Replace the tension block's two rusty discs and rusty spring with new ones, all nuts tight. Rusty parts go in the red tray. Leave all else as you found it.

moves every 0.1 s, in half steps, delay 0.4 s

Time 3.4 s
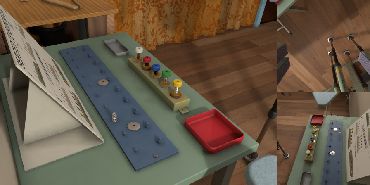C536 R593557429500600500514500599120e584532512

hold
B503498504
B510495513
B520489525
B531484538
B541480550
B548477559
B553475565
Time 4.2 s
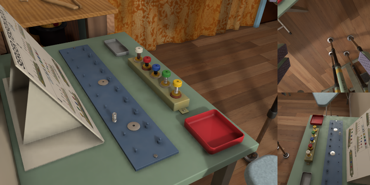C536 R592556428500600500512500599120e582532511

B556473569
B558472572
B559473573
B559473573
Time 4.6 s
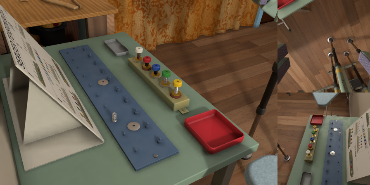C536 R584557421500600500496500600120e563532502

B553475566
B548477560
B541480551
B533483541
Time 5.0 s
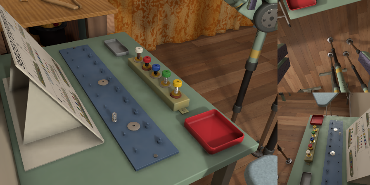C536 R575557409500600500474500597120e537532483

B523488529
B513493516
hold
hold
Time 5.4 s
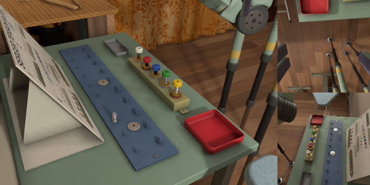C536 R570557398500600500458500591120e519532464

hold
hold
hold
hold
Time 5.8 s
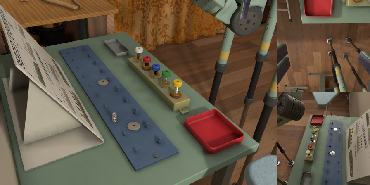C536 R569557395500600500454500589120e514532457

R486504503
R469510507
R444520516
R422526526
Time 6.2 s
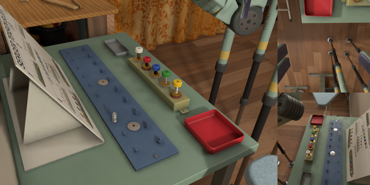C536 R569557395500600500455500589120e514532457

R408532535e469536575
R407536542e479520597
R410536551e492508609
R414534556e495516606
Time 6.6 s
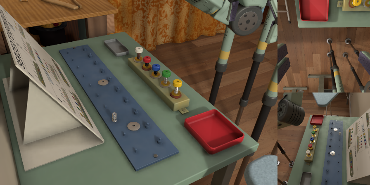C536 R561560398500600500455500589120e511536461

R418534563e504514607
R423536570e517506613
R431534575e524510608
R437534580e531512604
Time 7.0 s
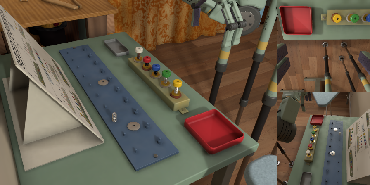C536 R541567408500600500455500589120e506541481

R444532580e535514598
R453528576e541508590
R468520558e539496567
R481512536e527494539
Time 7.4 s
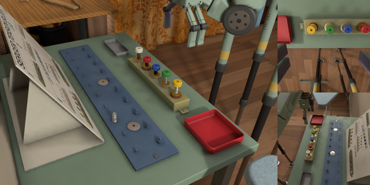C536 R525575424500600500454501589120e509545504

R492506518
hold
hold
R499500498
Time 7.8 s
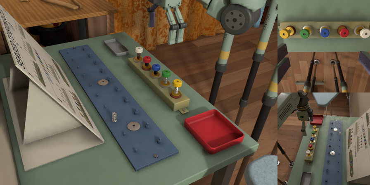C536 R516580438500600499455501589120e517547523

R499500498500502500460
R501502496500514500460
R504506492500528500460
R507510485500534500460
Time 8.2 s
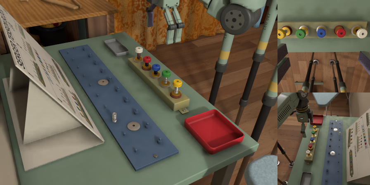C536 R516581439500600500454500589120e519547526

R510514475500536500460
R515520465500536500460
R519524457500536500460e485488465
R519528453500536500460e474502456
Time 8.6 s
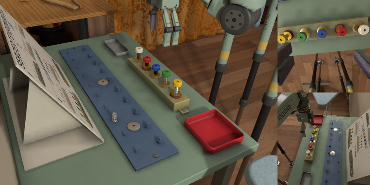C536 R516582439500600500464500593108e519545525

R520530450500536500463e465514451
R520530450500534500500e467516450
R522530450498536501500e476506451
R519528453498536501500e479506454
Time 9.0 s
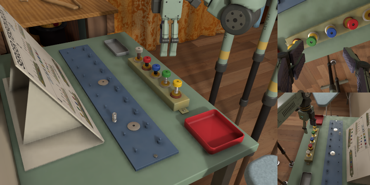C536 R519586430500600500494499600068e518540520

R518526455498536501500e477514453
R514522461500536500500e474524458
R513518470500536500500e479524465
R508512480498536501500e491510480
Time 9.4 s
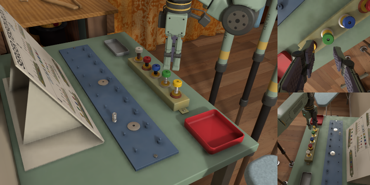C536 R523592421500600501517499598036e512542509

R505506490498532501500
R502502495500520500500
hold
hold
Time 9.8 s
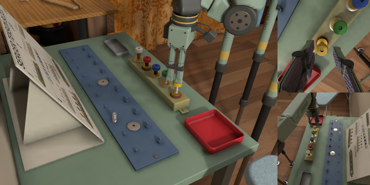C536 R527598412500600501546499589035e507546499

hold
R501506502499512498500
R500514500497526499500e495514504
R500516500498532501500e489528498
R500516500500530500500e492518496
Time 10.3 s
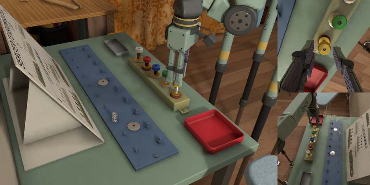C536 R527598411500600501557500582035e507545498

R500514500500530500500
R500510500500536500500
R500504500500562500500e503494501
R500502500500588500500e502496499
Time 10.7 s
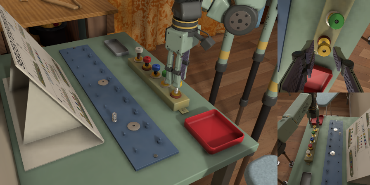C536 R527600411500600500569500572035e506548498

R500500500500602500500e500500500
R501500502500606500500e502498499
R500500500500604500500e497508499
R500500500500606500500e502498499
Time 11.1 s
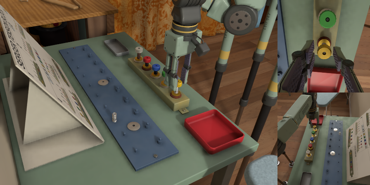C536 R527603411500600500588500547035e506547499

R500500500500604500500e499502498
R500500500500606500500e502494499
R500500500500604500500e499502498
R500500500500598500500e502496499
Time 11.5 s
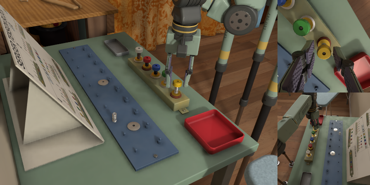C536 R527603411500600500596500471035e506548499

R500500500500562500500
R500500500500520500500
hold
R500500500500500500479
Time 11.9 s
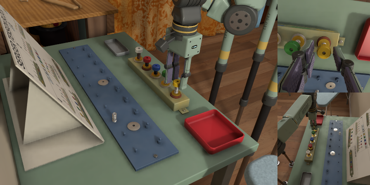C536 R527603411500600500548500412035e506547499

hold
hold
hold
hold
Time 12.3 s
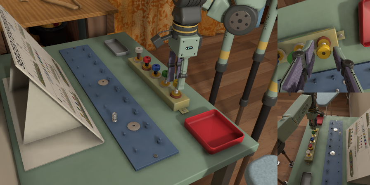C536 R527603411500600500522500403035e507546499

hold
R500500500500492500500
R500500500500454500500
R500500500500412500500
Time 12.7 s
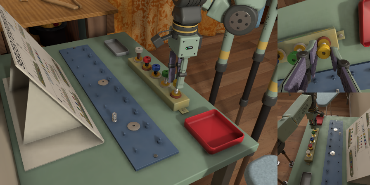C536 R527603411500600500522500402024e507546499

R500500500500392500500
R500500500500390500500e481554488
R500500500500390500500e489532493
R500500500500390500500e497510497
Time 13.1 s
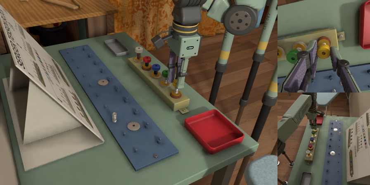C536 R527603411500600500535500406024e506547499

R500500500500392500500e500500500
R498500501500392500500e500500500
R498500501500388500500e503494501
R498500501500390500500e500502500
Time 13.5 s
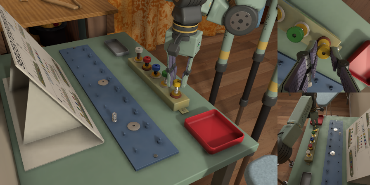C536 R527603411500600500593500462024e503557496

R498500501500388500500e502496499
R498500501500388500500e501498497
R498500501500390500500e501498497
R497500499500388500500e499504496
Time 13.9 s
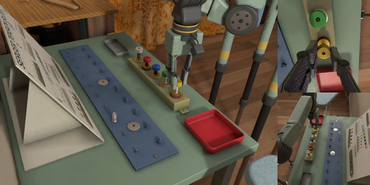C536 R527603411500600500591500542024e503556497

R497500499500390500500e501496497
R497500499500388500500e499500498
R497500499500388500500e500498500
R497500499500390500500e499502498
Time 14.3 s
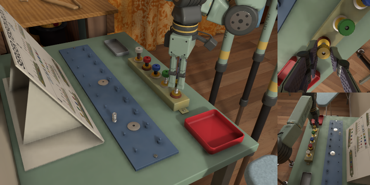C536 R527603411500600500530500595024e503557497

R499500498500390500500e501496497
R499500498498388501500e500500500
R499500498498388501500
R499500498500398500510
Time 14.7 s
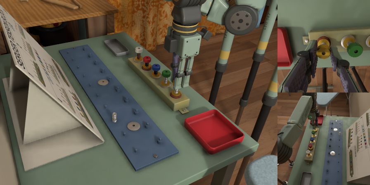C536 R527603411501600500450500587024e503557496

R499500498500432500509
hold
hold
R500500500500500500500
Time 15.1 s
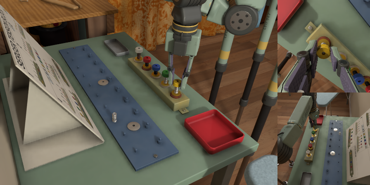C536 R527602411500600500403500523024e502558496

hold
hold
hold
hold
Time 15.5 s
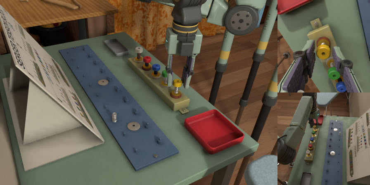C536 R527602411500600500400500493033e501562494

R500500500500544500500
R500500500500590500500e512460515
R501500502500606500500
R500500500500612500500
R500500500500610500500
R500500500500608500500
R500498500500610500500e509478507
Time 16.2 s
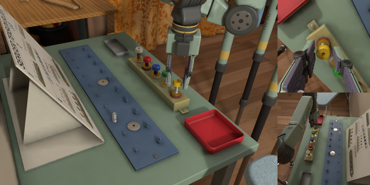C536 R527603411500600500403500524033e502558496

R500498500498610501500e503494503
R500500500500608500500e499504503
R500500500500606500500e503496501
R500500500500608500500e500500500
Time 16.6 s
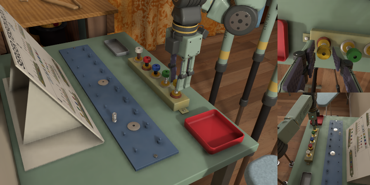C536 R527603411500600501452500588033e506548498

R500500500500610500500e496508499
R500500500500608500500e500500500
R500500500500610500500e501498502
R500500500500608500500e503496501
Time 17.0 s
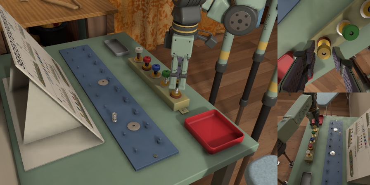C536 R527602411500600500531500595033e506547498

R500500500500610500500e497508499
R500500500500608500500e501498502
R500500500500608500500e500500500
R500500500500608500500e500498500
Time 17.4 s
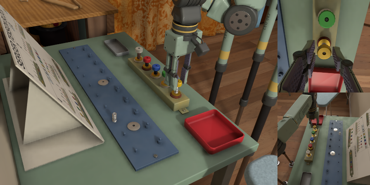C536 R527602411500600500590500543033e506547498

R500500500500606500500e498504501
R500500500500610500500e502496499
R500500500500610500500e500500500
R500500500500610500500e503494501
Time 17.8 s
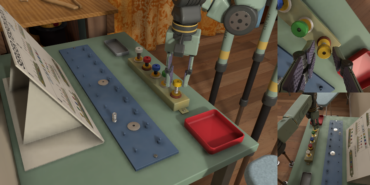C536 R527602411500600500593500462033e506547499

R500500500500610500500e502498499
R500500500500608500500e497508497
R500500500500608500500e499500498
R500500500500608500500
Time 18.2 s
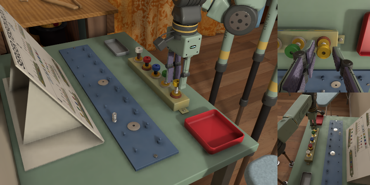C536 R527602411500600500546500411033e506547499

R500500500500600500500e518460504
R500500500500562500500
R500500500500524500500
hold
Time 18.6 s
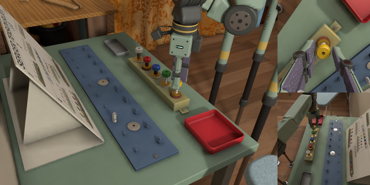C536 R527602411500600500457500410033e506547499

R500500500500500500482
hold
hold
hold
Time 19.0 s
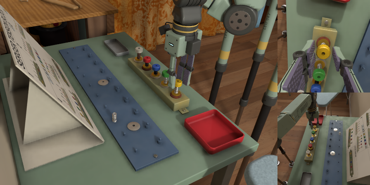C536 R527602411500600500420500440033e509541499

hold
hold
hold
hold
R500500500500492500500
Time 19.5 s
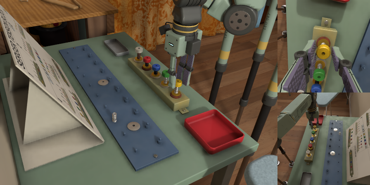C536 R527602411500600500420500440026e509541499

R500500500500454500500
R500500500500414500500
R500500500500392500500e476556492
R500500500500390500500
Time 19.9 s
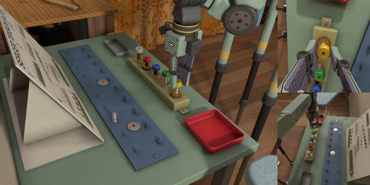C536 R527602411500600500420500440024e509541499

R500500500500390500500
R498500501500390500500
R498500501500392500500e494518496
R498500501500388500500e497512497
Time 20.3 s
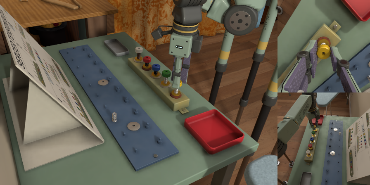C536 R527602411500600500472500404024e506549498

R498500501500388500500e502496499
R498500501500388500500e499504498
R498500501500388500500e503492501
R497500499500388500500
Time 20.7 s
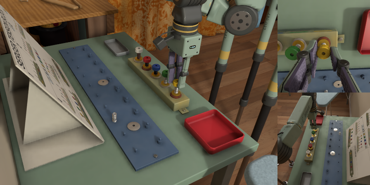C536 R527602411500600500550500414024e503557497

R497500499500390500500e503492501
R497500499500390500500
R497500499500390500500e503494501
R497500499500392500500e500498500
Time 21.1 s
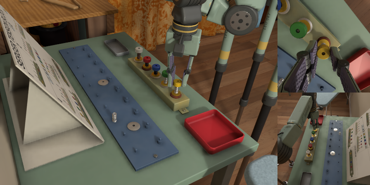C536 R527602411500600500598500480024e503557496

R499500498500390500500e502492499
R499500498500388500500e499502496
R499500498500388500500e501496502
R499500498500388500500e498504501
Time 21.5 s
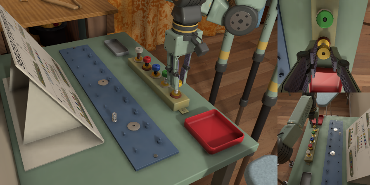C536 R527602411500600500582500558024e503557496

R499500498500388500500e503492501
R499500498500388500500e500498500
R499500498500390500500e501496502
R499500498500392500500e499502498
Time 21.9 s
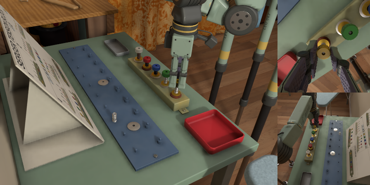C536 R527602411500600500512500599024e503557496

R499500498500388500500e502494499
R500500500500388500500e499504498
R500500500500390500500
R500500500500398500510
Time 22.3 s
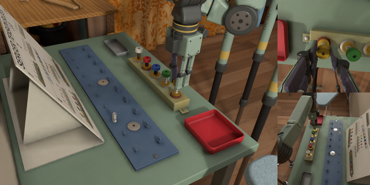C536 R527602411500600500435500576024e503557496

R500500500500434500509
R500500500500474500500
hold
hold
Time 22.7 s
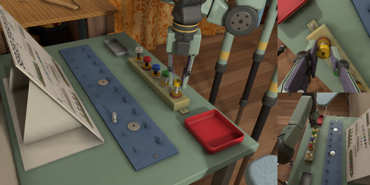C536 R527602411500600500400500504024e502559496

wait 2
R500500500500546500500
R500500500500592500500e511458513
R500500500500612500500
R500500500500612500500
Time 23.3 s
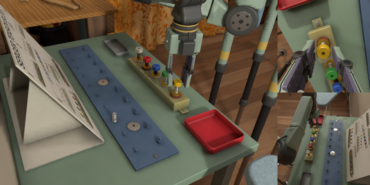C536 R527602411500600500401500484033e501563494

R500500500499610498500
R500498500500612500500e521448512
R500500500500612500500e513466508
R500500500500610500500e506486504
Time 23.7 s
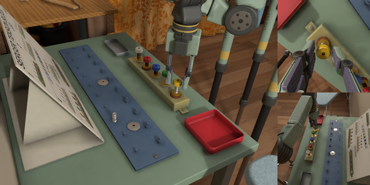C536 R527602411499600500407499538033e503556496

R500500500500610500500e498504501
R500500500500610500500e498506501
R500500500498610501500e498508501
R500500500500612500500e501496504
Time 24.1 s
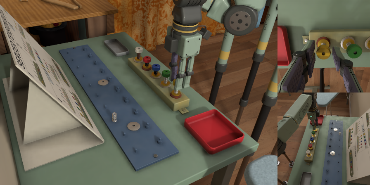C536 R527602411500600500465499594033e506547498

R500500500500612500500e501498502
R500500500500610500500e497506499
R500500500500608500500e500500500
R500500500500610500500e501498502
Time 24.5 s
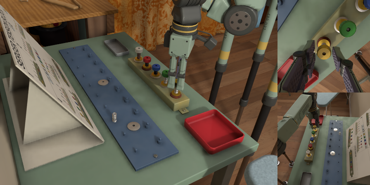C536 R527602411500600500545500590033e506548498

R500500500500614500500e503494501
R500500500500612500500e497506499
R500500500500612500500e503496501
R500500500500610500500e500500500
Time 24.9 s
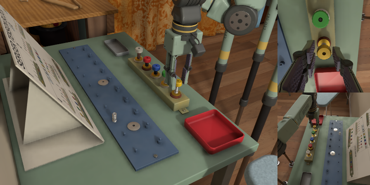C536 R527602411500600500596500528033e506547498

R500498500500610500500e500498500
R500500500500610500500e499502498
R500502500500610500500e499506496
R502500499500610500500e499502498
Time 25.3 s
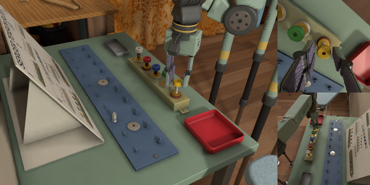C536 R527602411500600500585500447033e506547499

R500500500500612500500e499500498
R500500500500612500500e504492499
R500500500500612500500
R500500500500602500500e512472504
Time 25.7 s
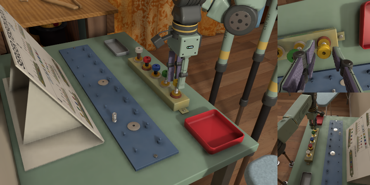C536 R527602411500600500519500402033e506547499

R500498500500566500500
Re499502498
R498500501500504500500
R500500500500500500482
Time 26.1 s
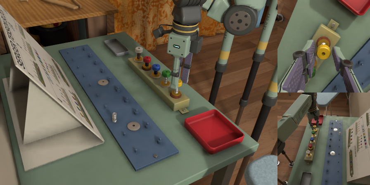C536 R527602411500600500440500420033e508544499

R500500500
hold
hold
hold
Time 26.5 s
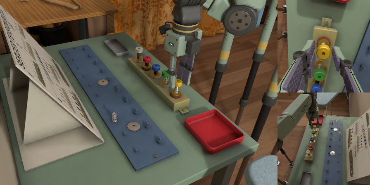C536 R527602411500600500419500441033e508543499

hold
R500500500500492500500
R500500500500454500500
R500500500500412500500
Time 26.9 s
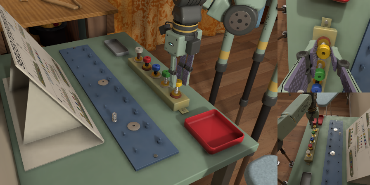C536 R527602411500600500419500441024e508543499

R500500500500394500500e478554491
R500500500500392500500
R500500500500390500500
R500500500500388500500e491526493
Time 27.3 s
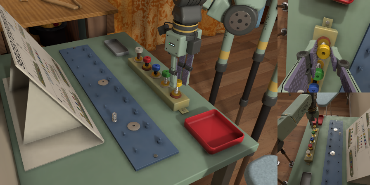C536 R527602411500600500429500430024e507545499

R500500500500388500500e496512495
R498500501500388500500e500500500
R498500501500388500500e500500500
R498500501500392500500e501498502
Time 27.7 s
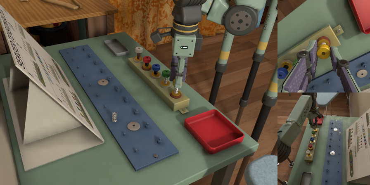C536 R527602411500600500502500400024e503556497

R498500501500392500500e500502500
R498500501500392500500e502498499
R497500499500388500500e500500500
R497500499500390500500e501496502
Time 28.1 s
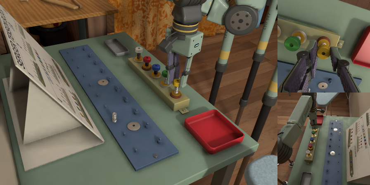C536 R527602411500600500576500435024e503557496

R497500499500388500500e500500500
R497500499500390500500e500500500
R497500499500390500500e499502498
R497500499500388500500e501496502
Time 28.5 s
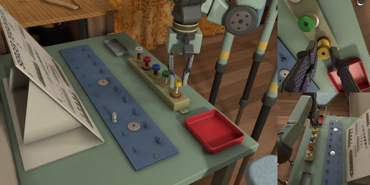C536 R527602411500600500600500499024e503557496

R499500498500390500500e499500498
R499500498500390500500e500498500
R499500498500388500500e499500498
R499500498500388500500e502494499
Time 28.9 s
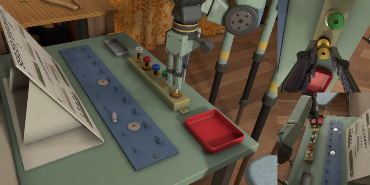C536 R527602411500600500560500580024e503557496

R499500498500390500500e499502498
R499500498500390500500e500498500
R499500498500390500500e499500498
R499500498500390500500
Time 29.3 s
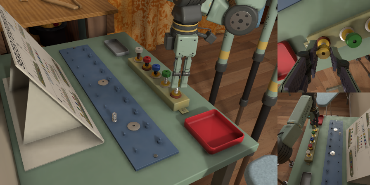C536 R527602411500600500481500598024e503557496

R499500498500388500500
R500500500500396500510
R500500500500436500509
R500500500500476500500
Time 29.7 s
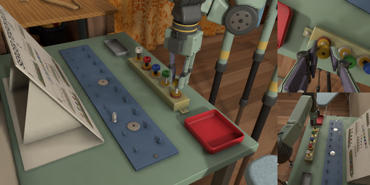C536 R527602411500600500415500553024e503557496

hold
hold
hold
hold
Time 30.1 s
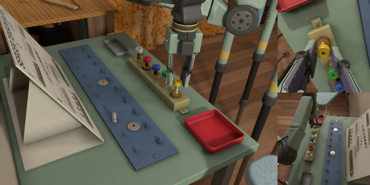C536 R527602411500600500401500486030e500565494

R500500500500546500500e506476506
R500500500500592500500
R500500500500608500500
R500500500500610500500
R500500500500612500500
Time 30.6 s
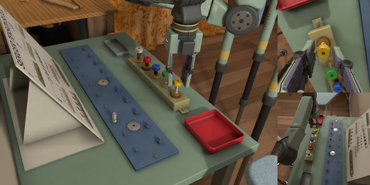C536 R527602411500600500401500489033e500565494

R500500500500610500500e519450510
R500500500500610500500
R500500500500612500500e509478507
R500498500498610501500e501498504
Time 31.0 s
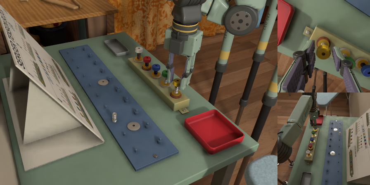C536 R527602411500600500423500564033e503556496

R500500500498608501500e499504503
R500500500500608500500e503494503
R500500500499610498500e501500502
R500500500500612500500e497506499
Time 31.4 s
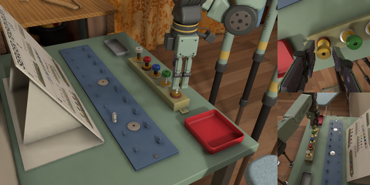C536 R527602411500600500496500600033e506547498

R500500500500612500500e500500500
R502500499500612500500e500498500
R500500500500612500500e503494501
R500500500500608500500e497506499
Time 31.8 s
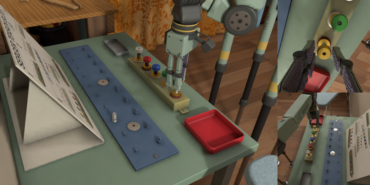C536 R527602411500600500570500572033e506547499

R500500500500612500500e503496501
R500500500500610500500e500498500
R500500500500610500500e500498500
R500500500500610500500e497506499
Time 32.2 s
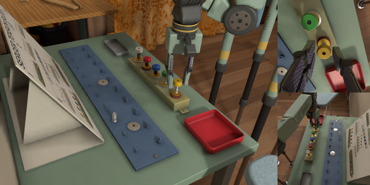C536 R527602411500600500600500496033e506547499

R500500500500612500500e497508499
R500500500500610500500e500500500
R500500500500608500500e502496499
R500500500500608500500e503494501
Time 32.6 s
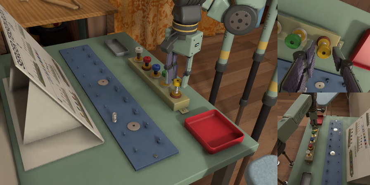C536 R527602411500600500566500424033e506547499

R500500500500610500500e497506499
R500500500500610500500e502494499
R500500500500602500500
R500500500500566500500
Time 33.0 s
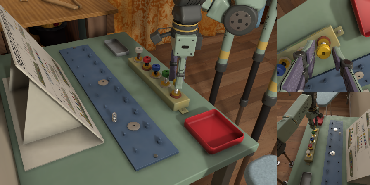C536 R527602411500600500489500401033e506547499

R500500500500522500500
R500500500500504500500
R500500500500500500482
hold
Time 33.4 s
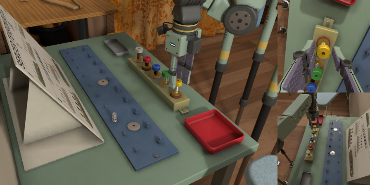C536 R527602411500600500423500436033e508544499

hold
hold
hold
hold
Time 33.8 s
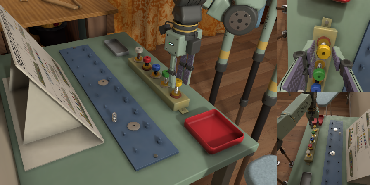C536 R527602411500600500420500440032e508542499

R500500500500492500500
R500498500500454500500
R500498500500412500500e480546492
R500498500500394500500
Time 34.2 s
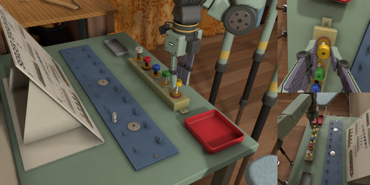C536 R527602411500600500420500439024e508543499

R500498500500388500500
R500498500500388500500
R498498501500390500500e491528493
R498498501500390500500e495516498
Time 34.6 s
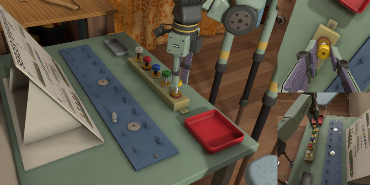C536 R527602411500600500453500412024e506547498

R498498501500392500500e500500500
R498498501500390500500e500498500
R498498501500388500500e501496502
R497498499500390500500e500500500
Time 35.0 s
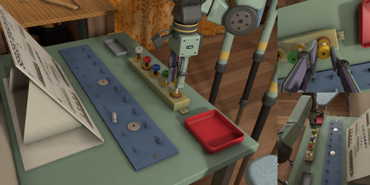C536 R527602411500600500534500406024e503556496

R497498499500390500500e502494499
R497498499500388500500e500500500
R497498499498390501500e501498502
R497498499498392501500e500502500
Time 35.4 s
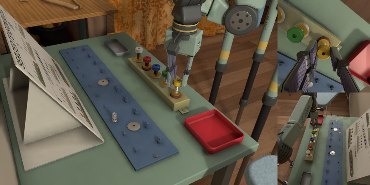C536 R527602411500600500592500461024e503557496

R499498498500390500500e501496502
R499498498500390500500e500500500
R499498498500388500500e501496502
R499498498500388500500e499500498
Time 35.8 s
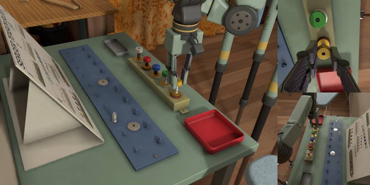C536 R527602411500600500595500532024e503557496

R499498498499388498500e501496502
R499498498499388498500e500500500
R499498498500390500500e500498500
R499498498500390500500e499500498
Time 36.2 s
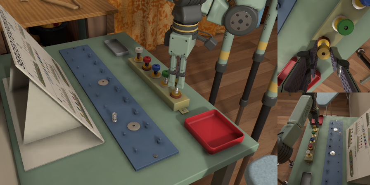C536 R527602411500600500532500595024e503557496

R499498498500390500500e501496502
R500498500500390500500e500498500
R500498500500392500500
R500498500500392500500
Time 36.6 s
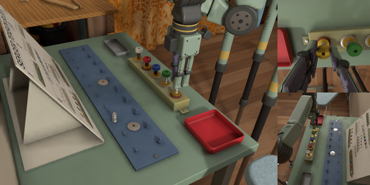C536 R527602411500600500460500592024e503557496

R500498500500396500510
R500498500500436500509
R500500500500474500500
hold
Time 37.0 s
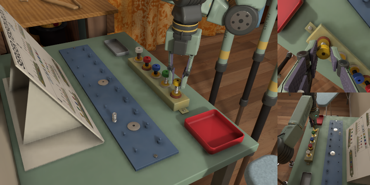C536 R527602411500600500403500523024e502559495

hold
hold
hold
hold
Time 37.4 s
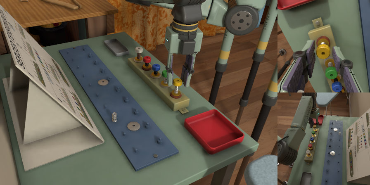C536 R527602411500600500401500483033e500565494

R500500500500546500500e506476511
R500500500500592500500
R500500500500610500500
R500500500500610500500
R500500500500610500500
R500500500500612500500
R500498500498612501500
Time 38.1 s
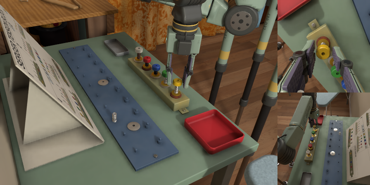C536 R527602411500600500401500517033e502560495

R500498500498612501500e512474509
R500500500499612498500e504492505
R500500500499610498500e498504501
R500500500500610500500e503496501
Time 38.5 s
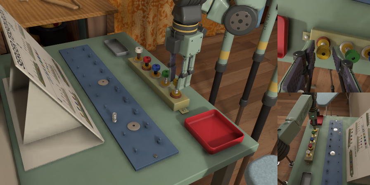C536 R527602411500600501445499584033e505551497

R502500499500610500500e501498502
R500500500500612500500e498506501
R500500500500610500500e500500500
R500500500500610500500e500500500
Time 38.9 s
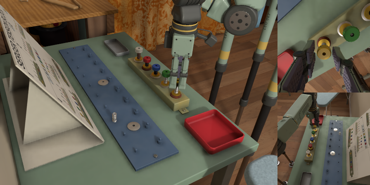C536 R527602411500600500525500597033e506547498

R500500500500612500500e503494501
R500500500500608500500e498504501
R500500500500612500500e500502500
R500500500500610500500e499502498
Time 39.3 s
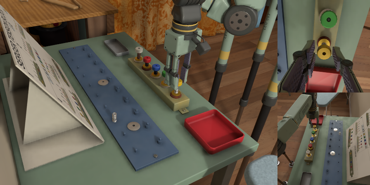C536 R527602411500600500588500548033e506547499

R500500500500612500500e502494499
R500500500500610500500e500498500
R500500500500612500500e499504498
R500500500500608500500e500500500
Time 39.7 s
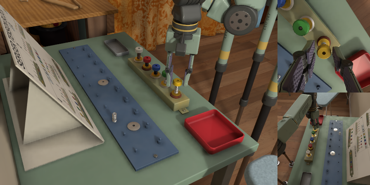C536 R527602411500600500594500467033e506547499

R500500500500610500500e497506497
R500500500500610500500e502494499
R500500500500612500500e499502498
R500500500500610500500e504490501
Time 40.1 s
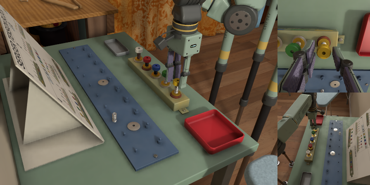C536 R527602411500600500539500408033e506547499

R500500500500602500500
R501500502500564500500
R500500500500522500500
hold
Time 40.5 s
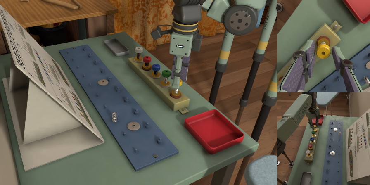C536 R527602411500600500458500409033e506547499

R500500500500500500482
hold
hold
hold
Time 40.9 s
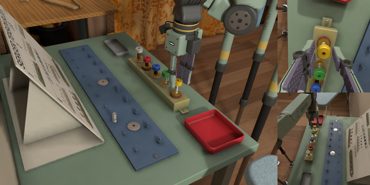C536 R527602411500600500420500440033e509542499

hold
hold
R500500500500492500500
R500500500500458500500
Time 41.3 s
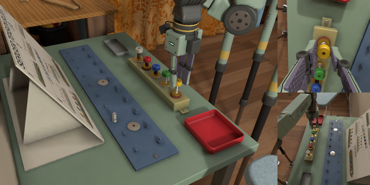C536 R527602411500600500420500440024e509542499

R500500500500420500500e480544492
R500500500500400500500
R500500500500398500500
R500500500500398500500
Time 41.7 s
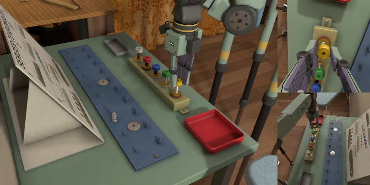C536 R527602411500600500422500438024e508542499

R500500500500400500500
R500500500500398500500e496514495
R500500500500398500500
R500500500500400500500e501498502
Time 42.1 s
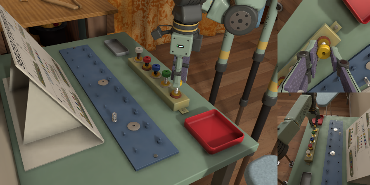C536 R527602411500600500478500403024e504552498

R500500500500398500500e500500500
R500500500500398500500e503492501
R498498501500396500500
R500500500500398500500e500500500
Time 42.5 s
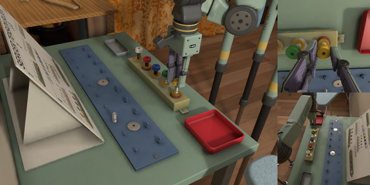C536 R527602411500600499550500414024e503557496

R500500500500398500500e502494499
R500500500500400500500e502494499
R498500501500400500500e500500500
R498500501500398500500e497508499
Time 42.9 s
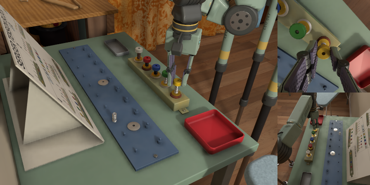C536 R527602411500600500596500473023e503557496

R497500499500398500500e499500498
R499500498500400500500e500498500
R499500498500400500500e501496502
R499498498500398500500e500500500
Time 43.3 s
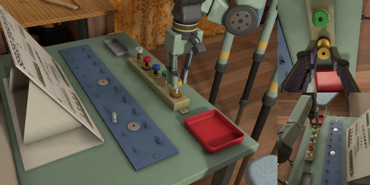C536 R527602411500600500588500547023e503556497

R499498498500398500500e502492499
R500500500500398500500
R500500500498402501500e501496504
R500498500500432500500e504488505
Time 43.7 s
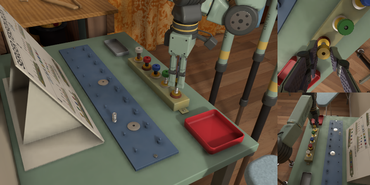C536 R527602411500600500531500595023e503556496

R500494500500464500500
hold
hold
R500500500500500500500
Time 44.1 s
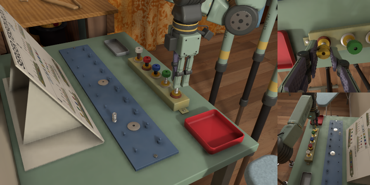C536 R527602411500600500458500591023e503556496

hold
R500498500
R500488500
R500478500500502500500
R496478499500516500500
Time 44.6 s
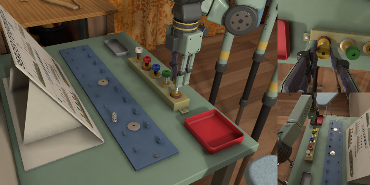C536 R527601411500600500444500583023e503556496

R494484500500530500500
R487488498500536500500
R478492499500536500500
R472494499500538500500e510480509
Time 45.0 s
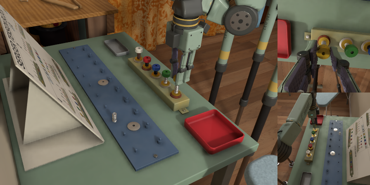C536 R527598411500600500446500584023e503555496

R468498499500538500500e510480509
R463500498500536500500
R459502498500536500500
R457502498501536502500
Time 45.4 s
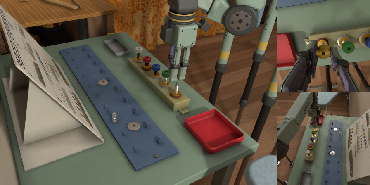C536 R523596411500600500470500595023e505551497

R457500498501538502500
R457500498498538501500
R459502498498536501500
R459502498500536500500
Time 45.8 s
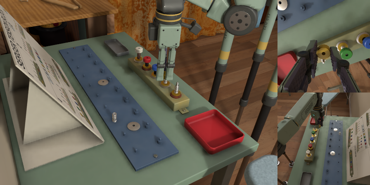C536 R515596410501600500497500600023e506548499

R457502498500536500500
R457504498501536502500
R457506498501538502500
R463508498500536500500
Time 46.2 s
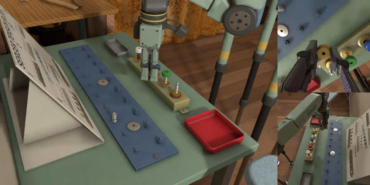C536 R506596410500600500525500597023e507546500

R468510499498536501500
R472512499499536503500e495512498
R478514499500536500500e488526496
R487514498500536500500e492516496
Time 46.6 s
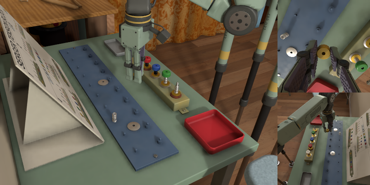C536 R497597410500600500551500586023e507545499

R491514499500538500500e497504499
R496510499501536502500
R498506501500534500500
R500502500500520500500
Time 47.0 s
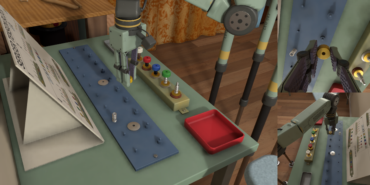C536 R491600409501600500573500568023e506548498

R500500500500508500500
hold
hold
R502512499
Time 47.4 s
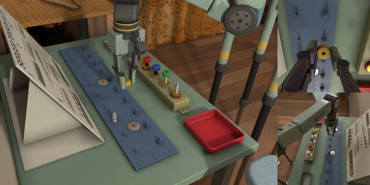C536 R490602409500600500588500548023e506547498

R502524499
R502538499
R503546501
R502540499
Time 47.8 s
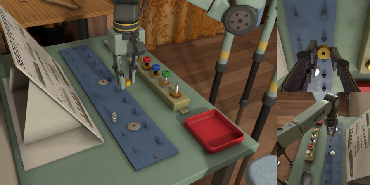C536 R490602409500600500589500546023e506547498

R500532500
R500522500
R500516500500500500512
hold
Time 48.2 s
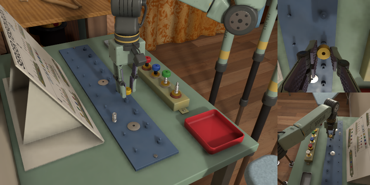C536 R491610409500600500588500547023e505550498

R500502500
hold
R500498500
R500482500
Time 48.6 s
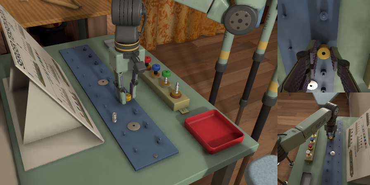C536 R491615409500600500588500547027e504553499

R503462501500500500486
R511442500
R524428502
R552438503
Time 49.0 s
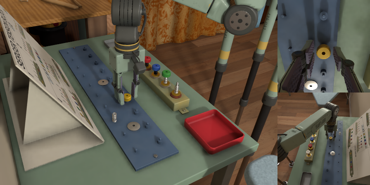C536 R491614409500600500588500547036e504553498

R578460504e502500506
R592480503e498510505
R597496504e501500502
R597502504
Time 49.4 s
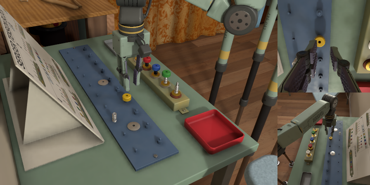C536 R495601410500600500589500546022e506547499

R589504504
R565504504
R541502502
R519502500
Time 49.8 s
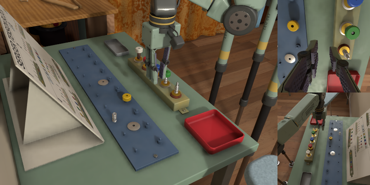C536 R512598410499600500588501547022e507546500

hold
R500500500
hold
R500502500
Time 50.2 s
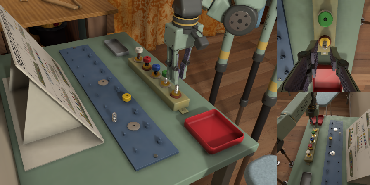C536 R527598411499600500588500547022e508544499

R500516500
R500530500
R500538500
R501542502
R501534502
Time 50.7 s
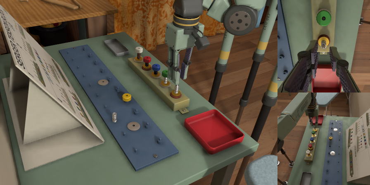C536 R527598411500600500588500547022e508544499

R500520500
hold
R500502500
R500500500500500500486
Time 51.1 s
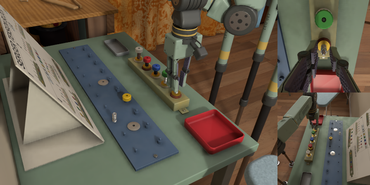C536 R527606411500600500588500547022e506547499

hold
hold
hold
hold
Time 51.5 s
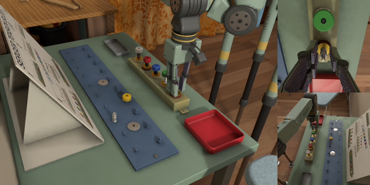C536 R527609411500600500588500547022e506548499

hold
R500498500500500500497
R500486500
R500468500
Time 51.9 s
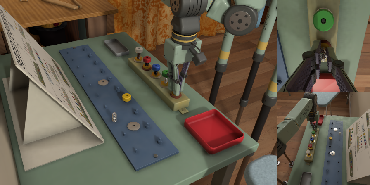C536 R527609411500600500588500547009e506548499

R500450500
R498444501
R484452497
R466470493
R438486488
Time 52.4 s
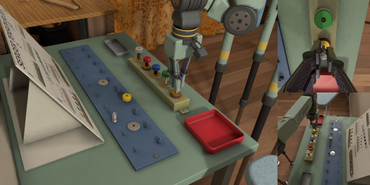C536 R527604411500600500588500547009e507547499

R418498485
R409502482
R404504481
R405504483
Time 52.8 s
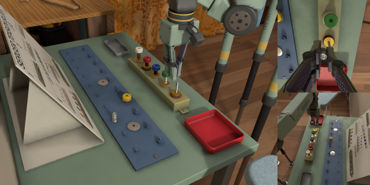C536 R524595410500600500589500547009e508543499

R404504481
R402508482
R407514482
R420528484
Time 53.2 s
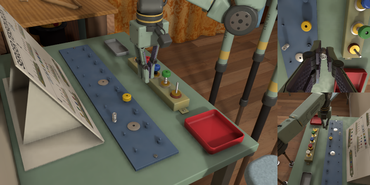C536 R502595406501600500589499547009e506547496

R443540489
R464542494
R486530497
R497516499
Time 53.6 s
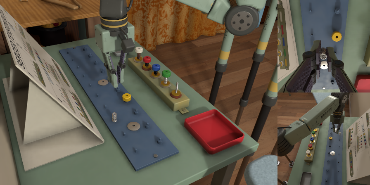C536 R482597403501600500589499547009e504550490

hold
hold
hold
R500516500
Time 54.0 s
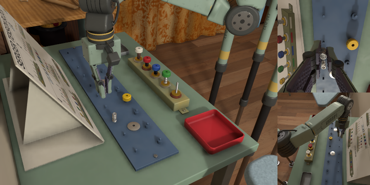C536 R475605401501600500588499547009e502555487

R500534500498500501500
R503544501
R503544501
R502534499
R500522500500500500512
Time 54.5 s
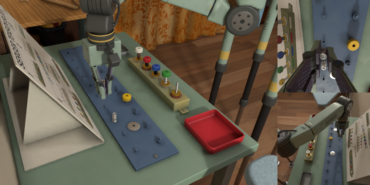C536 R475606401500600500588500547009e502555487

R500510500
R500504500
hold
R500498500
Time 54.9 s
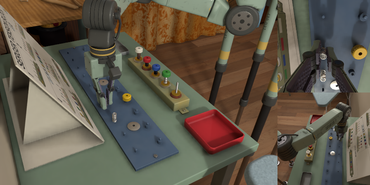C536 R476615402500600500588500547009e501560489

R500492500
R500484500
R500472500
R502460499500500500514
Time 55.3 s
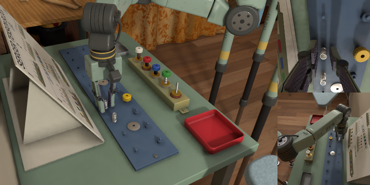C536 R476617402500600500588500547021e501560489

R511440502
R527426505
R557438511
R584460517
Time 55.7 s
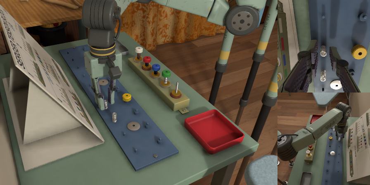C536 R476613402500600499588500547021e501559489

R600482519
R607496519
R609502519
R607504519
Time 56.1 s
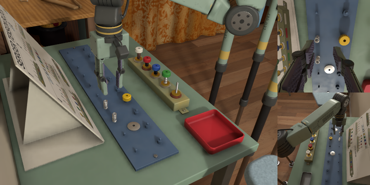C536 R482600403500600499588501547035e503552490

R605504520
R596504519
R571502513
R545502507
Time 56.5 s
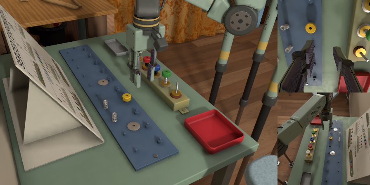C536 R505597407499600499588501547035e506547497

R520502503
R507500502
hold
hold
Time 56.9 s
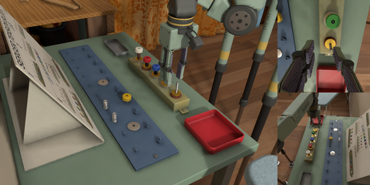C536 R523598410499600499588501547035e508544499

R500512500
R500524500
R500536500
R500544500
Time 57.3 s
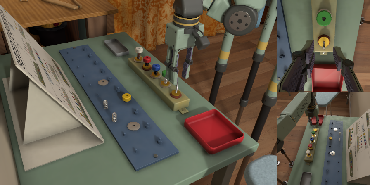C536 R527598411500600499588501547035e508544499

R500540500
R500532500
R500522500
R500514500
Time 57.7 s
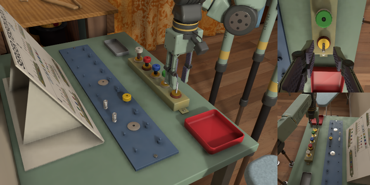C536 R527603411500600500588500547035e507546499

R500506500
hold
hold
R500500500500500500484
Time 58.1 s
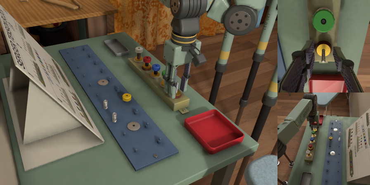C536 R527610411500600500588500547035e506549499

hold
hold
hold
hold
hold
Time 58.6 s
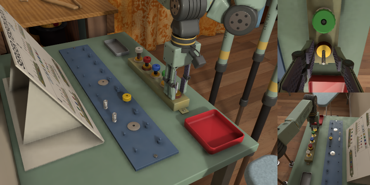C536 R527611411500600500588500547035e506549499

R500490500
R500474500
R500454500
R500438500
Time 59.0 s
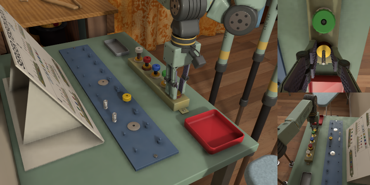C536 R527611411500600500588500547025e506549499

R497442492502500499500
R492458477
R484478455e486508450
R475492430e476528426
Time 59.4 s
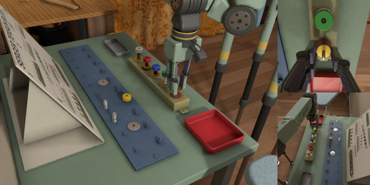C536 R527607411500600499588500547025e506547499

R472502415e481522418
R470504409
R468504405
R467506408
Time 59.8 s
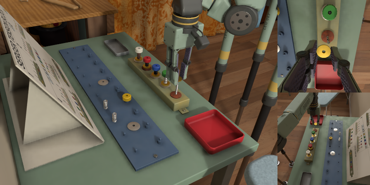C536 R525596406500600500588500547025e506545493

R469510413
R472518421
R478524440
R488524466
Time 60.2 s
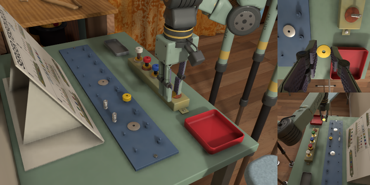C536 R519596386501600501588499547025e504548474

R493518487
hold
R500502500
hold
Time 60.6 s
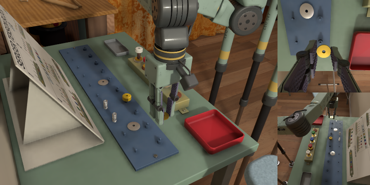C536 R513600370501600501588499547025e505550459

R500500500
R500506500
R500518500
R500532500
R500542500
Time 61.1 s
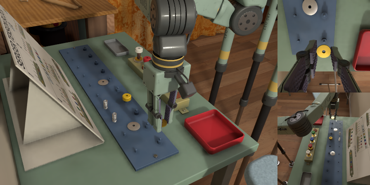C536 R512602368500600500588500547025e505551458

R502544499
R502536499
R500526500
R500520500
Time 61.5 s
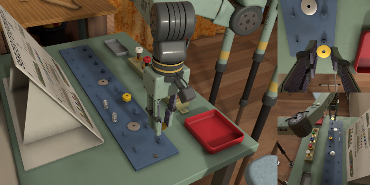C536 R512606368500600500588500547025e504553458

R500512500500500500511
hold
hold
hold
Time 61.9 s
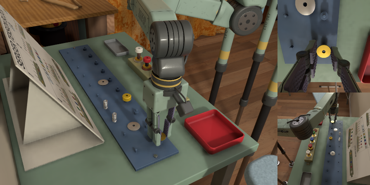C536 R512614368500600500588500547025e503557458

hold
hold
R500490500
R500470500
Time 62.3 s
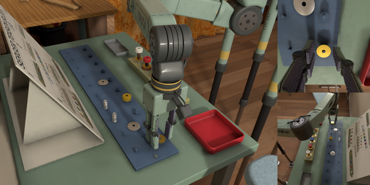C536 R512615368500600500588500547036e503557458

R502450506500500500506
R505432515
R512434534
R520448556
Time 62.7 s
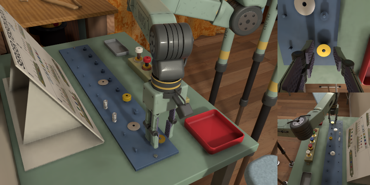C536 R512614368500600500588500547036e503557458

R526468578
R530488589
R531498593
R531502593
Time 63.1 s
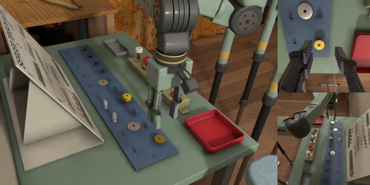C536 R514600373500600500588500547042e504551461

R531504593
R528504585
R522502568
R516502545
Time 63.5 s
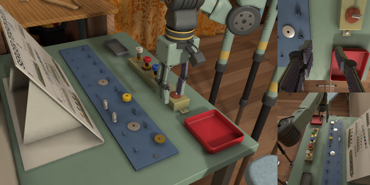C536 R521597392499600500588501547042e504547478

R509502524
R503502509
hold
hold
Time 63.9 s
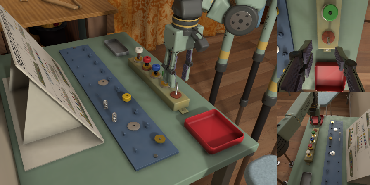C536 R526598409499600500588501547042e505548495

hold
R500512500
R500524500
R500538500
R500548500
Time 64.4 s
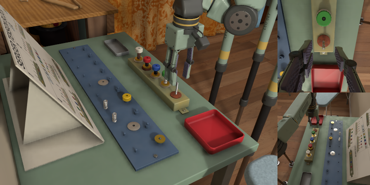C536 R527598411500600500588500547042e506548498

R500546500
R500538500
R502526499
R500516500
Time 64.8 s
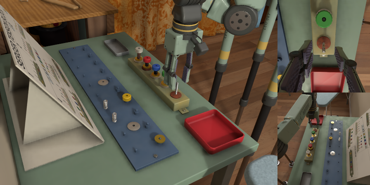C536 R527603411500600500588500547042e505550498

hold
hold
hold
R500500500500500500484
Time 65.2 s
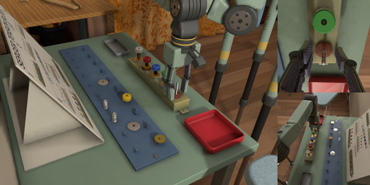C536 R527611411500600500588500547042e504554498

hold
hold
hold
hold
hold
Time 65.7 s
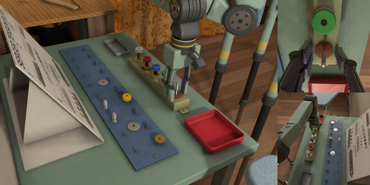C536 R527612411500600500588500547042e504554498

R500496500500500500494
R500488500
R500472500
R500458500
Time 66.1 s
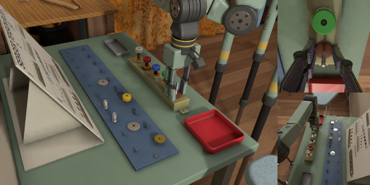C536 R527612411500600500588500547032e504554498

R500450500
R500448500
R506454492
R515466476
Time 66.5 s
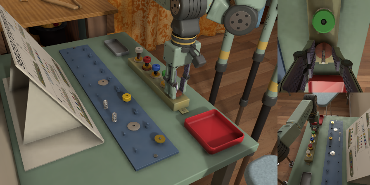C536 R527610411500600500588500547032e504553498

R527480452
R541492430
R551500416
R555504410e495508391
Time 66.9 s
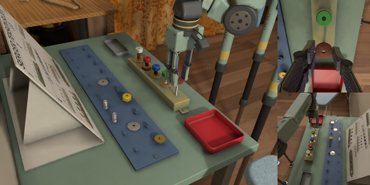C536 R528599410500600500588500547032e506548497

R553506411e494528389
R555512410e506520392
R548524421
R537544438
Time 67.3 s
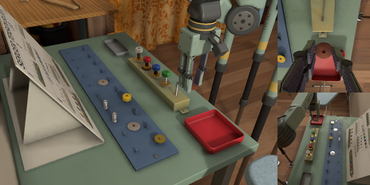C536 R536596396500600501588500547032e505543481

R525550457
R512544479
R502526495
R498512501
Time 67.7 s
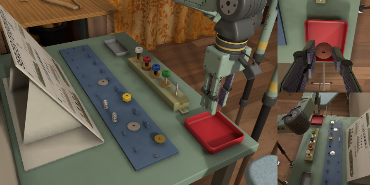C536 R547599378500600501588500547032e507547457

hold
R500500500500498500500
hold
hold
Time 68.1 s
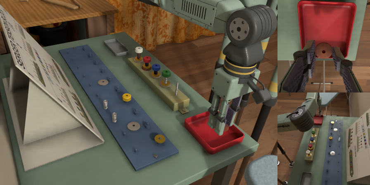C536 R550608372500600500588500547032e507550451

R492512503
R485526505
R487540505
R492546503500502500500
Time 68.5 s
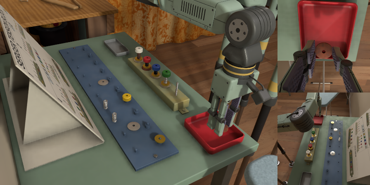C536 R550608372500600500588500547032e507550451

R498536501
R501522502500500500510
R501510502500500500508
hold
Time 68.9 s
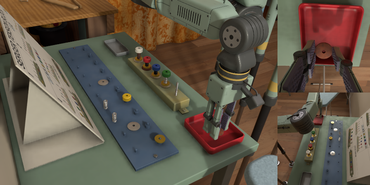C536 R548612372500600500588500548032e506553452

hold
R500498500
R500488500
R500476500
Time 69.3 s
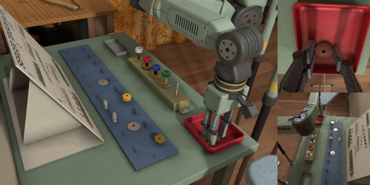C536 R548618373500600500588500547037e505555452

R500462500
R500454500500498500503
R492460501500484500503
R480472503500470500503
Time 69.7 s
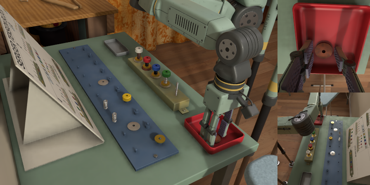C536 R548618373500600500588500547040e505555452

R463486505500462500500
R450494507500462500500
R440500511500462500500
R434504511500462500500
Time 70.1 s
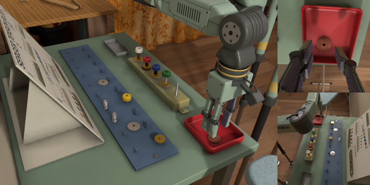C536 R547609373500600500586500551043e506551453

R430504512500462500500
R430504512500462500500
R432504512500462500500
R429504510501464502500
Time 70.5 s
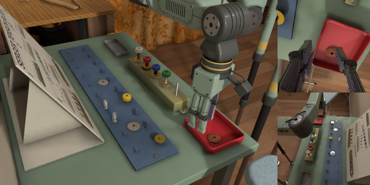C536 R537607375500600500568500573043e504554458

R432504512501464502500
R430502512500462500500
R430502512500460500500
R434504511500462500500
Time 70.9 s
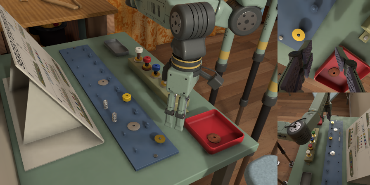C536 R522608377501600500544500590043e501559465

R446504509499462503500
R454502508499462503500
R468500505501462502500
R480500503500464500500
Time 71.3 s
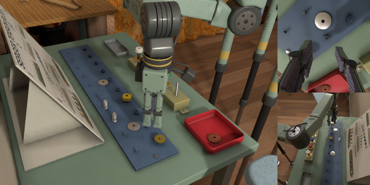C536 R507608380501600500517500598043e500562469

R492500501500478500500
R498500501
hold
hold
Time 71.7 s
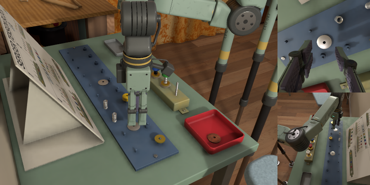C536 R497609382500600500489500599043e500564471

R502514499
R502526499
R501534502
R501534502
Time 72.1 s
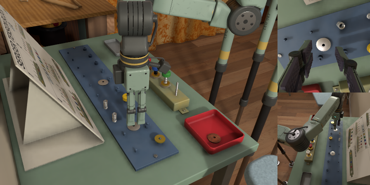C536 R496609382500600500479500598043e499564471

R500528500
R502518499
hold
hold
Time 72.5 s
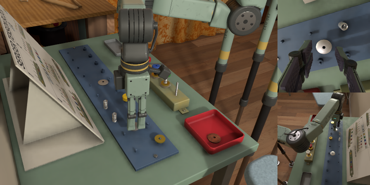C536 R496614382500600500479500598043e499566471

hold
R500502500500500500490
R500502500500500500490
R500502500500500500490
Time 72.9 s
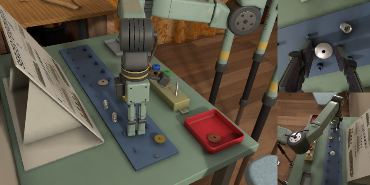C536 R496618382500600500480500598043e499568472

R500502500500500500485
hold
hold
hold
R500502500500500500504
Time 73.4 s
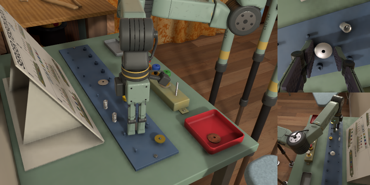C536 R496618382500600500480500598034e499568472

R500498500
R500490500
R500474500
R500458500
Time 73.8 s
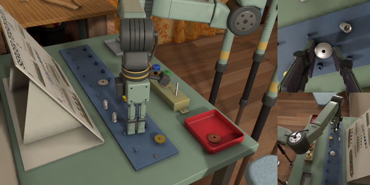C536 R496618382500600500479500598032e499568472

R500452500500508500500
R503450503500524500500
R510450509500534500500e509450507
R516452515500538500500e512442517
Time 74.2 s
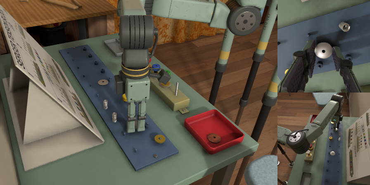C536 R496615382500600500480500598032e499567472

R526462525500538500500
R535472532500538500500
R541482538502538499500
R545492541501538497500
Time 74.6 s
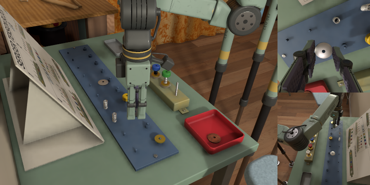C536 R497604383500600500494500600032e500559472

R545498543499538498500
R545502543499538498500
R548502545502538499500e503500537
R547502543502538499500
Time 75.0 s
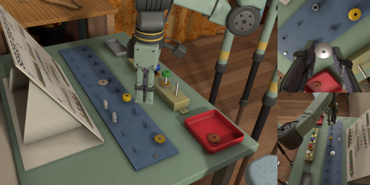C536 R504598390499600500523500597032e502552479

R545502543501538497500
R542502540499538498500
R538502535500538500500
R531500527502538499500
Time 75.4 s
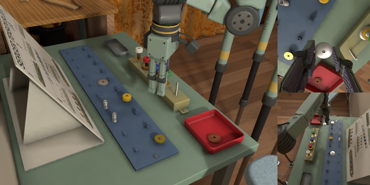C536 R514598399499600500549501587032e503550488

R522500520501538497500
R513502512499538498500e502500512
R507500508500528500500e498506505
R503500503500514500500
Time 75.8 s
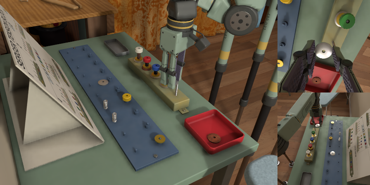C536 R524598408499600500572501569032e506547496

hold
hold
hold
R499504498
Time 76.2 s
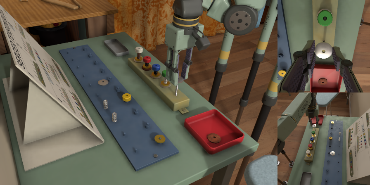C536 R527598411500600500588500548032e507545499

R499508498
R501512497
R502512499
R500510500
R498508501
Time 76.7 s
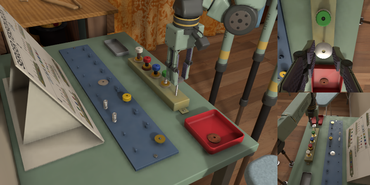C536 R527599411500600500589500546032e507545499

R500508500
hold
hold
hold
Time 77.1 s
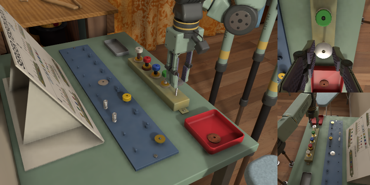C536 R527601411500600500589500547032e507546498

R500512500
R500528500
R500540500
R500544500
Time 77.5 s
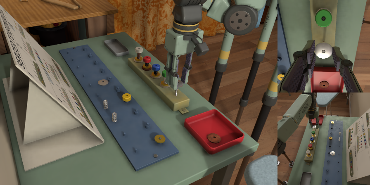C536 R527602411500600500588500547032e506547498

R500534500
R500518500500500500510
R500508500
hold
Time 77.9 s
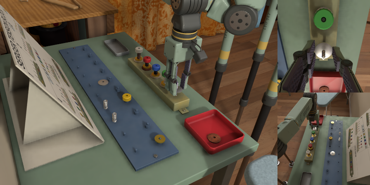C536 R527608411500600500589500547032e506549498

hold
R500496500
R500480500
R498462501
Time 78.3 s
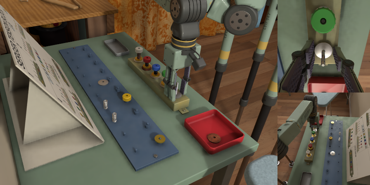C536 R528612411500600500588500547039e505551498

R500442500
R499432496500500500494
R493444481
R487468462
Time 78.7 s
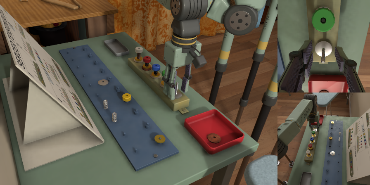C536 R527609411500600500588500547042e505550498

R479488435
R471498413
R467502401
R464504398
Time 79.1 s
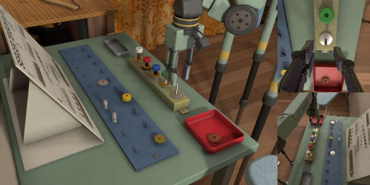C536 R526597408500600500589500547036e507545497

R464510400
R468518403
R474538420
R479554442
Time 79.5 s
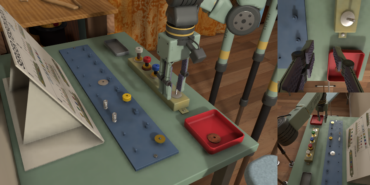C536 R520596389501600501588499547036e505544480

R488552466
R495538487
R499518498
hold
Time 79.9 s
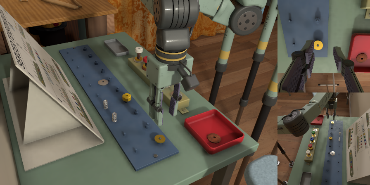C536 R514602371501600501589499547036e505547462

R500502500
hold
hold
hold
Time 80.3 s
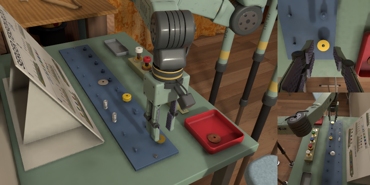C536 R512608368500600500589500547036e505551458

R500510500
R500520500
R498526501
R498524501
R500518500
R500514500
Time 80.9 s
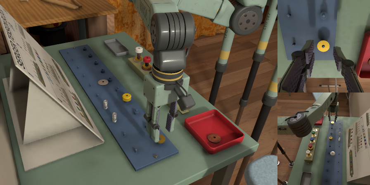C536 R513610368500600500588500547036e504552458

hold
hold
R500500500500500500484
hold
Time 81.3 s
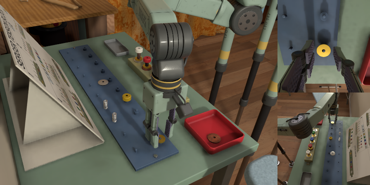C536 R512614368500600500589500547036e504554458

hold
hold
hold
hold
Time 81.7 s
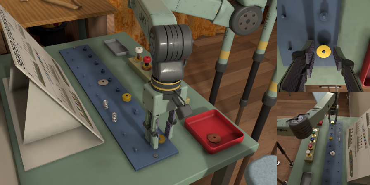C536 R512615368500600500589500547034e504555458

R500498500500500500494
R500488500
R501472502
R503448508
R506430517
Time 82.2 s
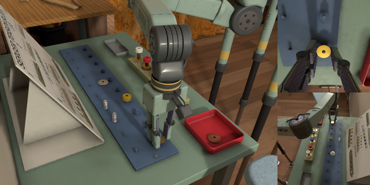C536 R512615368500600500588500547025e504555458

R514430540
R521446565
R527472582
R531490593
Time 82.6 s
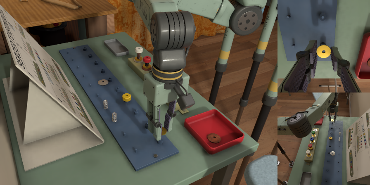C536 R513607369500600500589500547025e504552459

R534500596
R534504594
R530504591
R528504584
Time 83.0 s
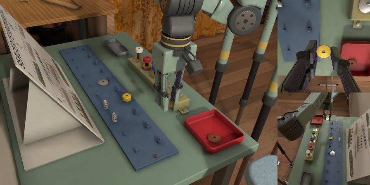C536 R518597384499600499588501547025e505545471

R522504560
R513504536
R506502517
hold
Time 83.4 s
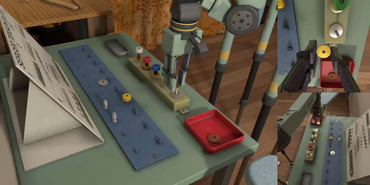C536 R525598404499600499589501547025e506544490

hold
hold
R499504498
R499508498
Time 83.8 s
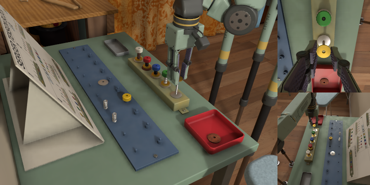C536 R527598411500600500589500547025e507544499

R500510500
R500510500
R500510500
R500510500
R500508500
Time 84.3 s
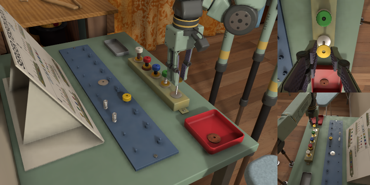C536 R527599411500600500588500547025e507545498

hold
hold
hold
R500512500
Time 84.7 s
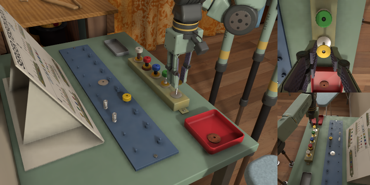C536 R527601411500600500588500547025e507546499

R500524500
R500536500
R500538500
R500530500
R500516500500500500511
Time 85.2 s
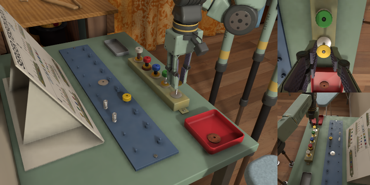C536 R527603411500600500588500547025e507546499

R500506500
hold
hold
hold
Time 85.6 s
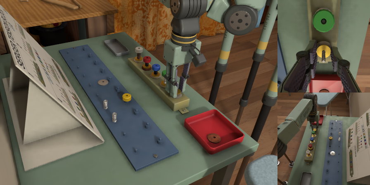C536 R527610411500600500588500547025e505549498

R500500500
hold
hold
R500498500
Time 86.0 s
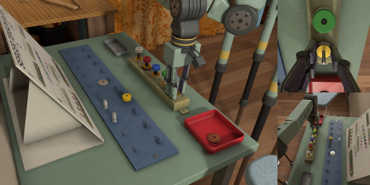C536 R527611411500600500589500547027e505549498

R500484500
R500466500
R500448500
R497438499500500500486
R482450498
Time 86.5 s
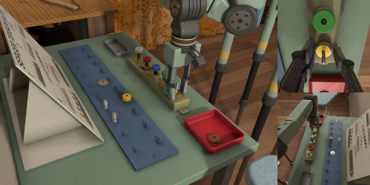C536 R527611411500600500589500546036e505549498

R464470494
R438486488
R417496483
R404502481
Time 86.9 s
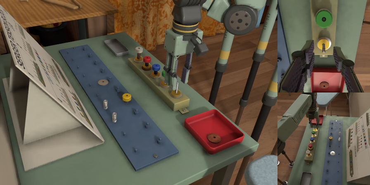C536 R527600411500600500589500546036e507545498

R402504482
R400504481
R402504482
R402510482
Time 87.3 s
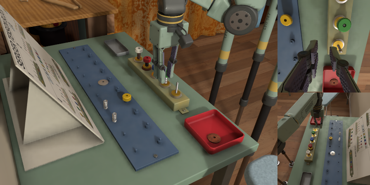C536 R514596408501600500589499546022e506546497

R409520482
R424538485
R447552489
R472548493
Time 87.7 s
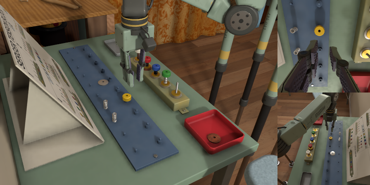C536 R493597405501600501589499546022e504549493

R489534498
R498516501
R501506502
hold
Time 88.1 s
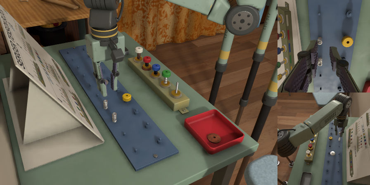C536 R478602402501600501589499546022e502554487

hold
R500512500
R502522499498500501500
R502530499
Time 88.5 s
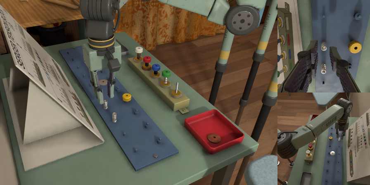C536 R476609401500600500589500547022e501557487

R502532499
R502526499
R500516500
hold
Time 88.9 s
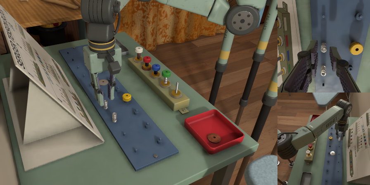C536 R476611401500600500589500546022e501558488

hold
R500500500500500500485
hold
hold
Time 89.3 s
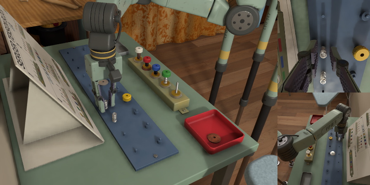C536 R476616401500600500589500546022e500560488

hold
hold
hold
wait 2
R500496500
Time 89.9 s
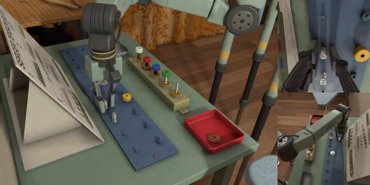C536 R476617401500600500589500546017e500561489

R500478500
R502456499
R511432500
R525420504
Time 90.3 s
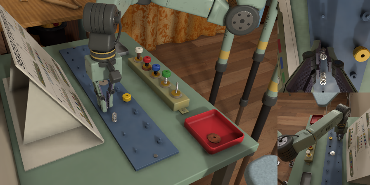C536 R476617401500600500589500546009e500561488

R553428511
R580450516
R598476520
R607494521
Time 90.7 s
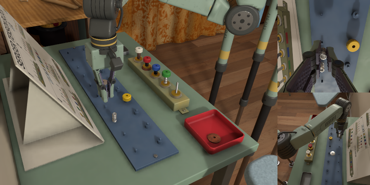C536 R477606401500600499589500546009e501556488

R612504522
R609504520
R605504520
R598504520
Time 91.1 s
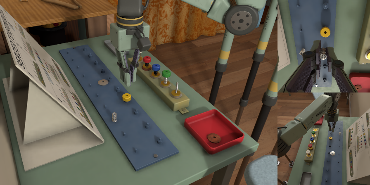C536 R495596405499600499589501546009e504549493

R575504514
R548502508
R522502503
hold
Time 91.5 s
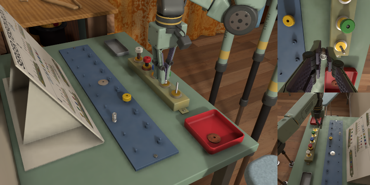C536 R518597409499600499589501546009e507546498

hold
R500500500
hold
R500508500
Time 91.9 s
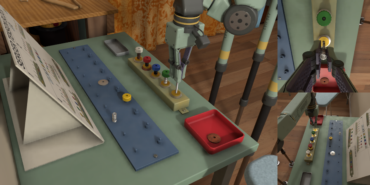C536 R527597411499600500589501546009e508544499

R500516500
R500522500
R500528500
R500536500
R500538500
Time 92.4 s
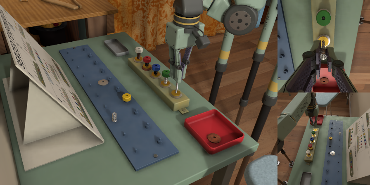C536 R527598411500600500589500546009e507544499

R500530500
R501518502500498500512
hold
R500502500500500500500
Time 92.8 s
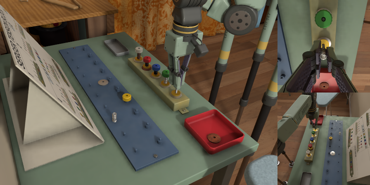C536 R527604411500600500589500546009e506547499

hold
R499498498
R500486500
R500474500
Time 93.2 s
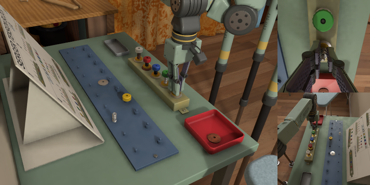C536 R527609411500600500588500547014e506549499

R500458500
R496448501500500500514
R478454499
R456470497
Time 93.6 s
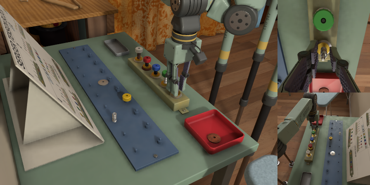C536 R527608411500600500588500547021e506548499

R426488495
R403500496
R390508495
R392516496
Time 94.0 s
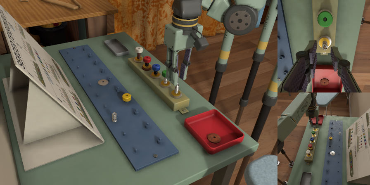C536 R526598411500600499588500547029e507545499

R409534496
R430552495501500502500
R460552495
R482542498
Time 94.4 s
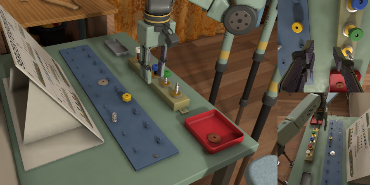C536 R506597410501600500588500547035e506548500

R496520501
R500506500
R502500499
hold
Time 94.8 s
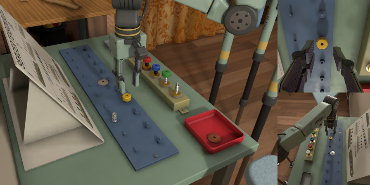C536 R491606409501600500588499547035e504554498

hold
R500500500
R500506500
R500514500
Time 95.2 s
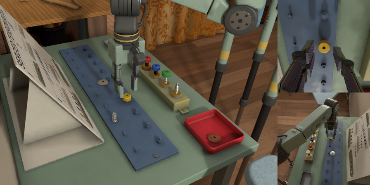C536 R491609409500600500588500547035e503555498

R500522500
R500524500
R500522500
R500516500
R500510500
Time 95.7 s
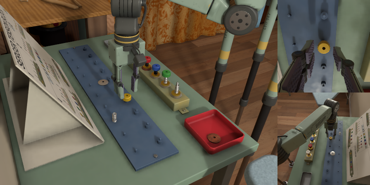C536 R491609409500600500588500547035e503556498

hold
hold
R500500500500500500479
hold
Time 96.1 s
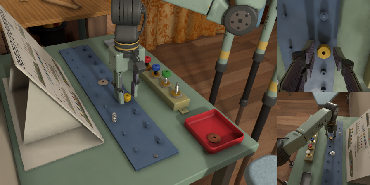C536 R491615409500600500588500547035e503558499

hold
hold
hold
hold
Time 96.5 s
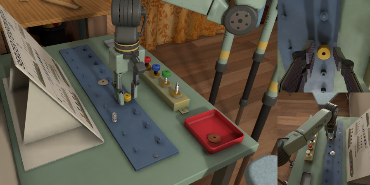C536 R491615409500600500588500547033e503558499

R500498500
R500488500
R503472501
R509446501500490500500
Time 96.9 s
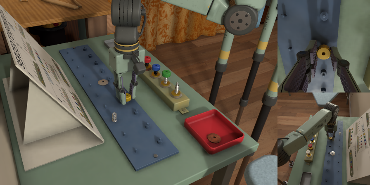C536 R491615409500600500588500547024e503558499

R520426501500480500500
R547432502500474500500
R573448503500474500500
R593472505500474500500
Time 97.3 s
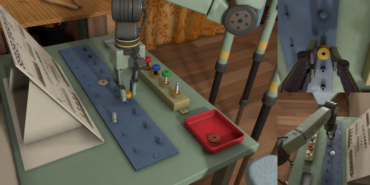C536 R491611409500600500588500548024e503557499

R601492504501474497500
R603502503501474497500
R591506504501474497500
R570504505499474498500
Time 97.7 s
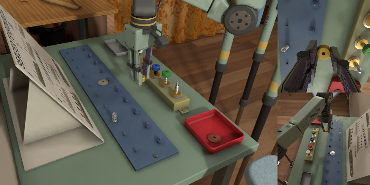C536 R503597410499600499578501563024e505551499

R541502502499476498500
R522502501
R506502500502496499500
hold
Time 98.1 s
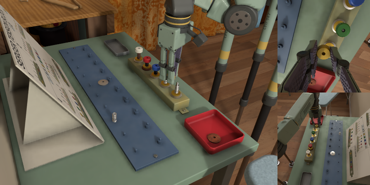C536 R523598411500600500564500577023e506549499

hold
R500502500
R499506498
R499510498
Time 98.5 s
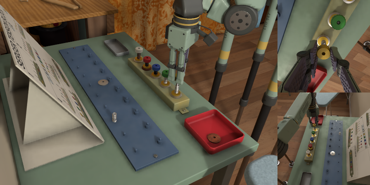C536 R527598411500600500557500582023e505550498

R500512500
R500510500
R500510500
R500510500
R500508500
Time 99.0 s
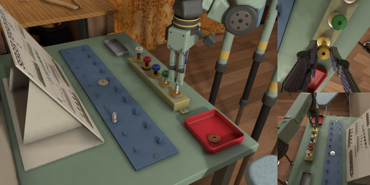C536 R527599411500600500557500582023e505550497

hold
hold
R500500500500542500500
R500500500498586501500
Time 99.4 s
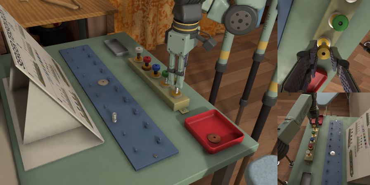C536 R527601411500600500557500582023e505551497

R500500500498602501500e511478507
R500500500500604500500e505492502
R500500500500604500500e497508499
R500500500500606500500e500498500
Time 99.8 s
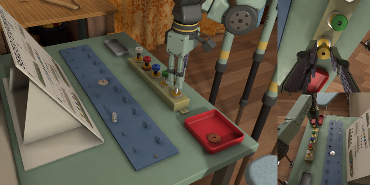C536 R527602411500600500566500575024e505550498

R500500500500606500500e497504499
R500500500500604500500e503494501
R500500500500602500500e499502498
R500500500500604500500e499502498
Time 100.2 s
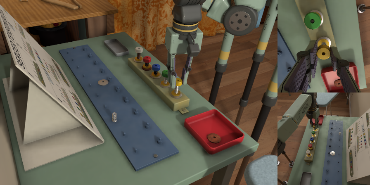C536 R527602411500600500598500518023e506547499

R500500500500604500500e497506499
R500500500500604500500e502496499
R500500500500604500500e500500500
R500500500500604500500e502496499
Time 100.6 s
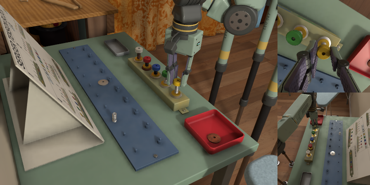C536 R527602411500600500576500435023e506547499

R500500500500604500500e500500500
R500500500500606500500
R500500500500606500500e507486502
R500500500500598500510e502496499
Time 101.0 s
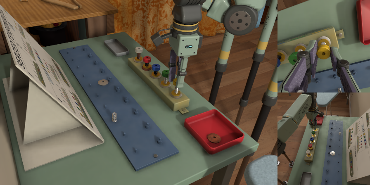C536 R527602411500600500508500400023e506547499

R500500500500562500509
R500500500500522500500
hold
hold
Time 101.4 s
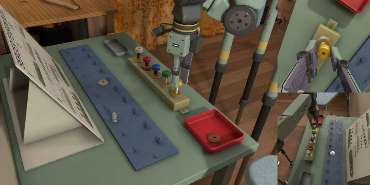C536 R527602411500600500436500423023e507544499

hold
hold
R500500500500454500500
R500500500500408500500e480546492
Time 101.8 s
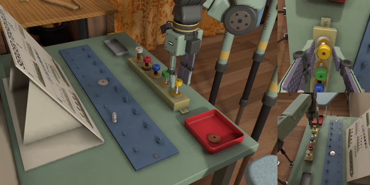C536 R527602411500600500417500445033e508544499

R500500500500392500500
R500500500500390500500
R500500500500390500500
R502500499500390500500e494516494
R500502500500390500500e499504496
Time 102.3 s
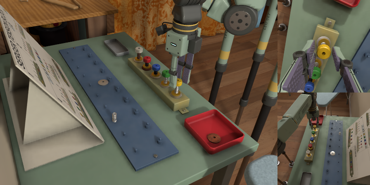C536 R527602411500600500439500421033e506548498

R500500500500390500500e502494499
R500500500500390500500e499502498
R500500500500390500500e501498502
R500500500500392500500e500502500
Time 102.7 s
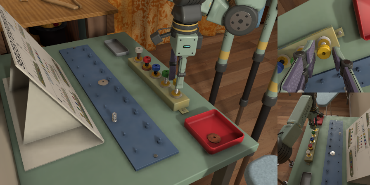C536 R527602411500600500517500401033e503556496

R500500500500390500500e501498502
R500500500500390500500e498504501
R500500500500392500500e501496502
R500500500500388500500e499502498
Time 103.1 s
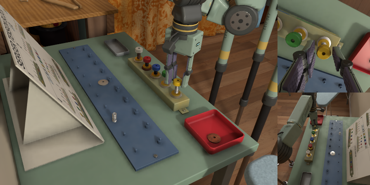C536 R527602411500600500584500446033e503556496

R500500500500390500500e501498502
R500500500500390500500e498506501
R500500500500390500500e501498502
R500500500500390500500e500500500
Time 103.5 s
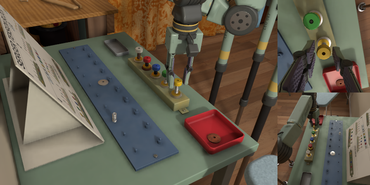C536 R527602411500600500597500524033e503556496

R500500500500392500500e501498502
R500500500500388500500e499504498
R500500500500390500500e501498502
R500500500500392500500e499502498
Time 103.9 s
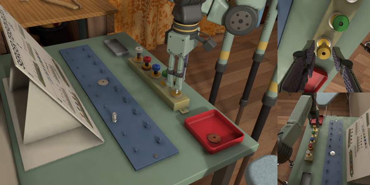C536 R527602411500600500548500588033e503556496

R500500500500388500500e502494499
R500500500500390500500e499502498
R500500500500390500500e501498502
R500500500500388500500
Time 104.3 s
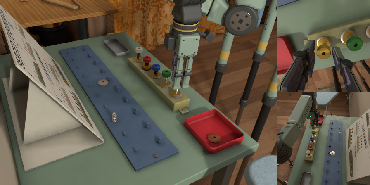C536 R527602411500600500469500595033e503556496

R500500500500398500500
R500500500500436500500
R500500500501476502500
hold
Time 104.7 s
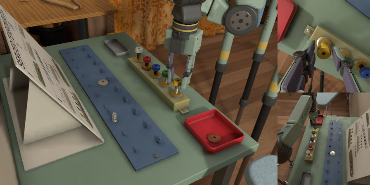C536 R527602411500600500409500542033e503556497

R500500500500500500482
hold
hold
hold
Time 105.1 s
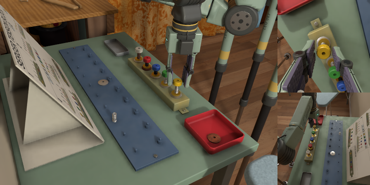C536 R527602411500600500400500494033e501561495

hold
hold
R502500499500508500500
R502500499500546500500e506476506
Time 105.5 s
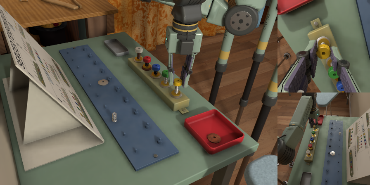C536 R527602411500600500400500494024e501561495

R502500499500586500500
R500500500500606500500
R500500500500614500500e519448512
R500500500500614500500
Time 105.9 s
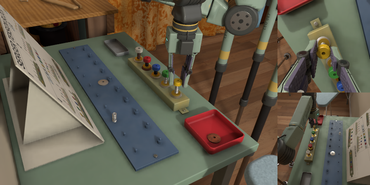C536 R527602411500600500400500496024e501561495

R500500500500608500500e511472507
R500500500500612500500e505486502
R500500500500610500500e503494501
R500500500500610500500e503494501
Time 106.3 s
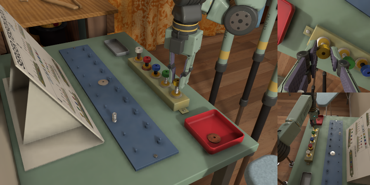C536 R527602411500600500416500555024e505551498

R500500500500612500500e497506499
R500500500500610500500e497504499
R500500500500610500500e498504501
R500500500500612500500e503494501
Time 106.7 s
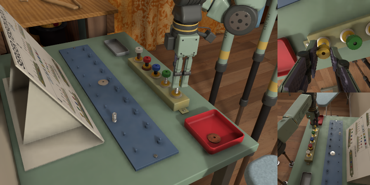C536 R527602411500600500493500600024e506547499

R500500500500610500500e503496501
R500500500500610500500e497506499
R500500500500612500500e500500500
R500500500500610500500e500498500
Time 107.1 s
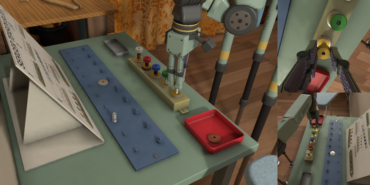C536 R527602411500600500570500572024e506547498

R500500500500610500500e503496501
R500500500500612500500e497506499
R500500500500610500500e503494501
R500500500500610500500e500498500
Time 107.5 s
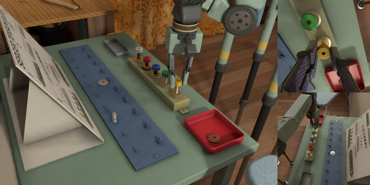C536 R527602411500600500600500497024e506547498

R501500502500614500500e502498499
R501500502500612500500e499504498
R501500502500610500500e497508497
R500500500500612500500e499500498
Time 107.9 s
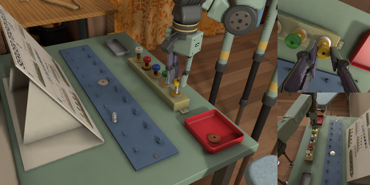C536 R527602411500600500567500425024e506547499

R500500500500610500500
R500500500500612500500e507486502
R500500500500604500510e504492501
R500500500500564500509
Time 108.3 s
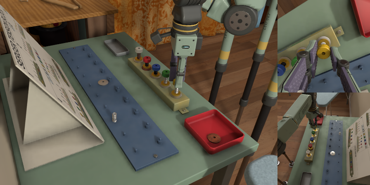C536 R527602411500600500500500400024e506548499

R502500499500524500500
hold
hold
hold
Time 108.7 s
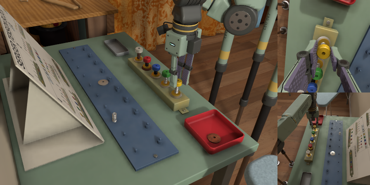C536 R527602411500600500420500439025e508544499

hold
R500500500500454500500
R500500500500408500500
R498502501500390500500e477556489
R500500500500392500500
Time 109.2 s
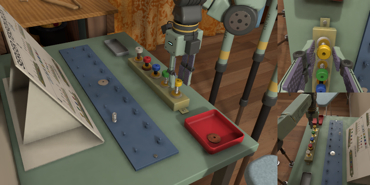C536 R527602411500600500414500448033e508543499

R500500500500392500500
R500500500500388500500e494518494
R500502500501390502500
R501500502501390502500e502494499
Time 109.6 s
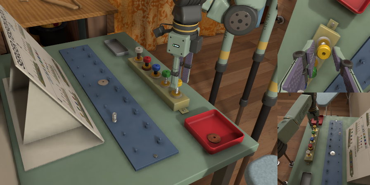C536 R527602411500600500454500411033e505551498

R500500500500388500500
R500500500500388500500e503494501
R500502500500392500500e500502500
R501500502500390500500e503494501
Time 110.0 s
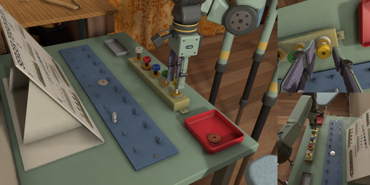C536 R527602411500600500533500406033e503557496

R500500500500390500500e499502498
R500500500500388500500e503494501
R500500500500390500500e499504498
R500498500500390500500e501498502
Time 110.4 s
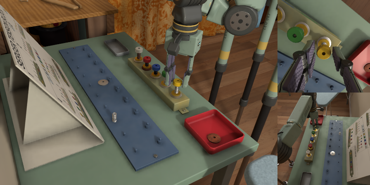C536 R527602411499600500592500461033e503557496

R500500500500390500500e499504496
R500500500500390500500e502496499
R500500500500386500500e499504498
R500500500500390500500e502496499
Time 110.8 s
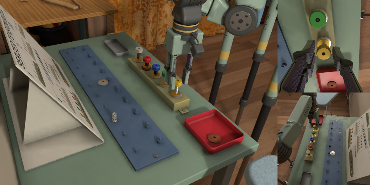C536 R527602411500600500591500541033e503557497

R500500500500392500500e499504496
R500500500500390500500e502496499
R500500500500390500500e499502498
R500500500500388500500e502494499
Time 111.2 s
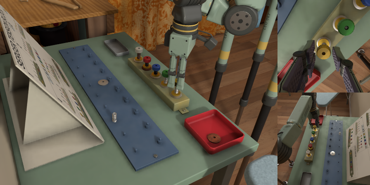C536 R527602411500600500530500595033e503557497

R500500500500390500500e499504496
R500500500500392500500e502496499
R500500500500390500500e499504496
R500500500500396500500
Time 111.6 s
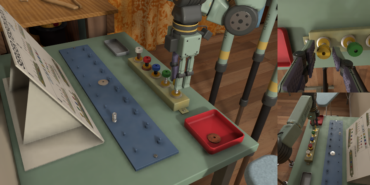C536 R527602411500600500450500587033e503557496

R500500500500434500500
hold
R500500500
R500500500500500500482
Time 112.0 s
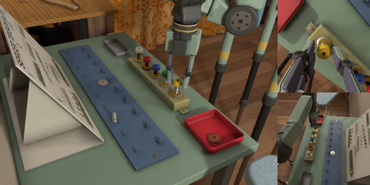C536 R527602411500600500403500523033e503557496

hold
hold
hold
hold
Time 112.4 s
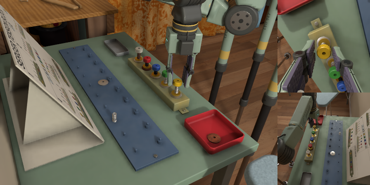C536 R527602411500600500400500494033e502560495

hold
R502500499500508500500
R502500499500546500500
R502500499500588500500
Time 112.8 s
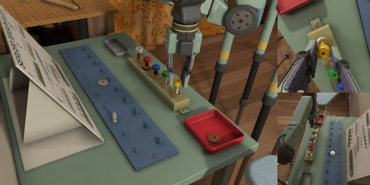C536 R527602411500600500400500494024e501560495

R502500499500608500500e517450513
R502500499500612500500
R502500499500610500500
R502500499500612500500e513468506
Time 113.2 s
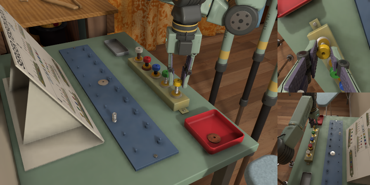C536 R527602411500600500400500508024e502559496

R502500499500610500500e507484502
R500500500500610500500e499502498
R500500500500610500500e497504499
R499500498500612500500e497504497
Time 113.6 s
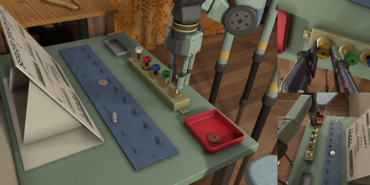C536 R527602411500600500437500578024e506549498

R499500498500610500500e502494499
R499500498500608500500e501498497
R500500500500610500500e497506499
R500500500500610500500e500500500
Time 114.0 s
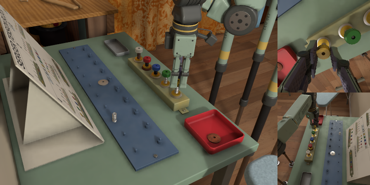C536 R527602411500600500515500599024e506547499

R500500500500610500500e502496499
R500500500500610500500e502496499
R500500500500610500500e497506499
R500500500500612500500e497504499
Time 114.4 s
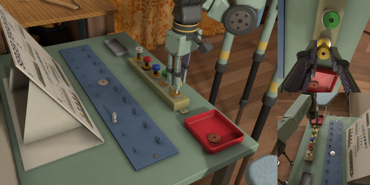C536 R527602411500600500583500556024e506547499

R500500500500610500500e498504501
R500500500500608500500e503494501
R500500500500610500500e501498502
R500500500500610500500e496506501
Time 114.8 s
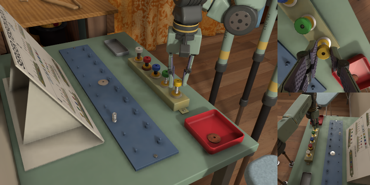C536 R527602411500600500597500477024e506547498

R501500502500612500500e499502503
R501500502500612500500e501498504
R501500502500610500500e503494503
R501500502500612500500e501496504
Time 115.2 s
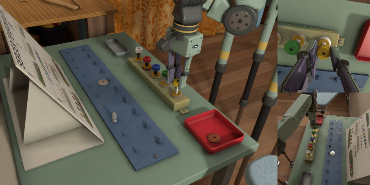C536 R527602411500600500549500413024e506547498

R501500502500610500500e503494503
R501500502500604500510
R501500502500564500509
R500500500500524500500
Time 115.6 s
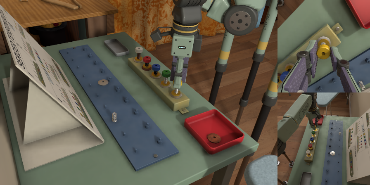C536 R527602411500600500468500405024e506547498

hold
R500500500
hold
hold
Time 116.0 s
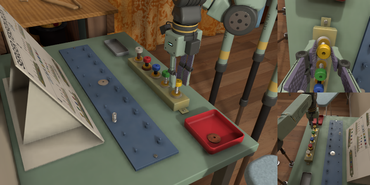C536 R527602411500600500415500447029e508543499

hold
hold
R500500500500454500500e486528497
R500500500500408500500
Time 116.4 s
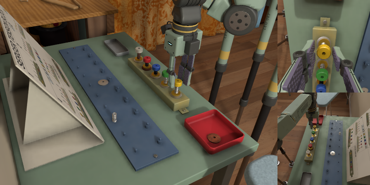C536 R527602411500600500414500448033e508542499

R500502500500392500500
R502500499500392500500
R500500500500390500500e481554488
R500500500500388500500e489532493
R499500498500390500500e497508497
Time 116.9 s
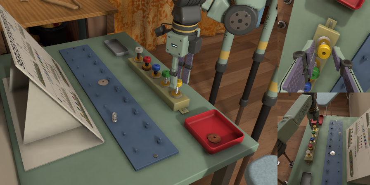C536 R527602411500600500444500417033e506548498

R500500500500390500500e501496502
R500502500500390500500e500500500
R500500500500390500500e501498502
R500500500500388500500e500500500
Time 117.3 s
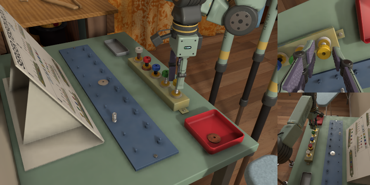C536 R527602411500600500524500403033e503557496

R500500500500392500500e501498502
R500500500500390500500e499502498
R500500500500390500500e500500500
R500500500500390500500e500500500
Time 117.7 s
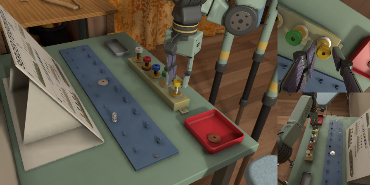C536 R527602411500600500588500452033e503556496

R500500500500388500500e501498502
R500500500500388500500e500502500
R500500500500390500500e501498502
R500500500500390500500e500500500
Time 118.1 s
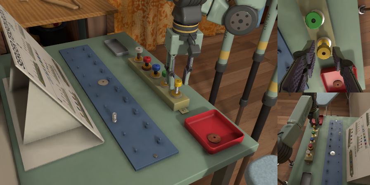C536 R527602411500600500595500530033e503557496

R500500500500392500500e500500500
R500500500500390500500e499504498
R500500500500388500500e501498502
R500500500500388500500e501498497
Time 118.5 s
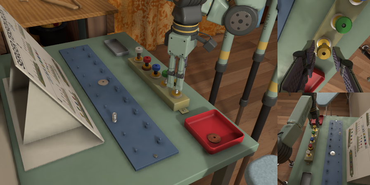C536 R527602411500600500541500591033e503556496

R500500500502390499500e500498500
R500500500500392500500e499502498
R500500500500388500500
R500500500500390500500
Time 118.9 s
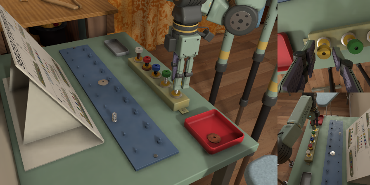C536 R527602411500600500461500592033e503557497

R500500500500398500500
R500500500500434500500
hold
hold
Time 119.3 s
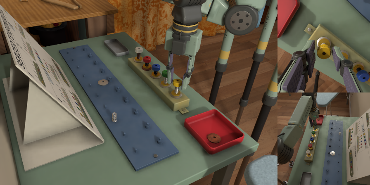C536 R527602411500600500406500534033e502559496

R500500500500500500482
hold
hold
hold
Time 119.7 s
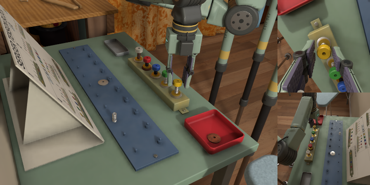C536 R527602411500600500400500495033e500565494

hold
hold
R502500499500508500500
R502500499500546500500
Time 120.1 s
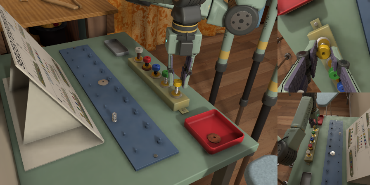C536 R527602411500600500400500495024e500565494

R502500499500588500500e511458513
R502500499500608500500
R502500499500612500500
R502500499500612500500
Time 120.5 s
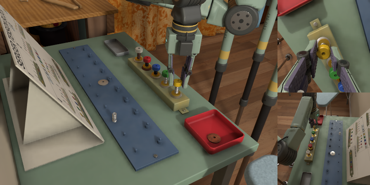C536 R527602411500600500400500501024e500565494

R502500499500612500500
R502500499500612500500
R502500499500612500500e510476503
R500500500500610500500e504490501
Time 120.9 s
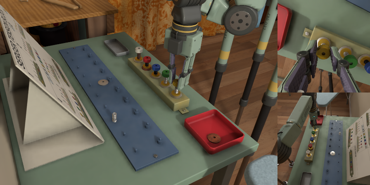C536 R527602411500600500430500571024e503556497

R500500500500610500500e499500498
R500500500500610500500e497508497
R500500500500612500500e499502498
R500500500500610500500e500500500
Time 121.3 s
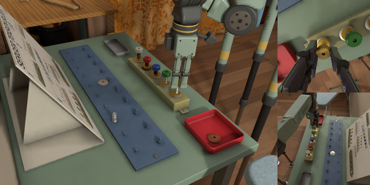C536 R527602411500600500506500600024e506547499

R500500500500610500500e502496499
R500500500500610500500e497504499
R500500500500612500500e503494501
R500500500500610500500e500500500
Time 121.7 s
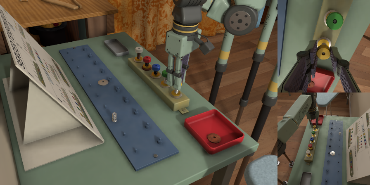C536 R527602411500600500578500563024e506548499

R500500500500612500500e500500500
R500500500500612500500e498504501
R500500500500612500500e503496501
R500500500500610500500e501500502
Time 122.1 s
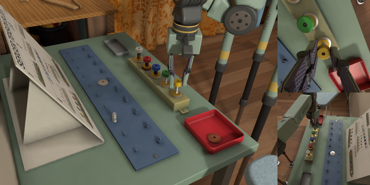C536 R527603411500600500599500486024e506547498

R500500500500612500500e496506501
R500500500500610500500e499500503
R500500500500612500500e501498502
R500500500500610500500e503494503
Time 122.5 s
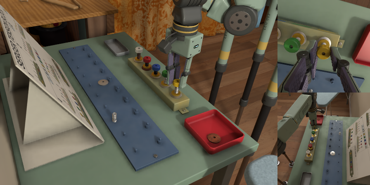C536 R527603411500600500557500418024e506547498

R501500502500610500500e503496501
R501500502500610500500e503494503
R501500502500604500510
R500500500500564500509
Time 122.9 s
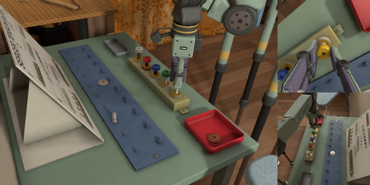C536 R527603411500600500487500401024e506547498

hold
R500500500500504500500
hold
hold
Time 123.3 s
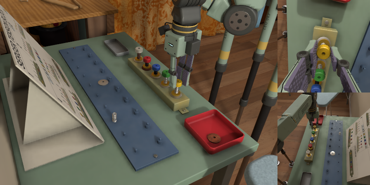C536 R527603411500600500416500445024e508544499

hold
hold
hold
R500500500500454500500e488526496
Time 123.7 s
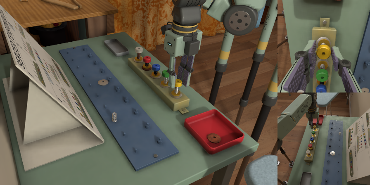C536 R527603411500600500414500449032e508542499

R500500500500408500500
R500500500500390500500
R502500499500388500500e479552488
R502500499500388500500
R500502500500390500500e490528491
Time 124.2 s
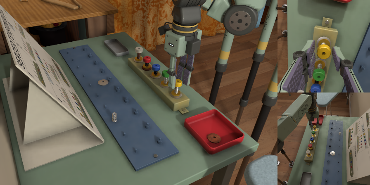C536 R527603411500600500427500431033e508544499

R500500500500388500500e495514498
R500500500500388500500e501496502
R500500500500390500500e499502503
R500500500500390500500e501498502
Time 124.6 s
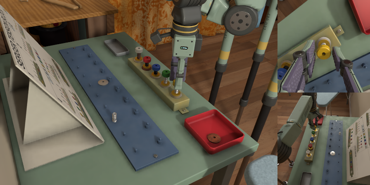C536 R527603411500600500502500400033e503555497

R500500500500390500500e500500500
R500500500500390500500e501498502
R500500500500388500500e499502503
R500500500500388500500e501498502
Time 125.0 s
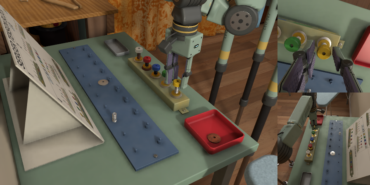C536 R527603411500600500575500434033e503557496

R500500500500390500500e500500500
R500500500500390500500e501498502
R500500500499390498500e500502500
R500500500500390500500e501498502
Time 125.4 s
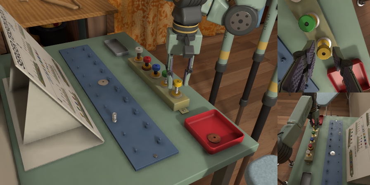C536 R527603411500600500599500511033e503557496

R500500500500388500500e499502498
R500500500500390500500e500500500
R500500500500388500500e500502500
R500500500500390500500e501498502
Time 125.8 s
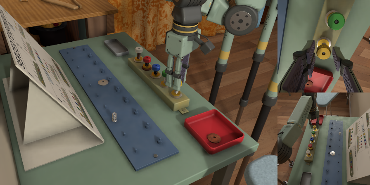C536 R527603411500600500559500580033e503557496

R500500500500388500500e499502498
R500500500500388500500e501496502
R500500500500390500500e499502498
R500500500500390500500
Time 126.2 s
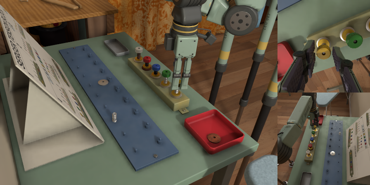C536 R527603411500600500482500598033e503557497

R500500500500388500500
R500500500500398500500e491534486
R500500500501434502500
hold
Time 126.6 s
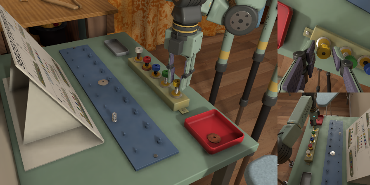C536 R527602411500600500415500552033e503557497

hold
R500500500500500500482
hold
hold
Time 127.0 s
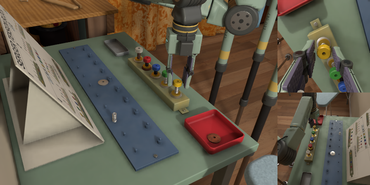C536 R527603411500600500400500495033e501564494

hold
hold
hold
R502500499500508500500
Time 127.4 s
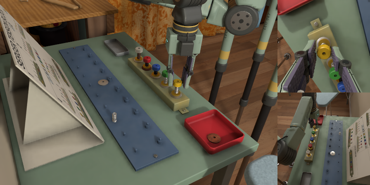C536 R527603411500600500400500495026e501564494

R502500499500546500500
R502500499500586500500
R502500499500606500500
R502500499500606500500
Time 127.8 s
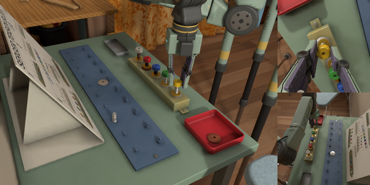C536 R527603411500600500400500495024e501564494

R502500499500608500500
R502500499500608500500e519450510
R502500499500610500500
R500500500500610500500e509478507
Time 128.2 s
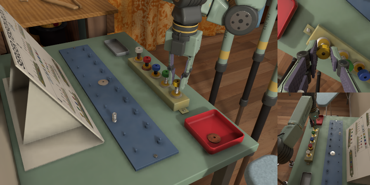C536 R527603411500600500417500555024e502558496

R500500500500606500500e506488504
R500500500500608500500e500500500
R500500500500610500500e500500500
R500500500500610500500e497504499
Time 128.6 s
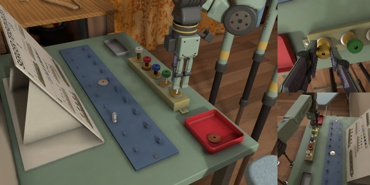C536 R527603411500600500483500598024e506548498

R500500500500610500500e503496501
R500500500500610500500e500500500
R500500500500606500500e497508499
R500500500500608500500e499502498
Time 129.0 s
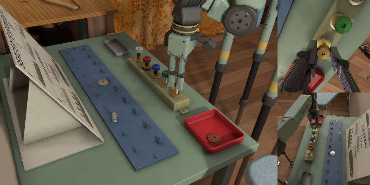C536 R527603411500600500558500581024e506547499

R500500500500608500500e500500500
R500500500500610500500e502496499
R500500500500610500500e497508497
R500500500500602500500e502498499
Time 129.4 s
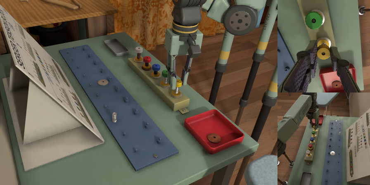C536 R527603411500600500599500513024e506548499

R500500500500564500500
R500500500500524500500
hold
hold
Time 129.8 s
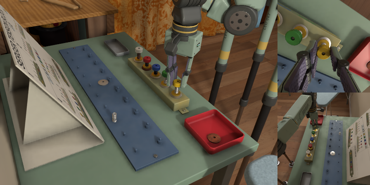C536 R527603411500600500578500437024e506548499

R500500500500518500500e497504497
R500500500500538500500e492518494
R500500500500546500500
R500500500500546500500e504492499
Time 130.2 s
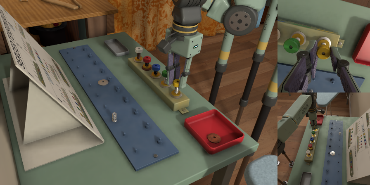C536 R527603411500600500565500424024e507546499

R500500500500546500500
R500500500500492500500
hold
hold
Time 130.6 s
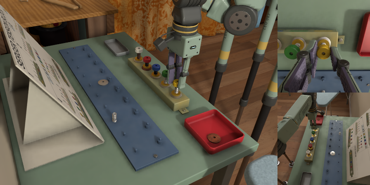C536 R527603411500600500543500409024e506548499

hold
hold
R500500500500514500500
R500500500500528500500
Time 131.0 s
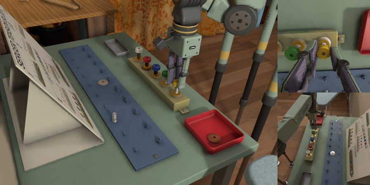C536 R527603411500600500541500409024e506548499

R500500500500522500500
R500500500500510500500
hold
hold
R500500500500502500512
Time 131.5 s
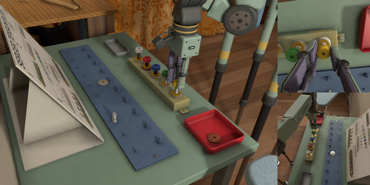C536 R527603411500600500533500406024e507546499

hold
hold
hold
R500492500
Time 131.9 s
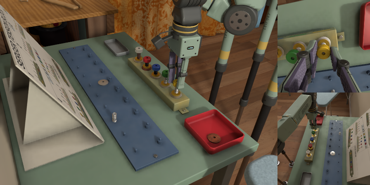C536 R527603411500600500530500404024e507546499

R500476500e501498497
R495466510e500506506
R486470526e503508527
R474482552500502500500e511514554
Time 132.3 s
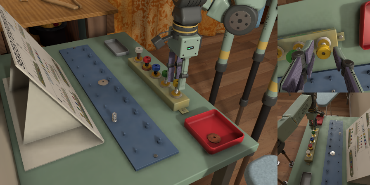C536 R527603411500600500529500404036e507546499

R459496576502504499500e520520580
R450504592502506499500e529528598
R448506597
R449506595500504500500
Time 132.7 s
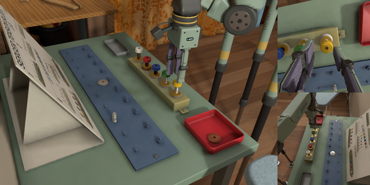C536 R526597413500600500529500404036e507546501

R451508590500506500500e549518582
R460506574e544508563
R473502550503502501500
R484502527
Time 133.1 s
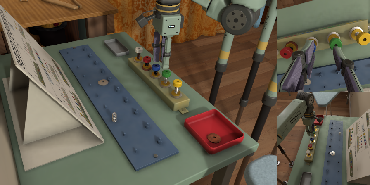C536 R517597429500600500526500403036e513552521

hold
hold
R500500500
hold
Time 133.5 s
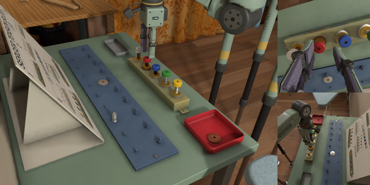C536 R508598448500600499523499403036e522556535

R500506500
R500514500
R500522500
R500526500
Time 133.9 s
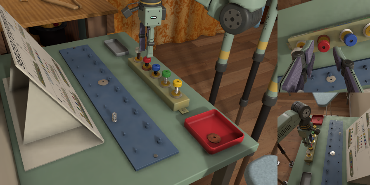C536 R507598449500600500523500403036e523556536

R502524499
R500518500
R500510500
hold
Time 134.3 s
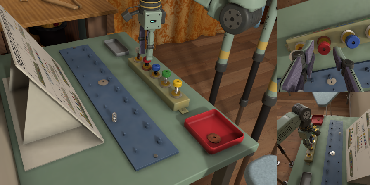C536 R507602449500600500523500403036e523557536

hold
R500500500500500500479
hold
hold
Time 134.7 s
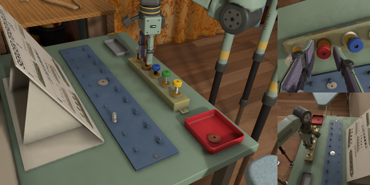C536 R507605449500600500523500403036e523559537

hold
hold
hold
R500498500500494500500
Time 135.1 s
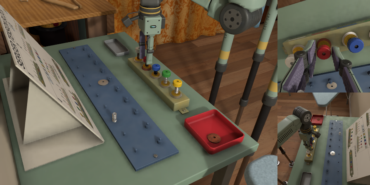C536 R507605449500600500523500403026e523559537

R500498500500456500500e504490501
R500498500500412500500e500500500
R500498500500392500500e503494501
R500498500500388500500e498504501
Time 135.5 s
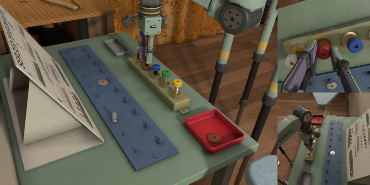C536 R507605449500600500523500403024e523559537

R500498500500388500500e502494499
R500498500500390500500e499502498
R500498500500388500500e502494499
R500498500500390500500e497504499
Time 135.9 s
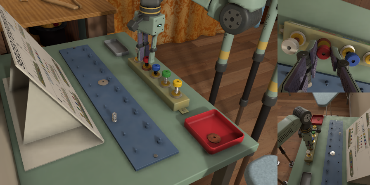C536 R507605449500600500569500428024e523558537

R500498500500388500500e502494499
R499498498500386500500e497504499
R500498500500390500500e501496497
R500498500500388500500e497506499
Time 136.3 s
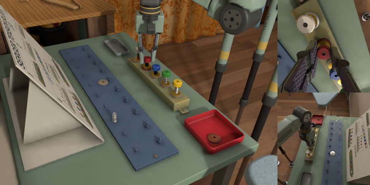C536 R507605449500600500599500512024e523558537

R502498499500390500500e502494499
R502498499500388500500e499500498
R502498499500390500500e501494497
R502498499502388499500e495506498
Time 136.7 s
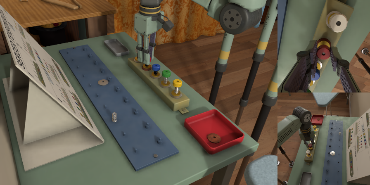C536 R507605449500600500558500582024e523558537

R502498499502386499500e499494498
R502498499500390500500e499500498
R502498499500390500500
R502498499500394500510
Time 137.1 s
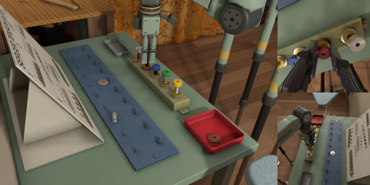C536 R507605449500600500479500598024e523558537

R502498499502434499509
R500500500502476499500
hold
hold
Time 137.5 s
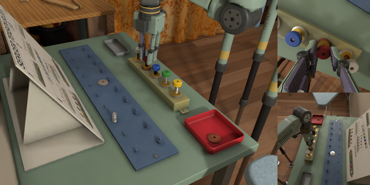C536 R507605449500600500414500551024e522561537

hold
hold
hold
R500500500500546500500
R500500500500590500500
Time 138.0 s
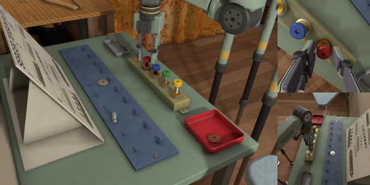C536 R507605449500600500406500533033e520564536

R501500502500606500500e520454510
R500500500498610501500
R500498500498612501500
R500498500500610500500e524446502
R500500500500610500500e521452499
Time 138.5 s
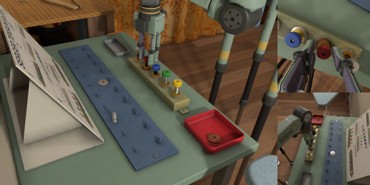C536 R507605449500600500428500569033e522561536

R500500500500612500500e508482499
R500500500500612500500e499506503
R500500500500610500500e501502502
R500500500500612500500e501500502
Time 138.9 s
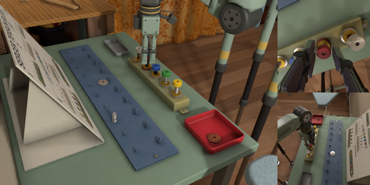C536 R507605449500600500501500600033e526550537

R500500500500608500500e503494501
R500500500500612500500e498504501
R500500500500610500500e499506503
R500500500500608500500e498506501
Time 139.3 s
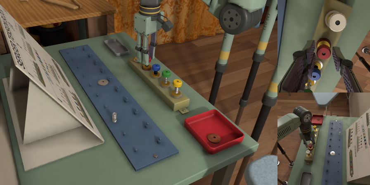C536 R507605449500600500574500567033e527548537

R500500500500612500500e504492501
R502500499500610500500e502496499
R500500500501608502500e498504501
R500500500501608502500e500500500
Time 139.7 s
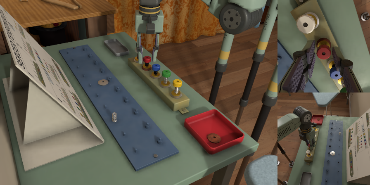C536 R507605449500600500600500501033e527548537

R500500500500608500500e500500500
R500500500500608500500e502496499
R500500500500610500500e498504501
R500500500500610500500e498504501
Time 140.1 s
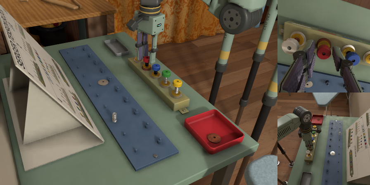C536 R507605449500600500568500427033e527548537

R499500498500608500500e498502501
R500500500500610500500e502494499
R500500500500610500500e503496501
R500500500500612500500e508484499
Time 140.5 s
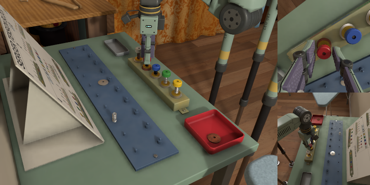C536 R507605449500600500493500400033e528548537

R500500500500604500500
R500500500500566500500
R500500500500522500500
hold
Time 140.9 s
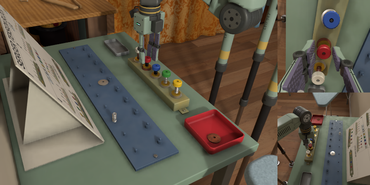C536 R507605449500600500417500445033e528547537

R500500500500500500482
hold
hold
hold
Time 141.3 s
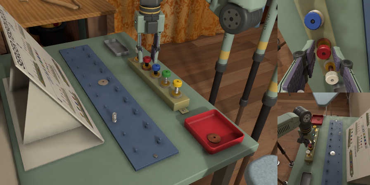C536 R507605449500600500402500482033e530542536

hold
hold
R501498502500492500500
R501498502500454500500
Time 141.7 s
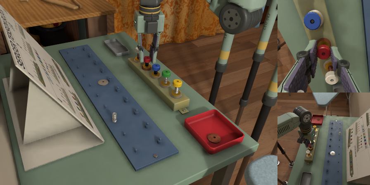C536 R507605449500600500402500482024e530542537

R500498500500412500500e478546504
R500498500500394500500
R500498500500390500500
R500498500500390500500
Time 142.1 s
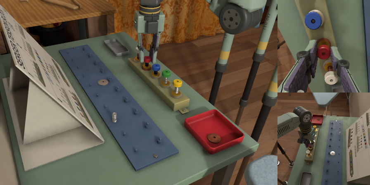C536 R507605449500600500403500475024e530542537

R500498500500388500500
R500498500500390500500e490520497
R500498500500390500500
R500498500500390500500e500498500
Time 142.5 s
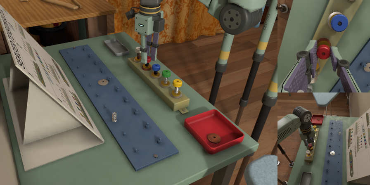C536 R507605449500600500449500414024e526552537

R500498500500392500500e500498500
R500498500500388500500e503494501
R500498500500388500500e500502500
R500498500500388500500e503494501
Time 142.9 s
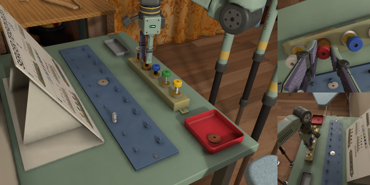C536 R507605449500600500529500404024e523559537

R500498500500390500500e498504501
R500498500500388500500e502494499
R500498500500388500500e499500498
R500498500500390500500e502494499
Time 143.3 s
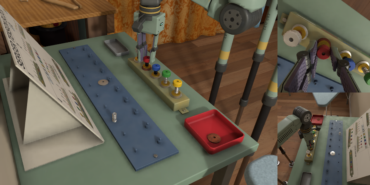C536 R507605449500600500590500456024e523559537

R500498500500388500500e497504499
R500498500500388500500e502494499
R500498500500388500500e499500498
R500498500500390500500e502494499
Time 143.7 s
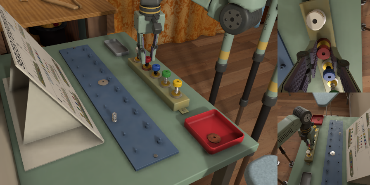C536 R507605449500600500593500536024e523559537

R500498500500388500500e497506499
R502498499500390500500e500498500
R502498499500388500500e497504499
R502498499500388500500e502494499
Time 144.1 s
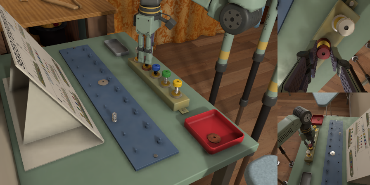C536 R507605449500600500536500593024e523558537

R502498499500390500500e499502498
R502498499500388500500
R502498499500394500510
R502498499500434500509
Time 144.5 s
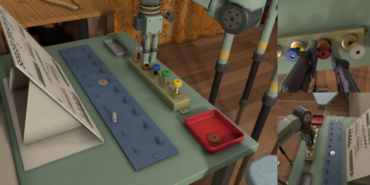C536 R507605449500600500456500590024e523559537

R502500499500476500500
R500502500500496500500
hold
hold
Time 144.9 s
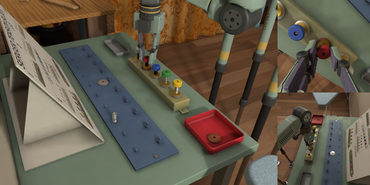C536 R507604449500600500406500534026e521563536

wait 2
R500498500500546500500
R500498500500592500500e515458505
R500500500500610500500
R500500500500610500500
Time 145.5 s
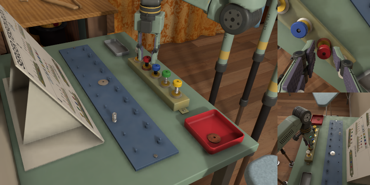C536 R507605449500600500404500529033e520565536

R500500500499610498500e522450503
R500500500499612498500
R500500500500610500500
R498500501500612500500e509482501
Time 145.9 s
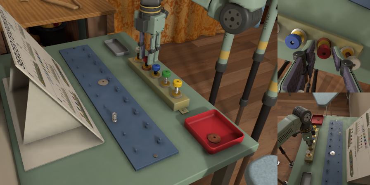C536 R507604449499600500433499574033e523558537

R500498500498612501500e501504502
R500500500500612500500e499506503
R500500500500612500500e496510501
R500500500500610500500e502496499
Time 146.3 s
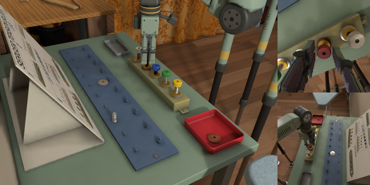C536 R507605449500600500509500600033e527547537

R500500500500612500500e502496499
R500500500500610500500e502496499
R500500500500610500500e498506501
R501500502500610500500e502498499
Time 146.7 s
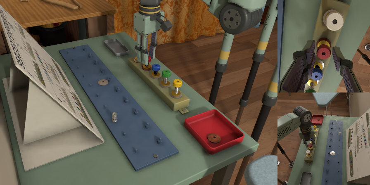C536 R507605449500600500580500561033e527548537

R500500500500610500500e502496499
R500500500500610500500e499500498
R500500500500610500500e499500498
R500500500500612500500e496508499
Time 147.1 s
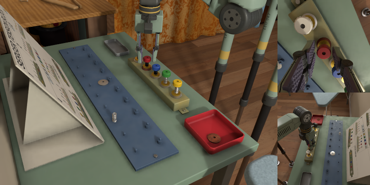C536 R507605449500600500598500482033e528548537

R500500500500610500500e502496499
R500500500500612500500e499500498
R500500500500610500500e501496497
R500500500500610500500e497504499
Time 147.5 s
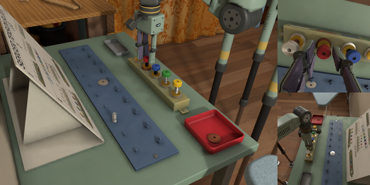C536 R507605449500600500553500415033e528547537

R500500500500612500500e496508499
R500500500500612500500e499500498
R500500500500612500500
R500500500500604500500
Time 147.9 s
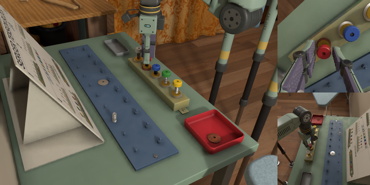C536 R507605449500600500474500403033e528547537

R500500500500566500500e513472495
R500500500500524500500
hold
R500498500500500500482
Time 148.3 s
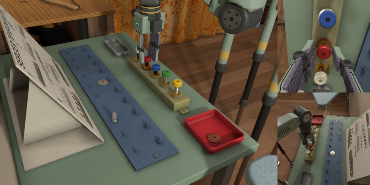C536 R507605449500600500412500453033e529545537

hold
R500500500
hold
hold
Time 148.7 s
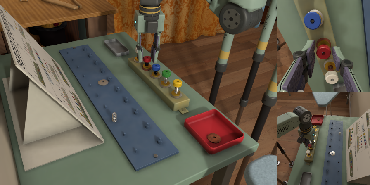C536 R507605449500600500402500482033e530542537

hold
R502500499500492500500
R502500499500454500500
R502500499500412500500
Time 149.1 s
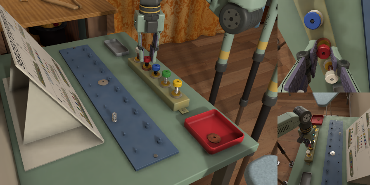C536 R507604449500600500402500482024e530542536

R500500500500392500500
R500500500500390500500e475554501
R500500500500388500500
R500500500500388500500
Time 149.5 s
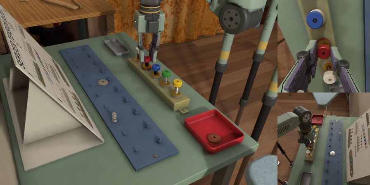C536 R507604449500600500403500475024e530543537

R500500500500390500500e490522497
R500500500500390500500e495512498
R500500500500392500500e500500500
R500500500500388500500e497506499
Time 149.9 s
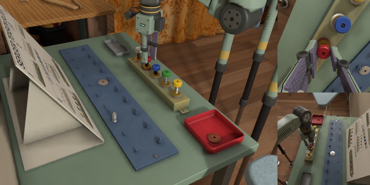C536 R507604449500600500459500409024e525554537

R500500500500388500500e502494499
R500500500500390500500e499500498
R500500500500390500500e502494499
R500500500500390500500e497504499
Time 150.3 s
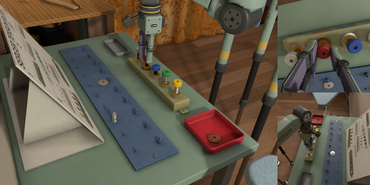C536 R507604449500600500538500408024e523558537

R500500500500390500500e500498500
R500500500500388500500e497504499
R500500500500390500500e502494499
R500500500500388500500e497506499
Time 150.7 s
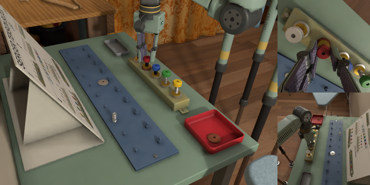C536 R507604449500600500594500466024e523558537

R500500500500390500500e500500500
R500500500500390500500e498504501
R500500500500390500500e503494501
R499500498500390500500e498504501
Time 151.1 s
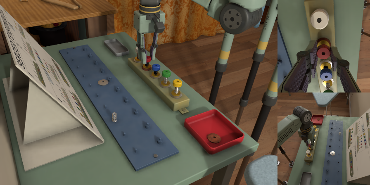C536 R507604449500600500589500546024e523558537

R500500500500390500500e501500502
R500500500500390500500e498506501
R502500499500390500500e503496501
R502500499499388498500e498506501
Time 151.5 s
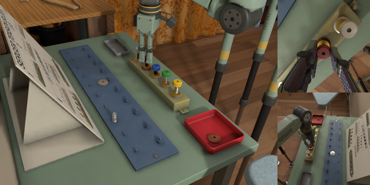C536 R507604449500600500536500593024e523558537

R502500499499388498500
R502500499500396500510
R502500499500436500509
R502500499499474498500
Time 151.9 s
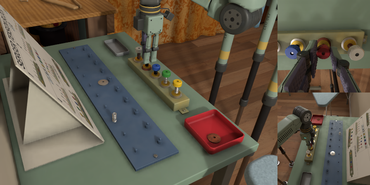C536 R507604449500600500456500590024e523558537

hold
hold
hold
hold
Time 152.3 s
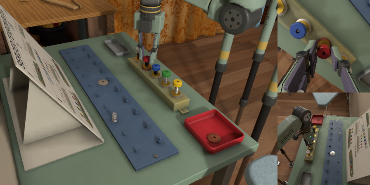C536 R507604449499600500405499531028e520564536

R498500501500546500500e510474505
R498500501500592500500
R500500500500610500500
R500500500500612500500
R500500500500610500500e522448503
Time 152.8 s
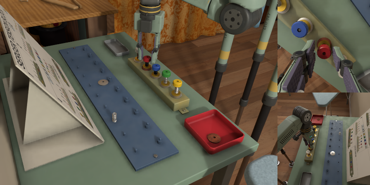C536 R507604449500600500404500529033e520565536

R500500500500612500500
R500500500500612500500
R500500500500610500500e509484501
R500498500500610500500e499506503
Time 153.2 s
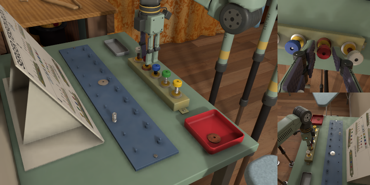C536 R507604449500600500450500586033e524556537

R500500500500610500500e501502502
R500500500500610500500e498506501
R500500500500610500500e503496501
R500500500500608500500e500500500
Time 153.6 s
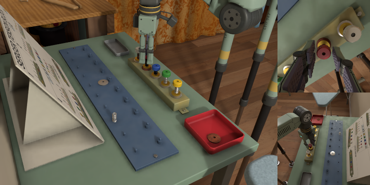C536 R507604449500600500530500595033e528547537

R500500500501612502500e500498500
R500500500500610500500e498506501
R500500500500610500500e498506501
R500500500500612500500e500500500
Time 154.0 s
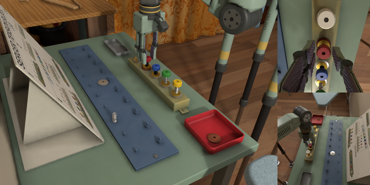C536 R507604449500600500585500552033e528547537

R500500500500612500500e498504501
R500500500500610500500e502496499
R500500500500612500500e500500500
R500500500500612500500e502498499
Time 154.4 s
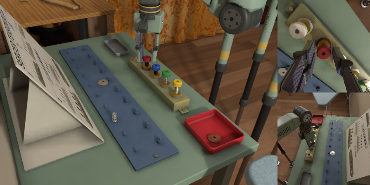C536 R507604449500600500593500463033e527548537

R500500500500610500500e499502498
R500500500500612500500e502496499
R500500500500610500500e502496499
R500500500500610500500e499500498
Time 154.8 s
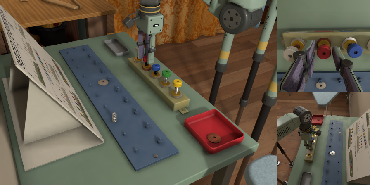C536 R507604449500600500545500410033e528548537

R500500500500610500500e499500498
R500500500500612500500
R500500500500604500500e513470495
R500500500500564500500
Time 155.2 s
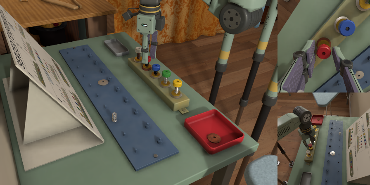C536 R507604449500600500454500411033e528547537

R500500500500522500500e500502500
hold
R500500500500500500482
hold
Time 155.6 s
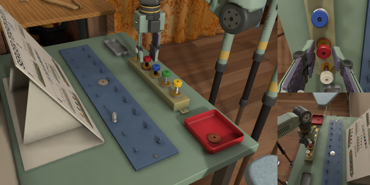C536 R507604449500600500404500472033e530543537

hold
hold
hold
hold
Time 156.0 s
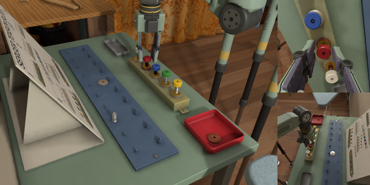C536 R507604449500600500402500482032e530544537

R502500499500492500500
R502500499500454500500
R502500499500412500500
R502500499500392500500
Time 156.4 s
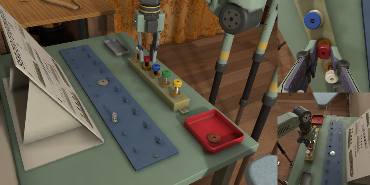C536 R507604449500600500402500482024e530544537

R502500499500390500500e474554499
R500500500500388500500
R500500500500386500500e486532497
R500500500500390500500e495512498
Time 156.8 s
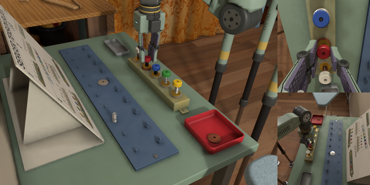C536 R507604449500600500413500450024e528548537

R500500500500388500500e500500500
R500500500500388500500e499500498
R500500500500390500500e500500500
R500500500500390500500e497506499
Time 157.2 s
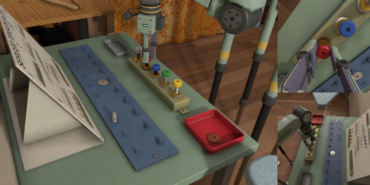C536 R507604449500600500477500403024e523557537

R500500500500390500500e500500500
R500500500500390500500e500500500
R500500500500392500500e500498500
R500500500500390500500e497504499
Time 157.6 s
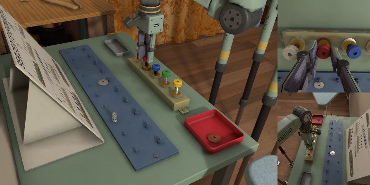C536 R507604449500600500557500418024e523558537

R500500500500388500500e500500500
R500500500500390500500e500500500
R500500500500390500500e502494499
R500500500500390500500e499500498
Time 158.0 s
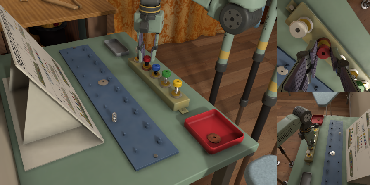C536 R507604449500600500599500485024e523558537

R500500500500392500500e500500500
R500500500500390500500e497504499
R500500500500390500500e500500500
R500500500500390500500e499500498
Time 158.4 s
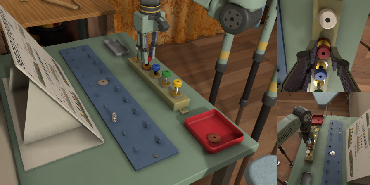C536 R507604449500600500577500564024e523558537

R500500500500388500500e500500500
R500500500500390500500e500500500
R500500500500388500500
R502500499500388500500
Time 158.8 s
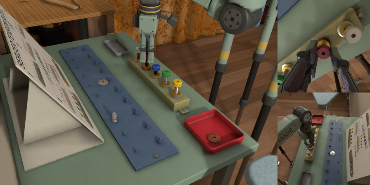C536 R507604449500600500516500599024e523558537

R502500499500398500510
R502500499500436500509
R500500500500476500500
hold
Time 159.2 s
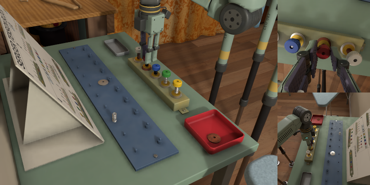C536 R507604449500600500430500571024e522560537

hold
hold
hold
hold
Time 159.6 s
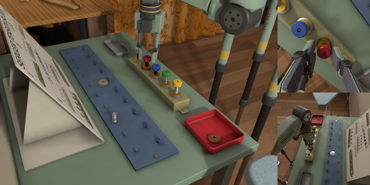C536 R507604449500600500404500529033e520567535

R500500500500546500500e508478506
R500500500500592500500
R502500499500610500500
R500500500500610500500e520454508
R500500500500610500500
R500498500498612501500
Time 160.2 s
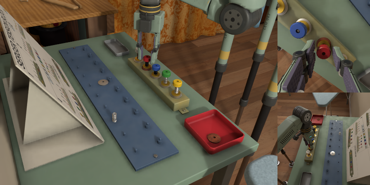C536 R507604449500600500409500541033e520565536

R500498500498610501500e527446503
R500500500500612500500e517464500
R500500500500610500500e506486500
R500500500500608500500e499506503
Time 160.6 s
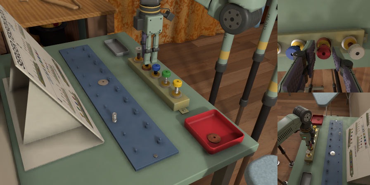C536 R507604449500600501469499595033e524555537

R500500500500612500500e499504503
R500500500500612500500e498506501
R500500500500610500500e503494501
R500500500500610500500e503496501
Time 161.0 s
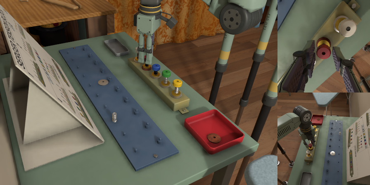C536 R507604449500600500548500588033e528547537

R500500500500610500500e498504501
R500500500500610500500e501502502
R500500500500610500500e498506501
R500500500500610500500e503496501
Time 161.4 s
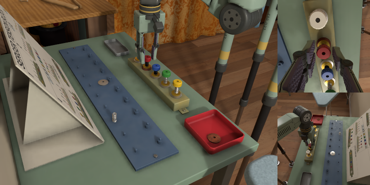C536 R507604449500600500597500523033e527547537

R500500500500610500500e500498500
R500500500501612502500e502496499
R499500498500610500500e500502500
R500500500500610500500e497506499
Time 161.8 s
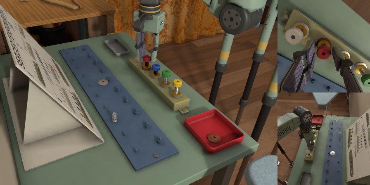C536 R507604449500600500583500444033e527548537

R500500500500610500500e500500500
R500500500500612500500e500498500
R500500500500610500500e502494499
R500500500500610500500e497504499
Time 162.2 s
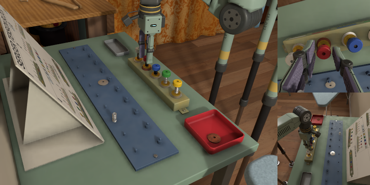C536 R507604449500600500515500401033e528547537

R500500500500610500500e504492499
R500500500500606500500
R500500500500564500500
R500500500500522500500
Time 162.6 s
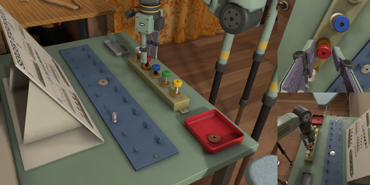C536 R507604449500600500437500422033e528547537

hold
R500500500500500500482
hold
hold
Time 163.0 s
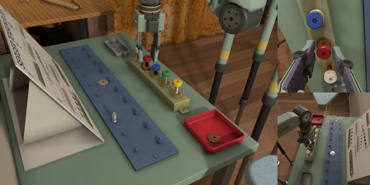C536 R507604449500600500402500479033e530543537

hold
hold
hold
R500500500500492500500
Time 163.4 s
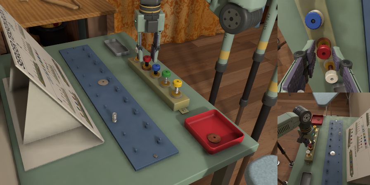C536 R507604449500600500402500481029e530543537

R500500500500458500500
R500500500500420500500e478546504
R500500500500400500500
R500500500500398500500
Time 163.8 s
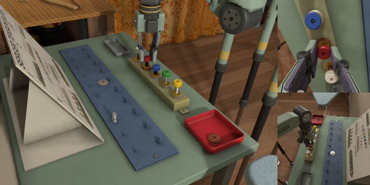C536 R507604449500600500402500481024e530543537

R500500500500398500500
R500500500500396500500
R500500500500396500500e493516498
R500500500500398500500
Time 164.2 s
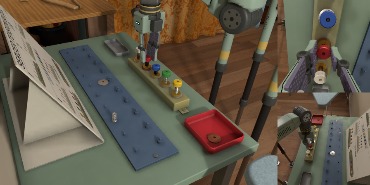C536 R507604449500600500423500436024e526550537

R500500500500398500500e502496499
R500500500500396500500
R500500500500396500500e504488501
R500500500500396500500
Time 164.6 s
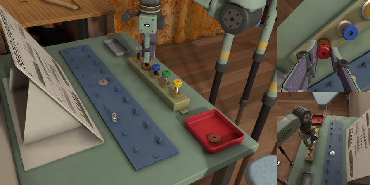C536 R507604449500600500480500402024e523557537

R500500500500396500500e500498500
R500500500500398500500e500500500
R500500500500398500500e503494501
R500500500500396500500e500500500
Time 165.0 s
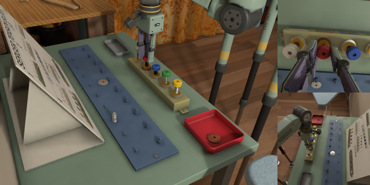C536 R507604449500600500561500420024e523558537

R500500500500400500500e503494501
R500500500500396500500e500500500
R500500500500396500500e496510499
R500500500500396500500e498506501
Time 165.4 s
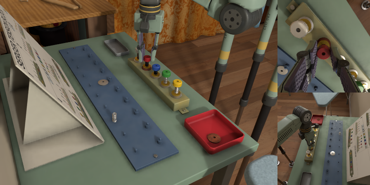C536 R507604449500600500599500487024e523557537

R500500500500394500500e500502500
R500500500500398500500e503496501
R500500500500398500500e500500500
R502500499500396500500e502494499
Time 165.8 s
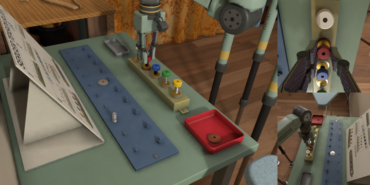C536 R507604449500600500582500558024e523558537

R499500498500398500500e497506499
R500498500499404498500e502496499
R500496500499430498500e504488501
R500496500500464500500
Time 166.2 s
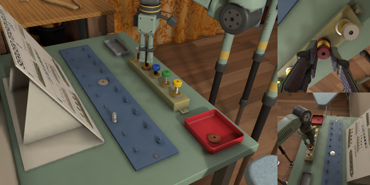C536 R507604449500600500518500598024e523558537

hold
R500500500
R500498500500500500500
hold
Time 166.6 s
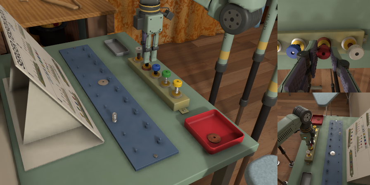C536 R507604449500600500453500588024e523557537

R500498500
R500490500
R500478500500502500500
R499476498500514500500
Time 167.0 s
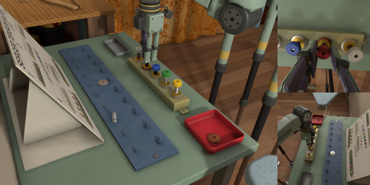C536 R507603449500600500448500585024e523557537

R496480495500530500500
R490484491500536500500
R486488486500536500500
R484492480500536500500
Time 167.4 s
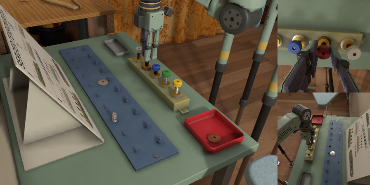C536 R507601449500600500448500586024e523556537

R481496477500536500500
R476498475501536502500
R473498471501536502500
R472498470498534501500
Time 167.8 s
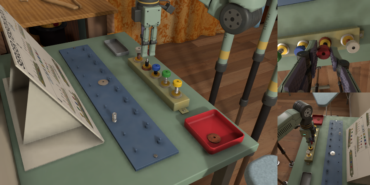C536 R505597447500600500470500596024e524551535

R474500469498534501500e481496471
R474500469500536500500e474510469
R472500470500536500500e478506468
R471502468500536500500e484494467
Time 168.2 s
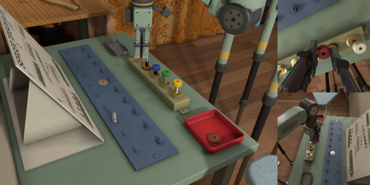C536 R500596442500600501498499600024e521546529

R472502470499536503500e489488468
R472502470499536503500e487492469
R472504470500536500500e480506469
R475506473500534500500e477520470
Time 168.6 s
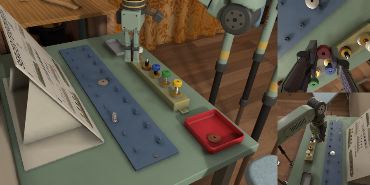C536 R494596435501600500524500597024e516546522

R479508476498534501500e482516474
R484510480499536503500
R486514484501536502500
R492514488500536500500
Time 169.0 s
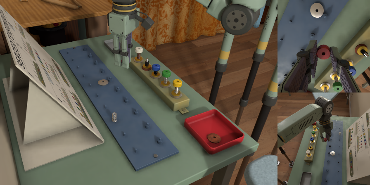C536 R488597428500600500550500587024e513545515

R495512493500536500500
R497508499500536500500
R498506501500532500500e498506501
R500504500500520500500
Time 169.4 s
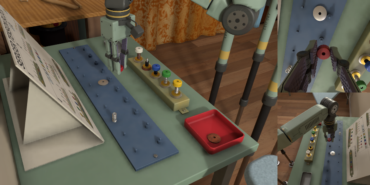C536 R484599424500600500571500570024e510547510

hold
hold
hold
R500510500
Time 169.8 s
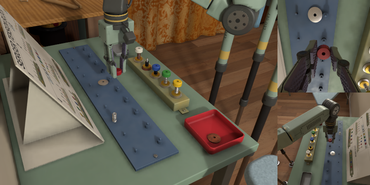C536 R483601423500600500587500549024e510546509

R501524502
R501538502
R501546502
R502540499
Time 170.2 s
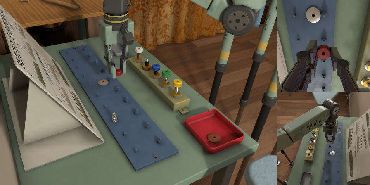C536 R483602423500600500589500547024e510547509

R502530499
R500522500
R500516500498500501512
R500508500
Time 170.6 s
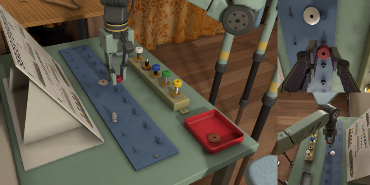C536 R483609423500600500588500547024e509550510

R500502500500500500500
hold
R500498500
R500482500
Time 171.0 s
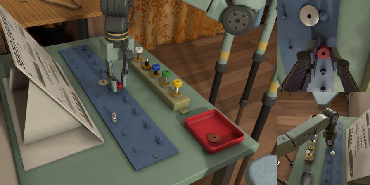C536 R484614423500600500588500547024e508552510

R501462502500500500486
R505442509
R515430518
R532438537
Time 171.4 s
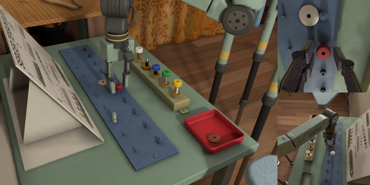C536 R484615423500600500588500547036e508553510

R549458555
R560480568
R565494575
R562502571
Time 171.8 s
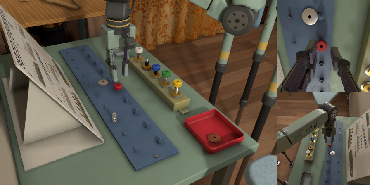C536 R485603425500600500588500547022e511547512

R556504561
R541504543
R525504529
R511502513
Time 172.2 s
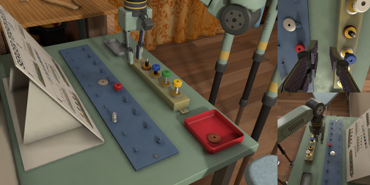C536 R497597439499600500588501547022e520544526

hold
R500500500
hold
R500502500
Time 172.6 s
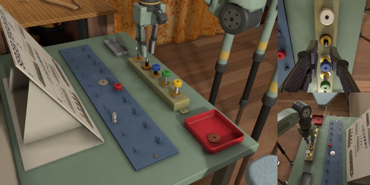C536 R506598449499600500588501547022e528546536

R500514500
R500530500
R501540502
R503542501
R502532499
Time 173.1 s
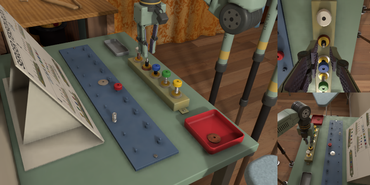C536 R507598449500600500588500547022e528546537

R499520498
R500510500
hold
hold
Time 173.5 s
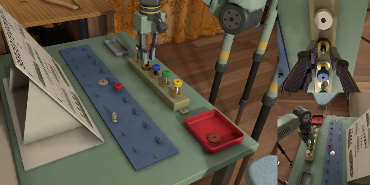C536 R507605449500600500588500547022e527549537

R500498500500500500485
hold
hold
hold
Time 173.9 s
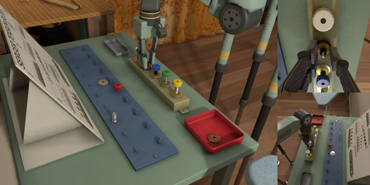C536 R507609449500600500588500547022e527550538

hold
hold
hold
R500490500
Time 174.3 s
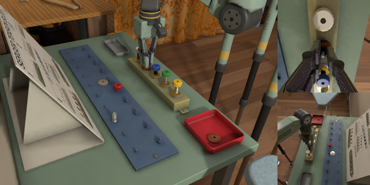C536 R507609449500600500588500547010e527550538

R500478500
R500462500
R497452499
R485454486
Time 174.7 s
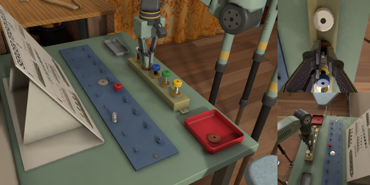C536 R507608449500600500588500547009e527550538

R466464470
R444480450
R426494435
R419500427
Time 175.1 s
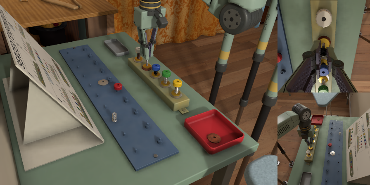C536 R506600449500600500588500547009e528547537

R415502422
R415502422
R415506424
R425522433
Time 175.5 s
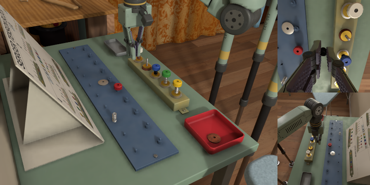C536 R494596438501600500588499547009e520545526

R437538444
R460544465
R482538485
R494522496
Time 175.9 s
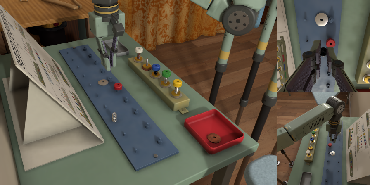C536 R475597421501600500588499547009e509546507

hold
hold
hold
R501516502
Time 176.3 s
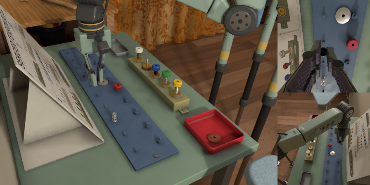C536 R468605415501600500588499547009e505551497

R503534501
R502544499
R500542500
R500534500
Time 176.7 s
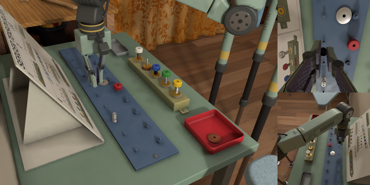C536 R468605415500600500588500547009e505551498

R500524500500500500512
R500510500
hold
hold
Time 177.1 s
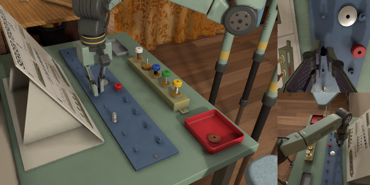C536 R468614415500600500588500547009e504555498

hold
R500494500
R500486500
R500472500
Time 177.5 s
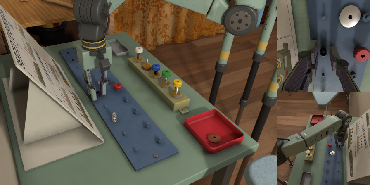C536 R468616415500600500588500547022e503556499

R503458501500500500514
R509438507
R519428519
R541438538
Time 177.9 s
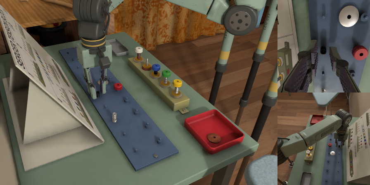C536 R468615415500600500588500547021e503556499

R563458558
R575482569
R578496570
R581502571
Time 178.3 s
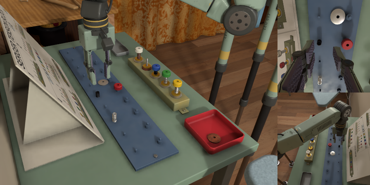C536 R472601418500600500588500547036e506550500

R581504573
R578504570
R572504564
R554502549
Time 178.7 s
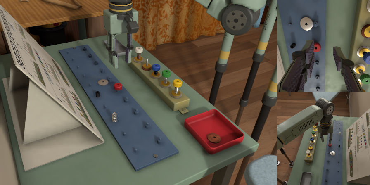C536 R488597433499600500588501547036e514546516

R532502531
R515502514
hold
hold
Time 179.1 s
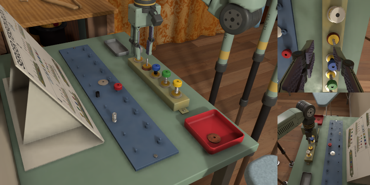C536 R504598447499600500588501547035e525546533

hold
R500512500
R500524500
R500536500e499506503
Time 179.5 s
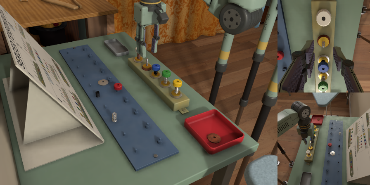C536 R507598449500600500588500547036e528547537

R500544500e497510503
R500540500
R500532500
R500522500
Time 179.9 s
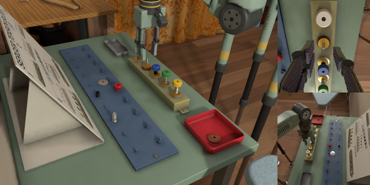C536 R507601449500600500588500547036e527548537

R500514500
hold
hold
R500500500500500500484
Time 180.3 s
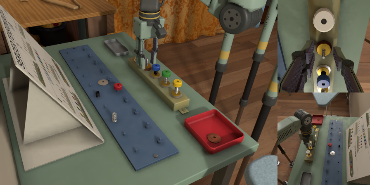C536 R507610449500600500588500547036e527550537

hold
hold
hold
hold
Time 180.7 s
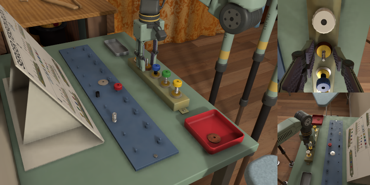C536 R507611449500600500588500547036e526551538

hold
R500498500
R500486500
R500472500
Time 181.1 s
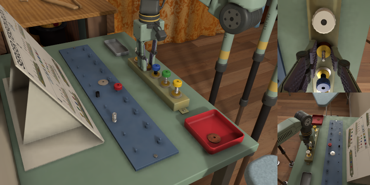C536 R507611449500600500588500547025e526551538

R500458500
R498446501
R481450500
R460464501
R432482501
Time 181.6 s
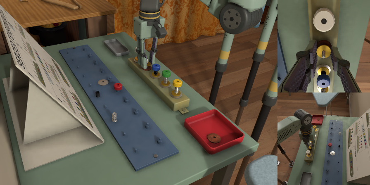C536 R507608449500600500588500547025e527550537

R411494502
R399500502
R397502503
R399510502
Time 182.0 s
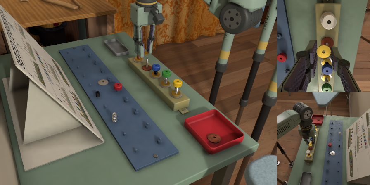C536 R503598449500600500588500547025e527546536

R413518501
R443524501
R473524501
R491516499
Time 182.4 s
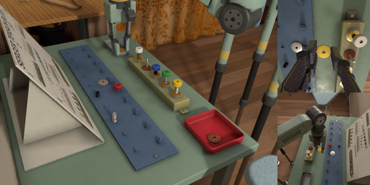C536 R482597450501600500588499547025e521549530

R497506499
hold
hold
R500510500
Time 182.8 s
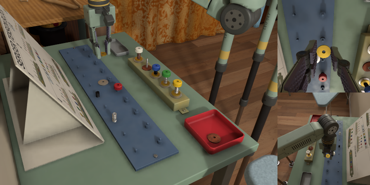C536 R469601451501600500588499547025e517552526

R500524500
R500538500
R502546499
R502542499
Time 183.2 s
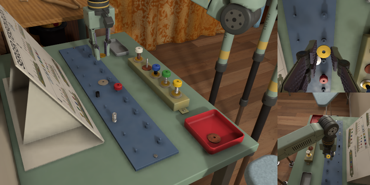C536 R469602450500600500588500547025e517552526

R501530502
R500522500
R500516500500502500511
R500508500
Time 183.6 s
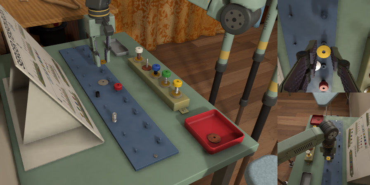C536 R469610450500600500588500547025e516556527

hold
hold
R500496500
R500480500
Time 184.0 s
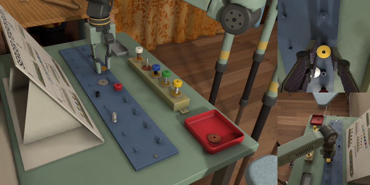C536 R469615450500600500589500546025e516558528

R502460499500500500506
R511440500
R525428499
R555440499
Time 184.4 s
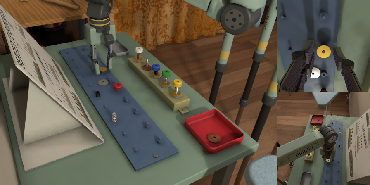C536 R469615450500600500589500546036e516558528

R580460499
R595482498
R603496497
R603502497
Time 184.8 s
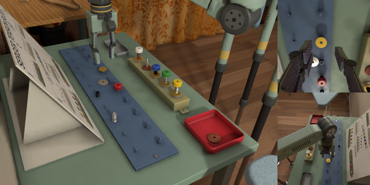C536 R472603450500600500589500546042e517552528

R590504497
R570504498
R544502499
R521502499
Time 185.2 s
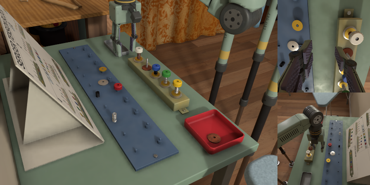C536 R491598450499600500589500546042e524548533

hold
hold
hold
R500512500
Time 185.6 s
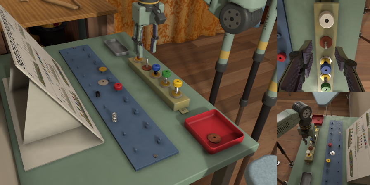C536 R506598449499600500589500546042e528546537

R500526500500498500500e501504502
R500540500
R500546500
R500544500
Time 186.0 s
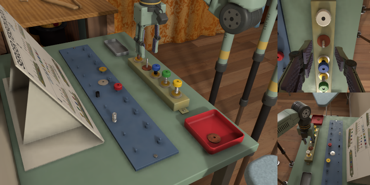C536 R507598449500600500589500546042e528546537

R500538500
R500526500
R500516500
hold
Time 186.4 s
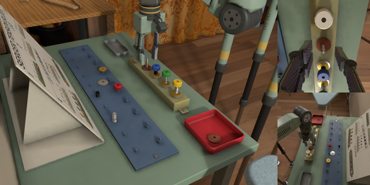C536 R507606449500600500588500547042e527549537

R500502500
R500502500500500500484
hold
hold
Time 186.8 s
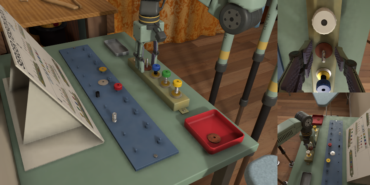C536 R507612449500600500588500547042e526551537

hold
hold
hold
R500498500
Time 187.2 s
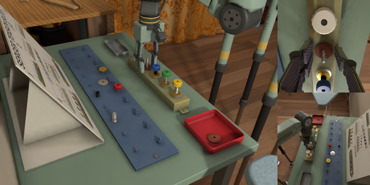C536 R507612449500600500588500547041e526551537

R500486500500500500494
R500468500
R500448500
R501440497
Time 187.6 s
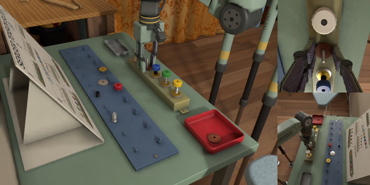C536 R507612449500600500588500547032e526551537

R507448485
R518462468
R531482444e458504453
R541492424e445506435
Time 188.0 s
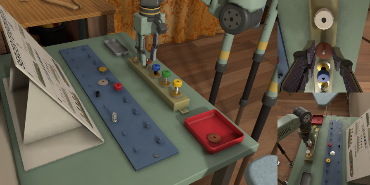C536 R507604449500600500588500547032e527549537

R547500411e448492419
R550500408e444502409
R551500410e450506407
R550500408e461496402
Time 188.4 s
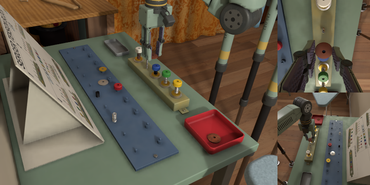C536 R511597442500600500588500547032e524545531

R549500410e462508399
R549500410e469508394
R547502411e484494395
R550500408e487502392
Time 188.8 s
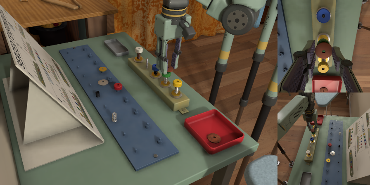C536 R522597420500600501588500547032e512545512

R551500410e489516391
R549502410e500510392
R549506410e510498399
R547512413e517498405
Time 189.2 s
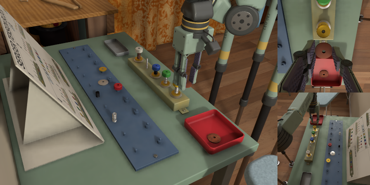C536 R533597401500600501588500547032e505545489

R538530429
R526546448
R515546471
R505534490
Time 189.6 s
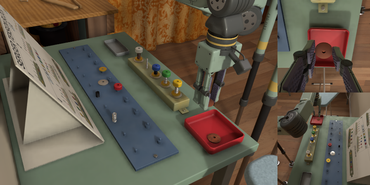C536 R544598381500600501588499547032e505546465

R500516500
hold
hold
R492504513
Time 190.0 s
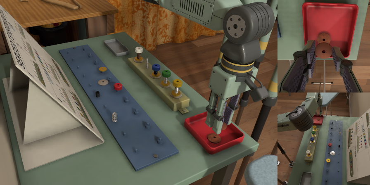C536 R549606371500600501588500547032e507549451

R484508527
R478516540
R477524542
R484536531
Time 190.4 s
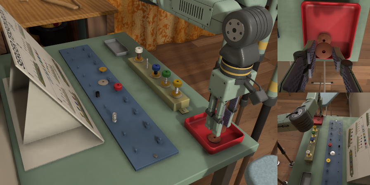C536 R549608371500600500588500547032e507550452

R493542515
R498534505
R499520503500500500510
R500508500500500500508
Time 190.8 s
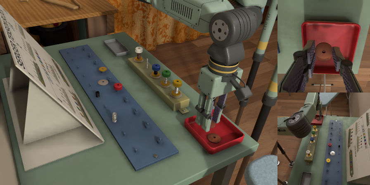C536 R544612380500600500588500547032e504551460

hold
hold
R500498500
R500490500
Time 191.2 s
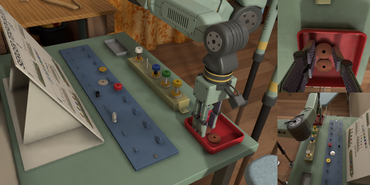C536 R543618381500600500588500547033e503554462

R500480500
R500464500
R498448501500500500503
R490434508500498500503
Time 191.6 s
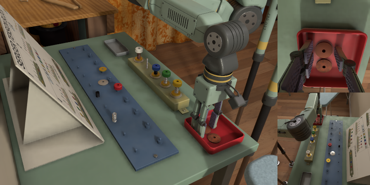C536 R544618381500600500588500547040e503554461

R476426517500494500500
R453440534500488500500
R432460548500482500500
R417480559502478499500
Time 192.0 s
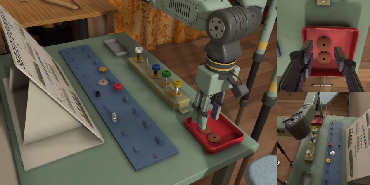C536 R543609381500600500588500547042e504551462

R414494563502474499500
R412500563501470502500
R411502561501466502500
R413502561500464500500e503518569
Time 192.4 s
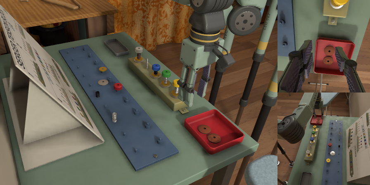C536 R532597389500600499583500556043e504548473

R411502561500464500500e512500570
R414500563503464501500
R412500563501464502500e515498554
R412500563501464502500e519490553
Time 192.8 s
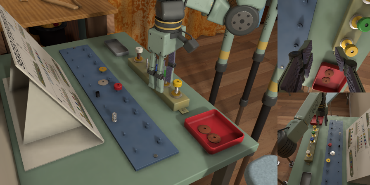C536 R513597403500600499567500574043e502554489

R412500563501466502500e514502544
R415506560501468502500e510508535
R416516557500470500500e513494531
R430534548501476502500e512498528
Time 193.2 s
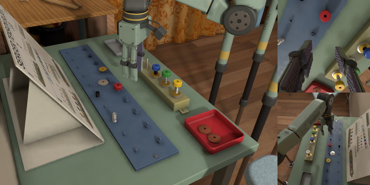C536 R494597417500600500545500589043e505555503

R450550537501480502500e503520520
R473552520501486502500
R487540507501490502500
R498520501
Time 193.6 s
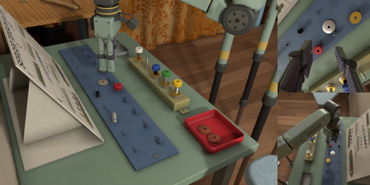C536 R478599429501600500526500597043e508555512

hold
hold
hold
R502512499
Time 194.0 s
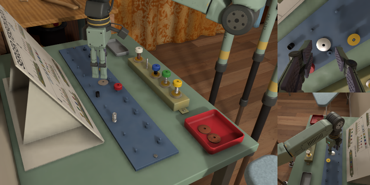C536 R470608434500600500515500599043e508560515

R502524499
R502532499
R502534499
R501528502
R500516500
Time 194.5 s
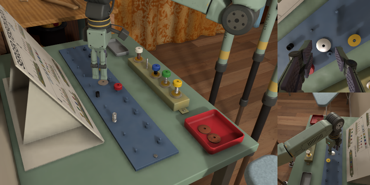C536 R470610434500600500514500599043e508560515

R500506500
hold
R500500500499500498483
hold
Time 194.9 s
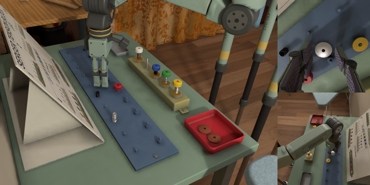C536 R471617434500600500514500599043e508563516

R500500500500500500500
hold
hold
hold
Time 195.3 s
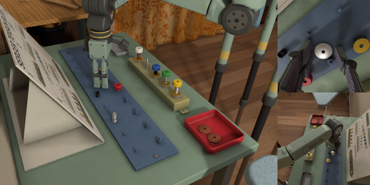C536 R471618434500600500514500599042e508564516

hold
R500492500
R500482500
R500468500
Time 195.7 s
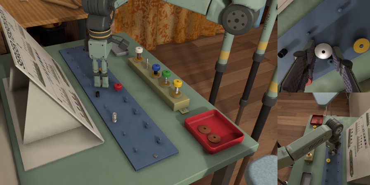C536 R471618434500600500514500599032e508564516

R502454499500502500500
R505444502500516500500
R512442504500528500500
R526446512500534500500
R540456517502536499500
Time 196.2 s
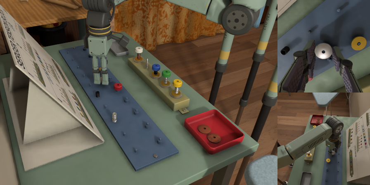C536 R471614434500600500514500599032e508562516

R556468525500536500500
R565484528499534498500
R568496531499536498500
R570502530501536497500
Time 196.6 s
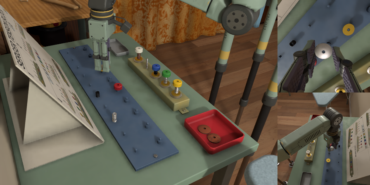C536 R474602435500600500531500595032e510555517

R570504530501536497500
R568504529499534498500
R561502527499534498500
R549502523499536498500
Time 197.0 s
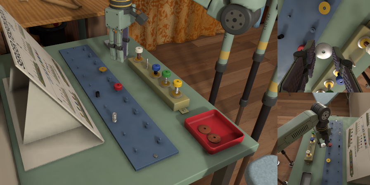C536 R487597441499600500556501583032e517550525

R534502513499536498500
R520502508502532499500e510496509
R508500504502520499500e499506504
R503500501
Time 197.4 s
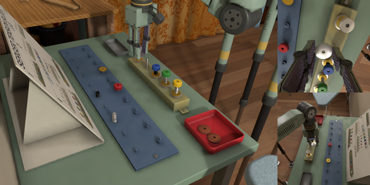C536 R502598447500600500576500565032e525547534

hold
hold
hold
R500504500
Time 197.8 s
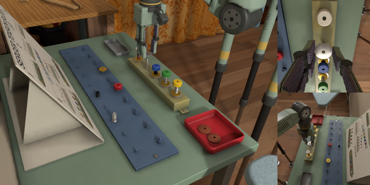C536 R507598449500600500588500547032e528546537

R500510500
R500512500
R500512500
R500512500
R500512500
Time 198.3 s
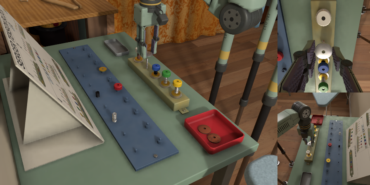C536 R507599449500600500589500546032e528546537

R500510500498500501500
R500510500
R501510502
R500508500
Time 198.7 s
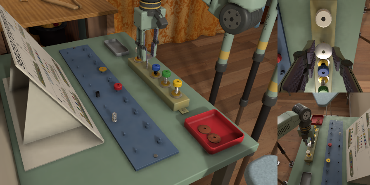C536 R507602449500600500589500546032e527547537

hold
hold
R500502500
R500510500
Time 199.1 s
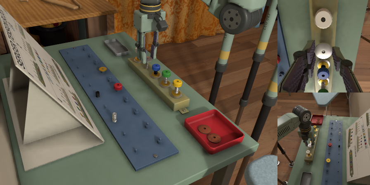C536 R507604449500600500589500546032e527549537

R500520500
R500530500
R500534500
R500526500
R500514500500500500510
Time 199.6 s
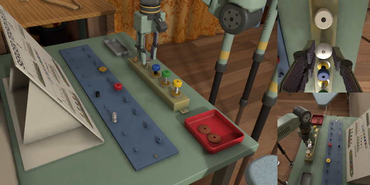C536 R507605449500600500589500546032e527549537

R500506500
hold
hold
R500498500
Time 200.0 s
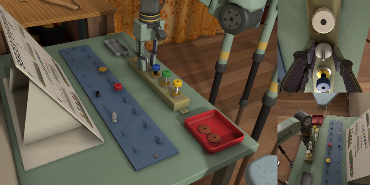C536 R507611449500600500589500547032e526552538

R500486500
R500470500
R500452500
R498442501500500500494
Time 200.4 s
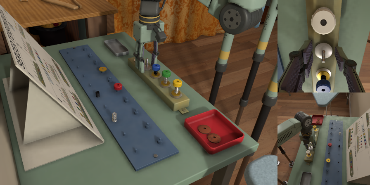C536 R507612449500600500589500547042e526552538

R485450501
R467462501
R443480501
R424492502
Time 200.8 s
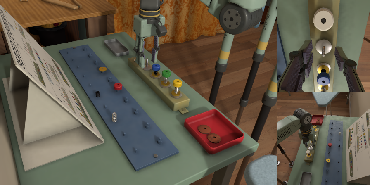C536 R507606449500600499589500546042e527550538

R409498501
R405502502
R405510502
R411522502
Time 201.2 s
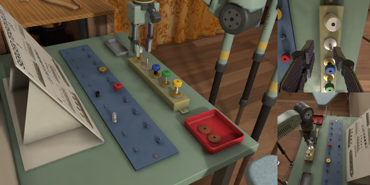C536 R500597450500600499589500546036e526547536

R430538502
R451550500
R477546500
R491532499
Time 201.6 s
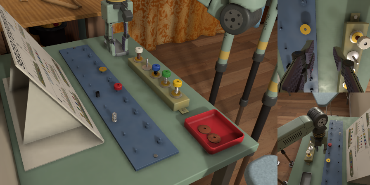C536 R480598450501600499589499546036e520550530

R498516501
hold
hold
hold
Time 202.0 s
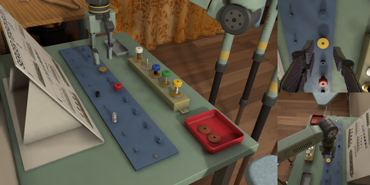C536 R469607450501600499589499546036e516555527

R500510500
R502520499
R502526499
R500526500
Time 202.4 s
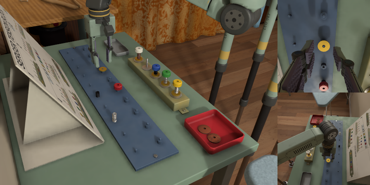C536 R469609451500600499589500546036e516556527

R500520500
R500512500
R500506500
hold
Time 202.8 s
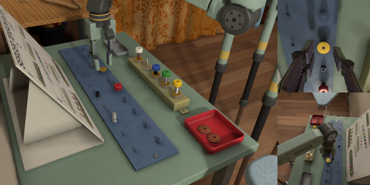C536 R469612450500600499589500546036e516558528

R500500500502500499484
hold
hold
hold
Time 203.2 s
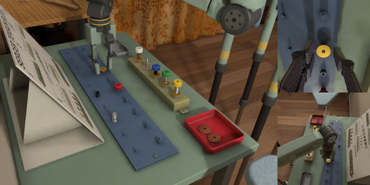C536 R469615450500600499589500546036e516559528

hold
hold
R500498500
R500488500
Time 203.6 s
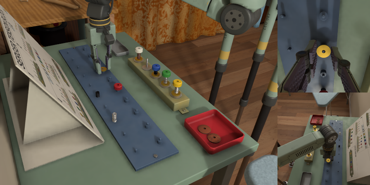C536 R469615450500600500589500546025e515559528

R502472499
R508446499
R522426501
R551428499
R576448498500500500500
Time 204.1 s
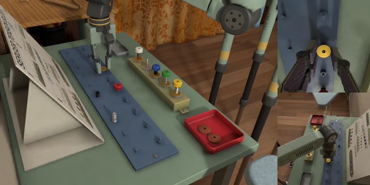C536 R469614450500600500589500546025e516558527

R597474497
R606494498
R604504499e531484527
R595504498
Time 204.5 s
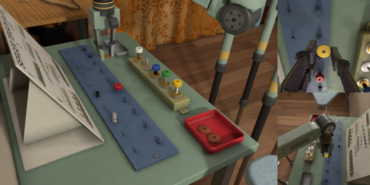C536 R474601450500600500589500546025e518552528

R571504498
R542504500
R521502499
hold
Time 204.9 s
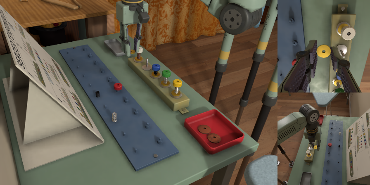C536 R496598450499600500588501547025e525547535

hold
hold
R500504500
R500508500
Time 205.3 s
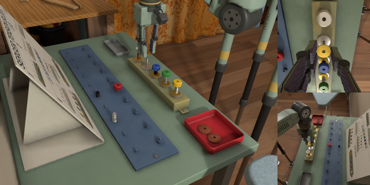C536 R507598449500600500589500546025e528546537

R498510501
R498512501
R500512500
R502512499
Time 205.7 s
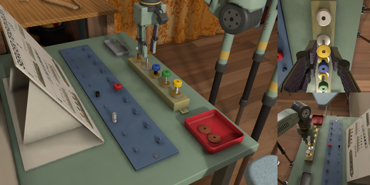C536 R507598449500600500589500546025e528546537

R500510500
R500510500
R500510500
R500510500
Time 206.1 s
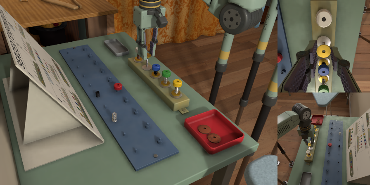C536 R507601449500600500589500546025e528547537

hold
hold
hold
R500510500
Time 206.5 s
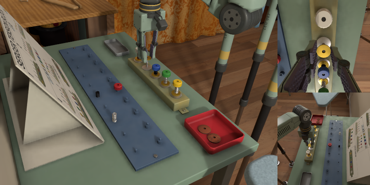C536 R507603449500600500589500546025e527548537

R500520500
R500526500
R500526500
R500522500
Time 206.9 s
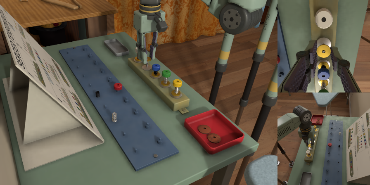C536 R507604449500600500589500546025e527548537

R500514500500500500511
hold
hold
hold
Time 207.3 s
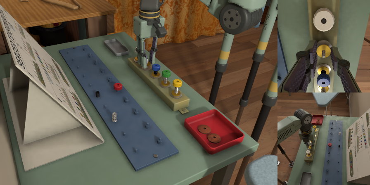C536 R507609449500600500589500546025e526550537

R500498500
R500488500
R500476500
R500458500
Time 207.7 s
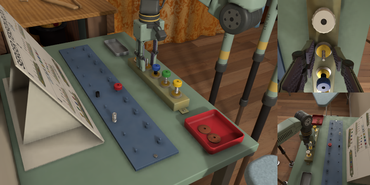C536 R507611449500600500589500546036e526551537

R497448499500500500486
R488452490
R475462477
R455480459
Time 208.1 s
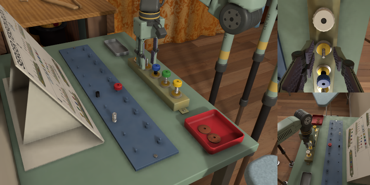C536 R507608449500600500589500546036e527550537

R437494444
R428500436
R425500433
R427500433
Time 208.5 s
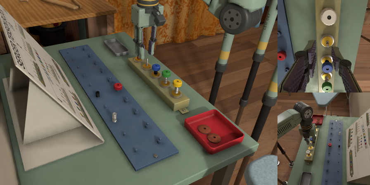C536 R504598447500600500589500546025e526546534

R427502433
R425508433
R429518438
R444536450
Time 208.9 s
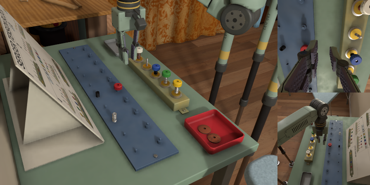C536 R490597434501600500589499546022e516545520

R460552465
R479548482
R493534492
R499518498
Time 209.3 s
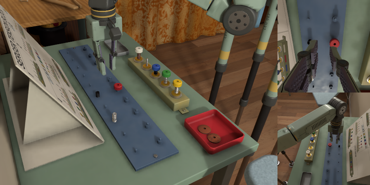C536 R474599420501600500589499546022e507548503

hold
hold
hold
R501510502
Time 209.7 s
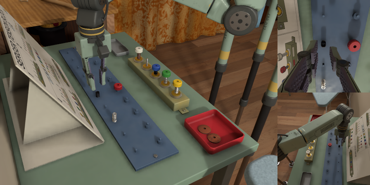C536 R468608415501600500589499546022e504553497

R501522502
R499532503
R500532500
R500524500
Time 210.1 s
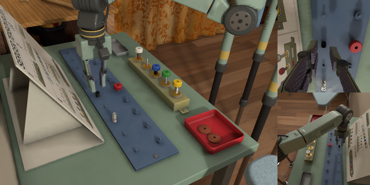C536 R468609415500600500589500546022e504553498

R500516500
hold
hold
R500500500500500500485
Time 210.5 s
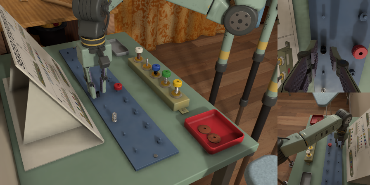C536 R468615415500600500589500546022e503556498

hold
hold
hold
hold
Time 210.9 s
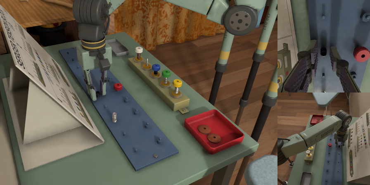C536 R468617415500600500589500546022e503557499

hold
R500496500
R500478500
R503456501
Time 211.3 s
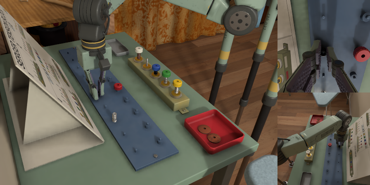C536 R468617415500600500589500546010e503557499

R509432507
R519420517
R538430535
R559450553
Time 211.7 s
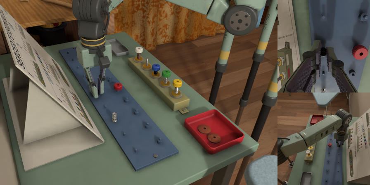C536 R468614415500600500589500546009e503556499

R572476565
R579494572
R582504575
R582504575
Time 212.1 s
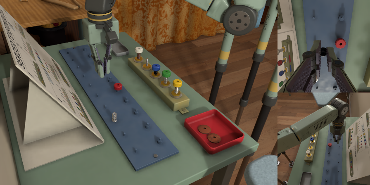C536 R475598421500600500589500546009e507548503

R581504573
R575504567e555496570
R555504548e541498549
R534502528
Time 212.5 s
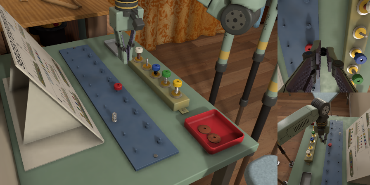C536 R492597436499600500589501546009e516545520

R516502515
R504502505
hold
hold
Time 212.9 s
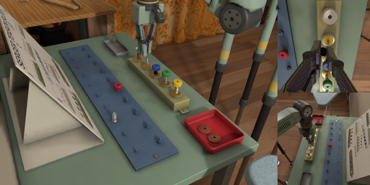C536 R506597448499600500589501546009e527545535

R502510499
R502522499
R500526500
R500524500
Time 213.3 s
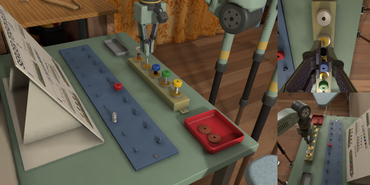C536 R507597449500600500589500546009e528545537

R500530500
R500536500
R500528500
R500518500501500502512
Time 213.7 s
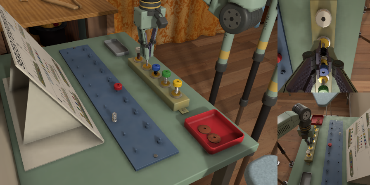C536 R507602449500600500589500546009e528547537

hold
hold
hold
hold
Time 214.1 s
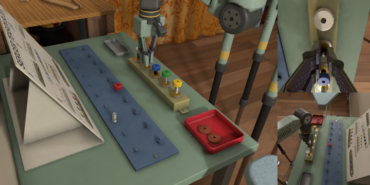C536 R507608449500600500589500546009e527549537

hold
hold
R500492500
R500482500
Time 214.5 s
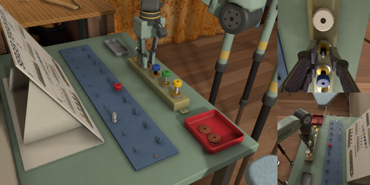C536 R507608449500600500589500546021e527550537

R500468500
R499458498499500498514
R486456486
R472466470
R453480447
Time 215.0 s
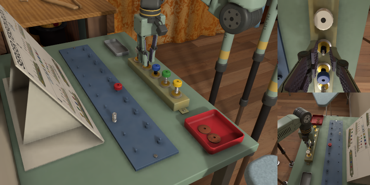C536 R507606449499600500589500546021e527549537

R438494429
R429504421
R429512421
R442532434
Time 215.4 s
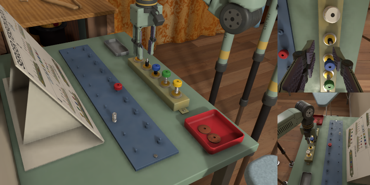C536 R503597445500600500589500546035e525545534

R454552448
R473552471
R490538489
R499522498
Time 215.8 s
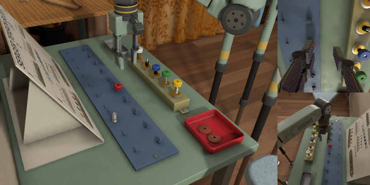C536 R488599428501600500589499546035e514545517

hold
hold
R498500501
R498502501
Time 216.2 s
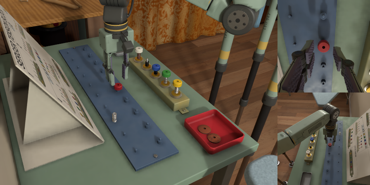C536 R483608423501600500589499546036e509549509

R500510500
R500518500
R500524500
R500524500
R502518499
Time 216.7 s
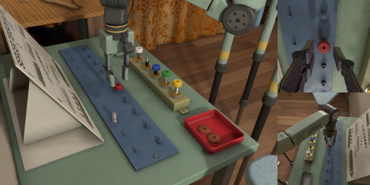C536 R483609423500600500589500546035e509550510

R500512500
R500506500
hold
hold
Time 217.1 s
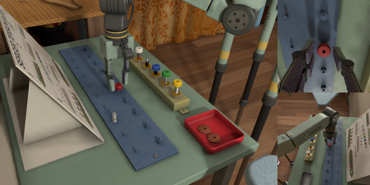C536 R483613423500600500589500546035e508552510

R500500500501500502479
hold
hold
hold
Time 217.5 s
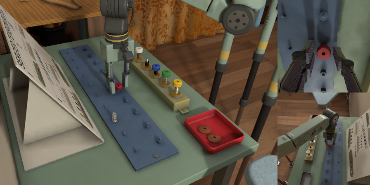C536 R483615423500600500589500546036e508553510

hold
hold
R500496500
R500486500
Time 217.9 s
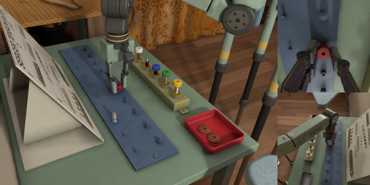C536 R484615423499600500589500546024e508552510

R501474502
R505450507
R512430515
R529430534
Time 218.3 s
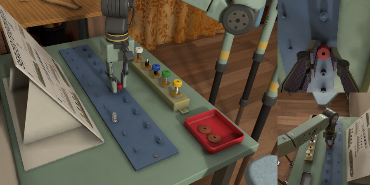C536 R484614423499600500589500546024e508552510

R548446551
R560472568
R565494575
R565502575
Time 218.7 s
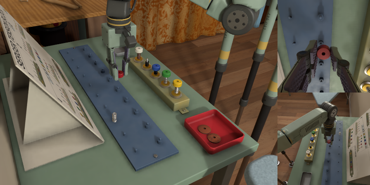C536 R485603425499600500589501546024e510548511

R560504566
R543504548
R526504531
R514504514
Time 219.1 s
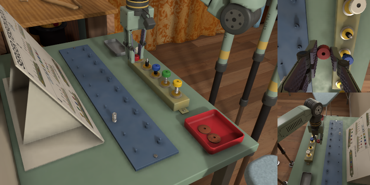C536 R498597440498600500589501546024e520544525

hold
R500500500
hold
hold
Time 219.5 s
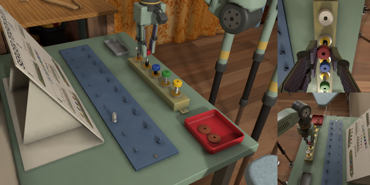C536 R507598449499600500589501546024e528545536

R500504500
R500510500e503500503
R500512500499498498500e503500503
R500512500e501502502
R500510500e499504503
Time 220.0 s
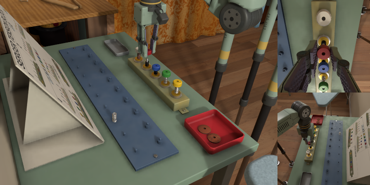C536 R507598449499600500589500546024e528546537

R500510500e499506503
R500510500
R500512500
R500512500
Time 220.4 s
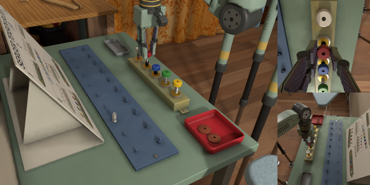C536 R507600449500600500588500547024e528546537

R500510500
R500506500
hold
hold
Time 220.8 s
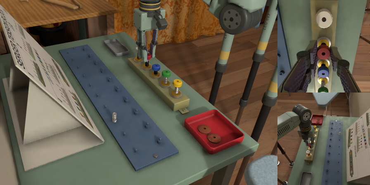C536 R507603449500600500588500547024e528547537

R500500500500544500500e500500500
R500500500500588500500e503496501
R500500500500604500500e496506501
R500500500500606500500e500498500
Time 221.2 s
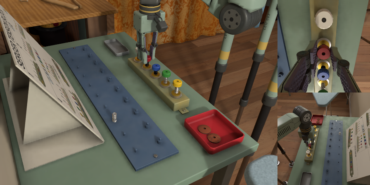C536 R507604449500600500588500547024e528548537

R500500500500604500500e500502500
R500500500501606502500e504492499
R500500500500604500500e500500500
R500500500500606500500e500500500
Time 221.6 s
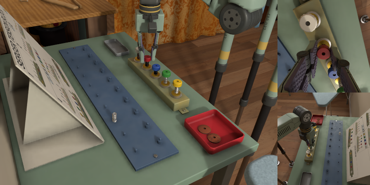C536 R507604449500600500600500498024e527548537

R500500500501604502500e497504499
R500500500500604500500e502496499
R500500500500604500500e499498498
R500500500502604499500e496506499
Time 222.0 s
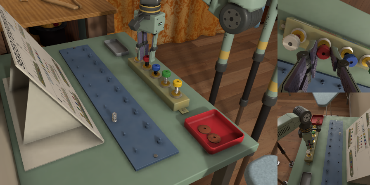C536 R507604449500600500569500427024e528547537

R500500500500606500500e499502498
R500500500500606500500e500500500
R500500500502604499500e500494500
R501500502502608499500
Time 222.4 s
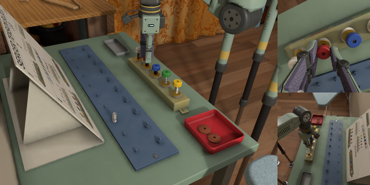C536 R507604449500600500508500400024e528547537

R501500502500604500500e508486499
R501500502500598500510e504494501
R500500500500562500509
R500500500500524500500
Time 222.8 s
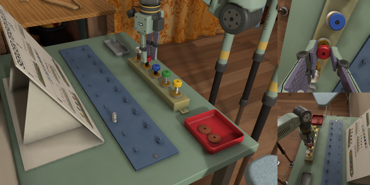C536 R507604449500600500435500424024e528547537

R500500500
hold
hold
hold
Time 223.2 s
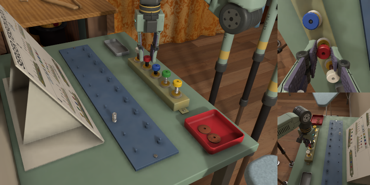C536 R507604449500600500401500489028e529544537

hold
R500500500500454500500
R500500500500408500500e477548502
R500500500500390500500
R500500500500390500500
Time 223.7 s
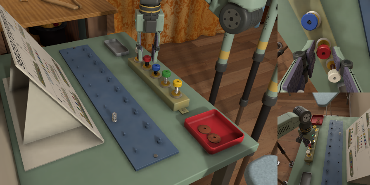C536 R507604449500600500400500491033e530544537

R500500500500388500500
R500500500500390500500e485530495
R500500500501390502500e494510496
R500500500501392502500e499498498
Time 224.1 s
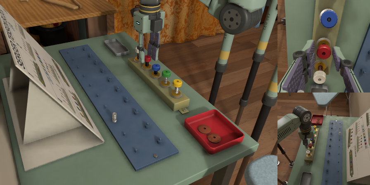C536 R507604449500600500425500433033e526551537

R502500499500388500500e497504499
R500500500500388500500e500500500
R500500500500390500500e500500500
R500500500500390500500e504490501
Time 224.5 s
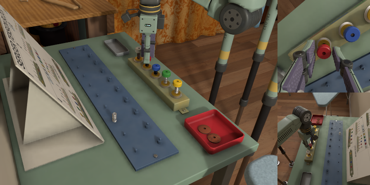C536 R507604449500600500498500400033e523558537

R500500500500390500500e500502500
R500500500500388500500e502494499
R500500500500390500500e499500498
R500500500500390500500e502496499
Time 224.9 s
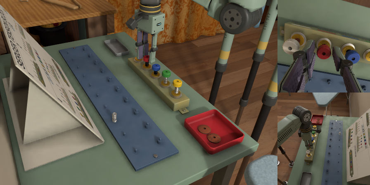C536 R507604449500600500572500431033e523558537

R500500500500390500500e497508499
R500500500500388500500e502494499
R500500500500388500500e497504499
R500500500500390500500e500498500
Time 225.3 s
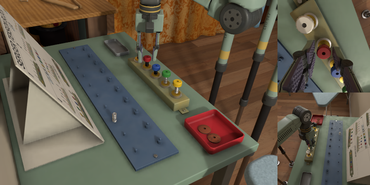C536 R507604449500600500600500496033e523557537

R500500500500390500500e497506499
R500500500500390500500e502496499
R500500500500388500500e497506499
R500500500500390500500e500498500
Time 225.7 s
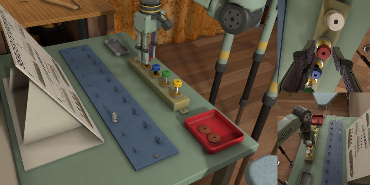C536 R507604449500600500570500571033e523558537

R500500500500390500500e497504499
R500500500500390500500e502494499
R500500500500388500500e497506499
R500500500500398500500
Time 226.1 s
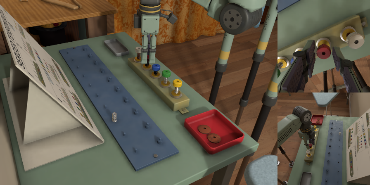C536 R507604449500600500485500599033e523558537

R500500500500436500500
R500500500500478500500
R500500500
R500500500500500500482
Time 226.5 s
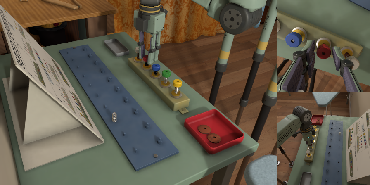C536 R507604449500600500417500556033e523559537

hold
hold
hold
hold
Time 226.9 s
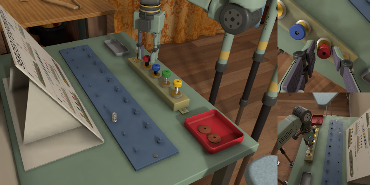C536 R507604449500600500408500539033e521562536

hold
R502500499500508500500
R502500499500546500500
R502500499500588500500e517458505
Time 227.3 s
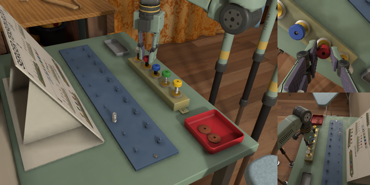C536 R507604449500600500408500540024e521562536

R502500499500606500500
R502500499500610500500
R500500500500610500500e523448500
R500500500500612500500e516464498
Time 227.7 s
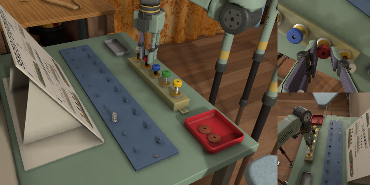C536 R507604449500600500415500552024e522561537

R500500500500612500500e510478499
R500500500500610500500e502494499
R500500500500612500500e502496499
R499500498500612500500e496508499
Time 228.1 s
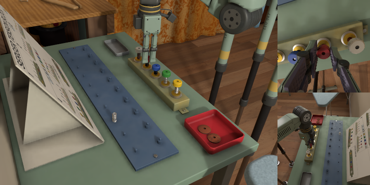C536 R507604449500600500489500599024e527550537

R500500500500612500500e499500498
R500500500500608500500e498502501
R500500500500610500500e502494499
R500500500500612500500e502496499
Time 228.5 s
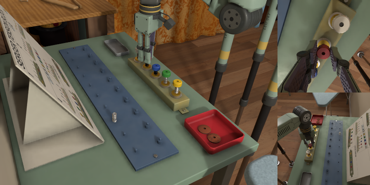C536 R507604449500600500558500582024e528547537

R500500500500612500500e497504499
R500500500500610500500e500500500
R500500500500612500500e497504499
R500500500500610500500e502496499
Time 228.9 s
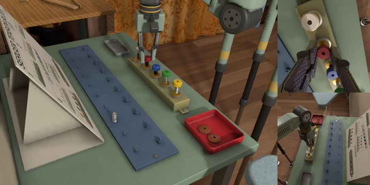C536 R507604449500600500600500502024e528547537

R500500500500610500500e500500500
R500500500500610500500e500500500
R500500500500610500500e498504501
R500500500500612500500e498504501
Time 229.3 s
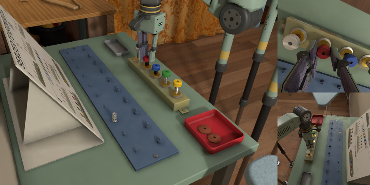C536 R507604449500600500569500428024e527548537

R501500502500610500500e503498501
R501500502500612500500e503498501
R501500502500612500500e504494501
R501500502500610500500e503496501
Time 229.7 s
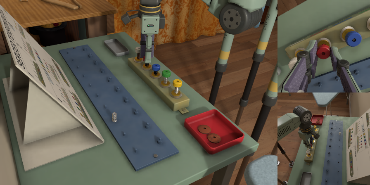C536 R507604449500600500494500400024e527548537

R501500502500610500500e504492501
R501500502500604500510
R501500502500568500509
hold
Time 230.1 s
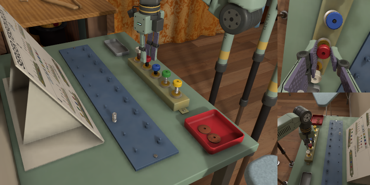C536 R507604449500600500422500437024e528547537

R500500500500504500500
hold
hold
hold
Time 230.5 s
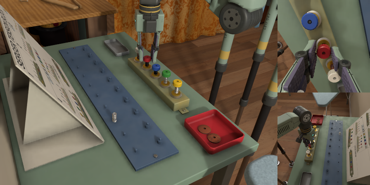C536 R507604449500600500400500491028e530543537

hold
R500500500500454500500e485528501
R500500500500408500500
R499502498500390500500
R499502498500388500500
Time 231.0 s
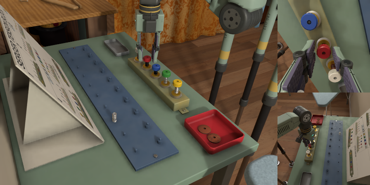C536 R507604449500600500400500493033e530543537

R500500500500388500500e476556498
R500500500500390500500e482542496
R500500500500390500500e495510498
R500500500500392500500e497504499
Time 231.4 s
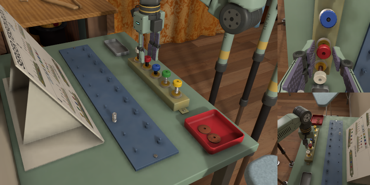C536 R507604449500600500425500434033e526550537

R500500500500390500500e500498500
R500500500500390500500e500500500
R502500499500390500500e501500502
R502500499500388500500e498506501
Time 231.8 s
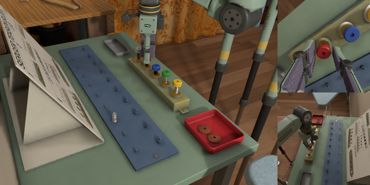C536 R507604449500600500497500400033e523558537

R500500500500390500500e503494501
R500500500500390500500e501500502
R500500500500388500500e501498502
R500500500500390500500e498506501
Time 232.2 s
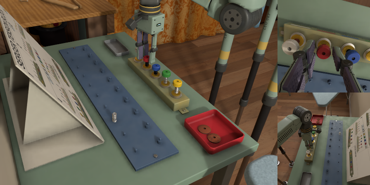C536 R507604449500600500572500431033e523558537

R500500500500392500500e501500502
R500500500500390500500e500502500
R500500500500390500500e503496501
R500500500500388500500e500502500
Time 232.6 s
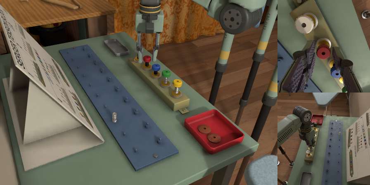C536 R507604449500600500600500506033e523558537

R500500500500390500500e501500502
R500500500500388500500e503494501
R500500500500390500500e502494499
R500500500500390500500e502496499
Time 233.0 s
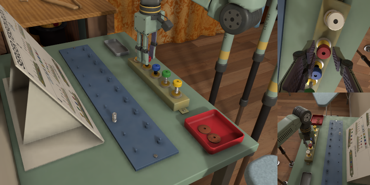C536 R507604449500600500564500577033e523558537

R498500501500390500500e500502500
R498500501500390500500
R500500500500390500500
R500500500500398500500e485538493
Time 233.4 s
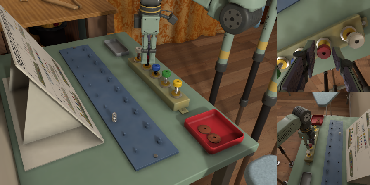C536 R507604449500600500486500599033e523558537

R500500500502434499500
R500500500500476500500
R500500500500496500500
R500500500500500500482
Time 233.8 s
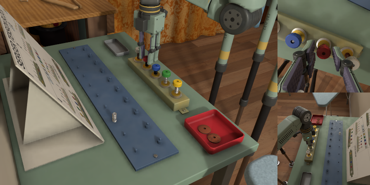C536 R507604449500600499418500558033e521563537

hold
hold
hold
hold
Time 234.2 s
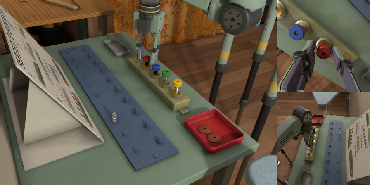C536 R507604449500600500408500540033e520566536

hold
R502500499500508500500
R502500499500546500500
R502500499500586500500
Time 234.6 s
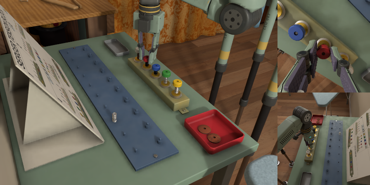C536 R507604449500600500409500540024e520566536

R502500499500606500500
R502500499500612500500
R502500499500612500500e522446503
R502500499500612500500
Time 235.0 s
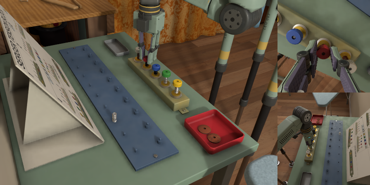C536 R507604449500600500420500560024e521564536

R500500500500610500500
R500500500500610500500e510476499
R500500500500612500500e504492499
R499500498500608500500e497502499
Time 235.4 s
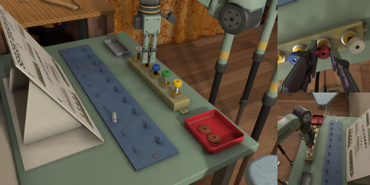C536 R507604449500600500491500600024e525554537

R499500498500612500500e501494497
R499500498500612500500e499496498
R500500500500610500500e497504499
R500500500500610500500e500498500
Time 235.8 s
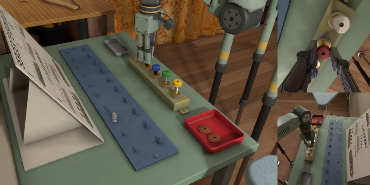C536 R507604449500600500566500575024e528548537

R500500500500610500500e502496499
R500500500500610500500e502494499
R500500500500610500500e498504501
R500500500500610500500e498502501
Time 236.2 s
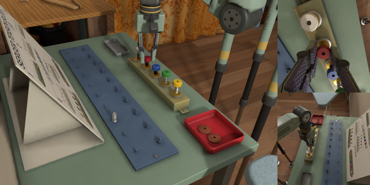C536 R507604449500600500600500501024e528548537

R498500501500610500500e498504501
R498500501500610500500e503496501
R500500500500610500500e503498501
R500500500500612500500e499504503
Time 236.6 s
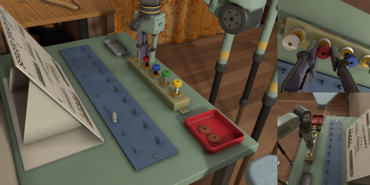C536 R507604449500600500568500427024e528547537

R501500502500610500500e501502502
R501500502500612500500e499506503
R501500502500612500500e505494502
R501500502500612500500e501500502
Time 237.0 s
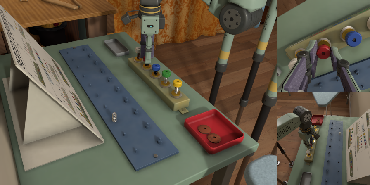C536 R507604449500600500493500400024e528547537

R501500502500610500500e504492501
R501500502500604500510
R501500502500564500509
R501500502500524500500
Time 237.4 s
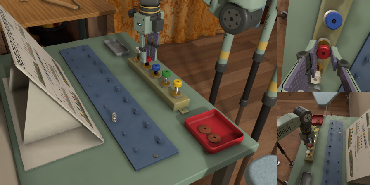C536 R507604449500600500422500438024e528547537

hold
hold
hold
hold
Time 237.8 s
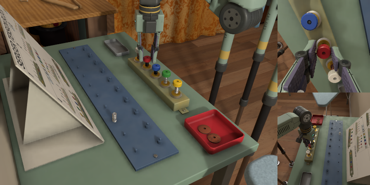C536 R507604449500600500400500491028e530543537

R499500498500454500500
R500500500500408500500e477548502
R500502500500392500500
R500500500500390500500
R500500500500388500500
R500500500500390500500
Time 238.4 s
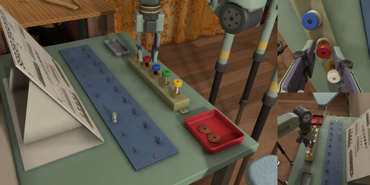C536 R507604449500600500402500480033e529544537

R500500500500390500500e493514498
R500502500500390500500e497504499
R502500499501390502500e500498500
R500500500500390500500e500500500
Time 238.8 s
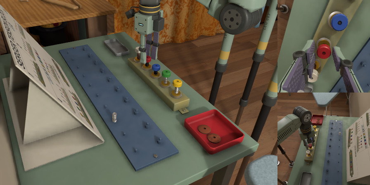C536 R507604449500600500448500415033e524556537

R500500500500392500500e503496501
R500500500500392500500e498506501
R500500500500390500500e501498502
R500500500500388500500e500502500
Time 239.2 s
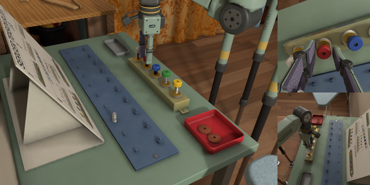C536 R507605449500600500528500404033e523558537

R500500500500388500500e503496501
R500500500500390500500e500502500
R500500500500388500500e500498500
R500500500500388500500e498506501
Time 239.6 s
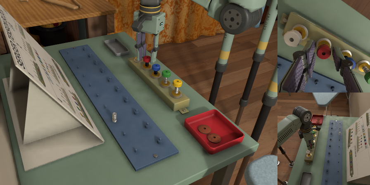C536 R507605449500600500589500455033e523558537

R500500500500390500500e500500500
R500500500500390500500e500502500
R500500500500392500500e502496499
R500500500500392500500e499502498
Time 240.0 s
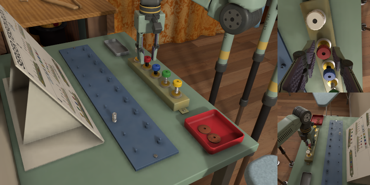C536 R507605449500600500593500536033e523558537

R500500500500388500500e502494499
R500500500500388500500e497504499
R500500500500390500500e499498498
R500500500500388500500
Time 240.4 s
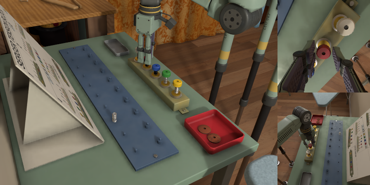C536 R507605449500600500537500593033e523558537

R500500500500390500500e487530494
R500500500500398500500
R500500500500436500500
R500500500500478500500
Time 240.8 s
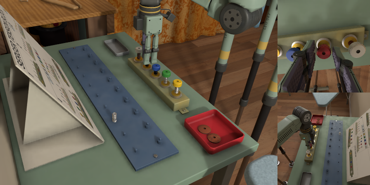C536 R507605449500600500456500590033e523559537

hold
R500500500500500500482
hold
hold
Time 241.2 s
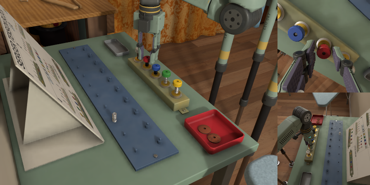C536 R507604449500600500409501542033e520565536

hold
hold
hold
R502500499500508500500
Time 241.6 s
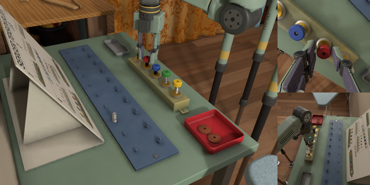C536 R507604449500600500409500540028e520565536

R502500499500546500500
R502500499500588500500
R502500499502608499500
R500500500502610499500e518450504
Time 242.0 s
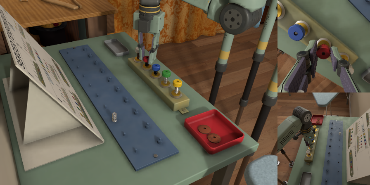C536 R507604449500600500409500541024e520565536

R500500500500612500500
R500500500500612500500
R500500500500610500500
R500500500500610500500e512472498
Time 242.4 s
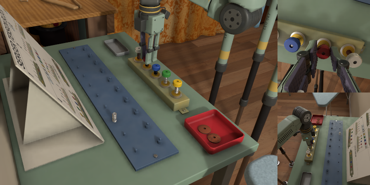C536 R507605449500600500442500582024e523559537

R500500500500612500500e506488498
R500500500500612500500e499500498
R500500500500612500500e497504497
R500500500500612500500e499500498
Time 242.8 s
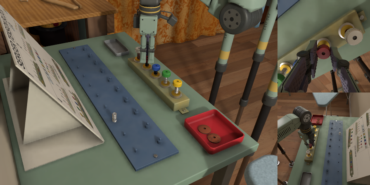C536 R507605449500600500520500598024e527549537

R500500500500608500500e499500498
R500500500500610500500e501494497
R500500500500612500500e497504499
R500500500500612500500e501494497
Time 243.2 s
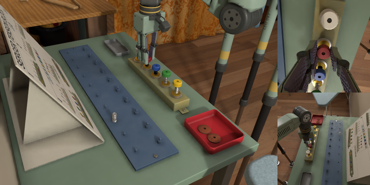C536 R507605449500600500587500550024e528548537

R500500500500610500500e499498498
R500500500500610500500e500498500
R500500500500610500500e498504501
R500500500500610500500e496508501
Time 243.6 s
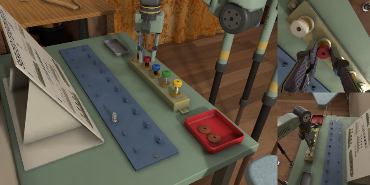C536 R507605449500600500596500471024e528548537

R500500500500610500500e500500500
R501500502500612500500e503498501
R501500502500610500500e504494501
R501500502500612500500e499504503
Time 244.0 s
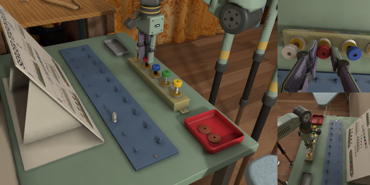C536 R507605449500600500543500410024e527547537

R501500502500610500500e503496501
R501500502500612500500e501502502
R501500502500610500500e507490502
R501500502500602500510
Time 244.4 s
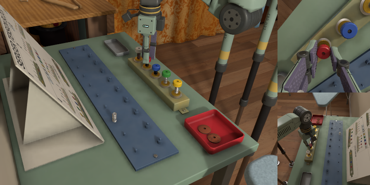C536 R507605449500600500462500407024e528547537

R500500500500566500509
R502500499
R500500500500504500500
R500500500
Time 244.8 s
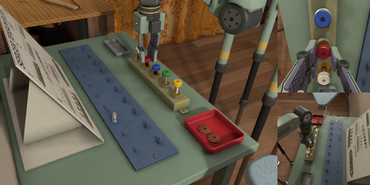C536 R507605449500600500406500465024e528546537

hold
hold
hold
hold
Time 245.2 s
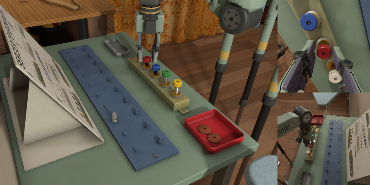C536 R507605449500600500400500494033e530542536

R500500500500454500500
R500500500500408500500e477550506
R500500500500392500500
R500500500500390500500
R500500500500388500500
R500502500500388500500
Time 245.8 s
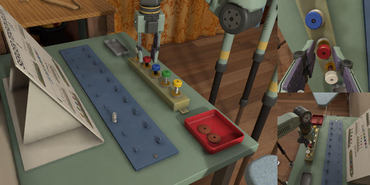C536 R507605449500600500402500480033e529544537

R500502500500388500500e491522499
R500500500500390500500e495512498
R500498500500388500500e502494499
R500500500500390500500
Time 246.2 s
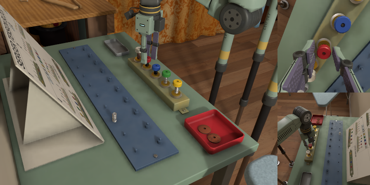C536 R507605449500600500447500415033e524555537

R500500500500392500500e502494499
R500502500500388500500
R500500500500390500500e503494501
R500500500500388500500e500500500
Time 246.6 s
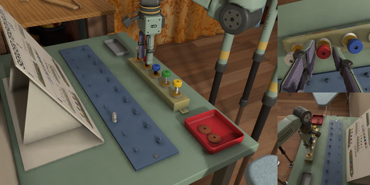C536 R507605449500600500528500404033e523558537

R500498500500388500500e503492501
R500500500500392500500e498506501
R500500500500392500500e503496501
R500502500500390500500e500502500
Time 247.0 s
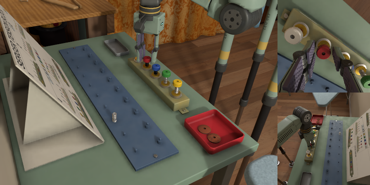C536 R507605449500600500594500465033e523559537

R500500500500390500500e503494501
R500500500500388500500e497506499
R500500500500390500500e500500500
R500500500500388500500e497506499
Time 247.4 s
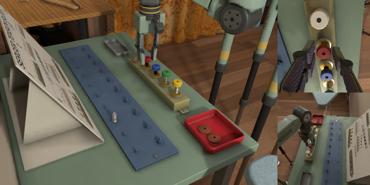C536 R507605449500600500589500545033e523558537

R500500500500388500500e502494499
R500500500500390500500e499502498
R500500500500388500500e502494499
R500500500500390500500e497504499
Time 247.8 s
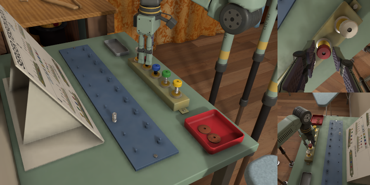C536 R507605449500600500527500596033e523559537

R500500500500390500500
R500500500500398500500
R500500500500432500500
R500500500
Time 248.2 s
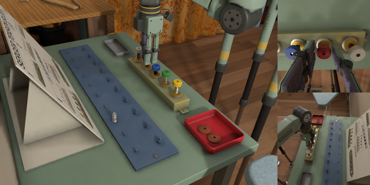C536 R507605449500600500447500585033e523559537

hold
R500500500500500500482
hold
hold
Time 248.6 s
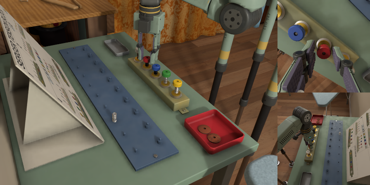C536 R507605449500600500409500540033e520565536

hold
hold
hold
R500500500500508500500
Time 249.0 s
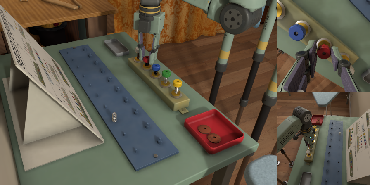C536 R507605449500600500408500540025e520565536

R500500500500546500500
R500500500500586500500e517456505
R500500500500604500500
R500500500500606500500
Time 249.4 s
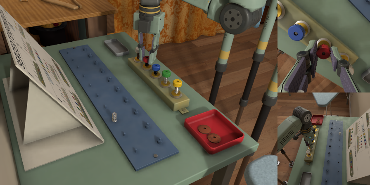C536 R507605449500600500409500541024e520565536

R500500500500608500500
R500500500500606500500
R500500500500610500500
R500500500500608500500e508480497
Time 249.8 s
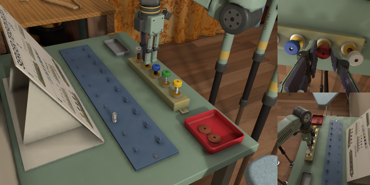C536 R507605449500600500450500587024e523558537

R500500500500610500500e504492499
R500500500500608500500e499500498
R500500500500608500500e496508499
R500500500500608500500e497502499
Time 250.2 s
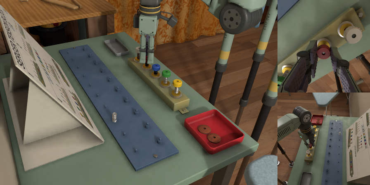C536 R507605449500600500517500599024e527548537

R500500500500608500500e499498498
R500500500500606500500e502494499
R500500500500610500500e502496499
R500500500500608500500e502496499
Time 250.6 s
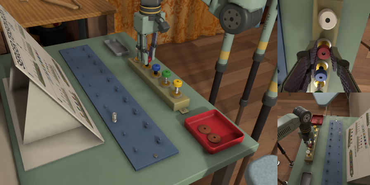C536 R507605449500600500584500555024e527548537

R500500500500608500500e496508501
R500500500500608500500e502496499
R500500500500608500500e500500500
R500500500500602500500e504492501
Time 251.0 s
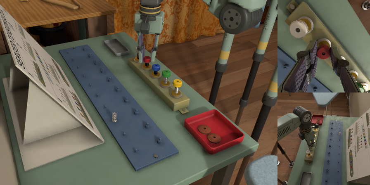C536 R507605449500600500595500468024e528547537

R500500500500564500500
R500500500500524500500
hold
hold
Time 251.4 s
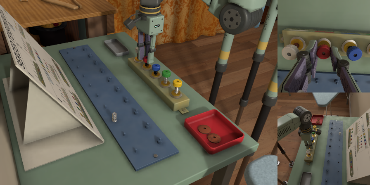C536 R507605449500600500543500410024e528547537

R500500500500518500500e489526504
R500500500500538500500e489526504
R500500500500544500500
R500500500500546500500
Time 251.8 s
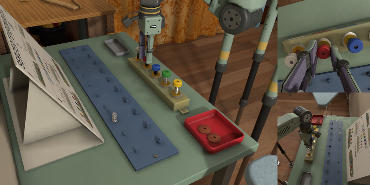C536 R507605449500600500525500403024e528546537

R500500500500548500500e505490502
R500500500500490500500e498506501
hold
hold
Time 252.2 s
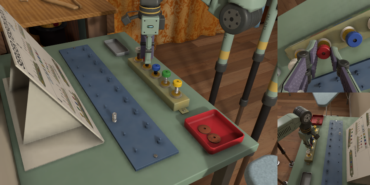C536 R507605449500600500503500400024e527548537

hold
hold
R500500500500514500500
R500500500500528500500
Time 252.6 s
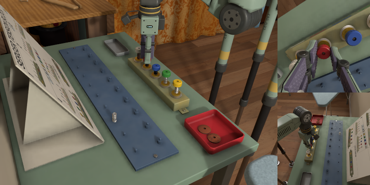C536 R507605449500600500499500400024e528548537

R500500500500522500500
hold
hold
R500500500500502500512
hold
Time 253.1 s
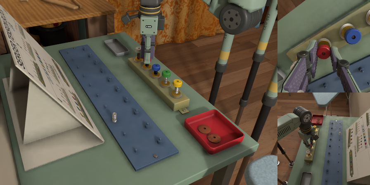C536 R507605449500600500490500401023e528546537

hold
hold
hold
R500494500e496506499
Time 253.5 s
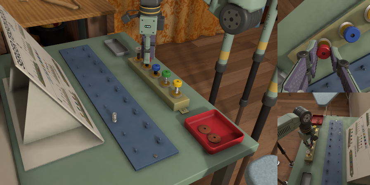C536 R507605449500600500486500401024e528546537

R500484500e492514501
R500472500e489520500
R499466503e493512498
R492470513
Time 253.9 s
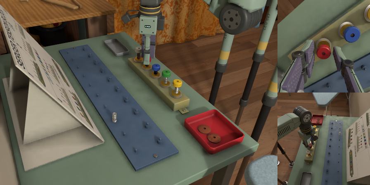C536 R507605449500600500486500401036e528546537

R484478527
R476492545
R473506554e536504534
R476508547e532500529
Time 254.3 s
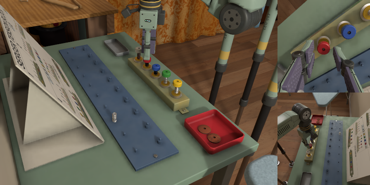C536 R507600449500600500486500401036e527549537

R485504529e519500517
R492502513
hold
hold
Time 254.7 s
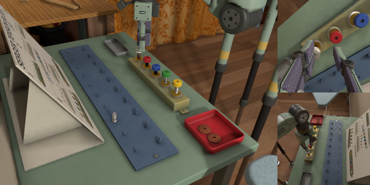C536 R502598458500600500486500401036e532550542

R500500500
R500502500
R500512500
R500522500
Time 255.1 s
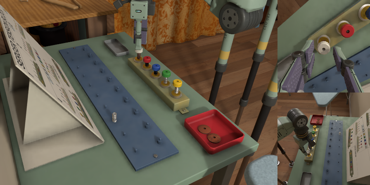C536 R500598462500600500486500401036e535550545

R500522500
R500516500
R500508500
hold
hold
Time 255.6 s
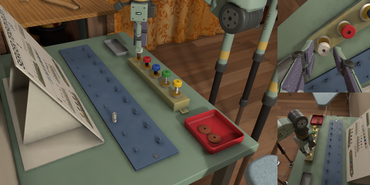C536 R500600462500600500486500401036e534551545

R500500500500500500479
hold
hold
hold
hold
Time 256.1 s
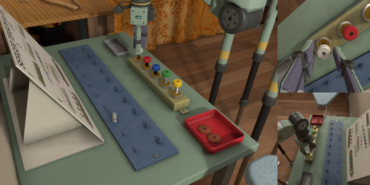C536 R500603462500600500486500401036e534552545

hold
hold
hold
R500500500500478500500
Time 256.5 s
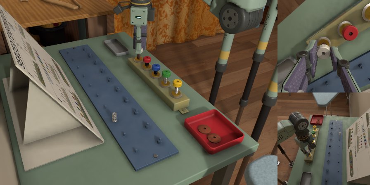C536 R500603462500600500486500401024e534552545

R500500500500436500500
R500500500500406500500
R500500500500396500500e494514500
R500500500500396500500
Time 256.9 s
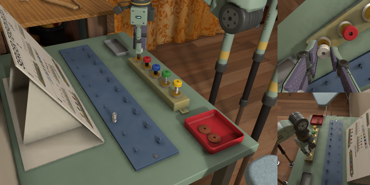C536 R500603462500600500486500401024e534552545

R500500500500396500500e500502500
R500500500500394500500e500502500
R500500500500396500500e504492501
R500500500500396500500e500500500
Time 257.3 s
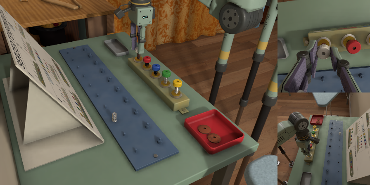C536 R500603462500600500545500411024e532556545

R500500500500394500500e503494501
R500500500500396500500e500500500
R500500500500394500500e498506501
R500500500500394500500e500502500
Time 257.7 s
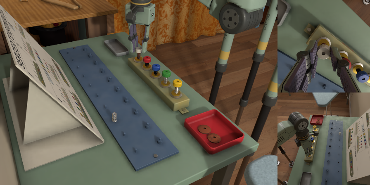C536 R500603462500600500595500467024e532557545

R500500500500398500500e500498500
R500500500500394500500e500498500
R500500500500396500500e500500500
R500500500500396500500e502496499
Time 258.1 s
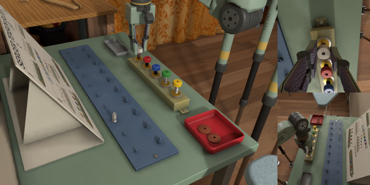C536 R500603462500600500589500545024e532557545

R500500500500394500500e502496499
R500500500500398500500e500500500
R499500498500398500500e493514498
R499500498500396500500
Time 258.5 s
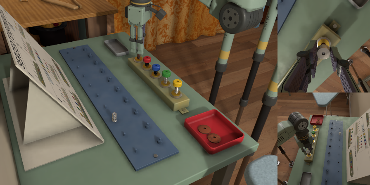C536 R500603462500600500533500594024e532557545

R500500500500394500500
R500500500500418500510
R500500500500458500509
hold
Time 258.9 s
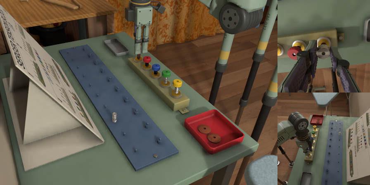C536 R500603462500600500457500590024e532558545

hold
hold
hold
hold
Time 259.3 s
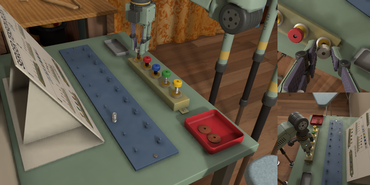C536 R500603462500600500415500553030e529565545

R500500500500544500500
R500500500500590500500e517458505
R500500500500608500500
R502500499500610500500
R500500500500610500500
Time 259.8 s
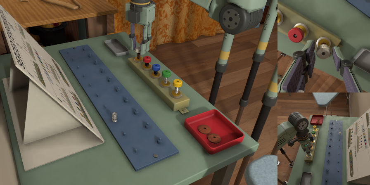C536 R500603462500600500417500556033e529565545

R500500500500608500500e523452500
R500498500498608501500
R500498500498610501500e513478500
R500500500500608500500e503496501
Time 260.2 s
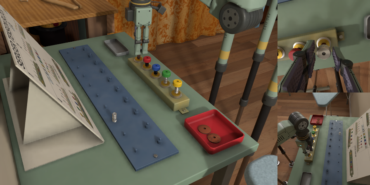C536 R500603462500600500482500598033e532556545

R500502500500610500500e498504501
R500500500500608500500e502496499
R500498500500608500500e500498500
R500500500500610500500e499504503
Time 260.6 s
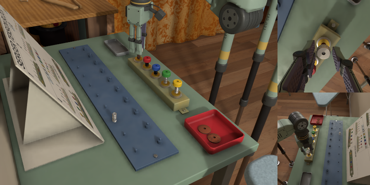C536 R500602462500600500551500586033e536547545

R500500500500608500500e501502502
R500500500500610500500e500500500
R500500500500608500500e502496499
R500500500500608500500e498504501
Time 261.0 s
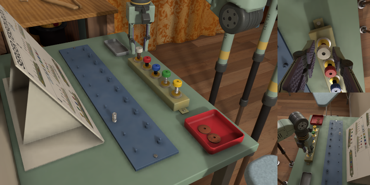C536 R500602462500600500599500512033e536547545

R500500500500610500500e502496499
R499500498500608500500e500498500
R500500500500608500500e500500500
R500500500500610500500e498504501
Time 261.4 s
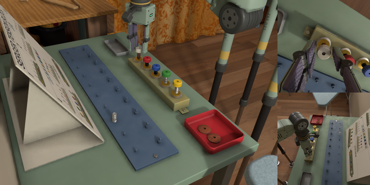C536 R500603462500600500576500435033e536547545

R500500500500610500500e496508501
R500500500500608500500e500500500
R500500500500610500500e499500496
R500500500502612499500e501494497
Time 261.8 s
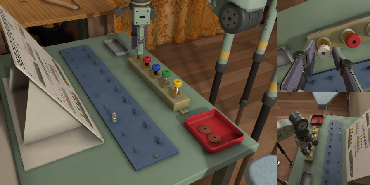C536 R500603462500600500505500400033e536547545

R500500500500608500500e497504499
R500500500500608500500e504492499
R500500500500602500500
R500500500500566500500
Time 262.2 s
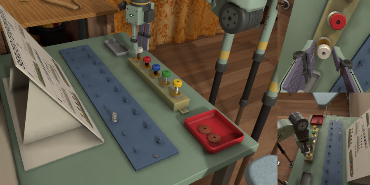C536 R500603462500600500438500421033e536547545

R500500500500522500500
hold
R500500500500500500482
hold
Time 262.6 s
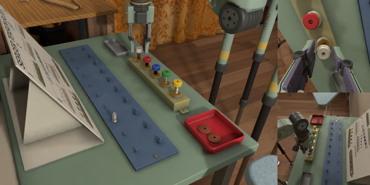C536 R500602462500600500400500495033e538544544

hold
hold
hold
hold
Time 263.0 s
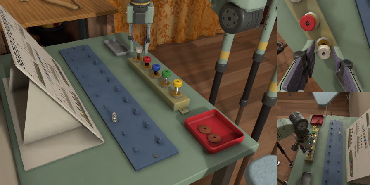C536 R500603462500600500400500500033e538543544

R501500502500492500500
R501500502500454500500e487528505
R501500502500412500500
R500500500500394500500
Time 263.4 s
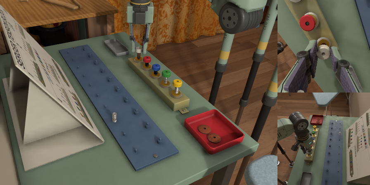C536 R500603462500600500400500500024e538543544

R500500500500390500500
R501500502500390500500e479550501
R501500502500390500500e491522499
R501500502500390500500
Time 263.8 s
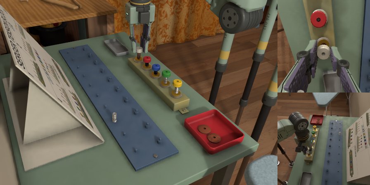C536 R500603462500600500410500457024e536548545

R500500500500392500500e500498500
R500500500500390500500e500498500
R500500500500388500500e503494501
R498500501500390500500e498504501
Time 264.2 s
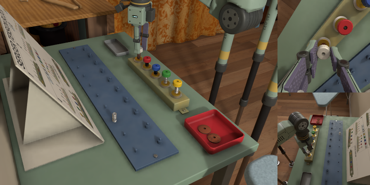C536 R500603462500600500471500404024e532556545

R498500501500388500500e503496501
R498500501500390500500e501502502
R498500501500392500500e503496501
R500500500498390501500e500504500
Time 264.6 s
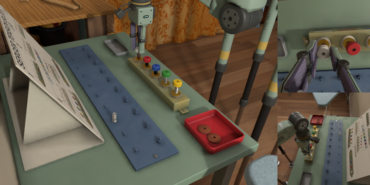C536 R500603462500600500550500414024e532556545

R500500500498390501500e503500501
R499500498500388500500e496508499
R499500498500388500500e500498500
R499500498500388500500e498504501
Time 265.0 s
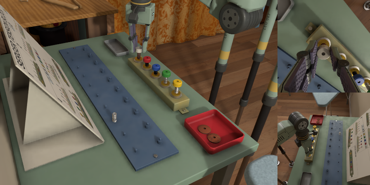C536 R500602462500600500598500478024e532556545

R499500498500390500500e502494499
R499500498499392498500e497504499
R499500498499388498500e500498500
R499500498500390500500e497504499
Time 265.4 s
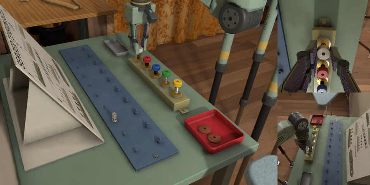C536 R500602462500600500581500558024e532557545

R502500499500390500500e502494499
R502500499500390500500e497506499
R502500499500390500500
R502500499500388500500
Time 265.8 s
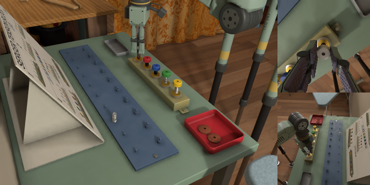C536 R500602462500600500513500599024e532557545

R502500499500394500510e483538495
R502500499500434500509
R502500499500476500500
hold
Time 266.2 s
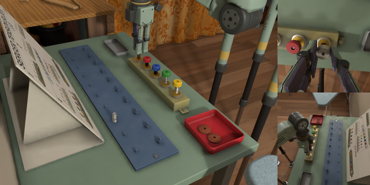C536 R500602462500600500436500577024e531560545

hold
hold
hold
R498500501500546500500
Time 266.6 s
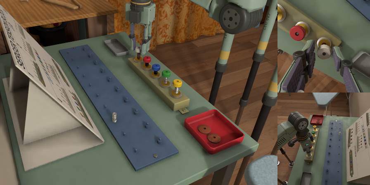C536 R500602462500600500411500545033e529565544

R498500501500592500500
R500498500500612500500
R502500499500610500500
R500500500500610500500e522450503
R501500502500612500500
R500498500500610500500
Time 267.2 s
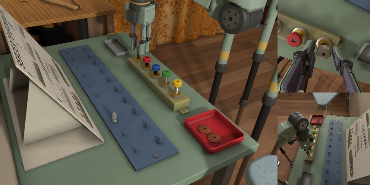C536 R500602462500600500431500572033e530562545

R500500500498608501500e515474499
R500500500498612501500e511486500
R500500500500610500500e498504501
R500500500500610500500
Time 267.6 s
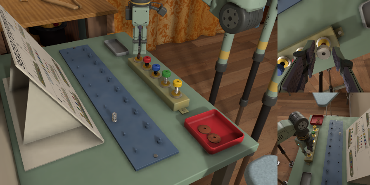C536 R500602462500600501508499600033e534551545

R500500500500610500500e503496501
R500498500500610500500e498504501
R499500498498610501500e496510501
R500500500500610500500e496508501
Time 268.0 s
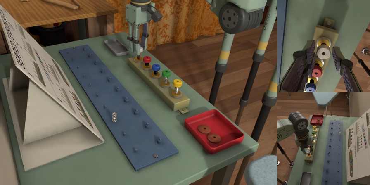C536 R500602462500600500578500562033e536547545

R501500502500610500500e502498499
R500500500500610500500e502496499
R500500500500610500500e502494499
R500500500500608500500e498504501
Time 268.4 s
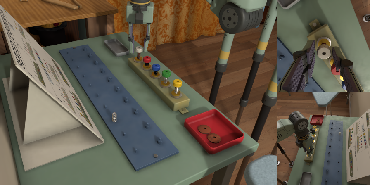C536 R500602462500600500600500495033e536547545

R500500500500610500500e497504499
R500500500500612500500e498504501
R500500500500612500500e504492501
R500500500500610500500e502496499
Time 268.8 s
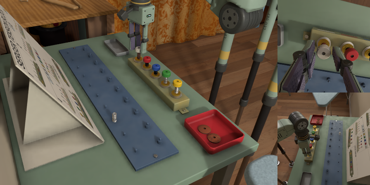C536 R500602462500600500555500417033e536547545

R500500500500612500500e497504499
R500500500500612500500e500500500
R500500500500610500500e500500500
R500500500500612500500e504492499
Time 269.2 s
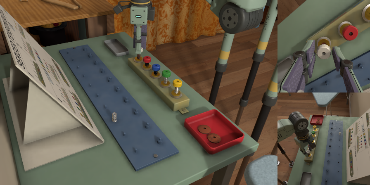C536 R500602462500600500477500403033e536547545

R500500500500602500500
R500500500500564500500
R500500500500524500500
hold
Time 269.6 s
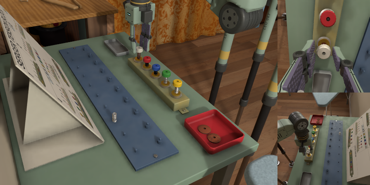C536 R500602462500600500412500452033e536547545

R500500500500500500482
hold
hold
hold
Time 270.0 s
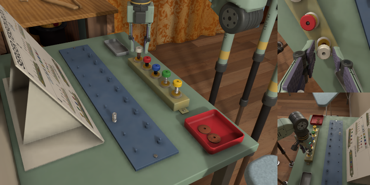C536 R500602462500600500400500500033e538542544

hold
hold
hold
hold
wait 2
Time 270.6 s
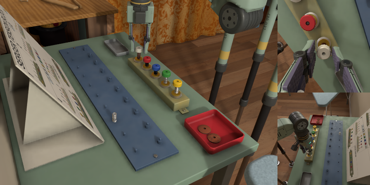C536 R500602462500600500400500500029e538542544

R500500500500492500500
R500500500500454500500e487528505
R500500500500412500500
R500500500500394500500
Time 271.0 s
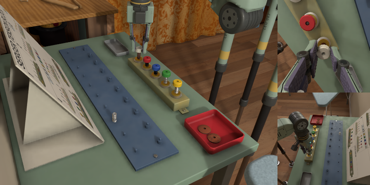C536 R500602462500600500400500500024e538542544

R500500500500392500500
R500500500500392500500e477550500
R500500500500388500500e489524500
R500500500500390500500
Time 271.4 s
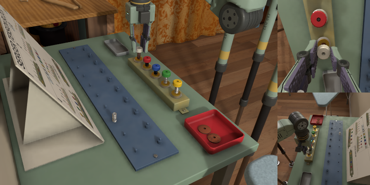C536 R500602462500600500410500457024e536548545

R500500500500390500500e500500500
R500500500500388500500e500498500
R500500500500388500500e504490501
R500500500500388500500
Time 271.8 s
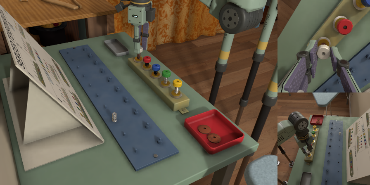C536 R500602462500600500470500405024e532556545

R500500500500390500500e503496501
R500500500500390500500
R500500500500390500500e503496501
R500500500500388500500e500500500
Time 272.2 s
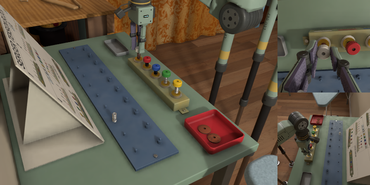C536 R500602462500600500550500414024e532556545

R500500500500390500500e503494501
R500500500500390500500e498504501
R500500500500388500500e502496499
R499500498500390500500e498504501
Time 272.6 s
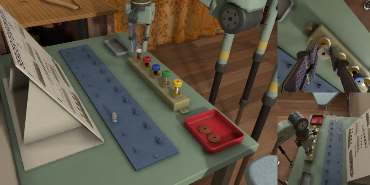C536 R500602462500600500598500479024e532557545

R499500498500390500500e499498498
R499500498500388500500e498504501
R500500500500390500500e503496501
R500500500500388500500e498506501
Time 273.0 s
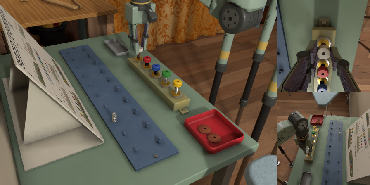C536 R500602462500600500582500557024e532557545

R500500500500390500500e502496499
R499500498500390500500e497504499
R502500499500388500500
R502500499500390500500
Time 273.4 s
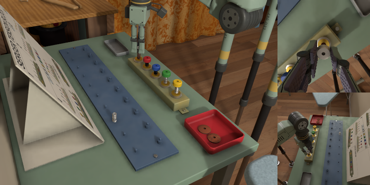C536 R500602462500600500513500599024e532557545

R502500499500398500510
R502500499500436500509
R500500500500476500500
hold
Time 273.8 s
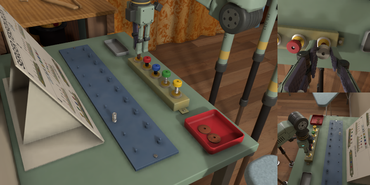C536 R500602462500600500436500577024e531560545

hold
hold
hold
hold
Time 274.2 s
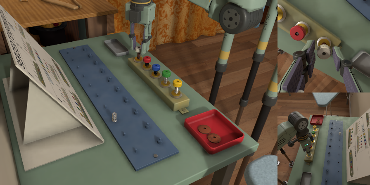C536 R500602462500600500411500546033e528566544

R500500500500546500500e510476503
R500500500500592500500e525436504
R500500500500610500500e536414504
R500500500500610500500
R500500500500610500500e519460500
R500498500498608501500
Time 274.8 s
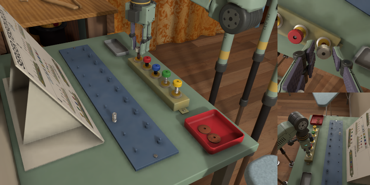C536 R500602462500600500424500565033e529564545

R500498500498612501500e515474499
R500500500500612500500e501498502
R500502500499610498500e500498500
R500500500500608500500e501502502
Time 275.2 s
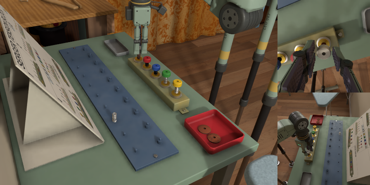C536 R500602462500600500496500600033e535550545

R500498500500612500500e503498501
R500500500500610500500e497504499
R500500500500608500500e496508501
R502500499500610500500e500500500
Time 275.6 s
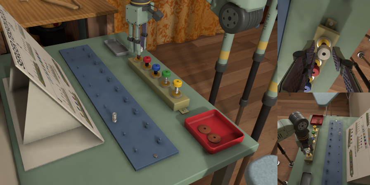C536 R500602462500600500571500570033e536547545

R500500500500612500500e502496499
R500500500500612500500e504494499
R500500500500610500500e498504501
R500500500500612500500e498504501
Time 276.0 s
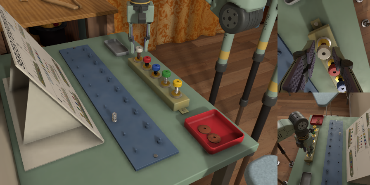C536 R500602462500600500600500496033e536548545

R500500500500608500500e498504501
R500500500500612500500e504494501
R500500500500610500500e501496497
R500500500502608499500e495504498
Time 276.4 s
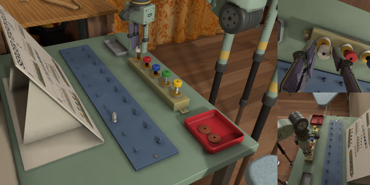C536 R500602462500600500564500423033e536547545

R500500500500612500500e499500498
R500500500500610500500e498506501
R500500500500610500500e502494499
R499500498500610500500e499498498
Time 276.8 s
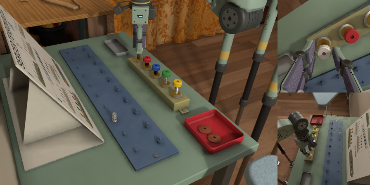C536 R500602462500600500486500401033e537547545

R500500500502610499500e506486500
R500500500500602500500
R500500500500566500500e511474496
R501500502500524500500
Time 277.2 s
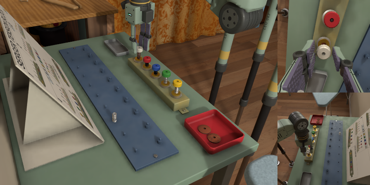C536 R500602462500600500418500443033e536547545

hold
R500500500500500500482
hold
hold
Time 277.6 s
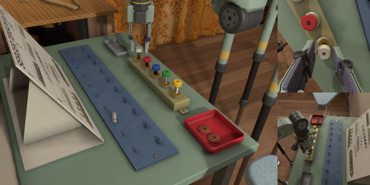C536 R500602462500600500400500499033e538542544

hold
hold
hold
R500500500500492500500
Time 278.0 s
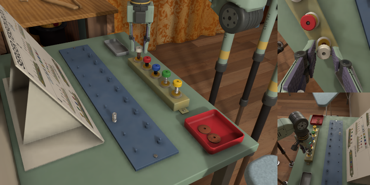C536 R500602462500600500400500499026e538542544

R500500500500454500500
R500500500500412500500
R500500500500392500500
R500500500500390500500e476556504
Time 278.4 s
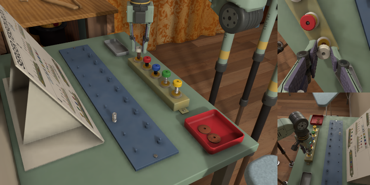C536 R500602462500600500400500498024e538542544

R500500500500390500500
R500500500500390500500e487530500
R500500500500392500500e496510501
R500500500500390500500e501500502
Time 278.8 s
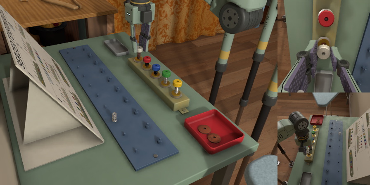C536 R500602462500600500415500447024e535549545

R500500500500388500500e500500500
R500500500500390500500e501500502
R500500500500390500500e498506501
R500500500500388500500e501502502
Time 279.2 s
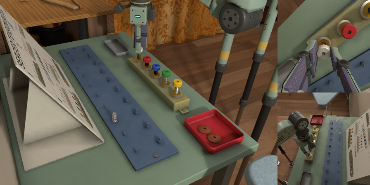C536 R500602462500600500491500400024e532557545

R500500500500388500500e500502500
R500500500500390500500e504490501
R500500500500390500500e500500500
R500500500500390500500e502496499
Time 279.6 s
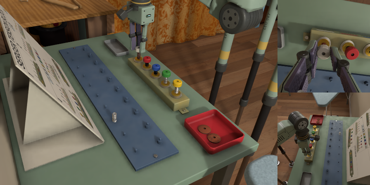C536 R500602462500600500567500426024e532557545

R500500500499388498500e497506499
R500500500500388500500e502496499
R500500500500390500500e497504499
R500500500500390500500e501494497
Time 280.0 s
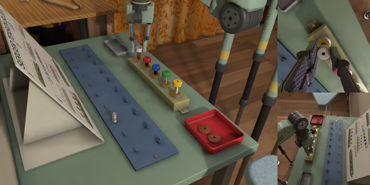C536 R500602462499600500600501499024e532556545

R500500500500388500500e497504497
R500500500500388500500e499498498
R500500500502390499500e495504498
R500500500500390500500e499498496
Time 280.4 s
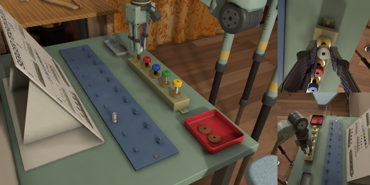C536 R500602462500600500568500573024e532557545

R500500500500388500500e497506497
R500500500500388500500
R500500500500390500500
R500500500500396500510
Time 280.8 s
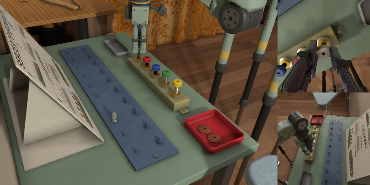C536 R500602462500600500492500600024e532557545

R500500500500434500509
R500500500500476500500
hold
hold
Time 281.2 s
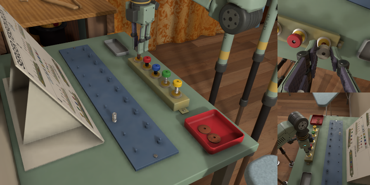C536 R500602462500600500422500562024e530562545

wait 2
R500500500500546500500e510474503
R500500500500592500500
R502500499500610500500
R500500500500610500500
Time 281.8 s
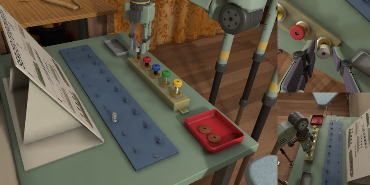C536 R500602462500600500411500545033e528566544

R500500500500610500500e522452501
R500498500500612500500
R500498500500612500500
R500500500500610500500e516466498
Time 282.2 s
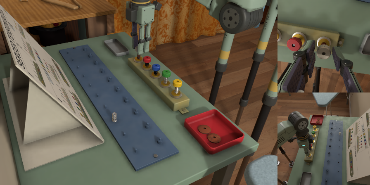C536 R500602462500600500447500585033e531559545

R501500502500610500500e511482500
R500500500498610501500e501504502
R500500500498610501500e499508503
R500500500500612500500e498506501
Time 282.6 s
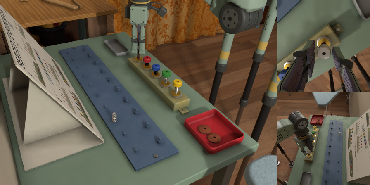C536 R500602462500600500527500596033e535549545

R500500500500610500500e501494496
R500500500500612500500e501494497
R500500500500610500500e498502501
R500500500500612500500e500500500
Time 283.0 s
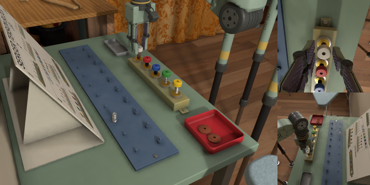C536 R500602462500600500589500545033e536547545

R500500500500610500500e496508499
R500500500500612500500e502496499
R500500500500610500500e500498500
R500500500500610500500e502496499
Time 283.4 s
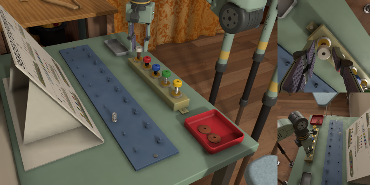C536 R500602462500600500594500465033e536547545

R500500500500610500500e500502500
R500500500500612500500e498506501
R500500500500612500500e501500502
R500500500500612500500e496506499
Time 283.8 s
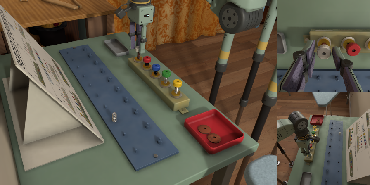C536 R500602462500600500537500407033e536547545

R500500500500612500500e502494499
R499500498500612500500e499498498
R500500500500610500500e506488498
R500500500500604500500
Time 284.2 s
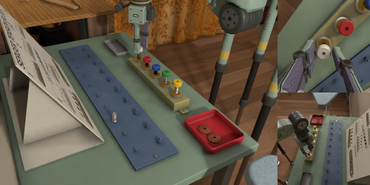C536 R500602462500600500457500410033e536547545

R501500502500566500500
R500500500500524500500
R500500500
R500500500500500500482
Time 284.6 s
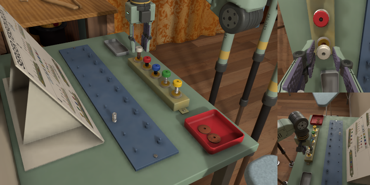C536 R500602462500600500405500470033e537546545

hold
hold
hold
hold
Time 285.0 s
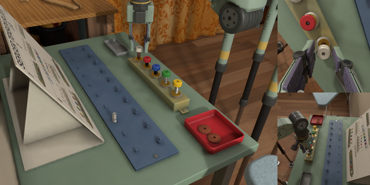C536 R500602462500600500400500500033e539542544

hold
R500500500500492500500
R500500500500454500500e487528505
R500500500500414500500
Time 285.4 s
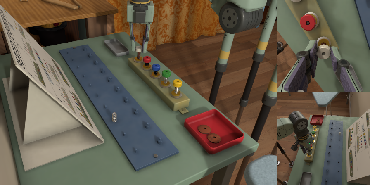C536 R500602462500600500400500500024e539542544

R500500500500396500500
R500500500500394500500
R500500500500392500500e477550500
R500500500500394500500e484532497
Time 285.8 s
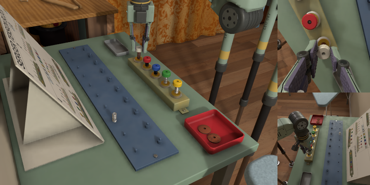C536 R500602462500600500401500486024e538544544

R500500500500392500500e493514498
R500500500500392500500e500500500
R500500500500390500500e499498498
R500500500500392500500e502496499
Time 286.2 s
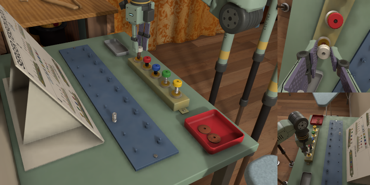C536 R500602462500600500440500420024e533555545

R500500500500392500500e500500500
R500500500500394500500e500498500
R500500500500394500500e498504501
R500500500500392500500e500500500
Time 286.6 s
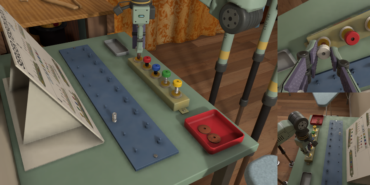C536 R500602462500600500517500401024e532556545

R500500500500390500500e500500500
R500500500500390500500e502496499
R500500500500390500500e500500500
R500500500500390500500e500500500
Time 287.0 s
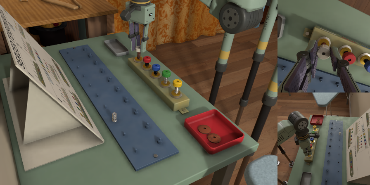C536 R500602462500600500582500443024e532556545

R500500500500394500500e498504501
R500500500500394500500e500500500
R500500500500392500500e500500500
R500500500500394500500e503496501
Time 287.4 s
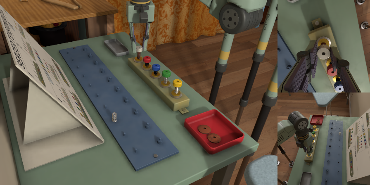C536 R500602462500600500598500522024e532556545

R500500500500392500500e500500500
R500498500500396500500e497504499
R500498500500426500500e502494499
R500496500500462500500e506484500
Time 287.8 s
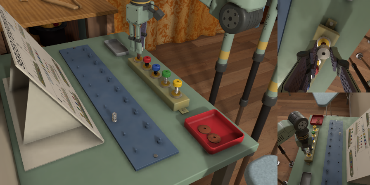C536 R500602462500600500553500585024e532556545

hold
hold
R500500500500500500500
hold
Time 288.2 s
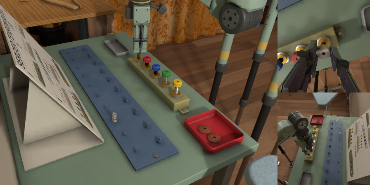C536 R500602462500600500485500599024e532556545

R500498500
R500488500
R499478498500502500500
R495476498500516500500
R488482496500530500500
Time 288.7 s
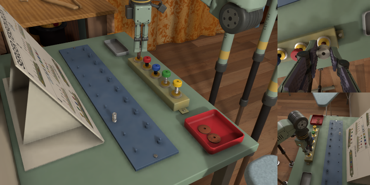C536 R500601462500600500480500598024e533555545

R480488492500536500500
R473492489500538500500
R463496486500538500500
R456500484500538500500
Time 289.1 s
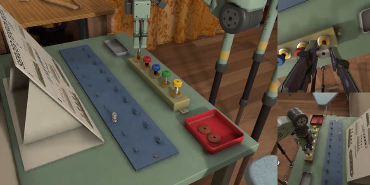C536 R499597462500600500488500599024e533552544

R452502483500538500500
R451502481499538503500
R450502480499538503500e483482470
R451502481501536502500e480486469
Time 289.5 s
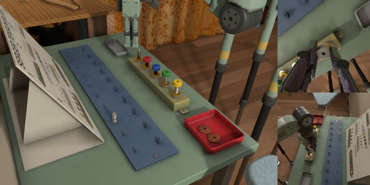C536 R493595459500600500516500599024e531548541

R451504481500536500500e468514471
R453508483500538500500e467524474
R456514484501538502500e474514475
R466514487501538502500
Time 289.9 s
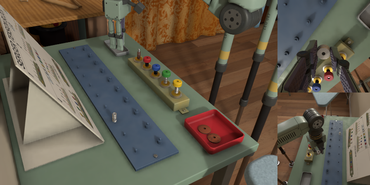C536 R482596455500600500544500590024e527545534

R476516492499538503500
R483518493498538501500
R492514496500536500500
R497510499500534500500
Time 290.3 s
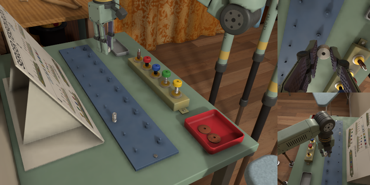C536 R472598452500600500567499574024e520547528

R500504500500522500500
hold
hold
hold
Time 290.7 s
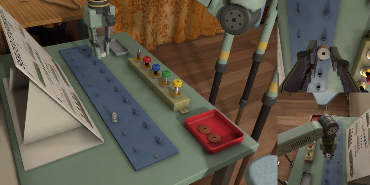C536 R469601450500600500585500553023e519547526

R500512500
R500524500
R502538499
R502546499
R500542500
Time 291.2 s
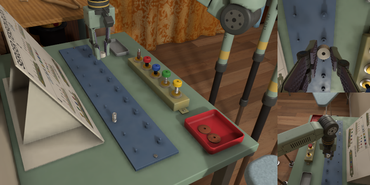C536 R469602450500600500588500547023e519546526

R500530500
R500522500
R500516500501500502512
R500508500
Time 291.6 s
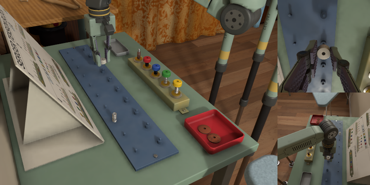C536 R469609450500600500588500547023e518550526

hold
hold
R500498500
R500482500
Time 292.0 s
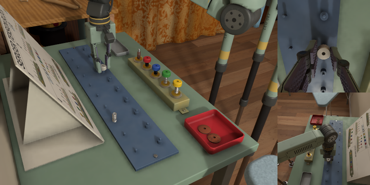C536 R469615450500600500588500547024e517552527

R501462502500500500486
R508444506
R522434507
R544440516e520496525
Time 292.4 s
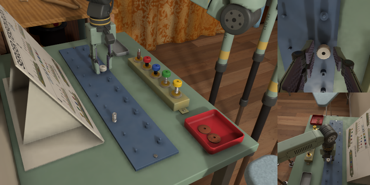C536 R469615450500600500588500547036e517552527

R566456523e527508541
R579478531e541500549
R589494534
R584502532
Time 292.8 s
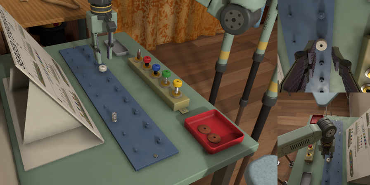C536 R470606451499600500588501547029e520547527

R574504529
R554504521
R536502512
R517502505
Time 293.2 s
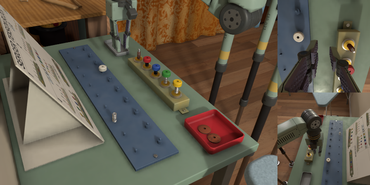C536 R487598457499600500588501547022e528547537

hold
R500502500499500498500
hold
R500502500
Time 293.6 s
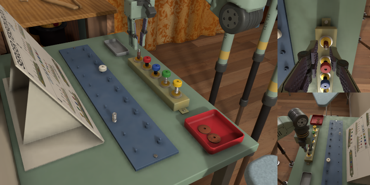C536 R499598462499600500588501547022e536547544

R500514500
R500528500
R500540500
R502542499
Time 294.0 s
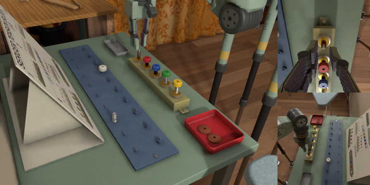C536 R500598462500600500588500547022e536548545

R502532499
R501520502
hold
R500502500
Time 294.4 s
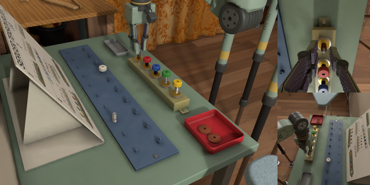C536 R500604462500600500588500547022e535550545

R499500498500500500486
hold
R500500500
hold
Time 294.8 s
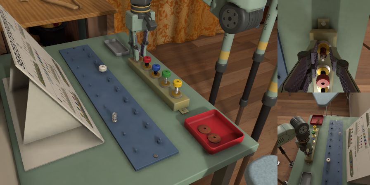C536 R500609462500600500588500547022e535552546

hold
hold
R500498500500500500497
R500486500
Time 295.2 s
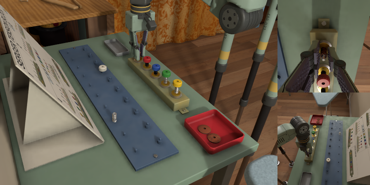C536 R500609462500600500588500547011e535552546

R500470500
R500452500
R501442497
R511450483
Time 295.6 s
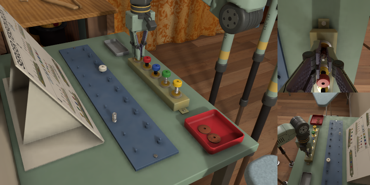C536 R500608462500600500588500547009e535552546

R522468467
R537484442
R549496423e451496452
R556502414e442500440
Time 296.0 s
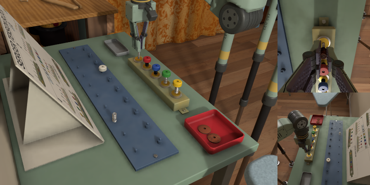C536 R500599462500600500588500547009e536548545

R558502411e437504431
R559500411e438504422
R558502411e447496417
R556504412e446504409
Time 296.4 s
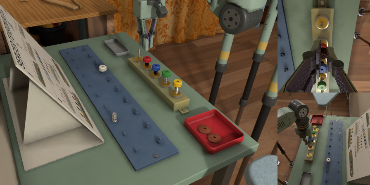C536 R508595450500600500588500547009e530544537

R558502411e452502402
R558502411e457506397
R558500411e464508392
R558502411e475498390
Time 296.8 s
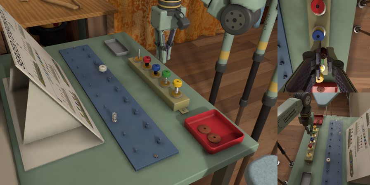C536 R519595433499600500588500547009e517544520

R556502414e484502391
R558500411e487512386
R557502410e498506388
R556506412
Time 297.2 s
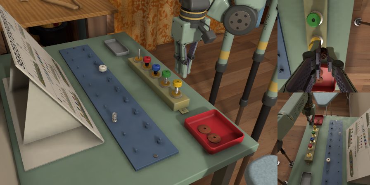C536 R533595411500600500588500547009e507544497

R555514417e512510398
R547532428e505538407
R535550445e503542431
R519548470
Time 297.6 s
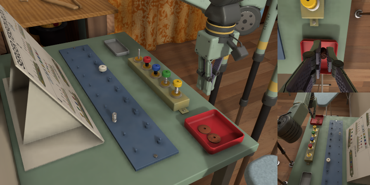C536 R545596392500600501588500547009e505545472

R507532489
R499518498
hold
hold
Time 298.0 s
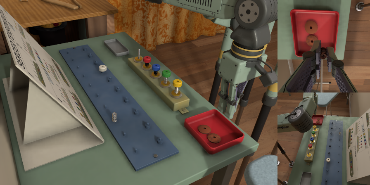C536 R555602376500600501588500547009e507550452

hold
R495502510
R490508520
R486522526499502498500
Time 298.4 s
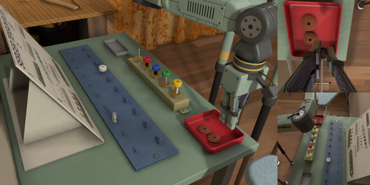C536 R556607375500600500588500547009e507552450

R485534524
R491538516500502500500
R498534507
R499526503500502500500
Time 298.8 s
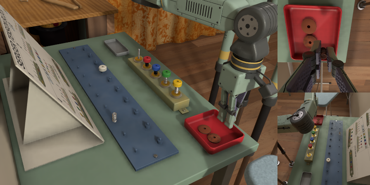C536 R555608377500600500588500547009e506552453

R500516500500502500510
hold
hold
R500500500
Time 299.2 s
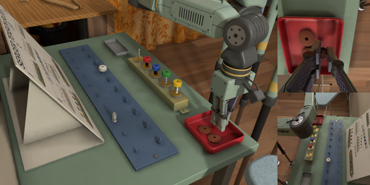C536 R553615381500600500589500546009e504556457

hold
R500492500
R500482500
R500468500
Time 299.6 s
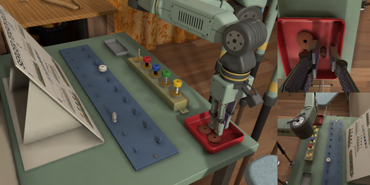C536 R553617381500600500589500545019e503557457

R496458501500500500503
R482460502
R463470503
R438486505
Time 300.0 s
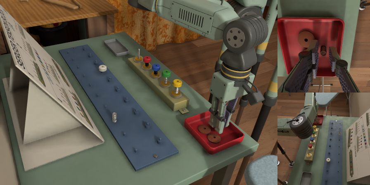C536 R553615381500600499589500545019e504556457

R415496507
R405502508
R399504509500498500500
R402504510
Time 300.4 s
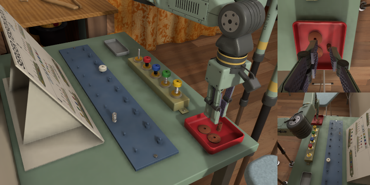C536 R547607381500600499589500545022e504553460

R400504510
R399502509501500502500
R401502508
R399502509501498502500
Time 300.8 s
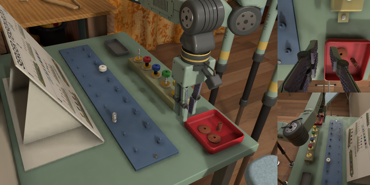C536 R527607383501600499589499546022e502556469

R403504509
R410504509
R416502509
R440500504
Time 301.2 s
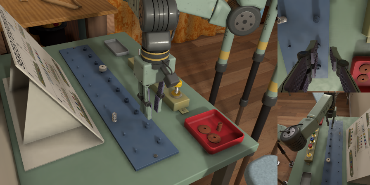C536 R505608385501600500589499546022e500558475

R463500503
R485502501
R496500499
R500500500
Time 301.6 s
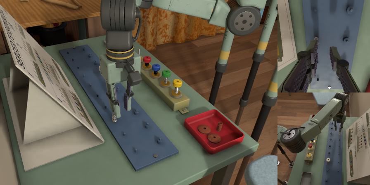C536 R486608388501600500589499546022e500560476

hold
R500502500
R502512499
R502522499
R502530499
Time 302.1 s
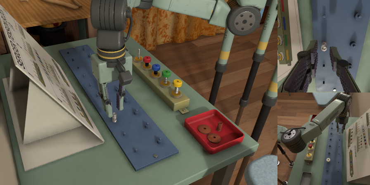C536 R483609388500600500589500547022e500560475

R500530500
R500524500
R500516500
hold
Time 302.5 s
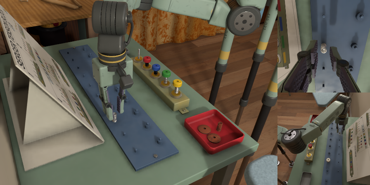C536 R483612388500600500589500547022e500561476

hold
R500500500500500500485
hold
hold
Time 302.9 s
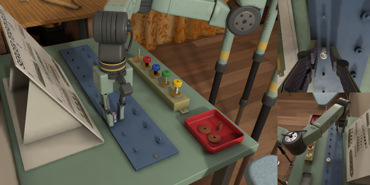C536 R483617388500600500589500546022e499564476

hold
hold
hold
R500496500500500500497
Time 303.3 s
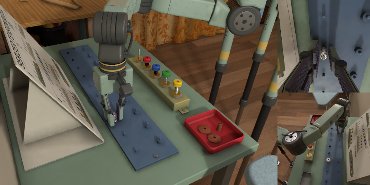C536 R483617388500600500589500546014e499564476

R500478500
R501456502
R501432510
R506418523
R513428553
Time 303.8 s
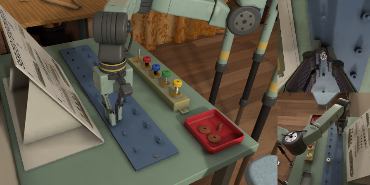C536 R483616388500600500589500546009e499564476

R518448581e508482576
R520476597e508500595
R523494606e516500605
R524504608e531480610
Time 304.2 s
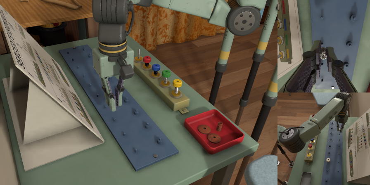C536 R483603390500600500589500546009e501557478

R524504608e539480609
R525504612e543496608
R525504612
R525504610
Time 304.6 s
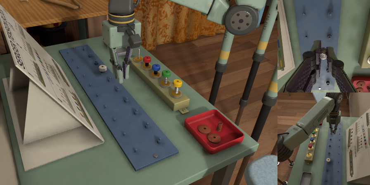C536 R487596407499600499589501546009e503555497

R525502610
R526504608e576490594
R523504600e578486582
R517502572e557500558
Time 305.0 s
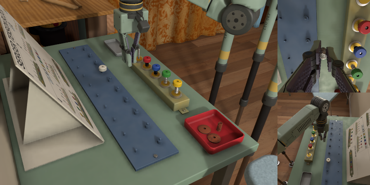C536 R493597433499600499589501547009e513553520

R509502543e531510533
R503502520e514504514
hold
hold
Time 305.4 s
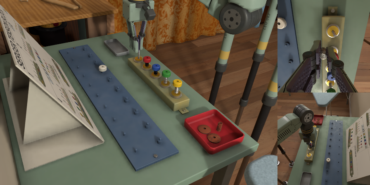C536 R498597454499600500589501546009e528553540

hold
R500508500
R500516500
R500524500
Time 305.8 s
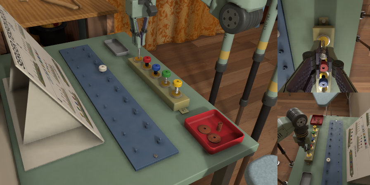C536 R500597462500600500589500547009e532555545

R500528500
R501534502
R500538500
R502532499
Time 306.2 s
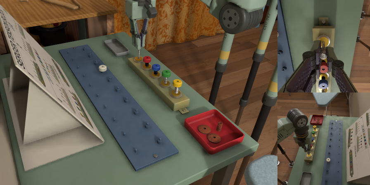C536 R500599462500600500589500547009e532555545

R500516500500500500512
R500506500
hold
hold
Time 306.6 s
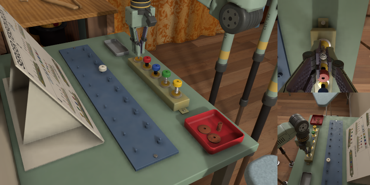C536 R500606462500600500589500546009e532559546

R500498500
R500488500
R500474500
R500458500
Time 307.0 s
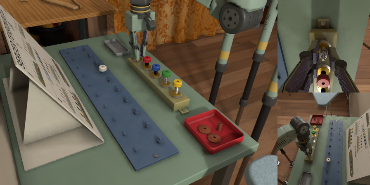C536 R500609462500600500589500546021e532560546

R497448499500500500514
R483454493
R463470486
R436488476
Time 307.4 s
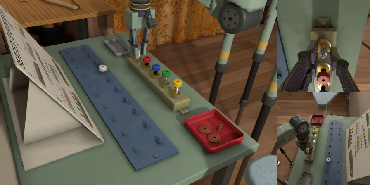C536 R500606462500600500589500546021e532559546

R415500469
R404510464
R404520462
R421538469
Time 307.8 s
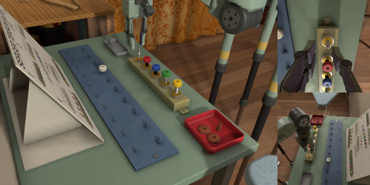C536 R498597461500600500589500546031e530554542

R441554478
R468550488
R488538496
R497520499
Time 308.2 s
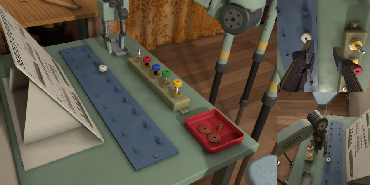C536 R477598453501600500589499546035e519555531

hold
hold
R500508500
R500518500
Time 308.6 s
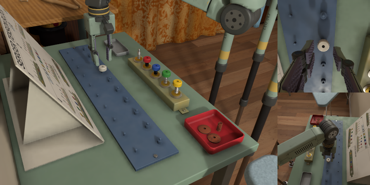C536 R469608450501600500589499546035e515560527

R500526500
R500524500
R500520500
R500512500
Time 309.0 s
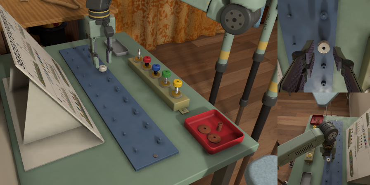C536 R469610450500600500589500546035e515560527

R500506500
hold
hold
R500500500500500500479
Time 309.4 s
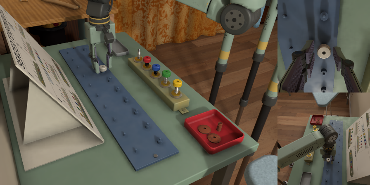C536 R469614450500600500589500546035e515563528

hold
hold
hold
hold
hold
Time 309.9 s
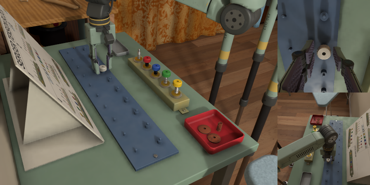C536 R469615450500600500589500546035e515563528

R500498500
R500488500
R502472499
R507448502
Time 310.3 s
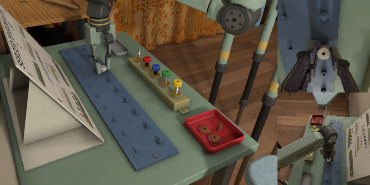C536 R469615450500600500589500546024e515563528

R517430507
R540432516
R561446523
R579470531
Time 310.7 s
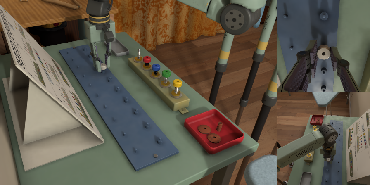C536 R469612450500600500589500546024e515562528

R591490535
R589502536
R582504532
R559504522
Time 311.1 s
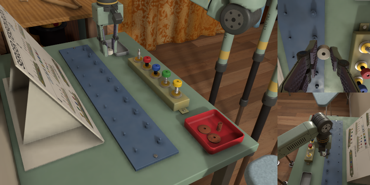C536 R477599453499600500589501546024e519555531

R534504513
R517504507
hold
hold
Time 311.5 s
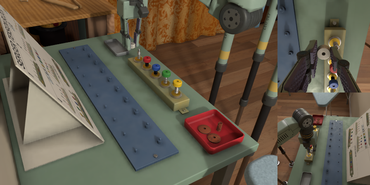C536 R495597460499600500589501546024e530554542

hold
R500502500
R498506501
R498510501
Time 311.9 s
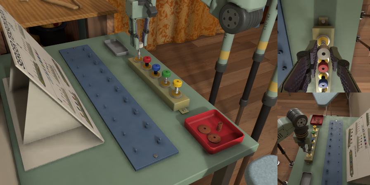C536 R500598462500600500589500546024e532555545

R500510500
R500510500
R500512500
R500512500
hold
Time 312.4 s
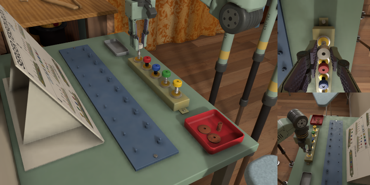C536 R500599462500600500589500546024e532556545

hold
R500500500
hold
R500500500500504500500
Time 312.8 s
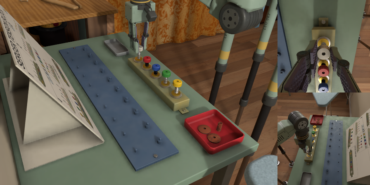C536 R500602462500600500589500546024e532557545

R500500500500540500500
R500500500500582500500
R500500500501604502500
R500500500501610502500
R500500500500610500500e510478499
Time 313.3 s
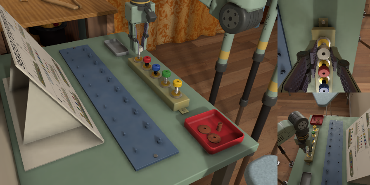C536 R500602462500600500591500542024e532557545

R500500500500610500500e506488498
R500500500501606502500e499500498
R500500500501610502500e497504499
R498500501500606500500e499500498
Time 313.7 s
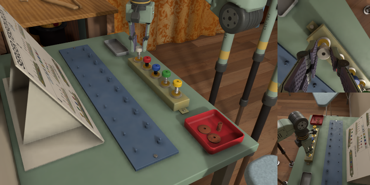C536 R500602462500600500594500467024e536548545

R498500501500608500500e501494497
R498500501500608500500e501494497
R498500501500608500500e495506498
R500500500500610500500e497504499
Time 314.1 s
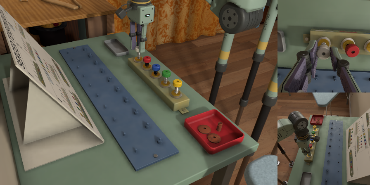C536 R500602462500600500542500409024e536547545

R500500500500610500500e498504501
R500500500500610500500e502494499
R500500500500610500500e500500500
R500500500500610500500
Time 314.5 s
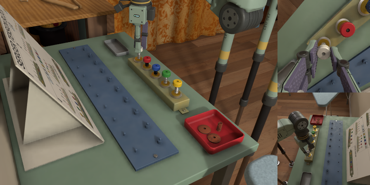C536 R500602462500600500464500407024e536547545

R500500500500604500510e517466494
R501500502500568500509
R501500502500530500500
R498500501500506500500
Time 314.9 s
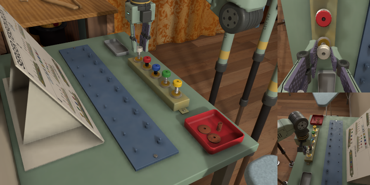C536 R500602462500600500407500463024e536547545

hold
R500500500
hold
hold
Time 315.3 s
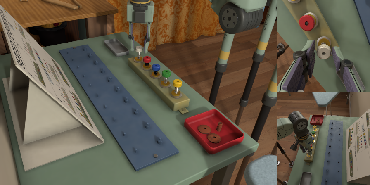C536 R500602462500600500400500504033e539542544

hold
R500500500500454500500
R500500500500410500500
R499500498500392500500
R499500498500392500500e473554503
R500500500500392500500
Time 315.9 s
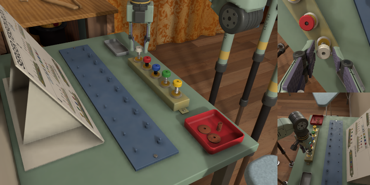C536 R500602462500600500400500500033e539542544

R500500500500392500500
R500500500500390500500e493512498
R500500500500390500500e497502499
R501500502501392502500e502494499
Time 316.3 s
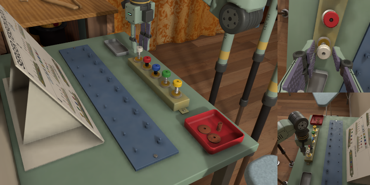C536 R500602462500600500430500428033e534552545

R500502500500390500500e500500500
R500500500500392500500e502496499
R499500498500390500500e498504501
R500500500500390500500e500498500
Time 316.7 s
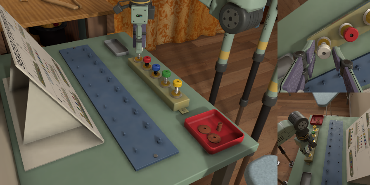C536 R500602462500600500505500400033e532557545

R500500500500392500500e500502500
R500500500500392500500e503498501
R500500500500392500500e498506501
R500500500500390500500e501500502
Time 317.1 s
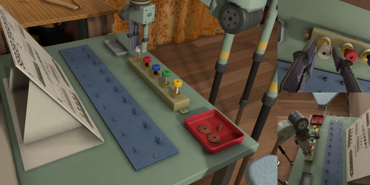C536 R500602462500600500576500435033e532557545

R500500500500390500500e500500500
R500500500500390500500e503496501
R500500500500392500500e498506501
R500500500500392500500e500500500
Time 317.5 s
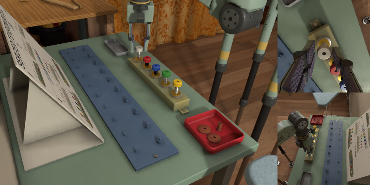C536 R500602462500600500599500511033e532557545

R500500500500392500500e500500500
R500500500500390500500e502496499
R500500500500390500500e497504497
R500500500500390500500e500498500
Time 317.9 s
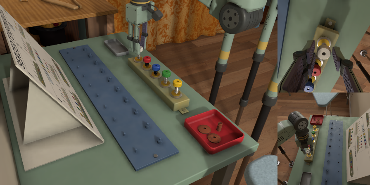C536 R500602462500600500560500580033e532557545

R500500500500390500500
R501500502500390500500e486532497
R500500500500398500500
R500500500500436500500
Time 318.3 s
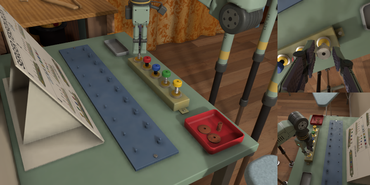C536 R500602462500600500483500599033e532557545

R500500500500478500500
R500500500
R500500500500500500482
hold
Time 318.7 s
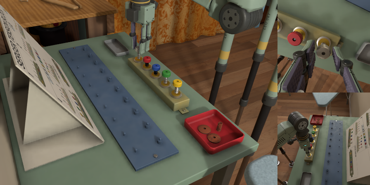C536 R500602462500600500424501565033e530563545

hold
hold
hold
hold
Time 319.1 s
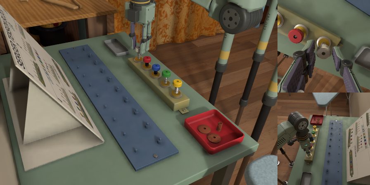C536 R500602462500600500418501557031e529564545

R500500500500508500500
R500500500500546500500
R500500500500586500500
R500500500502606499500e520450501
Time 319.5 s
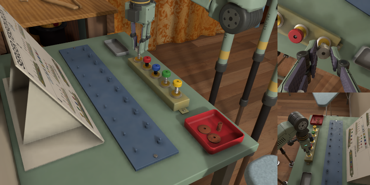C536 R500602462500600499418501557024e529564545

R500500500502610499500
R500500500500612500500
R500500500501608502500
R500500500503610501500
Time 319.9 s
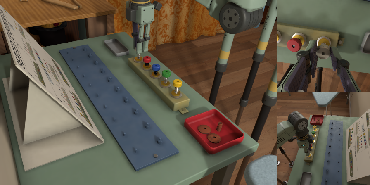C536 R500602462500600499449501586024e531561545

R500500500500610500500e509476497
R500500500500612500500e497500499
R500500500500610500500e497502499
R500500500500610500500e495508498
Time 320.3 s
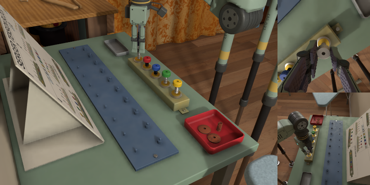C536 R500602462500600500529500596024e535550545

R498500501500610500500
R498500501500612500500e499498498
R498500501500612500500e497502497
R498500501500610500500e497504499
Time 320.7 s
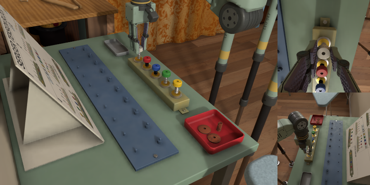C536 R500602462500600500585500552024e536547545

R500500500500610500500e498504501
R500500500500612500500e500498500
R500500500500608500500e499496498
R500500500500612500500e502494499
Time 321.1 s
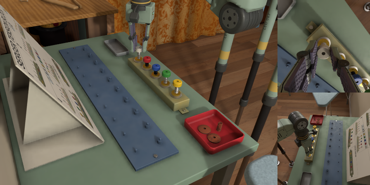C536 R500602462500600500593500463024e536547545

R500500500500612500500e498506501
R500500500500610500500e497504499
R500500500500612500500e498504501
R501500502500612500500e504494501
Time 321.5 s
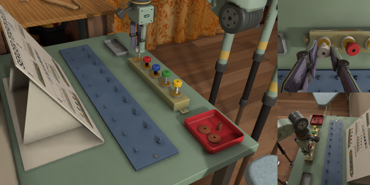C536 R500602462500600500536500407024e536547545

R500500500500612500500e503496501
R500500500500612500500e499504503
R500500500500612500500e501500502
R500500500500610500500
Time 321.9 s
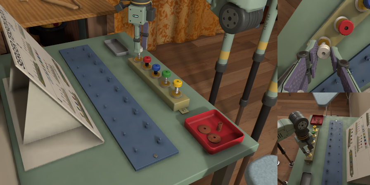C536 R500602462500600500455500411024e536547544

R500500500500604500510e517470500
R500500500500566500509e506490500
R500500500500524500500
hold
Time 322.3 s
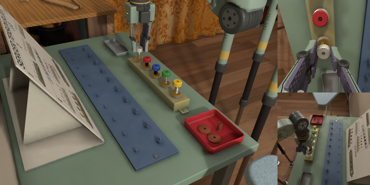C536 R500602462500600500404500473024e536547544

R500500500500500500500
hold
hold
hold
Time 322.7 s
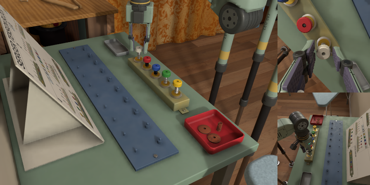C536 R500602462500600500401500512033e538543544

hold
R500500500500454500500
R500500500500408500500
R500500500500388500500
R500500500500388500500e474556505
R500500500500388500500
R500500500500388500500e492520501
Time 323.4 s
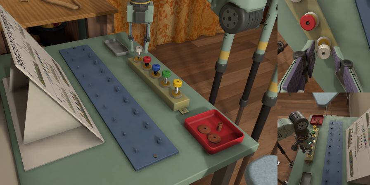C536 R500602462500600500401500490033e537545544

R500502500500388500500e497506499
R500500500500388500500e502496499
R500500500500390500500e498506501
R500500500500390500500e503496503
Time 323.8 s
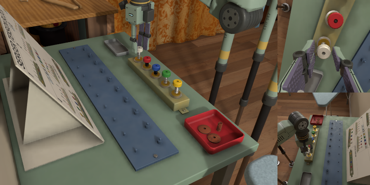C536 R500602462500600500441500419033e532556545

R500500500500388500500
R500500500500390500500e503496503
R500500500500390500500
R501498502500390500500e503496501
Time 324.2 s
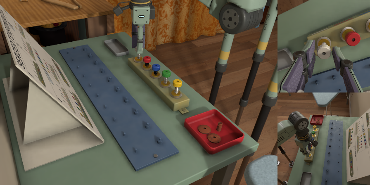C536 R500602462500600500520500402033e532557545

R500500500500388500500e500502500
R500500500500388500500e503496501
R501502497500390500500e500500500
R500500500500388500500e504492501
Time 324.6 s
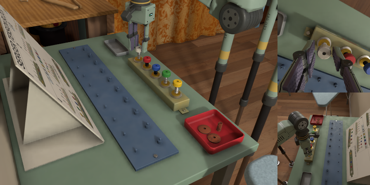C536 R500602462500600500585500448033e532557545

R500500500500390500500e500500500
R500500500500390500500e500498500
R500500500500388500500e497504499
R500500500500390500500e500502500
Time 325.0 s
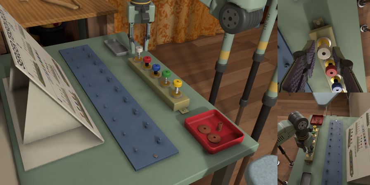C536 R500602462500600500596500528033e532557545

R500500500500388500500e499500498
R500500500500390500500e502494499
R500500500500392500500e497504499
R500500500500388500500e499500498
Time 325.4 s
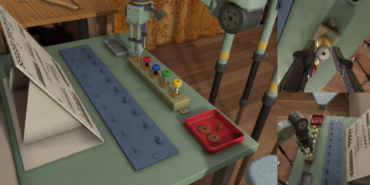C536 R500602462500600500543500590033e532557545

R500500500500390500500
R500500500500396500500e487530498
R500500500500436500500
hold
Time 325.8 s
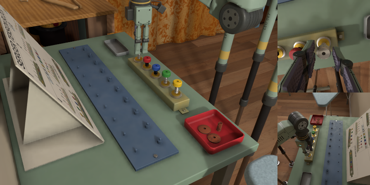C536 R500602462500600500463500593033e532557545

R500500500
R500500500500500500482
hold
hold
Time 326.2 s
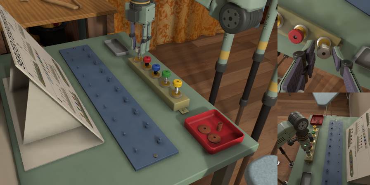C536 R500602462500600500417500556033e530561545

R500500500
hold
hold
R500500500500508500500
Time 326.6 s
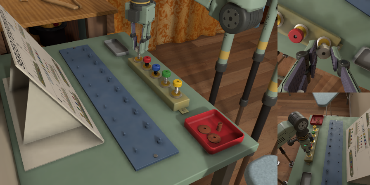C536 R500602462500600500417500556024e530561545

R500500500500546500500
R500500500500588500500
R500500500500606500500
R500500500500608500500e523448498
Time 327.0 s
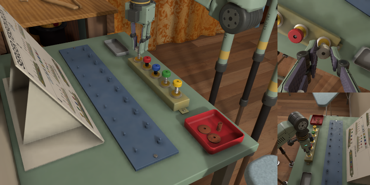C536 R500602462500600500417500556024e530561545

R500500500500610500500
R500500500500612500500
R499500498500612500500e508480497
R499500498500610500500e496506499
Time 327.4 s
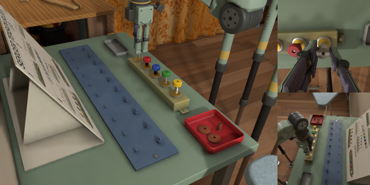C536 R500602462500600500466500594024e533555545

R499500498500610500500e498502501
R500500500500608500500e496506499
R500500500500608500500e502496499
R498500501500612500500e500500500
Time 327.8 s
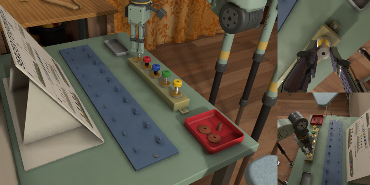C536 R500602462500600500548500588024e537546545

R498500501500610500500e500500500
R498500501500610500500e498502501
R498500501500612500500e496508501
R498500501500610500500e500500500
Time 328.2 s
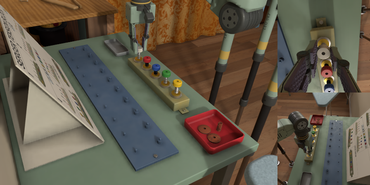C536 R500602462500600500597500525024e537547545

R498500501500610500500e502498499
R498500501500612500500e502494499
R498500501500610500500e499504503
R498500501500614500500e498504501
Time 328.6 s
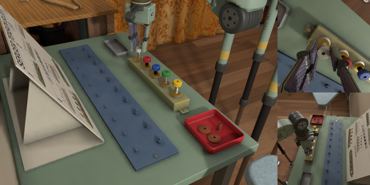C536 R500602462500600500584500446024e536547545

R501500502500610500500e498506501
R501500502500612500500e504494501
R501500502500610500500e503498501
R501500502500608500500e498506501
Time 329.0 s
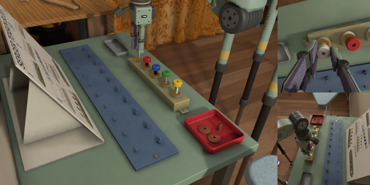C536 R500602462500600500517500401024e536547544

R501500502500610500500e500500500
R500500500500612500500e508484497
R500500500500612500500e506490498
R500500500500602500510e508486497
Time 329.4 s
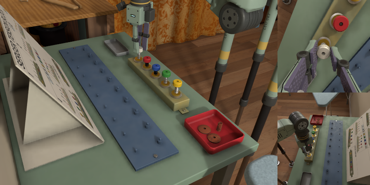C536 R500602462500600500439500421024e536547545

R500500500500568500509
hold
R500500500500504500500
hold
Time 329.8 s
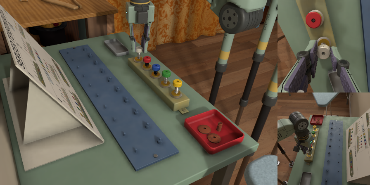C536 R500602462500600500400500491024e537545544

hold
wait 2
R500500500500454500500
R500500500500408500500
R500502500500392500500e475554507
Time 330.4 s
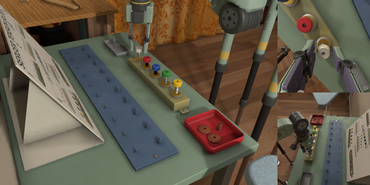C536 R500602462500600500401500511033e538543544

R500502500500390500500
R500500500500388500500
R500500500500390500500e491518499
R500500500500390500500
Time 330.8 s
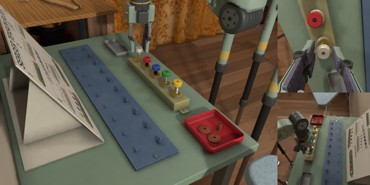C536 R500602462500600500405500468033e536547545

R501500502500388500500e502498499
R500500500500390500500e500500500
R500500500501388502500e502494499
R499500498500388500500e498504501
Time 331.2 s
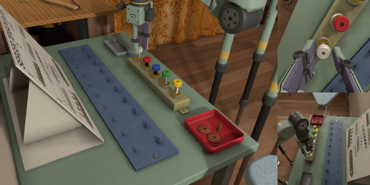C536 R500602462500600500459500409033e532556545

R500500500500390500500e503496501
R500500500500390500500e498506501
R501500502500392500500e503496501
R502502499500390500500e500502500
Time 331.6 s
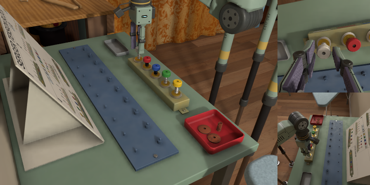C536 R500602462500600500540500408033e532556545

R500500500500390500500e503498501
R500500500500390500500e497506499
R500500500500390500500e502494499
R500500500500392500500e497504499
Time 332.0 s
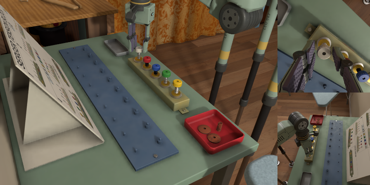C536 R500602462500600500595500468033e532556545

R500500500500390500500e500500500
R500500500500390500500e497506499
R500500500500390500500e502496499
R500500500500390500500e497504499
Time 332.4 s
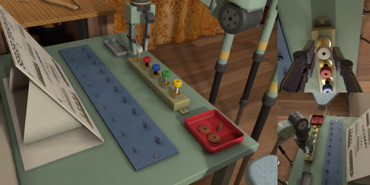C536 R500602462500600500588500548033e532557545

R500500500500388500500e502494499
R500500500500390500500e497504499
R500500500500390500500e503496501
R500500500500390500500e497504499
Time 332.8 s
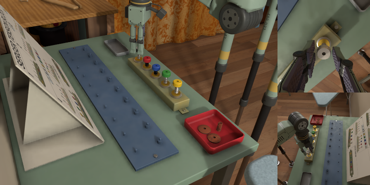C536 R500602462500600500524500597033e532557545

R500500500500396500500
R500500500500438500500
R500500500500478500500
hold
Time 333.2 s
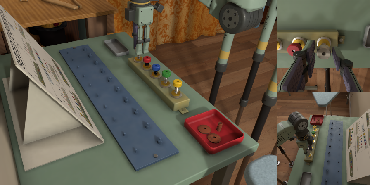C536 R500602462500600500444500583033e532557545

R500500500500500500482
hold
hold
hold
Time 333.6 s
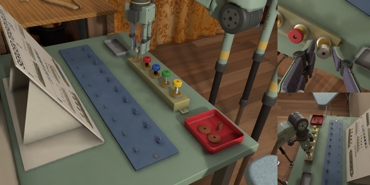C536 R500602462500600499417500556033e530561545

hold
hold
R500500500500508500500
R500500500500546500500
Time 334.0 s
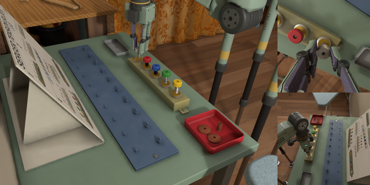C536 R500602462500600499417500556024e530561545

R500500500502588499500
R500500500502608499500e521446499
R500500500500608500500
R500500500500608500500
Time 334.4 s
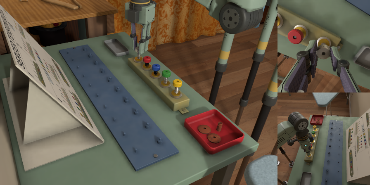C536 R500602462500600499421500561024e530561545

R500500500500612500500e514470497
R500500500500610500500e508484497
R500500500500612500500e497504499
R500500500500612500500
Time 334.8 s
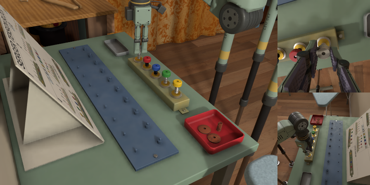C536 R500602462500600500477500597024e534552545

R500500500502610499500e499496498
R500500500502610499500e497500497
R500500500500612500500e498504501
R500500500500612500500e496506499
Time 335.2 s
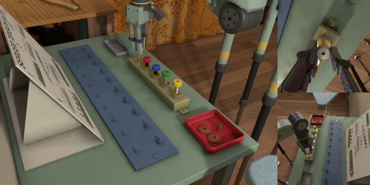C536 R500602462500600499564501576024e536548545

R498500501500612500500e497502499
R498500501500608500500e499498498
R498500501500608500500e501494497
R500500500500612500500e497504499
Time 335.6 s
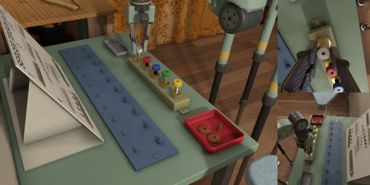C536 R500602462500600500600500504024e537547545

R500500500500612500500e502494499
R500500500500612500500e500498500
R500500500500612500500e500498500
R500500500500612500500e501502502
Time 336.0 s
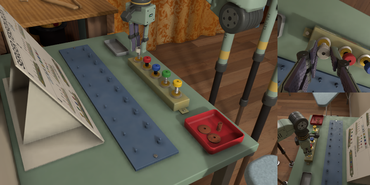C536 R500602462500600500571500430024e536547545

R500500500500610500500e499506503
R500500500500612500500e501502502
R500500500500610500500e501500502
R500500500500610500500e504492501
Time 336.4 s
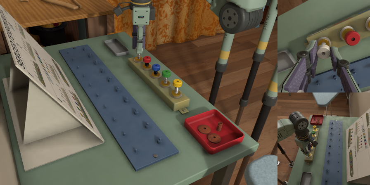C536 R500602462500600500496500400024e536547544

R500500500500610500500e503496501
R500500500500610500500e504494501
R500500500500602500510
R500500500500564500509
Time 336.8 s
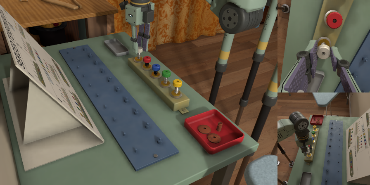C536 R500602462500600500423500436024e536547544

R500500500500526500500
hold
hold
hold
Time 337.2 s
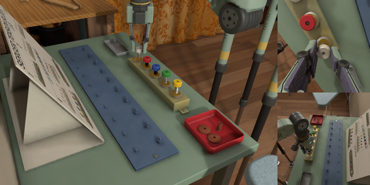C536 R500603462500600500400500506026e538544544

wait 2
R500500500500454500500e487528507
R500500500500408500500
R500502500500392500500
R500500500500392500500
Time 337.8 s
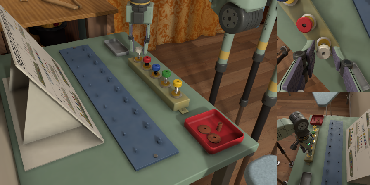C536 R500603462500600500401500511033e538542544

R500500500500388500500e478552504
R500500500500390500500e487528500
R500500500500388500500e493514498
R502500499500390500500e500500500
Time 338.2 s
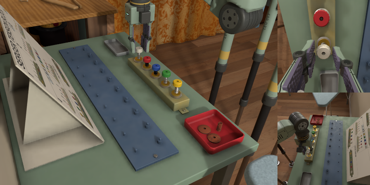C536 R500603462500600500414500449033e535550545

R500502500500390500500e500500500
R500500500500390500500e499498498
R500500500500388500500e500500500
R500500500500390500500e503496501
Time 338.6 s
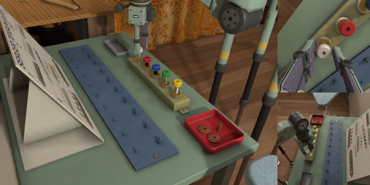C536 R500602462500600500479500402033e532557545

R500500500500390500500e501502502
R500500500500388500500e500502500
R500500500500390500500e498506501
R500500500500390500500e501500502
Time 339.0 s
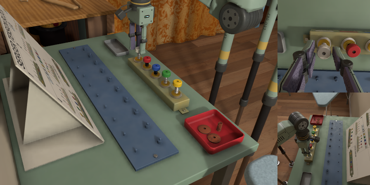C536 R500603462500600500557500418033e532557545

R500500500500388500500e500502500
R500500500500388500500e502498499
R500500500499388498500e500502500
R500500500500388500500e500498500
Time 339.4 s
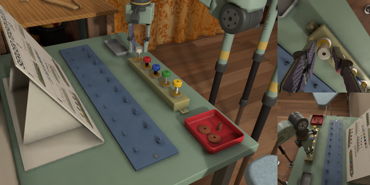C536 R500602462500600500599500487033e532557545

R500500500500388500500e498504501
R500500500500390500500e500498500
R500500500500390500500e499500498
R500500500500390500500e502494499
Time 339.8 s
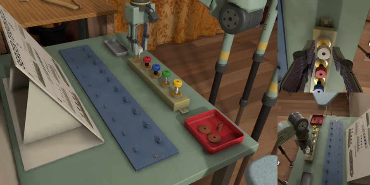C536 R500602462500600500576500565033e532557545

R500500500500388500500e497504497
R500500500500392500500e500500500
R500500500500390500500e500500500
R500500500500398500500
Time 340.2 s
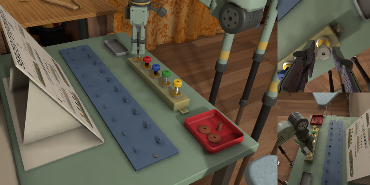C536 R500603462500600500504500600033e532557545

R500500500500436500500
R500500500500478500500
hold
R500500500500500500482
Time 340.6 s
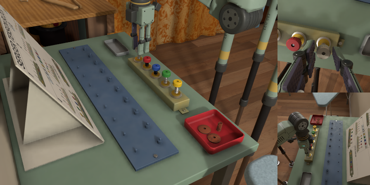C536 R500602462500600500430500571033e532557545

hold
hold
hold
hold
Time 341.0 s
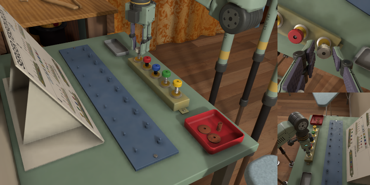C536 R500602462500600500418500557033e531560545

hold
R500500500500506500500
R500500500500544500500
R500500500500582500500e517460500
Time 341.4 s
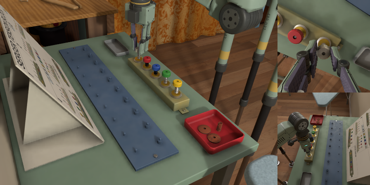C536 R500603462500600500418500557024e531560545

R500500500500600500500
R500500500500604500500
R500500500500604500500
R500500500500606500500e512472498
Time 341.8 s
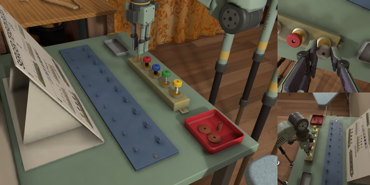C536 R500603462500600500432500574024e531559545

R500500500500604500500e506484498
R500500500500604500500e501494497
R500500500500604500500e501496497
R500500500500606500500e496508499
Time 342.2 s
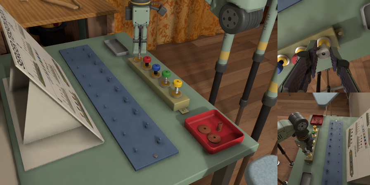C536 R500603462500600499503501600024e536549545

R500500500500604500500e499498498
R500500500500606500500e497502499
R500500500500606500500e504492499
R500500500500604500500e499500498
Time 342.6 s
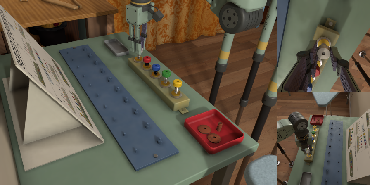C536 R500603462500600500573501569024e537547545

R500500500500604500500e497502499
R500500500500606500500e496506499
R498500501499604498500e499498498
R498500501499606498500e499500498
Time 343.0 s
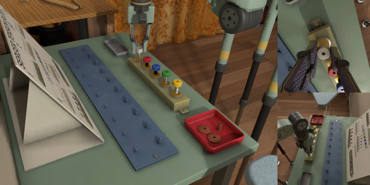C536 R500603462499600500600501498024e537547545

R500500500500604500500e502496499
R500500500500598500500e498504501
R500500500500562500500
R500500500500522500500
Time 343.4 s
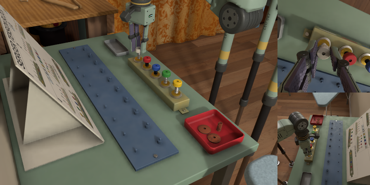C536 R500603462500600500569500428024e536547545

hold
hold
R500500500500518500500
R500500500500536500500e504492499
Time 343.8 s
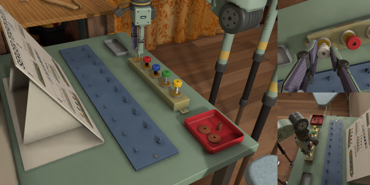C536 R500603462500600500520500402024e536547545

R500500500500544500500e494514502
R500500500500546500500e492518503
R500500500500544500500
R500500500500544500500
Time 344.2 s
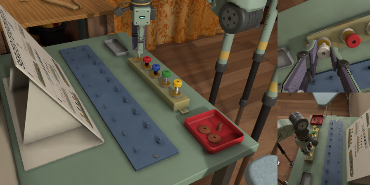C536 R500603462500600500510500401024e537546545

R500500500500544500500e504490499
R500500500500544500500e492516503
R500500500500544500500
R500500500500544500500
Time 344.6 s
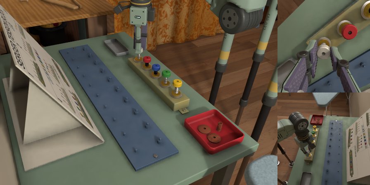C536 R500603462500600500477500403024e536547545

R500500500500544500500e502496499
R500500500500544500500e492518503
R500500500500488500500e502496499
hold
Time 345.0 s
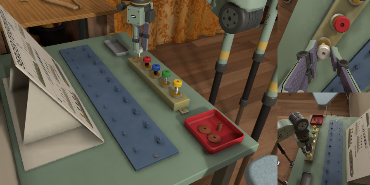C536 R500603462500600500447500415023e536547545

hold
hold
hold
R500500500500514500500
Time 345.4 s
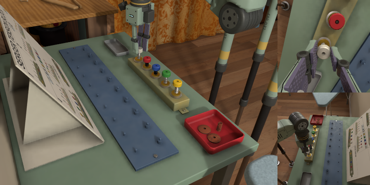C536 R500603462500600500436500424024e536547545

R500500500500528500500e498502501
R500500500500522500500
hold
R500500500500504500500
hold
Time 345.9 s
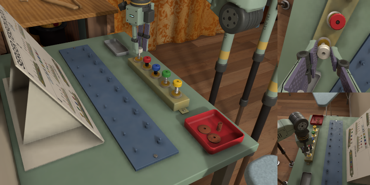C536 R500603462500600500435500424023e537546544

hold
R500500500500502500512
hold
R500500500500500500500
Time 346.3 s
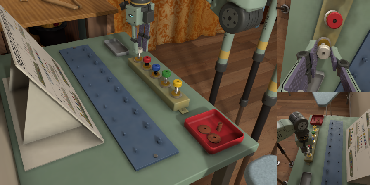C536 R500603462500600500430500429023e537546545

hold
R500498500
R500482500
R500462500500500500540
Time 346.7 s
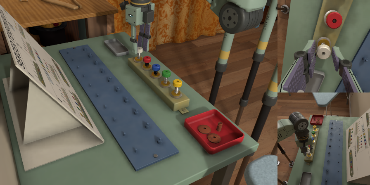C536 R500603462500600500430500429034e537546545

R501442497500500500540
R506430492500500500540e500478487
R513432476500500500540e477496478
R521440458500500500540e468496469
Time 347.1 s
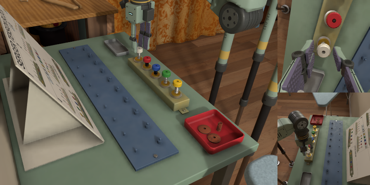C536 R500600462500600500430500429036e537546544

R527456446502500499540e471478460
R532470442502500499540e476470457
R524482455500500500540
R515488471499500498538
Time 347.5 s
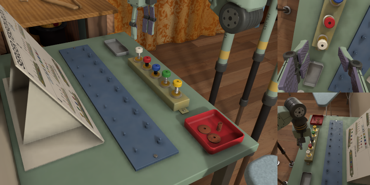C536 R502586458500600500430500429059e536542542

R508494487
R502498495
R500500500498500501500
hold
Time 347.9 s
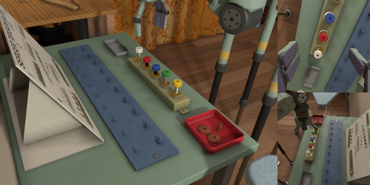C536 R508580448500600501430500429095e531537534

hold
hold
hold
hold
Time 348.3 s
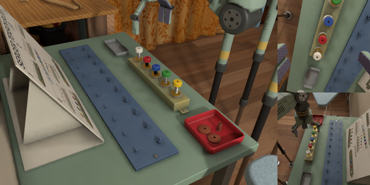C536 R508579447500600500430500429119e530536532

hold
hold
hold
hold
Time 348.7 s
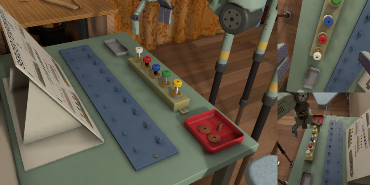C536 R508579447500600500430500429119e530536533

hold
hold
hold
hold
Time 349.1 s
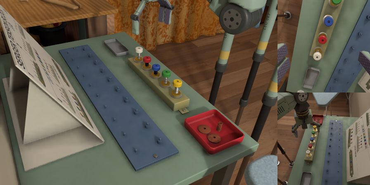C536 R508579447500600500430500429119e530536533

done
